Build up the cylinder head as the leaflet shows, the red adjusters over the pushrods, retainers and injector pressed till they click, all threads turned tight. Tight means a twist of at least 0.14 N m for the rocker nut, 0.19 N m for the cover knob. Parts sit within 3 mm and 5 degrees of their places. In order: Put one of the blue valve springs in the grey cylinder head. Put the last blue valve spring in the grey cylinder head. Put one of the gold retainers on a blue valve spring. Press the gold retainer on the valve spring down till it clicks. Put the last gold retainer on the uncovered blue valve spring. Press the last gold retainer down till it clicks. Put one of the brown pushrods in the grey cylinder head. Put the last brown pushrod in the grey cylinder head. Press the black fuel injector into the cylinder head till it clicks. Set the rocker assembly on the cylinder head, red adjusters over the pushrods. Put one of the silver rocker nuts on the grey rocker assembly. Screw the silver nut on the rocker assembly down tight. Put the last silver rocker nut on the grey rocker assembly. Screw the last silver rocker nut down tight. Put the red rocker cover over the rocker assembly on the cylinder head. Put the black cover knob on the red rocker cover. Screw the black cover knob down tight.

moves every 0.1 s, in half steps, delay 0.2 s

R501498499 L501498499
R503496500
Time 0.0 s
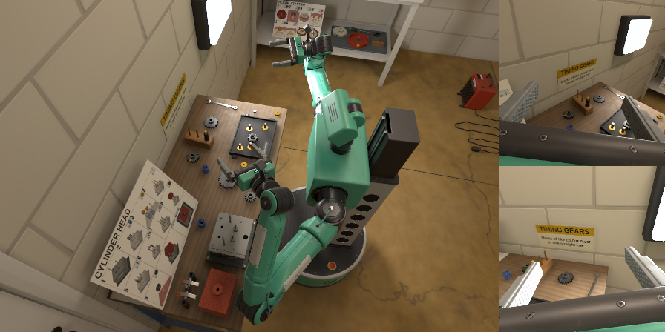C556 R523712538401515493492488599110e585776599 L490696397446514583584512553110e506765302

R503492500e500494500 L503492500e500494500
R501484499e497488500 L503484500e500486500
R501478499e497480500 L504478499e500480500
R504472499e497476500 L504472499e500476500
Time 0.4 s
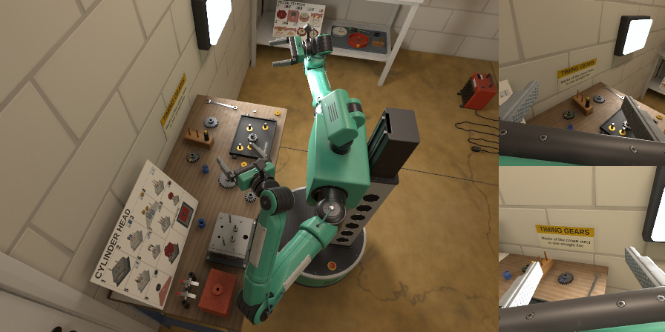C556 R523711538401515493492488599110e586775599 L490696397446514583584512553110e506765302

R504466499e500468500 L501466499e500468500
R501460499e503460500 L501458499e499462501
R501454499e506454500 L501454499e497458503
R503448500e506448500 L503448500e496452504
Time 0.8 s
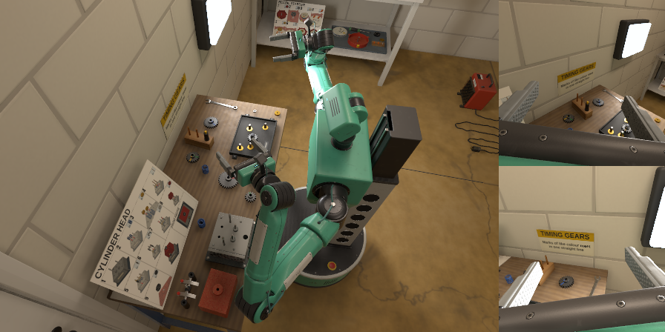C556 R523704538401515493492488599110e586769599 L490689397446514583584512553110e506759302

R504448499e506450500 L503450500e499452501
R501452499e503454500 L501454499e500456500
R501454499e500456500 L503454497e500458500
R501454499e500456500 L503454497e500456500
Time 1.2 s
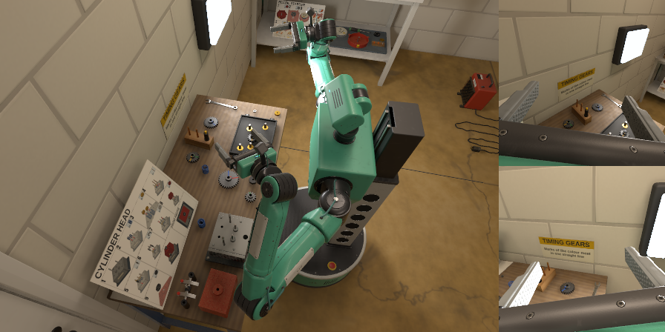C556 R523695538401515493492488599110e587758599 L490679397446514583584512553110e506748302

R503452500e500454500 L501452499e499454501
R503456500e497458500 L501456499e500458500
R501460499e500462500 L503460500e499464501
R501458499e503460500 L503458500e499462501
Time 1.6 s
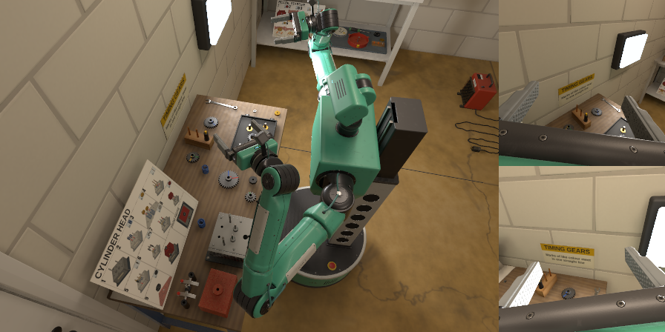C556 R523683538401515493492488599110e588748599 L490668397446514583584512553110e506738302

R504458499e499462499 L504458499e500462500
R504458499e497460500 L503458497e501460499
R501462499e497464500 L501462499e501464499
R501462499e499464499 L501462499e500464500
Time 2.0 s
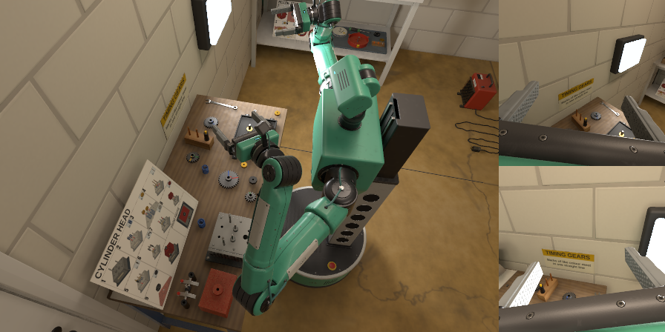C556 R523674538401515493492488599110e588739599 L490659397446514583584512553110e506729302

R501458499e500460500 L504458499e499460501
R504456499e500460500 L504456499e500460500
R504454499e500458500 L503456500e500458500
R501454499e500456500 L501454499e499456501
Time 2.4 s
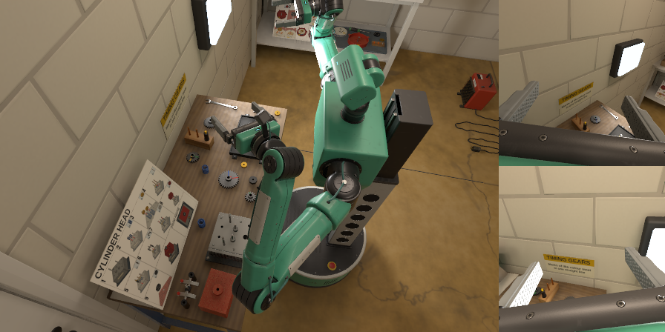C556 R523666538401515493492488599110e587730599 L490650397446514583584512553110e506721302

R501452499e500454500 L501452499e499456501
R503454500e500456500 L501452499e500456500
R504456499e500458500 L504456499e500460500
R503458497e500458500 L504458499e500460500
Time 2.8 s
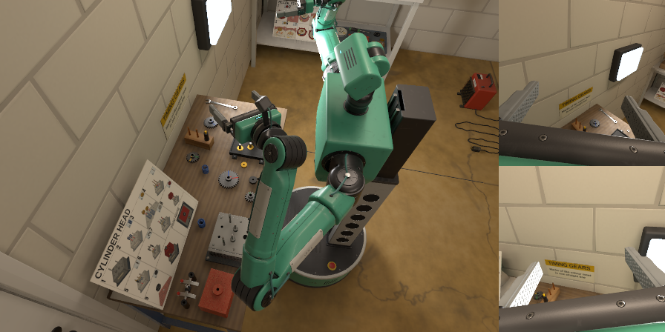C556 R523656538401515493492488599110e588721599 L490640397446514583584512553110e506711302

R501458499e500460500 L504458499e500462500
R503458500e500462500 L501458499e499462501
R503460500e496464498 L501460499e500464500
R501458499e497460500 L503458500e500460500
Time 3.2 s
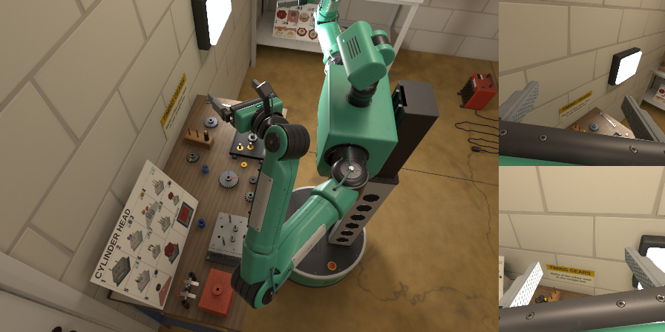C556 R523648538401515493492488599110e588711599 L490632397446514583584512553110e506701302

R503456497e500458500 L504458499e500460500
R504454499e500458500 L503456497e500458500
R504454499e500456500 L503452497e500456500
R501456499e500458500 L501456499e500458500
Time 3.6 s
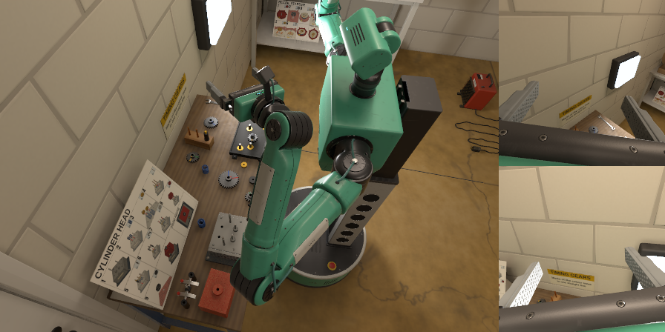C556 R523637538401515493492488599110e588702599 L490622397446514583584512553110e506692302

R501456499e500456500 L503456500e499458501
R503460500e497464500 L503460500e499464501
R504460499e499464499 L504460499e500464500
R503460497e494464500 L504460499e501462499
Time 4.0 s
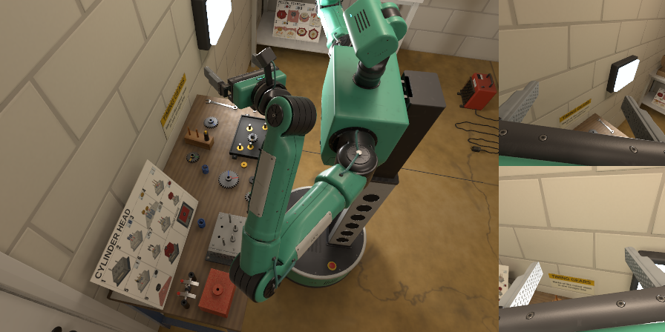C556 R523628538401515493492488599110e587693599 L490612397446514583584512553110e506683302

R503464497e487468498 L503464497e504466496
R503470500e487476498 L501470499e504472496
R503476500e494480500 L501476499e501478499
R504482499e500484500 L504484499e499486501
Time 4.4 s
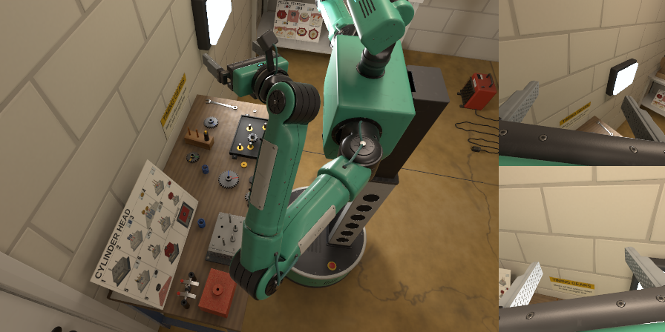C556 R523620538401515493491488599110e586685599 L490605397446514583584512553110e506675302

L504490499
hold
R501498499
hold
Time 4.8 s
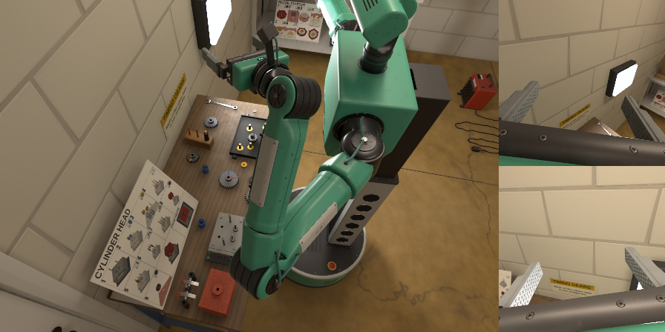C556 R523618538401515493492488599110e585682598 L490602397446514583584512553110e507671302

hold
hold
B499502500
B496509500
B492520500
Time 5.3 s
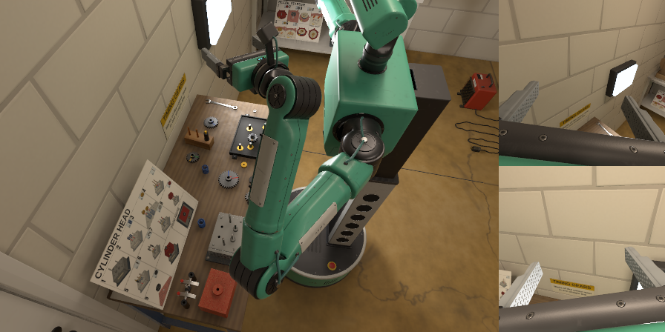C556 R523618538401515493492488599110e585682599 L490602397446514583584512553110e506671302

B489530500
B485539500
B482547500
B479553500
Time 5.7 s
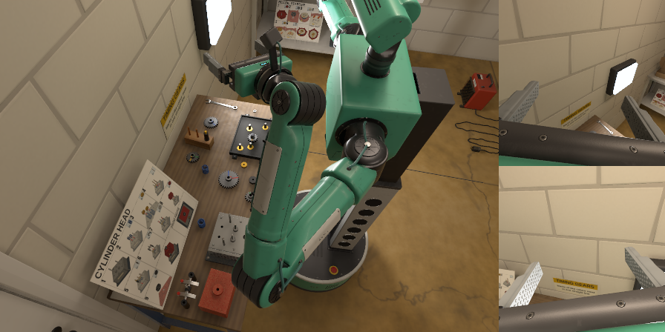C556 R524618534401515493491488599110e588681591 L491602393446515583584512553110e509671293

B478558500
B476560500
B476561500
B477560500
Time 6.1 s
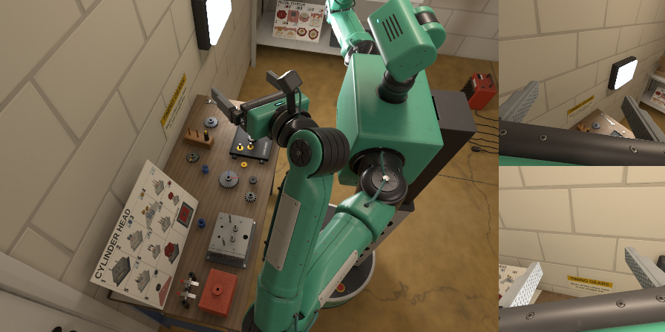C556 R531618506401515493491488599110e593682567 L498602365446514583584512553110e514671270

B478558500
B479553501
B481547501
B485540500
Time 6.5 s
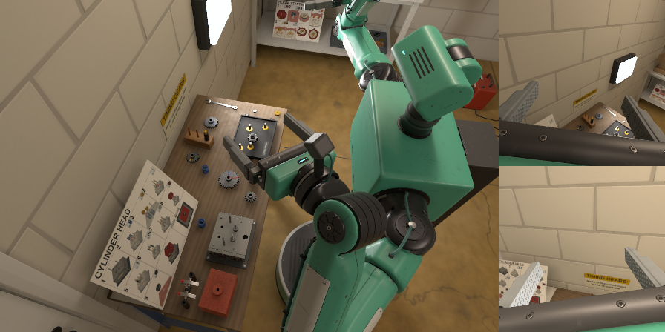C556 R537617482401515493492488599110e600682539 L504602340446514583584512553110e521671243

B488531500
B492521500
B496510500
hold
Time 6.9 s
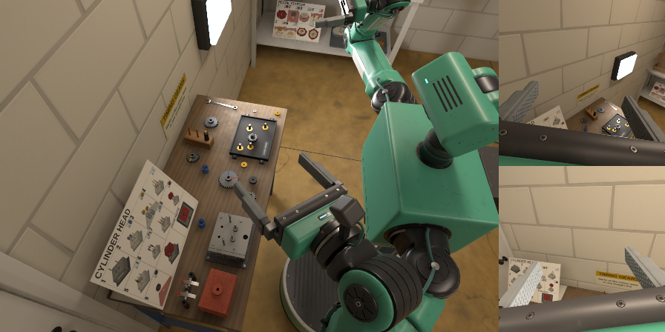C556 R541617460401515493492487599110e604682521 L509602319446514583584512553110e525671224

hold
hold
hold
hold
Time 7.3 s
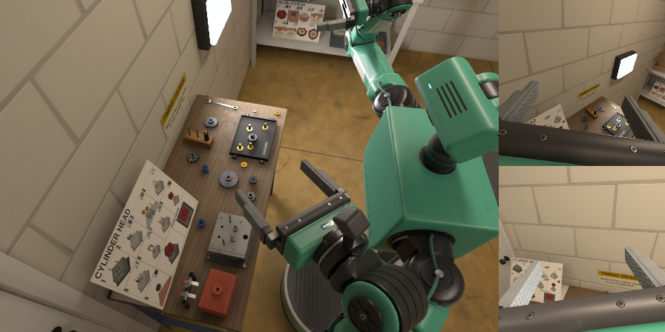C556 R542618458401515493491488599110e604682518 L510602317446514583584512553110e526671221

hold
hold
hold
hold
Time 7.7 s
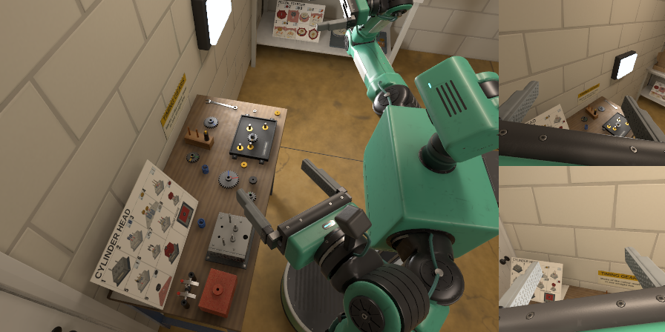C556 R542617457401515493491488599110e605682518 L510602316446514583584512553110e526671221

hold
R503498497
R498502491501496499500
R491506484504488496500
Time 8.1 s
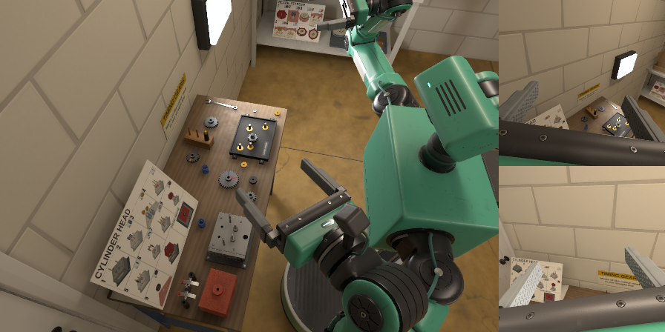C556 R542618458401515493491488599110e605682518 L510602316446514583584512553110e526671221

R483512475507478493500
R477516465509470492500
R472520453509464492500
R469522444509456492500
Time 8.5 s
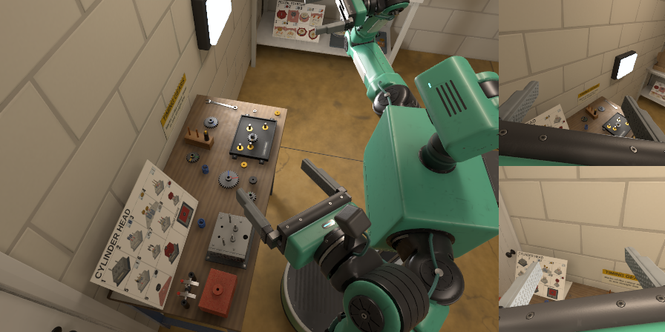C556 R540619454403518485482485597110e604682518 L510602316446514583584512553110e526671221

R470520439507450493500
R471518435503446497500e480514496
R470516433499442501500e480518496
R468510434491440505500e473522494
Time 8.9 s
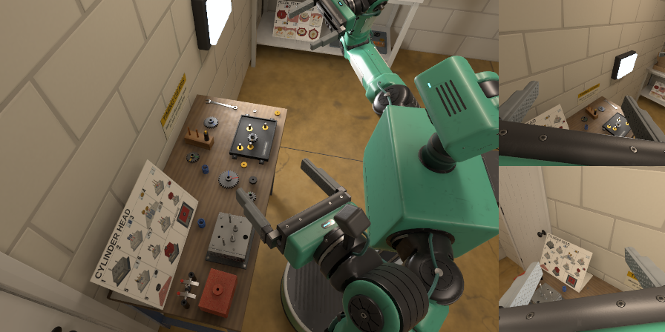C556 R532624443414526457451481585110e600684517 L510602316446514583584512553110e526671221

R465502440481444509500e469526493
R458496449471450512500e471526491
R446494463464460513500e472524490
R429494477458470513500e468524488
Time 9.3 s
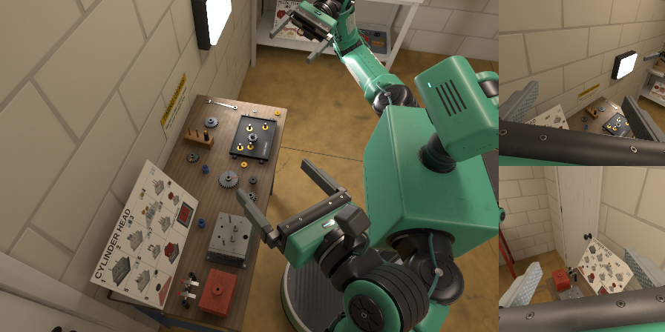C556 R524627429440519423420483558110e595688516 L510602316446514583584512553110e526671221

R411502491454484511500e471526488
R389518502451500508500e468526485
R370540514454514503500e472528487
R358570524462526494500e471524486
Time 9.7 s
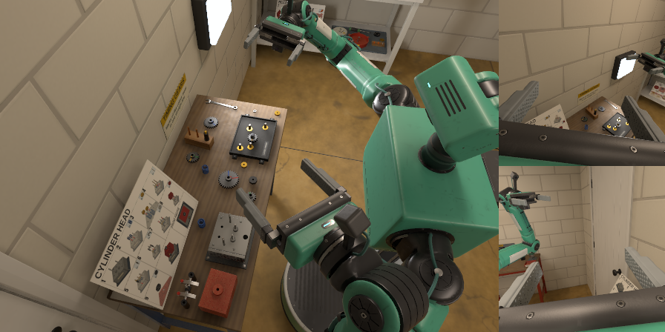C556 R508626423459488409410490542110e589693514 L510602316446514583584512553110e526671221

R351602528471536486500e474526486
R352636530484544479500e473522484
R362666529496546471500e473518484
R379694527506546465500e475520484
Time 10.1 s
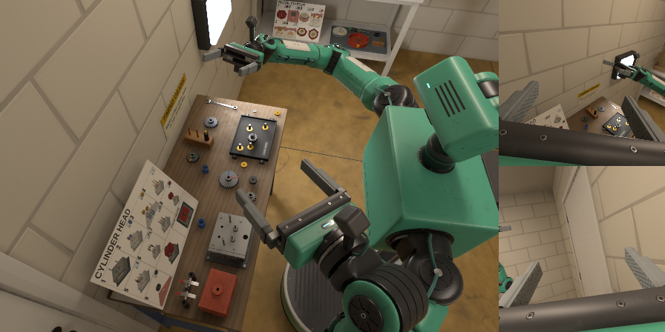C556 R477641428444465425418507557110e582699510 L510602316446514583584512553110e526671221

R404710524518542460500e477516486
R429720520527536458500
R458720519531530456500e478510487
R481710517534524457500e481512488
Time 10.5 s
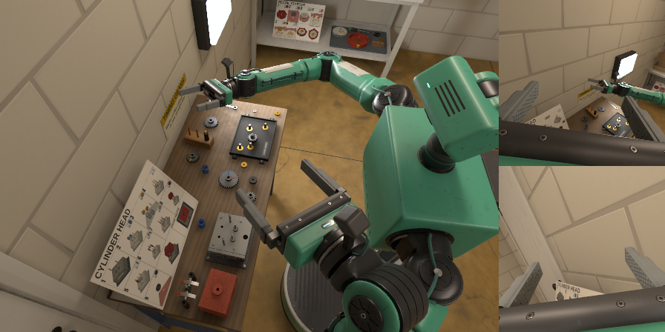C556 R452676433419480445442521578110e577704507 L510602316446514583584512553110e526671221

R500696516535516458500e481510488
R518672514532510461500e482506489
R526646511530506465500e484504491
R529622512526502469500e485504492
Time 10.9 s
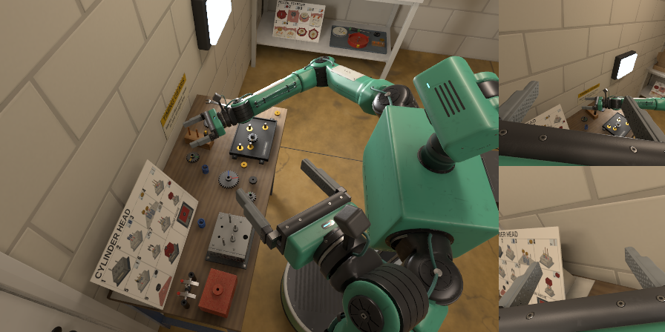C556 R443724437409519463466516593110e573707504 L510602316446514583584512553110e526671221

R529594509520500474500
R524566506514500482500
R515536502508500491500
R508514501504500496500
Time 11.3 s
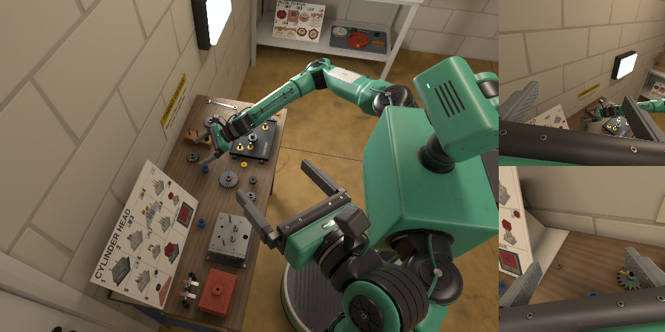C556 R448755440416548473471503596110e571708503 L510602316446514583584512553110e526671221

hold
hold
hold
hold
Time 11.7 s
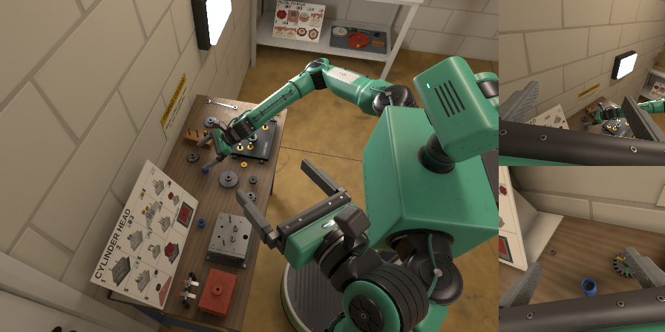C556 R451763440420555476472500596110e571708502 L510602316446514583584512553110e526671221

hold
R504496499
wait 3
R501516501500500500460
R501534501500500500460
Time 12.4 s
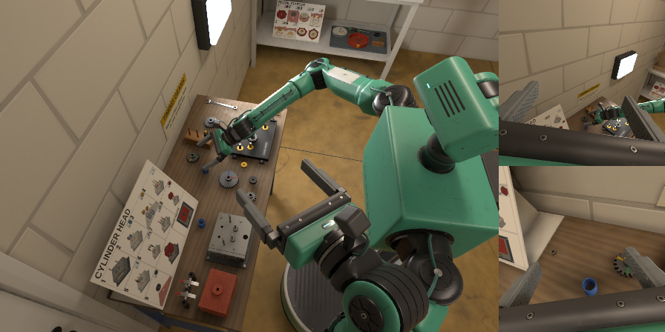C556 R451762440420554476472500596110e571708503 L510602316446514583584512553110e526671221

R501550499499500501460
R500558500499500501470
R501558501
R503548500
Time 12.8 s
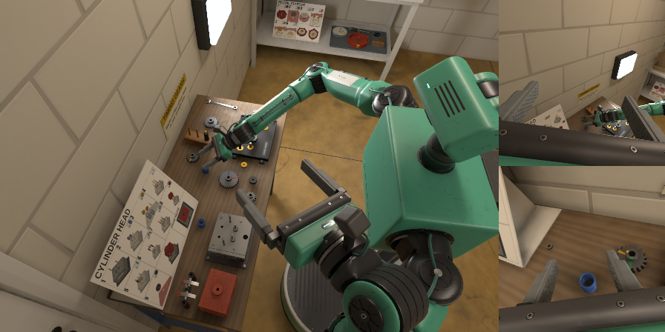C556 R451769440420554476472500596064e571712501 L510602316446514583584512553110e526671221

R504538499
R503528500500500500486
R501518501
R500510500
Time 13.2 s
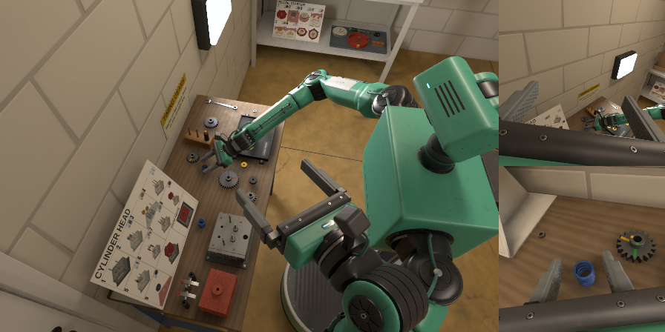C556 R451781440420554476471500596042e571718497 L510602316446514583584512553110e526671221

hold
hold
R503498500500502500486
hold
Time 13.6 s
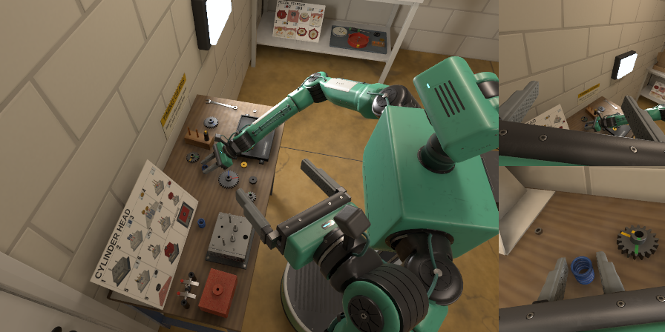C556 R450784440420554476471501596039e571720496 L510602316446514583584512553110e526671221

hold
hold
R501480499500500500496e499494501
R501460499e499484508
R501438499500502500500
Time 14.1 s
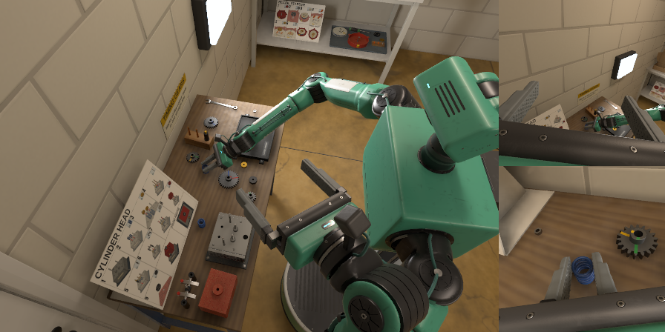C556 R451784441419554476472500596027e571720496 L510602316446514583584512553110e526671221

R503422497500504500500
R502406490500504500500
R501400480500504500500
R501408462500504500500
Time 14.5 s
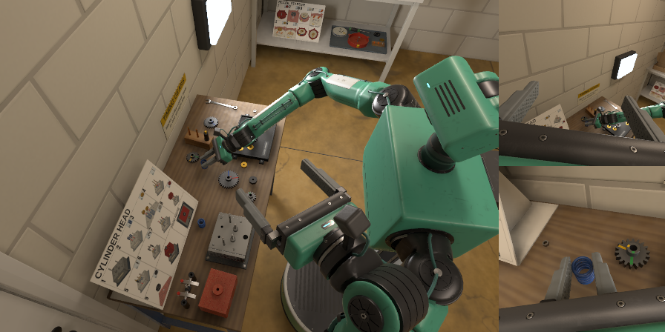C556 R450771440419554478474501597027e571715499 L510602316446514583584512553110e526671221

R499424439501506501500
R498454416501506501500
R499482399500506500500
R501496395499506501500
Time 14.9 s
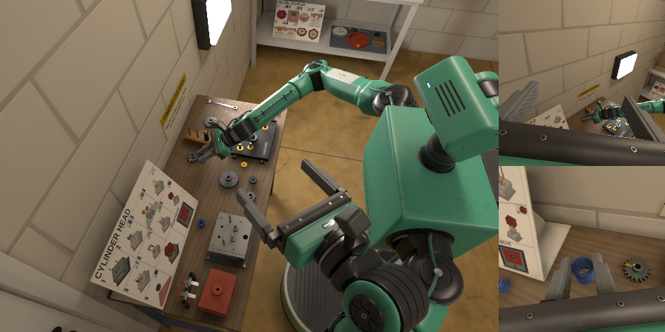C556 R450752432418554481477500597027e567709500 L510602316446514583584512553110e526671221

R503498395
R514498399500504500500e458546435
R530498401500506500500
R544498405500506500500
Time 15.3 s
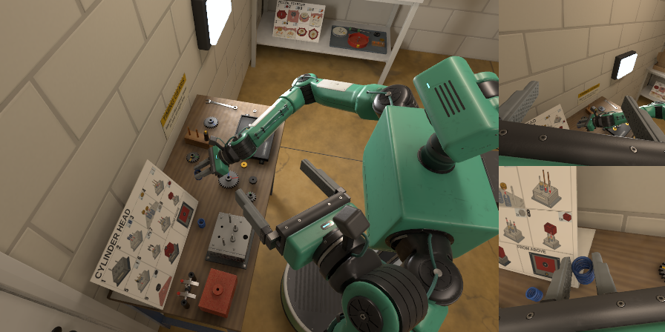C556 R450750409417554484481500598027e557718489 L510602316446514583584512553110e526671221

R554496410501506501500
R559498413500506500500
R562498416499504501500
R566498417499504501500
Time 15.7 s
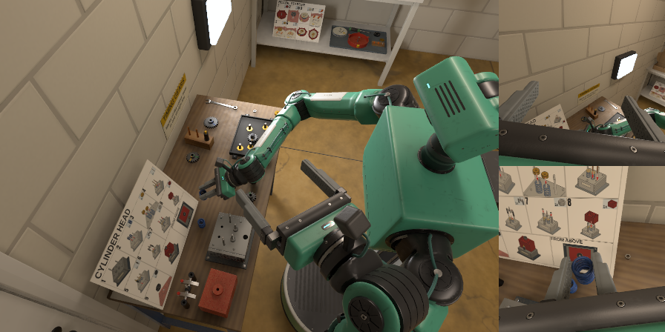C556 R456750391417554487485500599027e551727475 L510602316446514583584512553110e526671221

R567498419500506500500
R563498423500506500500
R559500428500504500500
R552498444
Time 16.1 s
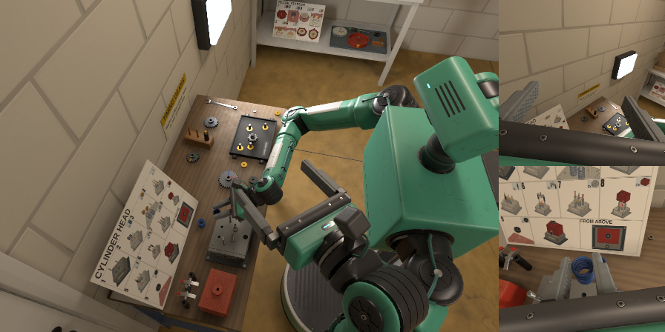C556 R470750372416554490489501599027e548735461 L510602316446514583584512553110e526671221

R538498461500502500500
R521498481
R509498495
R501498501
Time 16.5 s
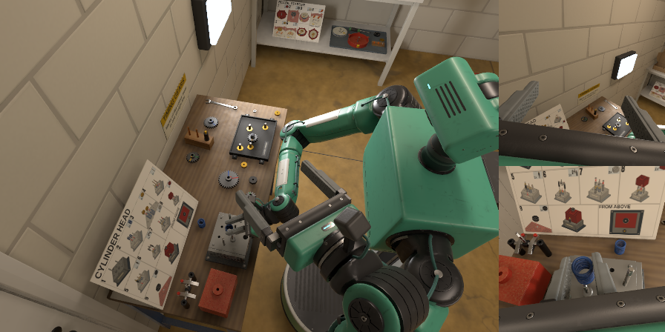C556 R482750356416554493492500600027e547741449 L510602315446514583584512553110e526671221

hold
hold
hold
hold
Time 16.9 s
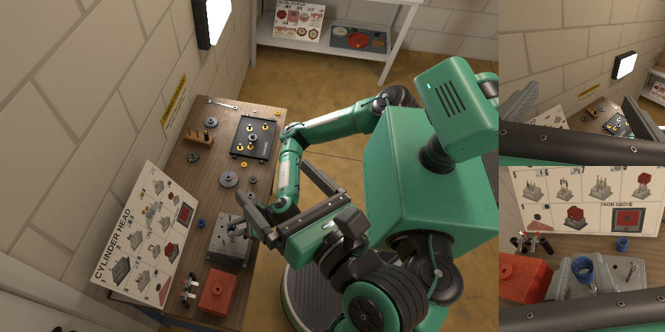C556 R483750356416554493492500600027e546741448 L510602316446514583584512553110e526671221

R503498503
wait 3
R505516503
R508536506501502499500
R505548506
R503552503
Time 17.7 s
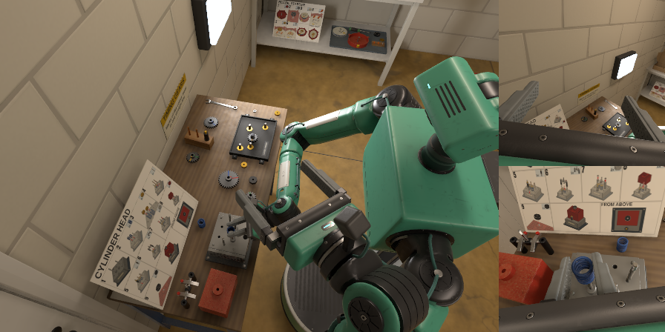C556 R483751356416554493492500600027e547741449 L510602316446514583584512553110e526671221

R504546502
R503534503
R504524502
R503518500
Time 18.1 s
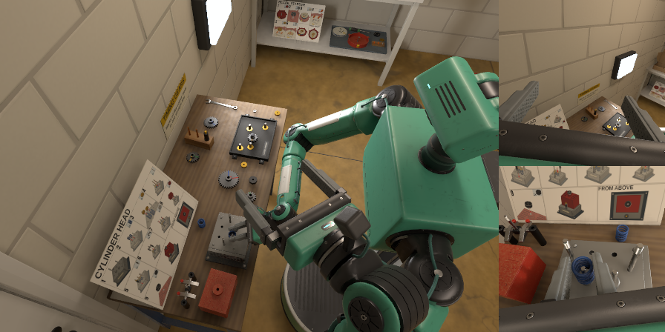C556 R484762356416554494493500600027e551744449 L510602316446514583584512553110e526671221

R501508501
hold
hold
R504498502500500500510
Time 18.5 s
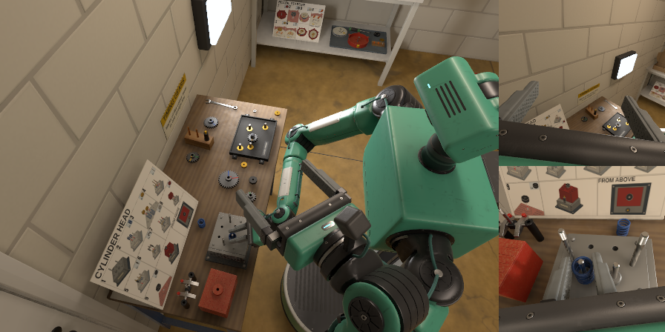C556 R484766356416554494493500600027e552745449 L510602316446514583584512553110e526671221

R504494502500500500506
hold
hold
hold
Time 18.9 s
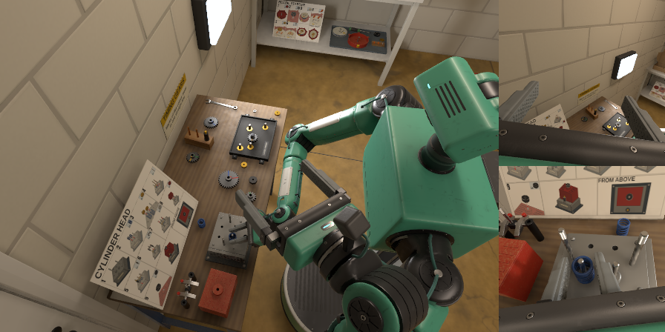C556 R484766356416554494493500600033e552745450 L510602316446514583584512553110e526671221

hold
R503498500
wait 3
R503480503
R500462503500498500500
R494454505500490500500
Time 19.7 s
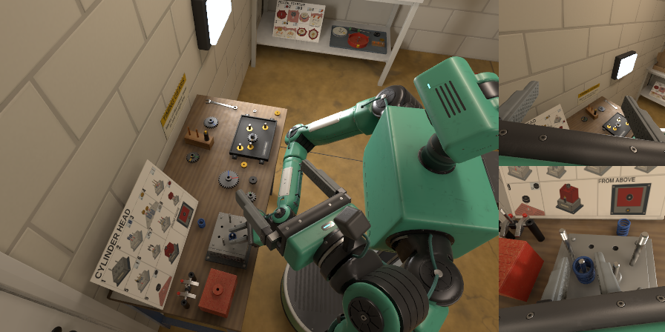C556 R484766356416554494493500600033e552745449 L510602316446514583584512553110e526671221

R487454509500480500500
R473464518500472500500
R462482526500468500500
R457494530500466500500
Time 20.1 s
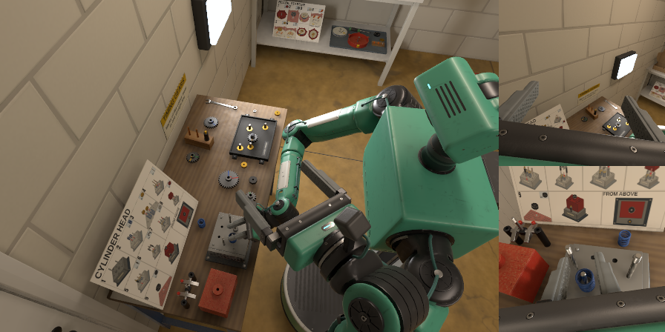C556 R482757357417554488485500599033e549741453 L510602315446514583584512553110e526671221

R457496530500464500500
R459498529499464501500
R459498529497464500519
R459498529499464499500
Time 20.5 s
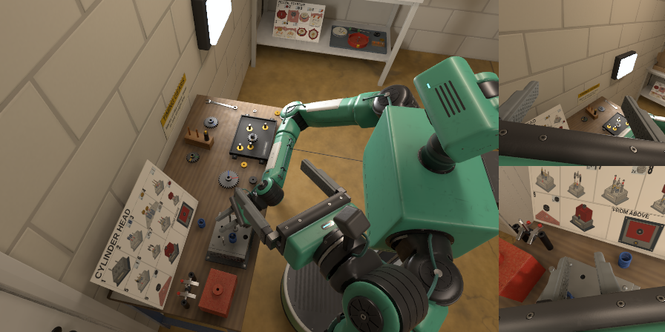C556 R473755363423555468461499592033e547729468 L510602316446514583584512553110e526671221

R458498532500466500500
R460500533500466500500
R463502528499464499500
R469510522499468499500
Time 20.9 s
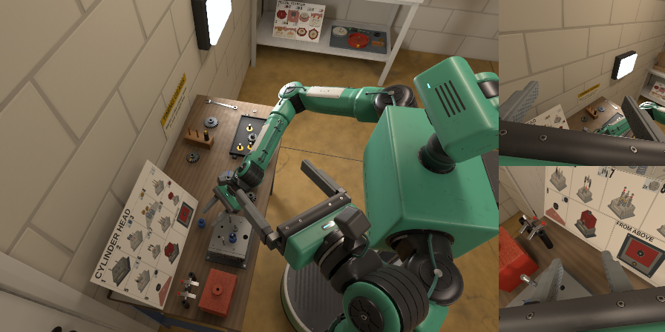C556 R463755369434554448438500578052e544715479 L510602316446514583584512553110e526671221

R476520518500472500500e440374481
R482528516500474500500
R483532517500476500500e425364422
R488538516500476500500e437406414 Le497504503
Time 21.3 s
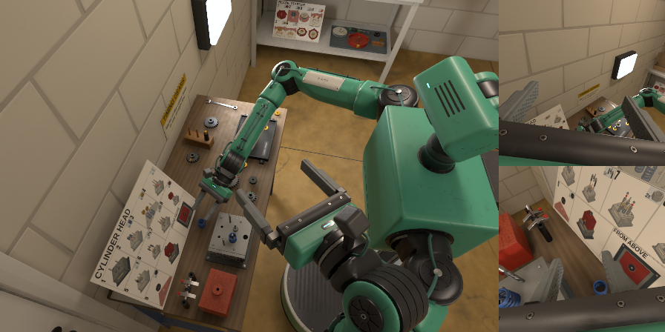C556 R456758374449554433421500561052e534691480 L510602316446514583584512553110e526671221

R499546508500470500500e454458421
R504556507501466499500e464502430
R505552503501466499500e476528446
R511552501501470499500e484544458
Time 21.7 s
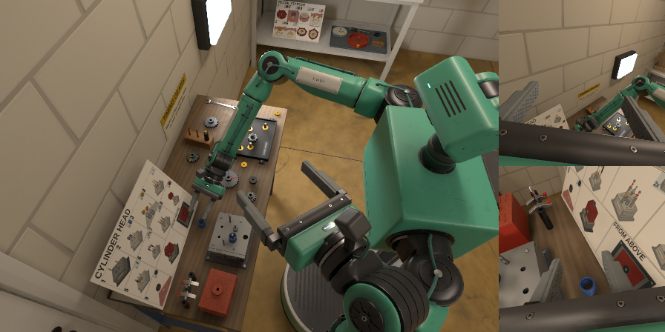C556 R453766376463553424410499544052e521672465 L510602315446514583584512553110e526671221

R508532501500482500500
R506510500
hold
hold
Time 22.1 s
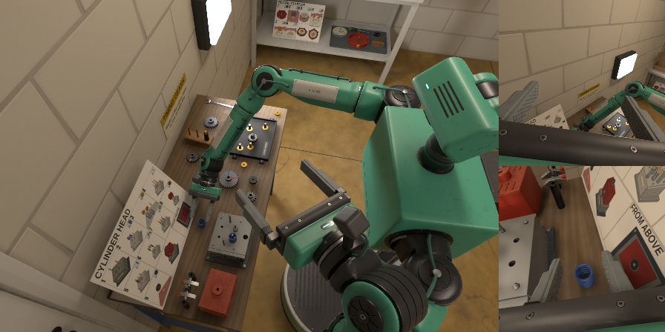C556 R453776377480554418403500524052e518678456 L510602316446514583584512553110e526671221

R503510497e500516494
R503524495501500499500e502536496
R503528497
R504522502500500500486
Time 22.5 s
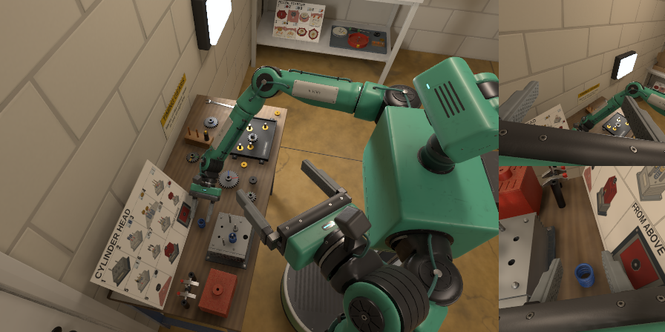C556 R454777376480554418403500524052e518679456 L510602316446514583584512553110e526671221

R504514502e502524496
R503508500e503526500
R501504501
hold
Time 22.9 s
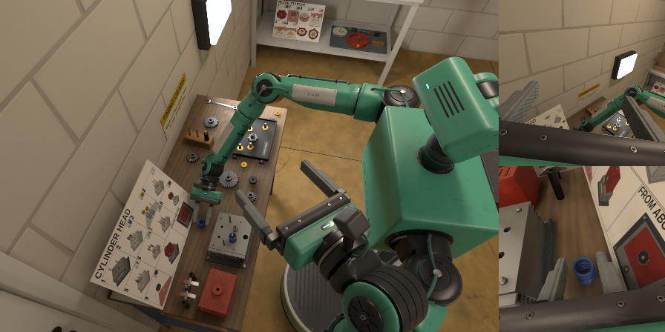C556 R454783376480555419403500524038e519685456 L510602316446514583584512553110e526671221

hold
R501498501500500500486
hold
hold
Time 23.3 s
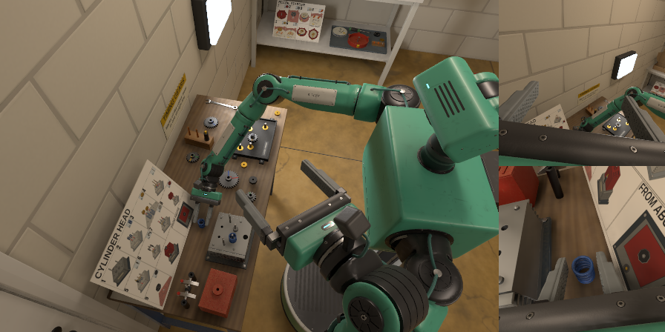C556 R454784376480555419403500524038e519687457 L510602316446514583584512553110e526671221

hold
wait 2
R503480503500502500500
R501460501500506500500e508484525
R501438501500514500500e514480543
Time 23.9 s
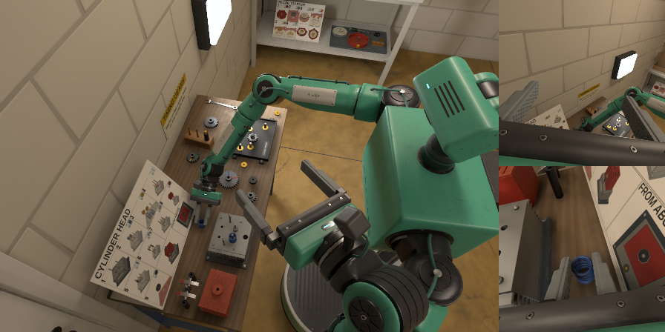C556 R454783376480555419403500524027e519687457 L510602316446514583584512553110e526671221

R501424501499520501500e517466546
R497408500499526501500
R496402496500528500500
R500414476500530500500
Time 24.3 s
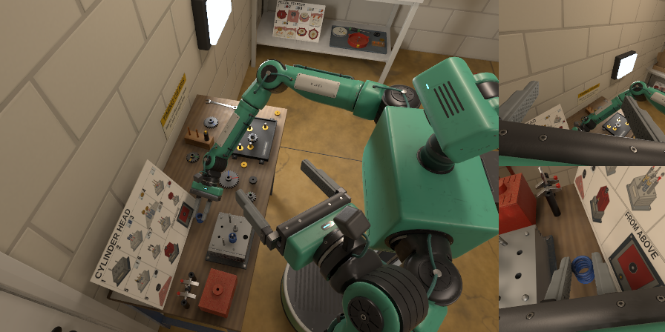C556 R453769376470555422406500535027e522680465 L510602316446514583584512553110e526671221

R507432459500530500500
R535464455500530500500
R566488460500530500500e531588534
R588498475499530501500e544610544
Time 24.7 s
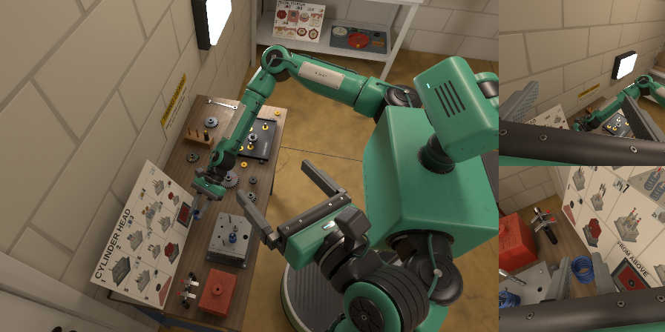C556 R454752369453555431417500556027e525671471 L510602316446514583584512553110e526671221

R597498494499530501500e547602535
R595496501499528501500
R586496501499526501500
R569500500500522500500
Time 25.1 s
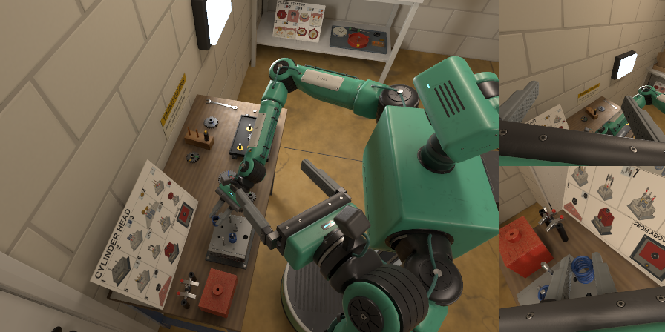C556 R473752365439555443432500573027e534691480 L510602316446514583584512553110e526671221

R552500499500516500500
R530500500500508500500
hold
R501498501
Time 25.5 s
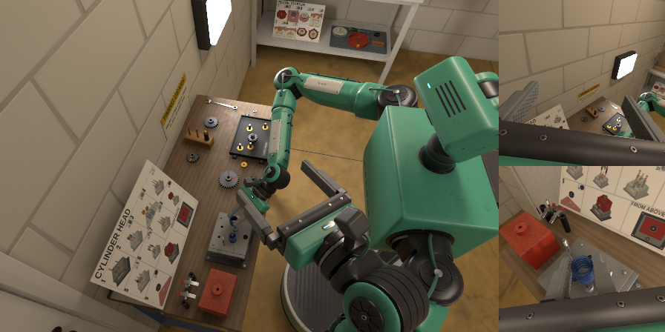C556 R486752365431555452443500582027e539702481 L510602316446514583584512553110e526671221

hold
R503500500
R503508500501500501500
R501518501
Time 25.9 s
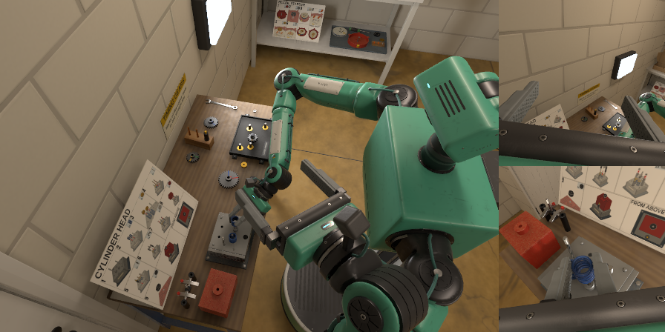C556 R486752365431555452443500582027e539703481 L510602316446514583584512553110e526671221

R501536501
R501548501
R501546501
R504536502
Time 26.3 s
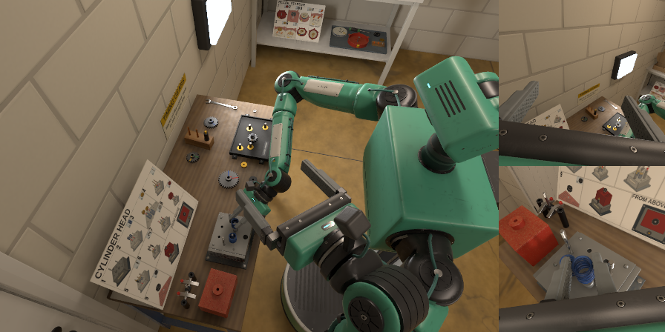C556 R486758365431555453443500582027e540706480 L510602316446514583584512553110e526671221

R504524502
R503516503
R501508501
hold
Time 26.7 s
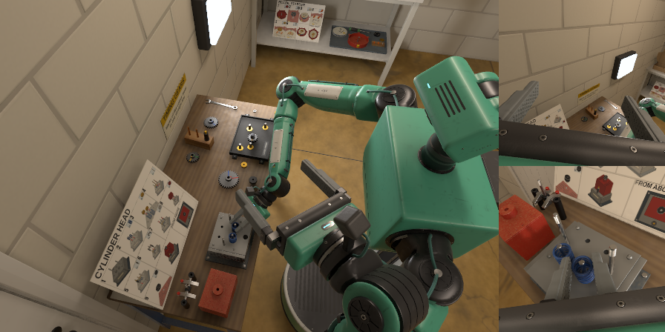C556 R486766365431555453443500582027e542711479 L510602316446514583584512553110e526671221

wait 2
R504496502500500500510
R504494502500500500506
R503494500
hold
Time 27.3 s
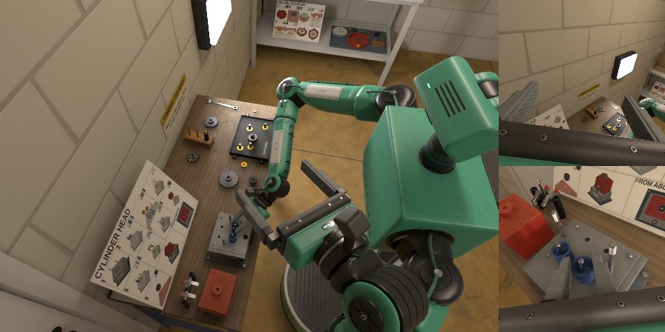C556 R486766365431555453443500582035e542712479 L510602316446514583584512553110e526671221

hold
hold
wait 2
R501482501
R501462501
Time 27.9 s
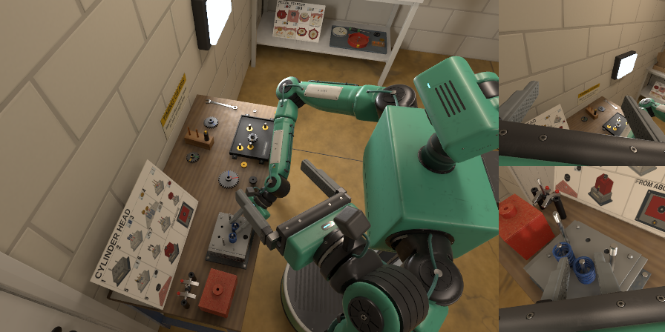C556 R486766365431555453443500582033e542712479 L510602316446514583584512553110e526671221

R503442503
R504434507500502500500
R503444540500512500500
R504462577501522499500
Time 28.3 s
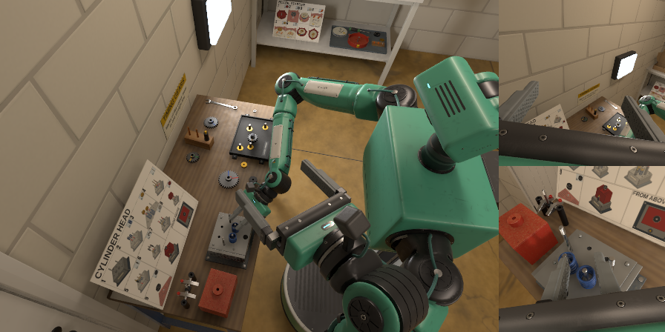C556 R486757365431555453444500583033e541707480 L510602316446514583584512553110e526671221

R507480601501528499500
R508492608500530500511
R508498608500530500500
R506500607500530500500
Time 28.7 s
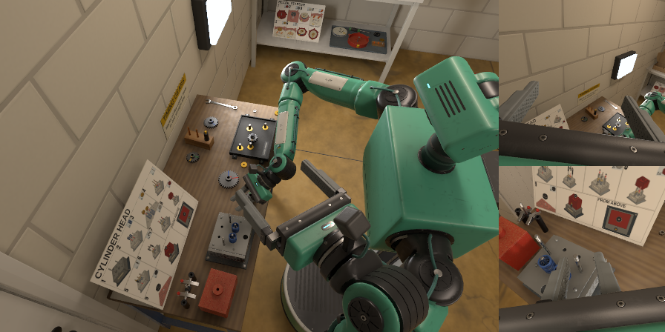C556 R487750382424556466458499591033e546702489 L510602316446514583584512553110e526671221

R508500605501530499500
R509500607501530499500
R509498607500530500500
R508500608500530500500
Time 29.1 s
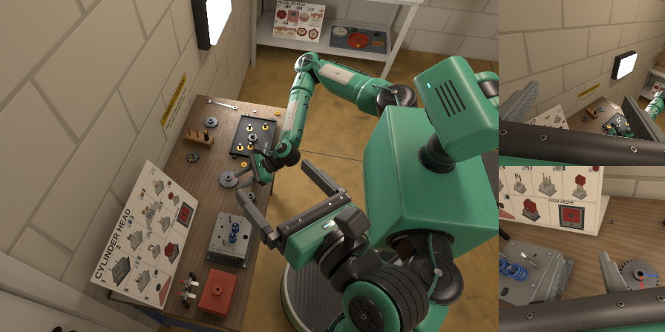C556 R489750405419556484480499598044e560700500 L510602316446514583584512553110e526671221

R509504607500530497500
R509510604500530497500e549478528
R510530596500530500500e540488521
R509552586500530500500
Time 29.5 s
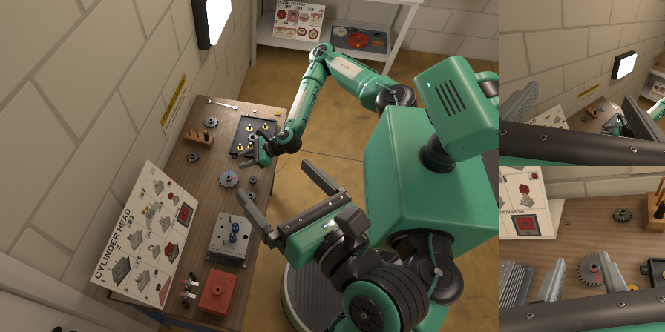C556 R490751429418557502502500600044e573696508 L510602316446514583584512553110e526671221

R507574566501530499500
R507586547501528499500
R505590530500528500500
R506584519500526500500
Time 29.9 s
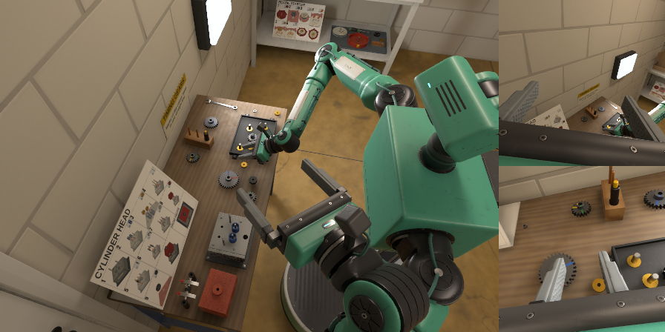C556 R492764446421558520524500597044e580697510 L510602316446514583584512553110e526671221

R505568509501520499500
R504550504499516499500
R504526502
R503506500500502500500
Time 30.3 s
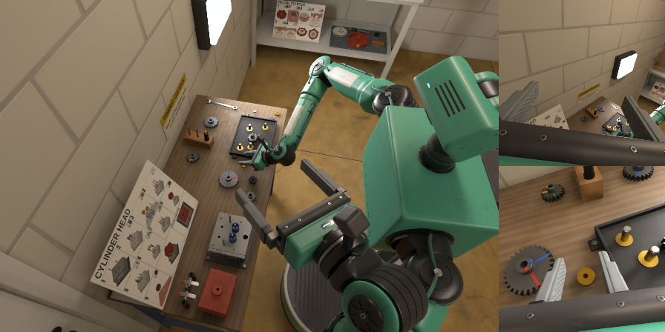C556 R492781450426558533541500591044e576708505 L510602316446514583584512553110e526671221

hold
hold
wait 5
R500512500
R499524499
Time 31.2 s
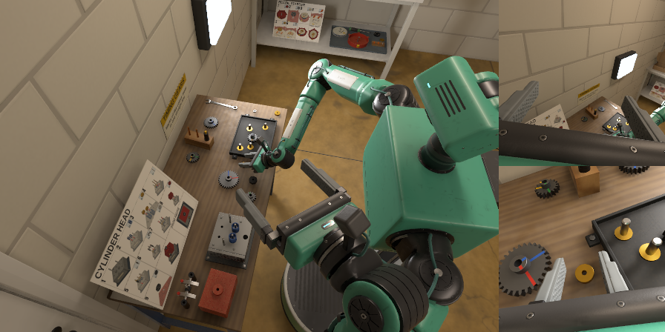C556 R493783450427559535543500590044e575710503 L510602316446514583584512553110e526671221

R501524499501502499500e488510489
R501518499501502499494e488506492
R501514499
R503508500
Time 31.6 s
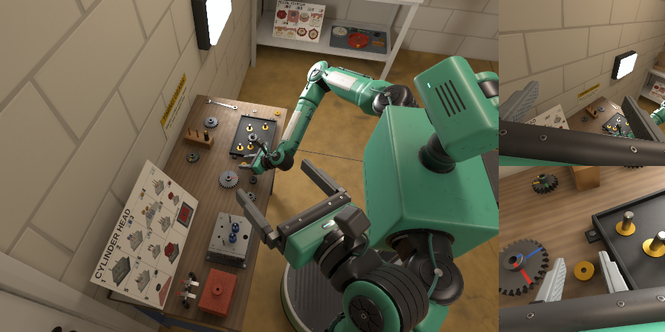C556 R492787450427559535543499590044e574712502 L510602316446514583584512553110e526671221

R503502500
hold
R501500501500500500481
hold
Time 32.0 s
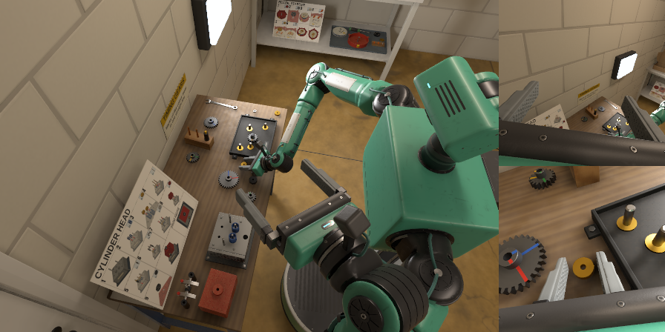C556 R492789450427559536544499590038e573713501 L510602316446514583584512553110e526671221

R503498500
hold
hold
R501498501500500500490
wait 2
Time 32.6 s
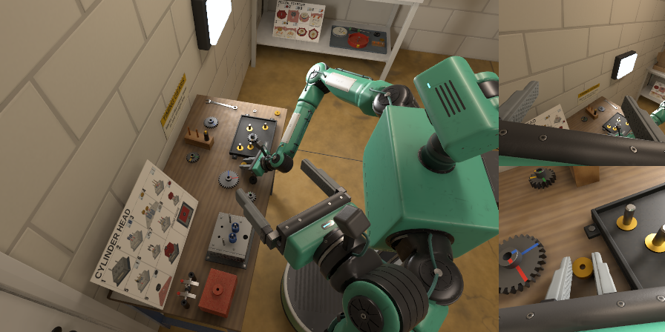C556 R492789450428559536544499590027e573713501 L510602316446514583584512553110e526671221

hold
R501482499501496501500
R500462497500494500500
R500442494499488501500
R499426487499482501500
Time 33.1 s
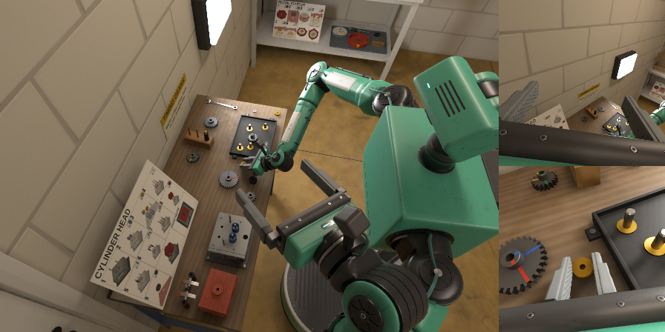C556 R492788450427559535543499590027e573712502 L510602316446514583584512553110e526671221

R499414477500478500500
R496406466500476500500
R496410450500474500500
R495416437500472500500e486466505
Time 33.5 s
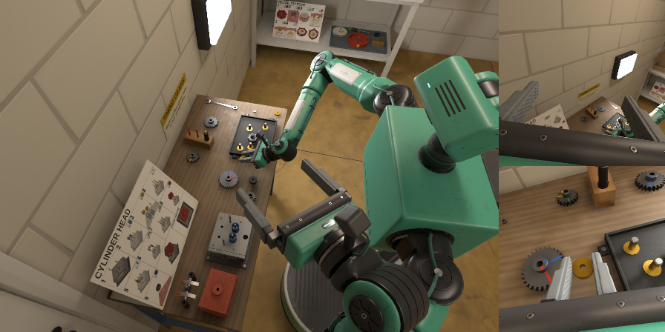C556 R492770446423559524529499596027e577704507 L510602316446514583584512553110e526671221

R493428423500472500500e469476495
R492442413500474500500e455488486
R492456403499474501500e446500476
R492466398499474501500
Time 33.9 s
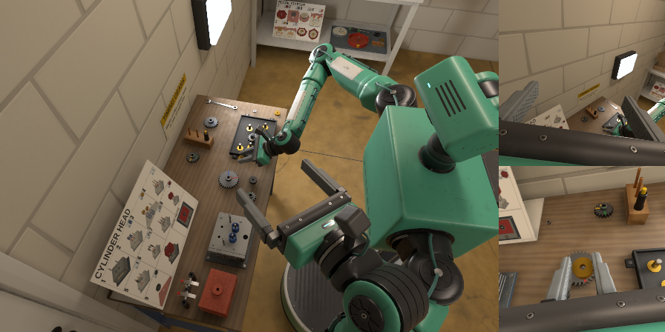C556 R490755434420559510511499599027e574697508 L510602316446514583584512553110e526671221

R492478395500472500500
R494486393500472500500
R495494395500474500500
R494498393499474501500
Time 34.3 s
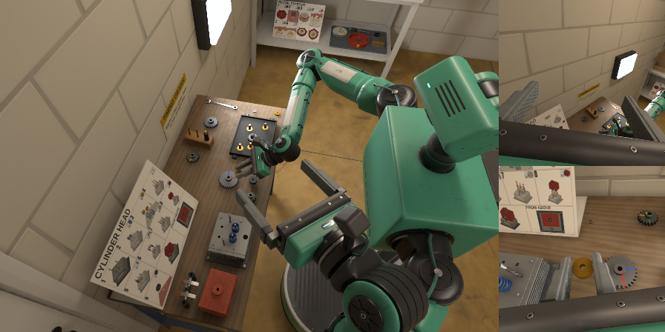C556 R488747408420559491489499599027e561698502 L510602316446514583584512553110e526671221

R494500393499474501500
R494504393500472500500e437506441
R495506395500472500500
R496510396500474500500
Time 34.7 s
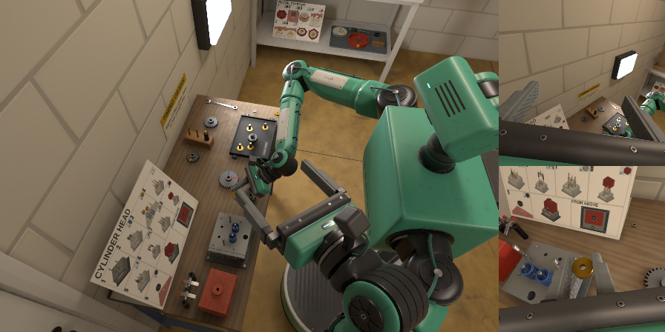C556 R486747385423559475469499595027e548702490 L510602316446514583584512553110e526671221

R497516404500476500500
R498522413500476500500
R501528438497480500500
R502530463497486500500
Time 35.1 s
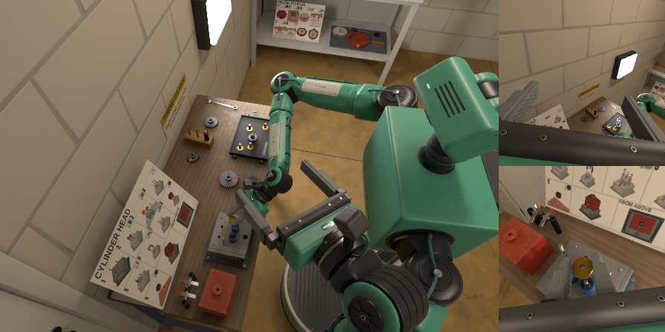C556 R484750365428559463453499589027e536704476 L510602316446514583584512553110e526671221

R502520487500492500500
hold
hold
R503498500
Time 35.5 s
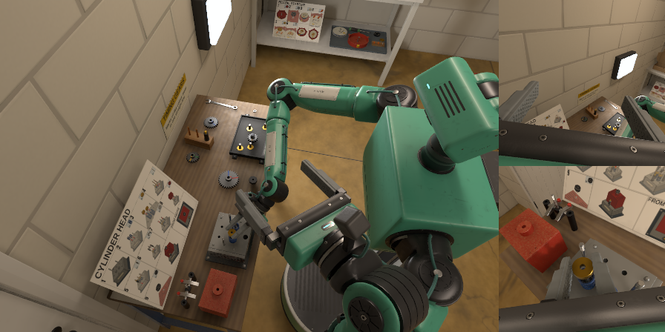C556 R484756355433559455444499583027e533706470 L510602316446514583584512553110e526671221

R503500500
R503508500
R503518503
R503520503
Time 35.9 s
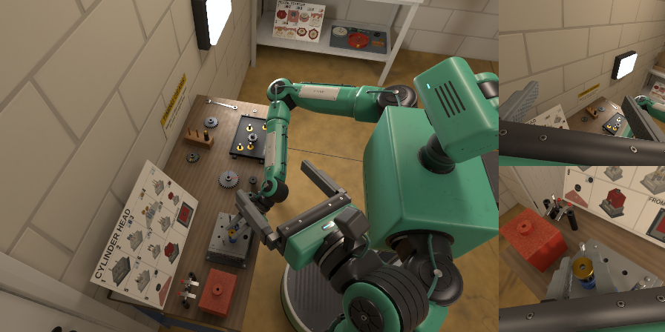C556 R484756355433559455444499583027e532706470 L510602316446514583584512553110e526671221

R503516503
R503508500
hold
hold
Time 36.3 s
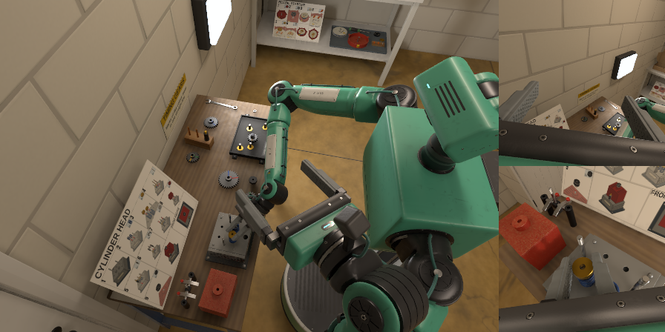C556 R484760355433559455444499583027e533709470 L510602316446514583584512553110e526671221

hold
R503502500
R503506500
R503508500
R503506500497500500510
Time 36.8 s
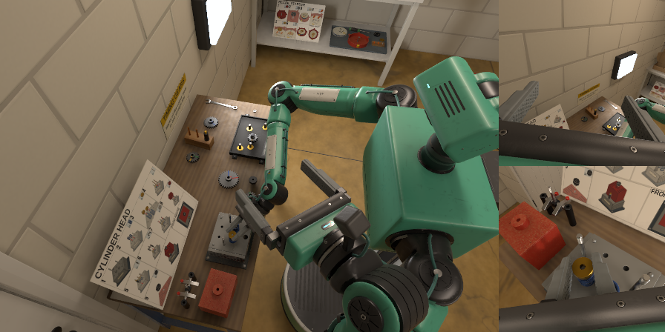C556 R484761355433559455444499583027e534709470 L510602316446514583584512553110e526671221

R503502500497500500507
R501500501500500500500
hold
R501496501
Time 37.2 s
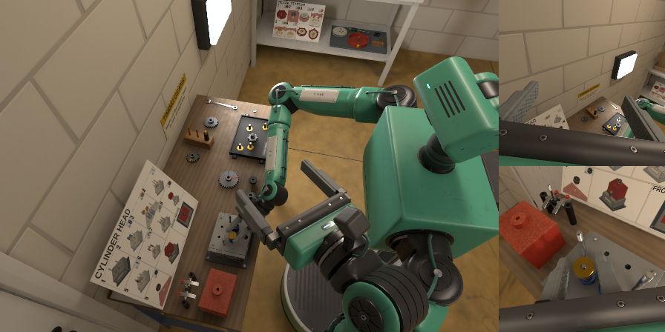C556 R484762355433559454444500583034e534711470 L510602316446514583584512553110e526671221

R503486503
R503476503
R501482501
R503492500
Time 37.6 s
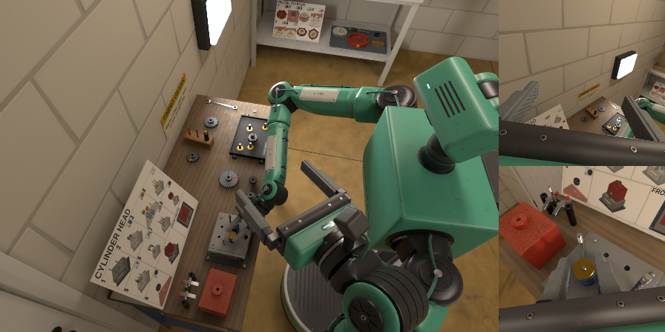C556 R484761355433559455444500583034e534710470 L510602316446514583584512553110e526671221

hold
hold
R501498501500500500479
hold
hold
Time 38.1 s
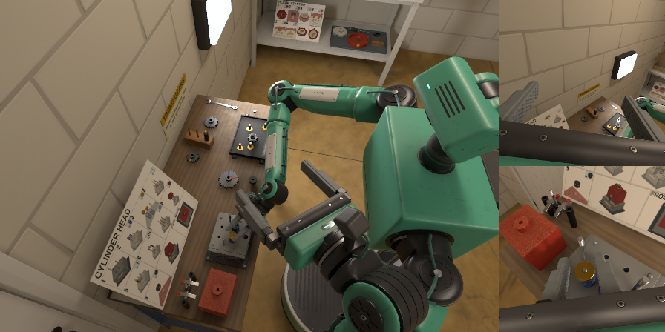C556 R484759355433559455444500583034e533708470 L510602316446514583584512553110e526671221

hold
hold
R503506503
R503514503
R503520503
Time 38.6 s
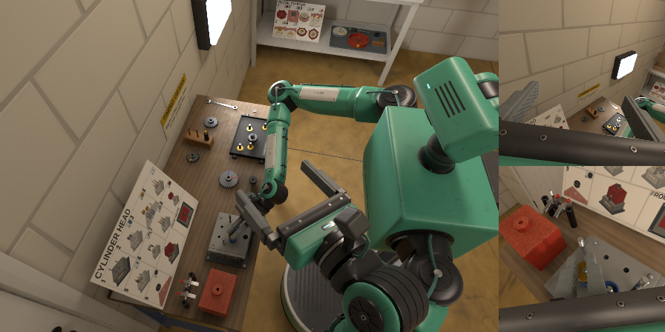C556 R484759355433559455444500583013e533708470 L510602316446514583584512553110e526671221

R504526502500500500500
R503526503
R502526506
hold
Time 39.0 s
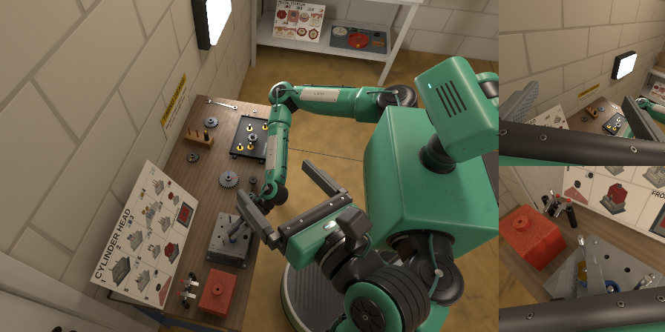C556 R484761354432557454443499582013e534710470 L510602316446514583584512553110e526671221

hold
R503508503
R504490507
R507474526502504496500
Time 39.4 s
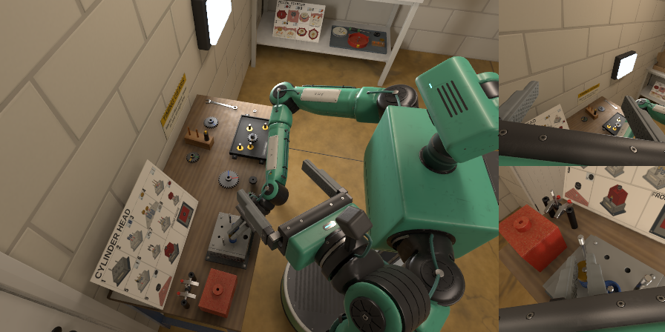C556 R484761355432556453443500582013e535711470 L510602316446514583584512553110e526671221

R514462549501508499500
R525472577500514500500
R530486597499518501500
R529496605499520501500
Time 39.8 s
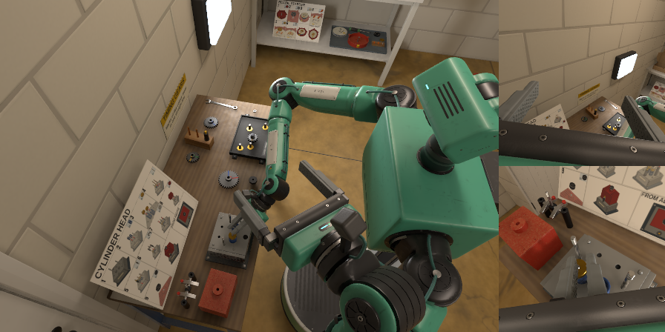C556 R485756360432559456446500584013e536707475 L509602316446514583584512553110e526671221

R528496604500520500528
R528498604500518500500
R529498605501518501500
R531498604500520503500
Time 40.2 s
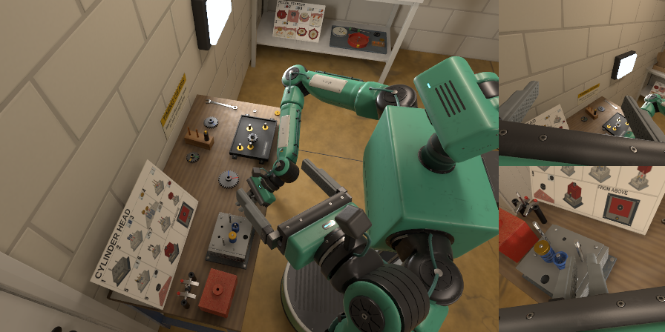C556 R491755382426558466459500591025e549705490 L510602316446514583584512553110e526671221

R531498604499520501500
R529500605500518500500
R529500605500520500500
R529500602500520503500
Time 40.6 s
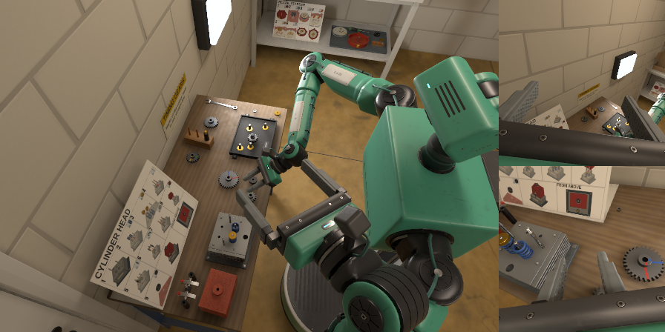C556 R497754402422557476470500596041e567701504 L510602316446514583584512553110e526671221

R529502602501518501500
R531500604500518500500e580452530
R529500605499520501500
R529502605500520503500
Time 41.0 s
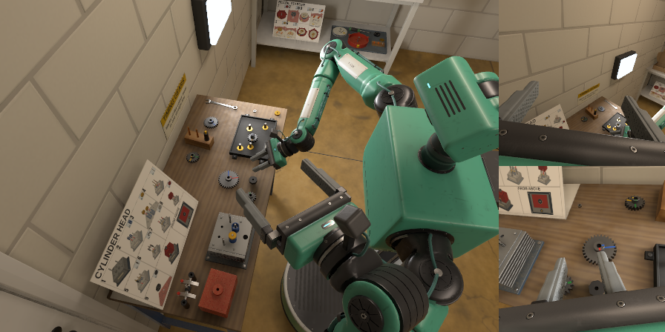C556 R504755428418557488486500599041e587694513 L510602316446514583584512553110e526671221

R531502604501520501500
R531502604500520500500
R531504604500518500500
R531506604501518501500
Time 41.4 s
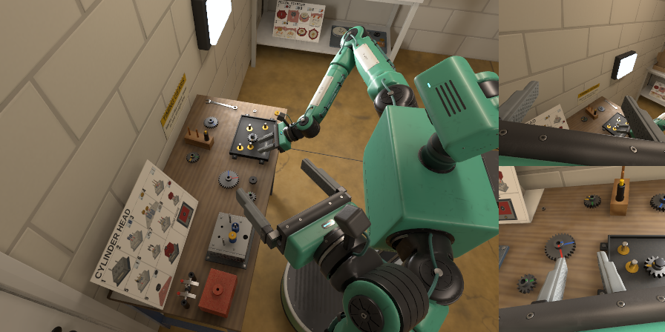C556 R510755451417556501501500600041e605683518 L510602316446514583584512553110e526671221

R531508604501520501500
R531508604500520500500
R532510602500520500500
R531514601501520501500
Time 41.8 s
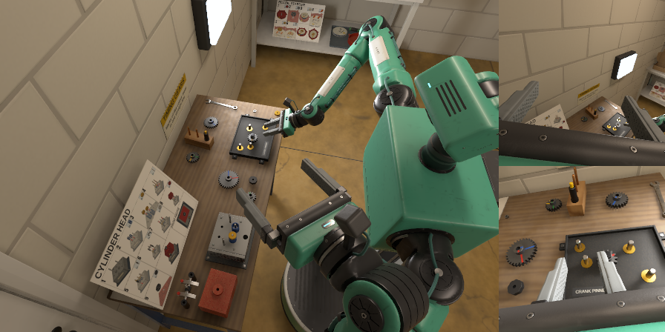C556 R517757474418556512515500599041e620674518 L510602316446514583584512553110e526671221

R531518601501520501500
R531522601501518501500
R532526600501518501500
R533534597500520500500e508502501
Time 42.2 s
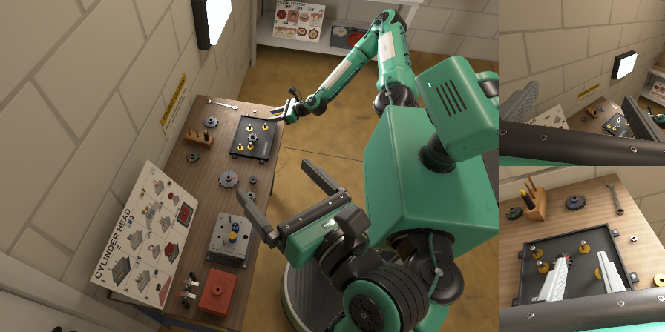C556 R523760497420555524529500596041e627667517 L510602316446514583584512553110e526671221

R530542591500520500500e499512501
R524552578501518501500
R520560562501516501500
R515558541500514500500
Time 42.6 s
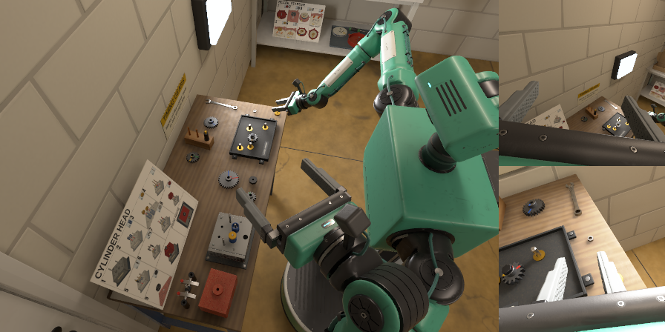C556 R529766516424555534541500591041e629667517 L510602316446514583584512553110e526671221

R509548519500512500500
R505526506
hold
R503498497
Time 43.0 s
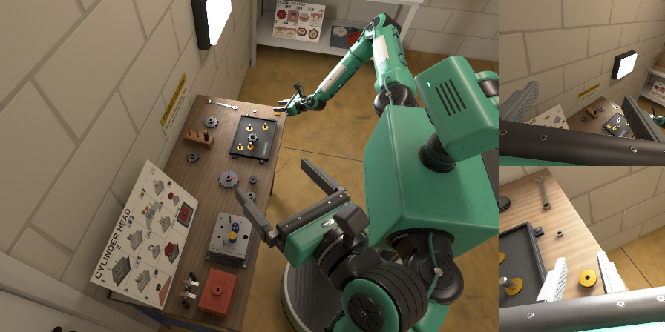C556 R533780528428554543552501586041e622673518 L510602316446514583584512553110e526671221

hold
hold
hold
R499516499
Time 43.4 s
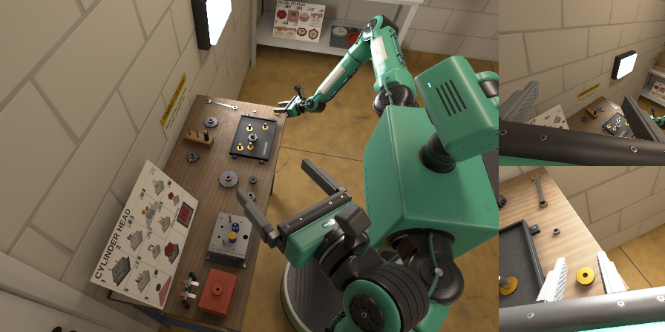C556 R533782528428554544552500585041e621674518 L510602316446514583584512553110e526671221

R499532499501500499500
R499534499
R500528500501500499497
R501518501
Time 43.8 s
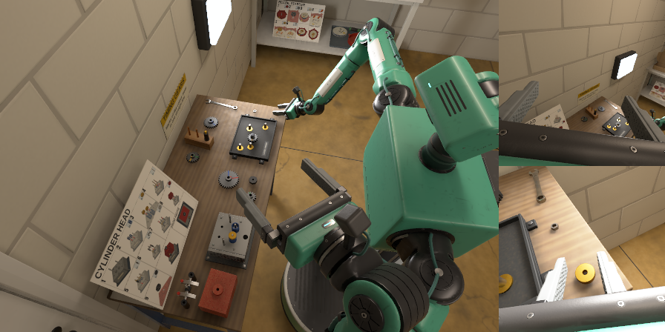C556 R532786528428554544552500585041e619676518 L510602316446514583584512553110e526671221

R501510499
R501506499
hold
R503506500499500499482
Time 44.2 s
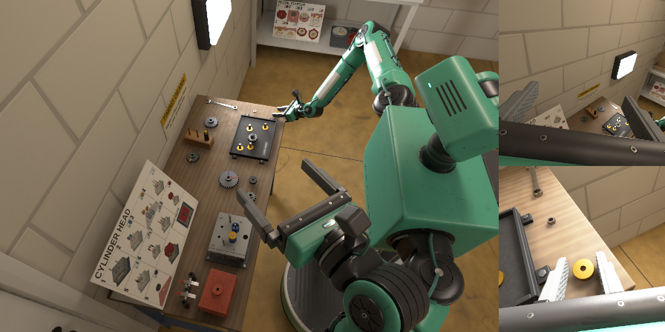C556 R532790528428554544552499585037e616679518 L510602316446514583584512553110e526671221

hold
hold
hold
hold
R503506500500500497490
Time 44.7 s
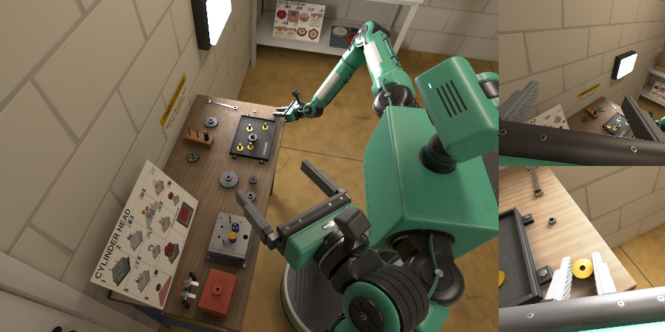C556 R532790528428554544552500585027e616679518 L510602316446514583584512553110e526671221

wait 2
R504486502
R504464502
R500434500
R501414499
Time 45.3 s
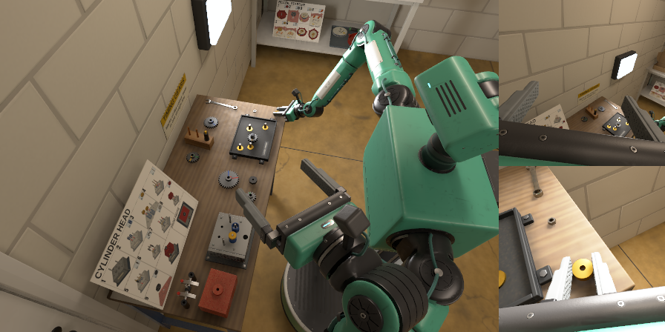C556 R532788529429555544552499585026e616679518 L510602316446514583584512553110e526671221

R503400497
R500392497
R500390497500498503500e570450483
R498392491500494503500e565456480
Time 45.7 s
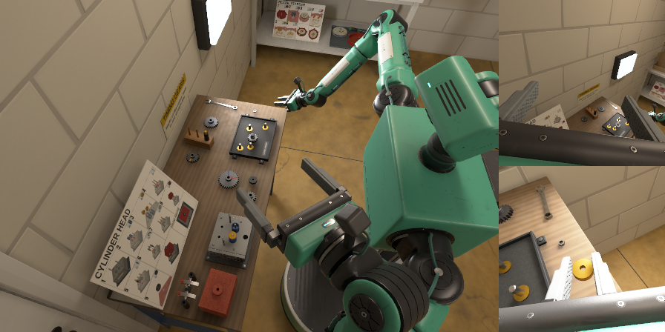C556 R532769528429555544552499585026e627668517 L510602316446514583584512553110e526671221

R489404464500488500500e546460483
R481422434500482500500e526472487
R474446411500480500500e507488496
R469464396500480500500
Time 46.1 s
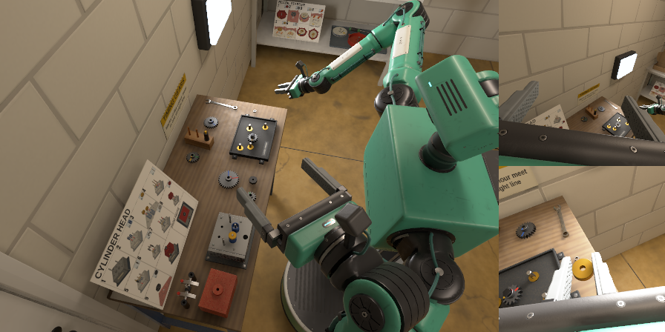C556 R531749525427555541549499587026e641658513 L510602316446514583584512553110e526671221

R468478392500480500500
R470488391499478501500
R470492391499478501500
R471496389500478500500
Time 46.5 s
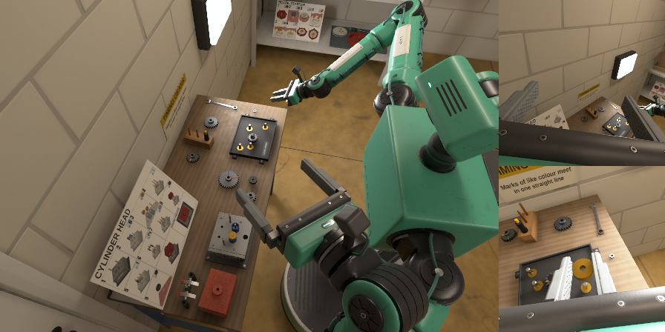C556 R524740501421555528533499594026e639657514 L510602316446514583584512553110e526671221

R471498389500480500500
R471498389500480500500
R471498392500478500500
R471498389499478501500
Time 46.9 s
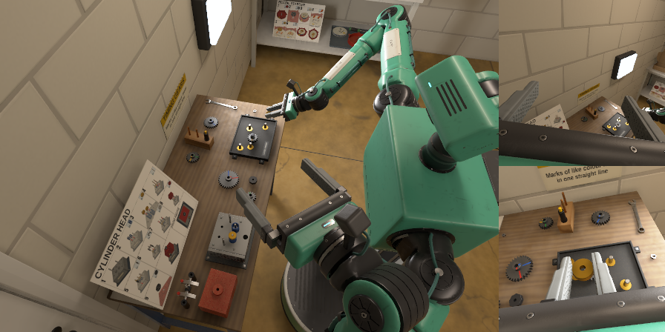C556 R517740477418555515518499598026e629664517 L510602316446514583584512553110e526671221

R471498389499480501500
R472498391500480500500
R472498391500478500500e413558492
R472498391500478500500
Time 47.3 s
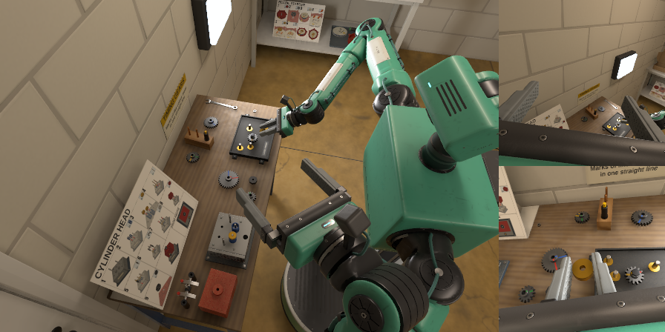C556 R510740453416555502502500600026e615677519 L510602316446514583584512553110e526671221

R471498389500478500500
R472500391500480500500
R472498391499480501500
R472498391499478501500
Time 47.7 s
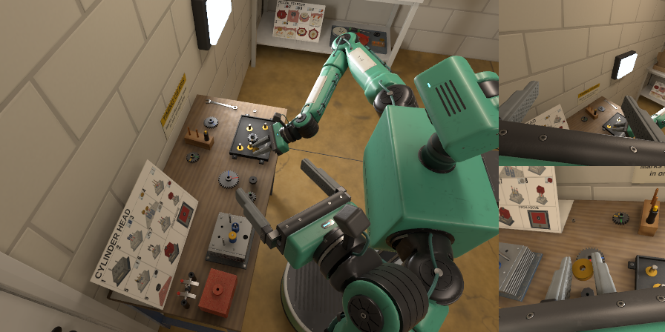C556 R503740428417555488486499599026e595690516 L510602316446514583584512553110e526671221

R472498391500478500500e401538452
R474498392500480500500e401532446
R474502392500480500500
R475506391500478500500
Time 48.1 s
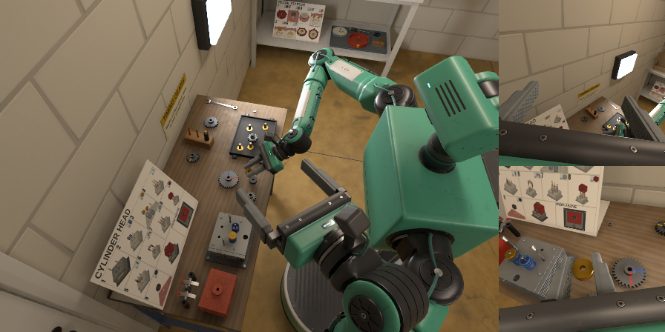C556 R496740404420555475470500595026e574700507 L510602316446514583584512553110e526671221

R475512391500478500500
R476520398499480501500
R479534407499480501500
R483546421500482500500
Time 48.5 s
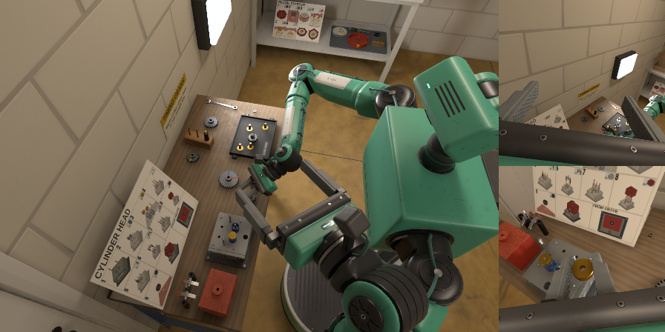C556 R490742380425555463456499590026e554707493 L510602316446514583584512553110e526671221

R490550447500484500500
R497546476500488500500
R503528495
R504508502
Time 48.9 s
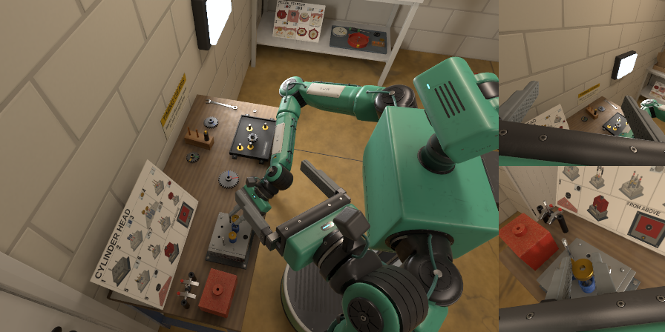C556 R486752365430555454445499583026e545713481 L510602315446514583584512553110e526671221

hold
hold
hold
hold
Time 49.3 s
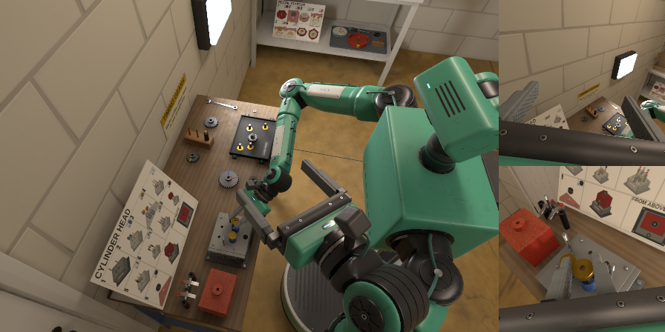C556 R486755365431555453443499582026e546715480 L510602316446514583584512553110e526671221

R501498504
hold
hold
hold
R503508503
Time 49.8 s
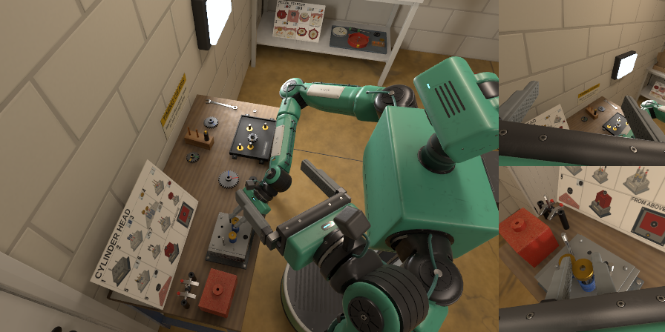C556 R486755365431555453444499583026e546715481 L510602316446514583584512553110e526671221

R503518503
R504522502
R503518500
hold
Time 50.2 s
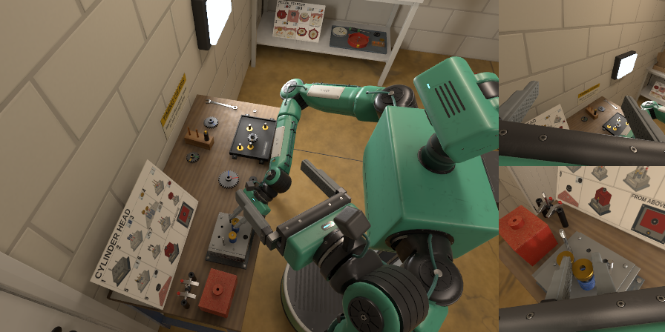C556 R486757365431555453444499583026e546716481 L510602316446514583584512553110e526671221

hold
hold
R503502503
R503506503
R501508501
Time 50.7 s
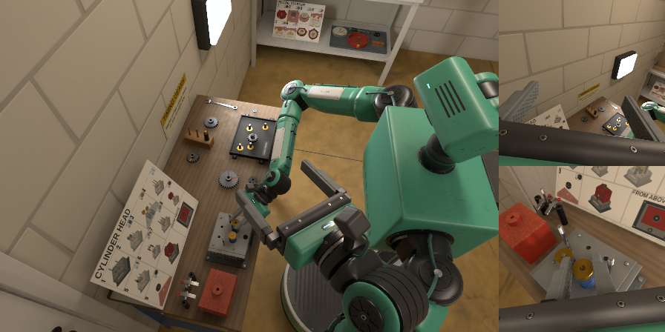C556 R486759365431555453444499583026e547717480 L510602316446514583584512553110e526671221

R503508500500500500510
R503510500500500500507
hold
R501498501
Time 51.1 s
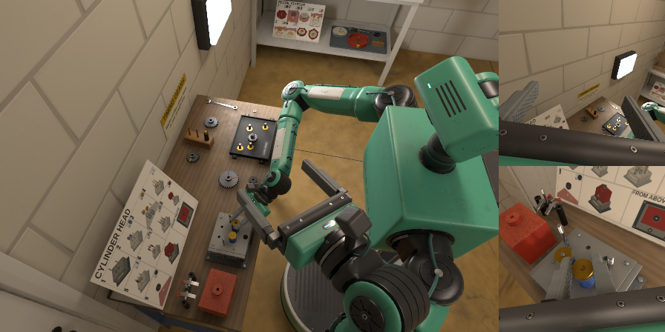C556 R486760365430554453444499583030e548718480 L510602316446514583584512553110e526671221

R501494501
R503488503
R504484502
R501488501
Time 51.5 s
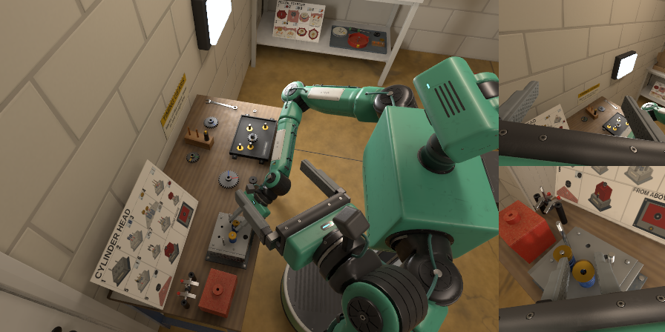C556 R486761365430554453444499583033e548718480 L510602316446514583584512553110e526671221

R501494501
hold
R503498500500500500479
hold
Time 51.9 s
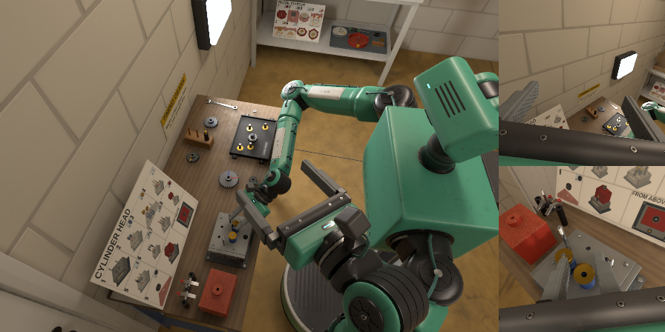C556 R486759365430554453444499583033e547717480 L510602316446514583584512553110e526671221

hold
hold
hold
R501506501
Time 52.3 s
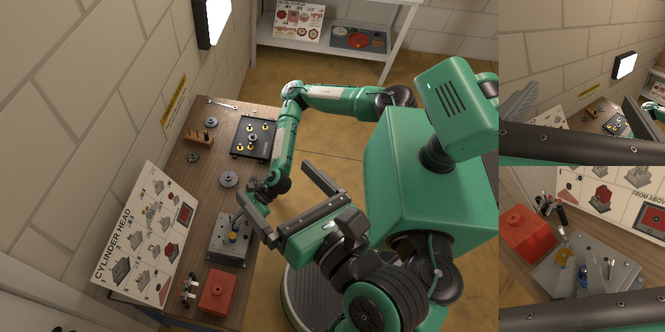C556 R486759365431554453444499583012e547717480 L510602316446514583584512553110e526671221

R503514503
R504520502
R503520500
R501512501
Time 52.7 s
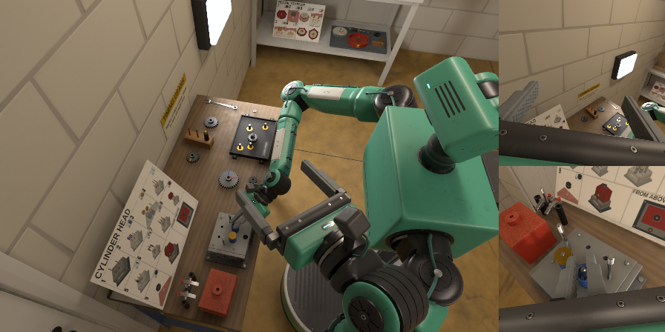C556 R486761365431554453443499582012e548718480 L510602316446514583584512553110e526671221

hold
hold
hold
hold
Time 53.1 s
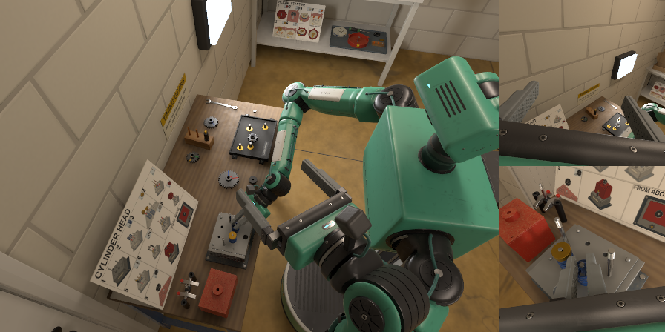C556 R486763365430554453443499582012e548719480 L510602316446514583584512553110e526671221

R501490501
R501476501
R503458500
R506450500
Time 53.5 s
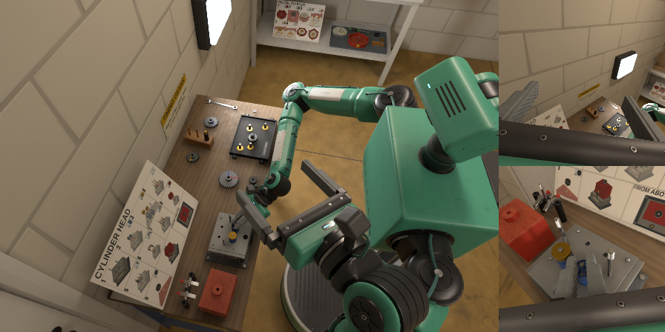C556 R486763365430554453444499583012e548719480 L510602316446514583584512553110e526671221

R517442501
R534440502
R568454501500494500500
R596476500499486499540
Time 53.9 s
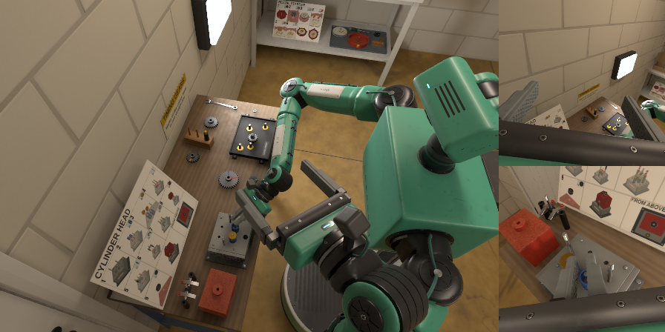C556 R488753365431554453444499583012e546714481 L510602316446514583584512553110e526671221

R611494498499480499500
R613508498500476500500
R612522500501474499500
R608534501501474499500
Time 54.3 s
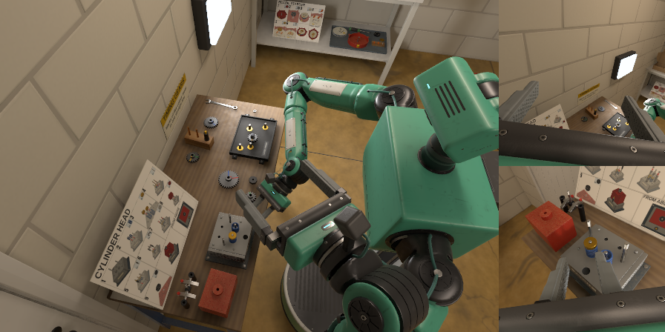C556 R506746365435555447436500577047e550712486 L510602316446514583584512553110e526671221

R602546503500474500500
R596560506499472499500
R586572509500472497500
R573582513501474499500
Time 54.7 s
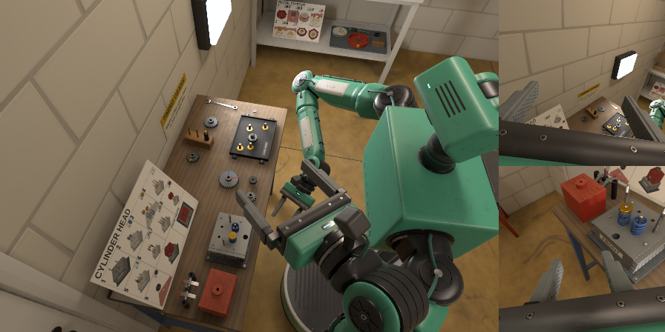C556 R529754365447555436423499563052e560716492 L510602316446514583584512553110e526671221

R561590515501474499500
R553596517501474499500
R544600517500474500500
R540602518500474500500
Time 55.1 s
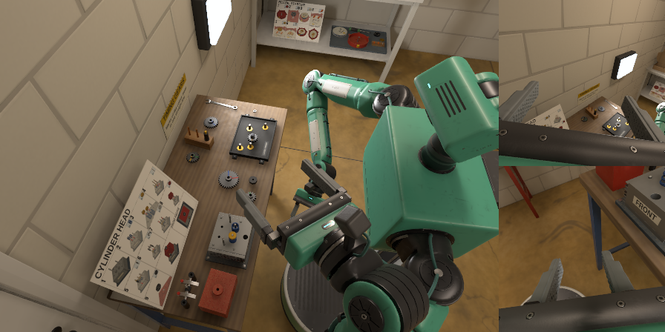C556 R546772367461556427411500546052e570718497 L510602316446514583584512553110e526671221

R534602518501484499500
R532604517501494499500
R532604517
R530602519500500500500
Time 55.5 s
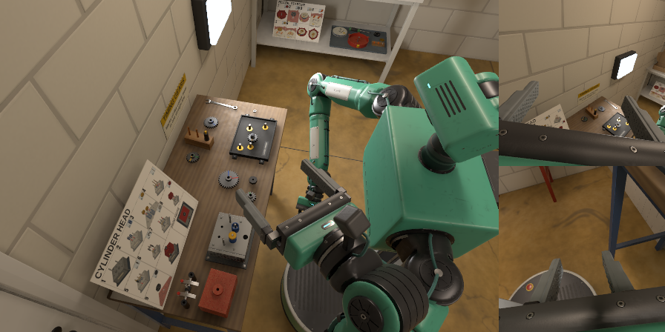C556 R553791370474556422405500531052e576722497 L510602316446514583584512553110e526671221

R529602517
R527602516
R527604516
R527604516
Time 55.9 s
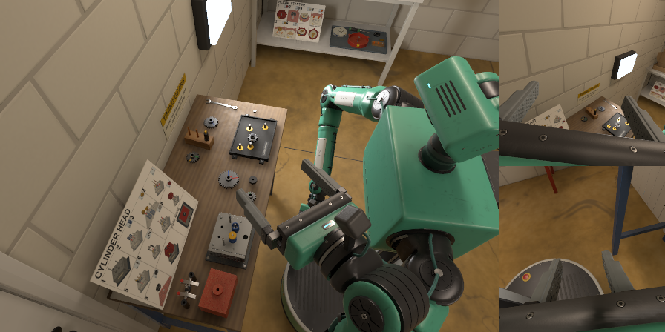C556 R560817375475557421405500530052e591734493 L510602316446514583584512553110e526671221

R527602516e575552446
R527602516e563548441
R525598516
R523592514
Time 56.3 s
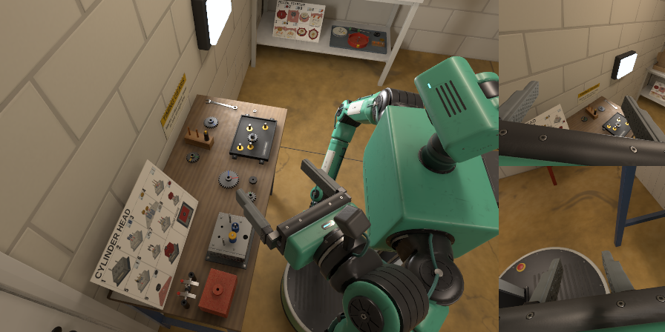C556 R566840378476557421405500530052e610747483 L510602316446514583584512553110e526671221

R519576512
R515556508
R507530505
hold
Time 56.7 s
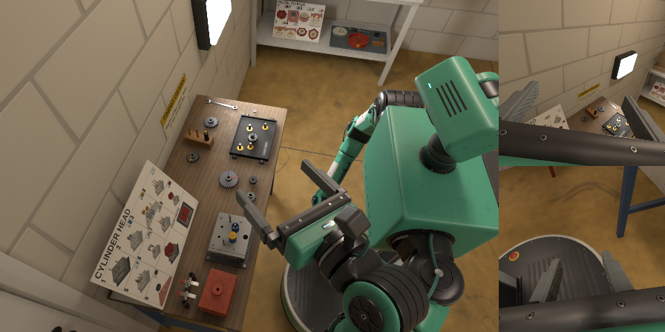C556 R571860381475557421405500530052e620756469 L510602316446514583584512553110e526671221

hold
R501498501
hold
R503504500 L504504502
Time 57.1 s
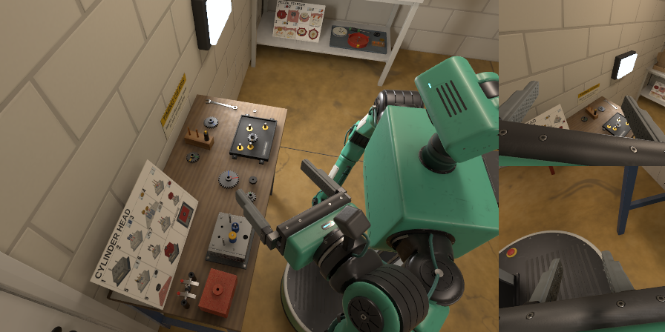C556 R572864381475557422405500530052e620757466 L510602316446514583584512553110e526671221

R501514499e496514501 L504514502e500516500
R500524500e496528504 L503524500e499526501
R501532501e497536505 L501532501e497536503
R501540501e499540499 L503540503e500542500
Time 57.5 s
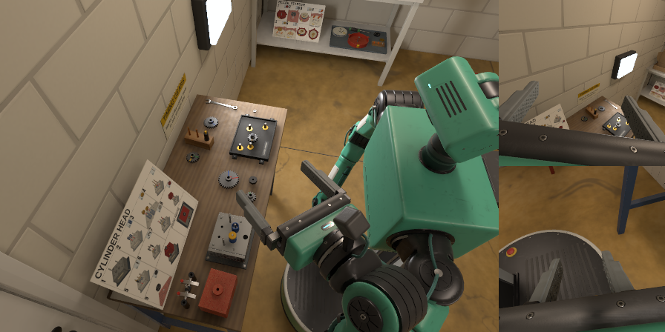C556 R572866381475557422405500530052e620759466 L510604316446514583584512553110e526673221

R500550500e499546490 L504548502e504550496
R500548500e499546490 L504546499e504548496
R503542500e500542497 L504540499e501544499
R501538499e499540501 L504538502e499540501
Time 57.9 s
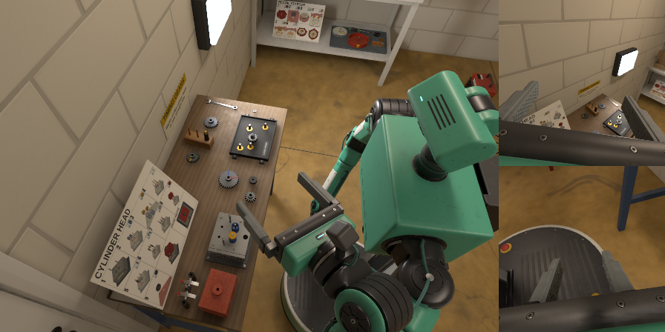C556 R572875382475557422405500530052e620767465 L510613316446514583584512553110e527682221

R501540499e499542501 L503540503e499542501
R501540501e499542501 L503540503e499542501
R501540501e499542499 L503540500e500542500
R500538500e499540499 L503538500e500540500
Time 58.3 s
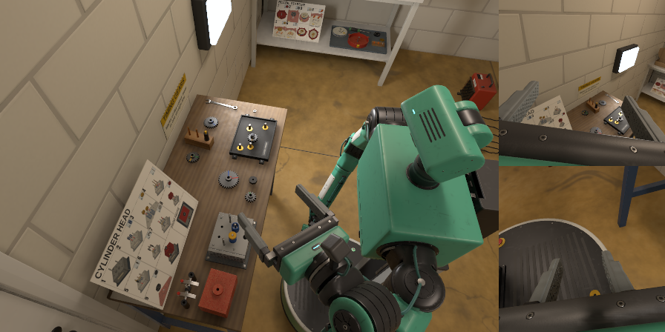C556 R572885381475557422405500530052e620777465 L510622316446514583584512553110e527691220

R501536499e499538501 L504534502e499538501
R501538501e500540500 L503536503e499540501
R501538501e499540501 L503538503e499540501
R501540499e497540500 L503538500e500542500
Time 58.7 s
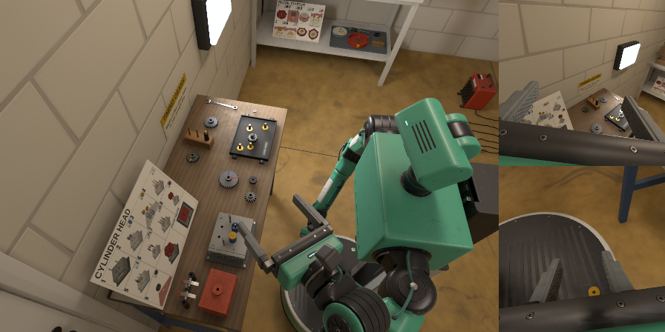C556 R572892381475557422405500530052e620785465 L510630316446514583584512553110e527700220

R500536500e499540501 L503536500e499538501
R500536500e500540503 L503536500e499538501
R501540501e500542500 L504538502e499542501
R501542501e499542499 L504540502e500542500
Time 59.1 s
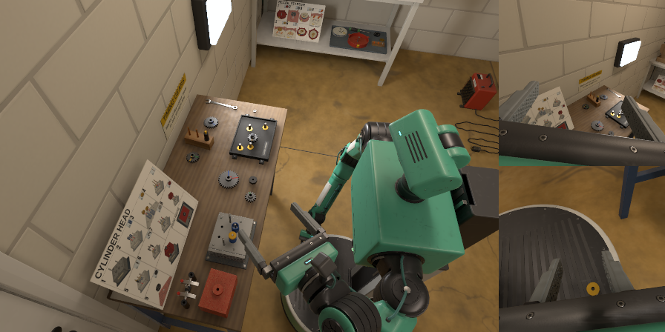C556 R572902381475557422405500530052e620794465 L510640316446514583584512553110e527709220

R501540501e499540499 L504540502e500542500
R500538500e499540499 L504538502e500540500
R501536499e499540501 L501536501e499538501
R501532499e500538506 L501532501e497536503
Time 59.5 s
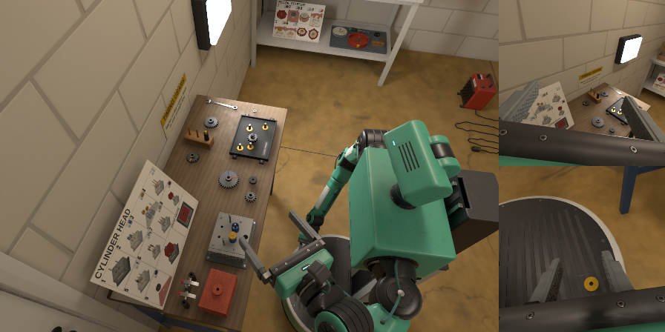C556 R572911382475557422405500530052e620803465 L510649316446514583584512553110e527718220

R500526500e499534511 L503524500e493530507
R501516501e499522508 L504514502
hold
hold
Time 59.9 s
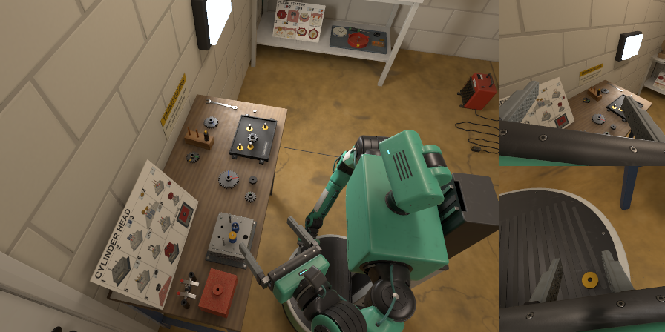C556 R572918381475557422405500530052e620811466 L510656316446514583584512553110e526725221

hold
hold
hold
R497524500500500500492
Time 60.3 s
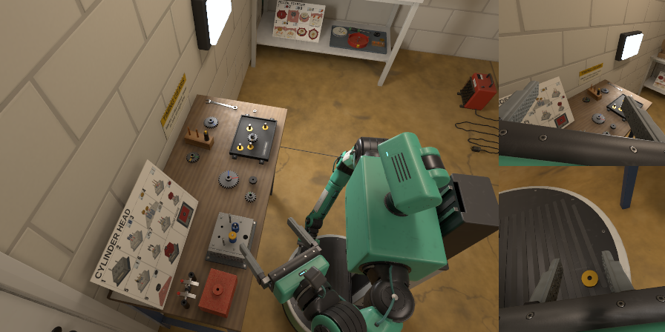C556 R572919382475557422405500530052e620812467 L510657316446514583584512553110e526726221

R494546500
R494548500501498501500
R496540501501498501494
R499528501
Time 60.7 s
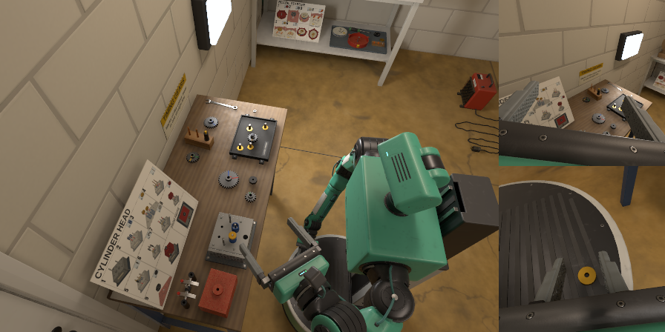C556 R572925381475557422405500530044e619815462 L510657316446514583584512553110e526726221

R501518501
hold
R500502500
hold
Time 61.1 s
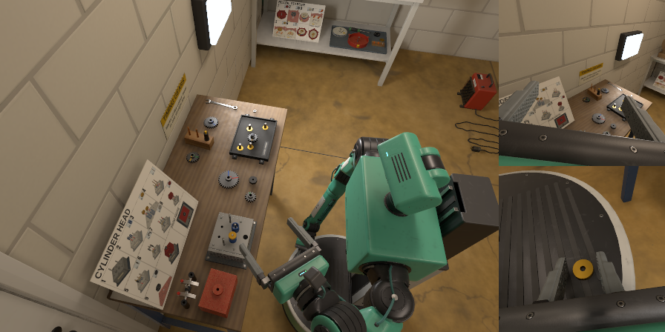C556 R571931382476557422404500530038e617818455 L510657316446514583584512553110e526726221

hold
hold
hold
R500500500
R500502500
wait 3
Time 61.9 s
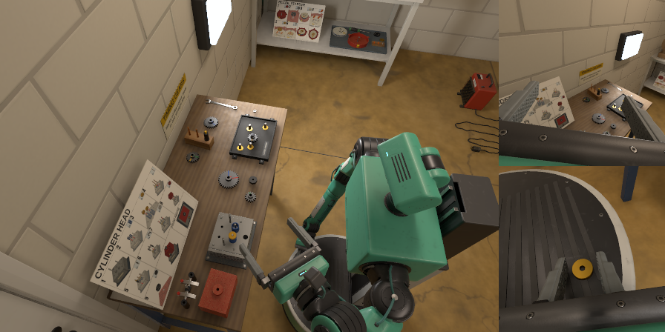C556 R571931381476557422404500530038e617818455 L510657316446514583584512553110e526726221

hold
R500500500 L503500500
R500502500 L503502500
R500502500 L503502503
hold
R500500500
hold
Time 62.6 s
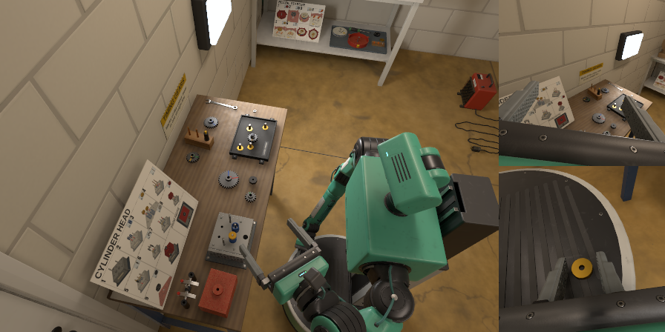C556 R571932381476557422404500530038e617818454 L510657316446514583584512553110e526727221

hold
R500500500500500500481
hold
hold
hold
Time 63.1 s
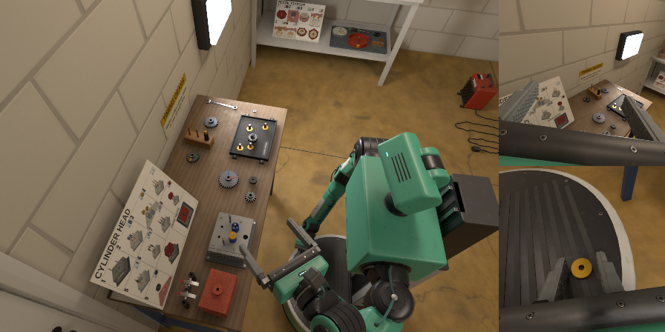C556 R571932381476557422404500530030e617818454 L510658316446514583584512553110e526727221

hold
R503498500
R503498500499500501490
hold
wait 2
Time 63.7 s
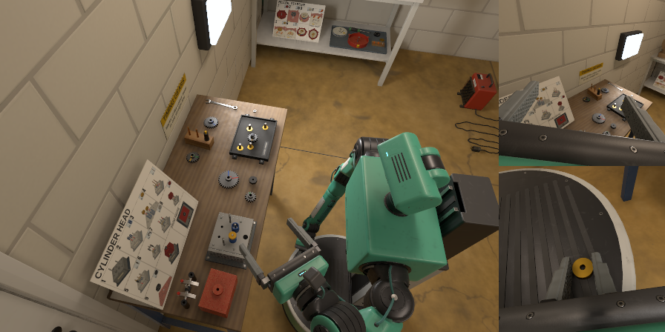C556 R571932381475557422404500530027e617818454 L510658316446514583584512553110e526727221

hold
R500498500
R500490500 L503490500
R500480500e500482506 L503480500e500482500
R501470501500500500500e497470500 L504468502e501470499
R501462501e499460499 L504460502e500462500
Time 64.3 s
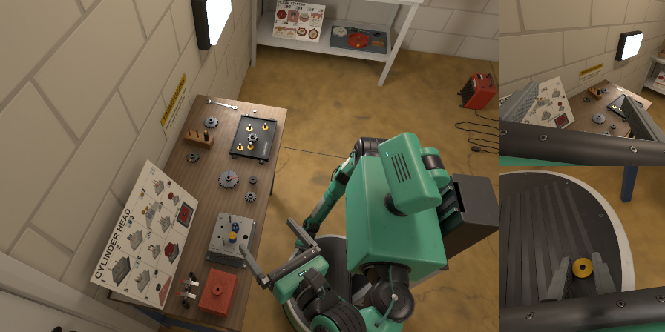C556 R571931381475557422405500530027e617818454 L510656316446514583584512553110e526726221

R500454500e500456506 L504454502e497456503
R500448500e502454511 L503448503e496452504
R500450503e502456509 L501450501e497454503
R501456501e501458501 L503456500e499458501
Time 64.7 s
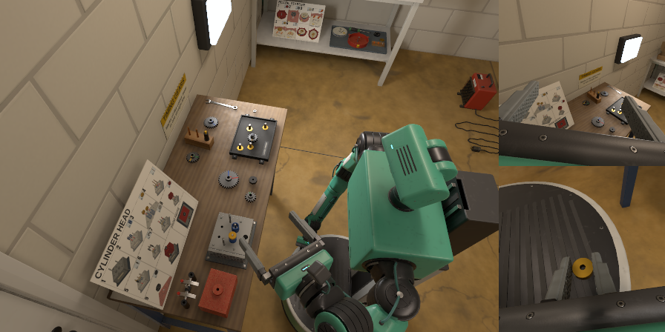C556 R571921381475557422405500530027e617810455 L510647316446514583584512553110e526718221

R501458499e499460499 L503458500e500460500
R501462499e499462496 L504460502e500462500
R500460500e499460499 L504458502e500462500
R500460500e499460499 L503460503e500462500
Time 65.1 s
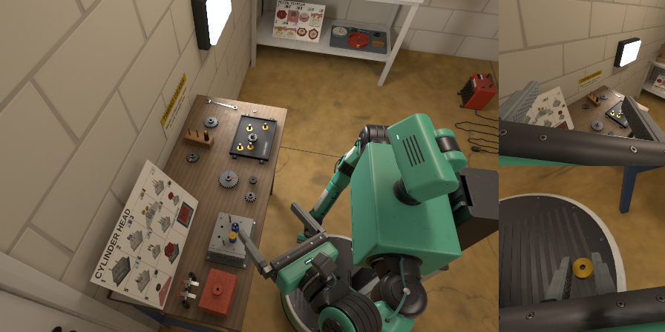C556 R571912381475557422405500530027e618801456 L510637316446514583584512553110e525708222

R500458500e500460500 L501458501e500462500
R500460500e499460499 L503460500e500462500
R501460501e499460501 L504458502e500460500
R501460501e499460499 L504460502e500462500
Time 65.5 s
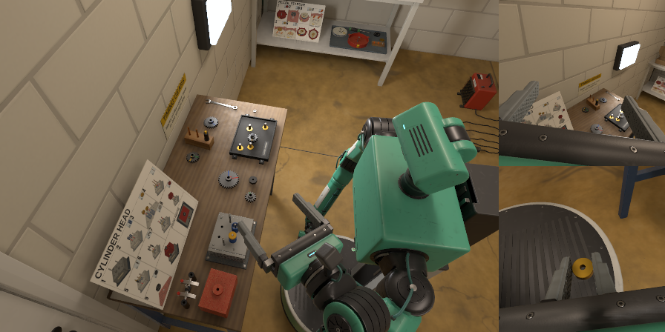C556 R571903381475557422405500530027e618792456 L510629316446514583584512553110e525699222

R501460501e499460499 L504460502e500462500
R501458499e499460499 L504458502e500462500
R500456500e499458501 L501456501e499458501
R501460501e499460499 L501458501e500460500
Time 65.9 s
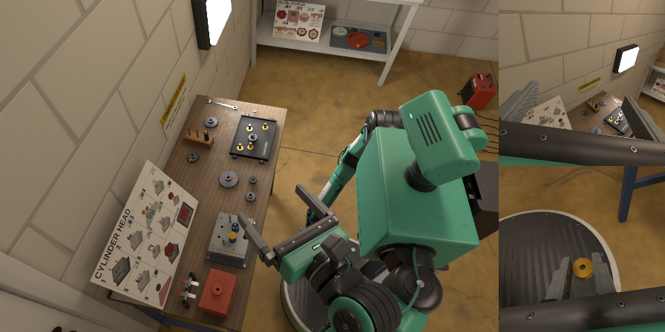C556 R571894381475557422405500530027e618783456 L510620316446514583584512553110e526690222

R500460500e499460499 L504460502e500462500
R500460500e499460499 L504460502e500462500
R501460501e499460499 L504458502e500460500
R501462501e499460496 L504460502e500462500
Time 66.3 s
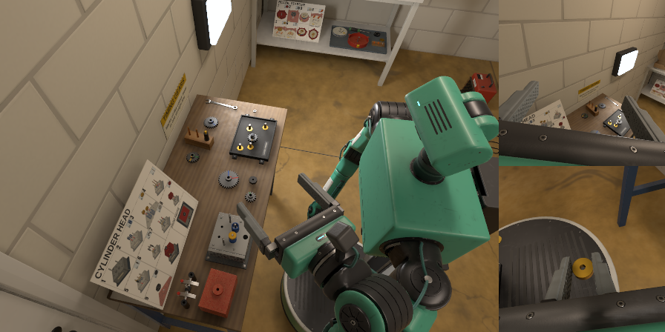C556 R571885381475557422405500530027e618774456 L510611316446514583584512553110e526681222

R501468499e496464490 L504468502e503468497
R500476500e495472488 L501476501e504478496
R500488500e498486494
L504494502
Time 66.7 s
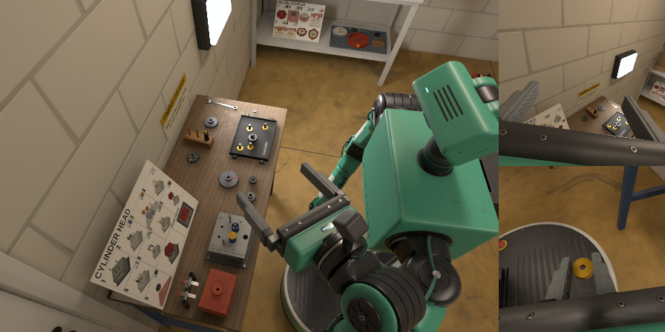C556 R571878381475557421405500530027e617766455 L510603316446514583584512553110e526673221

hold
hold
hold
R501494501
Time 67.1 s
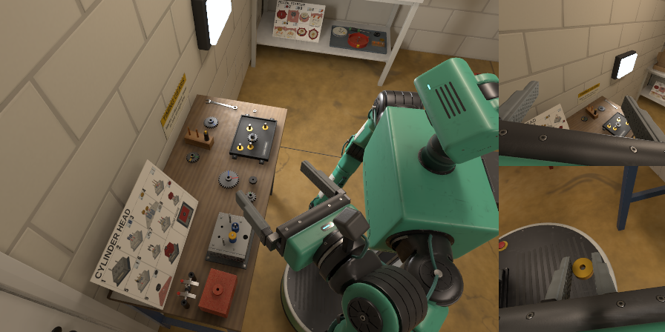C556 R571877381475557422405500530027e617764454 L510603316446514583584512553110e526672221

R497480500
R495462497
R490444495
R486428494
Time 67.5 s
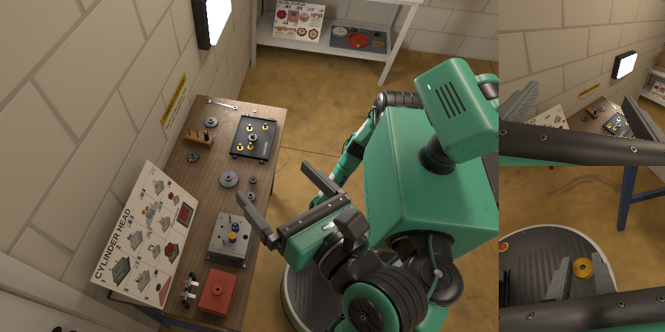C556 R570874381475557422405500530027e617763456 L510603316446514583584512553110e526672221

R481412490
R481402488
R481398488
R479398489
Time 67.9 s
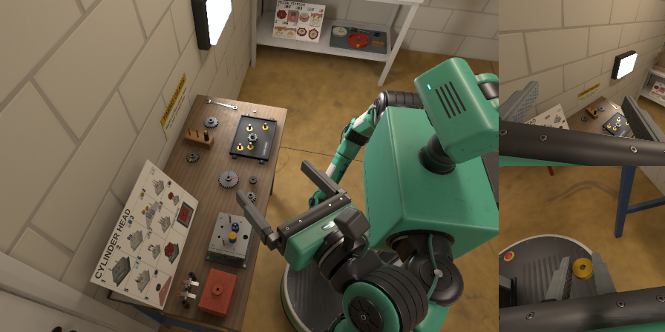C556 R567860380475557422405499530027e616757469 L510603316446514583584512553110e526672221

R479398489
R478396487
R478398487
R478400487
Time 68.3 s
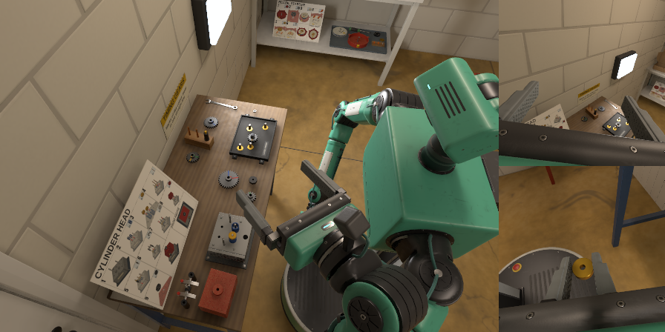C556 R562835377475557422405499530027e605746484 L510603316446514583584512553110e526672221

R480398486e420442531
R478400487500500500500e428444524
R475400487500506500500
R474400486500512500500
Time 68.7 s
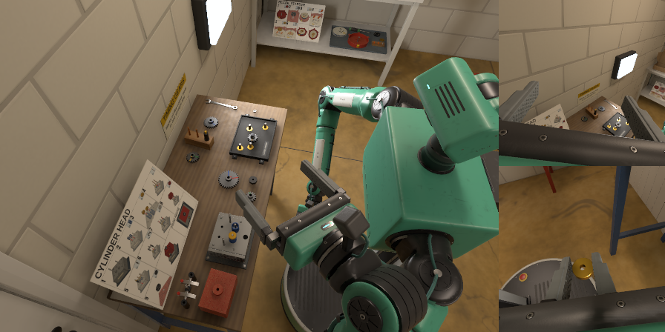C556 R557813374475557422405499530027e587734493 L510603316446514583584512553110e526672221

R473400484500518500500
R470400487500520500500
R467400487499522501500
R465402485499522501500
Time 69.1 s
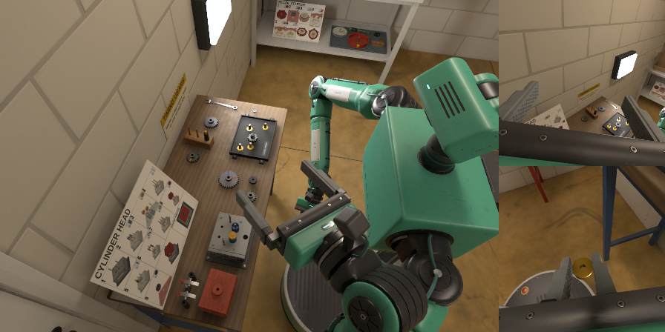C556 R551792371467558425408500540027e577724496 L510603316446514583584512553110e526672221

R460406485500522500500
R451408484500524500500
R441414485500524500500
R431420489500522500500
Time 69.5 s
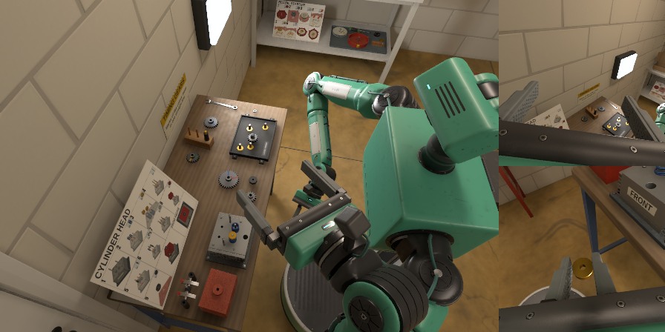C556 R542771368455558432416500555027e570720496 L510603316446514583584512553110e526672221

R423432491501522501500
R414442494501522501500
R407458497500524500500
R401468500499524501500
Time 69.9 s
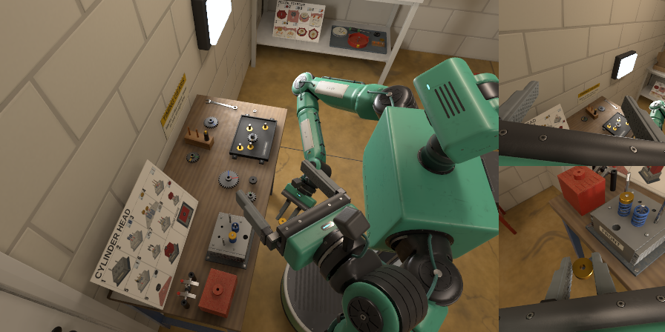C556 R528756365446558439425500567027e559717491 L510603316446514583584512553110e526671221

R398480502500522503500
R398488502501520501500
R404500503500514500500
R416512502500508500500
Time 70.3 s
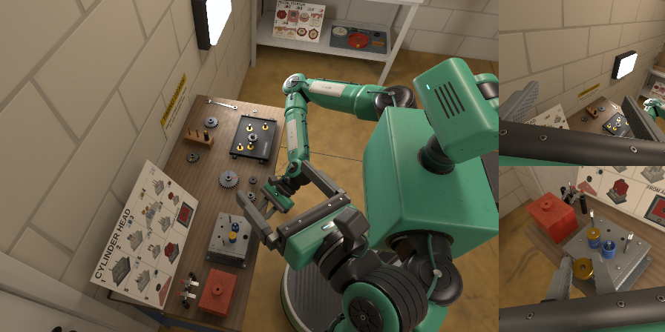C556 R503749365435558451439499579027e549713485 L510603316446514583584512553110e526671221

R443526502
R469532501
R489522502
hold
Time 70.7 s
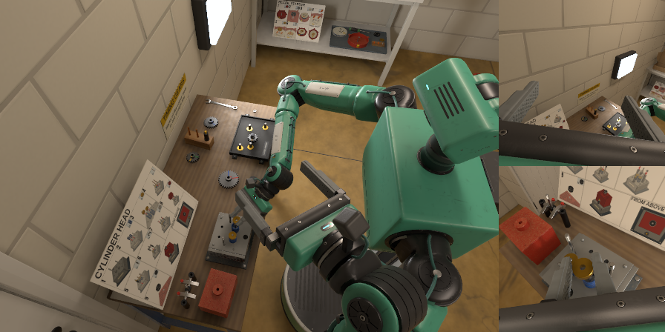C556 R487753365432558455444499583027e543711481 L510603316446514583584512553110e526671221

R504500502
hold
hold
hold
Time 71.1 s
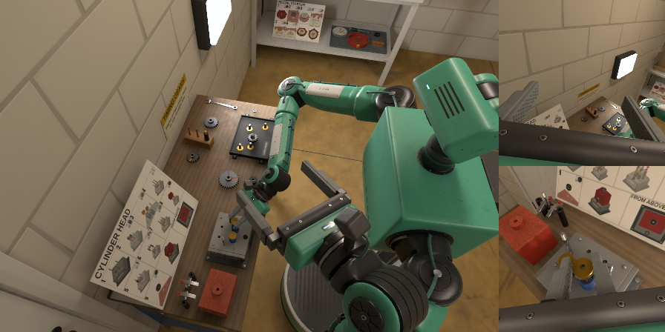C556 R486755365432558454444499583027e544713480 L510603316446514583584512553110e526671221

hold
R504496502
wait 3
R501512501
R501524501
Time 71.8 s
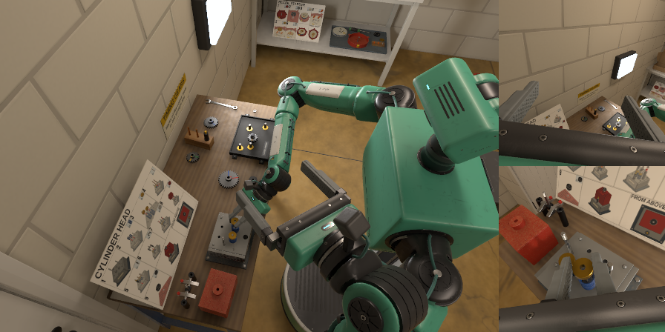C556 R486754365432558454444499583027e544713480 L510603316446514583584512553110e526671221

R503526500
R503518500
R503508500
hold
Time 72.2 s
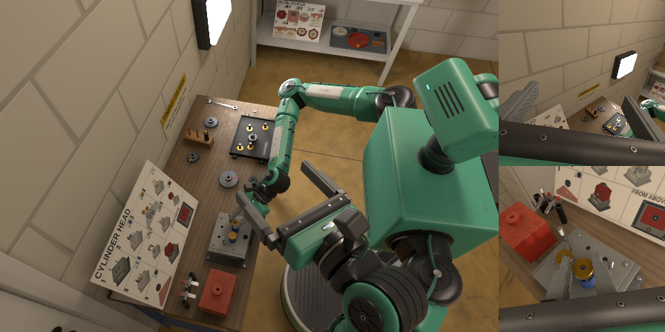C556 R486759365432558454444499583027e545715480 L510603316446514583584512553110e526671221

hold
R503502503
R503506503
R501508501
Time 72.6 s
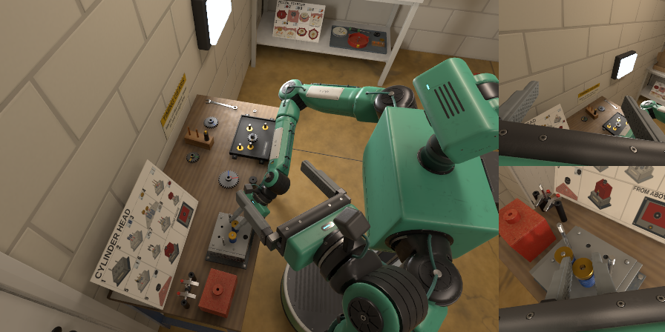C556 R486760365432558454444499583027e545716480 L510603316446514583584512553110e526671221

R503506500500500500510
R503502500500500500507
hold
hold
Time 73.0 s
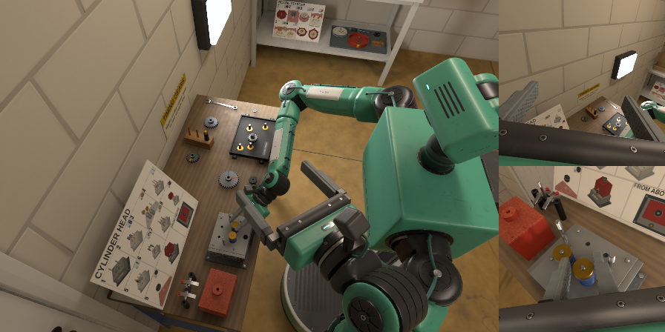C556 R486762365432558454444499583037e545716479 L510603316446514583584512553110e526671221

R501496501
R503488503
R503480503
R501484501
R503492500
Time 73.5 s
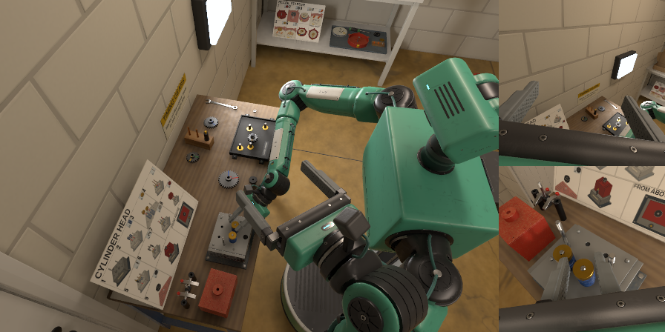C556 R486761365432558454444499583034e545716480 L510603316446514583584512553110e526671221

R503496500
hold
R501498501500500500479
hold
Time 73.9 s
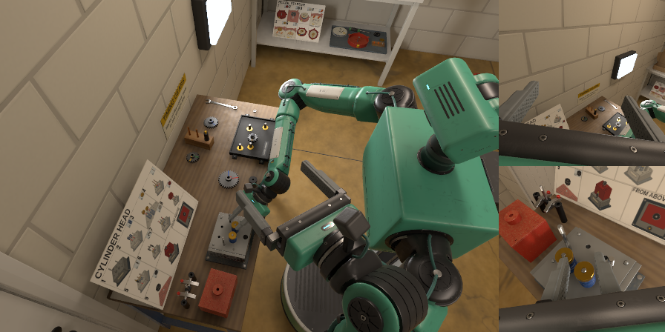C556 R486759365432558455444499583034e545715480 L510603316446514583584512553110e526671221

hold
hold
hold
R503506500
R503514500
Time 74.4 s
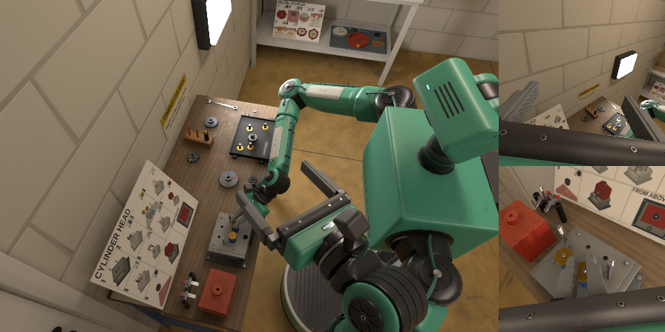C556 R486759365433558455444499583013e544715480 L510603316446514583584512553110e526671221

R504520502
R503524503
hold
R501524504
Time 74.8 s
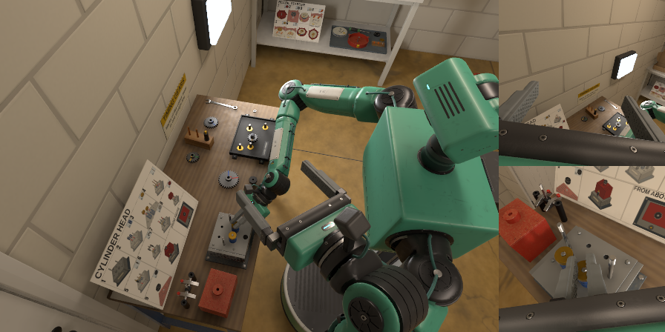C556 R486760365432557454443499582013e545716479 L510602316446514583584512553110e526671221

R500522506502500496500 L497500503
hold
hold
R501504504
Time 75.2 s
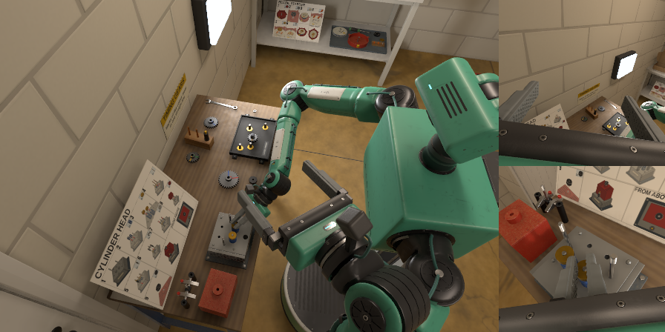C556 R486761365432556453443499582013e546717480 L510603316446514583584512553110e526672221

R500484506503502495500
R495460515502504496500
R490444531500508500500
R479458561500514500500
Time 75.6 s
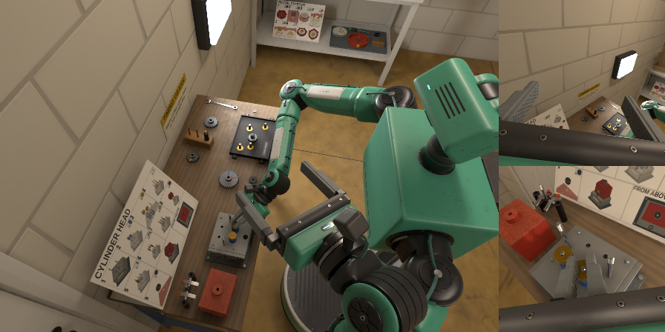C556 R486761365432557454443499582013e545715480 L510603316446514583584512553110e526672221

R466478589500520500500
R458492604500524500500
R457498608500524500520
R458500604499524501500
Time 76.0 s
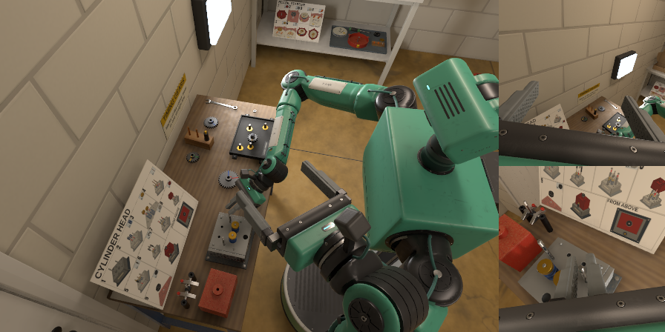C556 R481751377428558461452500588013e548709487 L510602316446514583584512553110e526671221

R460500602500524503500
R460500602501522501500
R458500604500522500500
R460500605500524500500
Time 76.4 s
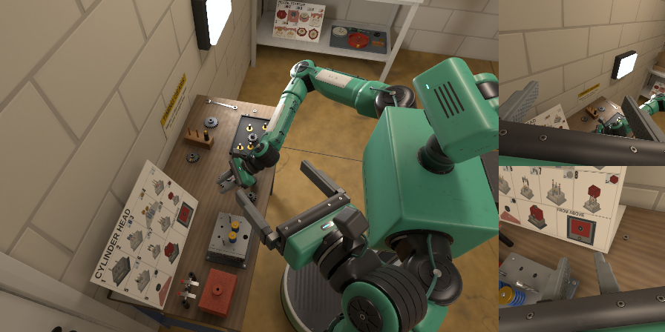C556 R471752400422557474469500595033e557705496 L510603316446514583584512553110e526671221

R460500605501524501500
R460500602501524501500
R460500602500524500500
R461500601500524500500
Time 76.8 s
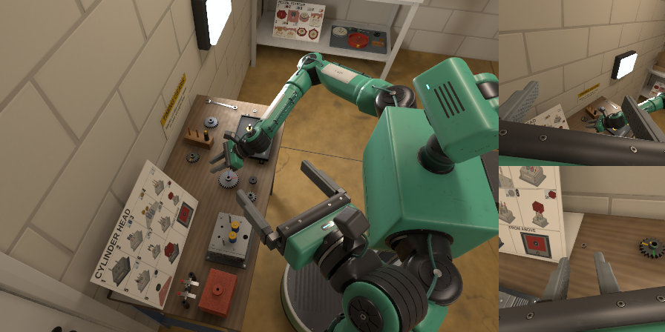C556 R462752423419557488485500599033e563701502 L510603316446514583584512553110e526671221

R460498602500524500500
R461498604501522501500
R461502604501522501500
R463506603500524503500
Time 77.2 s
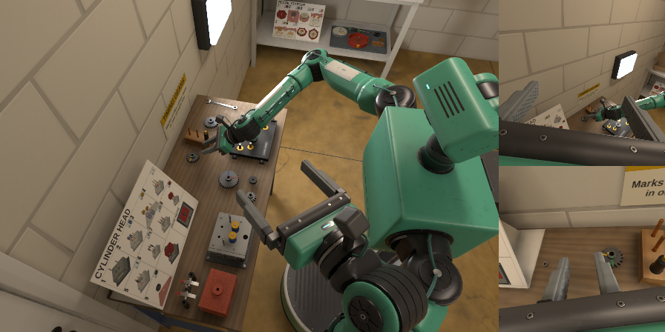C556 R453752446418557503503500600033e566699504 L510603316446514583584512553110e526671221

R463510600499524501500
R466522592500522500500
R470532580501520501500
R483540556501518501500
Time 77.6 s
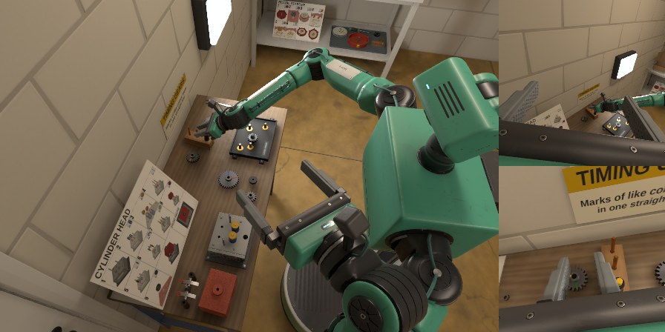C556 R444754469419557517521501598033e567698505 L510603316446514583584512553110e526671221

R493540531500514500500
R499524511
hold
hold
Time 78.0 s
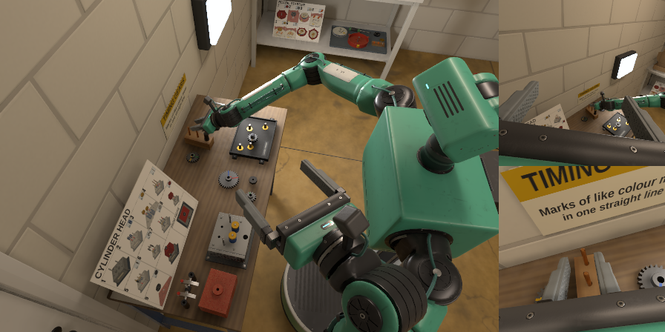C556 R439762482422557527533501594033e564702502 L510603316446514583584512553110e526671221

hold
hold
hold
R500500497
hold
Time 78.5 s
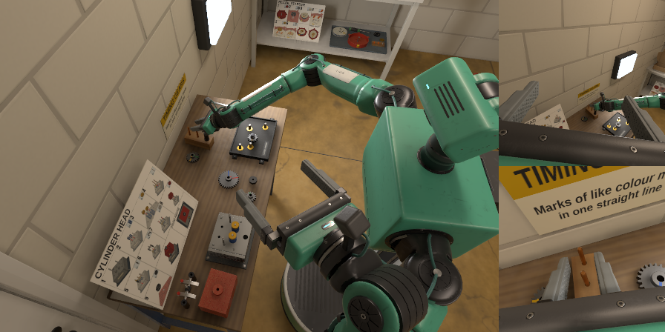C556 R439763482422557528534500594033e564703501 L510603316446514583584512553110e526671221

hold
hold
R504510499503500503500
R504524499
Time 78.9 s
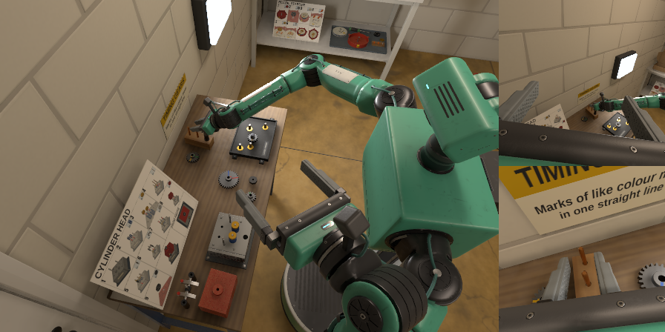C556 R439763482422557528534500594033e564703501 L510603316446514583584512553110e526671221

R504528499503500503500
R503520500503500503486
R503514497
R501506499
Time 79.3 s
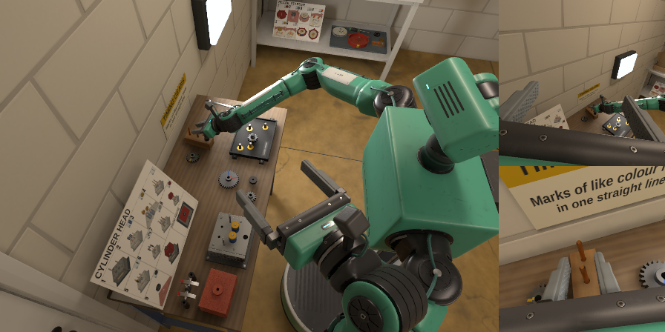C556 R439768482421555529534499594033e564706500 L510603316446514583584512553110e526671221

R501502499
R503500500
hold
R503498500500500500482
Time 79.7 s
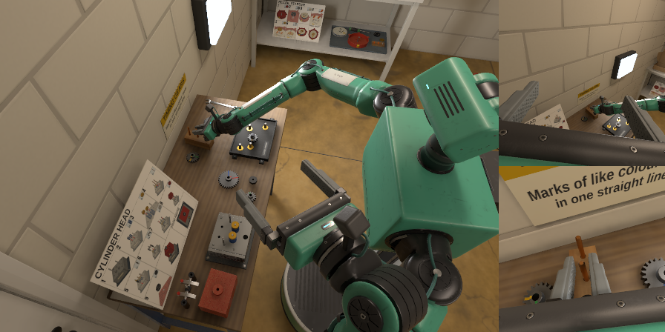C556 R439770481421554529534499594019e564707499 L510603316446514583584512553110e526671221

hold
hold
hold
hold
hold
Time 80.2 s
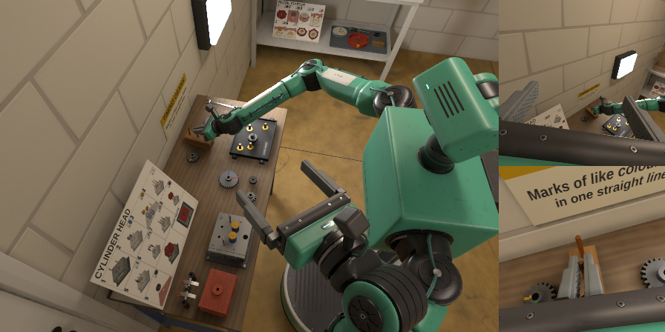C556 R439770481421554529534499594007e564707499 L510603316446514583584512553110e526671221

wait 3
R501496501
hold
hold
R503498500
R503496500
R503480500
R503460500
R501440499
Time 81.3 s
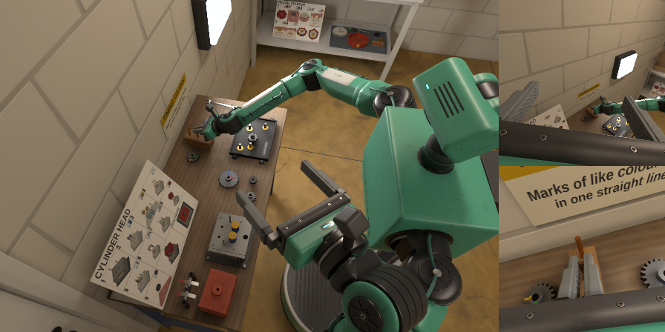C556 R439770482421554529534499594007e564707500 L510603316446514583584512553110e526671221

R502428493
R501430465500496500500
R500446431500494500500
R498468408500494500500
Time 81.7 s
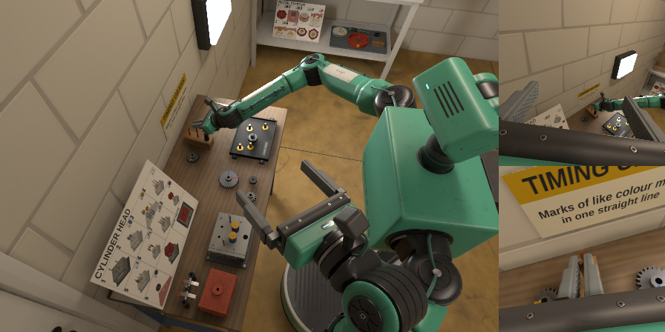C556 R439758481421554529534499594007e565702502 L510603316446514583584512553110e526671221

R499486397500492500500
R499494394500492500500
R499498394499492501500
R499498394499492501500e453514459
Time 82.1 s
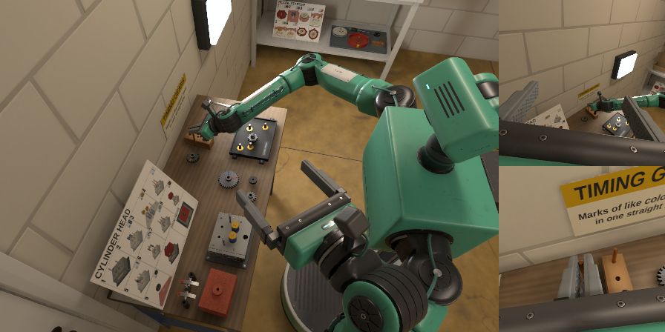C556 R439751463420554525529499596007e560702499 L510603316446514583584512553110e526671221

R501498395501492501500
R509496396500494500500
R517498396500494500500
R524498398500492500500
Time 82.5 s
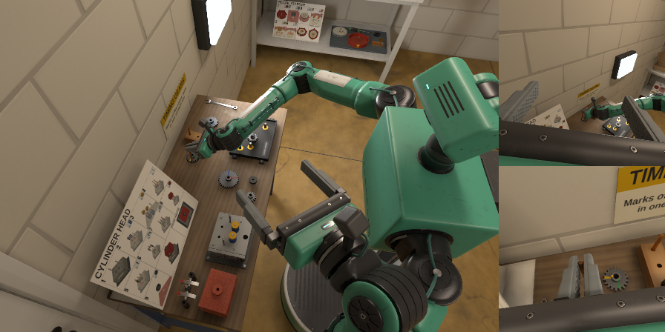C556 R438751442418554520524499597007e551705491 L510603316446514583584512553110e526671221

R534498400500492500500
R540498403499492501500
R542498406499492501500
R545498406500494500500
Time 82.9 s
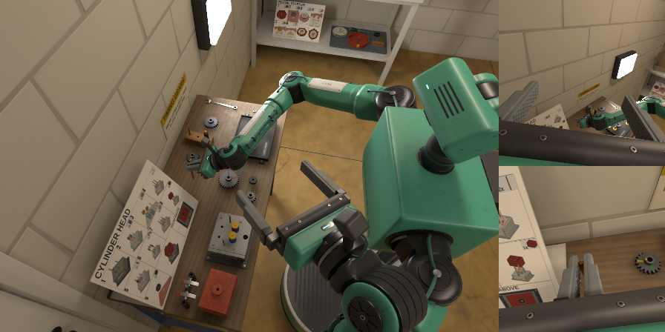C556 R443751417417554516518499598007e544709483 L510603316446514583584512553110e526671221

R548498407500494500500
R548498407500492500500
R550498405500492500500
R549498408500492500500
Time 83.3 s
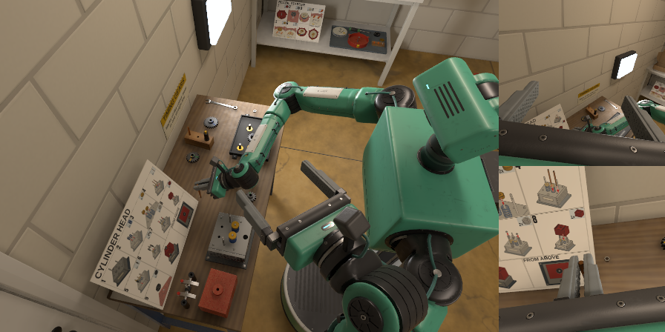C556 R452751396417554511513499599007e539714473 L510603316446514583584512553110e526671221

R551498409500492500500
R549500416500494500500
R546498422499494501500
R538496434499494501500
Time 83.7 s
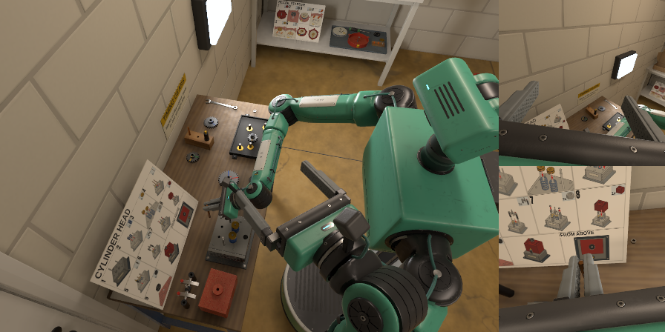C556 R463751375416554506507499600007e534719461 L510603316446514583584512553110e526671221

R530498452500496500500
R517500477
hold
R501498501
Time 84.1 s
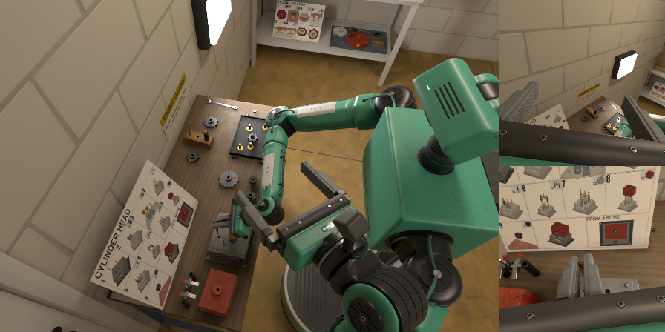C556 R471751360416554503503499600007e531723451 L510603315446514583584512553110e526671221

hold
hold
R501500501
R501504501
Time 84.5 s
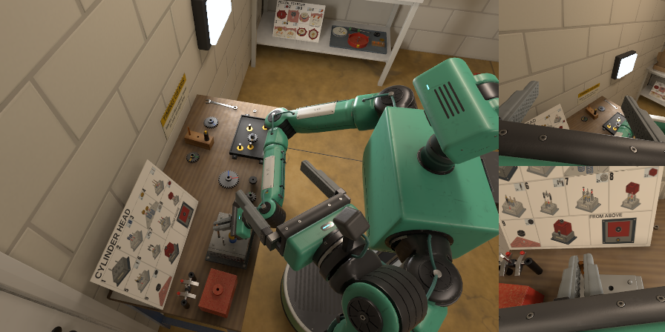C556 R471751359416554503503499600007e531723450 L510603316446514583584512553110e526671221

R501510501
R503514500
R504510502
hold
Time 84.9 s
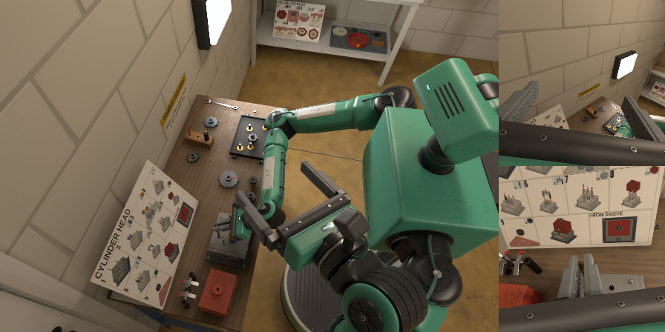C556 R471753359416554503503499600007e531724450 L510603316446514583584512553110e526671221

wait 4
R501498504
hold
hold
hold
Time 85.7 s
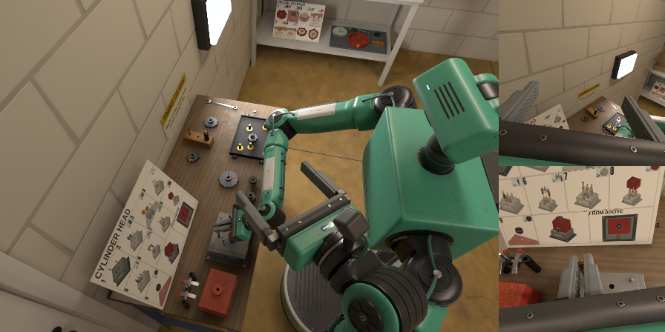C556 R471754359416554503503499600007e532724450 L510603316446514583584512553110e526671221

R503522503
R503544503
R503546503
R503538503
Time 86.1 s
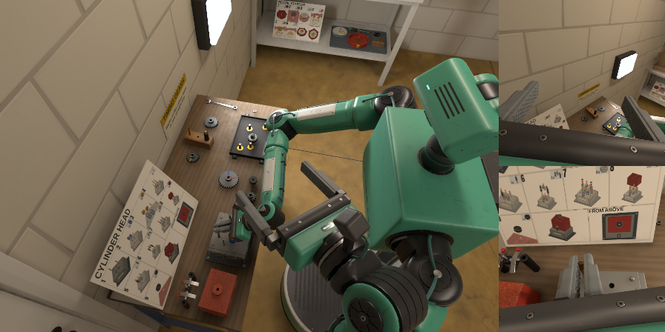C556 R471757359416554503503500600007e532725450 L510603316446514583584512553110e526671221

R503526503
R504516502
hold
R503500503
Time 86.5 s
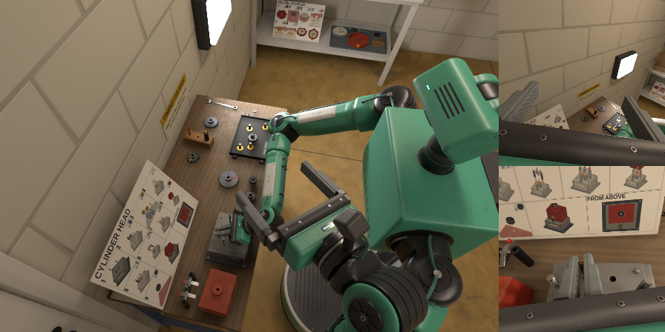C556 R471765359416554503503500600007e534728449 L510603316446514583584512553110e526671221

hold
hold
R503498503500500500510
hold
hold
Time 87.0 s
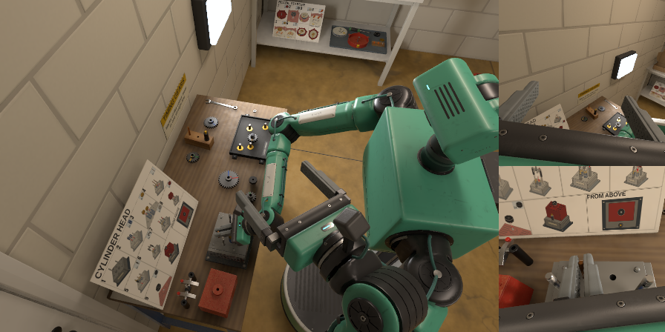C556 R471765359416554503503500600008e535729449 L510603316446514583584512553110e526671221

hold
hold
hold
hold
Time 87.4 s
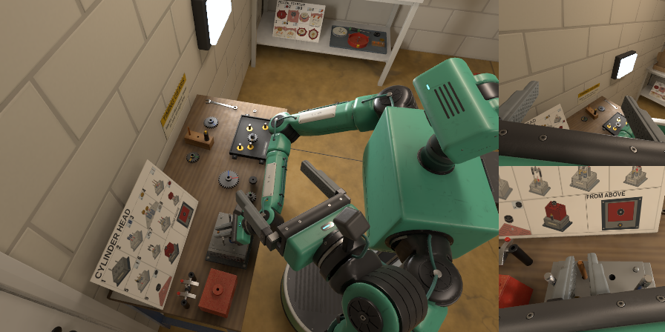C556 R471765360416554503503500600017e535729449 L510603316446514583584512553110e526671221

hold
hold
hold
hold
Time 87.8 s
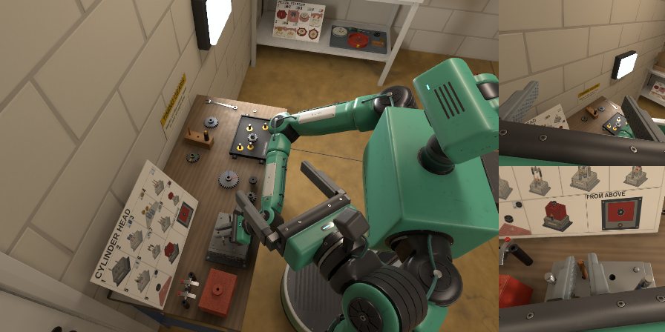C556 R471765359416554503503500600017e535729449 L510603316446514583584512553110e526671221

hold
hold
hold
hold
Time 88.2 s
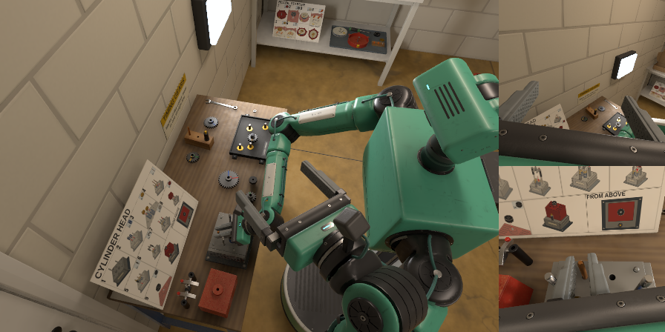C556 R471765359416554503503500600017e535729449 L510603316446514583584512553110e526671221

R501480501
R500462506e487478506
R493456528
R484460554
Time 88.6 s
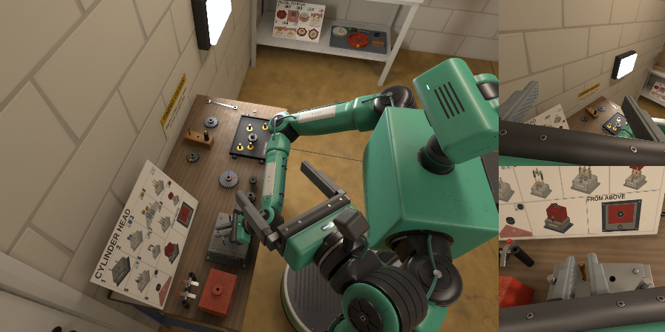C556 R471763359416554503503500600017e534728449 L510603316446514583584512553110e526671221

R475472581
R469482597
R466490603
R466494603500500500516
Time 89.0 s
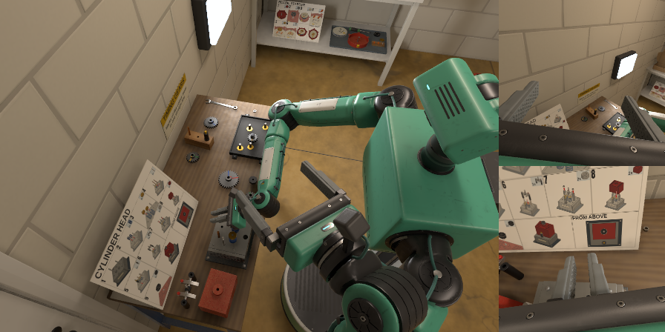C556 R466756373416554503503500600017e534722459 L510603316446514583584512553110e526671221

R466498603
R466498603
R467500604500502500500
R467498607500508500500
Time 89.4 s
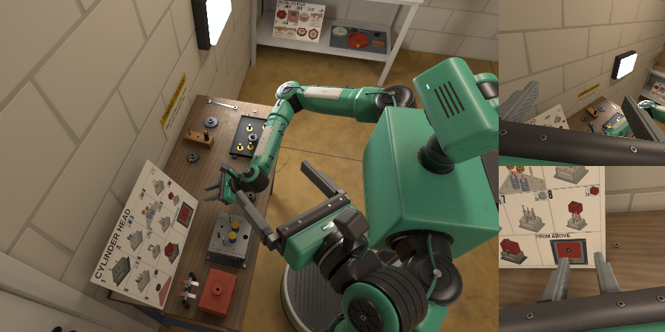C556 R458755395416554503503500600033e541715476 L510603316446514583584512553110e526671221

R467498607500516500500
R467498607500524500500
R467498607499528499500
R468498609500530497500
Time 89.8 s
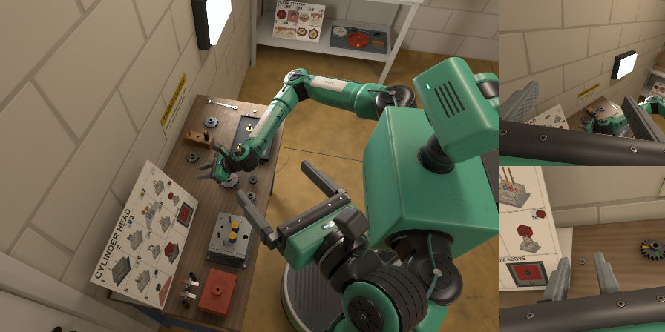C556 R451755418417554510511500599033e549709488 L510603316446514583584512553110e526671221

R468498609500530497500
R469498610499530499500
R471500609499530499500e497486505
R470500607499530499500
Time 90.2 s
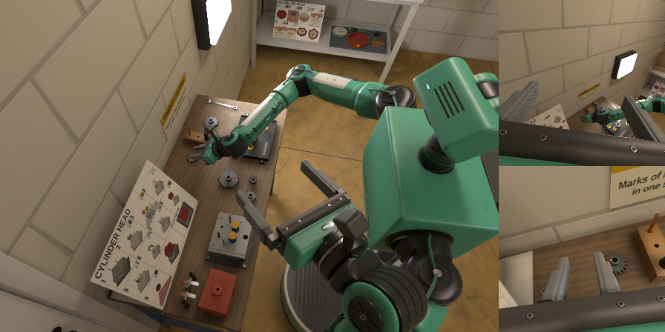C556 R443755442422556527533500594033e552707491 L510603316446514583584512553110e526671221

R468500606501528499500
R471502606500528497500
R473506602499528499500
R475512592499526499500
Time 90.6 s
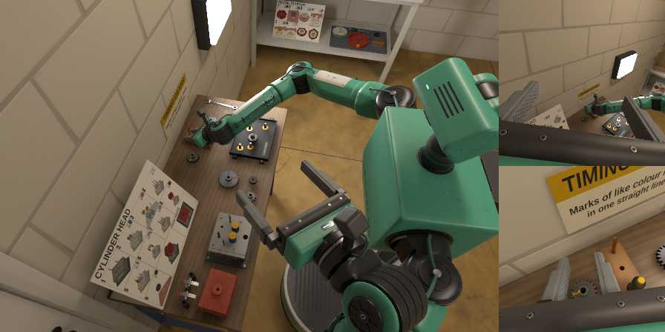C556 R436756466430557543553500585033e551704492 L510603316446514583584512553110e526671221

R482520570500520500500
R489522547500516500500
R496516522
hold
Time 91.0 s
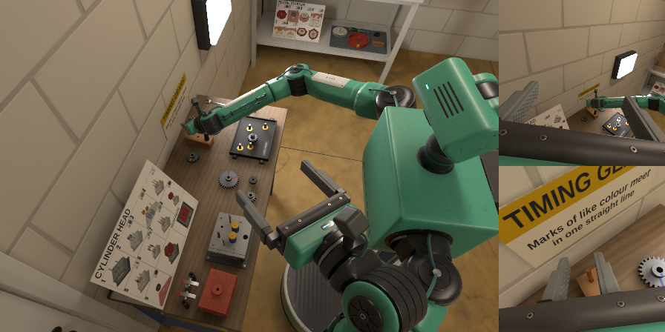C556 R431759484440558554567500574033e548705490 L510603316446514583584512553110e526671221

hold
hold
hold
hold
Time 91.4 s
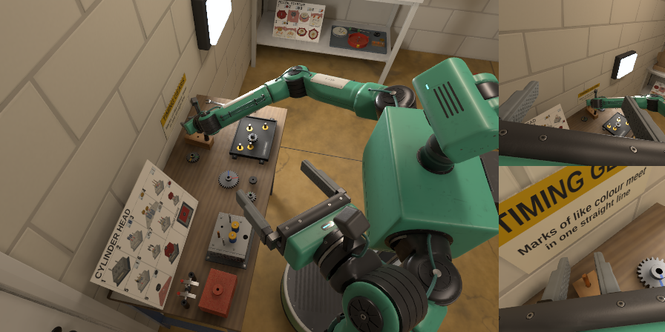C556 R430761486441559556569500573033e547706488 L510603316446514583584512553110e526671221

hold
R502498496
hold
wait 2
R503516500500502500500
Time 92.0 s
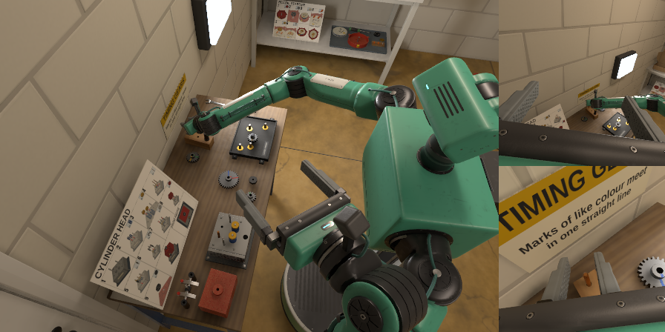C556 R430761486441559556569500573033e547706488 L510603316446514583584512553110e526671221

R503532500
R504536499
R503526500500500500486
R503518500
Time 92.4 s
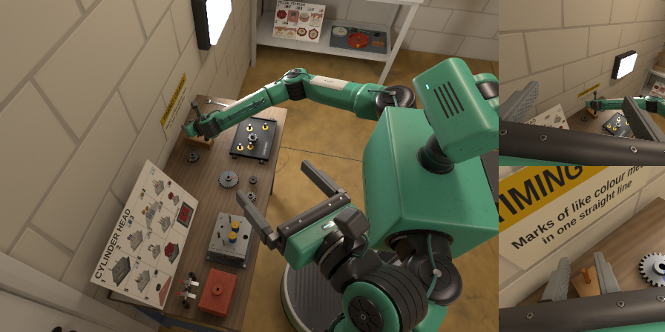C556 R430766485442559556569500572033e547708487 L510603316446514583584512553110e526671221

R503510500
R503504500
R503500500
hold
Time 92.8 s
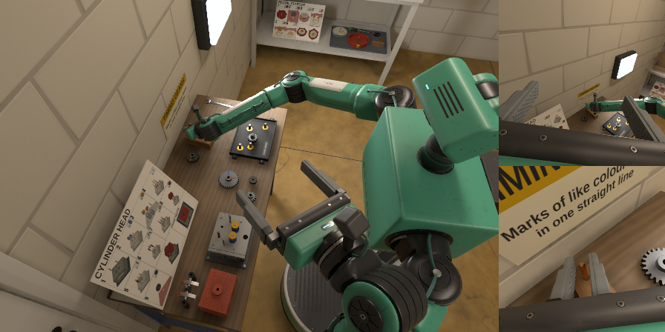C556 R430770486442559556569500572019e547710485 L510603316446514583584512553110e526671221

R503498500500500500482
hold
hold
hold
hold
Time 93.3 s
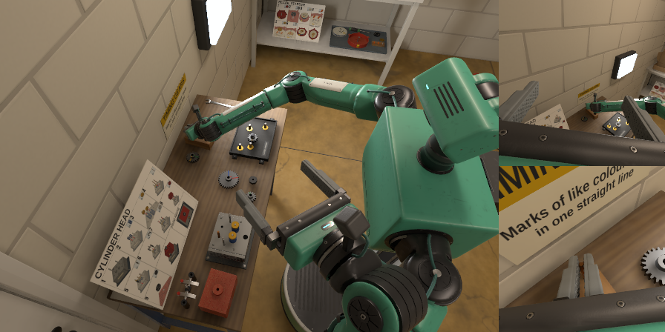C556 R430770486442559556569500572007e547710485 L510603316446514583584512553110e526671221

hold
R503478500
R501458499
R503438497
R508430491
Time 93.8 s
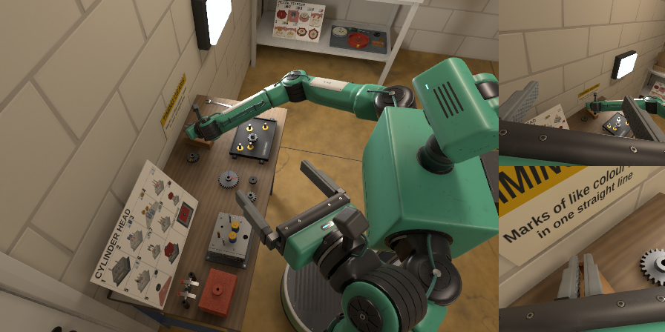C556 R430767485442559556569500572007e547709486 L510603316446514583584512553110e526671221

R518442457500496500500e499476511
R532464418500490500500
R538478402501490501500
R539486399500490500500
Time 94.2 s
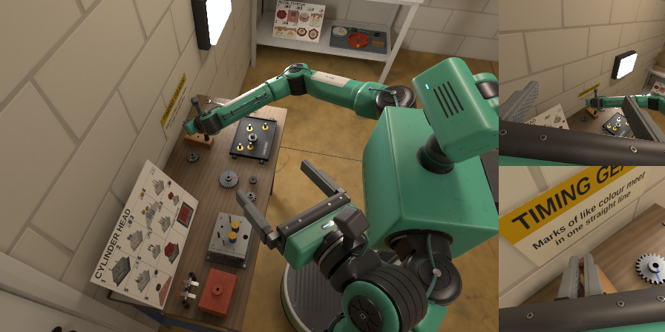C556 R433755479440559555567500574007e548704490 L510603316446514583584512553110e526671221

R537492400500490500500
R539494399500490500500
R540494400500490500500
R540494400500488500500
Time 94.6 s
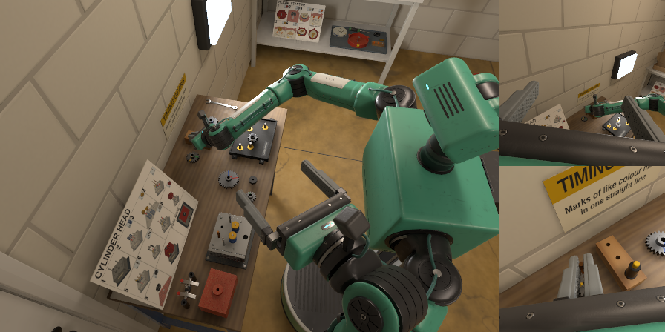C556 R441752456436558550561500579007e548705489 L510603316446514583584512553110e526671221

R539494399500488500500
R539496399500490500500e475512466
R540496400499490499500e472512463
R540496400500490500500e471514459
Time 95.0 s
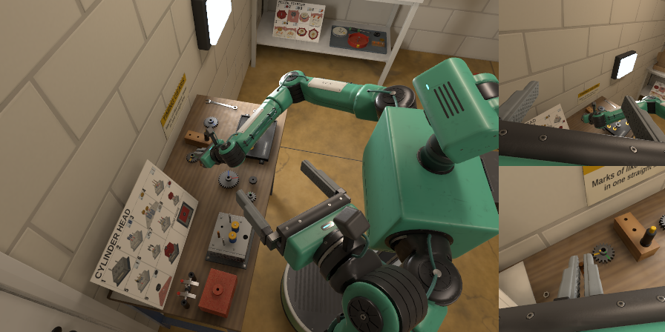C556 R448751437432558545555499583007e544709484 L510603316446514583584512553110e526671221

R540496400500490500500
R539496399500490500500
R540498400500490500500
R540498400499490501500
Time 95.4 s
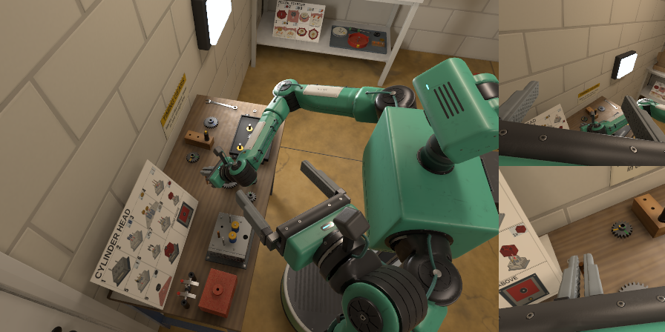C556 R457751415429559540549499587007e538711475 L510603316446514583584512553110e526671221

R540496400499488501500
R540498403499488499500
R538498407499490499500
R535498413500492500500
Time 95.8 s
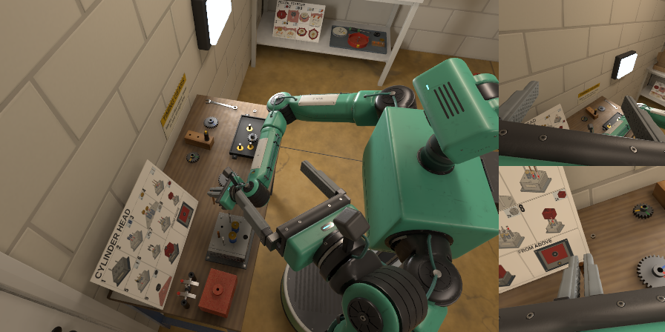C556 R466750389426559533540500592007e533716463 L510603316446514583584512553110e526671221

R528498429500492500500
R521498449500494500500
R514498474
hold
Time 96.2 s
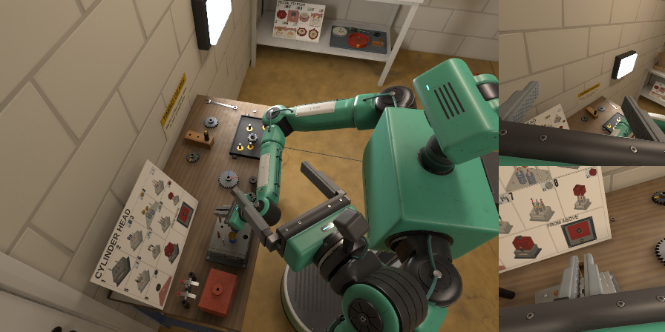C556 R472750372424559528534500594007e528719449 L510603315446514583584512553110e526671221

hold
hold
hold
hold
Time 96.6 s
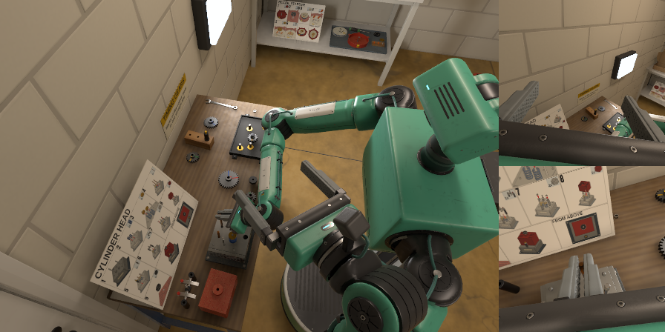C556 R473751370424559528534500594007e528720447 L510603316446514583584512553110e526671221

hold
R503498503
hold
hold
hold
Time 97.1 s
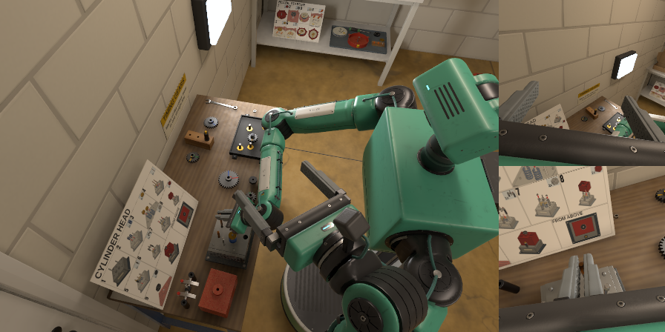C556 R473751370424559528534500594007e528720447 L510603316446514583584512553110e526671221

R503502500
R503508500499498501500
R501512501
R501514501500500500500
hold
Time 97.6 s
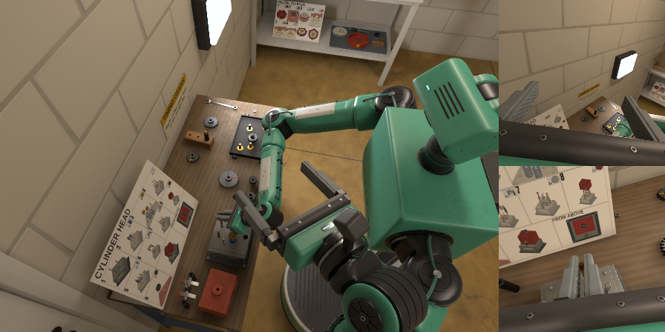C556 R473752369424559527533500594007e528720447 L510603316446514583584512553110e526671221

hold
hold
R503522503
R503546503
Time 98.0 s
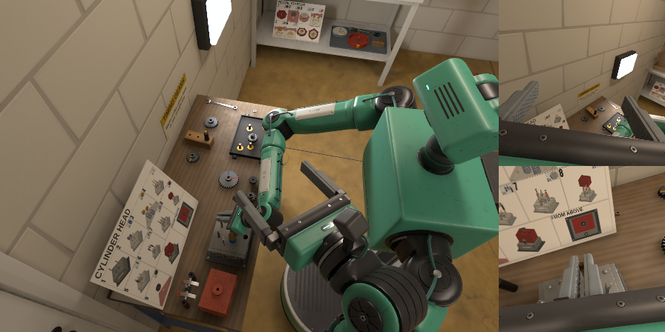C556 R473754369424559527534500594007e528721447 L510603316446514583584512553110e526671221

R503548503
R503536500
R503524500
R503514500
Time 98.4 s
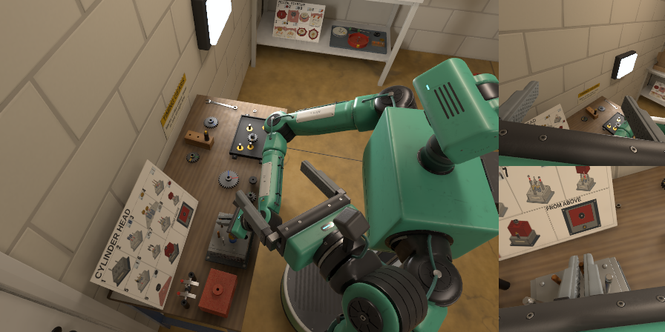C556 R473761370424559527534500594007e530724446 L510603316446514583584512553110e526671221

R503506503
hold
hold
R504500502500500500510
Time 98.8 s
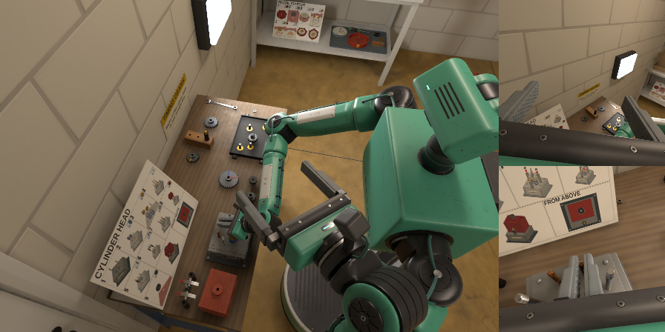C556 R473765369424559527533500594007e531726446 L510603316446514583584512553110e526671221

R504498502
hold
hold
hold
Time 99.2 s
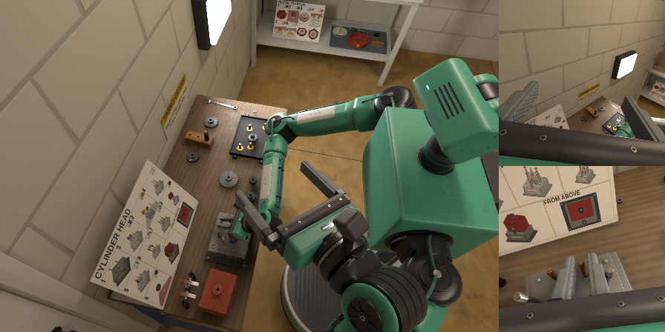C556 R473765369424559527533500594017e531726446 L510603316446514583584512553110e526671221

hold
hold
hold
hold
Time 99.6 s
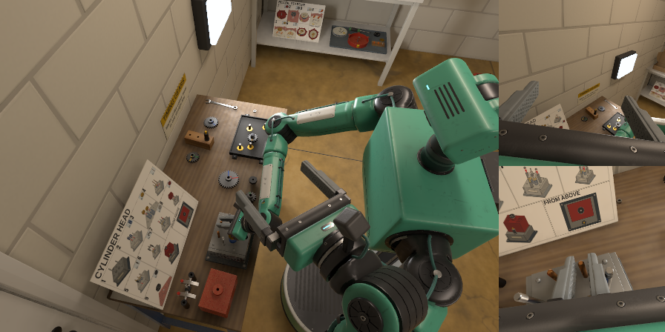C556 R473765369424559527533500594017e531726446 L510603316446514583584512553110e526671221

R503464500
R503432500500500500528
R503418503
R502424506
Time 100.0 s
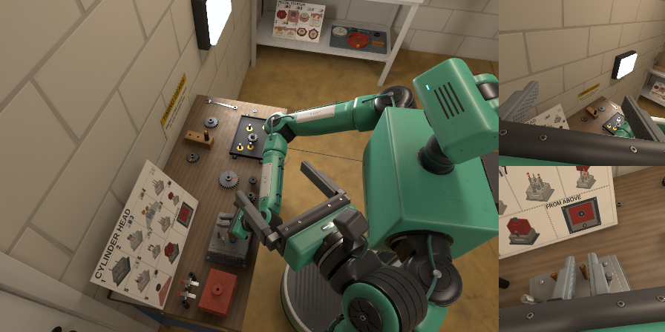C556 R473760369424559527533500594019e531725446 L510603316446514583584512553110e526671221

R503454503
R501484501
hold
hold
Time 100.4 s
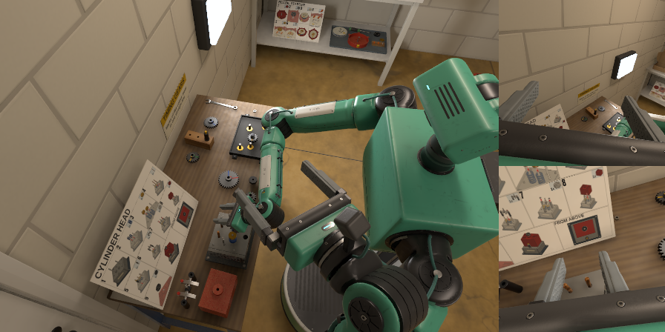C556 R474748369424559527533500594045e527719447 L510603316446514583584512553110e526671221

hold
R499500508
R490506525500502500500
R476514548499504499500
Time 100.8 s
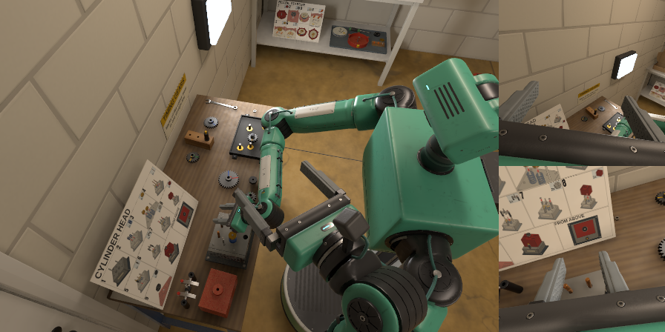C556 R473748369424559527533500594045e527719447 L510603316446514583584512553110e526671221

R460522573497506497500
R452526596496506498500e532502566
R446530620497508500500e542504578
R446532644500510500500e549498585
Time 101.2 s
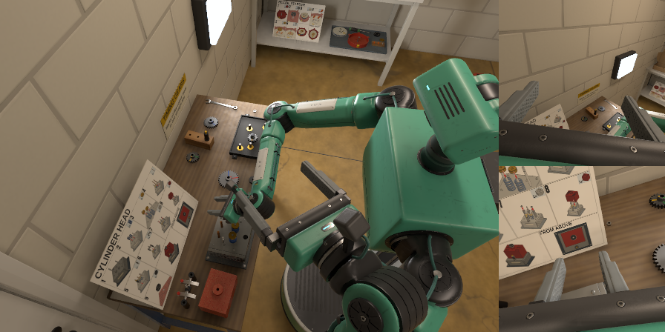C556 R466752381426560529537501593045e530718454 L510603316446514583584512553110e526671221

R449528663499510501500e556492590
R456522676499510501500e564490590
R464518685500510503500e567484588
R473510687502510506500e569480581
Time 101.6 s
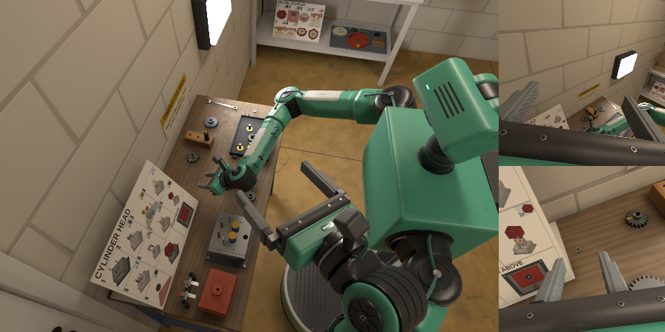C556 R454759414428561534543502590045e540718473 L510603316446514583584512553110e526671221

R485502679504508504500e569480572
R494494665504508504500
R501490643505506506500
R506490618504504504500
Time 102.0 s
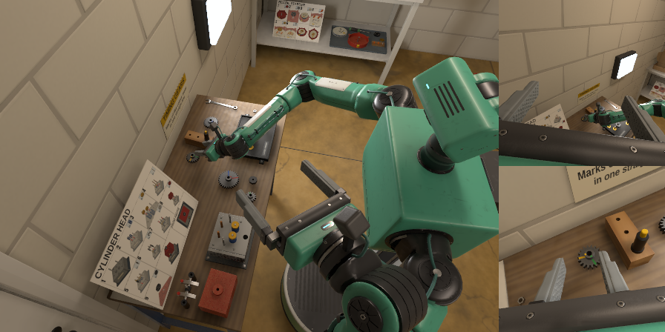C556 R449760454429558540549501587045e556714491 L510603316446514583584512553110e526671221

R506490585503504503500
R507490550
R504494520
R501496504501500501500
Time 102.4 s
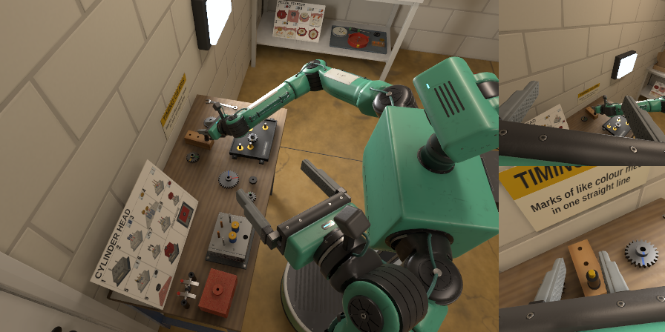C556 R450759477429555543552500585045e567708500 L510602316446514583584512553110e526671221

hold
R503500497
hold
R503518497501500499500
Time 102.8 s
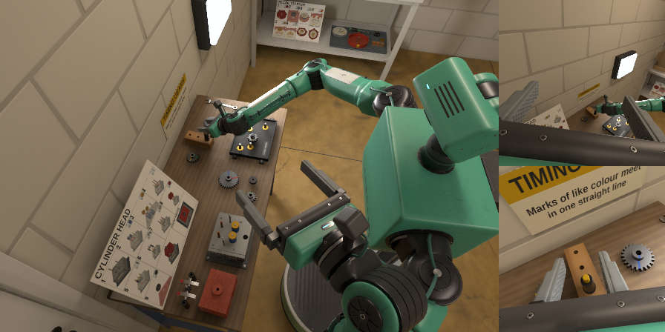C556 R450758479428554544552500585045e568708501 L510603316446514583584512553110e526671221

R504542496
R504554496
R504554499
R503546500
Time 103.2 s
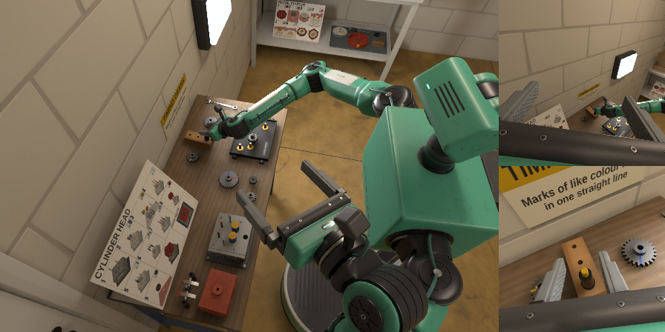C556 R450765478429555544552499585045e567710500 L510603316446514583584512553110e526671221

R503536497500500500486
R503526500
R501516501
R501508499
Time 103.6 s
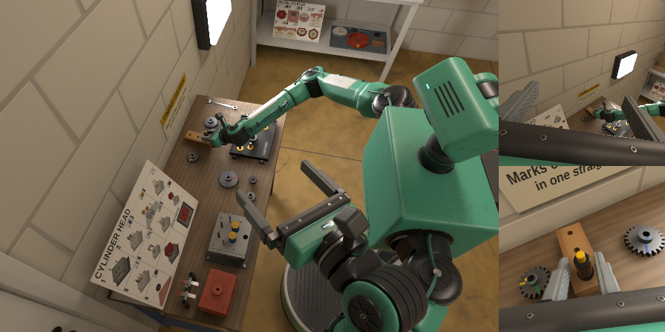C556 R451774478429555544552499585031e567714498 L510603316446514583584512553110e526671221

hold
hold
R503498500500500500481
hold
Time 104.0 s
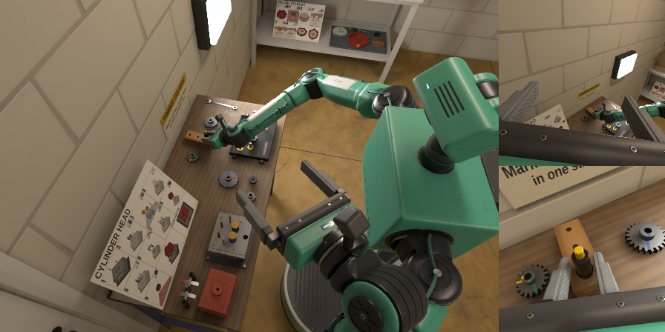C556 R450776478429555544552499585031e567716497 L510603316446514583584512553110e526671221

hold
hold
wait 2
R503480500
R503460500
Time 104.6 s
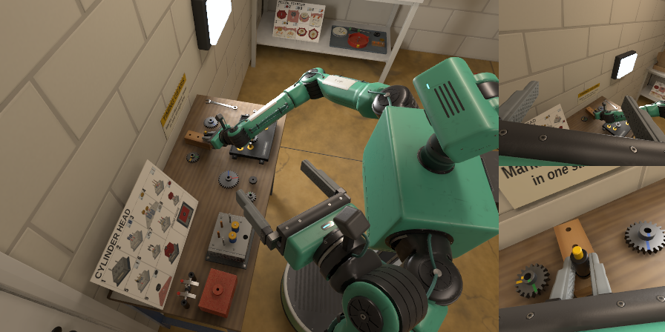C556 R451776478429555544552499585019e567716497 L510603316446514583584512553110e526671221

R500438500
R501422499501498501500
R506408486501490501500
R512404471500484500500
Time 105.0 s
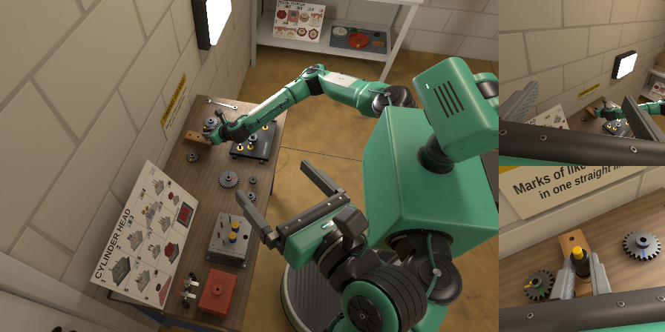C556 R451769478429555544552499585019e567713499 L510603316446514583584512553110e526671221

R519416449500482500500
R525430429500480500500
R532450415500480500500
R535466407499480501500
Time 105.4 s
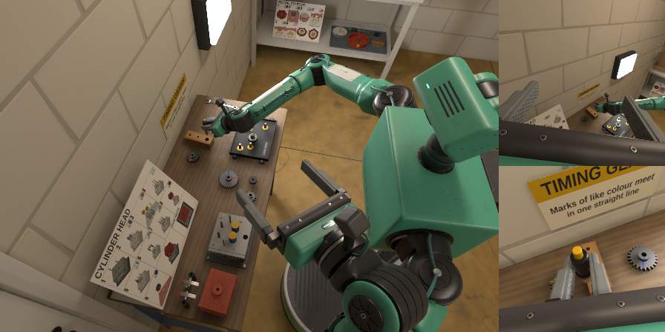C556 R453749469424555535542499591019e570705504 L510603316446514583584512553110e526671221

R539484399499480501500
R539492399500480500500
R538496402500480500500
R540498400500480500500
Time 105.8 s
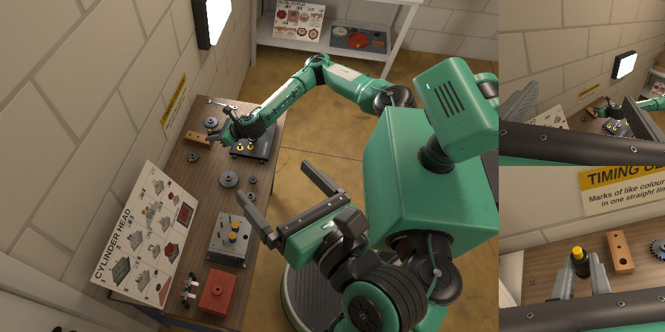C556 R461743449420555523527499596019e569704504 L510603316446514583584512553110e526671221

R541498399500480500500
R540496400500480500500
R540498400500480500500
R540498400500480500500
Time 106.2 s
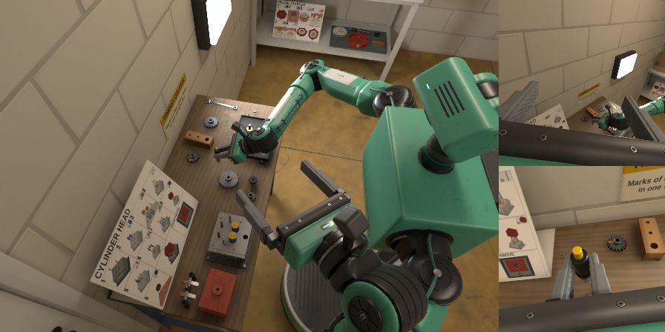C556 R469742427417555511512499599019e565708500 L510603316446514583584512553110e526671221

R540498400500480500500
R541498399497480500500
R543498401499480501500
R541498402500480500500
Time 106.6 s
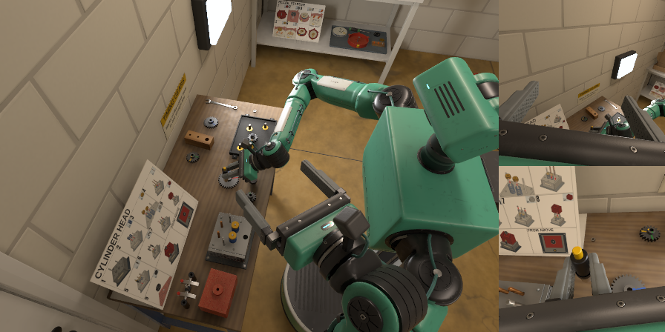C556 R478742404417555498497499600019e559714493 L510603316446514583584512553110e526671221

R540500400500480500500
R541502399500480500500
R543512403500480500500
R541522407500480500500
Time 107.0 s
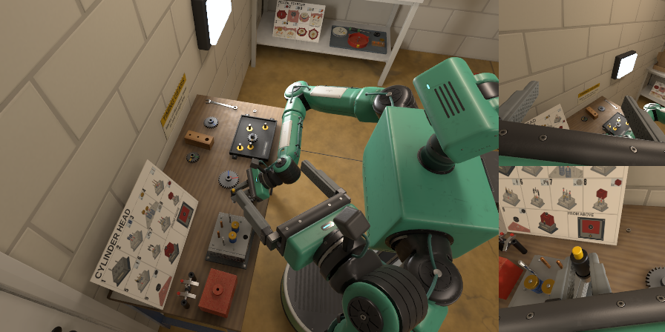C556 R486743382418555486482499598019e551720482 L510603316446514583584512553110e526671221

R536536417499480501500
R531548432499482499500
R521550460499486499500
R511544482500488500500
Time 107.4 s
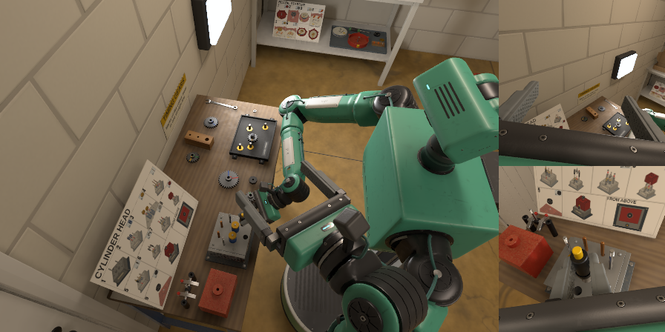C556 R494750362421555474468499595019e545727470 L510603316446514583584512553110e526671221

R506528495
hold
hold
hold
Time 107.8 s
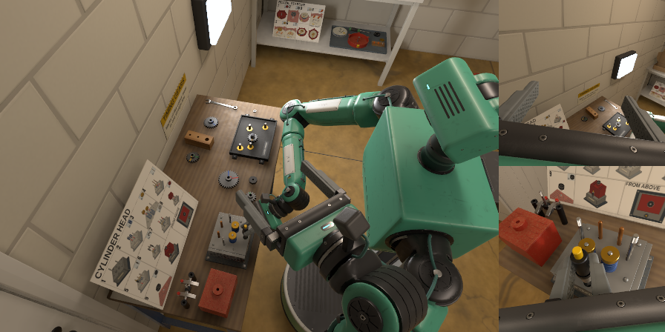C556 R496758358423555469462499592019e547730468 L510603316446514583584512553110e526671221

R501502504499500501500
R501510504
R503526503499500501500
R503536503
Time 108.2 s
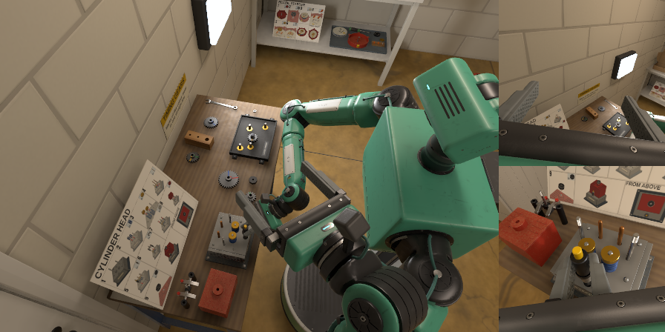C556 R495758358423555469462499592019e547730468 L510603315446514583584512553110e526671221

R503538503
R501534501
R503528500
R504518502
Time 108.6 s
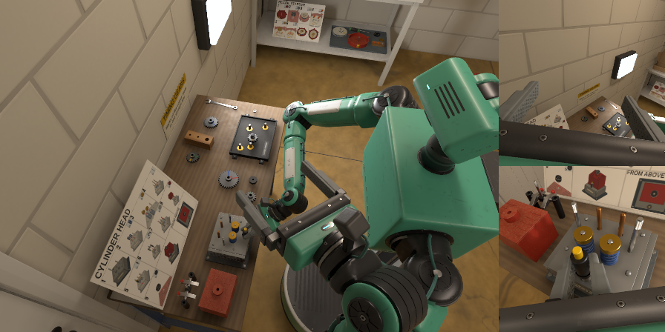C556 R495766358422555468462500593019e550733468 L510603316446514583584512553110e526671221

R504508502
hold
R501502501
hold
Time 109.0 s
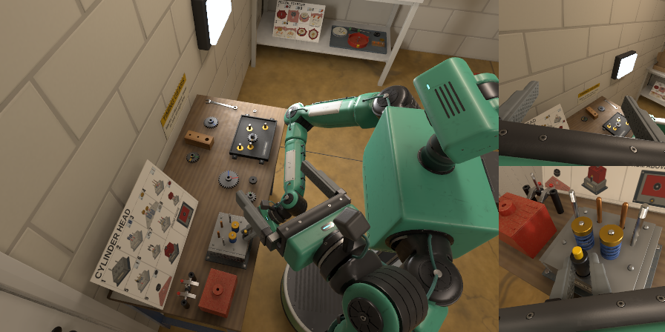C556 R496770358422554468462500592019e551735468 L510603316446514583584512553110e526671221

hold
R501508501
R501514501
R501520501
R501524501
hold
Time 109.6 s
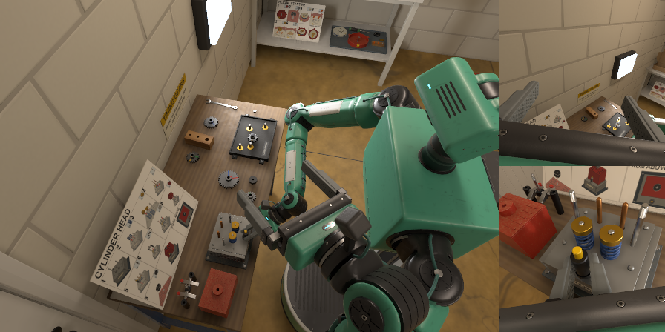C556 R495770358422553468462499592019e551735468 L510602316446514583584512553110e526672221

hold
R503514500
R503504500
R503496500
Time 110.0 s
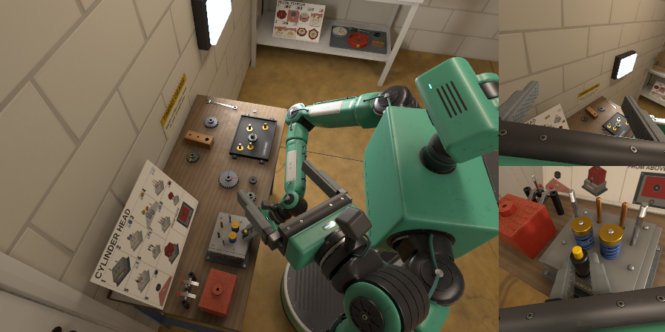C556 R495770358421553468462500592019e552735468 L510603316446514583584512553110e526672221

R503492500
hold
R503490500
hold
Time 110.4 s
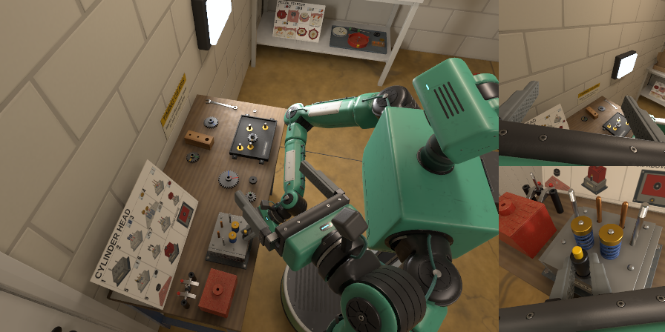C556 R495770358422555468462500592019e551735468 L509603316446514583584512553110e526672221

hold
R503494500500500500510
R503496500500500500509
R505504503
hold
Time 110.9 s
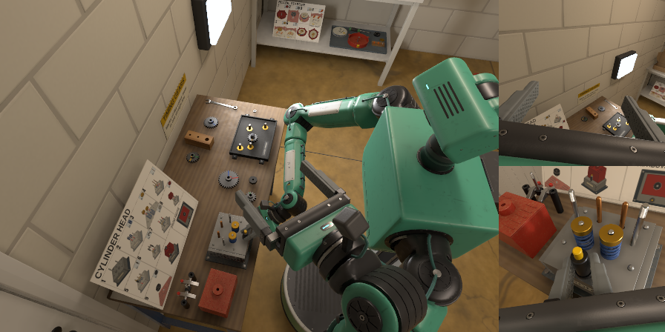C556 R495769358422554468462500592029e551735467 L510602316446514583584512553110e526671221

hold
hold
R501500501
hold
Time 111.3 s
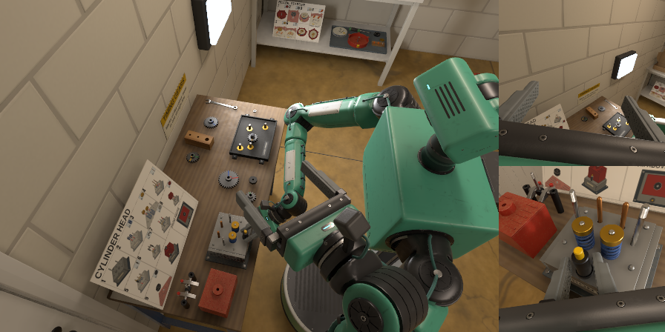C556 R496770358423555468462500592028e551735468 L510603316446514583584512553110e526671221

hold
hold
R503480503
R503460503
R501440501
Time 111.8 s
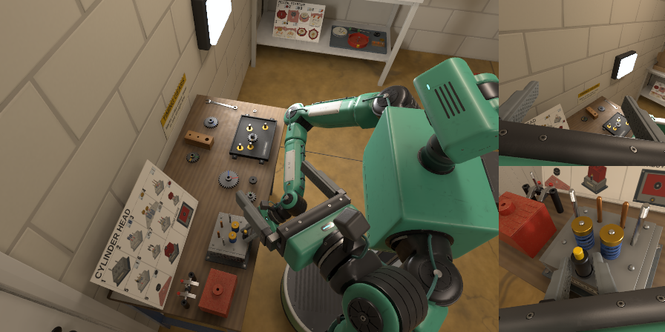C556 R495770358423555468462500592028e551735467 L510603316446514583584512553110e526671221

R497428497
R477428477500498500500
R456440456500496500500
R437458441499496499500
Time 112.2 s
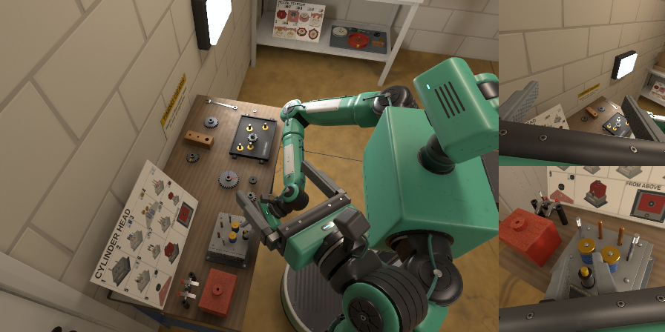C556 R494756357423555468462500592028e547730468 L510603316446514583584512553110e526671221

R429476435500496497500
R428486431501496499500
R428492431500496500504
R428498431500496500500
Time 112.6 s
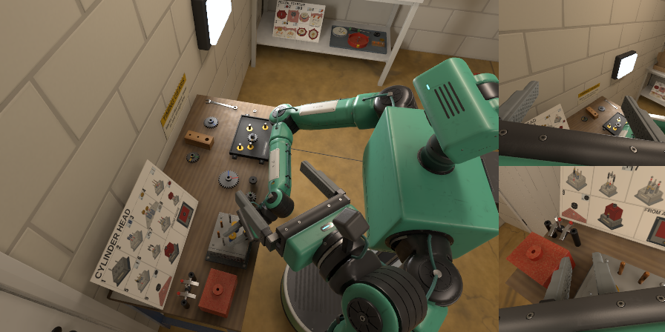C556 R480749344425556466459500591028e535725457 L510603316446514583584512553110e526671221

R428500431501494499500
R428506431
R427512433499496499500
R434524438499496499500
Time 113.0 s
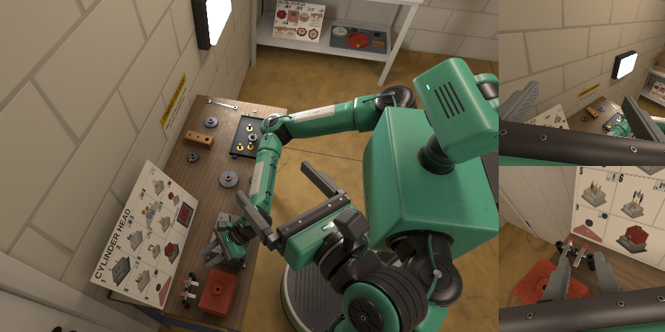C556 R463748328426557464456500590032e526721440 L510603316446514583584512553110e526671221

R444532448500496500500
R464540465500496500500
R481540482
R495528497
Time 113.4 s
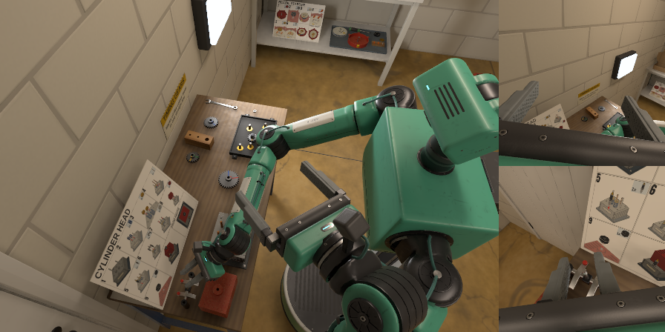C556 R449754315428558462453500588032e522718424 L510603315446514583584512553110e526671221

hold
R503500503
hold
R503502500
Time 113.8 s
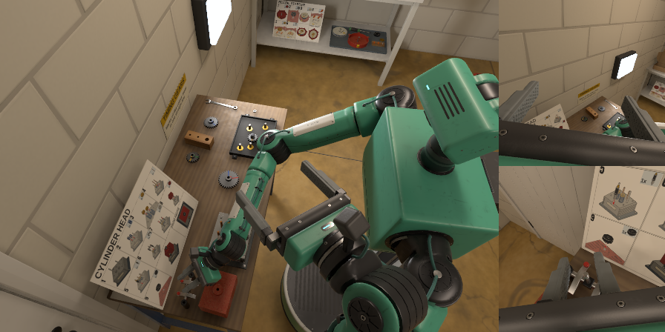C556 R448759313428558461453501588032e523719421 L510603316446514583584512553110e526671221

R503522503501498499500
R503542503
R501546504
R503538503501500501486
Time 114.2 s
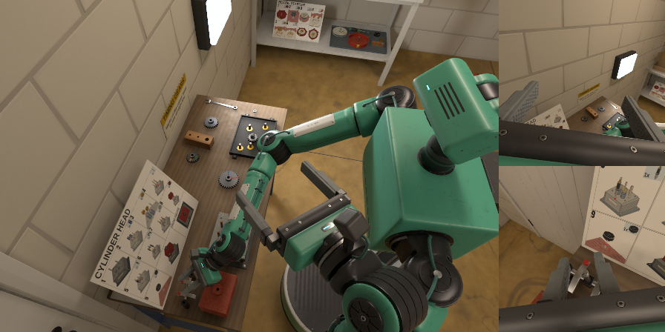C556 R448763313429559461452500588032e523720420 L510603316446514583584512553110e526671221

R504526502
R504516502
hold
hold
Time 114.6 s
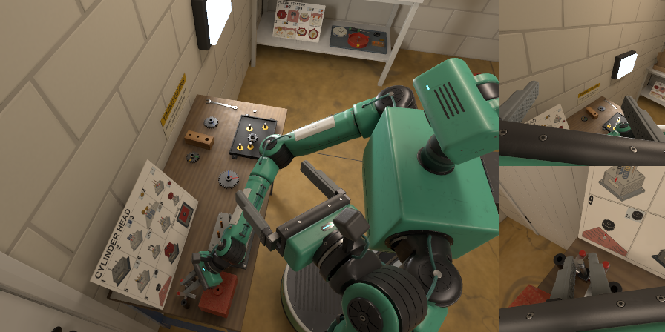C556 R448771314429559462452499588018e525724419 L510603316446514583584512553110e526671221

R501498501500500500482
hold
hold
hold
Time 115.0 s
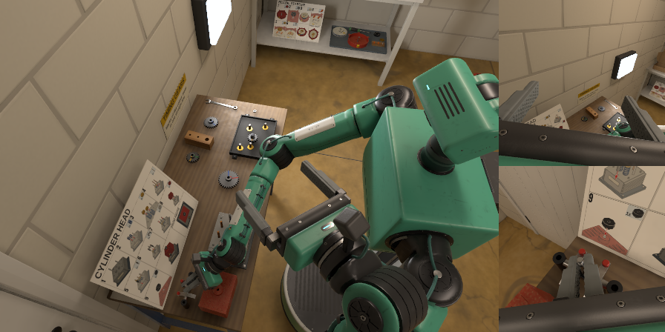C556 R448772314429559462452499588007e526724418 L510603316446514583584512553110e526671221

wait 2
R504480502
R503458503
R505432506
R512418516499502501500
R522408531
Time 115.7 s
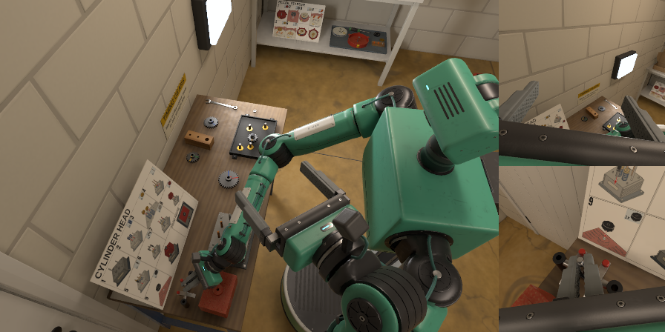C556 R448768314429559462452499588008e525722419 L509603316446514583584512553110e526671221

R530406546500502500500
R539416562500502500500
R545430572499502501500e505486575
R550444581499502501500
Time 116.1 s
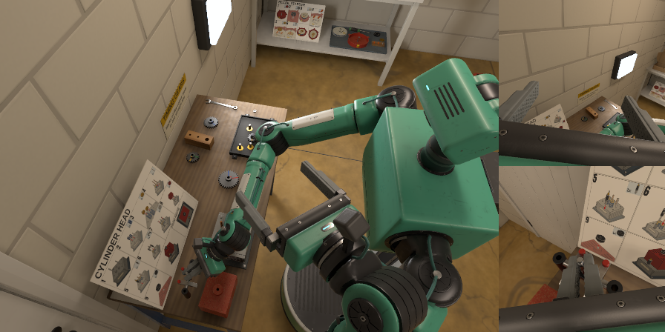C556 R452750320429559463453499588008e521715429 L510603316446514583584512553110e526671221

R557456586499502501500
R558466590499502501500
R558474590500502500500
R556482587500504500500
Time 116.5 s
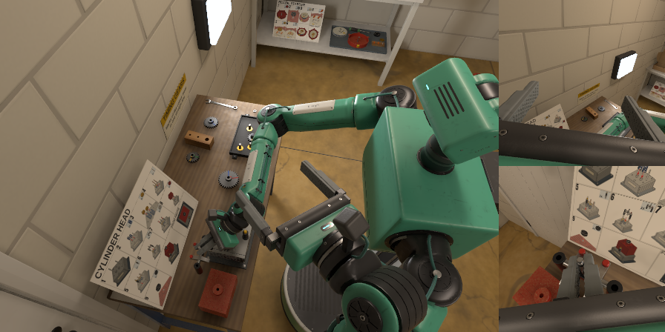C556 R462738336428559463454500589008e524712447 L510603316446514583584512553110e526671221

R552488582
R544494568
R534496550
R520496528
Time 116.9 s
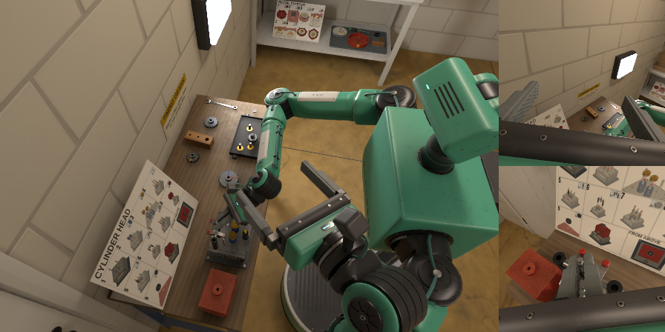C556 R474734355428559465456500590008e531711465 L510603316446514583584512553110e526671221

hold
hold
hold
R503504503499502501500
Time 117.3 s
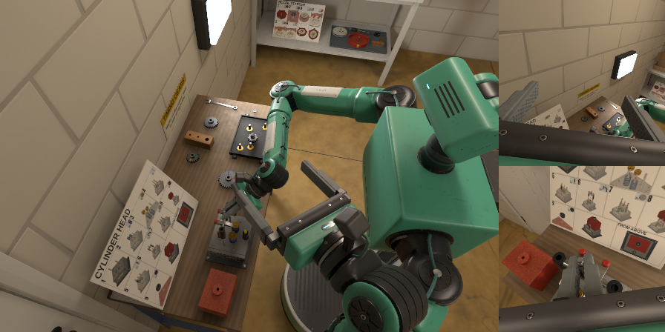C556 R479734361427559465456500590008e535710472 L510603316446514583584512553110e526671221

R503510503
R503514503
R503512503
R504506502
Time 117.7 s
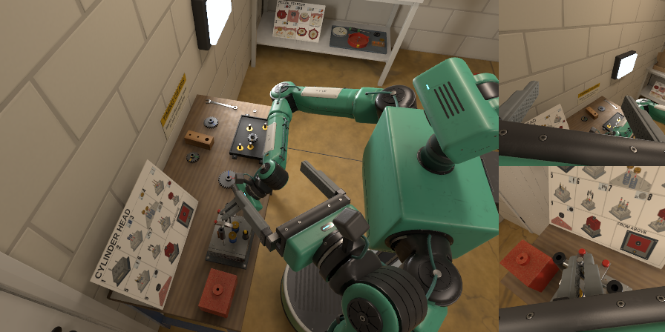C556 R478735361427559465457500590008e536711472 L510603316446514583584512553110e526671221

hold
hold
hold
R503522503
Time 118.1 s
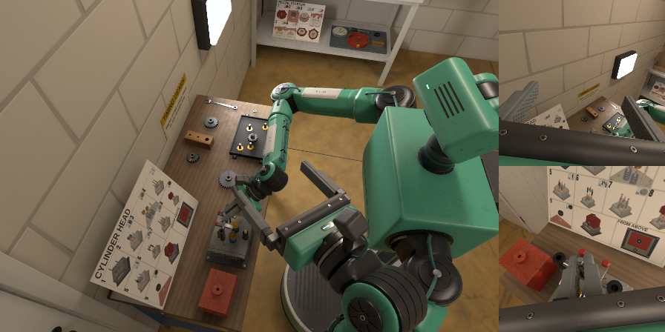C556 R478738361427559465457500590008e536712472 L510603316446514583584512553110e526671221

R503546503
R504556502
R504552502e520534496
R504542502e517530495
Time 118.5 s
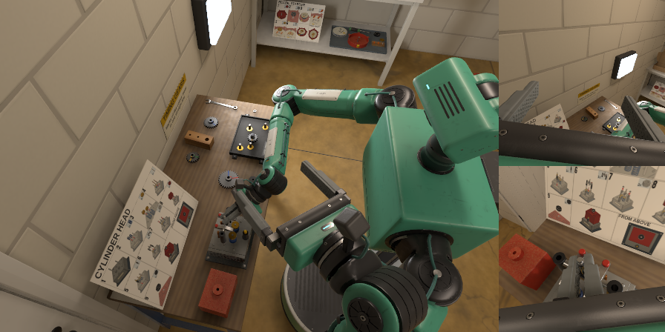C556 R478743361427559465457500590008e538715472 L510603316446514583584512553110e526671221

R504528502e510518499
R504516502e504508499
R503510503
hold
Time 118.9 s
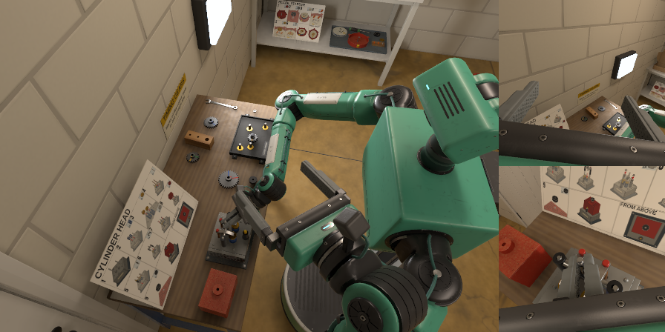C556 R478753361427559465457500590008e541721471 L510603316446514583584512553110e526671221

hold
hold
hold
R503500500500500500510
R504500502500500500508
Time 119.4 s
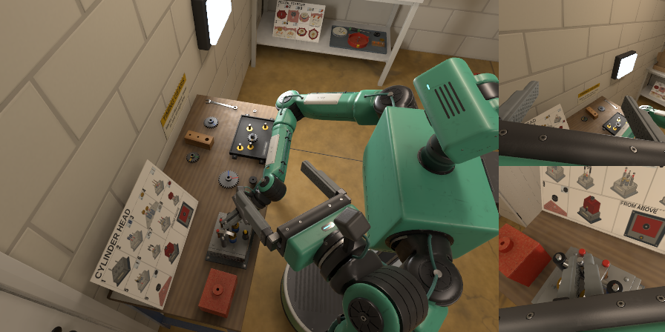C556 R479754362427558465457500590008e542721471 L510603316446514583584512553110e526671221

hold
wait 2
R501496501
hold
hold
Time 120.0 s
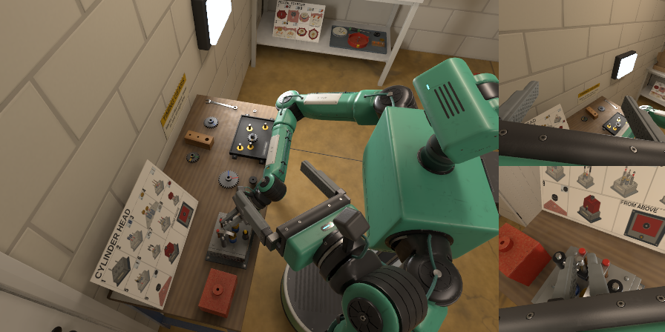C556 R479754362427558465457500590016e542722471 L510603316446514583584512553110e526671221

hold
R504480502
R501460504
R493448517500502497500
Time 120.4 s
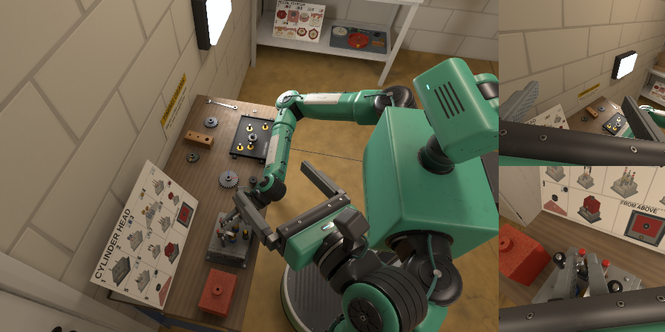C556 R479754362427559465457500590016e542721471 L510603316446514583584512553110e526671221

R485450535502504493500
R471468566505506490500
R459488593506506489500
R453500601505508488500
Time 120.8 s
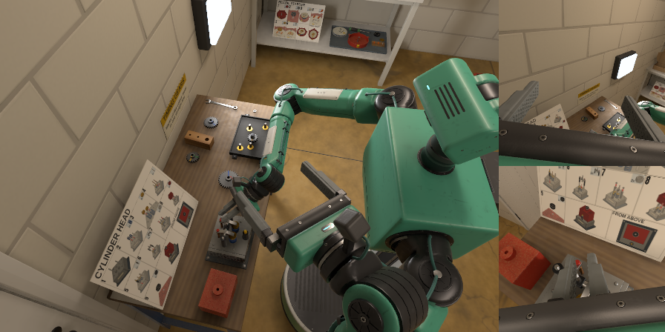C556 R476744367428561467459500591016e539715474 L510603315446514583584512553110e526671221

R453504601505508485500
R450510598505508485500
R449516593506508486522
R447528588506508486500
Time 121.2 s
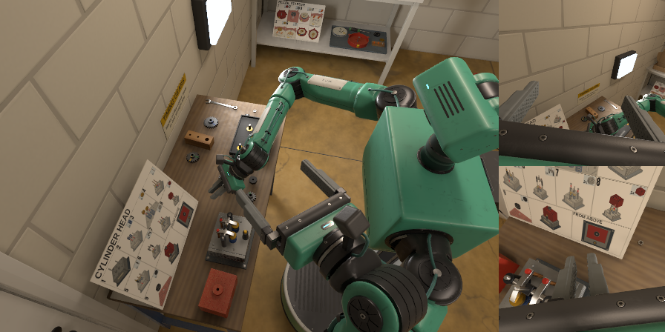C556 R465744388433570474464501593016e543705485 L510603316446514583584512553110e526671221

R443542580506508486500
R439558567504508486500
R440570550504508486500
R444580536506508486500
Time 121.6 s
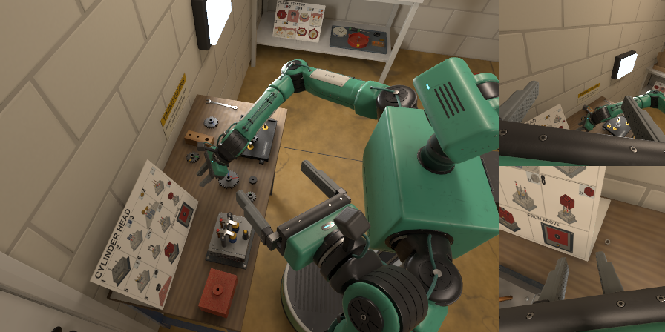C556 R453752407440578481470500595038e545700489 L510603316446514583584512553110e526671221

R446586524506508486500
R450586513504506486500
R456582504502506487500
R467568499502506490500
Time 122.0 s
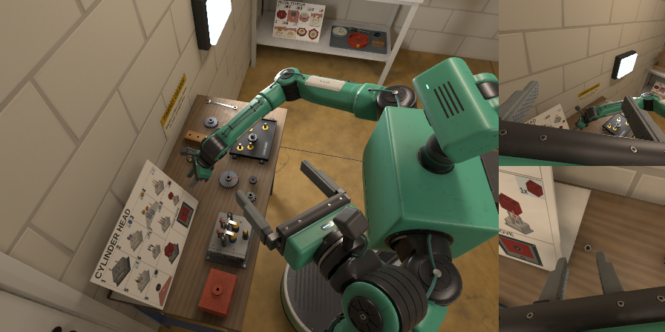C556 R439770414448584487475500597038e539703481 L510603316446514583584512553110e526671221

R478550496503504495500
R489526497503502497500
hold
hold
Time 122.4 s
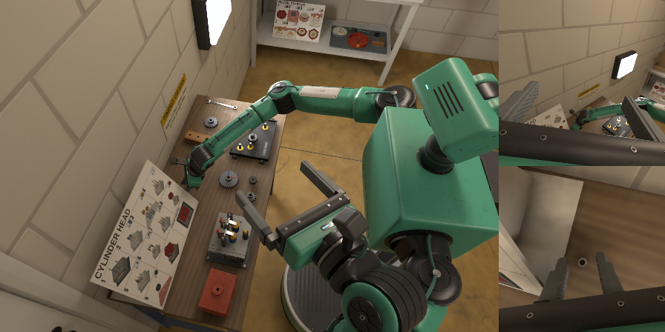C556 R432784414454588490478500598038e533709470 L510603316446514583584512553110e526671221

R504498502
R503500500
R501514499500496500500
R500524500500492500486
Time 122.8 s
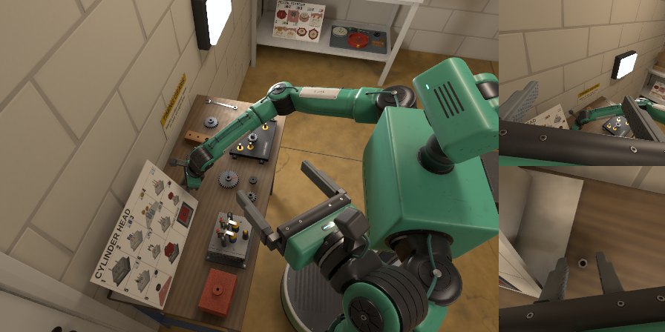C556 R432784414454588490479500598038e533709469 L510603316446514583584512553110e526671221

R500522500500494500500
R501514499
R503506500
hold
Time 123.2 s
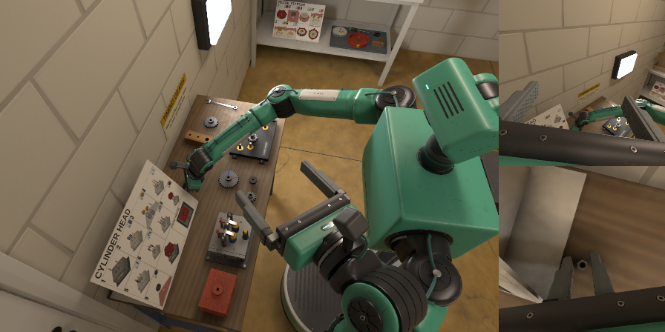C556 R432789414455588488475500597024e533711467 L510603316446514583584512553110e526671221

R501498501500498500486
hold
R503498500
hold
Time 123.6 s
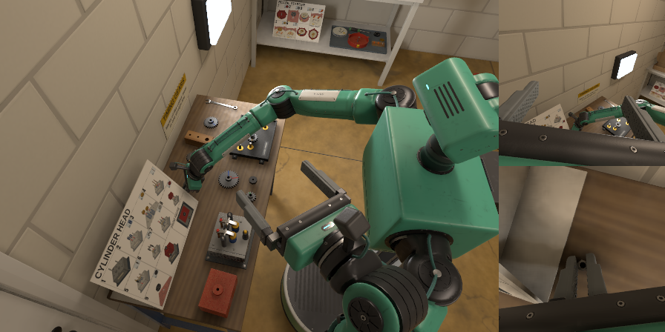C556 R432790414455588488474500597013e533711467 L510603316446514583584512553110e526671221

R501498501500502500496
hold
hold
R503478500
R503456500
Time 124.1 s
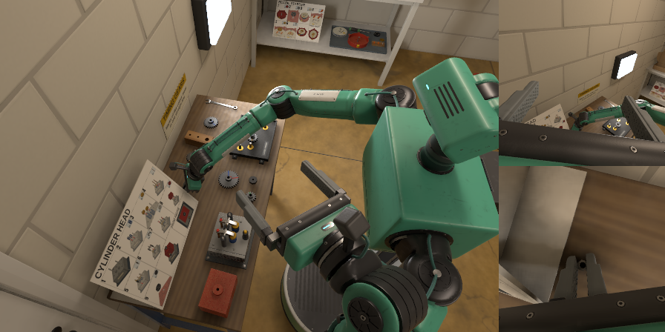C556 R432790414455588489475500597013e532711467 L510603316446514583584512553110e526671221

R503432503
R504418502
R503404503
R503394500
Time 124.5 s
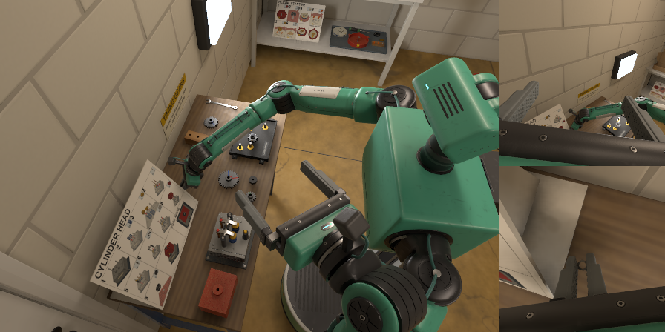C556 R432779414455588489475500597013e532708470 L510603316446514583584512553110e526671221

R509390495
R519398486500498500500
R543420467
R568446447e503478513
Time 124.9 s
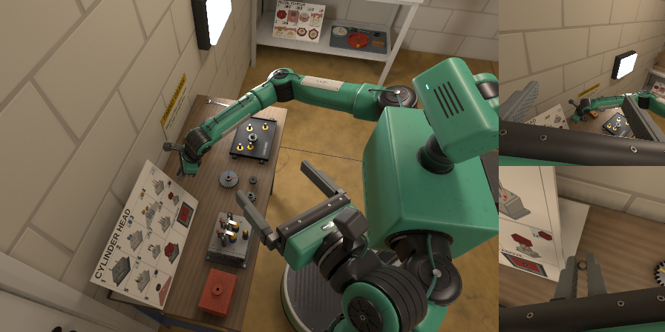C556 R433757413455588488475500597013e532698475 L510603316446514583584512553110e526671221

R582474438e504492507
R586492434500498500500e500502500
R586500431
R586500431
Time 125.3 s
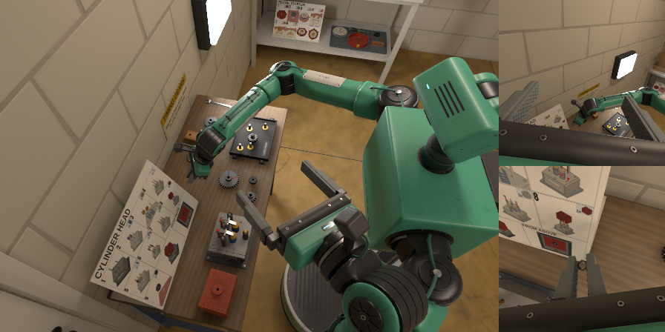C556 R447747401454588488474499597013e533693479 L510603316446514583584512553110e527671221

R586500431
R586500431499498499500
R585502436
R577508442500498500500
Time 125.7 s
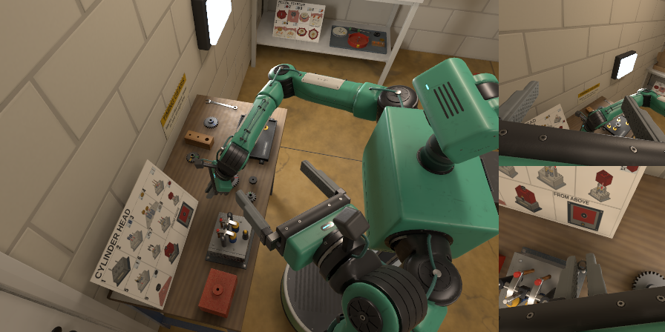C556 R466747386454588488473500596013e532695477 L510603316446514583584512553110e526671221

R558518457
R540524470
R521516487
hold
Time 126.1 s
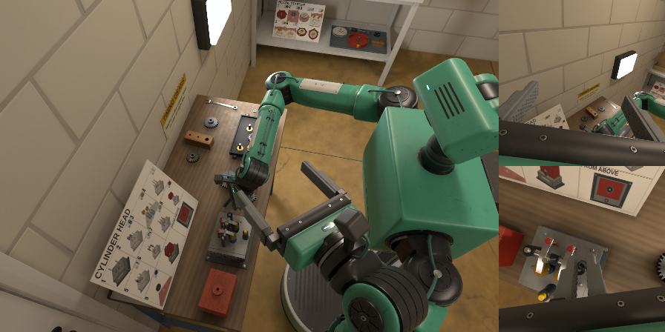C556 R480750374455588487472500596013e530699472 L510603316446514583584512553110e526671221

hold
R501510501
R501522501
R501520501
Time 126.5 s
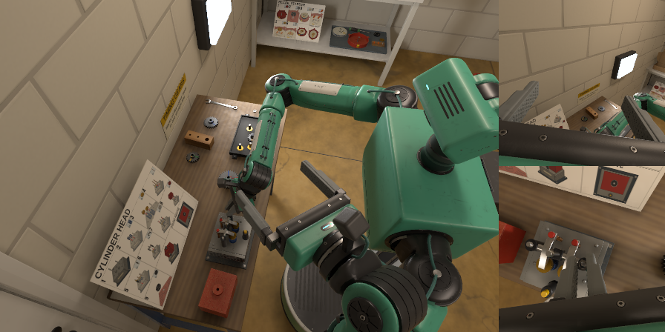C556 R482751373455588487472500596013e530701470 L510603316446514583584512553110e526671221

R503510503
hold
hold
R501498501500500500500
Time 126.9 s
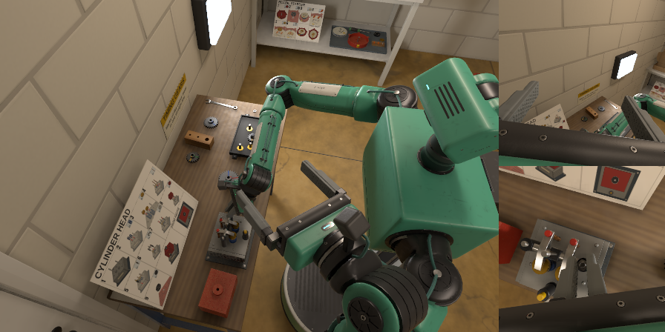C556 R482755373454588487472500596013e530703470 L510603316446514583584512553110e526671221

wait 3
R501498501500500500510
R501498501500500500508
hold
hold
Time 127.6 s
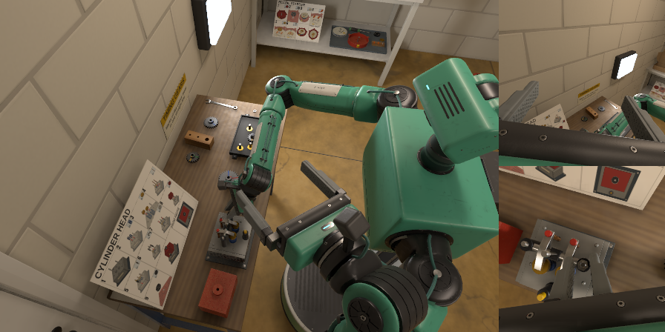C556 R481755373455588487472500596023e530703470 L510603316446514583584512553110e526671221

R504500502502500496500
R504504502504500483500
R504504502507498472500
R504502502510498469500
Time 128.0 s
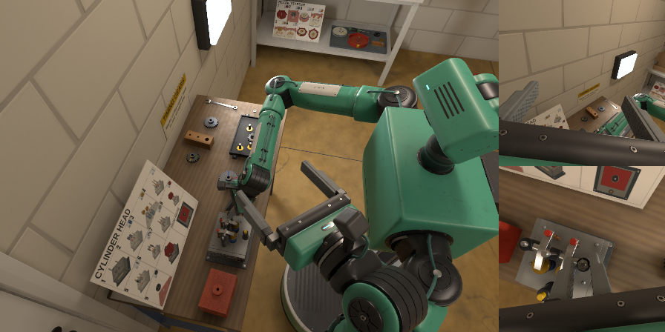C556 R482755373457590488472500596021e530702470 L510603316446514583584512553110e526671221

R507500502510500469500
R505500503509502471500
R505498503507500469500
R505498503509500468500
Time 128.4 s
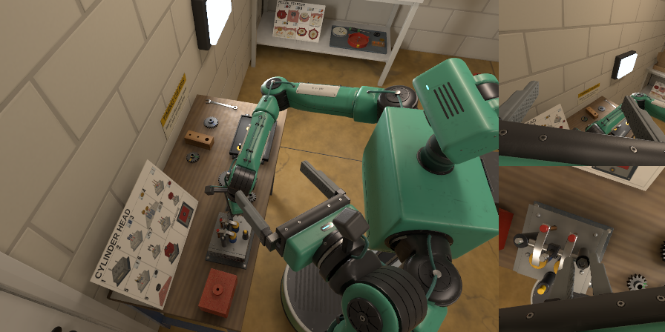C556 R482756373479598494471500596021e526699465 L510603316446514583584512553110e526671221

R504498502507500475500
R504498502505500488500
hold
R503498503500500500500
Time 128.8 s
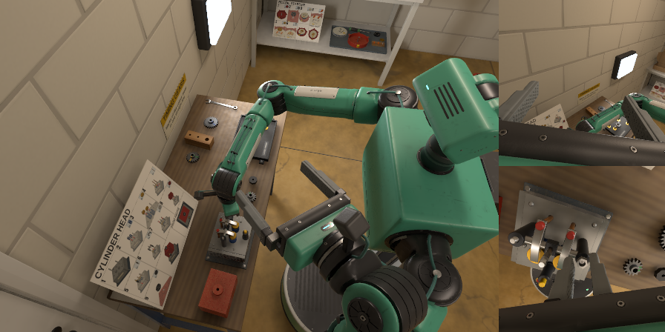C556 R483756373499600500472500596021e523698458 L510603316446514583584512553110e526671221

R503498503499500501489
hold
R501498501500500500500
hold
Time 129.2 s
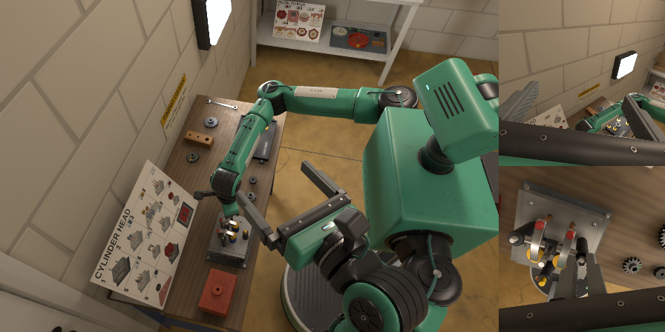C556 R483756373499600500471500596013e522698458 L510603316446514583584512553110e526671221

R501498501500516500496
R501498501500556500500
R501498501500588500500
R503498500500600503500
R503498500500600503500
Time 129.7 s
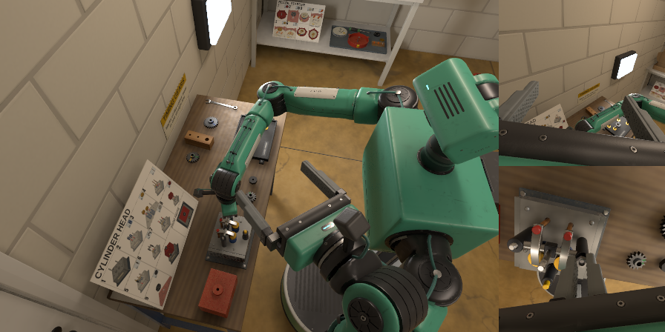C556 R483756373500600500490500600013e523699458 L510603316446514583584512553110e526671221

R503498500500600500500
R503498500500602500500e505518493
R503498500501602501500
R503498500501602501500
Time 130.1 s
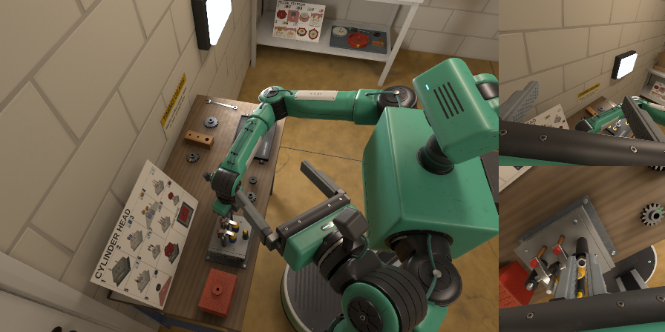C556 R483756373500600500561500579013e524704457 L510603316446514583584512553110e526671221

R503498500499600501500
R503498500499600501500
R503498500499602501500
R501498499499602501500
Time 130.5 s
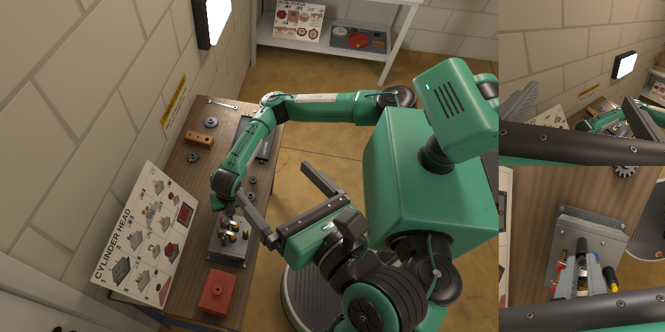C556 R483756373500600501599500514013e526709456 L510603316446514583584512553110e526671221

R501498499501600501500
R501496499501602501500e508524488
R500496500499602501500e502508496
R500496500499600501500e500500500
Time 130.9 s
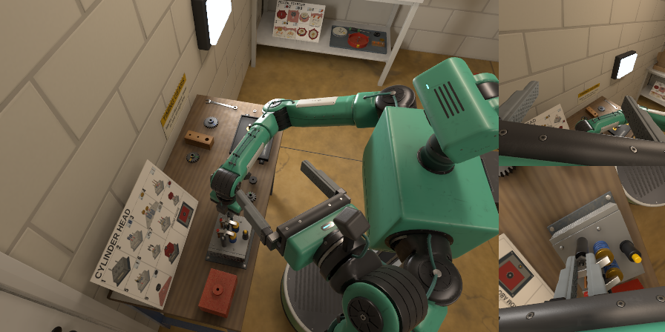C556 R483756374500600501581501441013e528716453 L510603316446514583584512553110e526671221

R500496500500600503500e500504497
R500496500500602503500e499496501
R500496500500602503500
R501496501500602503500e499496501
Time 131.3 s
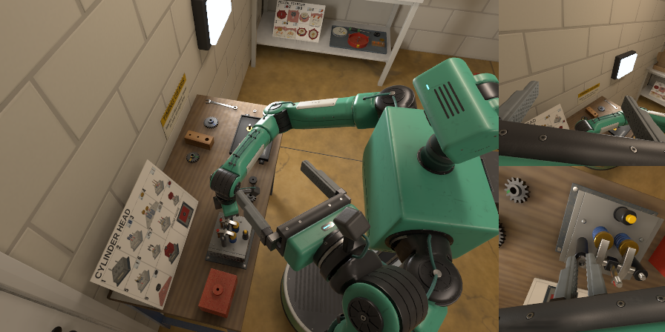C556 R483756373501600501518501402013e528717453 L510603316446514583584512553110e526671221

R501496501500602503500e499496501
R501496501499602501500e499498499
R501496501499600501500e499498499
R500496500500602503500
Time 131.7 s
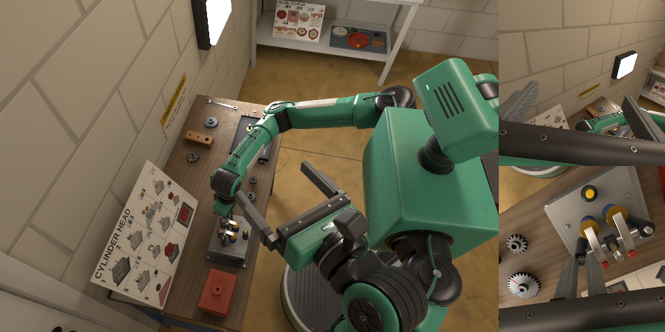C556 R483756373500600501444501417013e529717453 L510603316446514583584512553110e526671221

R500496500501602501500
R500496500500586503500e508522488
R501496501499546501500
hold
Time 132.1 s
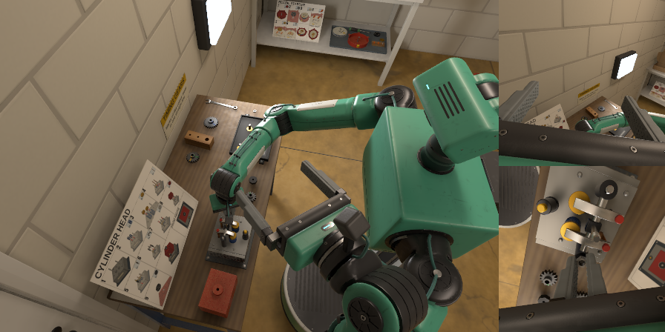C556 R483756373501600501402501480013e530720451 L510603316446514583584512553110e526671221

hold
R501496501500500500510
R501496501500500500508
hold
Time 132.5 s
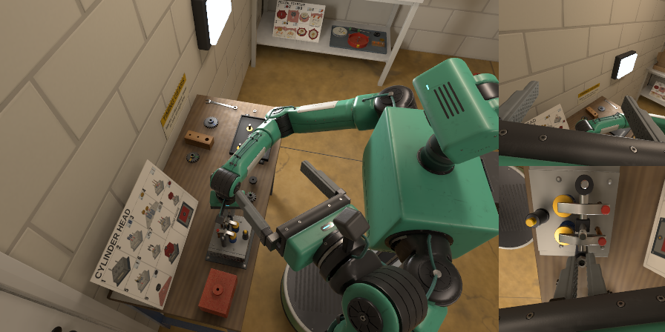C556 R483756373500600500400500500013e530722451 L510603316446514583584512553110e526671221

hold
R504500502499496501500
R503498500500462500500
R501498501500422500500
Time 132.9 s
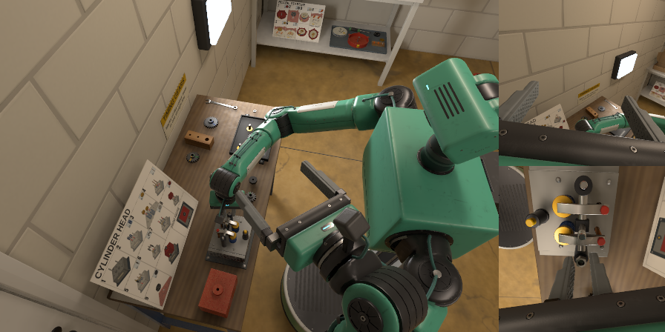C556 R483756373500600500400500500021e530721451 L510603316446514583584512553110e526671221

R503498503500400500500
R503498503500394500500e485464513
R503498500499394499500
R501498501499394499500
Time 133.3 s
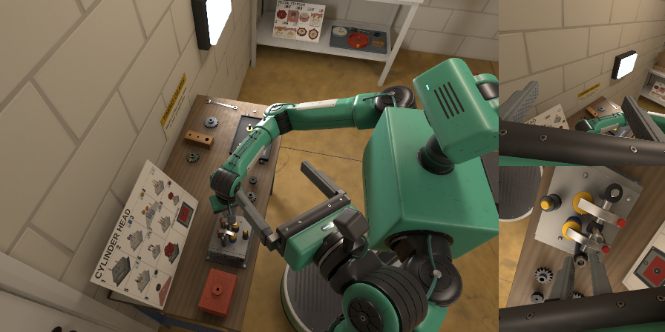C556 R483756373500600500412500453021e529718453 L510603316446514583584512553110e526671221

R503498503500394500500
R503498503500394500500
R503498503500392500500e488470505
R504498502500392497500
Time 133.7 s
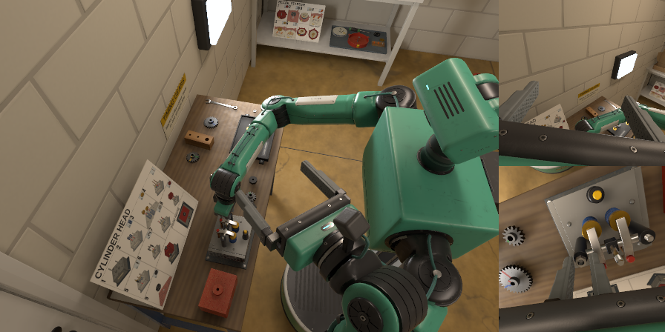C556 R483756373500600500473500404021e526711455 L510603316446514583584512553110e526671221

R501498501500394497500
R501498501499394499500e490472504
R501498501500394500500
R504498502500394500500
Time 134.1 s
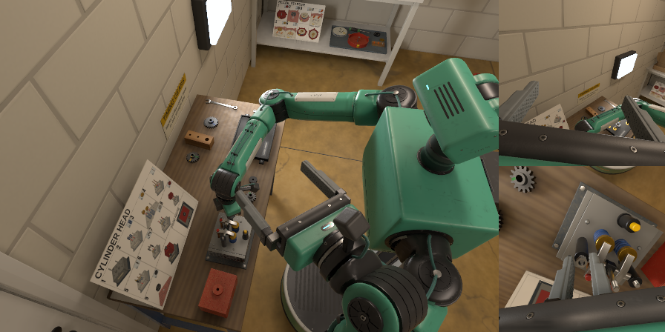C556 R483756373500600501551501414021e524705456 L510603316446514583584512553110e526671221

R504498502499394499500
R501498501499394499500
R501498501500394500500e493476501
R501498501500394500500
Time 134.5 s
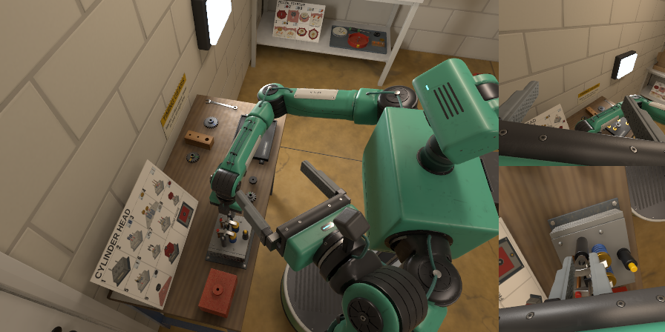C556 R483756373500600501597500477021e523700458 L510603316446514583584512553110e526671221

R503498503500394500500
R504498502499394499500
R503496503499394499500e496480501
R503498503500394500500
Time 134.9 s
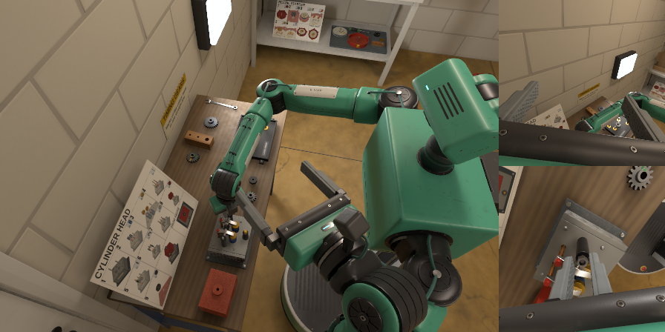C556 R483756373499600501584500554021e521695458 L510603316446514583584512553110e526671221

R501500501500394500500
R503498500499394499500
R503498500499394499500e496484498
R503498503500396500489
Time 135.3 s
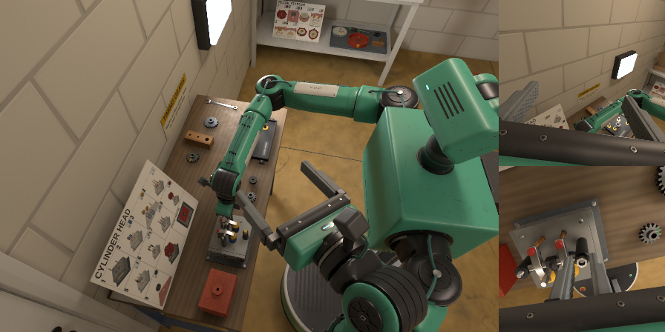C556 R483756373499600500519500598021e521692458 L510603316446514583584512553110e526671221

R503498503500428500500
R504500502
R504500502500532500500
R504500502499582501500
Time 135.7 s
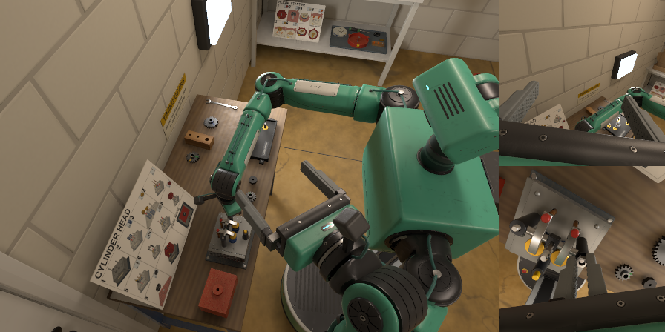C556 R483756373500600500452500587013e520689458 L510603316446514583584512553110e526671221

R504500502499604501496e501512499
R504500502500608500500
R504500502500610500500
R503500500500610500500
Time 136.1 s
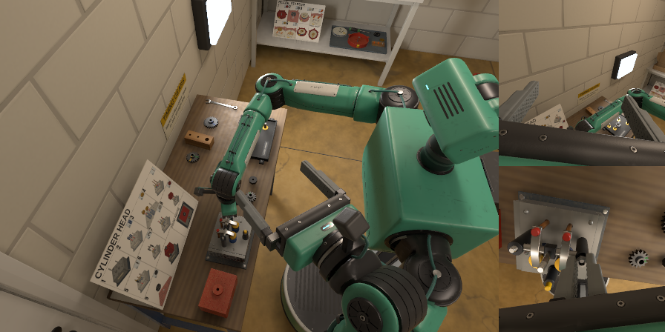C556 R483756373499600500497500600013e520690458 L510603316446514583584512553110e526671221

R503500500500608500500
R503500500501608501500e502516493
R503500500501608501500
R503500500500610500500
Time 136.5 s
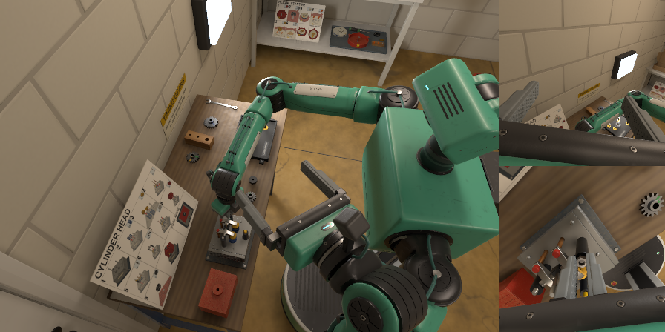C556 R483756373500600500571500570013e521695458 L510603316446514583584512553110e526671221

R503500500499608501500
R503500500499608501500
R503498500499608501500e504520496
R503498500500608500500
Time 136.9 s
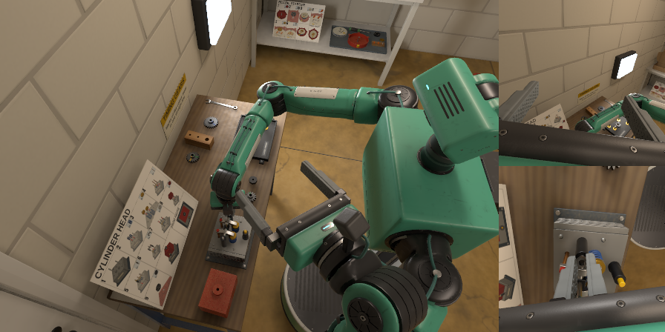C556 R483756373500600501600500495013e522699458 L510603316446514583584512553110e526671221

R503498500500610500500
R503498500500608503500
R503498500500608503500e507524493
R503498500499608501500
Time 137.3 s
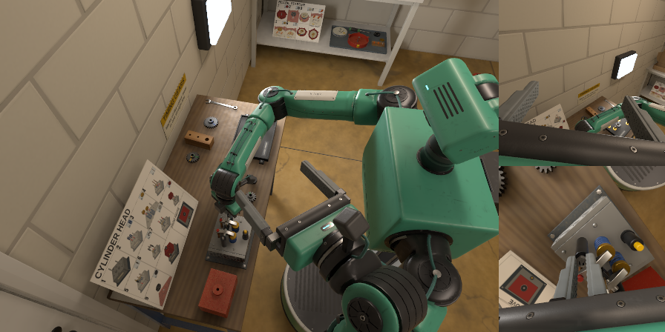C556 R483756373500600501564500423013e524704457 L510603316446514583584512553110e526671221

R503498500500608500500
R503498500500608500500e508526491
R503498500499608501500
R503498500500608503500
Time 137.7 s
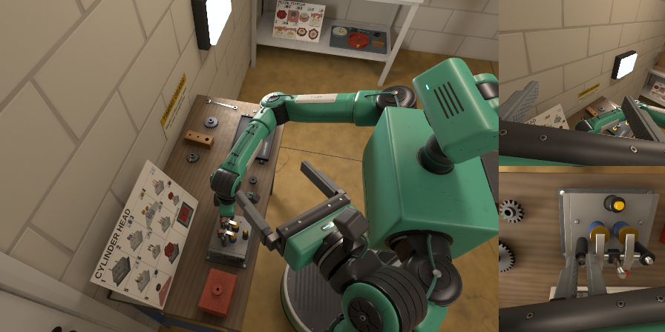C556 R483756373500600501498501400013e526710455 L510603316446514583584512553110e526671221

R503498500500608503500
R503498500499608501500e511528488
R503498500499610501500
R503498500499606501500
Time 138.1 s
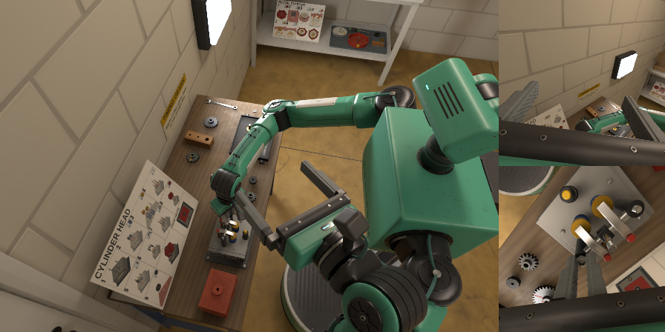C556 R483756373500600501425500433013e528716453 L510603316446514583584512553110e526671221

R503498500499572501500
R503496500500528500500
hold
hold
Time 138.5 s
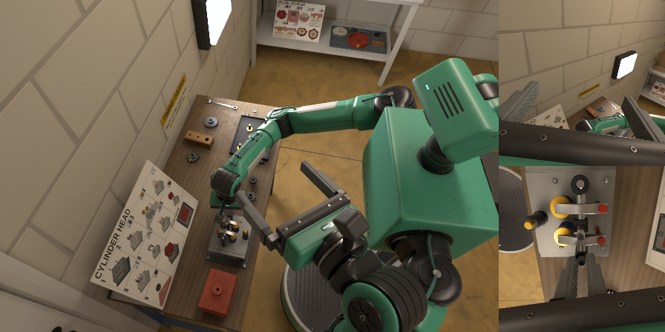C556 R483756373500600500400500509013e531723451 L510603316446514583584512553110e526671221

R503496500500500500510
R503496500500500500508
hold
hold
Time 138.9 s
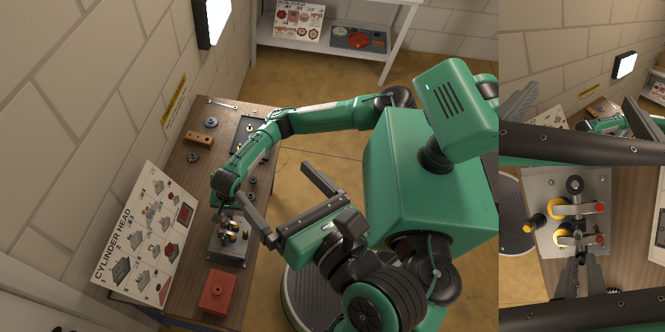C556 R483756373500600500401500511021e531723450 L510603316446514583584512553110e526671221

R503500503499482501500
R503500503500442500500e489476512
R503498503500408500500
R501498501499396499500
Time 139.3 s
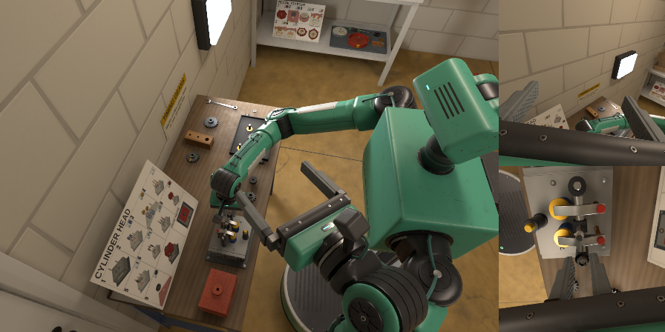C556 R483756373500600500400500510021e531723451 L510603316446514583584512553110e526671221

R501498501499394499500
R503498503500394500500
R503498503500394500500e487466509
R503498503499394499500
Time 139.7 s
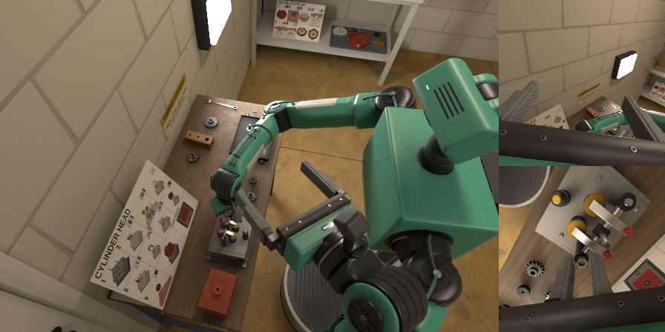C556 R483756373500600500422500437021e528716454 L510603316446514583584512553110e526671221

R501498501499394499500
R503498500500394500500
R504498502500394500500e489472502
R503498503500394500500
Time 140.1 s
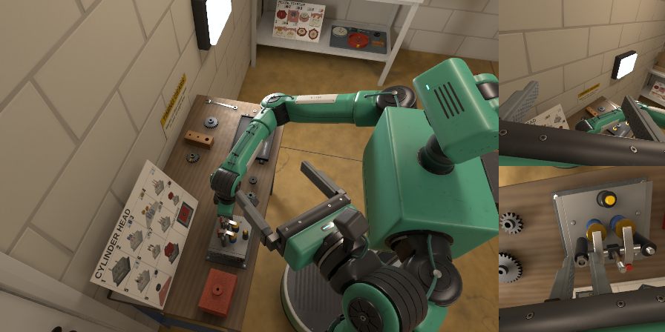C556 R483756373500600500482500402021e526709456 L510603316446514583584512553110e526671221

R503498503501394499500
R501498501500394497500
R501498501499394499500e490472501
R501498501500394500500
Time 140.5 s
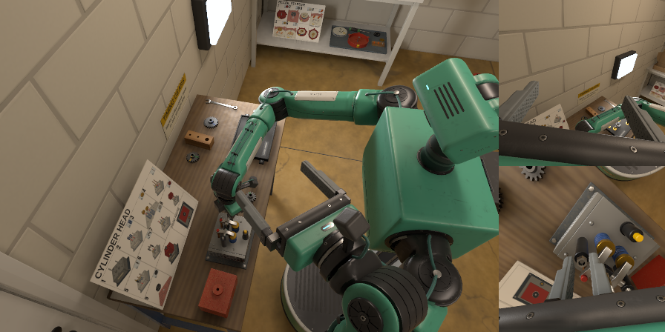C556 R483756373499600501558501419021e524704457 L510603316446514583584512553110e526671221

R504498502500394500500
R504498502499394499500
R503498503499394499500
R501498501500394500500e493478498
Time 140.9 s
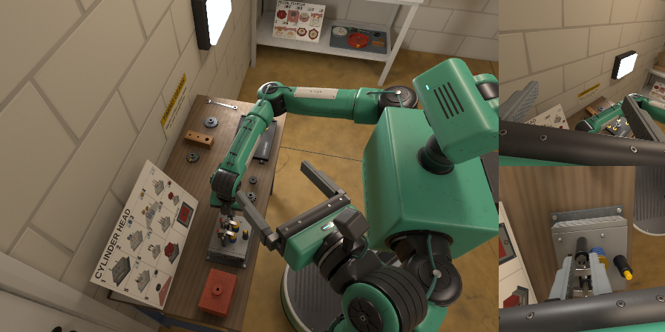C556 R483756373500600501600500496021e522698458 L510603316446514583584512553110e526671221

R501498501500394500500
R501498501499394499500
R504500502499394499500
R503498503500394500500e496480501
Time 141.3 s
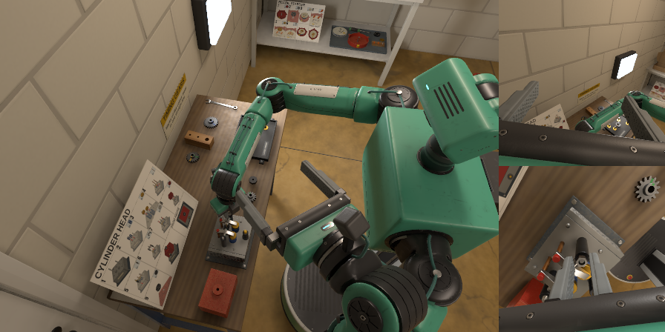C556 R483756373499600501572500569021e521694458 L510603316446514583584512553110e526671221

R503496503500394500500
R503498500499392499500
R503498500499410499489
R501500501500452500500
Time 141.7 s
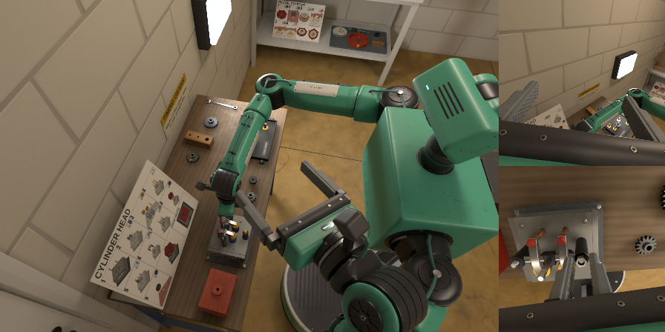C556 R483756373500600501510500599021e520690458 L510603316446514583584512553110e526671221

R503500500499502501500
R503500500499556501500e500506497
R503500500500594500496
R503500500500606500500
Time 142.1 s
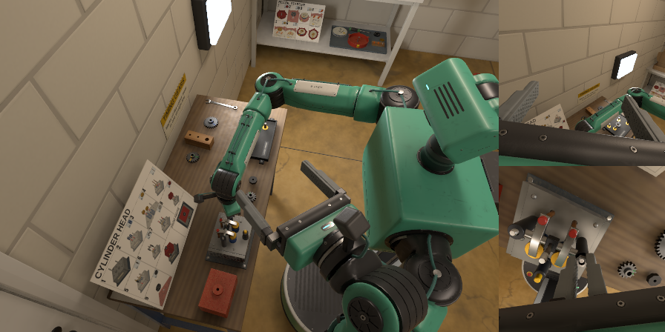C556 R483756373500600500461500592013e520689458 L510603316446514583584512553110e526671221

R503500500501606501500
R503500500501608501500
R503500500499606501500e502514496
R503500500499606501500
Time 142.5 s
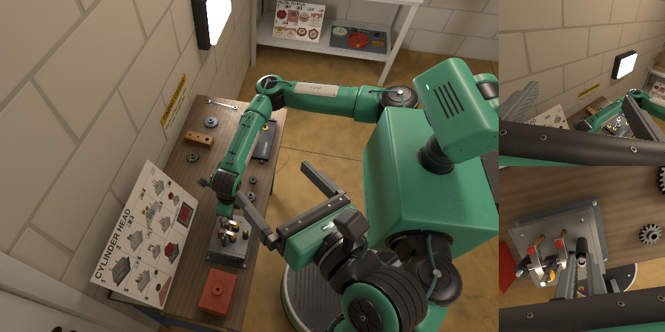C556 R483756373500600500537500593013e521692458 L510603316446514583584512553110e526671221

R504500502500606500500
R504500502500606500500
R504500502501606501500
R504500502501606501500
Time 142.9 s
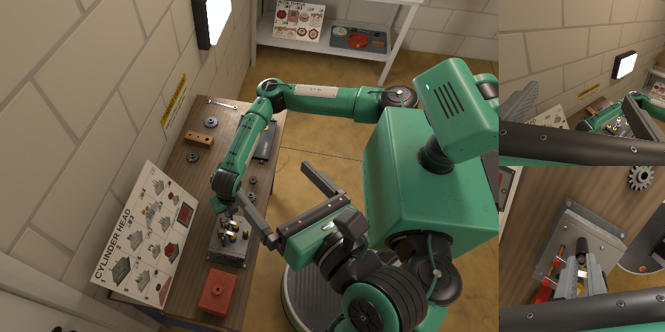C556 R483756373500600500593500538013e522696458 L510603316446514583584512553110e526671221

R504500502500608500500e504518496
R504498502499608501500
R504498502499606501500
R504498502500606500500
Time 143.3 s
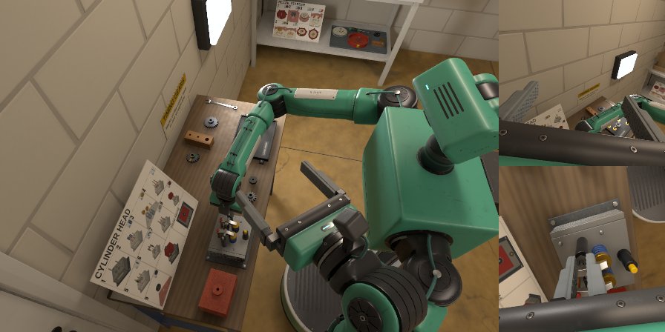C556 R483756373500600501591501459013e523700457 L510603316446514583584512553110e526671221

R504498502500606500500
R504498502500606500500e506524492
R506498500500606500500
R506498500500606500500
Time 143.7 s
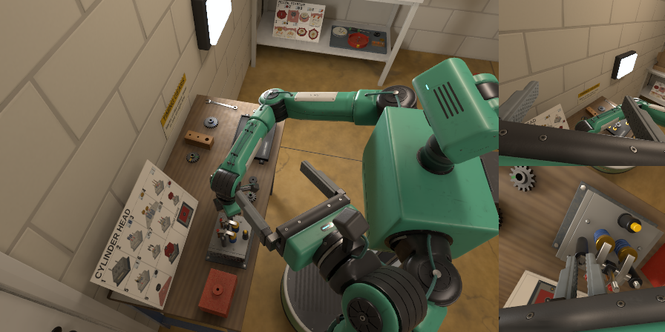C556 R483757373500600501534501406013e525706456 L510603316446514583584512553110e526671221

R504498499499606501500
R504498499499606501500e508524491
R504498499500606500500
R504498499500606500500
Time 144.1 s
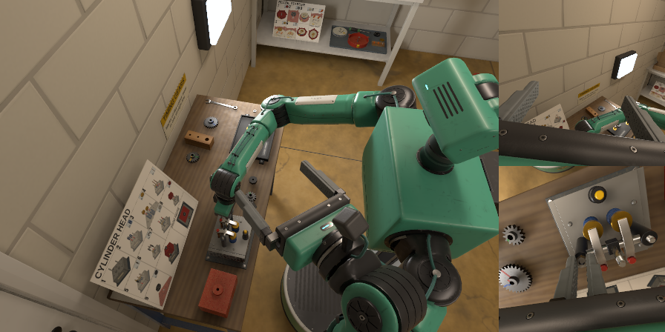C556 R483757374500600500456500410013e527712455 L510603316446514583584512553110e526671221

R504498499499606501500
R504498499499608501500
R504498499499590501500e511526485
R504498499499548501500
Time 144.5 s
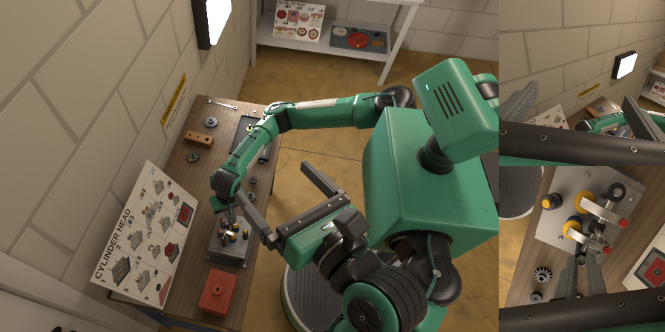C556 R483757374500600500405500470013e529719453 L510603316446514583584512553110e526671221

hold
hold
R503498500500500500500
hold
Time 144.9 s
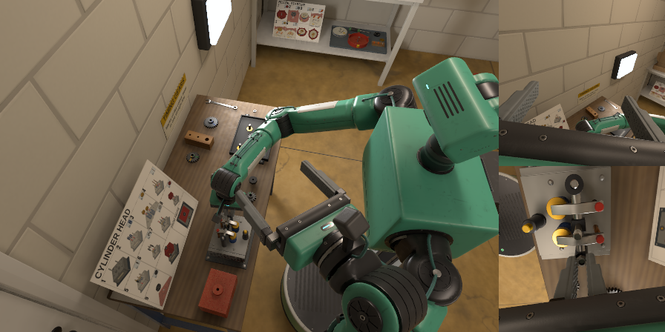C556 R483757374500600500401500512013e531722451 L510603316446514583584512553110e526671221

hold
hold
R501498501500500500500
hold
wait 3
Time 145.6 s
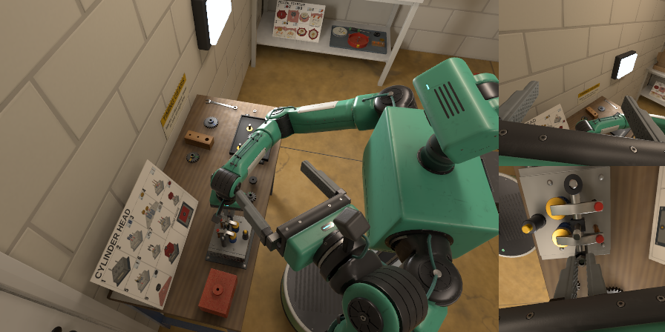C556 R483757374500600500401500513013e531722451 L510603316446514583584512553110e526671221

R501498501500500500510
R501498501500500500508
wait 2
R504498502499478501500
R506498500500434500500
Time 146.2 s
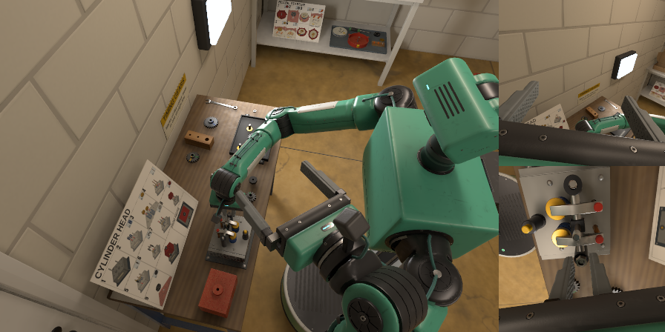C556 R483757374500600500401500513021e531722451 L510603316446514583584512553110e526671221

R503498500500404500500
R503498500499396499500e484464512
R501498501499394499500
R503498503499394499500
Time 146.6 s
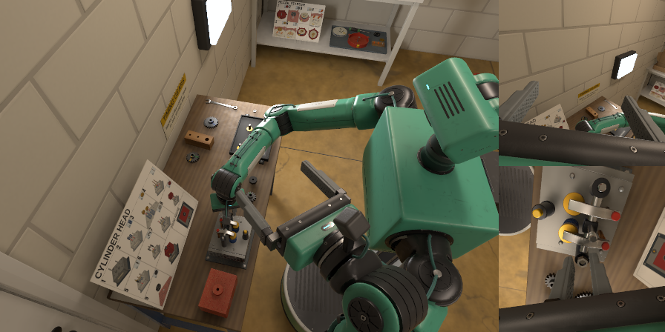C556 R483757373500600500404500471021e529719452 L510603316446514583584512553110e526671221

R504498502500394500500
R503498503500394500500
R503498503501392499500e487466506
R501498501499394499500
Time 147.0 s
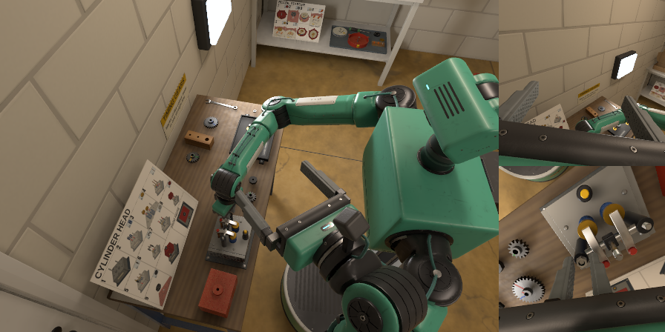C556 R483757373500600500454500411021e527712455 L510603316446514583584512553110e526671221

R501498501499394499500
R504498502500394500500
R501496501500394500500
R503498500501394499500e490472501
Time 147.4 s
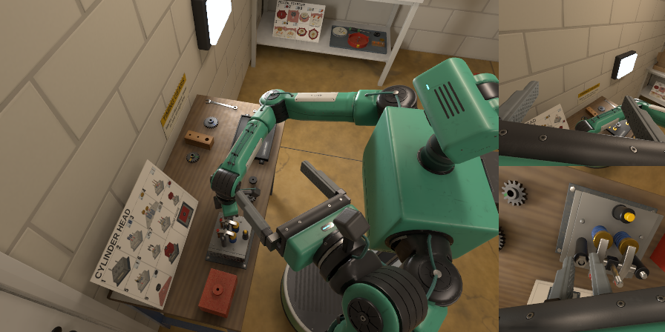C556 R483757373500600500533500405021e525706457 L510603316446514583584512553110e526671221

R503498503500394500500
R501498501499394499500
R503498503499392499500
R503498500500392500500e492474499
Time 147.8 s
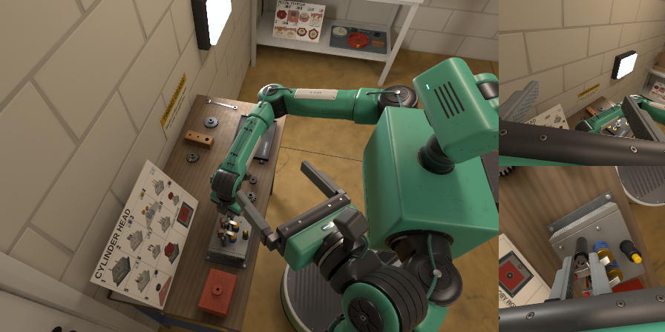C556 R483756373499600501591501458021e523700458 L510603316446514583584512553110e526671221

R503500503500394500500
R501498501500394500500
R503498503500394500500
R504498502499394499500
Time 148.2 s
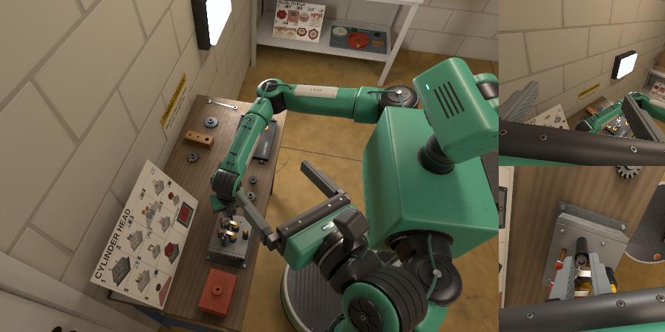C556 R483757373500600500593500537021e522695458 L510603316446514583584512553110e526671221

R504498502499394499500
R501498501500394500500e493480495
R501498501500394500500
R501498501499394499500
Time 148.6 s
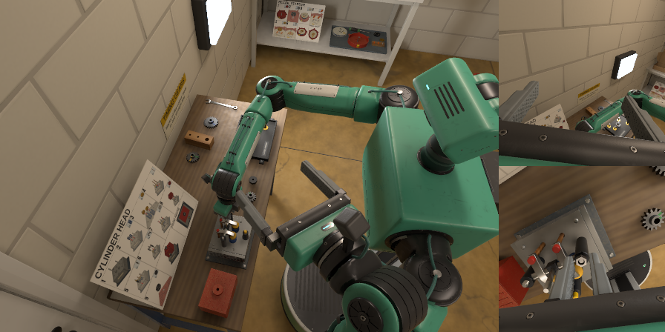C556 R483757373500600500538500592021e521693458 L510603316446514583584512553110e526671221

R503498503500414500489
R503498503500456500500
R504500502500508500500
R503500500500562500500e500506497
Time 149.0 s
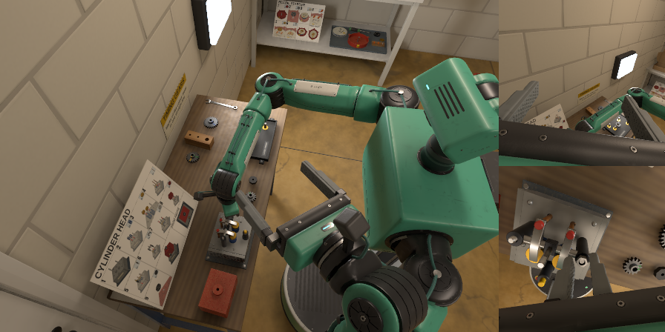C556 R483757373500600500465500594015e520689458 L510603316446514583584512553110e526671221

R503500500499594501500
R503500500500604503496
R503500503501606501500
R503500503500606500500e503516497
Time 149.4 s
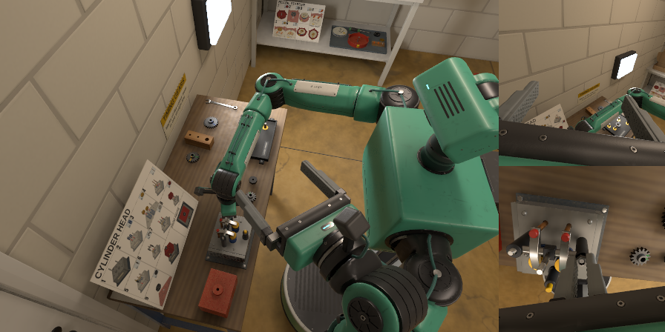C556 R483757373500600500490500600013e520690458 L510603316446514583584512553110e526671221

R503500503500606500500
R503500503500606500500
R503500503500606500500
R503498503501608501500e503516497
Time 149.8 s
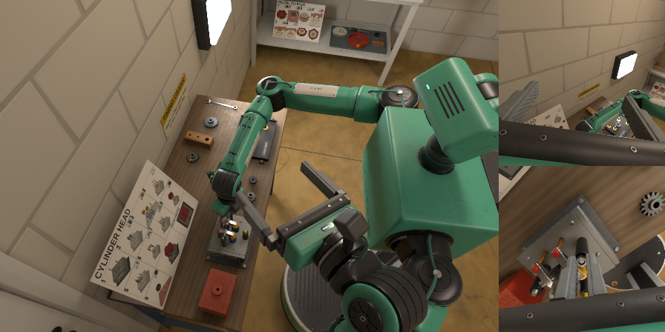C556 R483757373499600500572500569013e521694458 L510603315446514583584512553110e526671221

R503498503501606501500
R504498502500606500500
R504498502500606500500
R504498502500606500500
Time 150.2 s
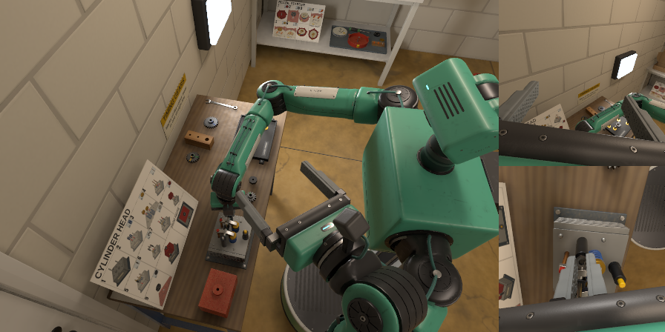C556 R483757373499600500600501496013e522698458 L510603315446514583584512553110e526671221

R505498503501606501500e504518496
R505498503501606501500
R505498503500606500500
R506498500500606500500
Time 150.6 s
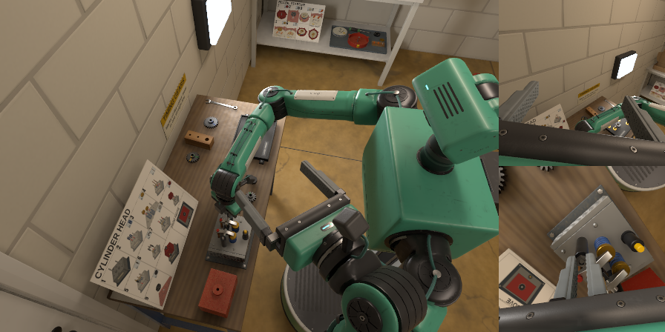C556 R483757373500600501566501425013e524703457 L510603316446514583584512553110e526671221

R506498500500606500500e508524491
R506498500500604500500
R506498500500604500500
R506498500499606501500
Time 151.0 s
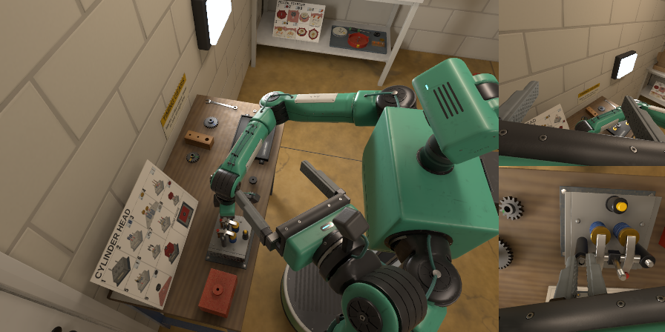C556 R483757373500600501492501400013e526709456 L510603316446514583584512553110e526671221

R506498500499608501500e509528489
R506498500500606500500
R504496499500606500500
R504496499499604501500
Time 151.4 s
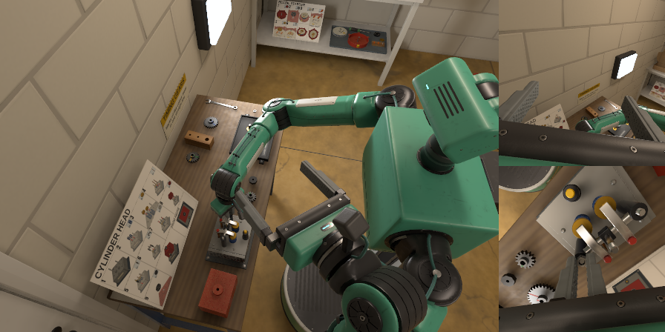C556 R483757374500600500423500437013e528715454 L510603316446514583584512553110e526671221

R504496499499586501500e509524486
R504496499500544500500
hold
hold
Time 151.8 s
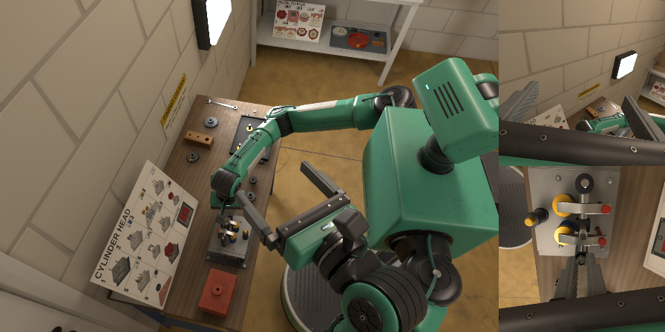C556 R483757374500600500400500506013e531721451 L510603316446514583584512553110e526671221

R504496499499498501510
R504496499499498501508
hold
R501498501
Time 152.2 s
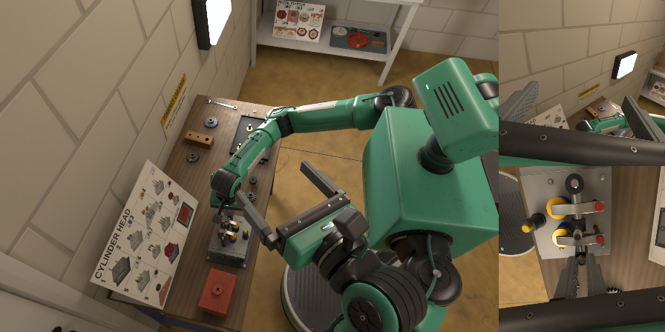C556 R483757374500600500401500511021e531722451 L510603316446514583584512553110e526671221

R501500501500494500500
R501498501500460500500
R501498501500418500500
R503498503499398499500
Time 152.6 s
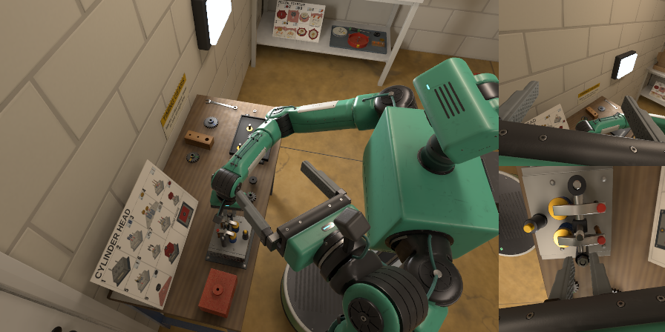C556 R483757373500600500400500509021e531722451 L510603316446514583584512553110e526671221

R503498503500394497500e484464512
R504498502501394499500
R501498501500394500500
R501498501499394499500
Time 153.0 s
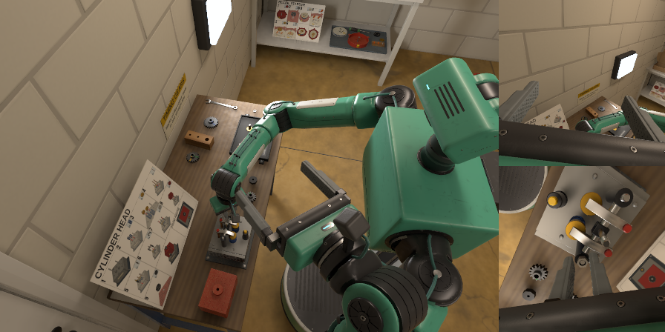C556 R483757373500600500412500452021e528716454 L510603316446514583584512553110e526671221

R503498503499394499500e488468508
R503498503499394499500
R503498503500394500500
R503498500500394500500
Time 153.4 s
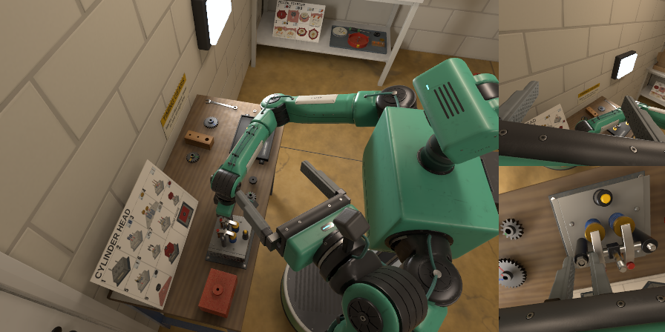C556 R483757373500600501474501403021e526709456 L510603316446514583584512553110e526671221

R503498500499394499500
R503498500499394499500e490472501
R503498503500394500500
R503498503500394500500
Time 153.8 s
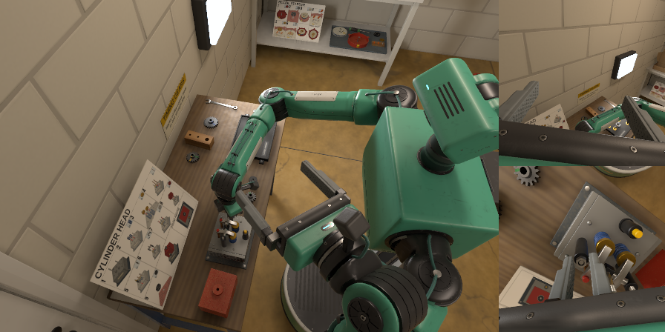C556 R483757373500600500560500420021e524704457 L510603316446514583584512553110e526671221

R503498503500392500500
R501496501500394500500
R501498501501394499500e492478497
R501498501499394499500
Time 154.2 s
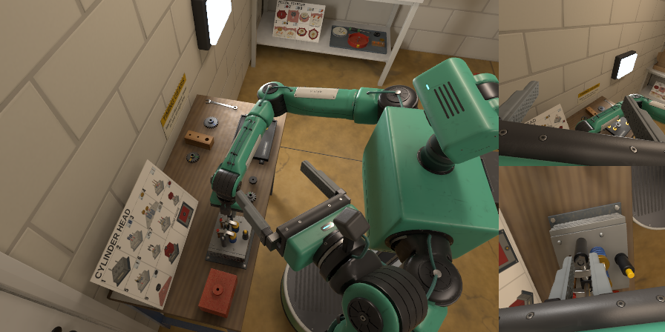C556 R483757373499600500599501488021e523699458 L510603316446514583584512553110e526671221

R504498502499394499500
R503498503500394500500e494478500
R501498501500394500500
R501498501500394500500
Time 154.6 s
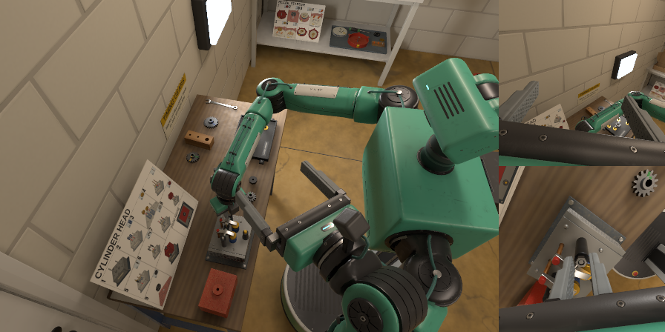C556 R483757373500600500577500563021e521695458 L510603316446514583584512553110e526671221

R503498500499394499500
R504498502499394499500
R503498503500398500489e496484498
R503500503500434500500
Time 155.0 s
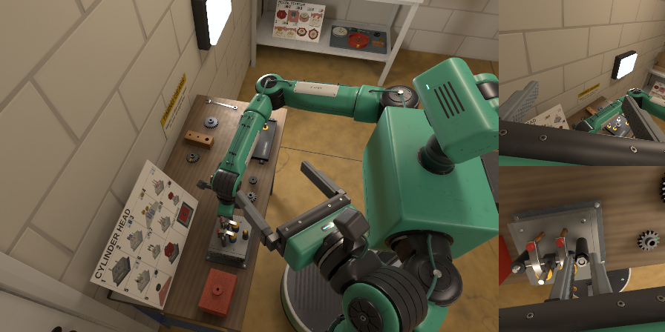C556 R483757373500600500508500600021e520691458 L510603316446514583584512553110e526671221

R501500501500480500500
R503500500500536500500
R501500501499582501496
R501500501499604501500e503514500
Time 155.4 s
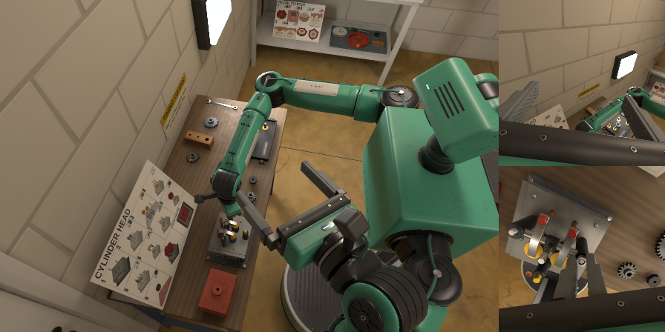C556 R483757373500600500460500592013e520688458 L510603316446514583584512553110e526671221

R501500501500608500500
R503500503501606501500
R503500503501606501500
R503500503500606500500
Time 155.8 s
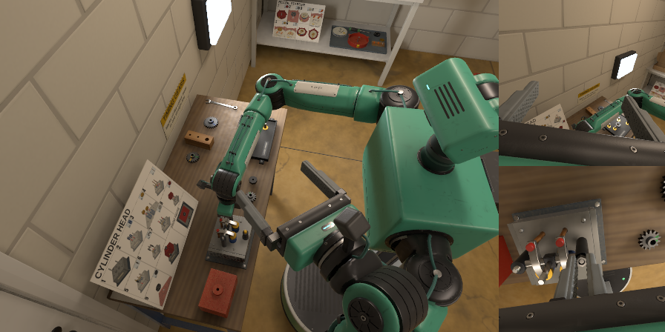C556 R483757373500600500519500598013e521691458 L510603316446514583584512553110e526671221

R503500503500608500500e503516497
R503500503501608501500
R503500503501606501500
R503498503501606501500
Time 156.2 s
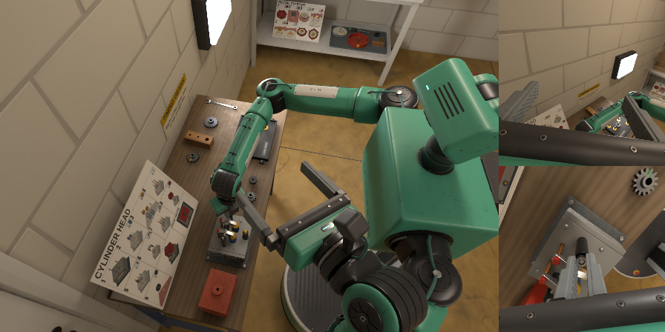C556 R483757373500600500589500545013e522695458 L510603316446514583584512553110e526671221

R504498504500606500500
R504498504500606500500e504518496
R505498503500606500500
R505498503501606501500
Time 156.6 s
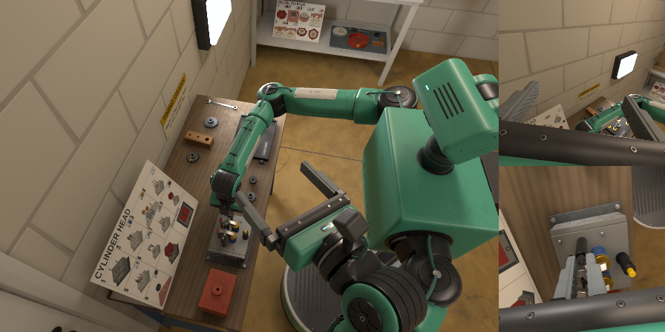C556 R483757373500600500595500467013e523700458 L510603315446514583584512553110e526671221

R505498503501606501500
R505498503500606500500e507524493
R507498502500606500500
R507498502500606500500
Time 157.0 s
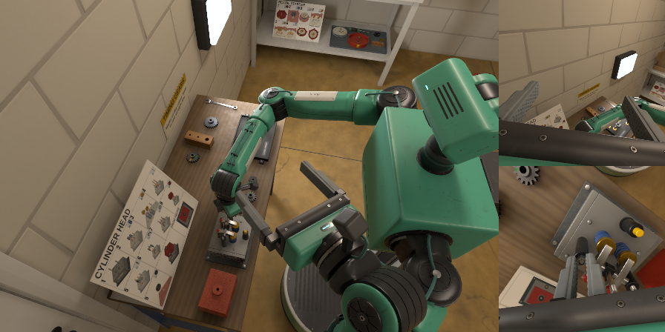C556 R483757373499600501542501409013e524705457 L510603316446514583584512553110e526671221

R506498500500606500500e508526491
R506498500500606500500
R506498500500606500500
R506498500499606501500
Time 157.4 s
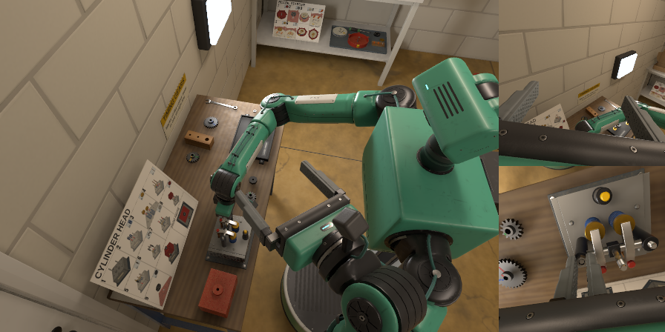C556 R483757374500600501463501407013e526710456 L510603316446514583584512553110e526671221

R506498500499606501500e511528488
R504498499500606500500
R504496499500600500500
R504496499499566501500
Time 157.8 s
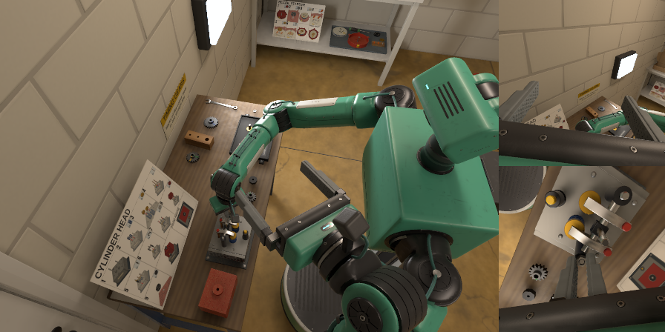C556 R483757374500600500407500462013e529717454 L510603316446514583584512553110e526671221

hold
hold
R504496499500500500500
hold
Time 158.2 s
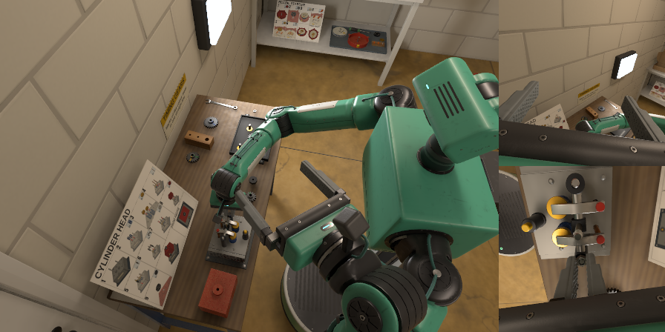C556 R483757374500600500401500511013e531722451 L510603316446514583584512553110e526671221

hold
R504496499500498500510
R504496499500498500508
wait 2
R504496499497498500500
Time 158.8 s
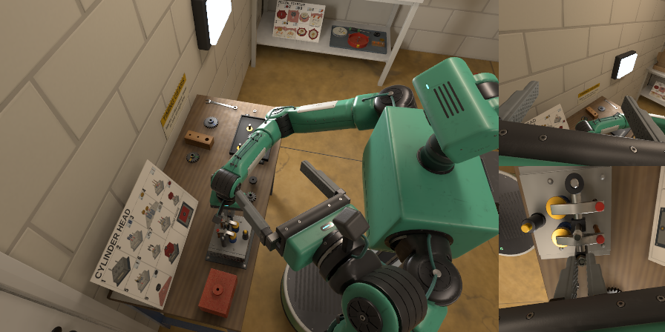C556 R483757374500600501401500511013e531722451 L510603316446514583584512553110e526671221

hold
R501500501500494500500
R501500501500460500500
R501498501500418500500e485468513
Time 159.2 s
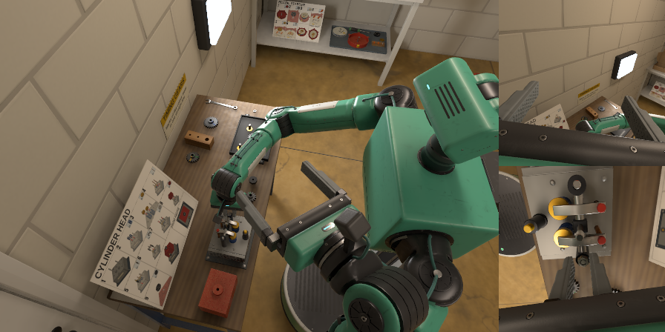C556 R483757373500600500401500511021e531722451 L510603315446514583584512553110e526671221

R503496503500398500500
R503498503499394499500
R501498501499394499500
R501498501500394500500e485466508
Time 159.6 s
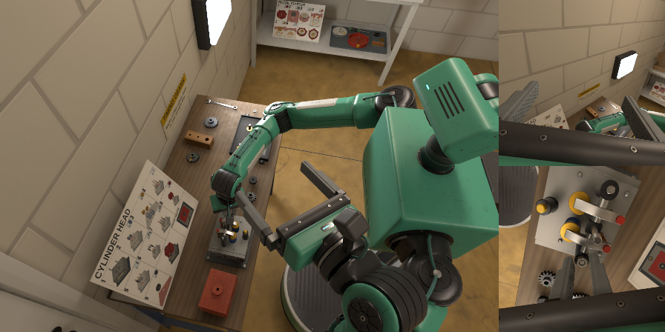C556 R483757373500600500408500461021e529717454 L510603316446514583584512553110e526671221

R501498501500394500500
R503498503500394497500
R504498502500394497500
R503498503500394500500
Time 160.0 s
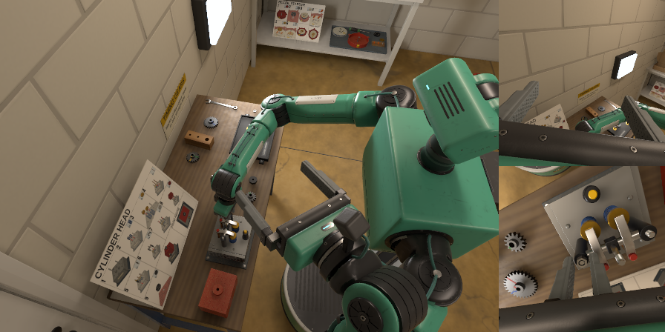C556 R483757373500600500455500410021e526710456 L510603316446514583584512553110e526671221

R504498502500394500500e491472505
R501498501499394499500
R501498501499394499500
R503498503500394500500
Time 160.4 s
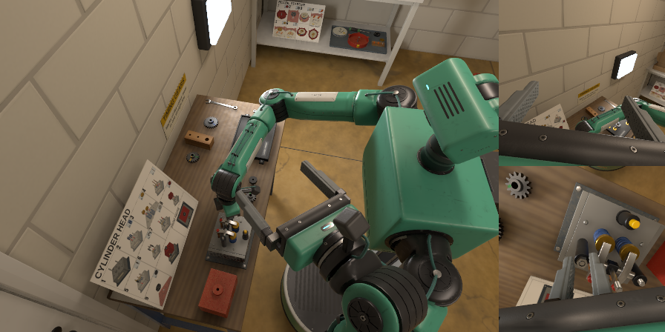C556 R483757373500600501543501410021e524705457 L510603316446514583584512553110e526671221

R503498500500394500500e491474502
R503498500499392499500
R501498501499394499500
R503498503500394500500
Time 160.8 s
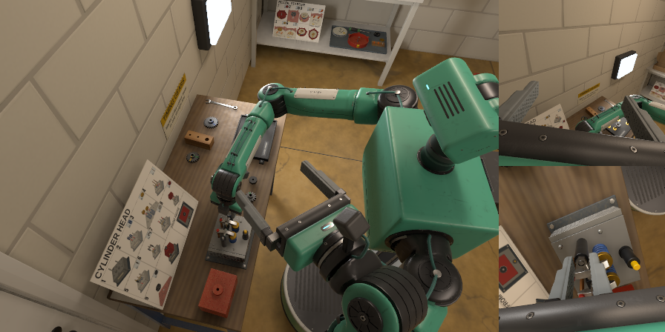C556 R483757373500600501595501468021e523699458 L510603316446514583584512553110e526671221

R503498503500394500500e494478500
R503498503500394500500
R501498501500394500500
R504498502499394499500
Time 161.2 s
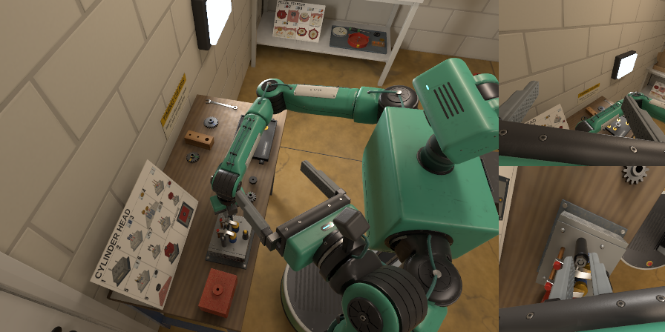C556 R483757373500600500588500547021e522695458 L510603316446514583584512553110e526671221

R501498501499394499500
R501498501500394500500e493480495
R503498500500394500500
R504498502500398500489
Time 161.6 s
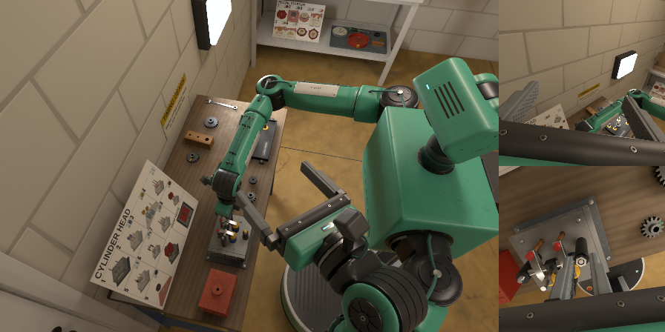C556 R483757373500600500528500596021e521692458 L510603316446514583584512553110e526671221

R503498503499434499500
R503500503499480499500
R503500503500536500500
R501500501501584501496e501510499
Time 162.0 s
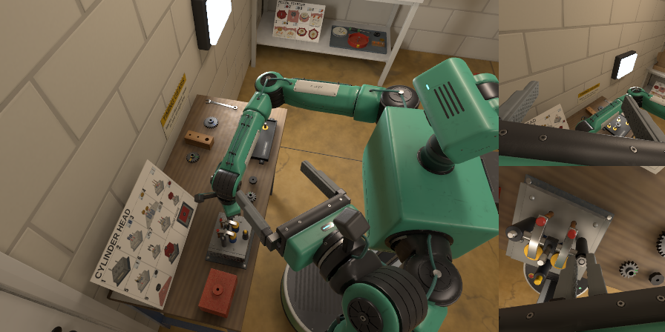C556 R483757373500600500461500592013e520689458 L510603316446514583584512553110e526671221

R501500501501604501500
R503500503500606503500
R503500503500582503500
R503500503500552500500
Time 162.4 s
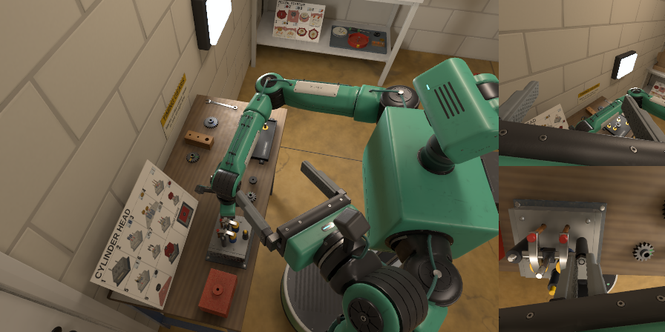C556 R483757373500600500509500600013e520690458 L510603316446514583584512553110e526671221

R503500503500538500500e499502496
R503500503500536500500
R503500503500536500500
R503500503500538500500
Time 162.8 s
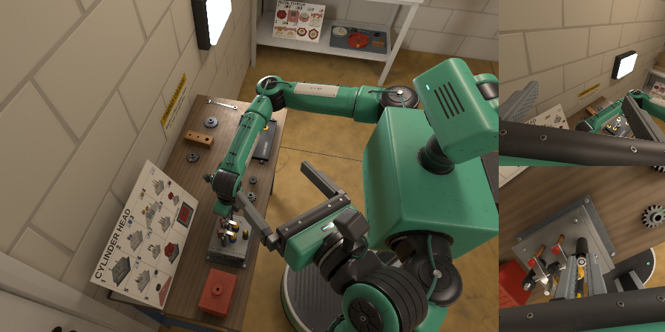C556 R483757373499600500554500584013e521693458 L510603316446514583584512553110e526671221

R503500503500562500500
R503500503500590500500
R504498504501604501500e503516497
R504498504501608501500
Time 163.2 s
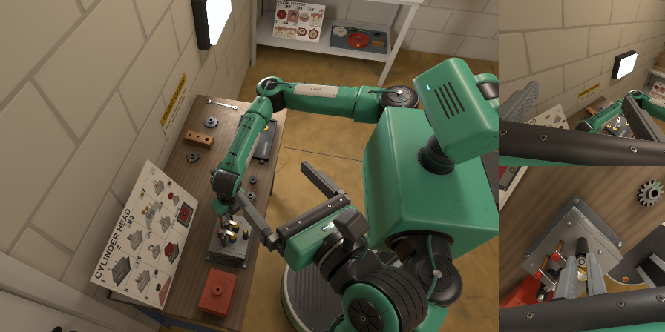C556 R483757373499600500580501560013e522694458 L510603316446514583584512553110e526671221

R504498504500608500500
R504498504500608500500e504518496
R504498504500608500500
R505498503500606500500
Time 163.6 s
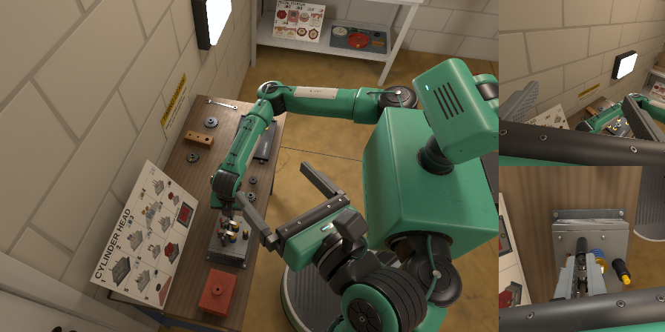C556 R483757373499600500599501484013e523699458 L510603315446514583584512553110e526671221

R505498503500608500500
R505498503500606500500
R505498503500608500500e505520493
R507498502500608500500
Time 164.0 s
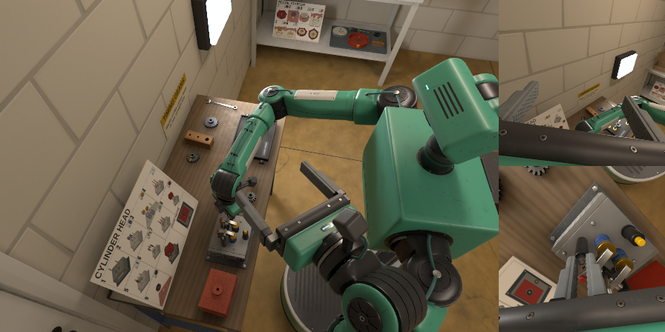C556 R483757373499600500556500417013e524704457 L510603316446514583584512553110e526671221

R507498502500606500500
R507498502500606500500
R507498502500608500500
R506498500500608500500e508526488
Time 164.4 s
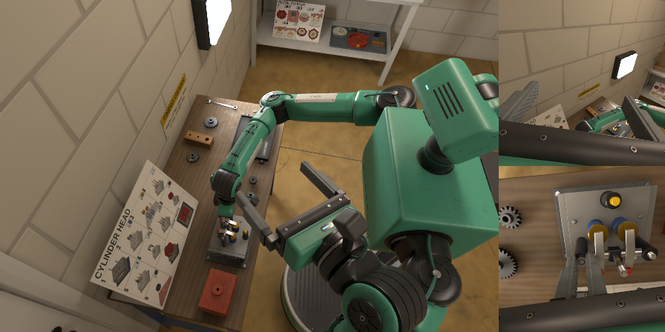C556 R483757373499600500479500402013e526709456 L510603316446514583584512553110e526671221

R506498500500608500500
R506496500500602500500
R506496500499566499500
R504496499497524500500
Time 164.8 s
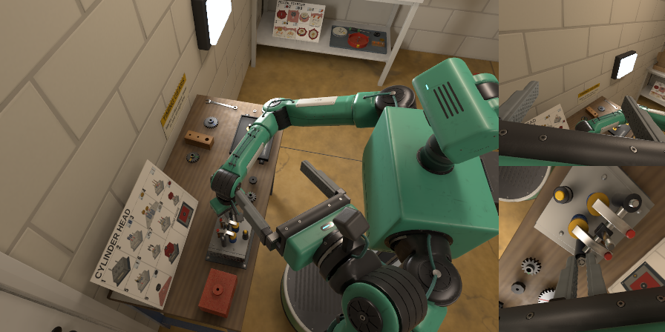C556 R483757374500600501414500449013e528715454 L510603316446514583584512553110e526671221

hold
R504496499500500500500
hold
R504496499500498500510
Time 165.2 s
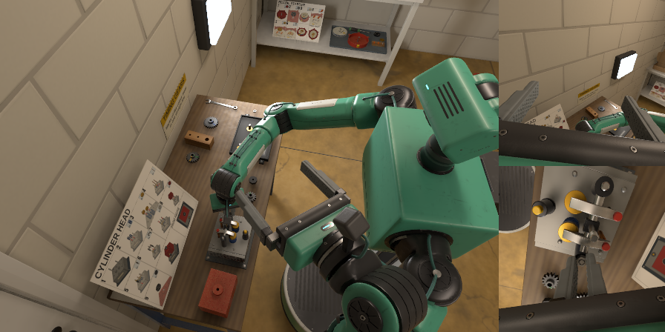C556 R483757374500600500403500476013e529718453 L510603316446514583584512553110e526671221

R504496499500498500508
hold
hold
R503500503500496500500
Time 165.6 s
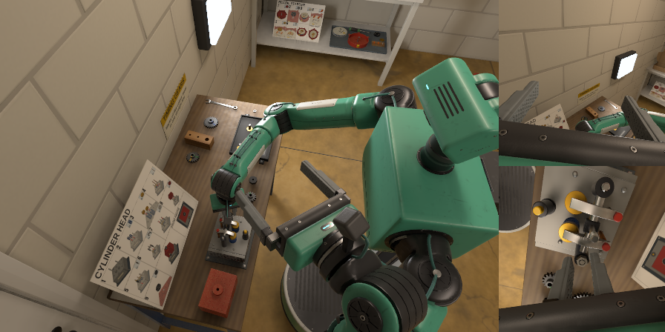C556 R483757374500600500403500476023e529718453 L510603316446514583584512553110e526671221

R503500503499464499500
R503498503499428499500e490474509
R501498501500412500500
R501498501500410500500
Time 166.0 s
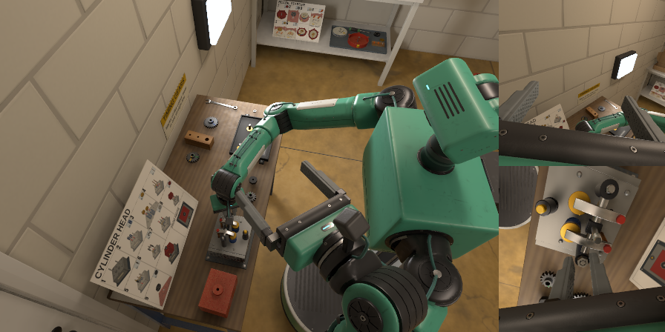C556 R483757373500600500406500465021e529718453 L510603316446514583584512553110e526671221

R501498501500408500500
R503498503499412499480
R503498503499444499500e493480504
R503500503
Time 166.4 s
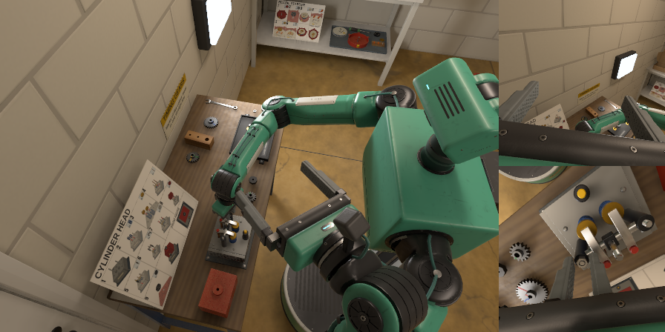C556 R483757373500600501449501414021e527712455 L510603316446514583584512553110e526671221

R503500503500514500500
R503500503500536500500
R503500503500546500500
R503500503501546501500
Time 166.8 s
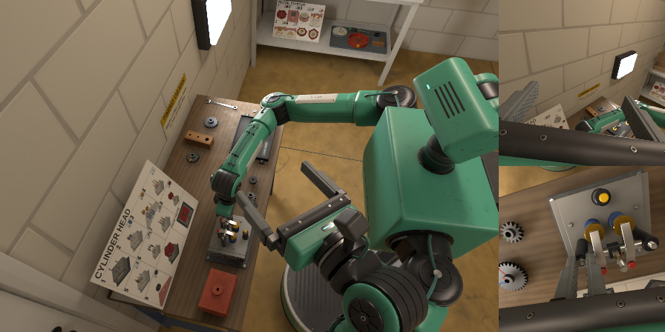C556 R483757373500600500470500404012e526710456 L510603316446514583584512553110e526671221

R503500503501546501500
R503500503500548500500
R503498503500546500500
R503498503500544500500e502508496
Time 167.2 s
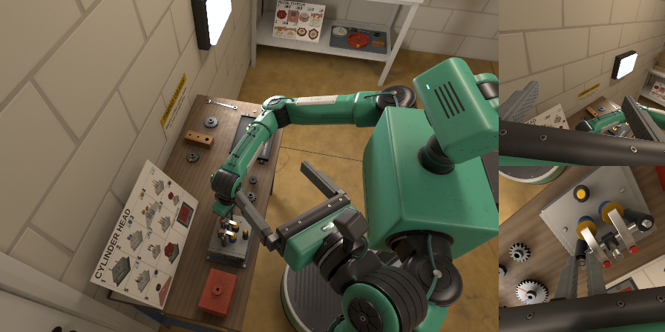C556 R483757373500600500438500422012e527713455 L510603316446514583584512553110e526671221

R503498503500530500500
hold
hold
R503498503501502501510
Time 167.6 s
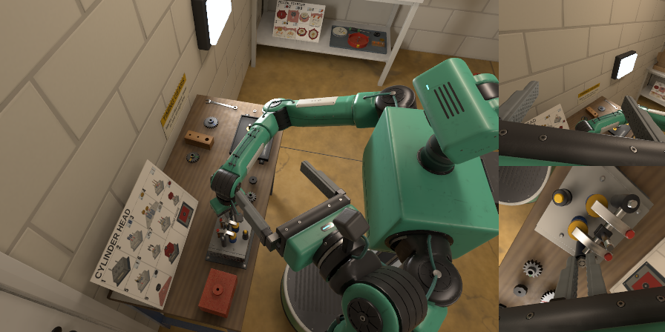C556 R483757373500600500418500443012e528715454 L510603316446514583584512553110e526671221

R503498503501502501509
R503498503500500500500
hold
hold
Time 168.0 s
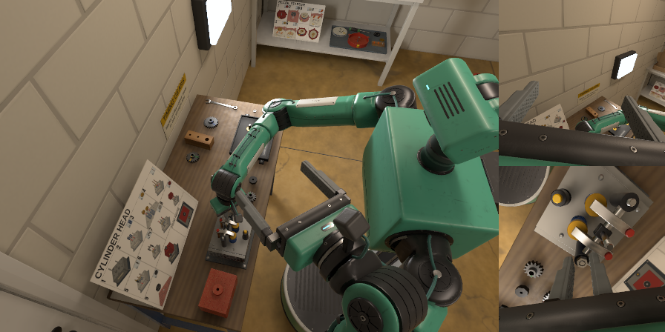C556 R483757373500600500417500444021e528715454 L510603316446514583584512553110e526671221

hold
R504486510500496500500
R506474524500490500500
R510476550500480500500
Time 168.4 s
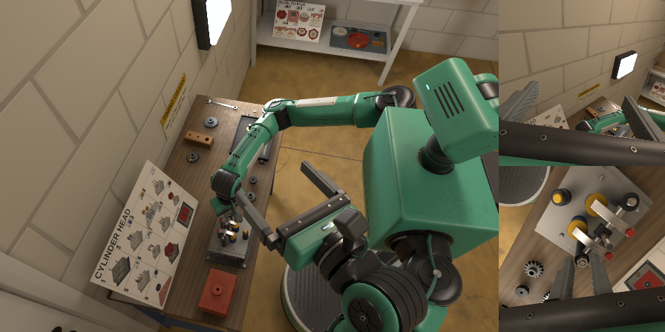C556 R483757374500600500417500444021e528715454 L510603316446514583584512553110e526671221

R514486573500472500500
R515494589500466500500
R516496593500462500500
R516498593499462499500e541476576
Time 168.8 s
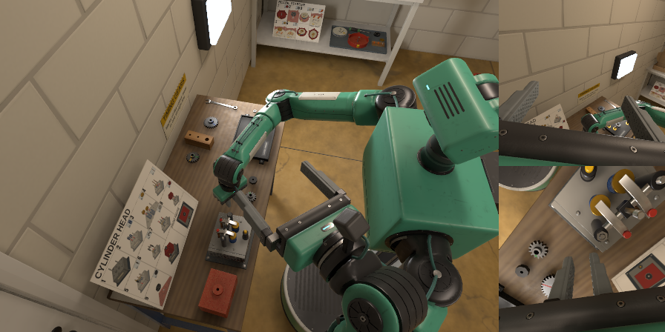C556 R485753386500600500428500431021e531712463 L510603316446514583584512553110e526671221

R516498593499462499516
R516498593500462500500
R516498593500462500500
R514500594501462499500
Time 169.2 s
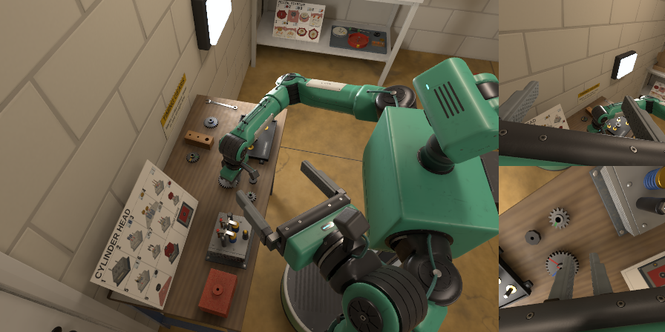C556 R488753406500600500451500413032e540707480 L510603316446514583584512553110e526671221

R516500593501462499500
R516500593500462500500
R516500593500464500500
R516500593500462500500e554470546
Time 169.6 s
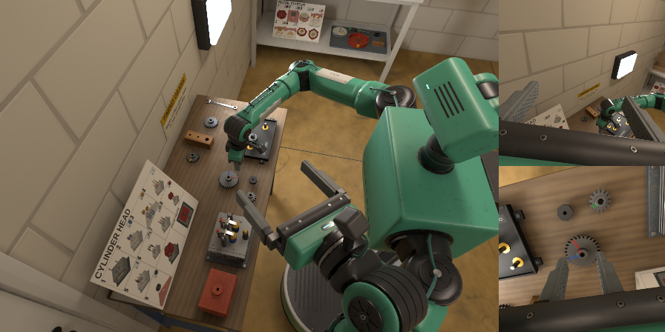C556 R491753427500600500478500402037e552703494 L510603316446514583584512553110e526671221

R514500592500462500500
R516500593500462500500
R514500592499462499500
R516500593500462500500
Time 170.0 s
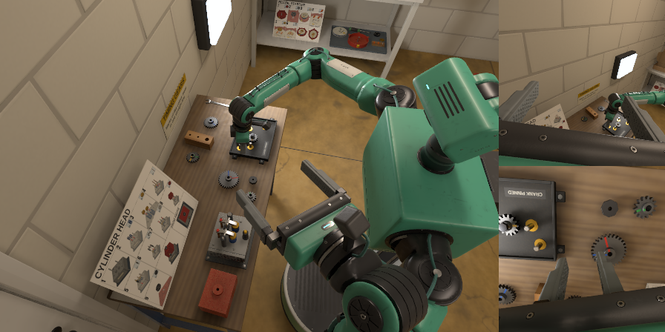C556 R493753445500600500503500400037e565697504 L510603316446514583584512553110e526672221

R514502592500462500500
R514504592500462500500
R514506592500462500500
R516506590500462500500
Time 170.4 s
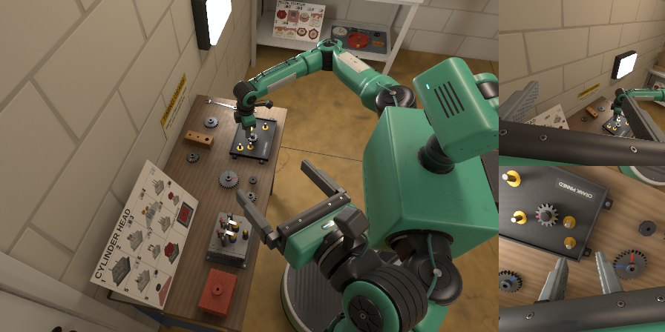C556 R497754468500600499535499406037e578692511 L510603316446514583584512553110e526672221

R515508589500462500500e532482512
R514512592501462501500e528480510
R514514592501462501500
R516518587500462500500
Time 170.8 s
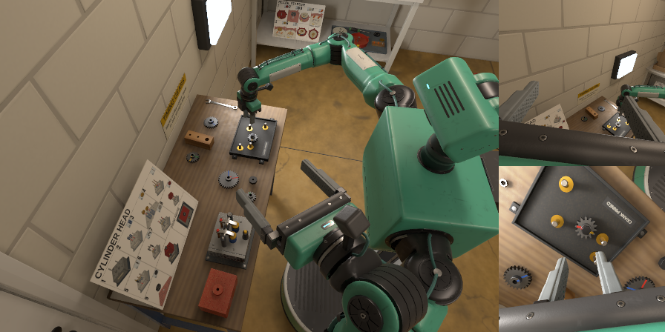C556 R500756488500600499560499420037e587688515 L510602316446514583584512553110e526672221

R516520587500462500500
R513526587500462500500
R512532586500462500500
R514542579501462501500
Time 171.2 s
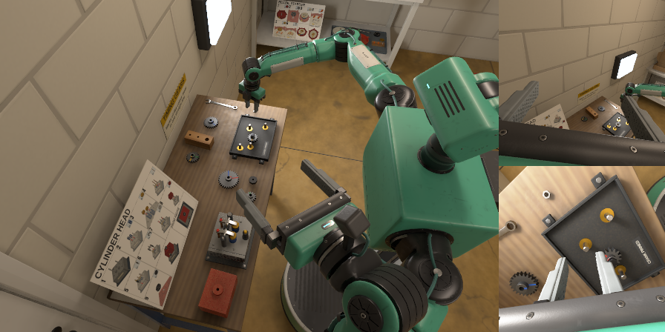C556 R503761508500600499581499441037e593686516 L510603316446514583584512553110e526672221

R513548572501462501500
R510560563500462500500
R508568549500464500500
R507564529501470501500
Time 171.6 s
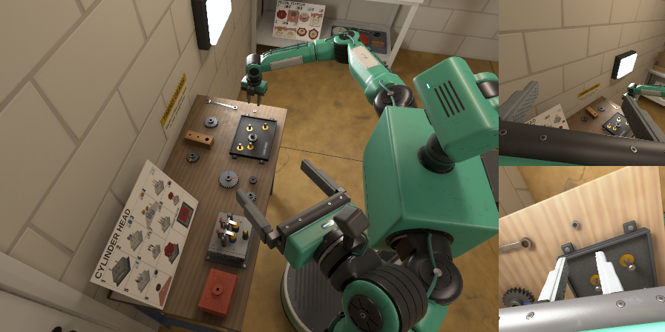C556 R505770523500600499593500463037e594687516 L510603316446514583584512553110e526672221

R503552513501476501500
R503528503503486500500
hold
hold
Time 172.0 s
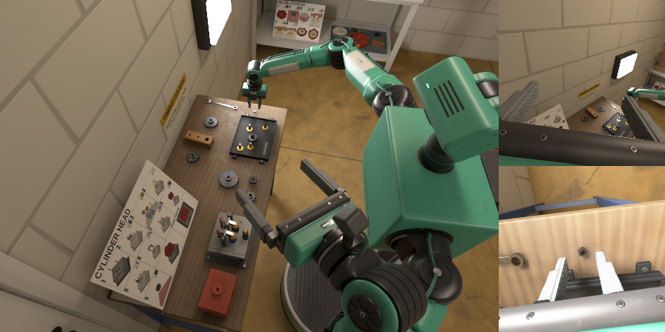C556 R506785531500600499599500486037e591693514 L510603316446514583584512553110e526671221

hold
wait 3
R500496497
hold
hold
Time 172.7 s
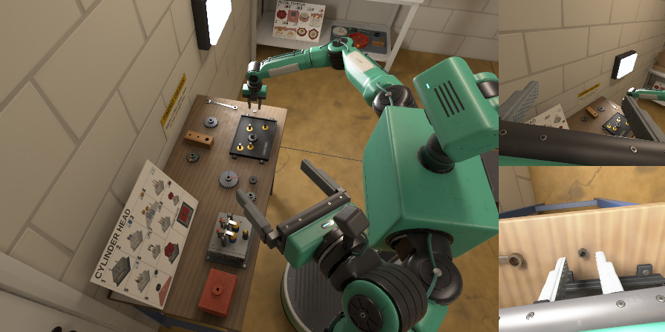C556 R506785531500600500599500487037e591693514 L510603316446514583584512553110e526671221

hold
R504512499499496501500
R506524500499492501500e489506497
R506526500
R501518501501496501486
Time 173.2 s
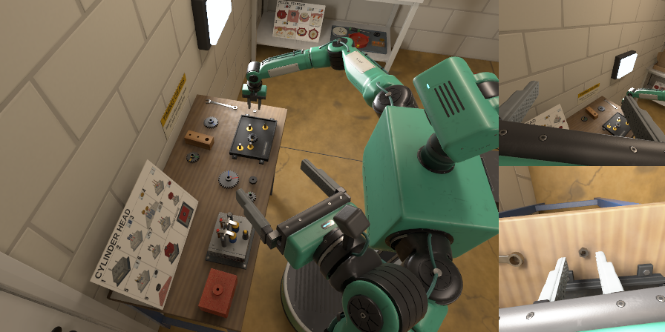C556 R506786531500600500599500488037e590694514 L510603316446514583584512553110e526671221

R501514499
R501506499
R501502499
hold
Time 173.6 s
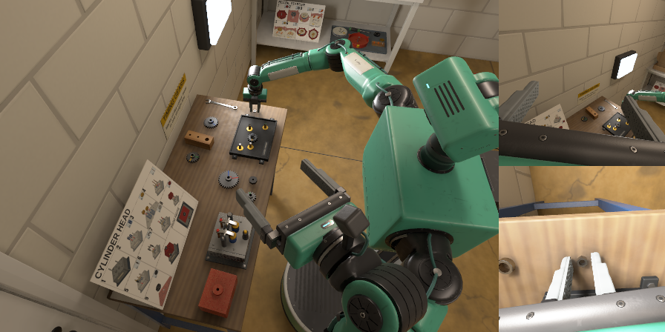C556 R506791531500600500600500492023e589695513 L510603316446514583584512553110e526671221

hold
R501496499500500500486
hold
hold
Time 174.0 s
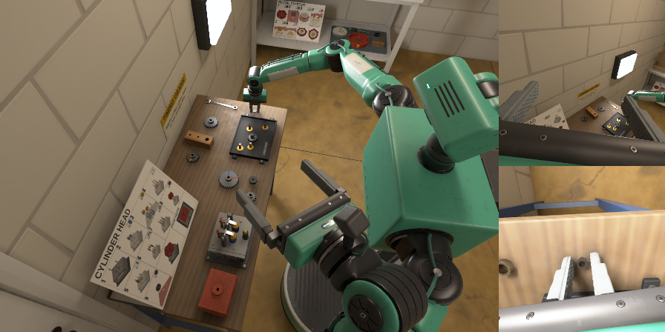C556 R506791531500600500600500492023e589695513 L510603316446514583584512553110e526671221

hold
hold
R501498499500500500496
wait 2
R501478499500498500500
R503456497500496500500
R502434496500490500500
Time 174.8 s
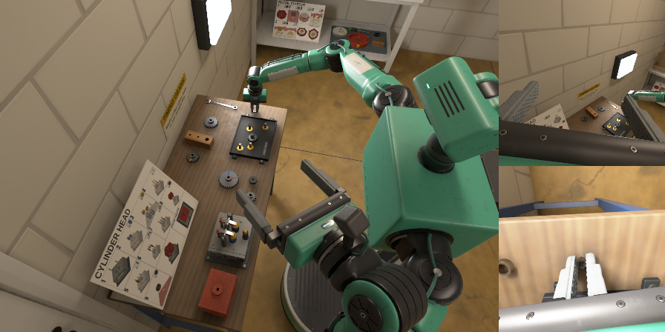C556 R506791531500600500600500492013e589695513 L510603316446514583584512553110e526671221

R500418494500486500500
R498402489499482501500
R497394484500480500500
R494392476499480499500
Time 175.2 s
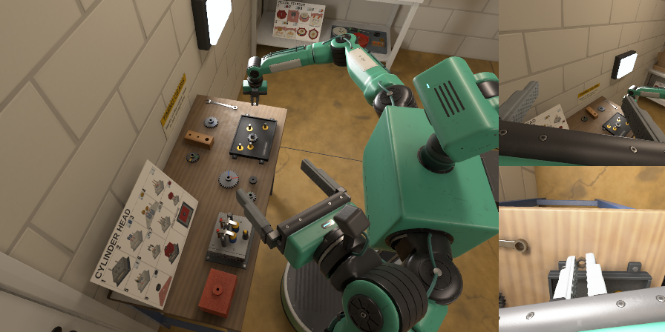C556 R506778530500600500600500499013e593690515 L510602316446514583584512553110e526671221

R489396464499480499500
R483408448500480500500
R477422429500480500500e480486499
R471450413500480500500e466494495
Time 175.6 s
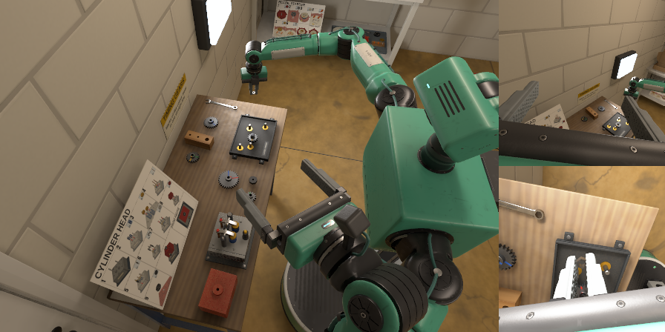C556 R505756525500600500599500514013e596684517 L510602316446514583584512553110e526672221

R466472402500480500500
R465490397499480499500
R465496395499480499500
R465498395500480500500
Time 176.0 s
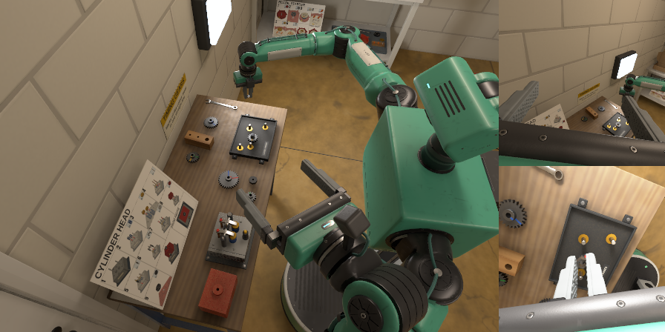C556 R497744505500600500595500531013e591682516 L510603316446514583584512553110e526671221

R465498397499480501500
R466498396499480501500e435514475
R465498395500480500500e432510472
R465498395500480500500
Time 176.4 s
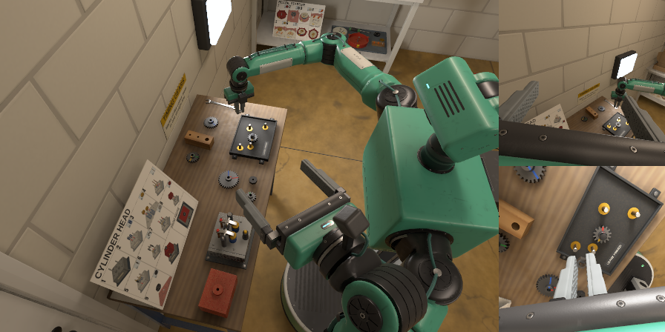C556 R489744482500600499589500545013e579687513 L510603316446514583584512553110e526671221

R466498396500480500500
R469498396500480500500
R476498395499480501500
R482498393499480501500
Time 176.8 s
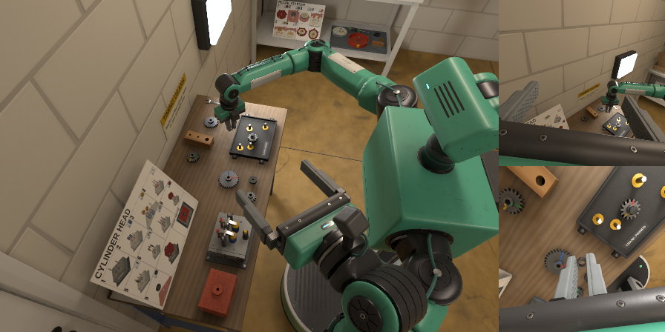C556 R481744459501600500581500558013e564689506 L510603316446514583584512553110e526671221

R485498393500480500500
R491498390500480500500
R497498391500480500500e442508447
R501498392500480500500e444504446
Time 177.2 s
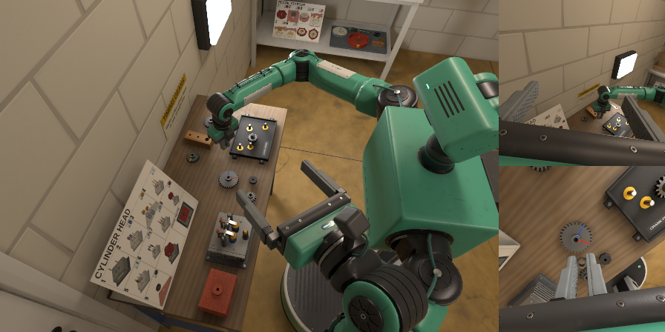C556 R476744435501600500571500570013e550693496 L510603316446514583584512553110e526671221

R504498393499480501500e445506442
R508500391499480501500
R506498393500480500500
R506498393500480500500
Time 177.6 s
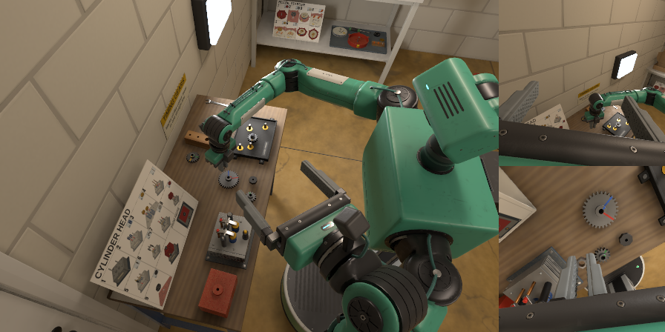C556 R476744414501600500561500579013e538694484 L510603316446514583584512553110e526671221

R505498391499480501500
R505498391499480501500
R506498393500480500500
R508500391500480500500
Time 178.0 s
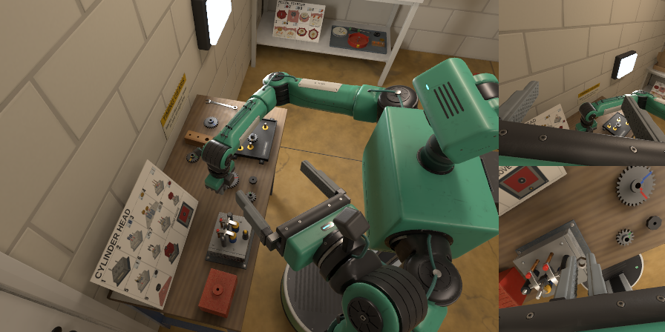C556 R477744387500600500547500588013e527696468 L510603316446514583584512553110e526671221

R508504394499482501500e466498410
R506514401499482501500
R505524412499482501500
R506536438500484500500
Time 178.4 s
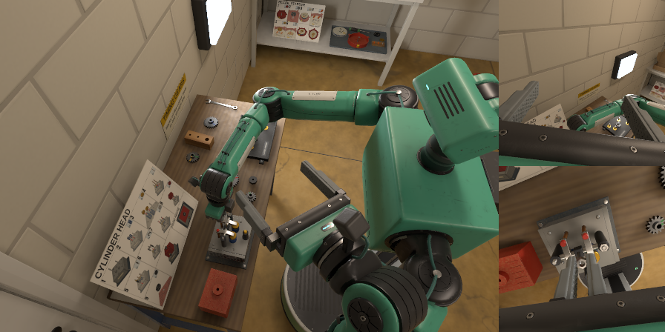C556 R478745363501600500533500594013e518697449 L510603315446514583584512553110e526671221

R505538466500490500500
R503524489499494501500
R503506500499498501500
R503498503
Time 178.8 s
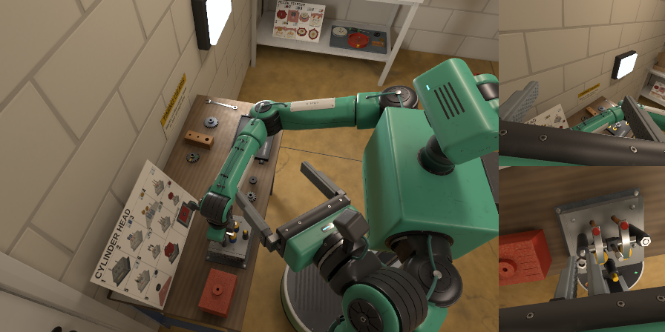C556 R478752351501600501524499597013e516699436 L510603315446514583584512553110e526671221

hold
hold
hold
R503498503
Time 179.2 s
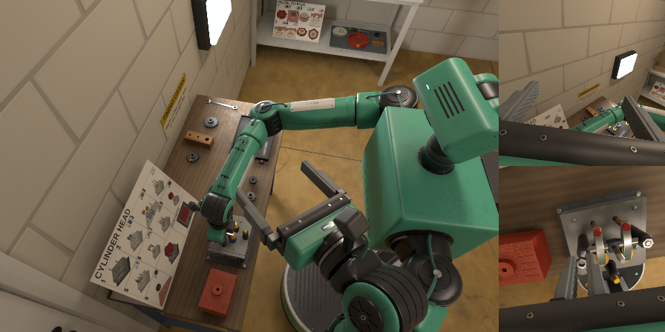C556 R478753351500600500523500597013e516700436 L510603316446514583584512553110e526671221

R502498506
hold
hold
hold
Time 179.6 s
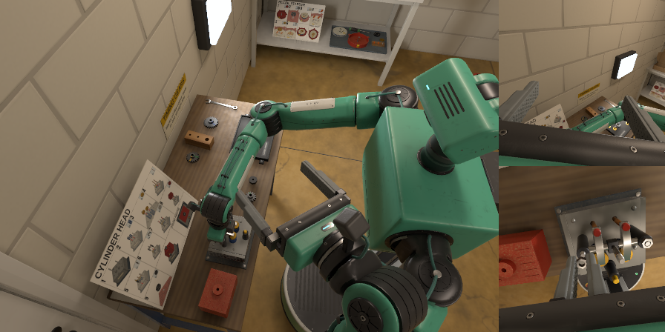C556 R478753351500600500523500597013e516700436 L510603316446514583584512553110e526671221

R504510502
R503522503499500501500
R503520503
R501510501
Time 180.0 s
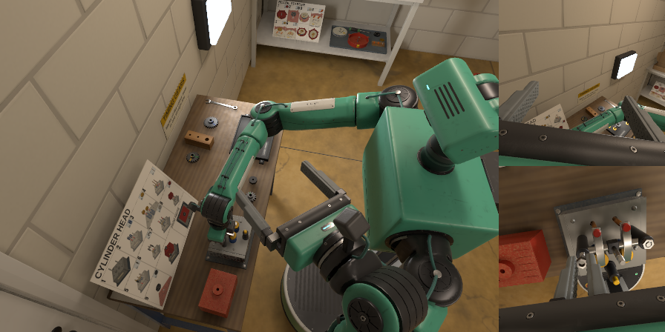C556 R478755351500600500523500597013e516701436 L510603316446514583584512553110e526671221

R503504500
hold
hold
R503504500500546500500
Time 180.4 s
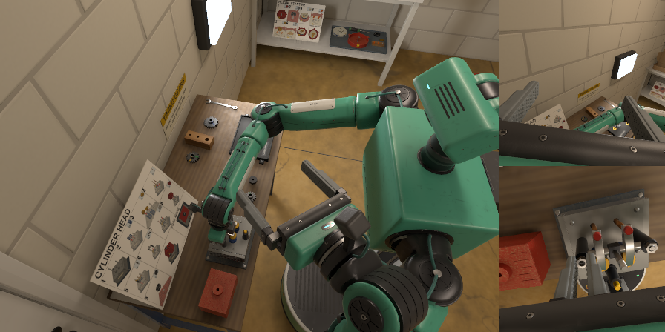C556 R478756351500600500523500597013e517702436 L510603316446514583584512553110e526671221

R503504500499590501500
R503504500499606501500
R503504500500608500500e506522492
R503502500500608500500
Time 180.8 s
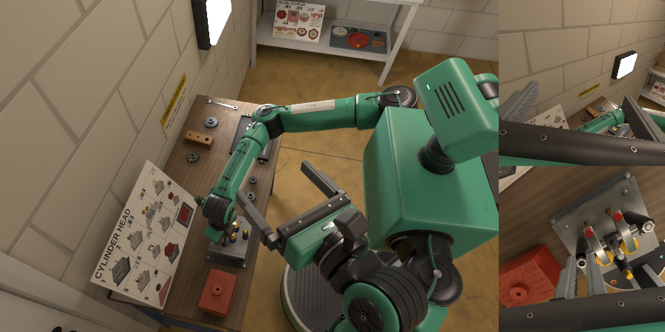C556 R478756351499600500561501579013e518704436 L510603316446514583584512553110e526671221

R503502500500608500500
R503502500500610500500
R503502500499610501500
R503502500499608501500
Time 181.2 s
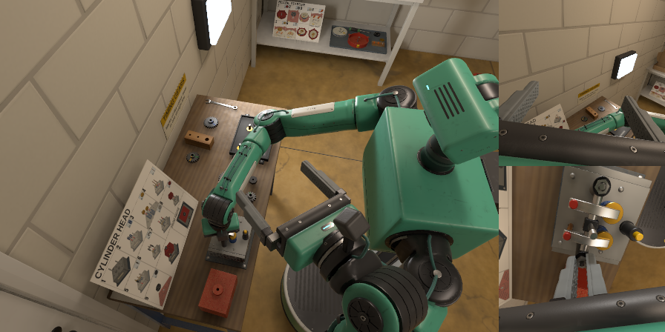C556 R478756351500600500600500510013e519709435 L510603316446514583584512553110e526671221

R503502500500608500500
R503502500499608499500e512528484
R501502499499608501500
R501502499499610501500e514526485
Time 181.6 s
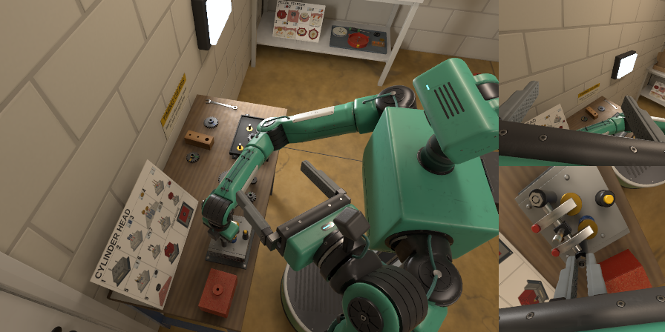C556 R478756351500600500576500435013e522716432 L510603316446514583584512553110e526671221

R503502500499610501500e505510493
R503502500500608500500e499498499
R503502500500608500500e499500499
R503502500499608501500e500500500
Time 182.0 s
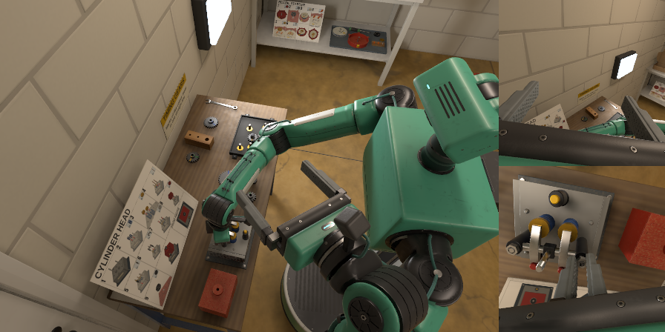C556 R478757351500600500514500401013e524720430 L510603316446514583584512553110e526671221

R503500500499608501500e503504497
R503500500499608501500e502504496
R503500500500610500500e502504496
R503500500500608500500
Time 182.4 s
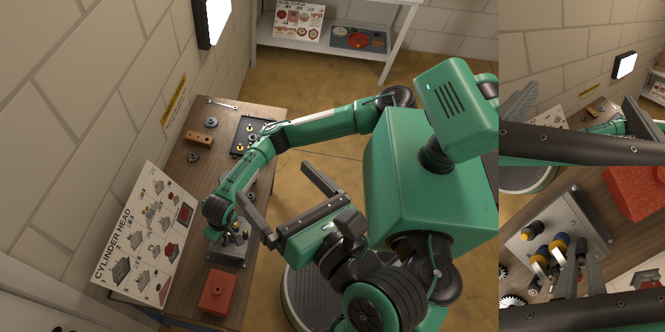C556 R478757351500600500430500428013e524720430 L510603316446514583584512553110e526671221

R503500500499600501500e514526485
R503500500499564501500
hold
hold
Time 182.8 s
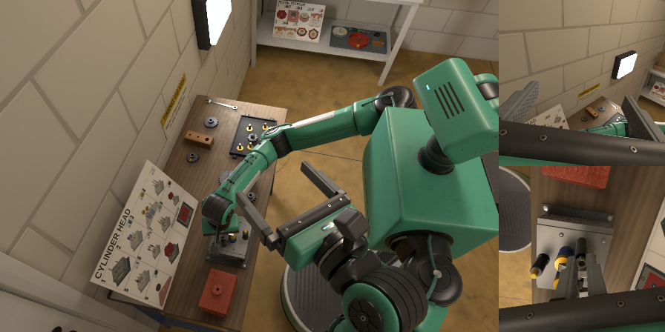C556 R478757351500600500400500494013e526723429 L510603316446514583584512553110e526671221

hold
R503500500500502500510
R503500500500502500508
hold
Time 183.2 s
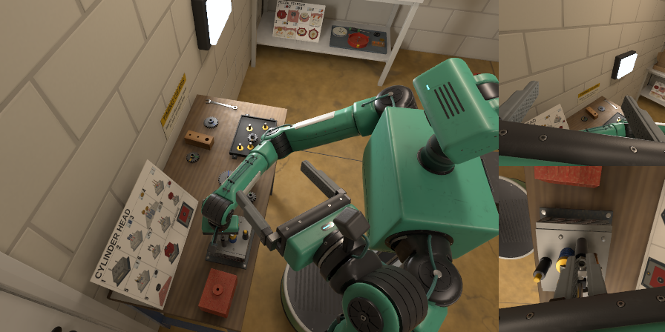C556 R478757351500600500400500499014e526724428 L510603316446514583584512553110e526671221

hold
R501498501499476501500
R501498501500432500500
R503498503500402500500
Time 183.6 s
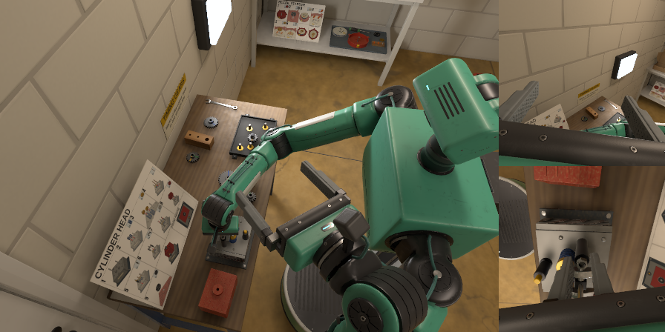C556 R478757351500600500400500497022e526724428 L510603316446514583584512553110e526671221

R503498503500394500500e481464517
R503498503500396500500
R501496501499396499500
R503498500499394499500
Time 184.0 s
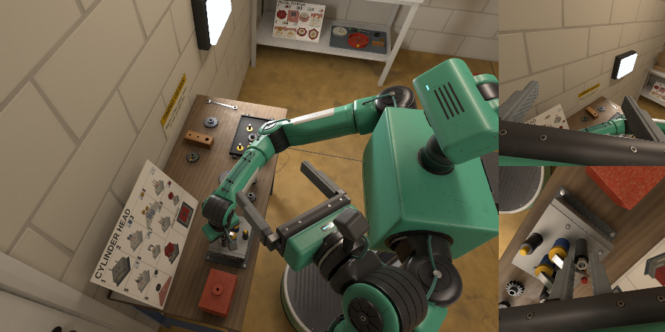C556 R478757351500600500426500432021e524719431 L510603316446514583584512553110e526671221

R503498503500394500500e487466509
R503498503500392500500
R503498503500394500500
R501498501500394500500
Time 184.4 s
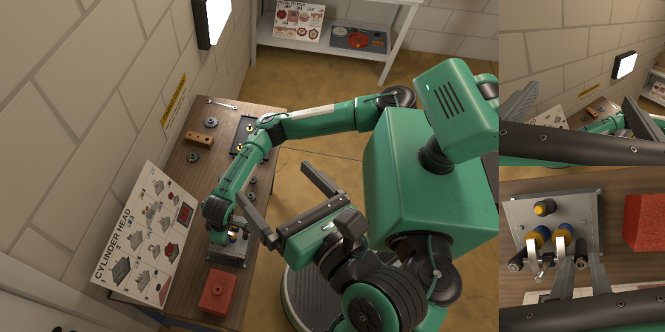C556 R478757351500600500498500400021e521712434 L510603316446514583584512553110e526671221

R501496501500394500500
R503498503500394500500e490474504
R504498502499394499500
R503498500499394499500
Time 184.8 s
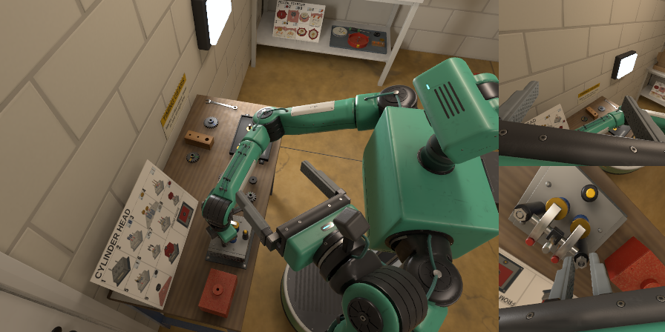C556 R478757351500600500563500422021e519707435 L510603316446514583584512553110e526671221

R501498501500394500500e491472502
R503498503500394500500
R503498503500394500500
R501500501500392500500
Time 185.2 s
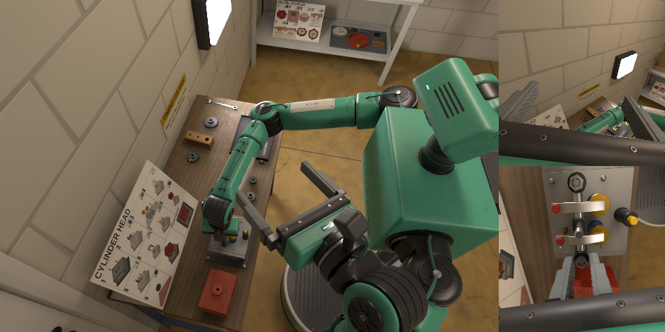C556 R478757351500600500600500501021e517701436 L510603316446514583584512553110e526671221

R501498501499394501500
R504496502499394501500
R503498503500394500500e494478500
R501498501500394500500
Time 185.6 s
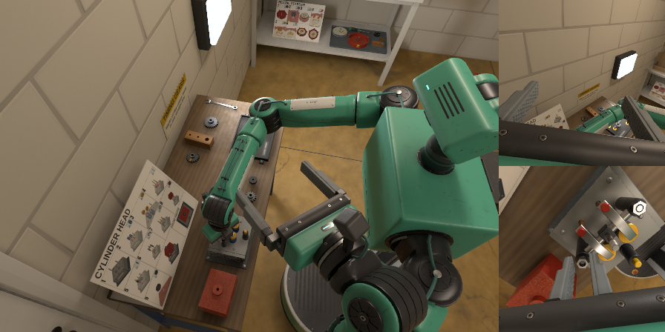C556 R478757351499600499568501573021e516697437 L510603316446514583584512553110e526671221

R503498500500394500500
R503498503500392500500
R503498503500394500500
R503498503499418499489
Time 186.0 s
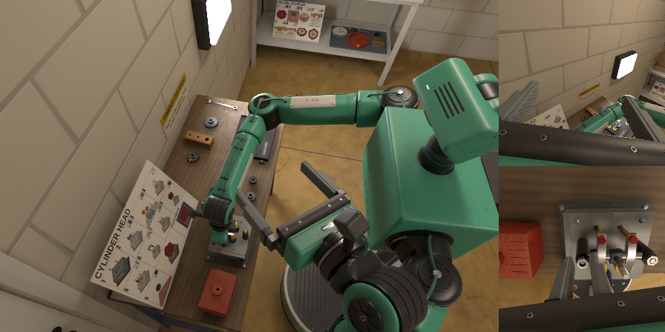C556 R478757351500600500494500600021e515693437 L510603316446514583584512553110e526671221

R501494501499460499500e497490497
R501494501500514500500
R503494500501568501500
R501494501500602503500
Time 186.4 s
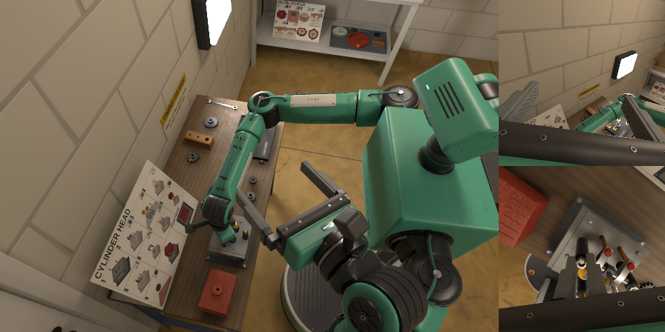C556 R478757351500600499450501587013e514691437 L510603316446514583584512553110e526671221

R501494501499610501496e502514496
R501494501500594500500
R501494501500564500500
R501494501500542500500
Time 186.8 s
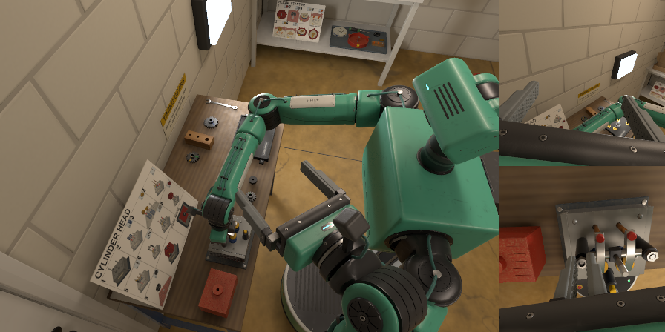C556 R478757351500600499520501598013e515694437 L510603316446514583584512553110e526671221

R501494501500536500500
R501494501499536501500
R501494501500536503500
R501494501501552501500e500502497
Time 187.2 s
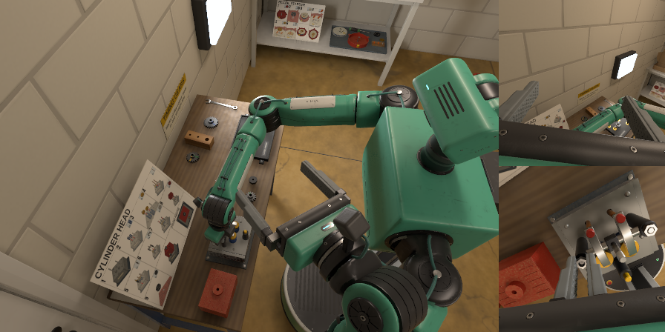C556 R478757351500600499552500585013e515695437 L510603316446514583584512553110e526671221

R501494501500582500500
R501494501500602500500
R501494501500608500500
R501494501500608500500e503514495
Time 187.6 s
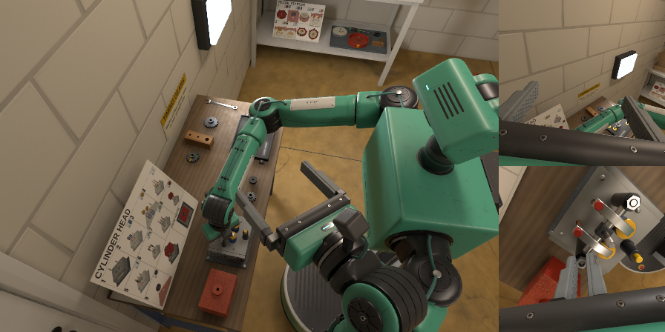C556 R478757351500600500581500558013e516697437 L510603316446514583584512553110e526671221

R501494501500608500500
R503494500501610501500
R503494500501610501500
R503494500499608501500
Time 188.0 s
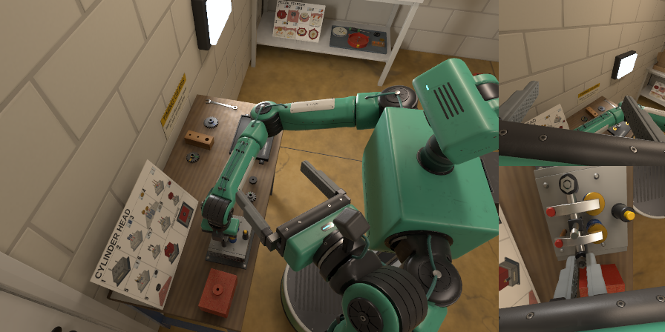C556 R478757351500600500596500471013e517701437 L510603316446514583584512553110e526671221

R503494500499608501500e507520493
R503492500500610500500
R503492500500610500500
R503492500499610501500
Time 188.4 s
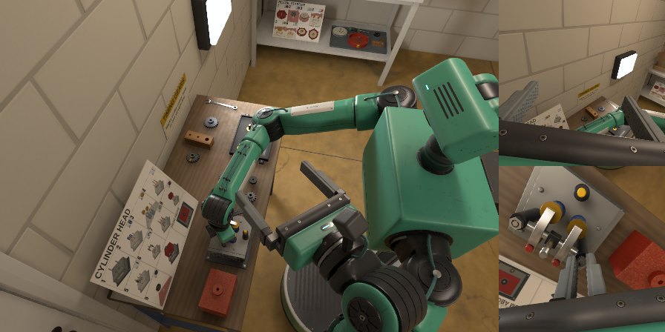C556 R478757351500600500543500410013e519707436 L510603316446514583584512553110e526671221

R503492500499610501500e508522491
R503492500499608501500
R503492500499608501500
R503492500499608501500
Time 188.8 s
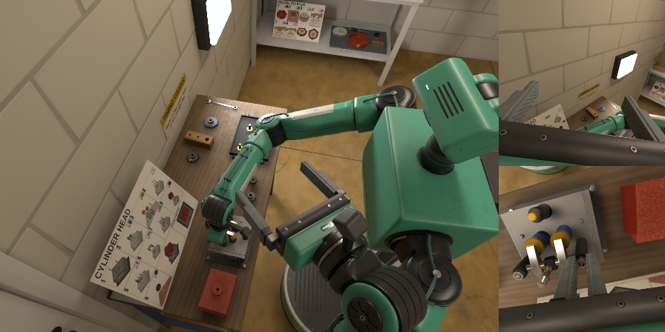C556 R478757351500600500462500407013e521713434 L510603316446514583584512553110e526671221

R503492497500610500500e512528481
R503492497500610500500e512526481
R503492497499608501500e514528480
R501492499499584501500
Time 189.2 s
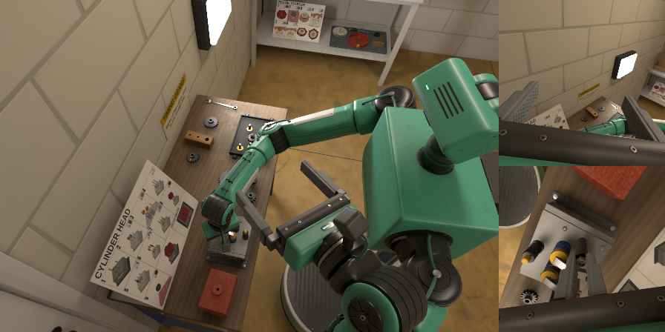C556 R478757352501600500406501465013e524720431 L510603316446514583584512553110e526671221

R501492499499540501500
hold
hold
R501498501500500500500
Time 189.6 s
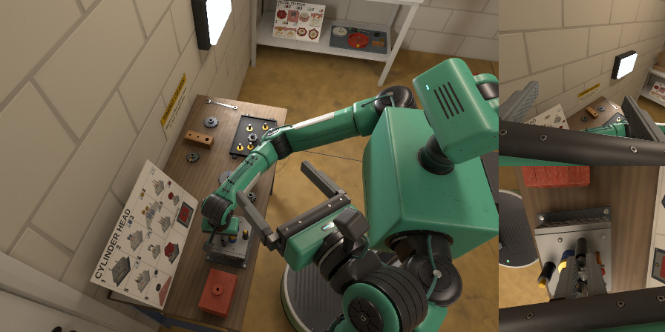C556 R478757352500600500401501513013e527725428 L510603316446514583584512553110e526671221

hold
hold
hold
R501498501500500500500
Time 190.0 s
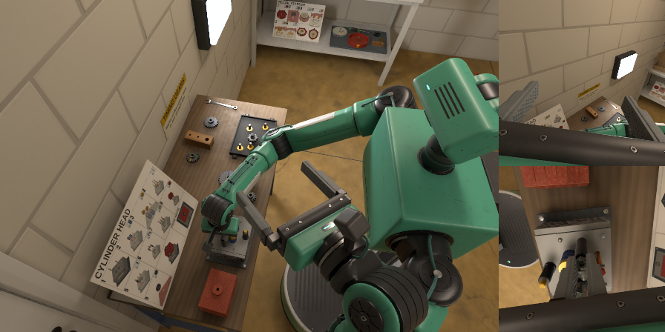C556 R478757352501600500401501514013e527725428 L510603316446514583584512553110e526671221

hold
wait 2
R501498501500498500510
R501498501500498500508
hold
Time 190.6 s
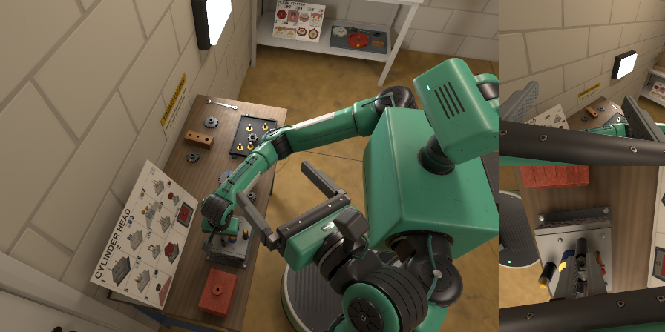C556 R478757352501600500401501515013e527725428 L510603316446514583584512553110e526671221

hold
hold
R504496502499470501500
R504494499499426501500
R503494500499400501500
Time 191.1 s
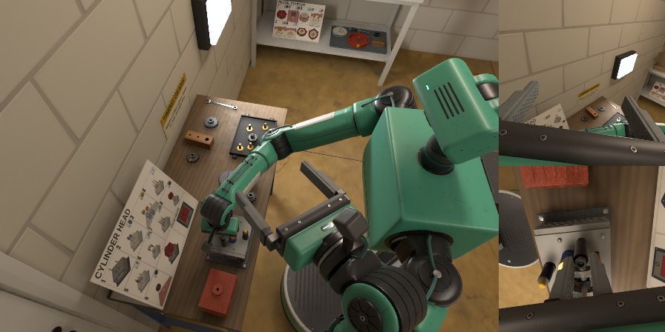C556 R478757352501600500401501514021e527725428 L510603316446514583584512553110e526671221

R501496501500394500500e479462516
R503498503500396500500
R501498501500394500500
R503498500499394499500
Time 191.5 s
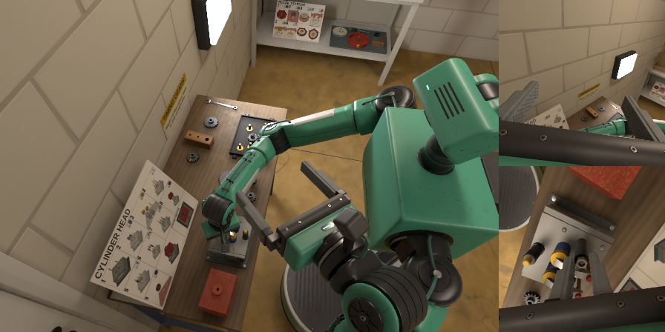C556 R478757351500600500409500459021e524719431 L510603316446514583584512553110e526671221

R503498503499394499500e487466509
R503498503500394500500
R503496503500394500500
R504498502500394500500
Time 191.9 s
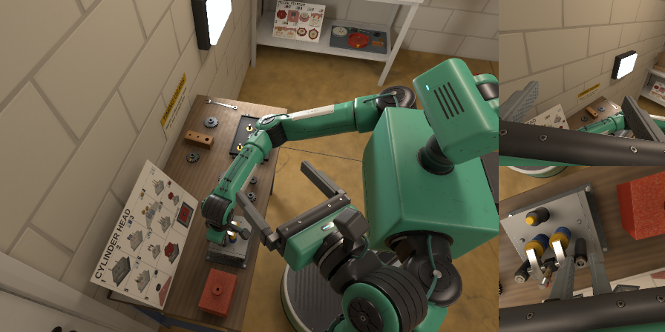C556 R478757351500600500475500403021e521712434 L510603316446514583584512553110e526671221

R501498501500394500500
R501498501500392500500
R503496503500392500500e488468505
R504498502500394500500
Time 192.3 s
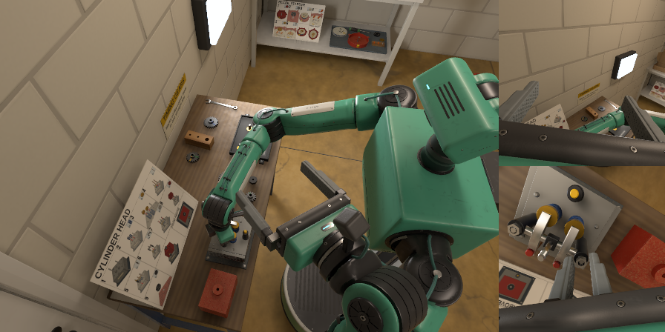C556 R478757351500600500544500410021e519707435 L510603316446514583584512553110e526671221

R501498501500396500500
R501498501499394499500
R503498503500394500500
R503498503500394500500
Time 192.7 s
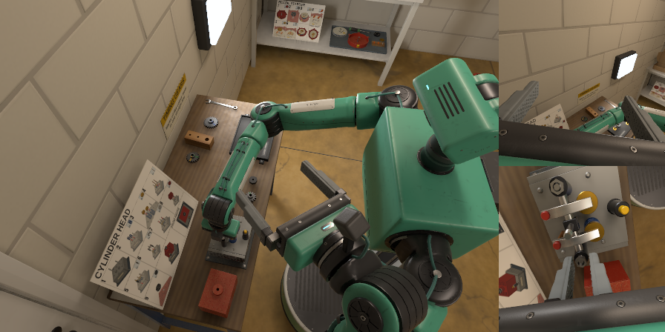C556 R478757351499600500598501479021e517701436 L510603316446514583584512553110e526671221

R501498501500394500500e493478498
R501498501500394500500
R504498502500394500500
R504496502499394499500
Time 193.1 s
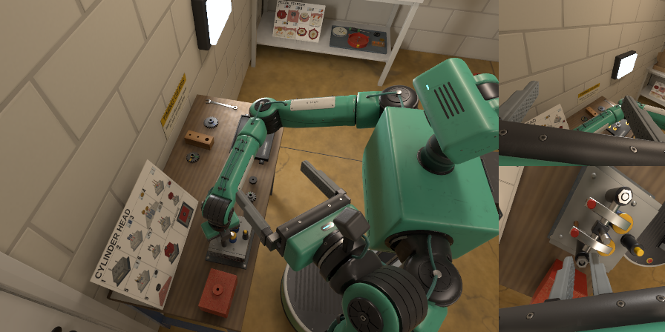C556 R478757351500600500583500556021e515697437 L510603316446514583584512553110e526671221

R503498503499394499500e496482498
R501498501499394501500
R501498501499394501489
R504500502500420500500
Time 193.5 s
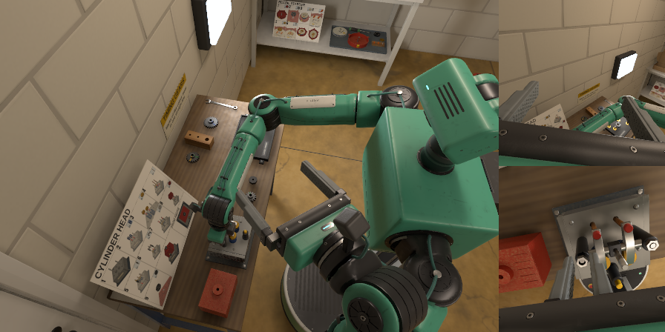C556 R478756351500600500527500596021e515693437 L510603316446514583584512553110e526671221

R503500503500464500500
R504500502500520500500
R504500502500572500500e501508499
R504500502500600500496
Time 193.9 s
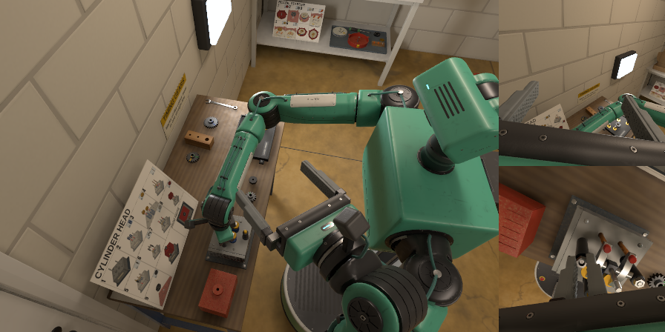C556 R478757351500600499462500592013e514691437 L510603316446514583584512553110e526671221

R504500502500606500500
R504500502500606500500
R504498502500606500500e504516499
R504498502500608500500
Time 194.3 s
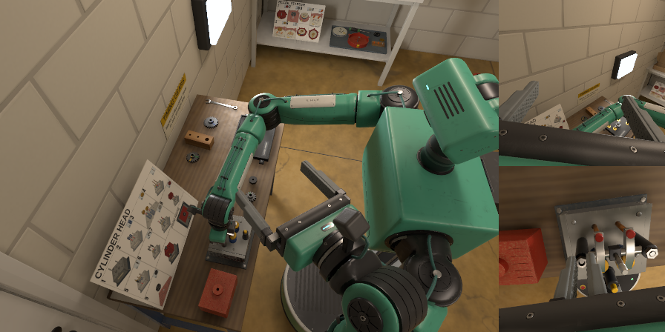C556 R478757351500600499516501599013e515694437 L510603316446514583584512553110e526671221

R504498502500608500500
R504498502500606500500
R504498502500606500500e503516495
R504498502500606500500
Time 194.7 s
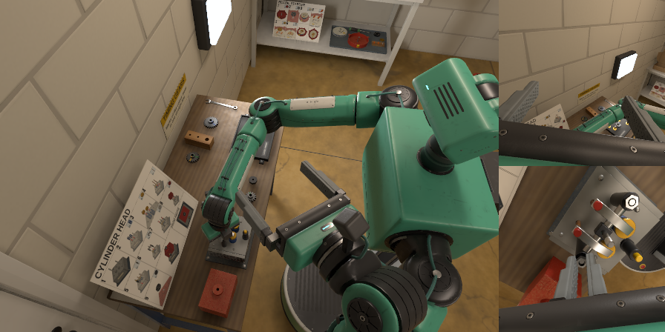C556 R478757351500600500588501548013e516698437 L510603316446514583584512553110e526671221

R504498502500606500500
R504498502500606500500
R504498502500606500500
R504498502500606500500e506520492
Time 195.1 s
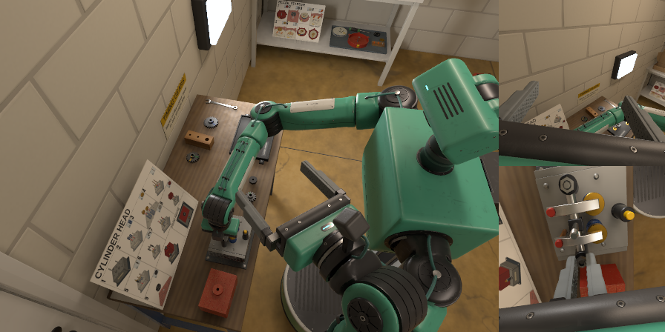C556 R478757351500600500596500470013e517702437 L510603316446514583584512553110e526671221

R504498502500606500500
R504498502500606500500
R504498502500606500500
R504498502500606500500e509524489
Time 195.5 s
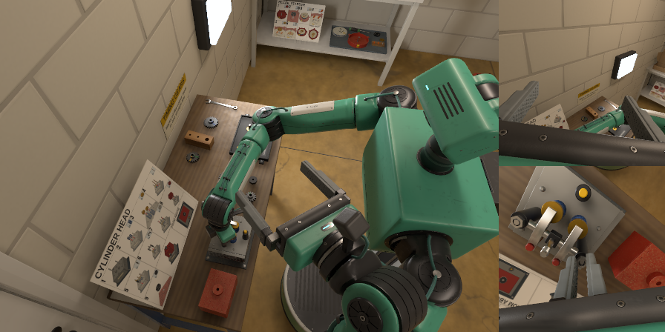C556 R478757351500600500545500411013e519707436 L510603316446514583584512553110e526671221

R506498500500606500500
R506496500500606500500
R506496500500606500500
R506496500500606500500e512526487
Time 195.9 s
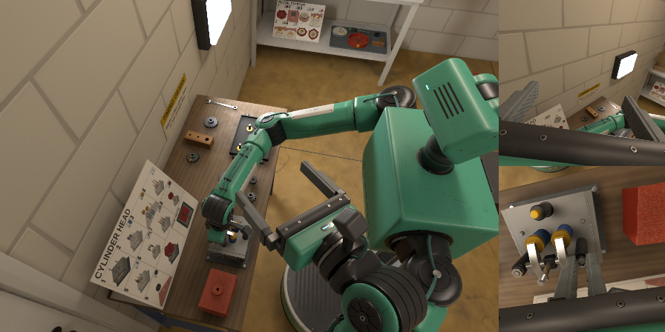C556 R478757351500600500467500406013e521713434 L510603316446514583584512553110e526671221

R506496500499606501500
R504496499499606501500
R504496499500604500500e514528480
R504496499499578499500
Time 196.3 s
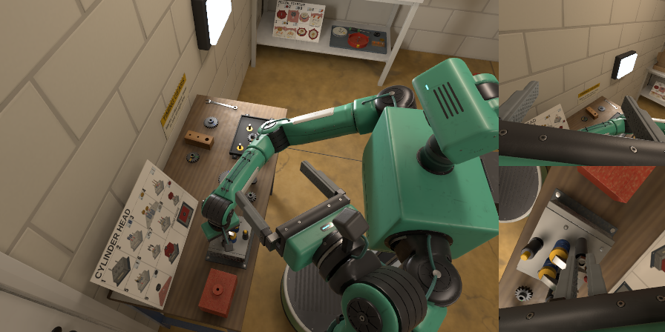C556 R478757352500600500409500459013e524720431 L510603316446514583584512553110e526671221

R504496499499536499500
hold
hold
R504496499499498501510
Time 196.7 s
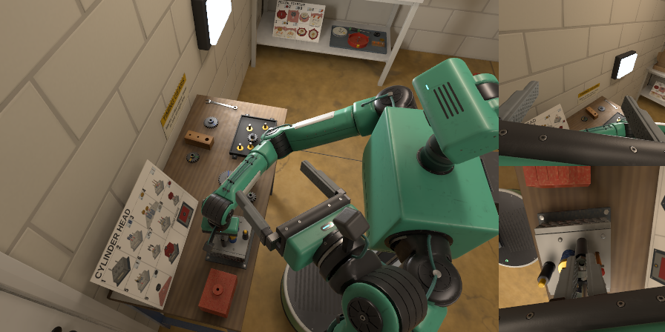C556 R478757352500600500401500513013e526724429 L510603316446514583584512553110e526671221

R504496499499498501508
hold
hold
R503498503500490500500
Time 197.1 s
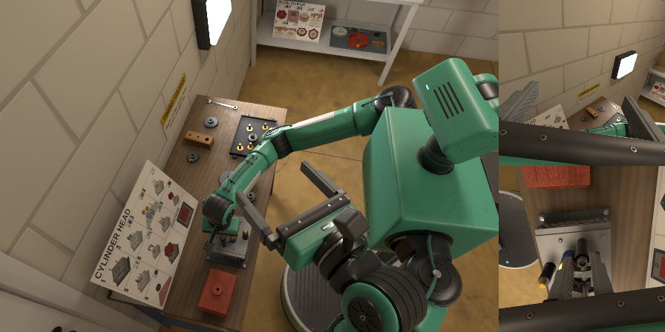C556 R478757351500600499401500513022e527724429 L510603316446514583584512553110e526671221

R503498503500450500500
R503498503500412500500
R500498503500396500500e481464514
R501498501500394500500
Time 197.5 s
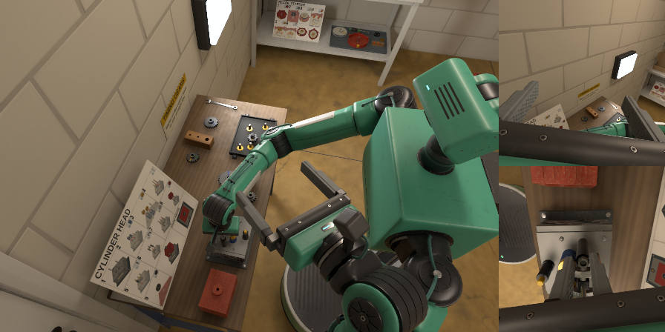C556 R479757351500600499400500497021e526723429 L510603316446514583584512553110e526671221

R503498503500394500500
R503498503500394500500
R501498501500394500500e484466509
R501496501500394500500
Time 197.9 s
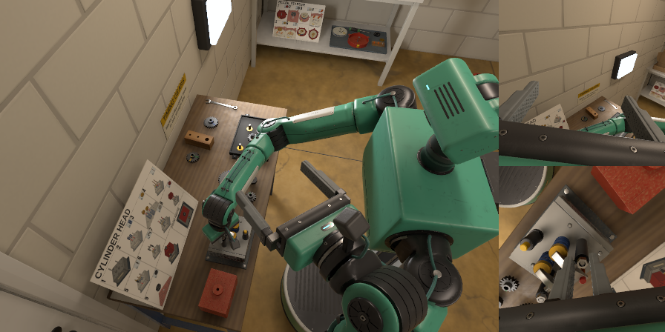C556 R478757351500600500433500426021e522716433 L510603316446514583584512553110e526671221

R503498503500394500500
R503498503499394499500
R503498503500394500500e490472504
R503498500500394500500
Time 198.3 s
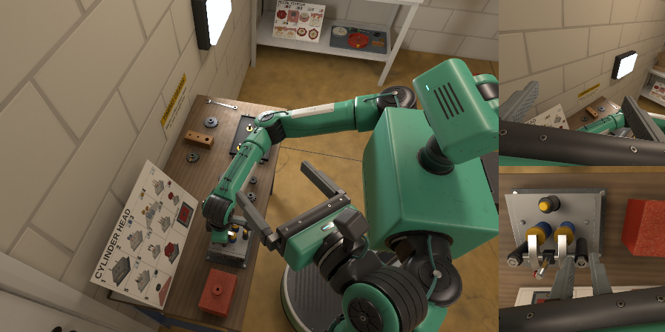C556 R478757351500600500506500400021e520710435 L510603316446514583584512553110e526671221

R503498500500394500500
R504498502500394500500
R503496503500394500500e490472501
R503498503500394500500
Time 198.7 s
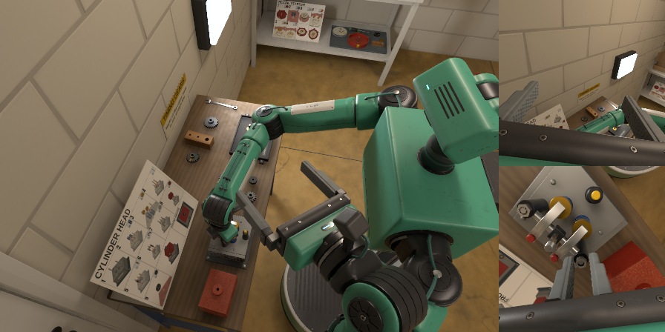C556 R479757351500600500576500435021e518704436 L510603316446514583584512553110e526671221

R500498503500394500500
R501498501500394500500
R503498503500394500500
R503498503500394500500e493478498
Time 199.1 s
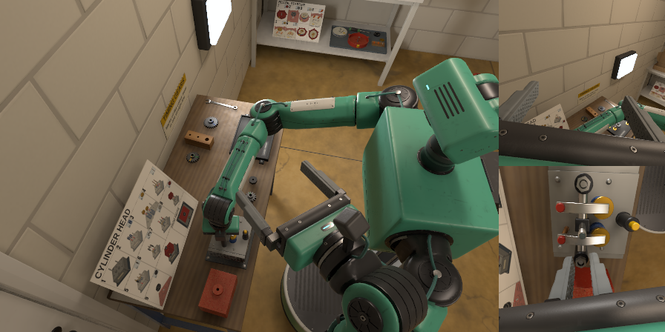C556 R478757351500600500599500510021e516699437 L510603316446514583584512553110e526671221

R503498500500394500500
R501496501500394500500
R504498502499394499500
R503498503499394499500
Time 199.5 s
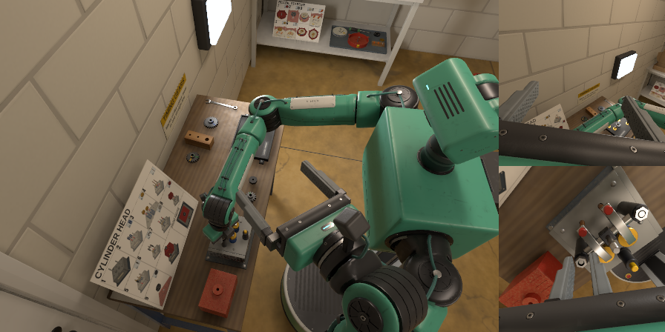C556 R478757351499600500562500579021e515695437 L510603316446514583584512553110e526671221

R503498503500394500500e496482498
R501498501499404501489
R503500500499442501500
R504500502500490500500
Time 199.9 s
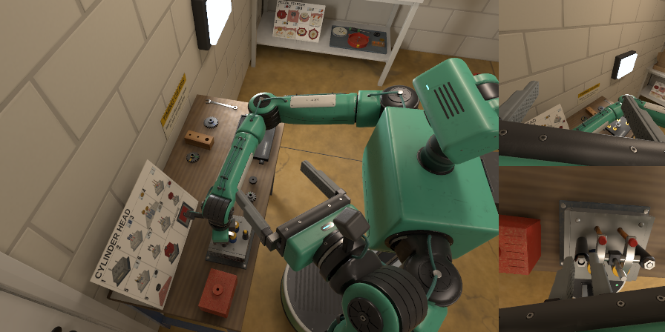C556 R478757351500600500496500600021e514692437 L510603316446514583584512553110e526671221

R504500502500546500500
R504500502500588500496
R504500502500604500500e503514497
R504500502500606500500
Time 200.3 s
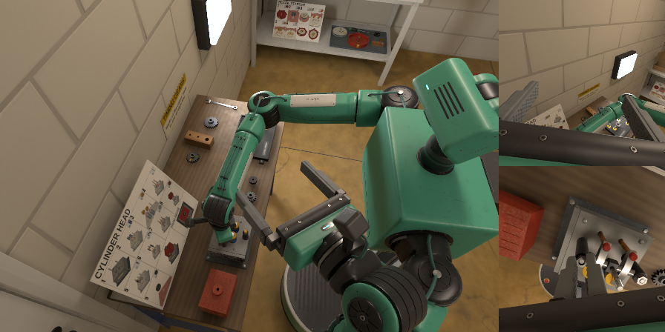C556 R478757351499600499476501597013e514692438 L510603316446514583584512553110e526671221

R504500502500608500500
R504500502500608500500
R504500502500606500500e503516495
R504500502500606500500
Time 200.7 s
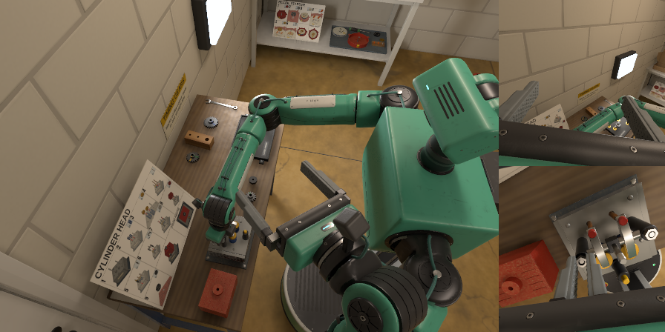C556 R478757351499600499552501585013e515695437 L510603316446514583584512553110e526671221

R504500502500608500500
R505500503500608500500
R505500503499606499500e504518496
R505498503499606499500
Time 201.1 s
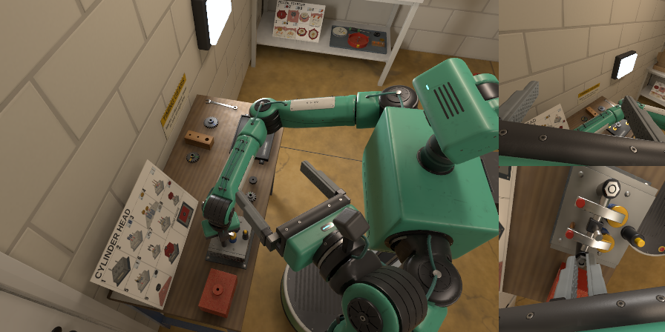C556 R478757351499600500595501531013e516699437 L510603316446514583584512553110e526671221

R505498503500606500500
R505498503501606499500
R507498502499608499500
R507498502500608500500e508524491
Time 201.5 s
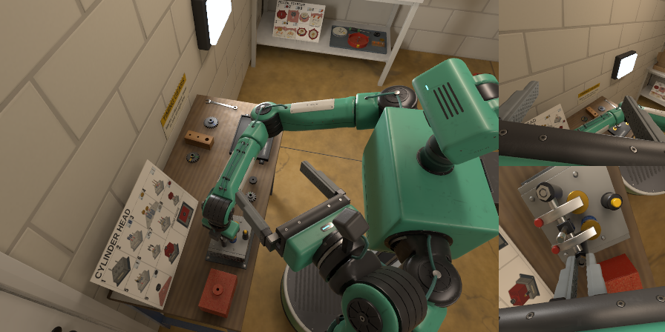C556 R478757351499600500583501445013e517703437 L510603316446514583584512553110e526671221

R507498502500606500500
R507498502499606499500
R507498502499606499500
R506498500499606499500e509524486
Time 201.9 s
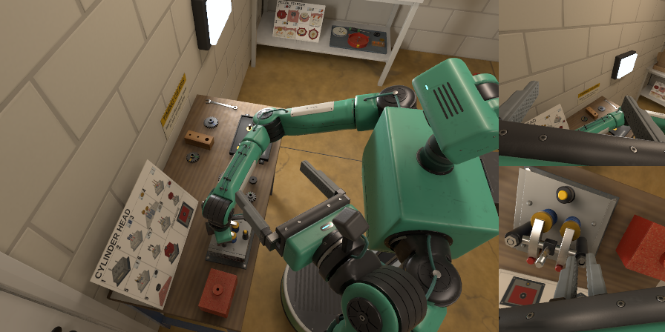C556 R478757351499600500518500402013e519709435 L510603316446514583584512553110e526671221

R506498500499606499500
R506498500500606500500
R506498500500606500500
R506498500499606499500e512530484
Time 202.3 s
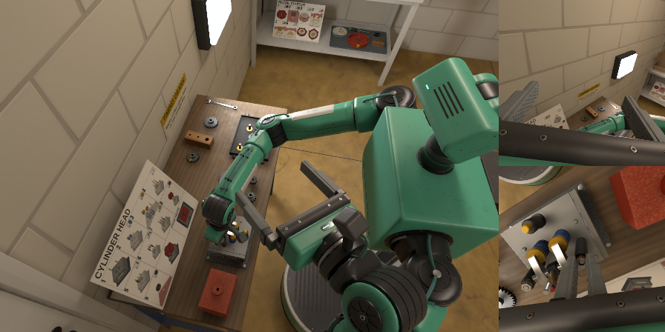C556 R478757352500600500441499419013e522715434 L510603316446514583584512553110e526671221

R506496500499608499500
R504496499500598500500
R504496499500558500500
hold
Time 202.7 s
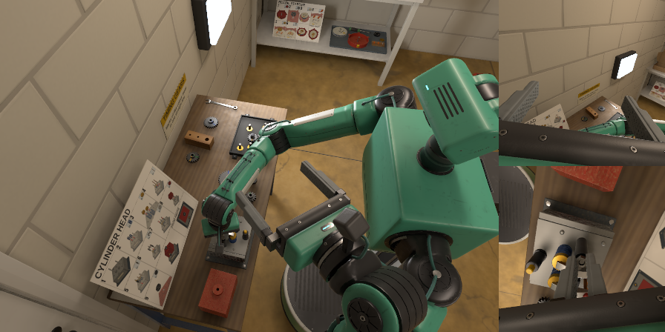C556 R478757352500600500403500476013e525722430 L510603316446514583584512553110e526671221

hold
R504496499497500500510
R504496499497500500508
R506498500500500500500
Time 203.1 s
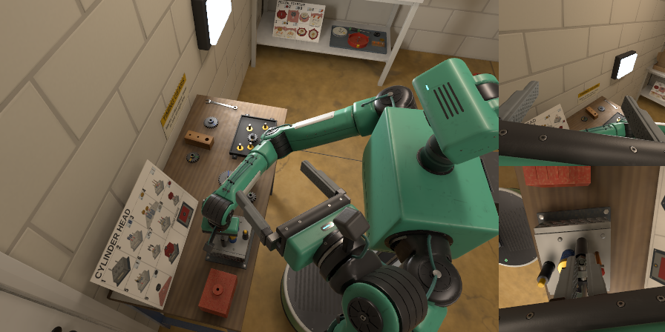C556 R478757352500600500401500512013e526724429 L510603316446514583584512553110e526671221

R504498502500472500500
R501498501500428500500e484470512
R500498503500402500500
R501498504500394500500
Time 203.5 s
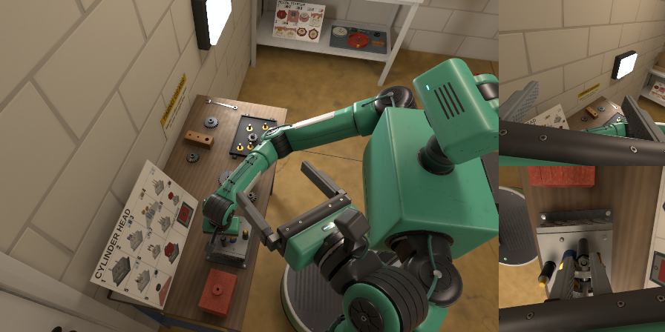C556 R479757351500600499400500503021e526724429 L510603315446514583584512553110e526671221

R503498503500394500500
R503498500500394500500e484464512
R503498500499394499500
R503498503499394499500
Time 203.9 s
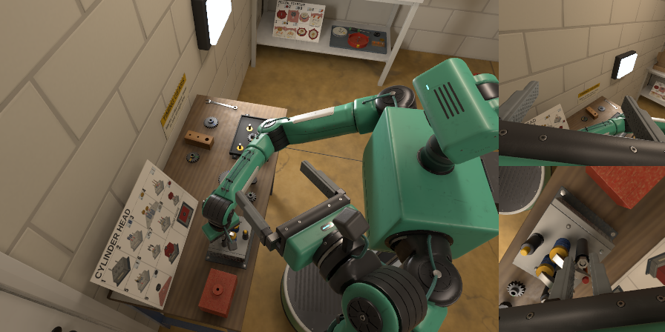C556 R479757351500600500426500433021e523717433 L510603316446514583584512553110e526671221

R503498503500394500500
R503498503500394500500
R503496503500394500500
R501498501500394500500e488468505
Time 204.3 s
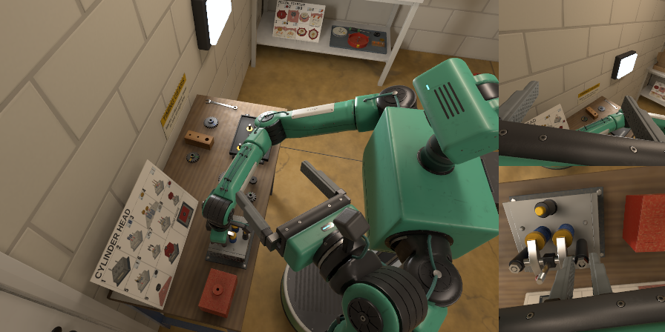C556 R479757351500600500497500400021e520710435 L510603316446514583584512553110e526671221

R503498500499394499500
R501498501499394499500
R503498503500394500500
R503498503500394500500
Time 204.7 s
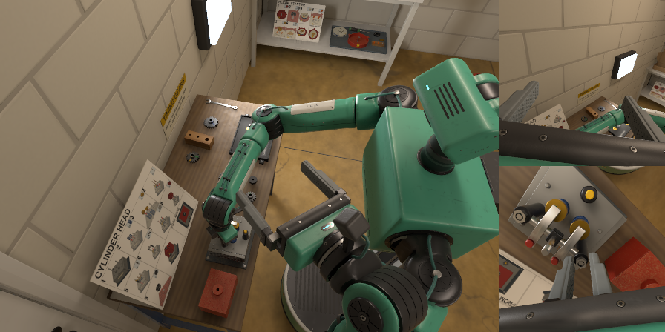C556 R479757351500600500570500429021e518704436 L510603316446514583584512553110e526671221

R501498501500394500500e493476501
R501498501499394501500
R503498503499394501500
R503498503500394500500
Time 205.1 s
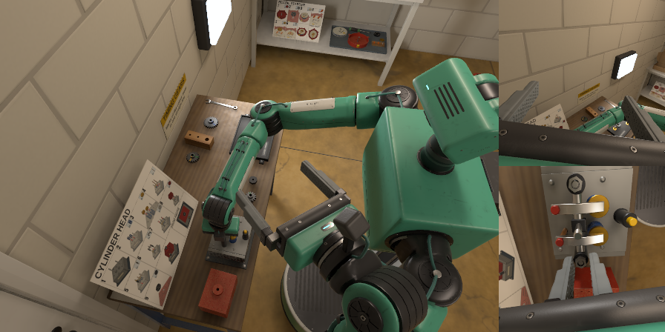C556 R479757351500600500600500501021e516700437 L510603316446514583584512553110e526671221

R504498502500394500500
R503496500500394500500e495480497
R501496501500394500500
R501498501500394500500
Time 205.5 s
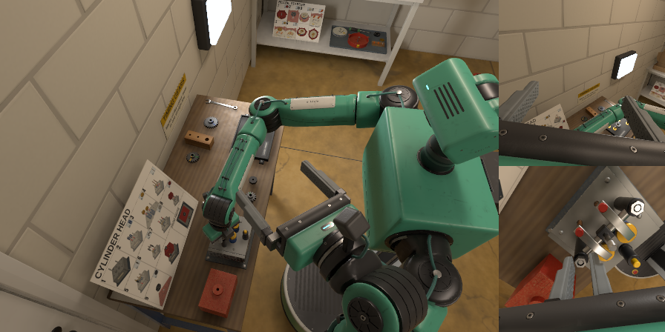C556 R479757351499600500569501573021e515696437 L510603316446514583584512553110e526671221

R503498503500392500500
R503498503500394500489e496482498
R503500503499422499500
R503500500500464500500
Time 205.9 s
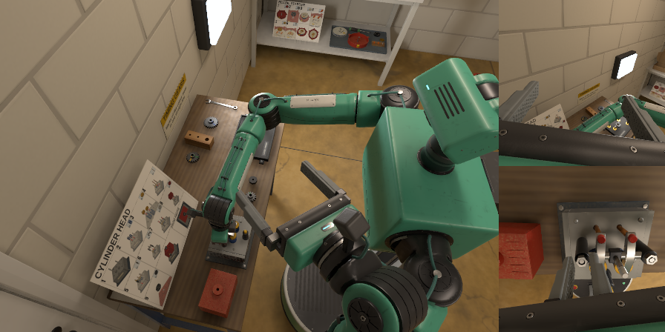C556 R478757351500600500495500600021e514692437 L510603316446514583584512553110e526671221

R504500502500502500500
R504500502500524500496
R504500502500534500500
R504500502500536500500
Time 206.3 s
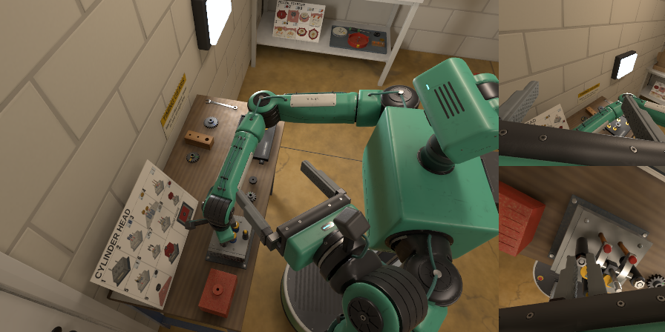C556 R478757351500600500463500593013e514691437 L510603316446514583584512553110e526671221

R504500502500536500500
R504500502500536500500
R504500502500554500500
R504500502500584500500e503510500
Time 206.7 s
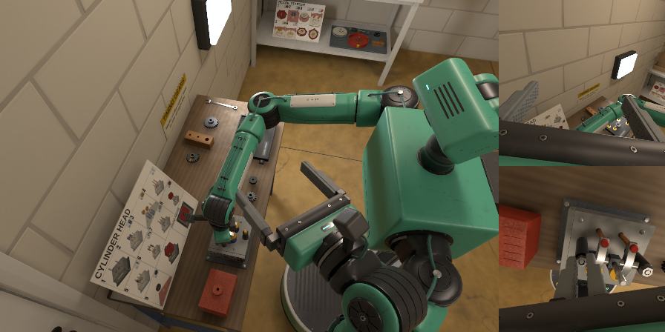C556 R478757351500600500488500599013e514692437 L510603316446514583584512553110e526671221

R503500503500602500500
R503500503500606500500
R503500503500606500500
R503500503500608500500e503516495
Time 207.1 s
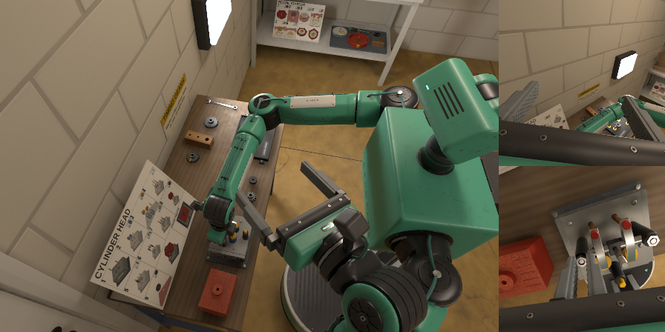C556 R478757351500600499543501590013e515694437 L510603316446514583584512553110e526671221

R504500504500608500500
R504500504500606500500
R504498504501606499500
R505498503501606499500e505518493
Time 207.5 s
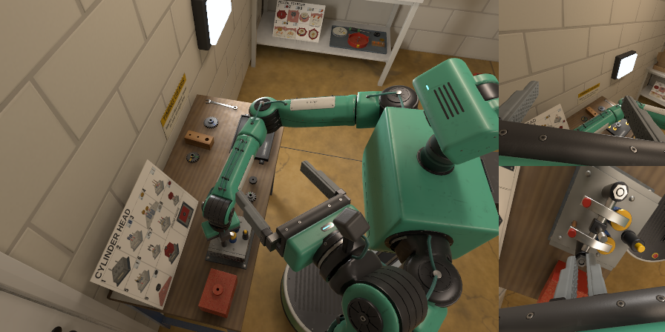C556 R478757351499600499595501532013e516698437 L510603316446514583584512553110e526671221

R505498503500608500500
R507498505500608500500
R507498505500608500500
R508498503500608497500e508524491
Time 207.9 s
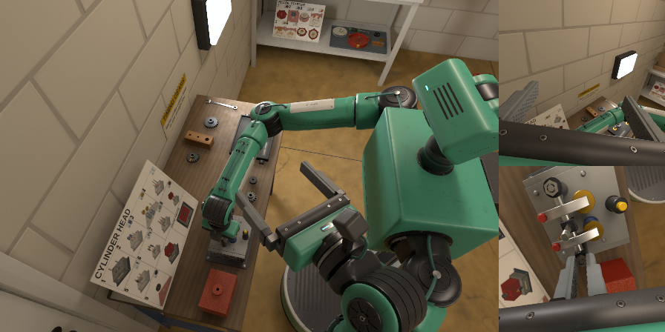C556 R478757351499600500593501463013e517702437 L510603316446514583584512553110e526671221

R508498503500606497500e508522491
R508498503500606500500e508524491
R507498502500608500500e509526489
R508498501499608499500
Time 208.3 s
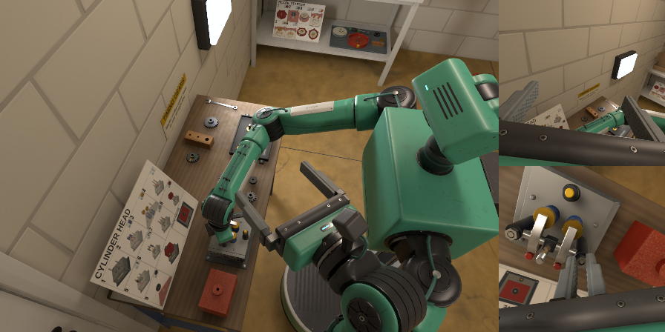C556 R478757351499600500528500404013e519708436 L509603316446514583584512553110e526671221

R508498501499606499500
R508498501499606499500
R507498499499606499500e511526485
R507498499499608499500
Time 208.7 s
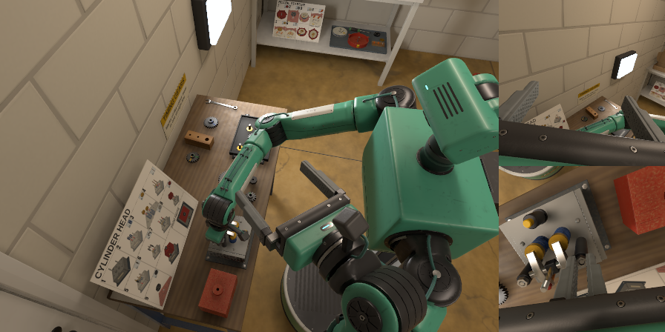C556 R478757352499600500449499414013e521714434 L510603316446514583584512553110e526671221

R507496499499608499500
R507496499499606499500
R506496498499578499500
R506496498499536499500
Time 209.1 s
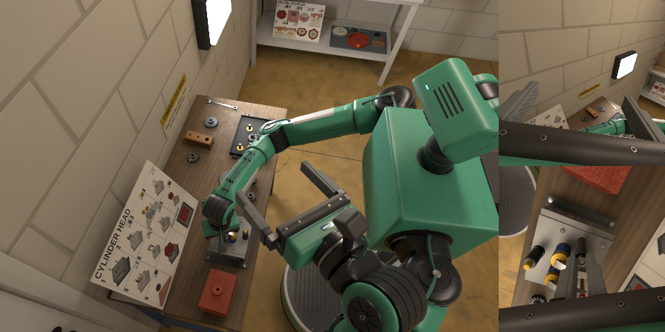C556 R478757352500600500403500477013e524720431 L510603316446514583584512553110e526671221

hold
hold
R503498500500500500500
hold
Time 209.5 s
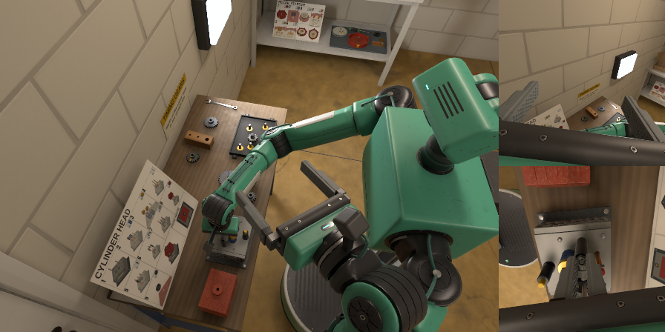C556 R478757352500600500401500513013e526724429 L510603316446514583584512553110e526671221

hold
hold
R501498501500500500500
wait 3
R501498501500500500510
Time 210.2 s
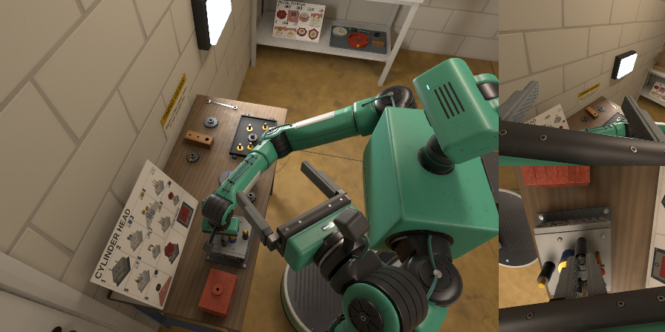C556 R478757352500600500401500513013e526724429 L510603316446514583584512553110e526671221

R501498501500500500508
R501498501499498501500
R506498500499466501500
R507496499499424501500
R503496500500402500500
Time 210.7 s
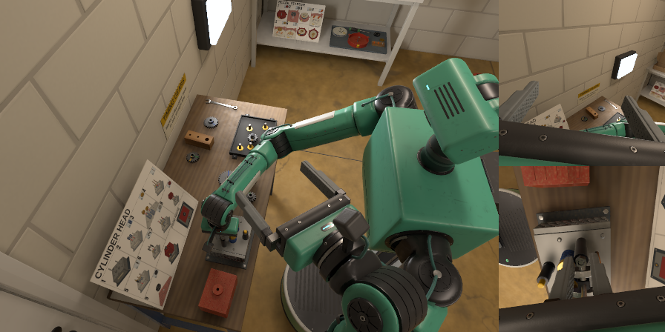C556 R478757352500600500401500512021e526724429 L510603316446514583584512553110e526671221

R503498503500396500500e481464514
R503498503499394499500
R504498502499394499500
R503498500500394500500
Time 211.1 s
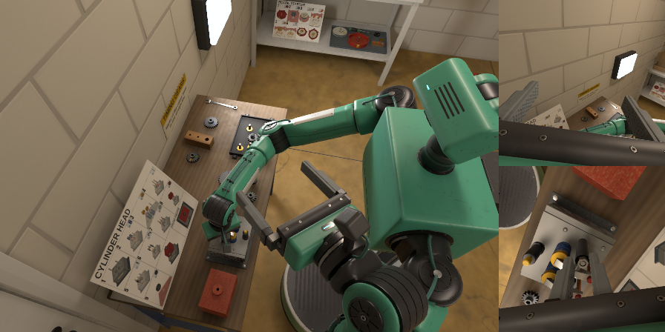C556 R479757351500600500415500448021e523718432 L510603316446514583584512553110e526671221

R501498501500394500500e485466508
R503498503500394500500
R503498503500394500500
R503498503500394500500
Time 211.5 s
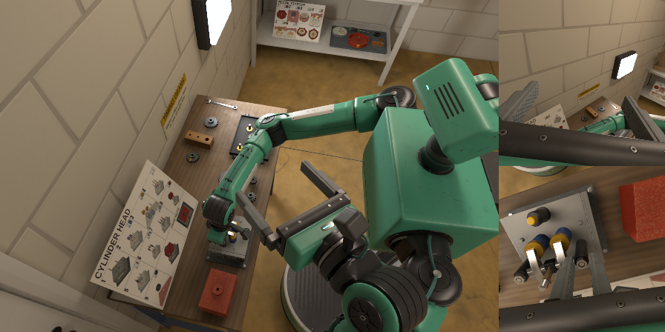C556 R479757351500600500478500402021e520712434 L510603316446514583584512553110e526671221

R501498501500392500500
R503498500500392500500e489470502
R501498501500394500500
R503496503500394500500
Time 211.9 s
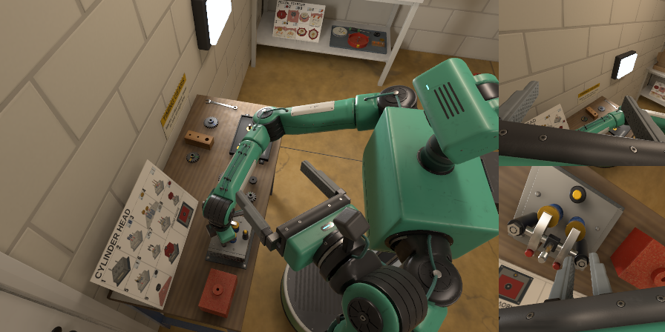C556 R479757351500600500556500417021e518706436 L510603316446514583584512553110e526671221

R503498503499394499500
R503498503500394500500
R501498501500394500500e493476498
R503498500500394500500
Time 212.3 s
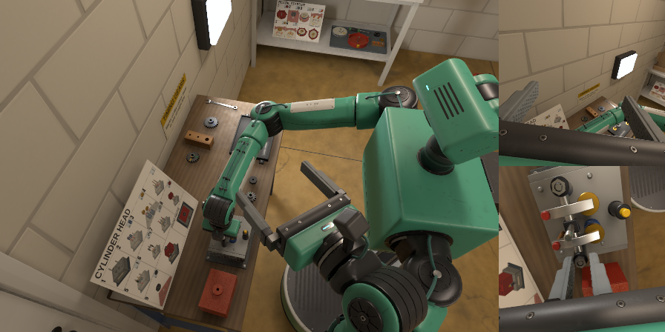C556 R479757351500600500599500483021e517701437 L510603316446514583584512553110e526671221

R501498501500394500500
R504498502500394500500
R503496503500394500500
R503498503500394500500e496480501
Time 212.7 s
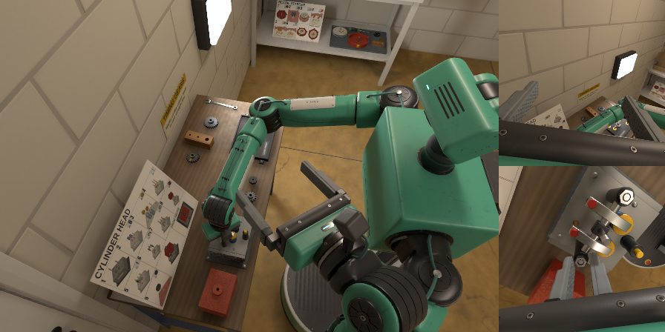C556 R479757351500600500581500559021e515697437 L510603316446514583584512553110e526671221

R503500503499392499500
R501498501500394500500
R501498501499396501489
R503498500499426501500
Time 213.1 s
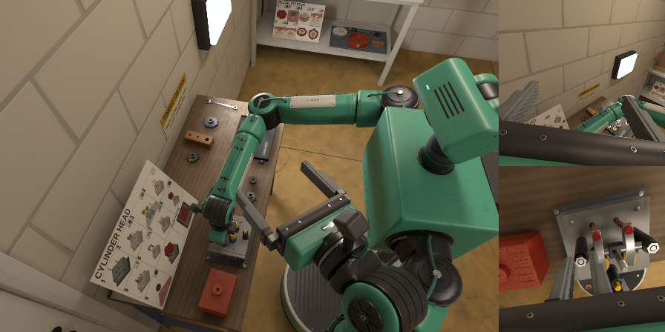C556 R479757351500600500513500599021e515693437 L510603316446514583584512553110e526671221

R503500503500470500500
R504500502500526500500e499500496
R504500502500576500500
R504500502500600500496
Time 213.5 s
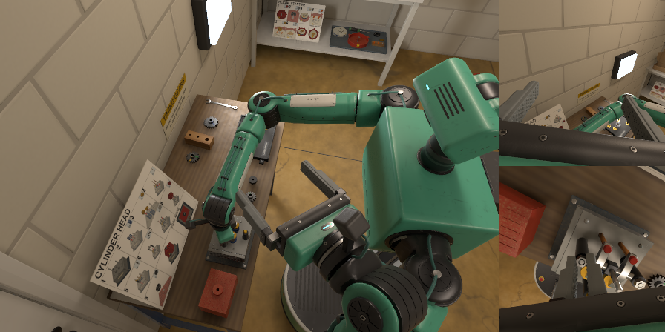C556 R478757351499600499461500592013e514691438 L510603316446514583584512553110e526671221

R504500502500606500500
R504500502500606500500e503514497
R504498504500606500500
R504498504500606500500
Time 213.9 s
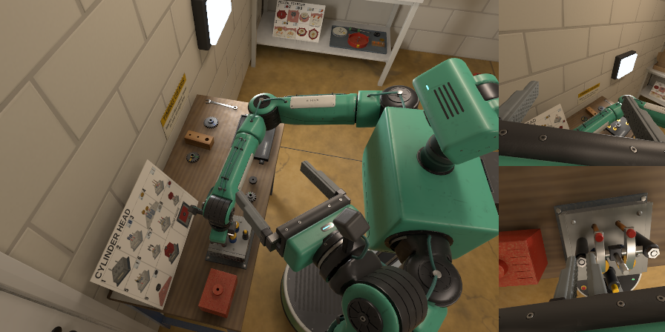C556 R478757351499600500526501596013e515694438 L510603316446514583584512553110e526671221

R504498504500608500500
R504498504500608500500e504518496
R504498504500608500500
R507498505500608500500
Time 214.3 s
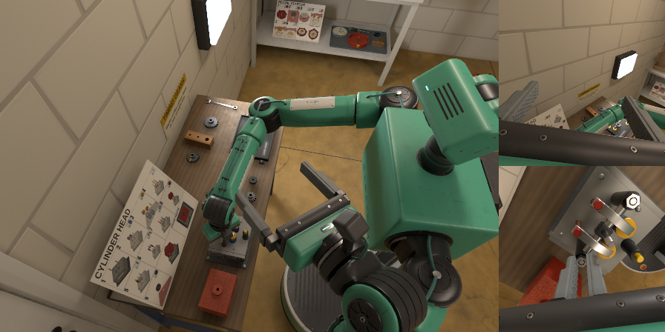C556 R478757351499600500588501548013e516698437 L510603315446514583584512553110e526671221

R507498505500608497500e506520495
R507498505500608497500
R507498505501608499500
R507498505500606500500
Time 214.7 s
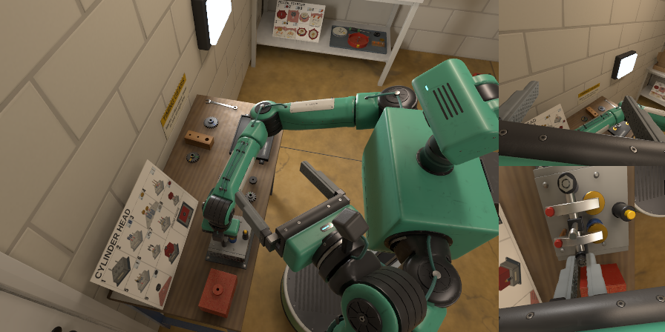C556 R478757351499600499595501470013e517701437 L509603315446514583584512553110e526671221

R508498503499608499500
R508498503500606497500e508522491
R508498503500606497500e506520489
R508498503500608497500e509526489
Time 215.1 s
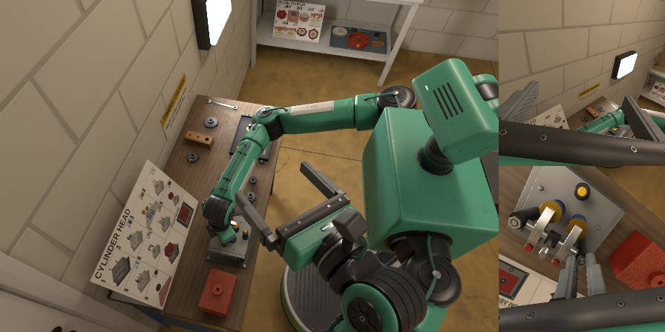C556 R478758351499600499544500410013e519707436 L510603316446514583584512553110e526671221

R510498502500608500500e511530488
R508498501500606500500e512530487
R508496501499606499500
R508496501499608499500
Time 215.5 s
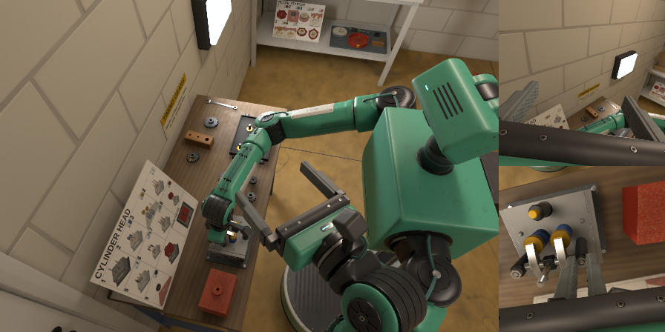C556 R478758351500600500476500403013e521712435 L510603316446514583584512553110e526671221

R508496501499608499500
R507496499499606499500e514528482
R507496499499606499500
R507496499499576499500
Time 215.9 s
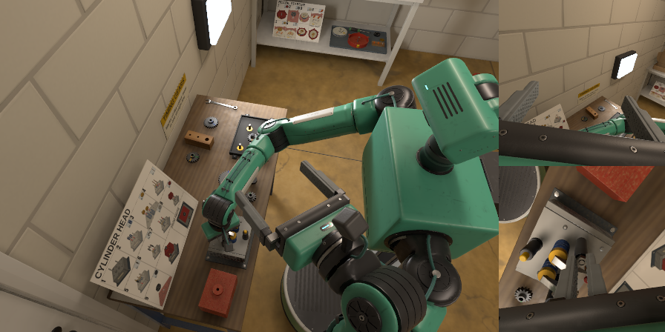C556 R478758352499600500413499450013e524720432 L509603316446514583584512553110e526671221

R507496499499532499500
hold
hold
R504498502500500500500
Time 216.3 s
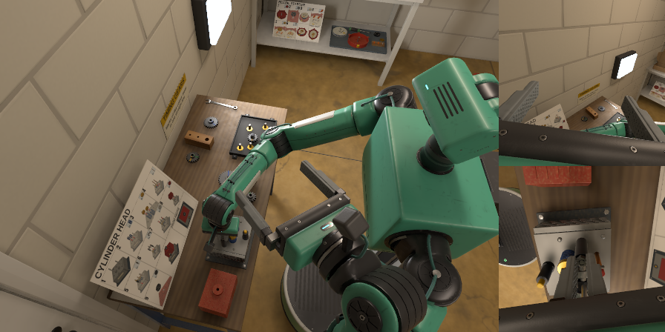C556 R478758352500600500401500511013e526724429 L510603316446514583584512553110e526671221

hold
hold
hold
R503498503
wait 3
R501498501500500500510
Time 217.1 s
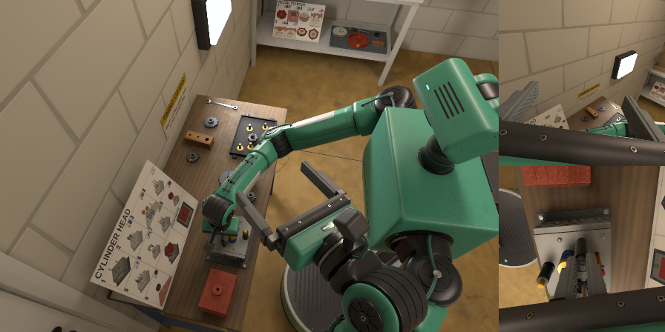C556 R478758352500600500401500512013e526724429 L510603316446514583584512553110e526671221

R501498501500500500508
hold
hold
R504498502500498500500
R506496500500468500500
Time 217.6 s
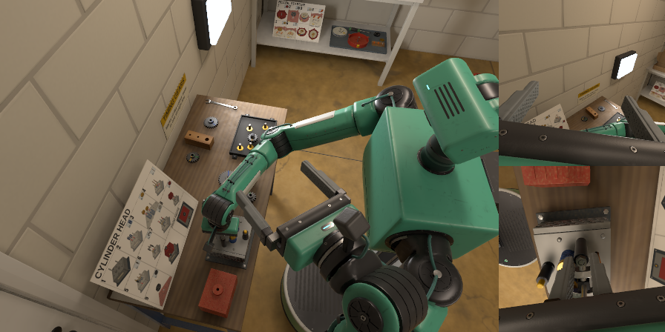C556 R478758352500600500401500512021e526724429 L510603316446514583584512553110e526671221

R506496500497432500500
R503496500497414500500
R504498502500408500500e484468512
R504498502500408500500
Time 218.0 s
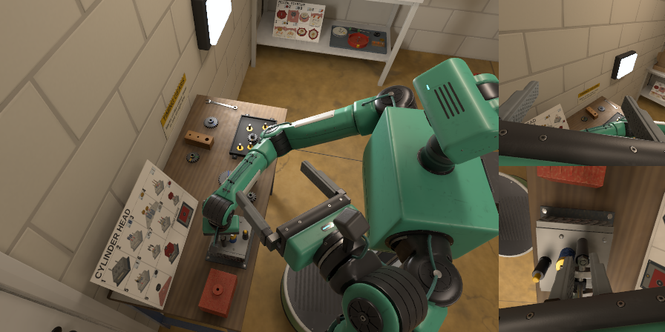C556 R479757351500600499401500487021e525722430 L510603316446514583584512553110e526671221

R501498501500410500480
R501498501500440500500
R503500503
R503500503500526500500
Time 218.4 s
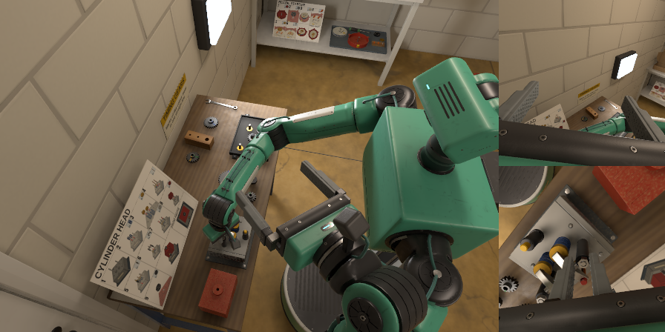C556 R479758351500600500432500427021e522716433 L510603316446514583584512553110e526671221

R503498503500566500500e506514492
R504498504500572500500
R504498504500558500500
R504498504500550500500
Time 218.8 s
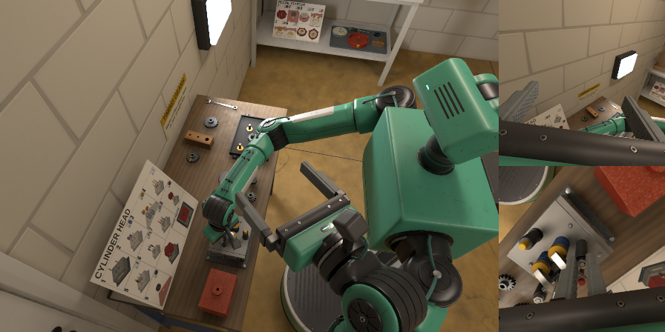C556 R478758351500600500423500436012e523717433 L510603315446514583584512553110e526671221

R504498504500548500500
R504498504500548500500
R504498504500546500500e505510493
R507498505500532500500
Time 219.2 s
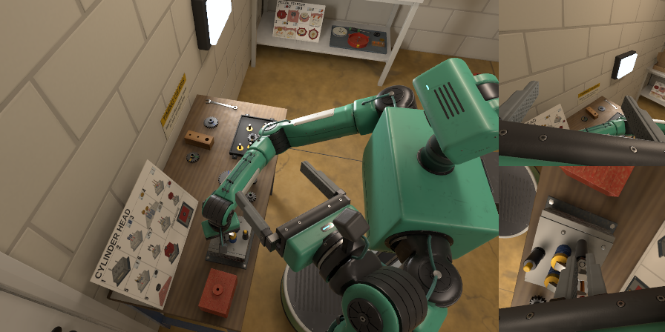C556 R478758351500600499404500471012e525721431 L510603315446514583584512553110e526671221

hold
R507498505501506499500
hold
R504498502500500500500
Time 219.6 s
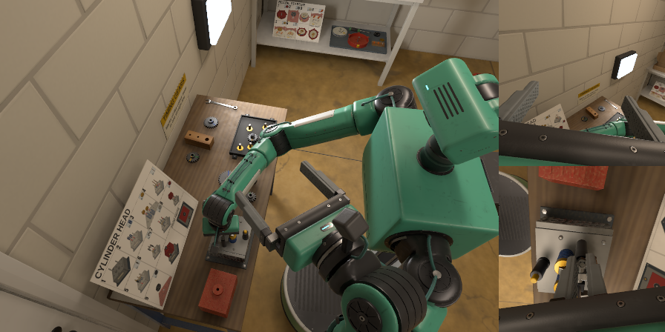C556 R478758351499600499400499492012e526722431 L509603316446514583584512553110e526671221

hold
hold
hold
R501498501500500500500
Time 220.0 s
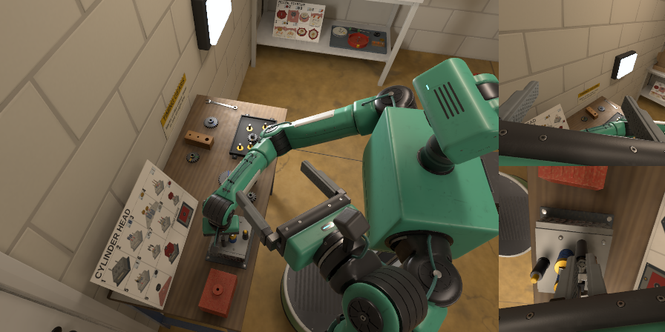C556 R478758351499600499400499492012e526722430 L510603316446514583584512553110e526671221

hold
hold
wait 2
R503498500500500500510
R503498500500500500509
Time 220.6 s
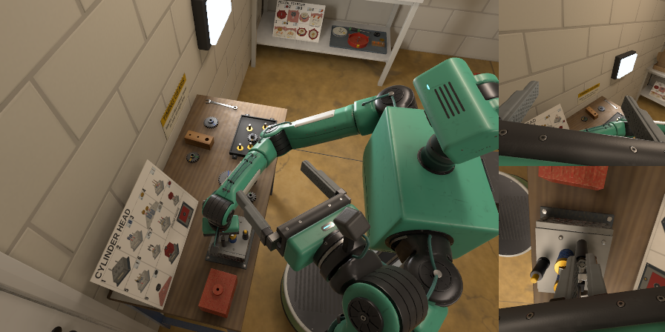C556 R478758351499600499400499492012e525722430 L510603316446514583584512553110e526671221

hold
R503498503
hold
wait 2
R504472504501504499500
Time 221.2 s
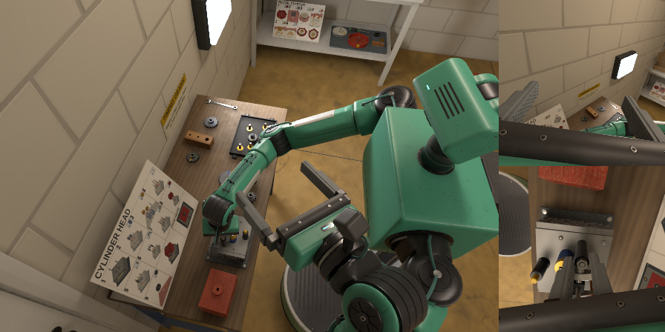C556 R478758351500600499400499492021e525722430 L510603316446514583584512553110e526671221

R505444506501504499537
R504434502
R504440502e480464502
R504462502e483468505
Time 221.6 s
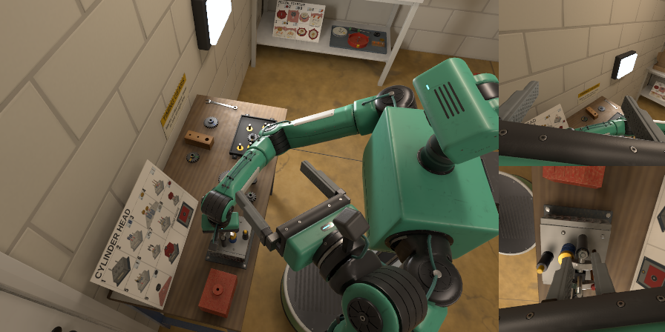C556 R479750352500600500400500494036e524720430 L510603316446514583584512553110e526671221

hold
hold
hold
hold
hold
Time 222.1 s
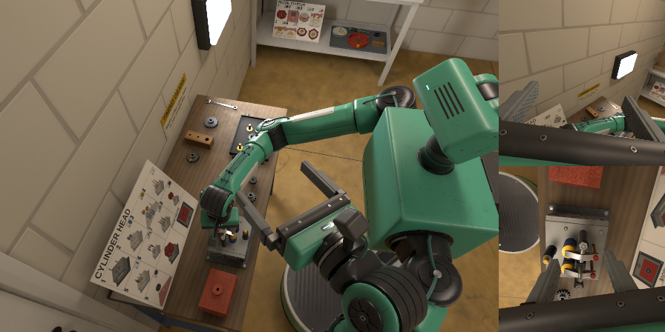C556 R479744351500600500400500494058e521715430 L510603316446514583584512553110e526671221

hold
R501498501499498501500
R500500500499494501500
R500500500500490503500
R500502500500486503500
R499502499501482504500e502504496
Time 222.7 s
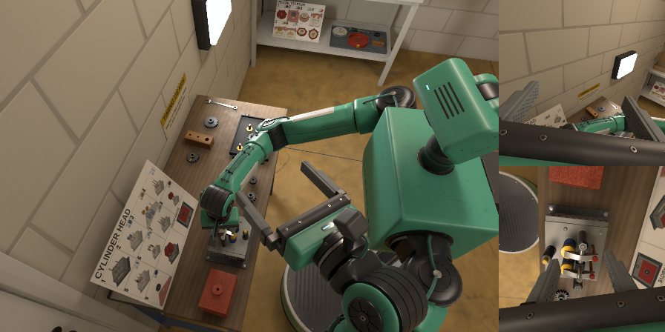C556 R479744351500600499400500492058e522715431 L510603316446514583584512553110e526671221

R499504496500478506500
R499504496500474506500
R497506497501470507500e502504496
R496506496501466507500
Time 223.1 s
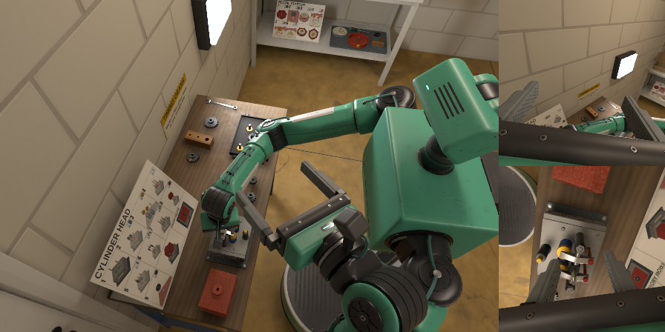C556 R478745350497600499402497478058e522716430 L510603316446514583584512553110e526671221

R496506493501462507500e503506495
R495506491502458509500e505508493
R496508490502454511500e503508495
R496508490503452513500e503506497
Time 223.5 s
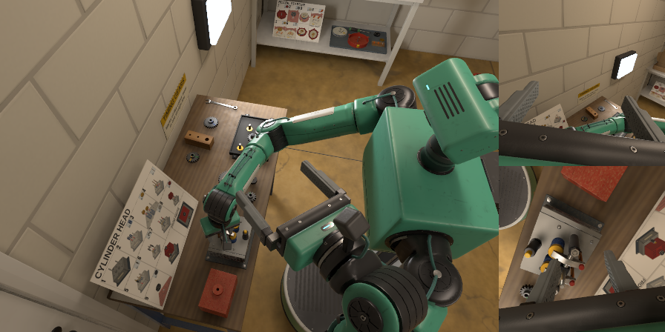C556 R476747349492600499411492454058e522716430 L510603316446514583584512553110e526671221

R494508490505450512500e502504496
R494508490506446513500e503506495
R492508488509442513500e503508495
R492508488510440515500e503506495
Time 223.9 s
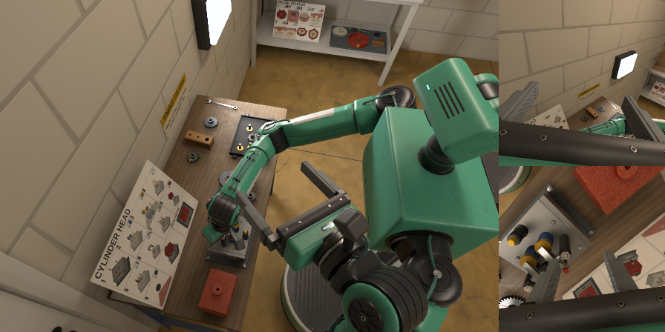C556 R475749346484599497435487425058e523718429 L510603316446514583584512553110e526671221

R494508487510438515500e504508496
R495506486512436516500e504508496
R494506484516434518500e503508495
R494506484517432519500e503508495
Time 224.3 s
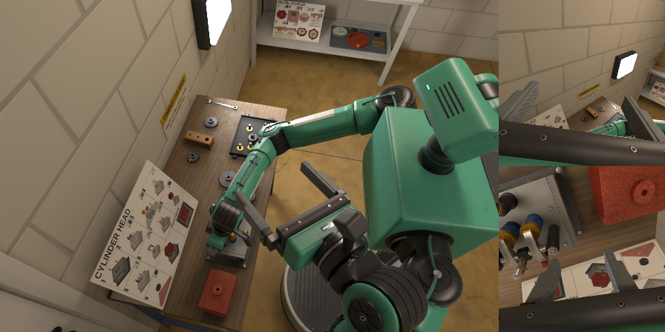C556 R473751344476597496470488405058e524720429 L510603316446514583584512553110e526671221

R494504484519430518500e503508495
R494504484523430520500e505508493
R494504481524430521500e505508493
R496502480524430521500e506508495
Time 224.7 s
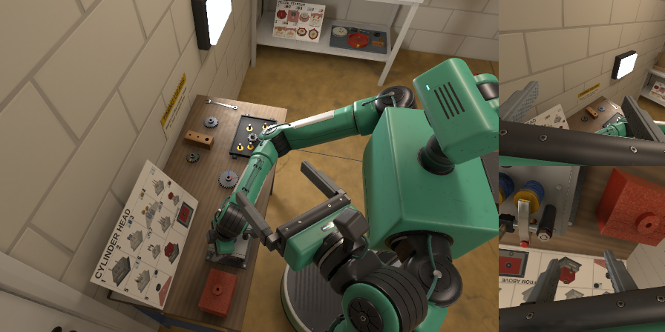C556 R471753339465593492528502404058e525721428 L510603316446514583584512553110e526671221

R497500481526430523500e504508496
R498500480530430524500e504508496
R498500480531430526500e506510495
R498500480533432525500e506510495
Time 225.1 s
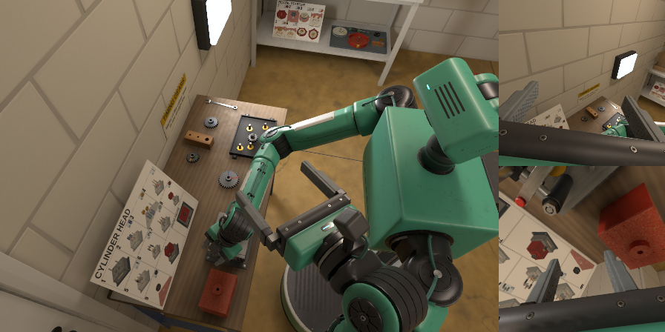C556 R469754335455589488570527434058e526723427 L510603316446514583584512553110e526671221

R500498482534434526500e504508496
R501496480534434526500e504508496
R503496479535436528500e506508495
R504496478535438528500e506510495
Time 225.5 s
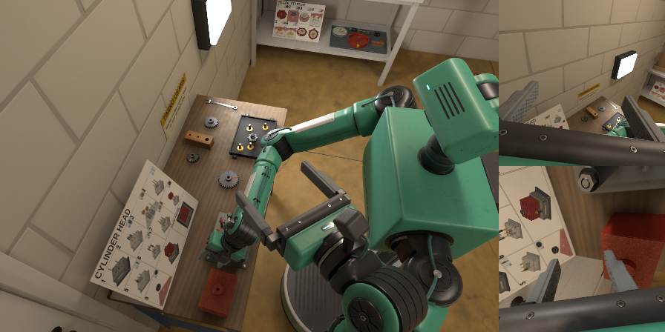C556 R468754330446582484584552485058e527725426 L510603316446514583584512553110e526671221

R505496479535440528500e504508496
R504496480538442528500e504508496
R504494480538444528500e506508495
R507494481535448528500e506508495
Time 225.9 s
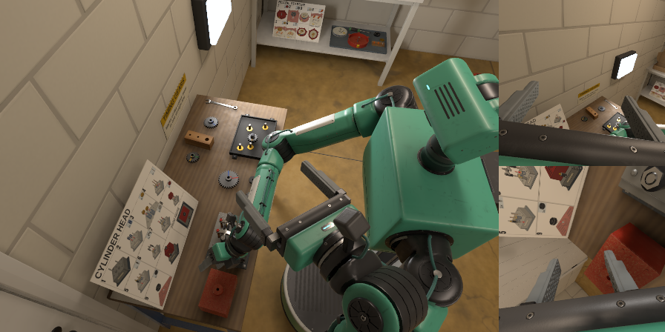C556 R469754325438576478566565538058e528727426 L510603316446514583584512553110e526671221

R508492482535452528500e504506496
R508492482534454529500e504506496
R508494482532456527500e504506496
R509494484531460526500e504506496
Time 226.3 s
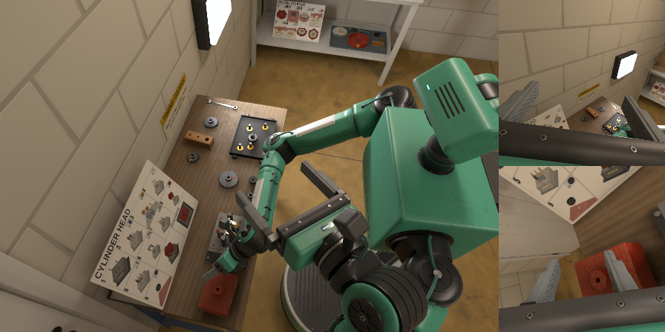C556 R469753321434570473534560572058e529728425 L510603316446514583584512553110e526671221

R509492484530462524500e503506495
R508492485528466523500e502506496
R509494486527470521500e502504496
R509494489524472521500e503504497
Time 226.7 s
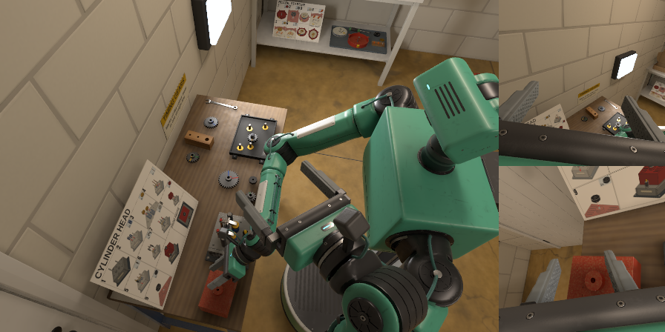C556 R471752317430563468497542591058e530730424 L510603316446514583584512553110e526671221

R509494489522474518500e504504499
R508494491519478515500e503504497
R508494491516482515500e503502497
R506496495515484514500e501502499
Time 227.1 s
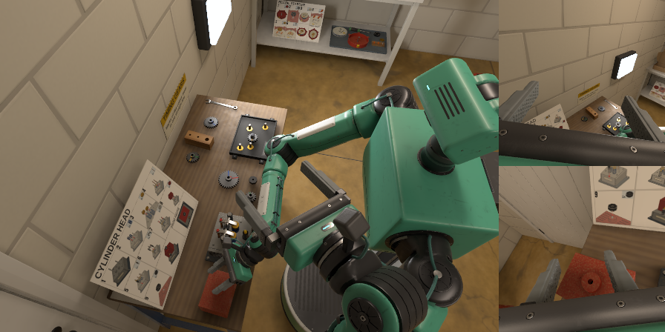C556 R472751313427558463468518593058e531731424 L510603316446514583584512553110e526671221

R504496496512488511500e501502499
R506496498508490509500
R506496498505492506500e500500500
R503496500503496503500
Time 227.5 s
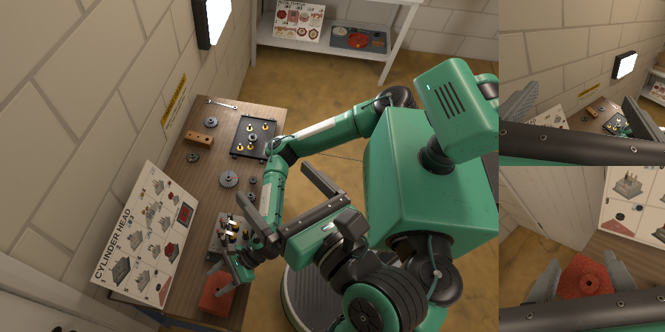C556 R473750311427556461456504590058e531731424 L510603316446514583584512553110e526671221

hold
hold
hold
R504522502
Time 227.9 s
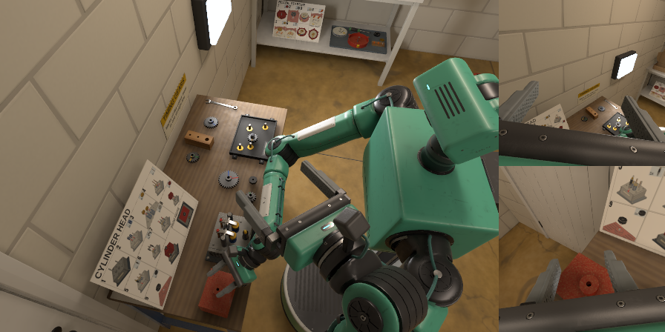C556 R473750311426555460452500588058e531731424 L510603316446514583584512553110e526671221

R505546503
R504558504
R503558503499500501500
R503550503
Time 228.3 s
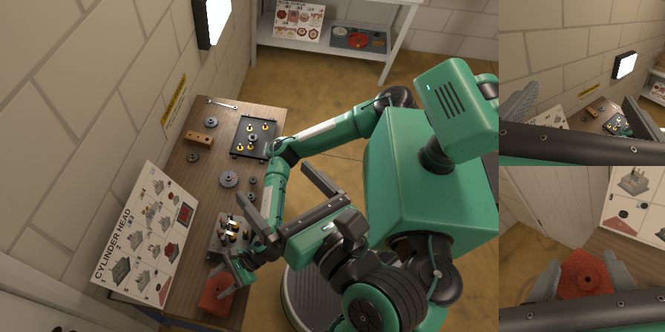C556 R474757311426555460452500588058e533733424 L510603316446514583584512553110e526671221

R504538502500500500486
R503524503
R503514503
R503508503
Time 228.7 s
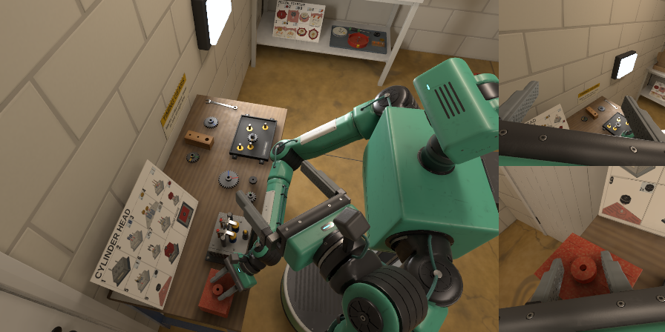C556 R474766311426554460452500588050e536737424 L510603316446514583584512553110e526671221

hold
hold
R503498500500500500481
hold
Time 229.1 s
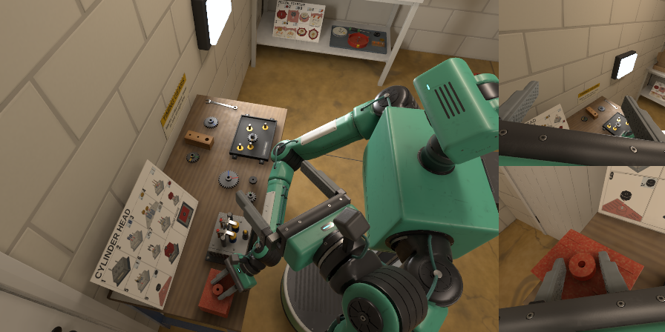C556 R474769311426554460452500588044e537738424 L510603316446514583584512553110e526671221

hold
hold
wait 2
R503478503499500501490
R503456503
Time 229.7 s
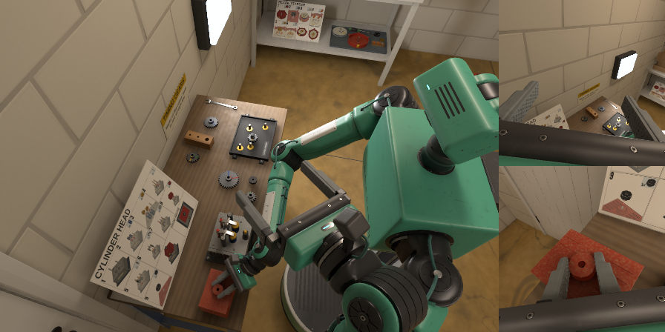C556 R474769311426554460452500588033e537738424 L510603316446514583584512553110e526671221

R500432503
R502416506501498501500e477474504
R504400510
R503392516499498501500
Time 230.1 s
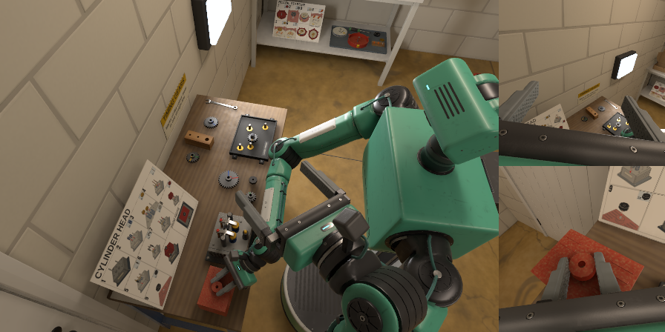C556 R474759312426554460452501588033e535735425 L510603316446514583584512553110e526671221

R504392523
R505394533
R507400547499498501500
R508412563
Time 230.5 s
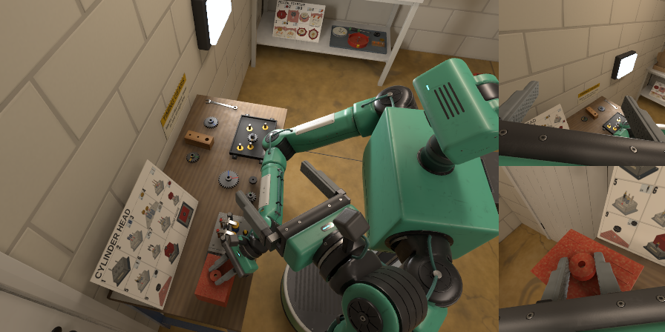C556 R474737315427554459451500587033e528727428 L510603316446514583584512553110e526671221

R509430583501498501500e499474571
R511452597
R511476605499498501500
R511492608
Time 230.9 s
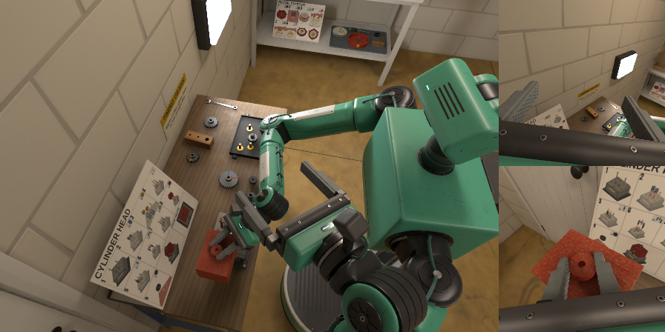C556 R476720330428555458449500586033e525719439 L510603316446514583584512553110e526671221

R511504605
R511510594500498500500
R510516574e547504571
R507520550e538510546
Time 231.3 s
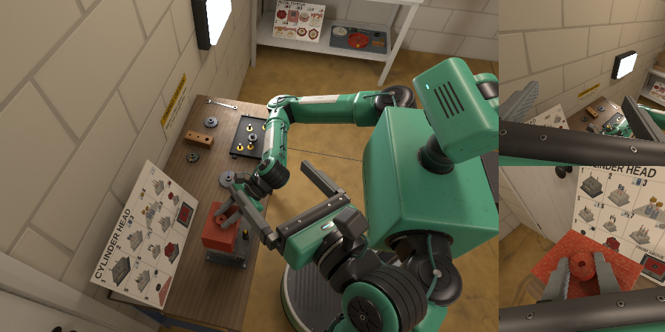C556 R478719350428554457449500586033e533717461 L510603316446514583584512553110e526671221

R504512526
hold
hold
hold
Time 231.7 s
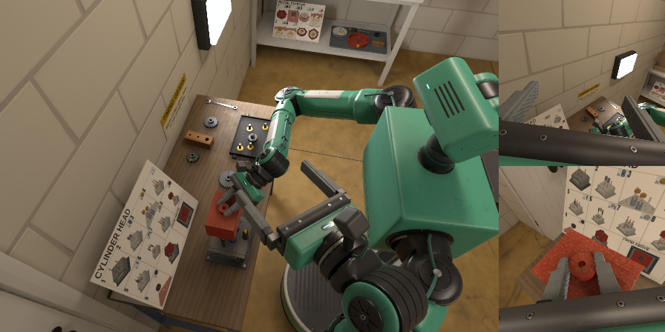C556 R479723362428554456448500585033e540718473 L510603316446514583584512553110e527671221

R501510501500500503500
R501526501
R503546503
R504560502
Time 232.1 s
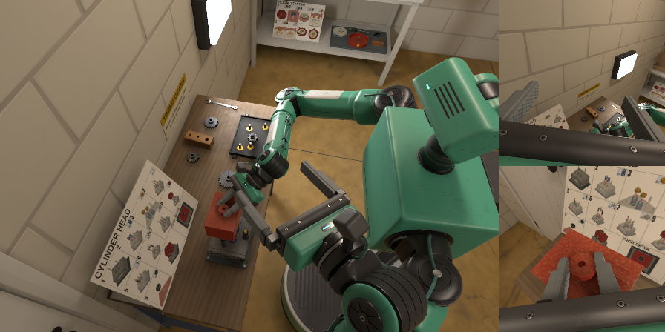C556 R479725361428554456448500585033e541718473 L510603316446514583584512553110e526671221

R504564502
R504556502
R504544504
R503532503
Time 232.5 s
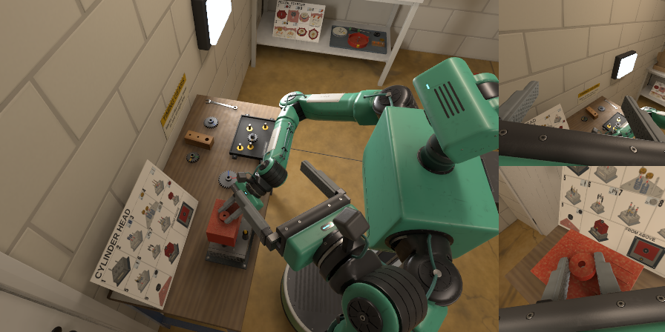C556 R479738361428554456448500585033e545724473 L510603316446514583584512553110e526671221

R503522503
R504514502
R504506502
hold
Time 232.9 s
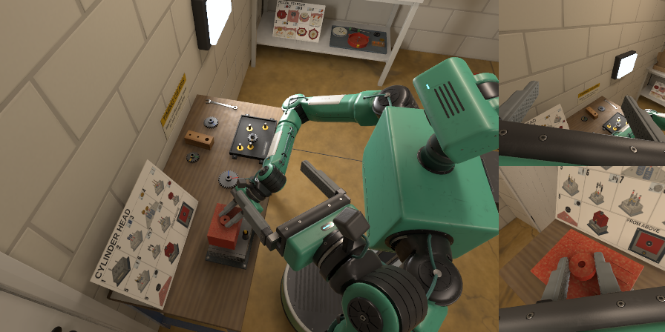C556 R479745362428554456448500585033e548728473 L510603316446514583584512553110e526671221

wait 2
R504502502
R504498502499500501500
R504498502500500503500
hold
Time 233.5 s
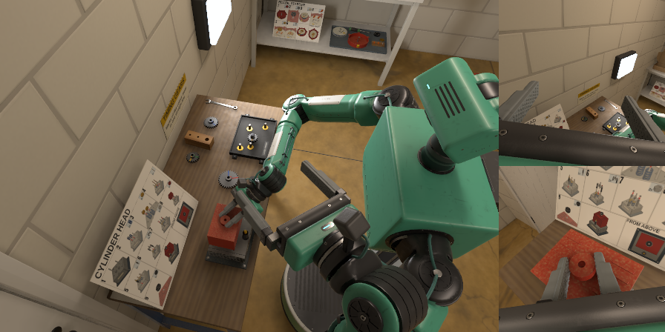C556 R479745362427553456448499585033e549728473 L510603316446514583584512553110e526671221

hold
hold
R504498499
R501500499
R499500501
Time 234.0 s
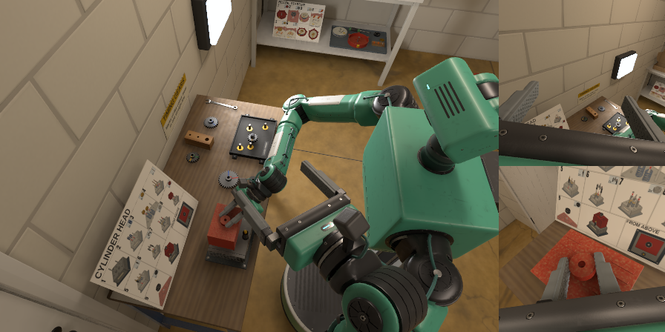C556 R479745362427552456448499585033e549728473 L510603316446514583584512553110e526671221

R498500504
R497498505
R498500507
hold
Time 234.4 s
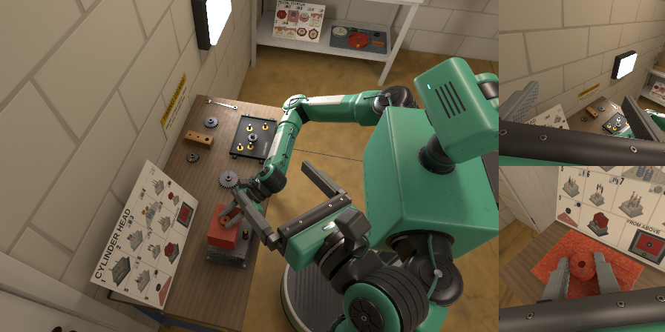C556 R479745361427552456448499585033e549728473 L510603316446514583584512553110e526671221

R501500507
R501498507
R501498504
R501498501
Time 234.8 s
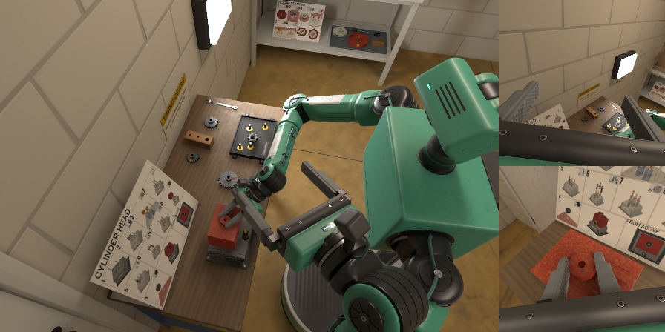C556 R479745362427552456448499585033e549728473 L510603316446514583584512553110e526671221

R500500500500498500500
R501500499
R503498500
R503498500
hold
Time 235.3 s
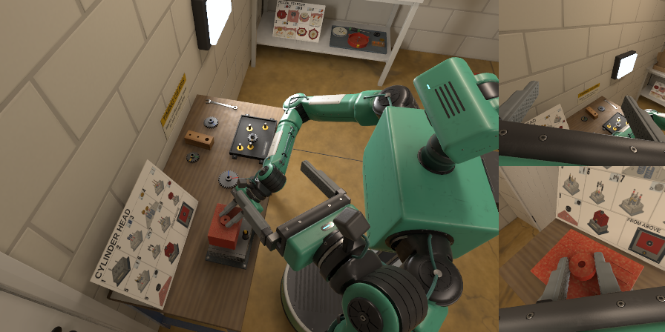C556 R479746362428553455447499585033e549728474 L510603316446514583584512553110e526671221

R503500500500498500500
R504500502
R503500503499500499500
R504500502499500499500
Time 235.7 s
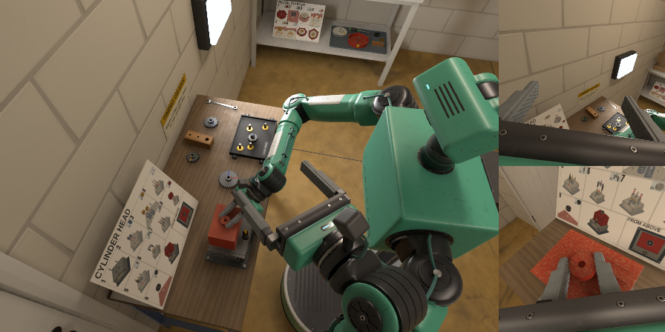C556 R479747362428553455446499584033e549728474 L510603316446514583584512553110e526671221

R503502500
R503502503500500500500
R503502503
R504500502501500499500
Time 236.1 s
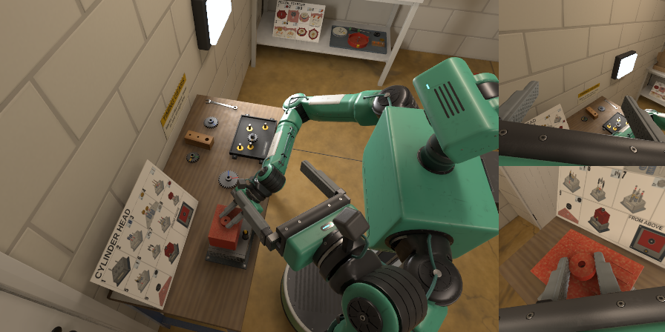C556 R479748362429554455446500584033e549728474 L510603316446514583584512553110e526671221

R503500500
R501500501499500499500
R503502503
R504502502
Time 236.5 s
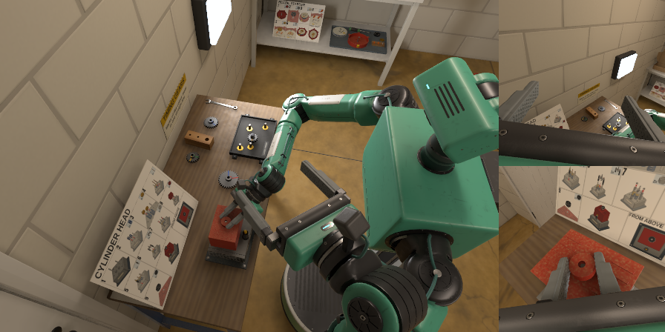C556 R479748362430555455446500584033e549728474 L510603316446514583584512553110e526671221

R504502502500500500500
R504500502
R504500502500500497500
R504502502
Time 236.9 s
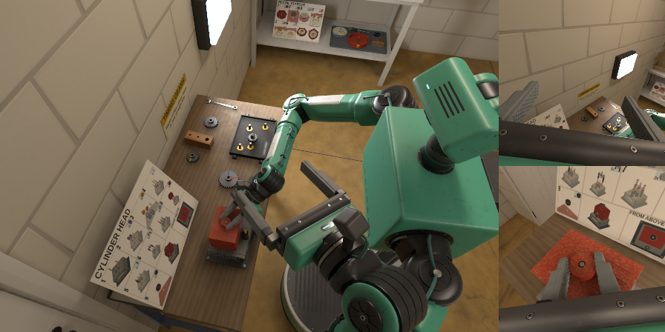C556 R479750362430555455446501584033e550728474 L510603316446514583584512553110e526671221

R503502500
R504502502
R504500502
R504500502
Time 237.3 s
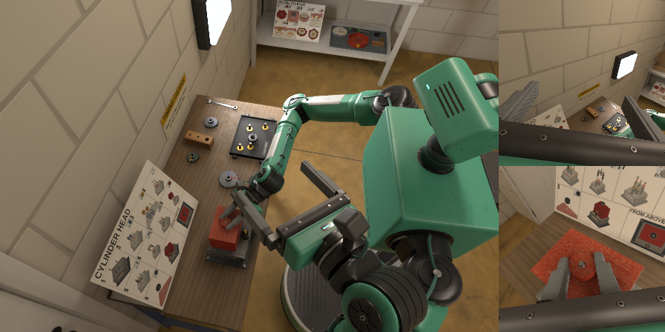C556 R479751362431556455446501584033e549728474 L510603316446514583584512553110e526671221

R504500502
R503502503
hold
R503504503500500500500
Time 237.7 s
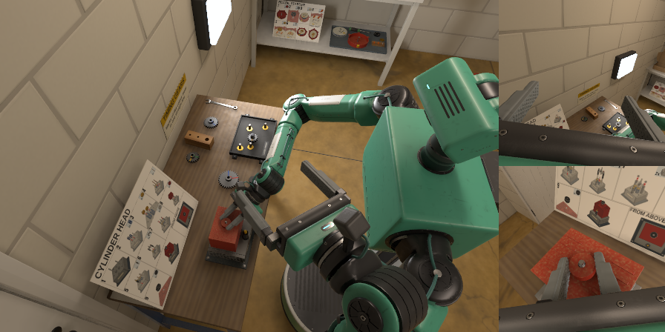C556 R479751362430556455446501584033e550728473 L510603316446514583584512553110e526671221

R503502503501500499500
R503502503501500499500
hold
hold
R503500503
R503496503500500500500
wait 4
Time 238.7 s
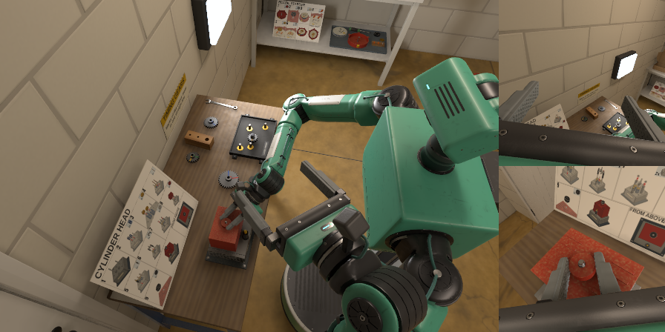C556 R479751362431557455446500584033e549728474 L510603316446514583584512553110e526671221

R503498500499500501500
R503500500497500503500
hold
R504502502499500501500
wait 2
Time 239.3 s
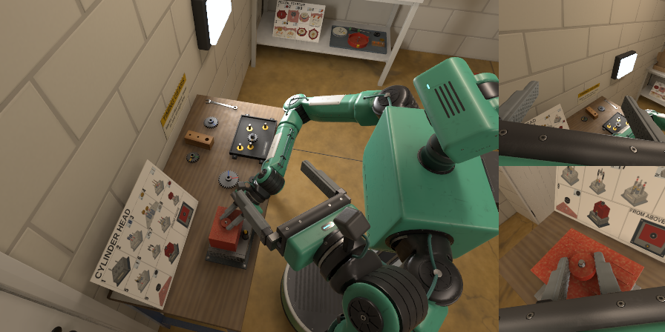C556 R479751362430556455446500584033e550728474 L510603316446514583584512553110e526671221

R503500500500500500511
R503498500
hold
hold
R501498501
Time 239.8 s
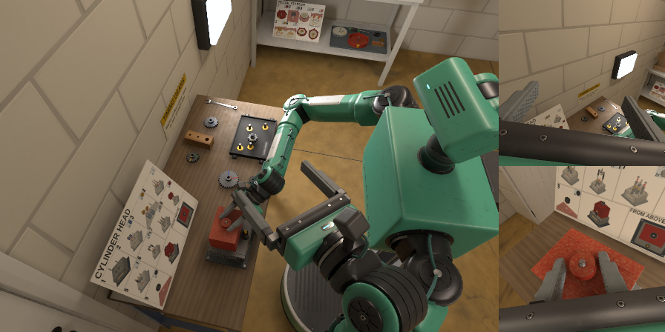C556 R479751362430555455446500584044e550728473 L510603316446514583584512553110e526671221

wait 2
R503482503
R504466507
R512470532503504492500
R522484561511510482500
R528494582514512477500
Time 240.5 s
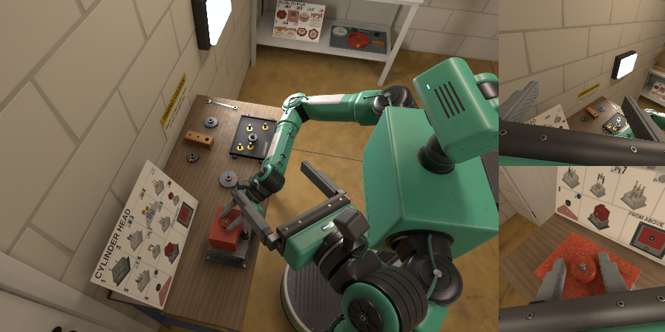C556 R479748362430555455446500584044e549727474 L510603316446514583584512553110e526671221

R531500595514512474500
R534504601514512471500
R535508600514514471514e530462551
R537510599514514471500e533466546
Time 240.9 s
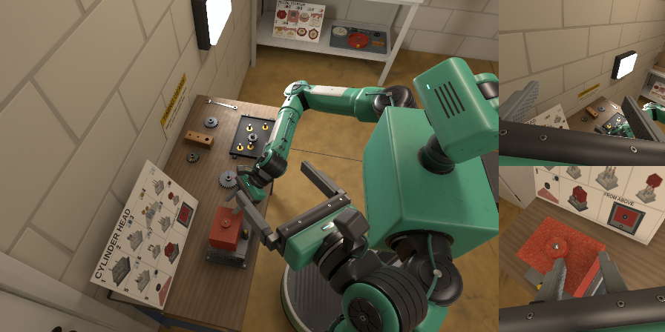C556 R485746378437570466453501588044e551718484 L510603316446514583584512553110e526671221

R537512599514514471500
R535520597513514470500
R536530594512512468500
R533542588510512469500
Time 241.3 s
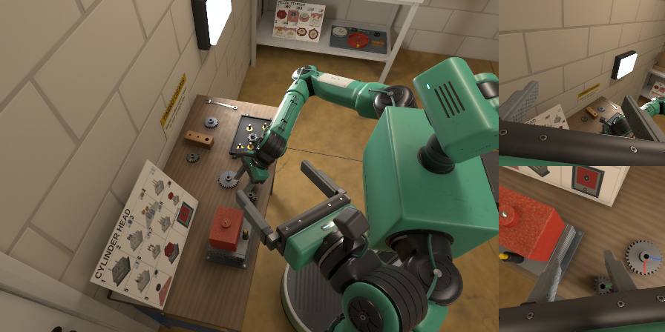C556 R492748400451585480463500593058e558709495 L510603316446514583584512553110e526671221

R531556580510514469500
R529572568510514469500
R525580552509514471500
R521584535509512471500
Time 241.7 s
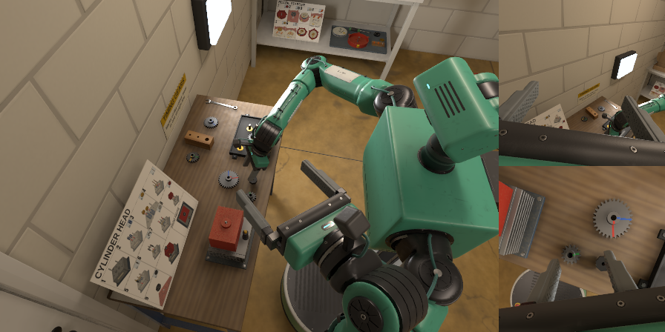C556 R499758419471595491472501596058e566705502 L510603316446514583584512553110e526671221

R514580522506512473500
R509566510504510478500
R510550505504506483500
R506524500
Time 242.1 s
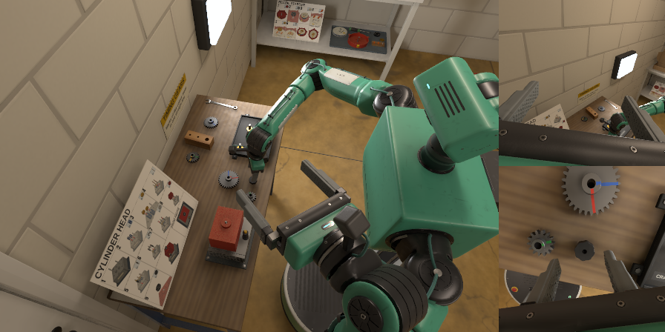C556 R503776428491600498482501598058e566709500 L510603316446514583584512553110e526671221

R503506500501502499500
hold
hold
hold
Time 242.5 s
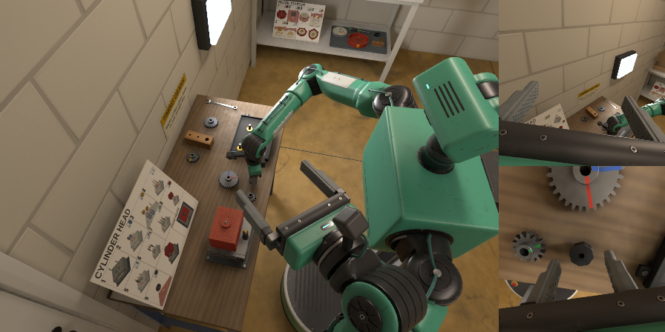C556 R504783428499600500485500599058e565712498 L510603316446514583584512553110e526671221

hold
hold
R500498500
hold
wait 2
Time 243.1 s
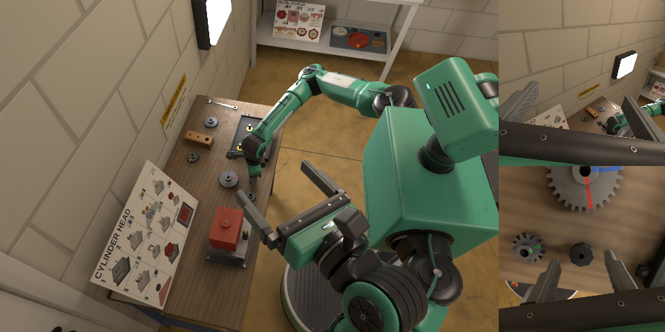C556 R504783428499600500485500599058e564712498 L510603316446514583584512553110e526671221

R503514500499496499500
R504528499499492499500
R504528499497492500500
R503522500499494501486
R503516500
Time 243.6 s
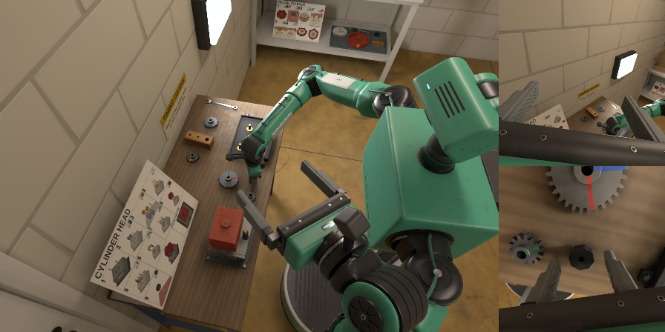C556 R504786428500600499482501598058e564713497 L510603316446514583584512553110e526671221

R503510500
hold
hold
R501498499500500500484
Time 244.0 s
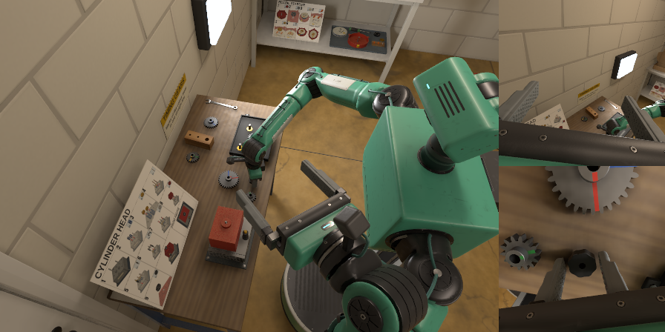C556 R504790428500600499480501598044e565714496 L510603316446514583584512553110e526671221

hold
hold
hold
R501498501500500500492
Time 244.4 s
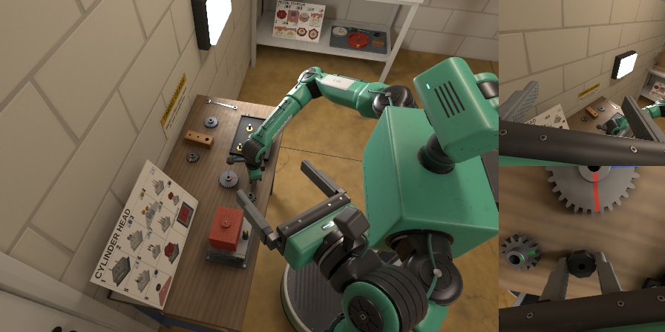C556 R504790428500600499480501598035e565714496 L510603316446514583584512553110e526671221

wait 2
R503480500
R501460499
R500440497
R498426491500498500500
R496412480
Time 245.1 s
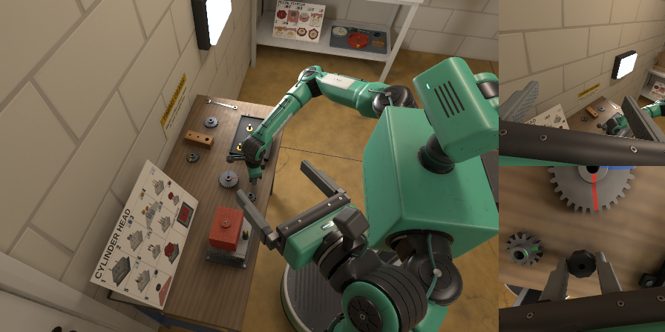C556 R504786428500600499480501598035e565713497 L510603316446514583584512553110e526671221

R492404470500498500500
R487408458501496499500
R481412445
R478424434500496500500
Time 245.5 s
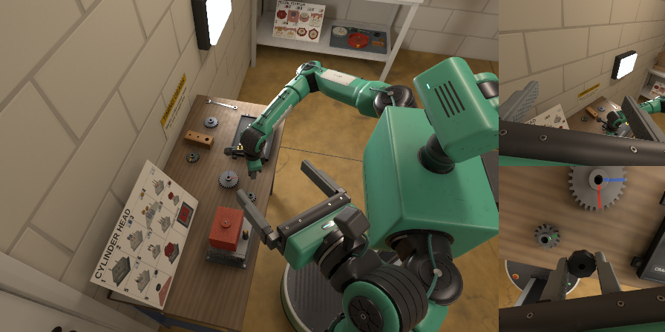C556 R503768424499600499478501598035e561707498 L510603316446514583584512553110e526671221

R475434426
R472444418500498500500
R470454412500498500500
R469462407500496500500
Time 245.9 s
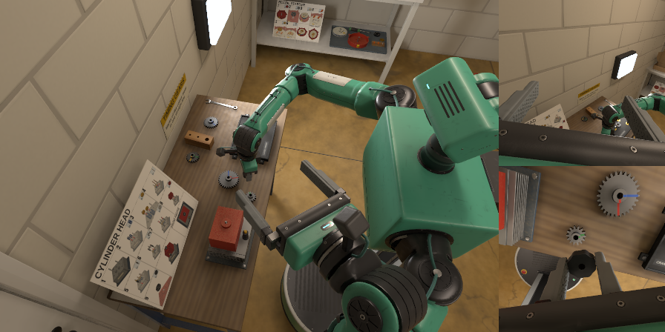C556 R498753412500600499476501597035e547704489 L510603316446514583584512553110e526671221

R469470407
R469478405
R469482405500498503500
R470488409500496503500
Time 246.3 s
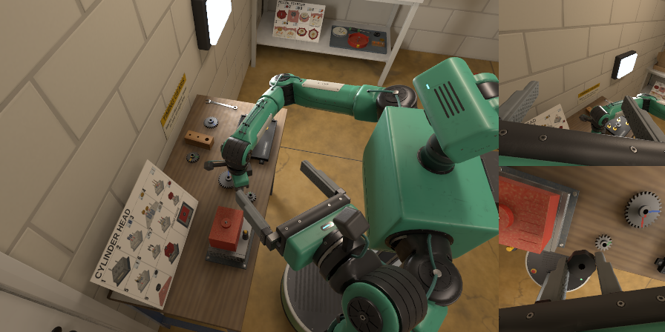C556 R490743390501600499474501597035e532703472 L510603316446514583584512553110e526671221

R471492416
R477494432499498501500
R485496450
R493498474
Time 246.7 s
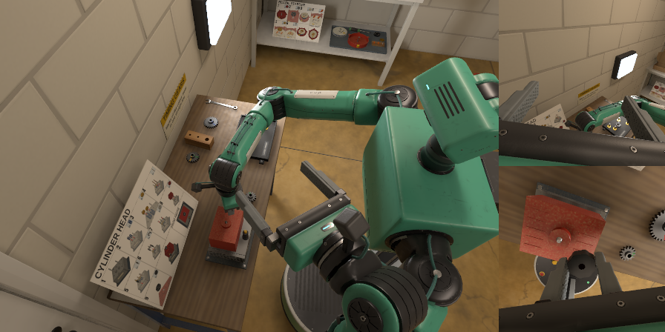C556 R483740369500600500472500596035e521701453 L510603315446514583584512553110e526671221

hold
hold
hold
hold
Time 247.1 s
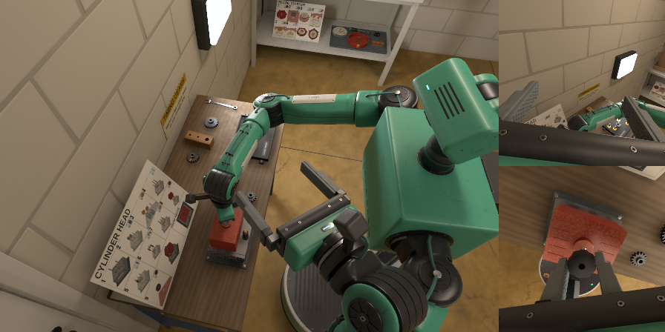C556 R480740362500600499472500596035e519701446 L510603316446514583584512553110e526671221

hold
R503514503
R504528504500500497500
R504532504
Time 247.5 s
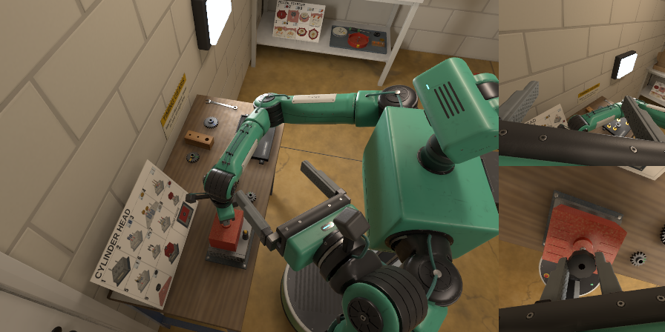C556 R480740362500600499472501596035e519701446 L510603316446514583584512553110e526671221

R504526502
R503516500
R501506501
hold
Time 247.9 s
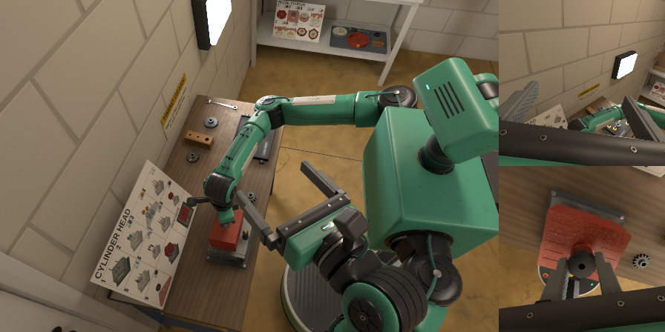C556 R481746362501600500472501596035e520704446 L510603316446514583584512553110e526671221

R503500500
hold
hold
R503500500499542501504
R503500500501584501500
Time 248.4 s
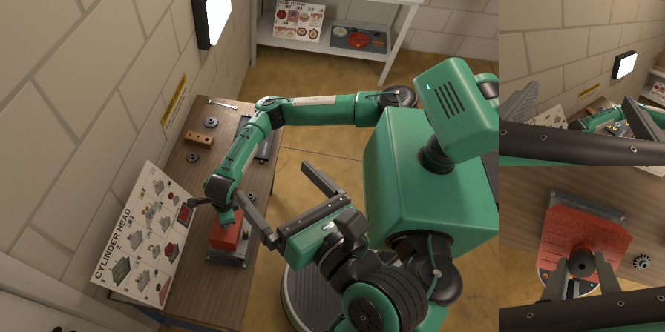C556 R481747363501600500472501596035e520704446 L510603316446514583584512553110e526671221

R503500500501600501500
R503500500500604500500e506520492
R503500500500604500500e500504497
R503500500501602501500e499496499
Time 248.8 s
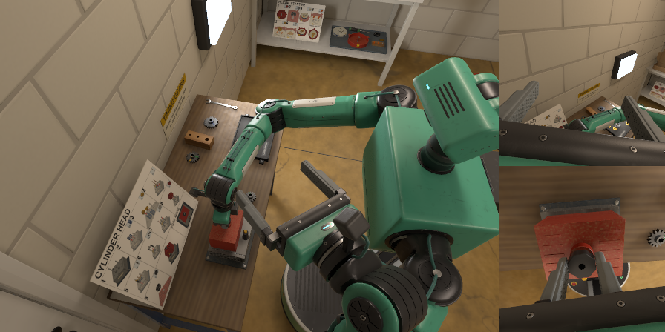C556 R481747363501600499520500598035e521708445 L510603316446514583584512553110e526671221

R503500500501602501500
R503500500500602500500e497496497
R503500500500602500500
R503500500500602500500e502510493
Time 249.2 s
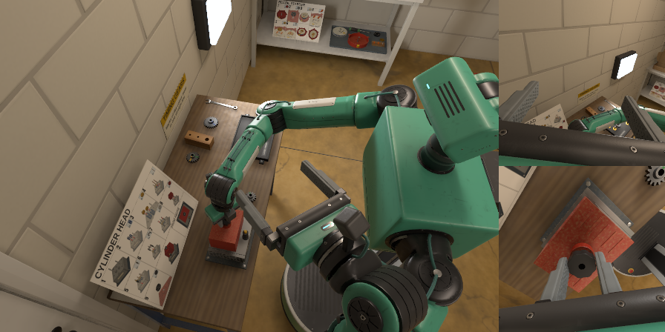C556 R481747363500600499583500555035e522709445 L510603316446514583584512553110e527671221

R503500500500600500500e497498497
R503500500500602500500e497496497
R503500500500602500500e500504494
R503500500500602500500e497496497
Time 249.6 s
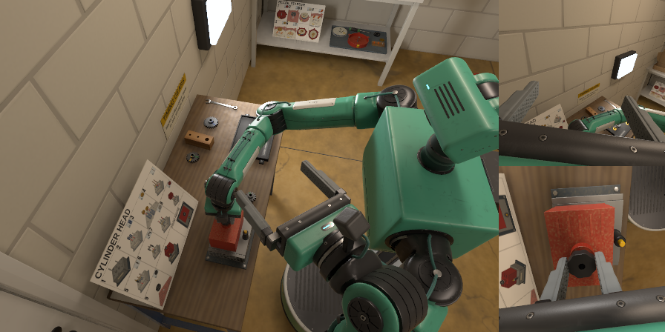C556 R481747363500600499598500482035e522709445 L510603316446514583584512553110e526671221

R503500500500600500500
R503500500500600500500e499500496
R503500500500602500500e497496497
R503500500501602499500
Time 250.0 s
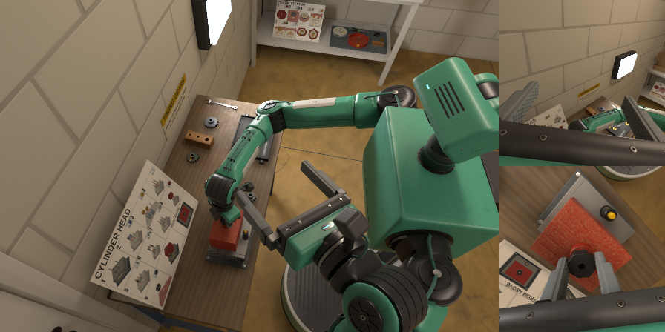C556 R481747363500600499566500424035e522709445 L510603316446514583584512553110e526671221

R503500500501602499500e497496497
R503498500500602500500
R503498500501602501500e500502497
R503498500503600500500e496492498
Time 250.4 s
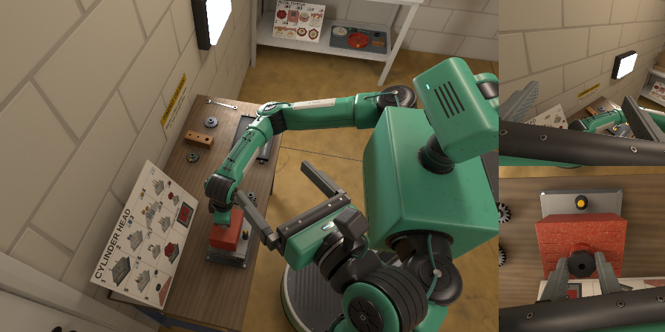C556 R481748363500600499485499401035e522709445 L510603316446514583584512553110e526671221

R503498500500600500500
R503498500500602500500e505516490
R503498500500602500500
R503498500500596500500
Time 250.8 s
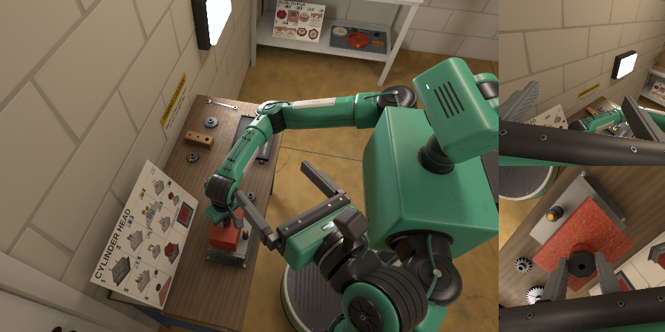C556 R481748363500600500421500439035e522709445 L510603316446514583584512553110e526671221

R503498500500560500500
hold
hold
hold
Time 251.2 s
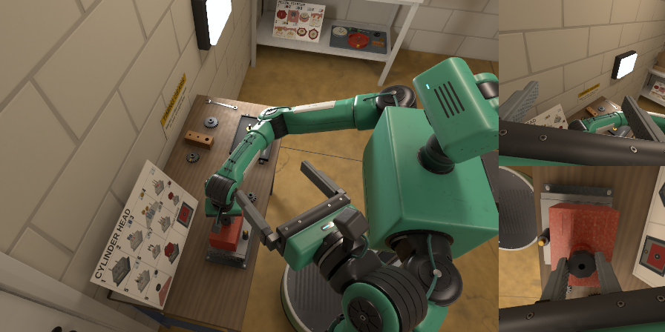C556 R481748363500600500400500499035e524714443 L510603316446514583584512553110e526671221

R503498500500500500510
R503498500500500500507
hold
hold
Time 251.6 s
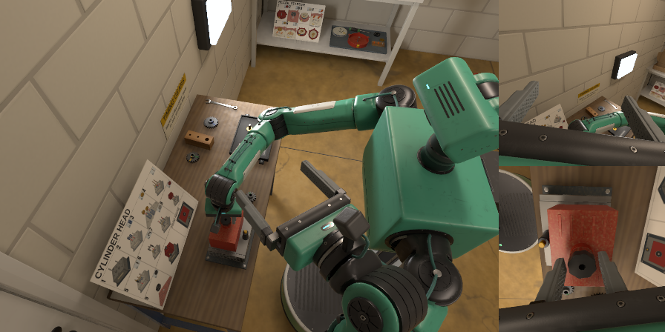C556 R481748362500600500400500500043e524714443 L510603316446514583584512553110e526671221

R501498504499476499500
R503498503499434499500e491476508
R501498501500406500500
R501498501499398501500
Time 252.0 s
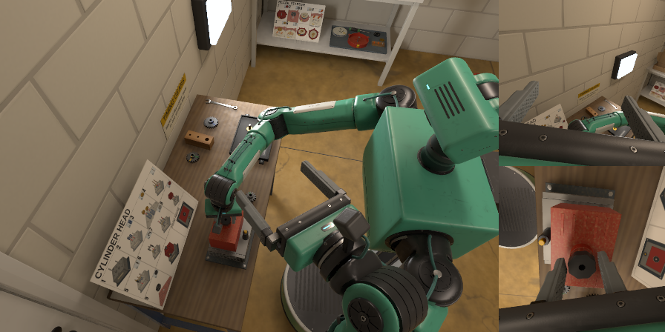C556 R481748362501600500401501486042e523714443 L510603316446514583584512553110e526671221

R503498500497396500500
R503498503500396500500e488470508
R503498503500398500500
R503496503500396500500
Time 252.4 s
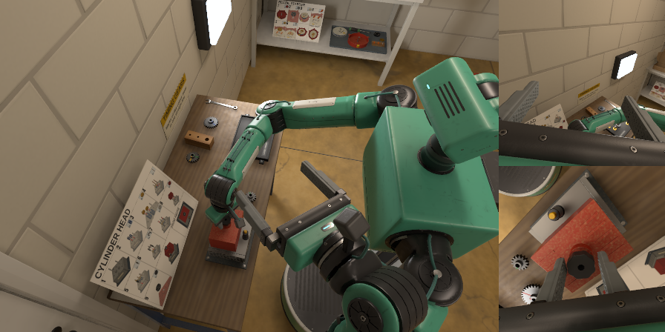C556 R481748362500600499439500421042e521708445 L510603316446514583584512553110e527671221

R501498501499396499500
R503498503499396499500e493474504
R503498503499396501500
R503498503499396501500
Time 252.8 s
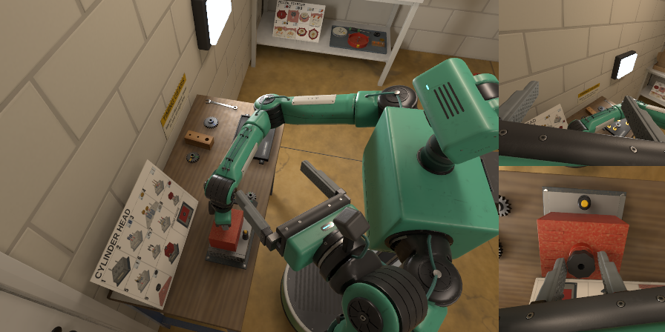C556 R481748362501600500512500401042e520702447 L510603316446514583584512553110e526671221

R503500500500396500500
R503498500500398500500
R503496500499398499500e494478500
R503498503499396499500
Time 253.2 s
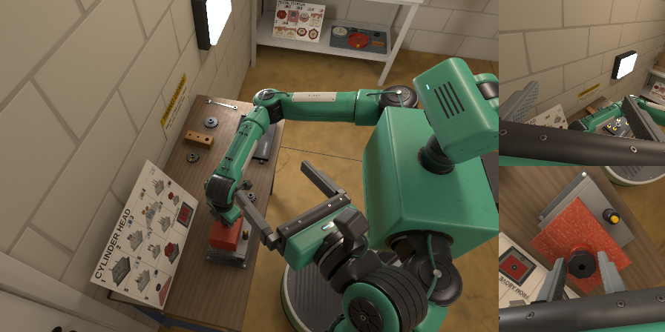C556 R481748362500600500579500439042e518698448 L510603316446514583584512553110e526671221

R503498503500396500500
R503498503499396501500
R503498500499396501500e496482501
R501498501500398500500
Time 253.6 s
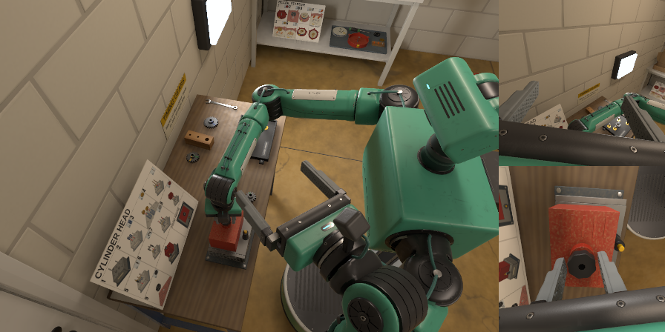C556 R481748362500600500599500513042e518694448 L510603316446514583584512553110e527671221

R501498501500398500500
R503498503499396499500
R504498502499396499500
R504498502499398501500e496482498
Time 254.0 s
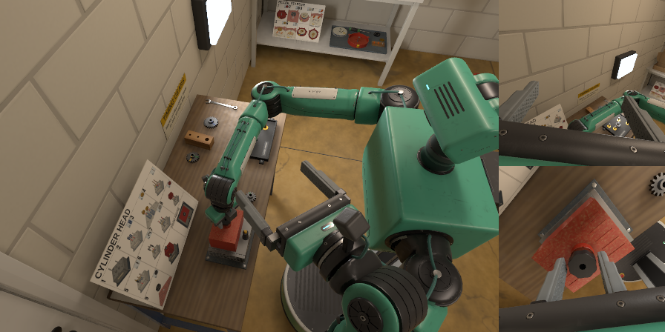C556 R481748362500600500561500579042e517690448 L510603316446514583584512553110e526671221

R501498501499396501500
R501498501500396500500
R501498501499398499500
R503498503497396500500
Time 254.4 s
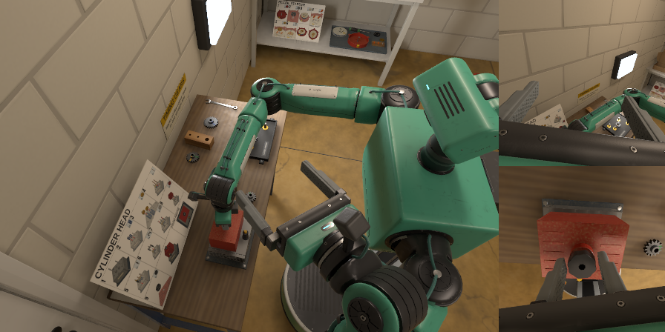C556 R481748362500600500488500599042e516687449 L510603316446514583584512553110e526671221

R503498503499420501500
R504498502500462500500
hold
hold
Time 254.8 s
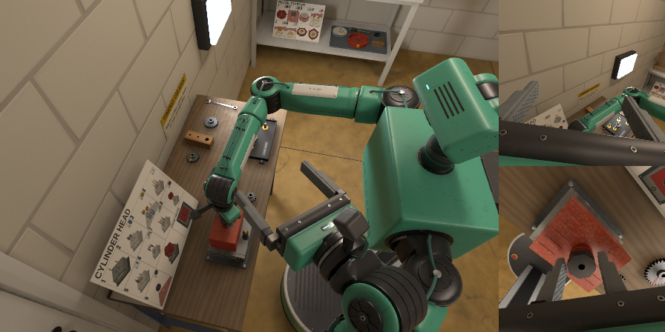C556 R481748362500600500432500574042e516686449 L510603316446514583584512553110e526671221

R501498501500500500488
hold
hold
hold
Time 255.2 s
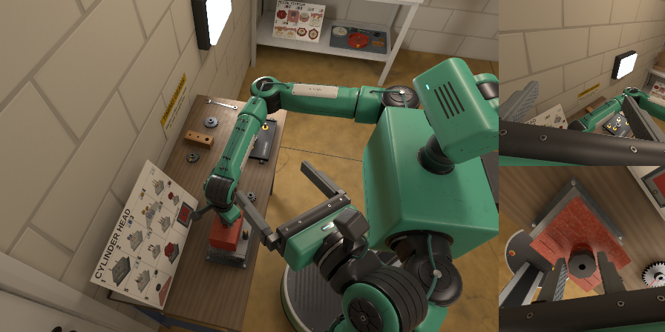C556 R481748362501600500429501571035e516685448 L510603316446514583584512553110e526671221

R504498502500524500500e499494499
R504498502500566500494
R504498502501594501500
R504498502501604501500
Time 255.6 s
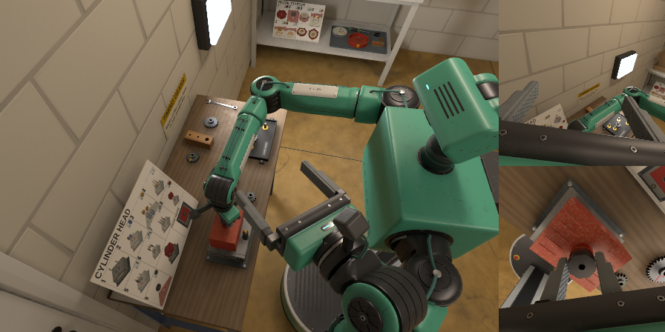C556 R481748362501600500440501580035e516685449 L510603316446514583584512553110e526671221

R504498502501604501500
R504498502501606501500
R503498500501606501500e500510494
R503498500501604499500
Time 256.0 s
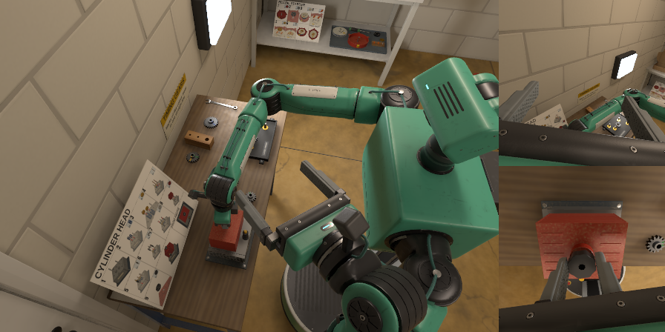C556 R481748362500600499513501599035e516688449 L510603316446514583584512553110e526671221

R503498500501604499500
R503498500501606499500
R503498500501604499500e500510494
R503498500501604499500
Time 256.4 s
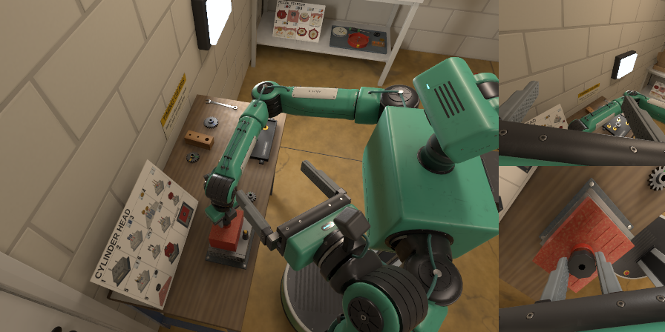C556 R481748362500600499580501560035e517691449 L510603316446514583584512553110e527671221

R503498500501606499500
R503498500501604499500
R503498500501604499500
R503498500500604500500e502516493
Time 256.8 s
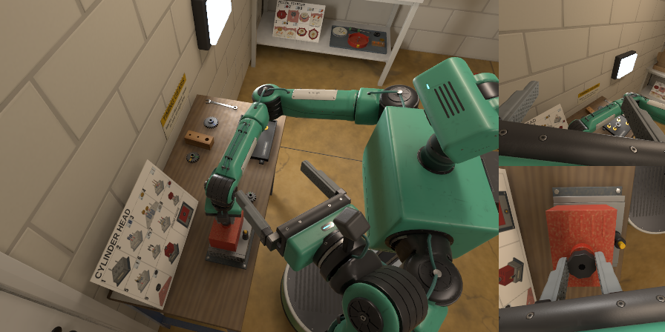C556 R481748363500600499599500485035e518694449 L510603316446514583584512553110e527671221

R503498500500606500500
R503496500500606500500
R503496500500606500500
R503496500500604500500e503518492
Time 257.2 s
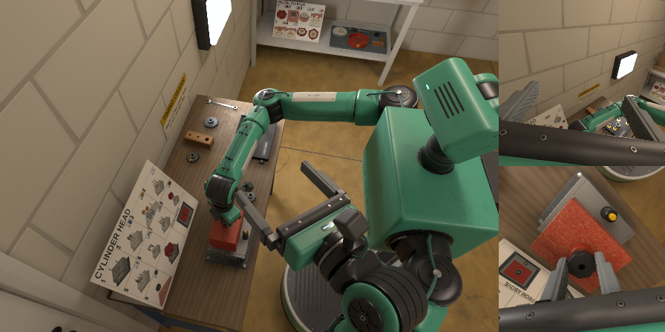C556 R481748363500600500567500426035e518698448 L510603316446514583584512553110e526671221

R503496500500604500500
R503496500500604500500
R503496500501604501500
R503496500503604500500e503518489
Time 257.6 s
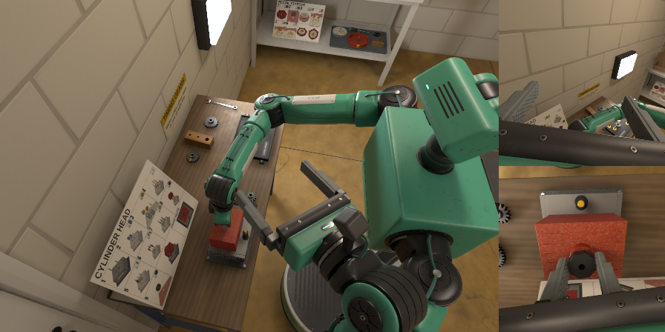C556 R481748362500600499484499401035e520702447 L510603316446514583584512553110e526671221

R503496500501606499500
R503496500500606500500
R503496500500604500500
R503496500500604500500e508524485
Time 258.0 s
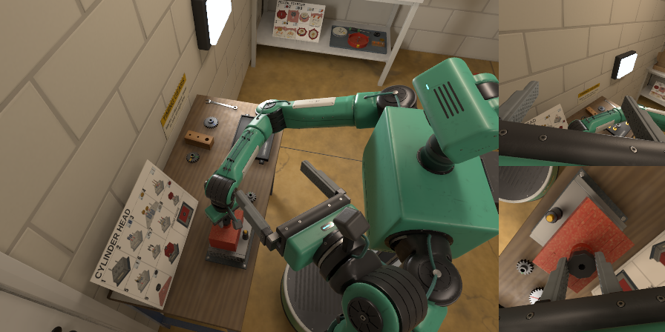C556 R481748362500600500419500442035e521708445 L510603316446514583584512553110e526671221

R503496500500582500500
R503496500500540500500
hold
hold
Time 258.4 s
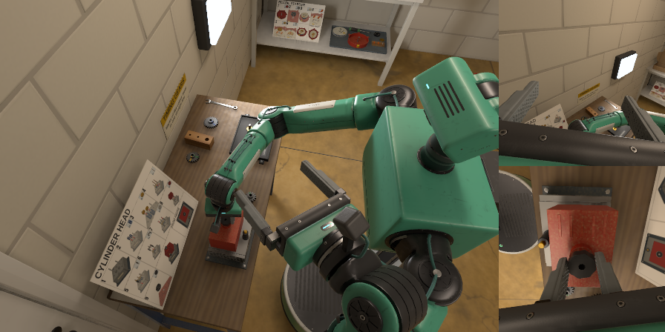C556 R481748362500600499400500504035e523713443 L510603316446514583584512553110e527671221

R503496500500498500510
R503496500501498499507
hold
R503498503500500500500
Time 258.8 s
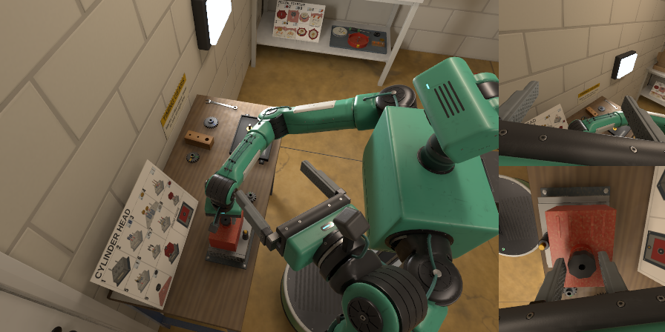C556 R481748362500600499400500505045e524714443 L510603316446514583584512553110e527671221

R501498504500494500500
R503498503500456500500
R503498503499416501500
R501498501499400501500e489470512
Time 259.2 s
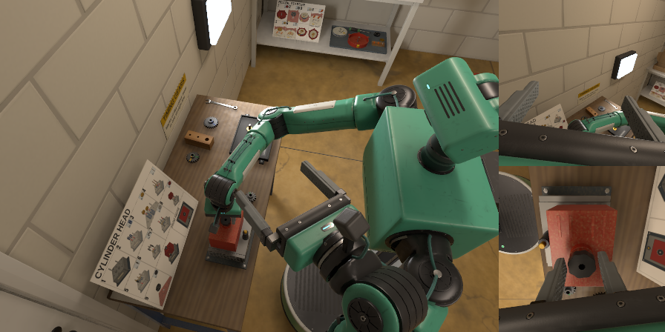C556 R481748362501600500400501499042e523713443 L510603316446514583584512553110e527671221

R501498501499398499500
R503498503499396499500
R504498502500398500500
R503498503500398500500e491474505
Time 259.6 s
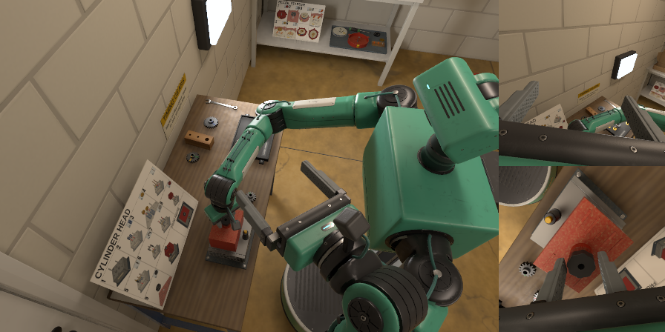C556 R481748362500600500421500438042e521708445 L510603316446514583584512553110e526671221

R501498501500396500500
R501498501499396499500
R504498502499398499500e493476504
R503498503499396501500
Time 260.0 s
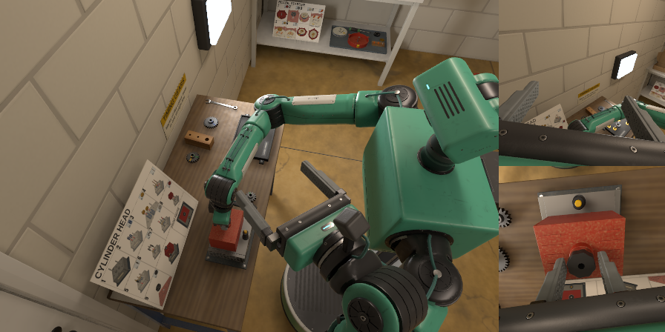C556 R481748362500600500498500400042e520703447 L510603316446514583584512553110e526671221

R501498501499396501500
R504498502500396500500
R503496500499398499500
R501498501499396499500e494478500
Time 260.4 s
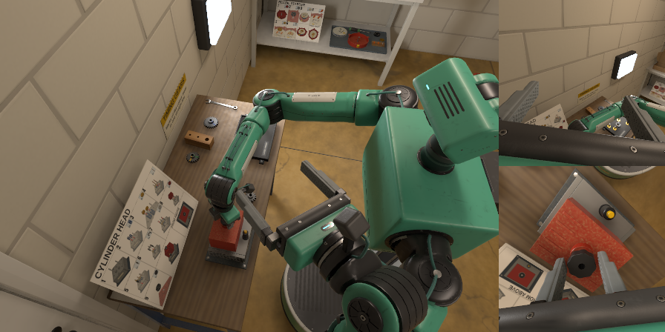C556 R481748362500600500569500428042e519698448 L510603316446514583584512553110e526671221

R503500503500396500500
R503498503499398501500
R504498502499398501500
R501496501500396500500
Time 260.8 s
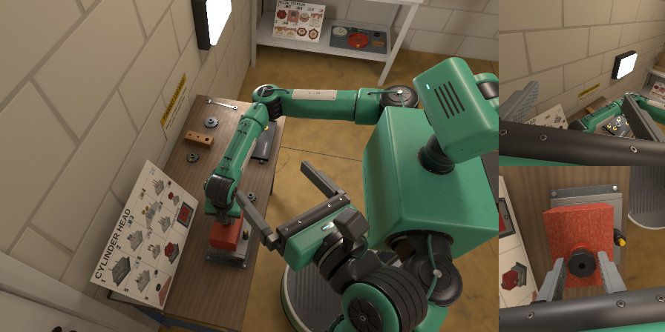C556 R481748362500600500600500498042e518694448 L510603316446514583584512553110e526671221

R501498501500396500500e495480497
R503498500499396499500
R503498503499396499500
R503498503499396501500
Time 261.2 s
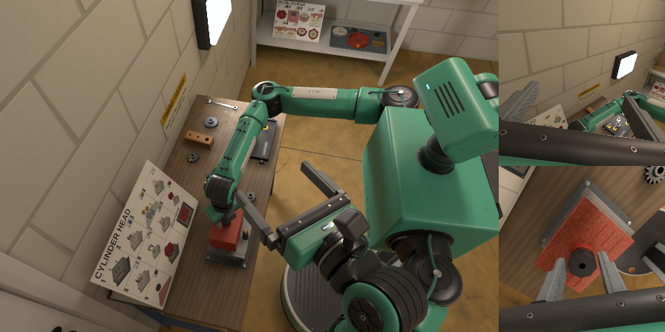C556 R481748362500600500579500562042e517690448 L510603316446514583584512553110e526671221

R503498503499398501500
R504498502500396500500e497484500
R503498500499396499500
R501498501499396499500
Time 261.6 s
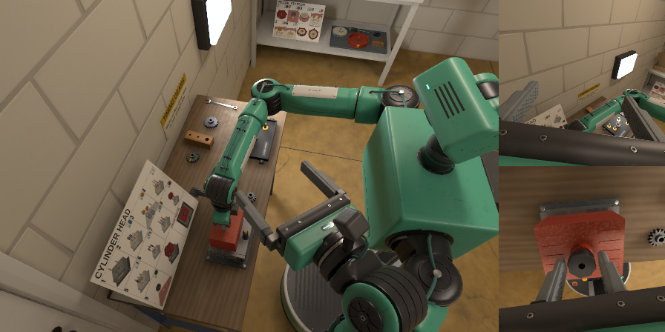C556 R481748362500600500502500600042e516688449 L510603316446514583584512553110e526671221

R501498501499404501488
R503500503499440501500
R504500502500486500500
R504500502500540500500e499502496
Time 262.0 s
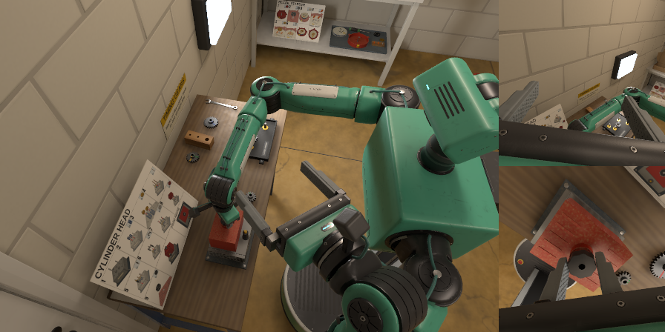C556 R481748362500600500436500577035e516685449 L510603316446514583584512553110e526671221

R504500502500584500494
R504500502500602500500
R504500502500604500500e501512499
R504500502500604500500
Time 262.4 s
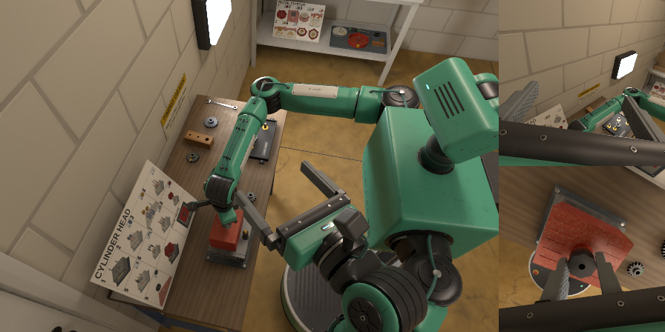C556 R481748362500600500459500591035e516686449 L510603316446514583584512553110e526671221

R504500502500604500500
R504500502503606500500
R504500502503604500500e500512494
R504500502500604500500
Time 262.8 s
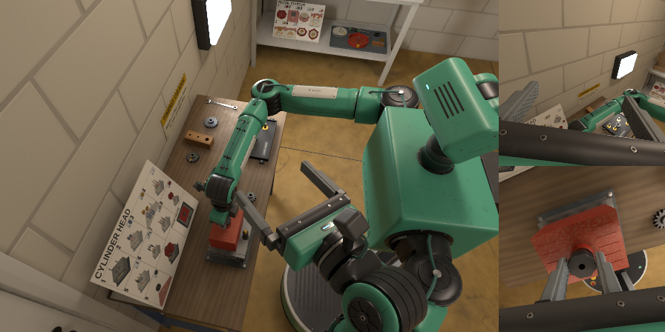C556 R481748362500600499545501589035e517689449 L510603316446514583584512553110e526671221

R504500502500604500500
R503500500501604499500
R503500500501604499500e502514493
R503500500500606500500
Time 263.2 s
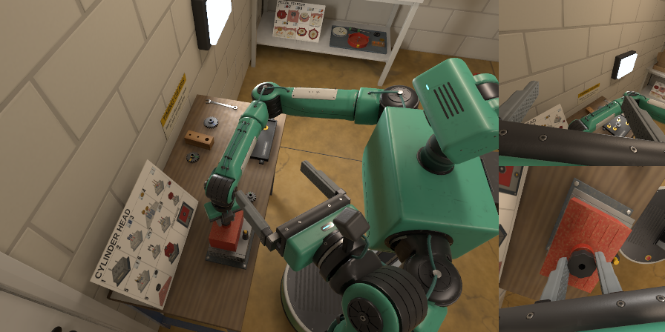C556 R481748363500600499591500541035e517692449 L510603316446514583584512553110e526671221

R503500500500606500500
R503500500501604499500
R503500500500604500500e502516493
R503498500500604500500
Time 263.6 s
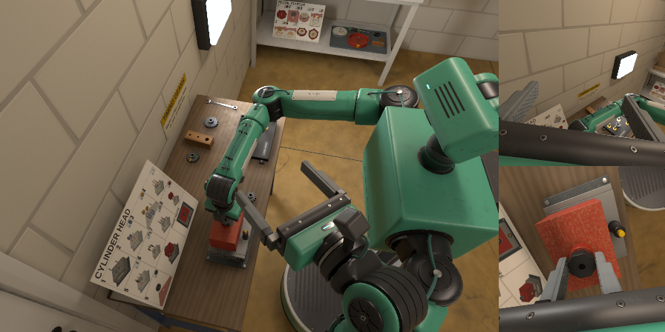C556 R481748363500600499589500455035e518695448 L510603316446514583584512553110e527671221

R503498500500604500500
R503498500500604500500
R503498500500602500500e503518492
R503498500501602501500
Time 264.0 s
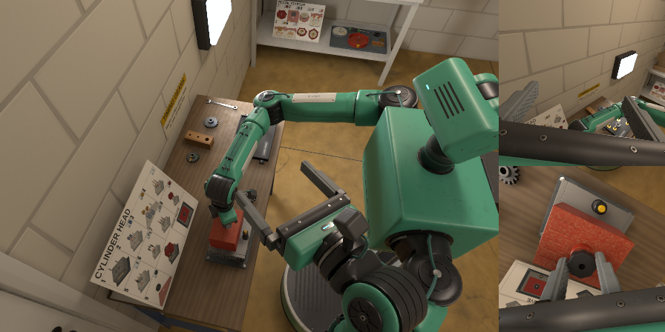C556 R481748363500600500540499409035e519699448 L510603316446514583584512553110e526671221

R503498500501604501500
R503498500501604499500
R503498500501604499500e506522489
R503498500500602500500
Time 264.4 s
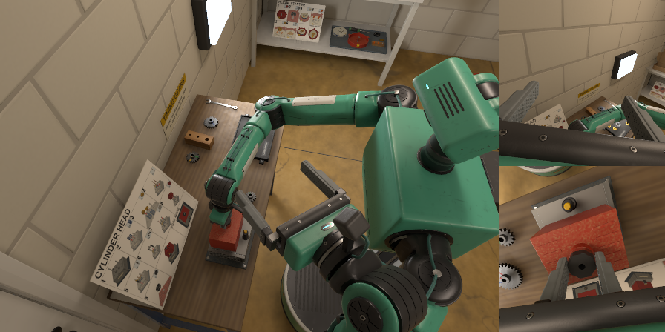C556 R481748362500600499455500411035e520704447 L510603316446514583584512553110e526671221

R503498500500604500500
R503498500501604499500
R503498500501596499500e506522486
R503498500500560500500
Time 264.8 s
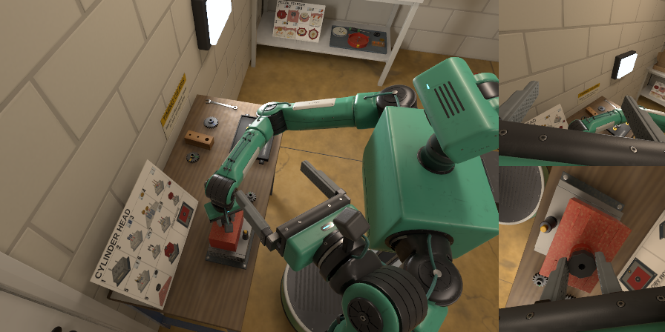C556 R481748362500600499405500468035e522710445 L510603316446514583584512553110e527671221

R503498500500522500500
hold
hold
R503498500500498500510
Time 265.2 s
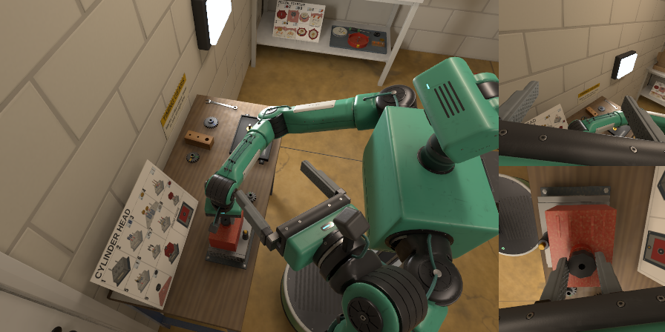C556 R481748362500600500400500505035e523713443 L510603316446514583584512553110e527671221

R503498500500498500507
hold
R503498503
R503498503500492500500
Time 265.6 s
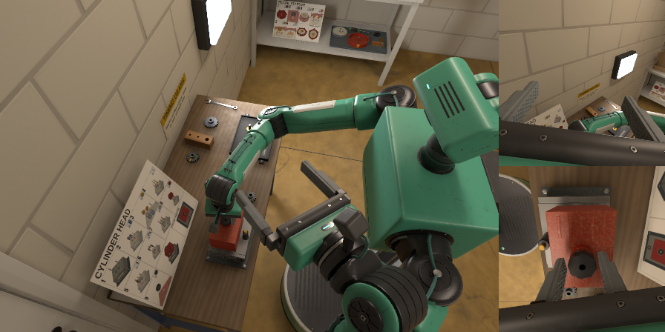C556 R481748362500600500400500504042e523713443 L510603316446514583584512553110e527671221

R503498503500456500500
R503498503500418500500
R503498503500400500500
R501496501499398499500e488468511
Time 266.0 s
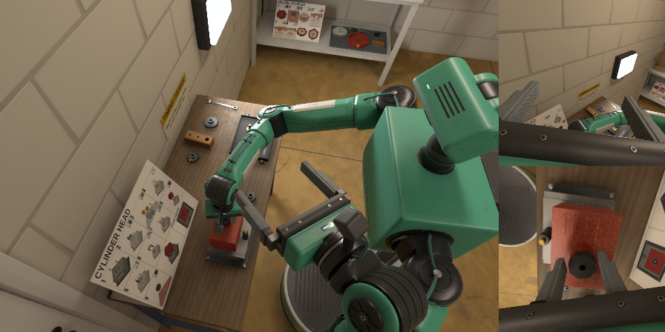C556 R481748362500600500402500481042e523712443 L510603316446514583584512553110e526671221

R501498501499398499500
R503498503500396500500
R503498503500396500500
R503498503497396500500e493474507
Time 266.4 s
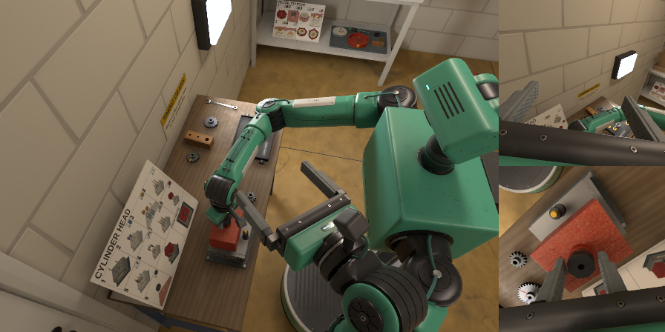C556 R481748362500600500443500418042e521706446 L510603316446514583584512553110e526671221

R503498503499398499500
R501498501500398500500
R503498500500396500500
R503498500499396499500
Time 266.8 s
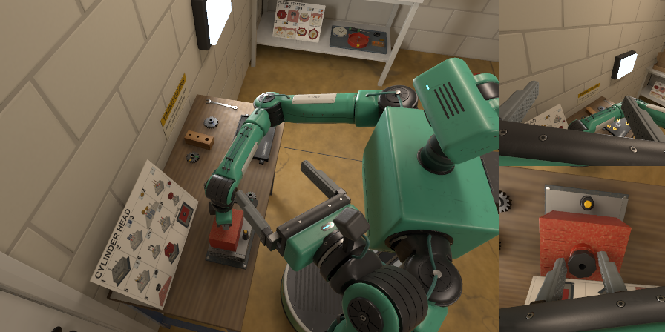C556 R481748363500600500518500402042e519701447 L510603316446514583584512553110e526671221

R503498503499396499500e494478502
R503498503499396501500
R503498503499396501500
R503496500499396499500
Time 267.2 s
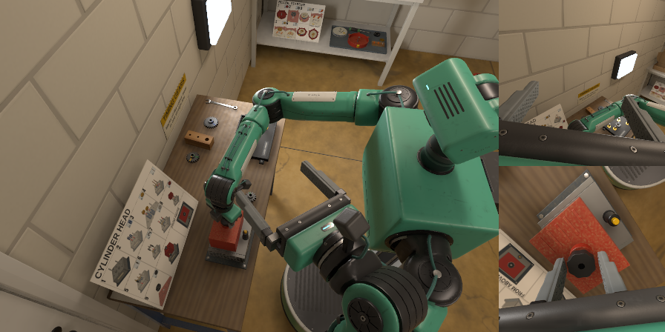C556 R481748362500600500582500443042e518697448 L510603316446514583584512553110e526671221

R503498500499398499500e495480497
R503500500499398501500
R503498503499396501500
R503498503500396500500
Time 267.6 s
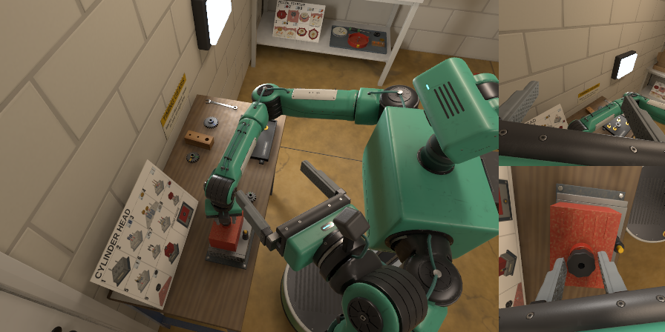C556 R481748362501600499598499517042e517693448 L510603316446514583584512553110e526671221

R503498503500396500500
R501498501500396500500e496482498
R501498501497396500500
R503496500497396500500
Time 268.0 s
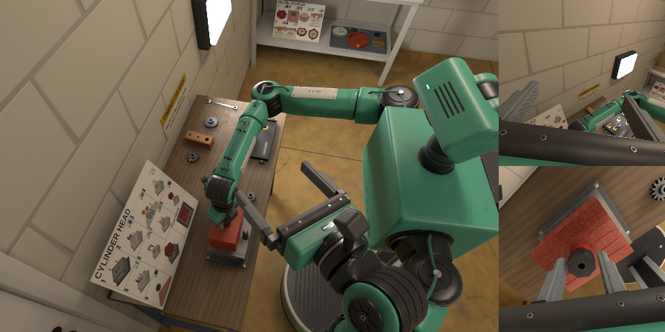C556 R481748362501600500557500582042e517690449 L510603316446514583584512553110e526671221

R503498503500398500500
R503498503500398500500
R503498503499396501500e496486496
R503498500497402500488
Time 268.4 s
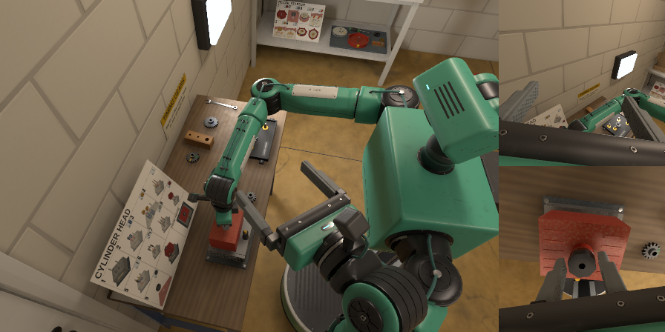C556 R481748362501600500482500598042e516687449 L510603316446514583584512553110e526671221

R503500500500440500500
R504500502500486500500
R503500500500540500500
R503500500500584500495
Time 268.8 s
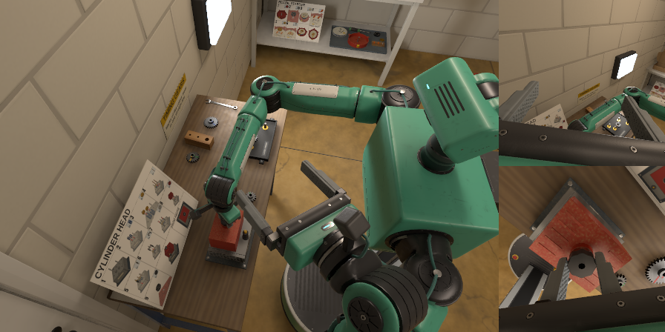C556 R481748362500600500433500574035e516685449 L510603316446514583584512553110e526671221

R503500500500602500500e501510499
R503500500500604500500
R503500500501604501500
R503500500501604501500
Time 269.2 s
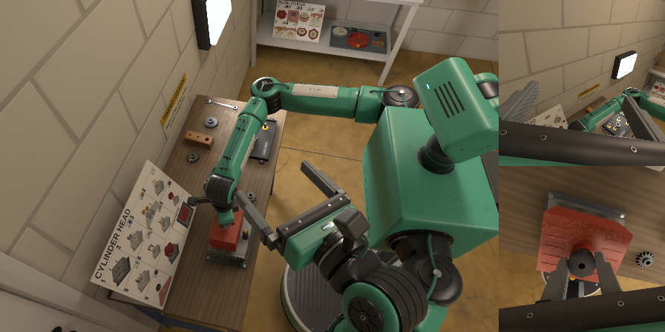C556 R481748362501600499487501599035e516686449 L510603316446514583584512553110e526671221

R503500500500604500500e501512499
R504500502500604500500
R504500502501604499500
R504500502501600499500
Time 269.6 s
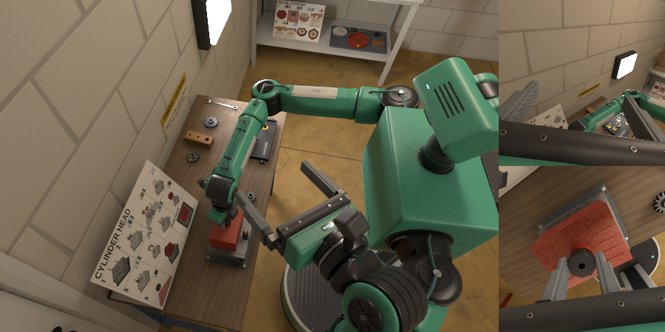C556 R481748362500600499561501579035e517689449 L510603316446514583584512553110e526671221

R504500502500576500500
R504500502501548499500
R504500502501536499500
R504500502500534500500e499500496
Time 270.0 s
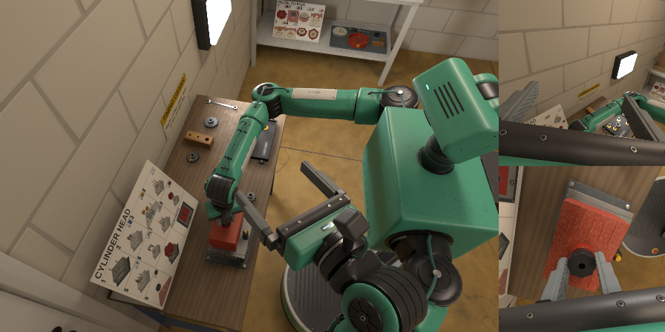C556 R481748362500600499596500527035e517692449 L510603316446514583584512553110e526671221

R504500502500534500500
R504500502500538500500
R504500502500562500500
R504500502500588500500
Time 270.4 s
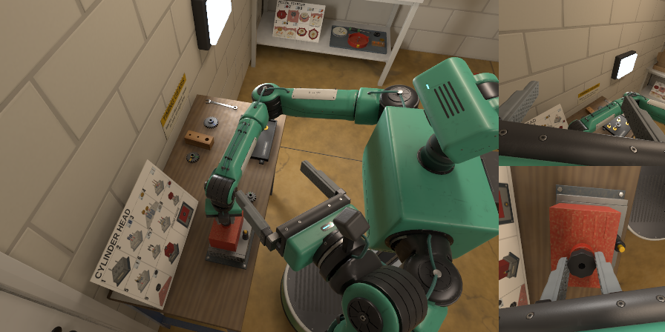C556 R481748362500600499600500501035e517693449 L510603316446514583584512553110e526671221

R504500502500600500500
R504500502501604499500e502516493
R504500502501604499500
R504500502500604500500
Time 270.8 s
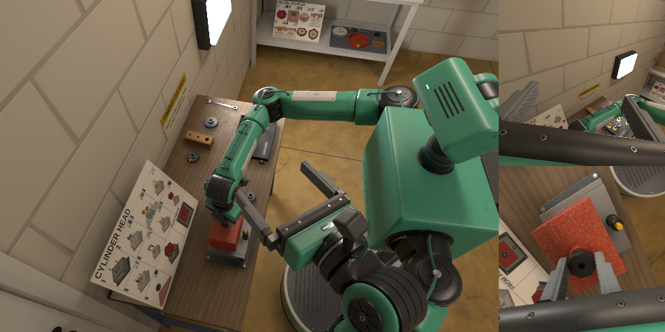C556 R481748362500600499580500439035e518696448 L510603316446514583584512553110e526671221

R504498502501604501500
R504498502503604500500e503518492
R504498502501604499500
R503498500501604499500
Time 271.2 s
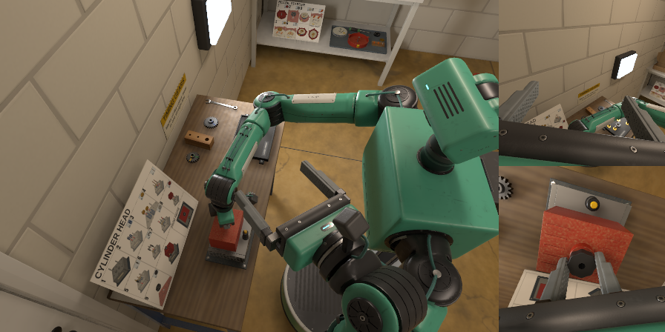C556 R481748362500600499513499401035e519700448 L510603316446514583584512553110e526671221

R503498500501604499500
R503498500501602499500e506520492
R503498500501604499500
R503498500501604499500
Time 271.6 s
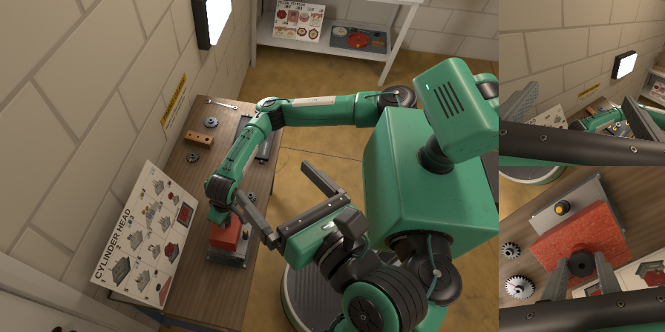C556 R481748363500600499439500421035e521706446 L510603316446514583584512553110e526671221

R504498499501604499500
R504498499500596500500e506524486
R504498499500560500500
R503498500500522500500
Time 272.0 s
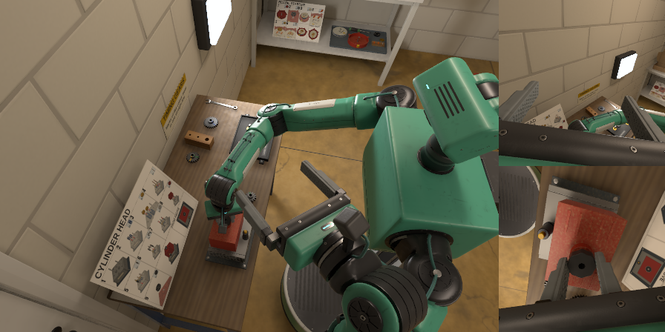C556 R481748363500600500403500477035e522711444 L510603316446514583584512553110e526671221

hold
hold
R503498500500498500510
R503498500500498500508
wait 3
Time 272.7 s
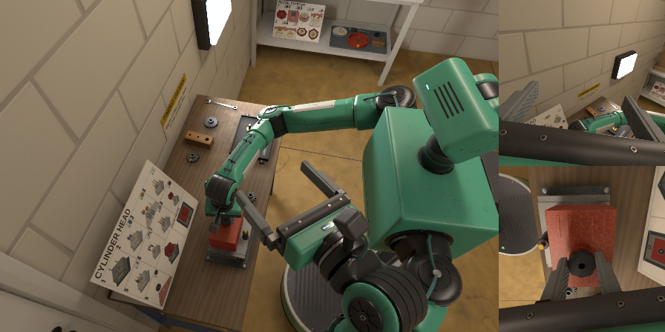C556 R481748363500600500400500505035e523713443 L510603316446514583584512553110e526671221

hold
R503498503500492500500
R503498503500456500500
R503498503500418500500
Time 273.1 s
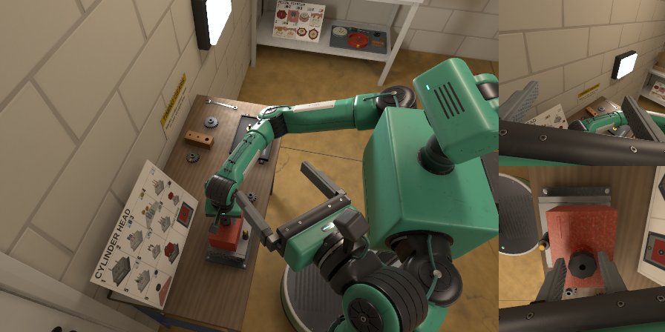C556 R481748362500600500400500504043e523713443 L510603315446514583584512553110e526671221

R501496501499400499500
R503498500499396499500e490468509
R501498501499396501500
R503498503499396501500
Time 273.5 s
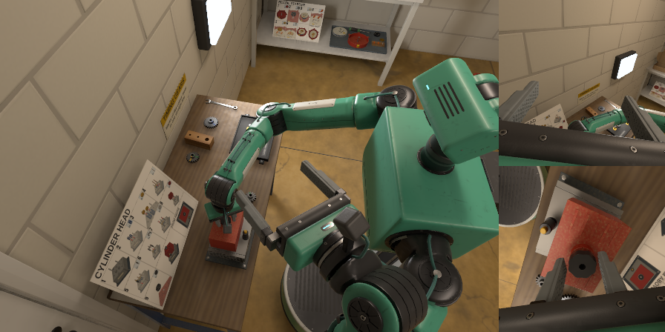C556 R481748362501600500411501454043e522709445 L510603316446514583584512553110e526671221

R503498503499398499500
R503498503499398499500
R501498501500396500500e493472507
R501498501500396500500
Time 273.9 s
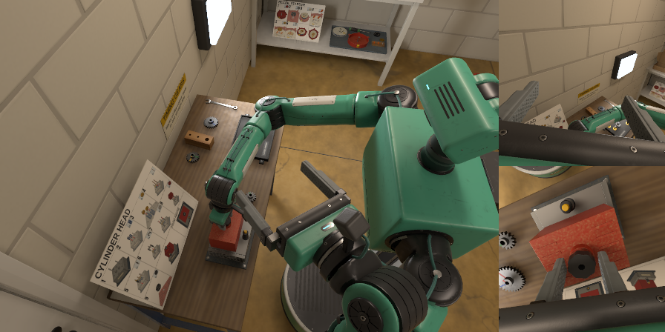C556 R481748362500600500461500408043e520704447 L510603316446514583584512553110e526671221

R503498500500396500500
R504498502499396499500
R503498503499396499500
R503498503499396501500e494478502
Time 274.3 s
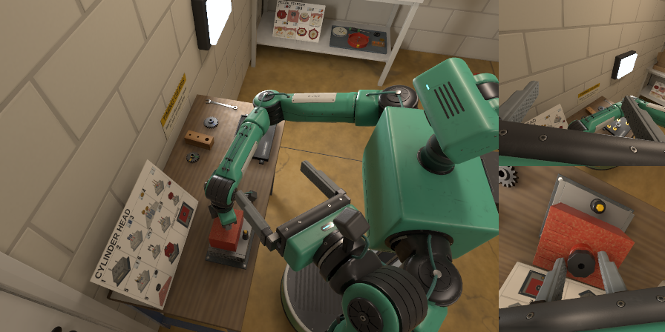C556 R481748362500600500546500411043e519698448 L510603316446514583584512553110e526671221

R501498501499396501500
R501496501500398500500
R504498502500398500500
R504498502499396499500
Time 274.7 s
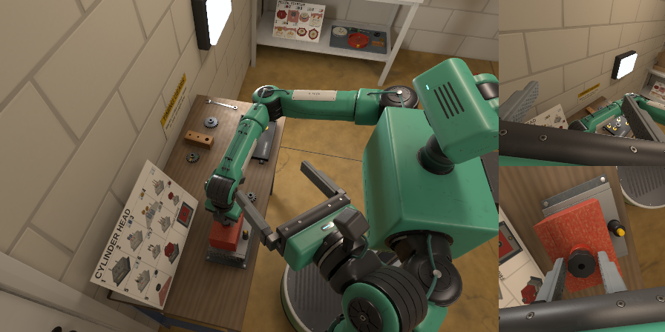C556 R481748362500600499595500470043e518694448 L510603316446514583584512553110e526671221

R503498503499396499500e495480497
R501498501499396501500
R501498501499396501500
R504498502500396500500
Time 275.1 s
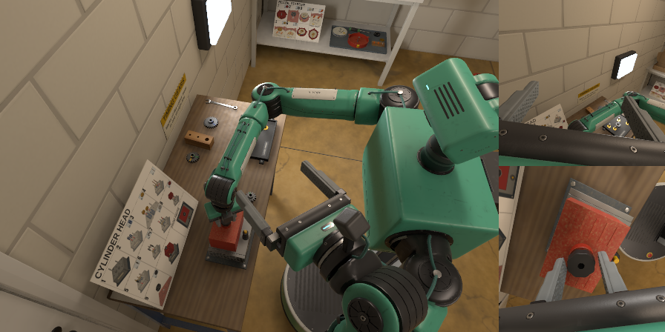C556 R481748362501600500589499546043e517691449 L510603316446514583584512553110e526671221

R503498500499396499500
R503500500499404499483e496486496
R503500503499442501500
R501500501499486501500
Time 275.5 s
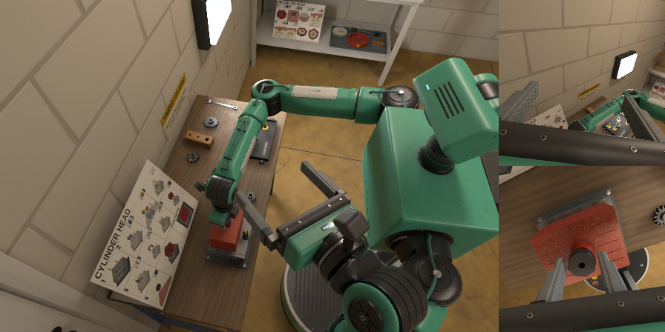C556 R481748362500600500539500592043e516688448 L510603316446514583584512553110e526671221

R501500501500538500500
R501500501500580500500
R501500501500598500500
R503500503501602501500
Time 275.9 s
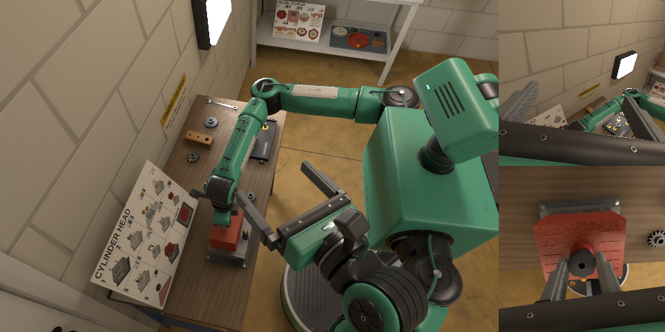C556 R481748362501600500516500599035e516687449 L510603316446514583584512553110e526671221

R503500503501600501500e501510499
R503500503500600500500
R503500503501600501500
R503498503501602501500
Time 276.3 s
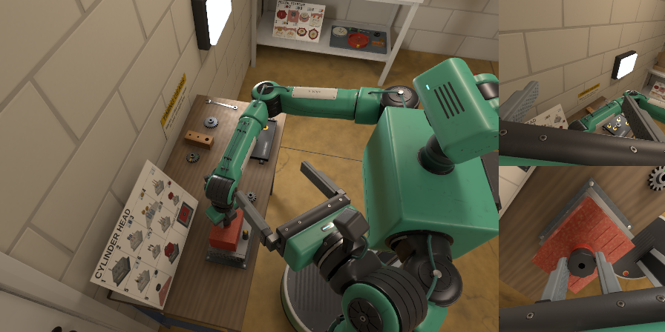C556 R481748362501600499579500561035e517690449 L510603316446514583584512553110e526671221

R503498503500600500500e502512496
R503498503500600500500
R503498503503600500500
R504498502501600499500
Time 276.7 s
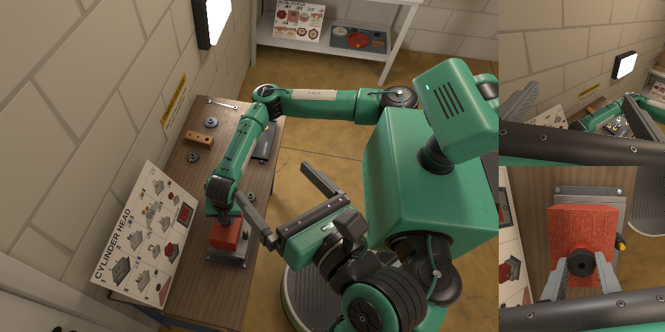C556 R481748362500600499600500499035e518693449 L510603316446514583584512553110e526671221

R505498503500600500500
R505498503501600501500e503516495
R505498503503598500500
R504498502501600499500
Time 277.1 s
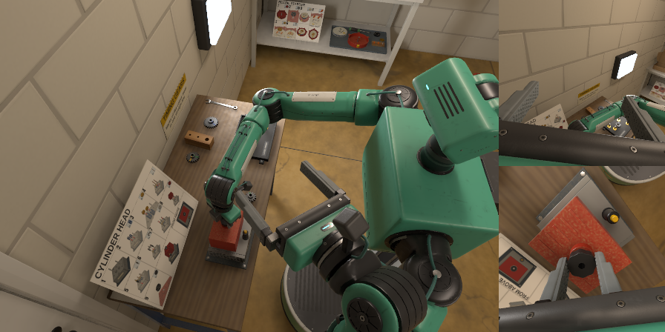C556 R480748362500600499565499424035e519698448 L510603316446514583584512553110e526671221

R504498502503600500500
R506498500503596500500e503516492
R506498500501576499500
R506498500501556499500
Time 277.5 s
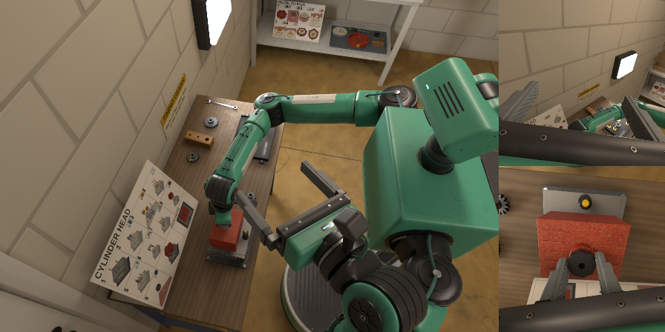C556 R480749363500600499495499400035e520702447 L510603316446514583584512553110e526671221

R506498500501548499500
R506498500501546499500
R506498500501546499500
R506498500501544499500
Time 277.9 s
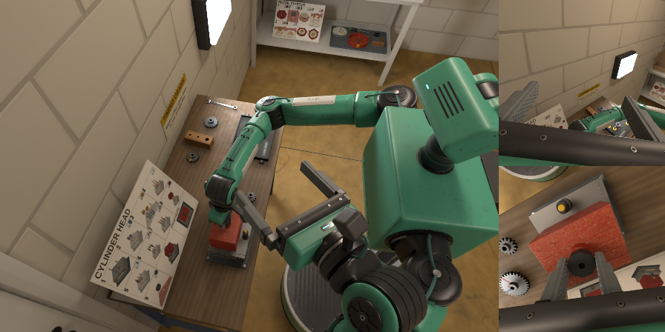C556 R480749363500600499453499412035e521705447 L510603316446514583584512553110e526671221

R506498500501528499500
hold
hold
R504498502500500500500
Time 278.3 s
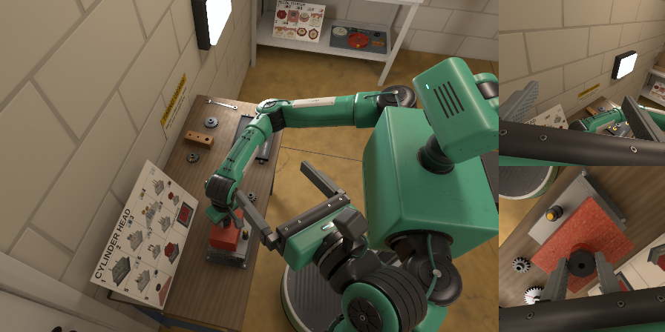C556 R480749363500600499428499431035e521707446 L510603316446514583584512553110e527671221

hold
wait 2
R503498500500500500510
R503498500500500500507
hold
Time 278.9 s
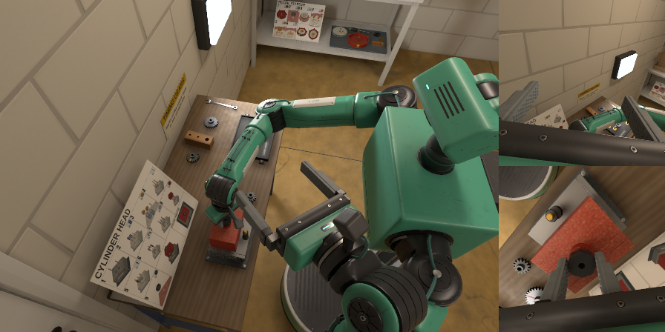C556 R480749363500600499427499432037e521707446 L510603316446514583584512553110e527671221

R503498503
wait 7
R503498503
R504498504501502499500
hold
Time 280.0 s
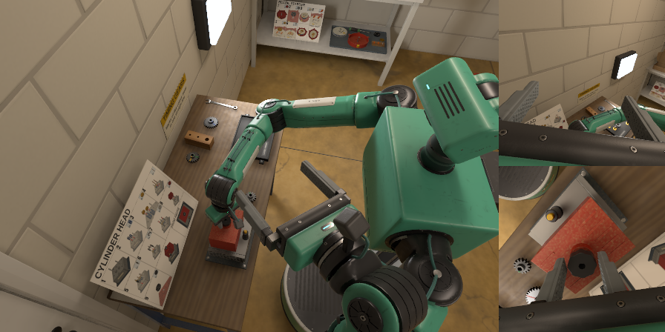C556 R481749363500600499427499432042e521707446 L510603316446514583584512553110e526671221

hold
R503480500
R504462499496502498500
R506458498489510491500
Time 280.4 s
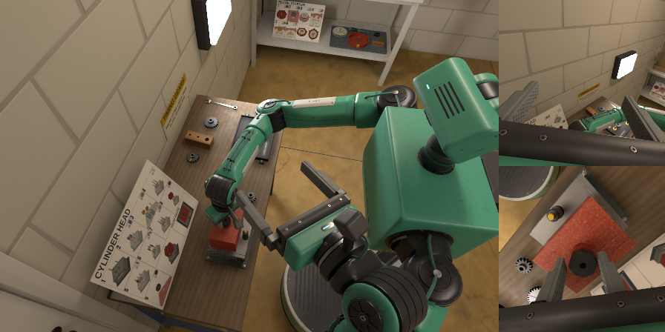C556 R481748363500600500426500432042e521707446 L510603316446514583584512553110e526671221

R507462499482518486500
R507464499478522485500
R507464502477524483500
R507464502475524484500
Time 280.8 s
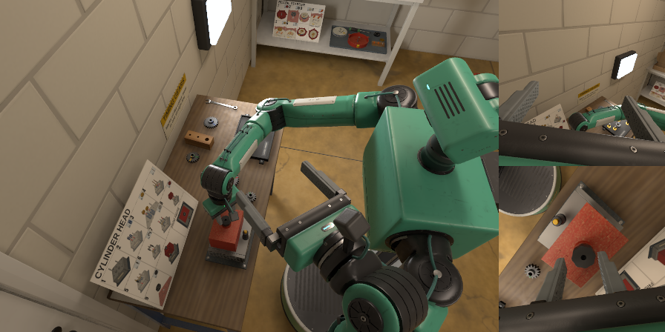C556 R481741362506600492422500438042e521707447 L510603315446514583584512553110e526671221

R505462503474522486500
R507464507475522487500
R506466510475522487518
R505468514474522489500
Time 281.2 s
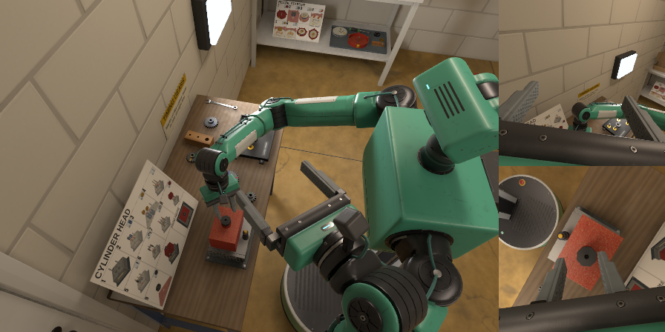C556 R482732363515594470411499455042e524710451 L510603316446514583584512553110e526671221

R506470519472524490500
R506474522472524493500
R506478524473522494500
R504480526473522494500
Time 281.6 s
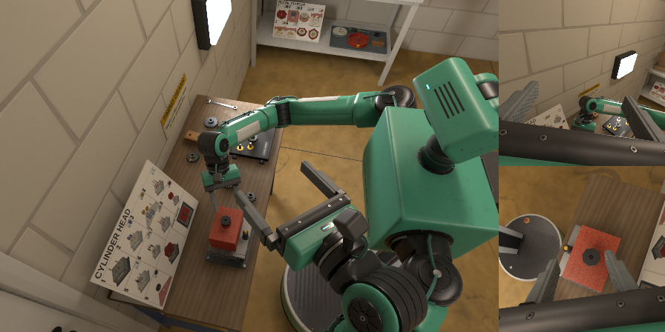C556 R483725366515585449404499471060e530715458 L510603316446514583584512553110e526671221

R505484527472522496500
R504488529472522496500e549532540
R503492527473520497500
R503494519483512499500
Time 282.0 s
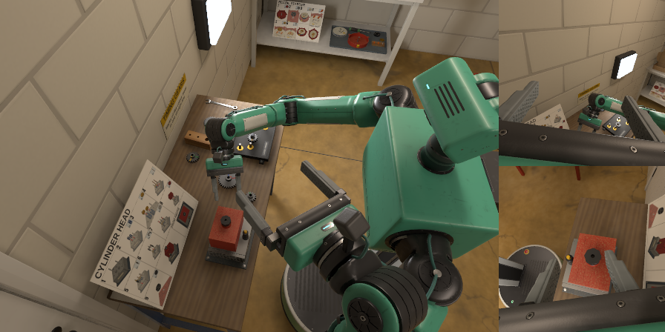C556 R483722371509573433401499486060e539722466 L510603316446514583584512553110e527671221

hold
hold
hold
hold
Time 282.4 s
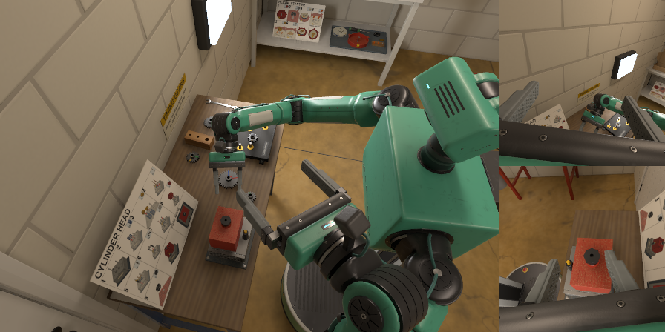C556 R483721375502564423400499496060e546727471 L510603316446514583584512553110e526671221

hold
hold
hold
hold
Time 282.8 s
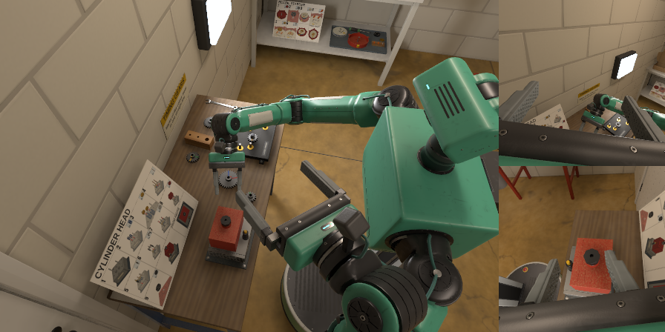C556 R483721374503564423400499496060e546727471 L510603316446514583584512553110e526671221

hold
hold
hold
hold
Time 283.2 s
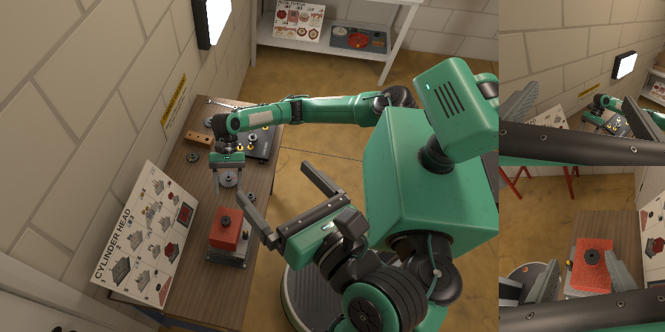C556 R483721374503564424400499496060e546727471 L510603316446514583584512553110e526671221

hold
hold
hold
hold
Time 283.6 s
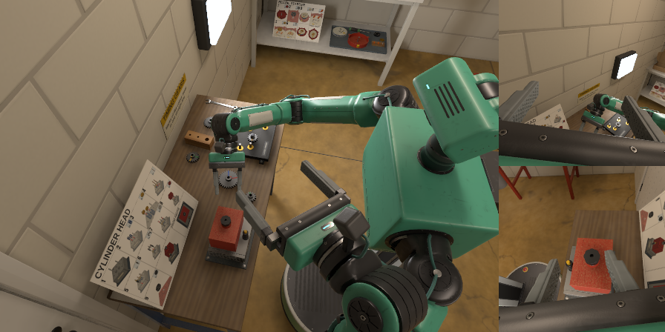C556 R483721374503564424400499496060e546727471 L510603316446514583584512553110e526671221

done
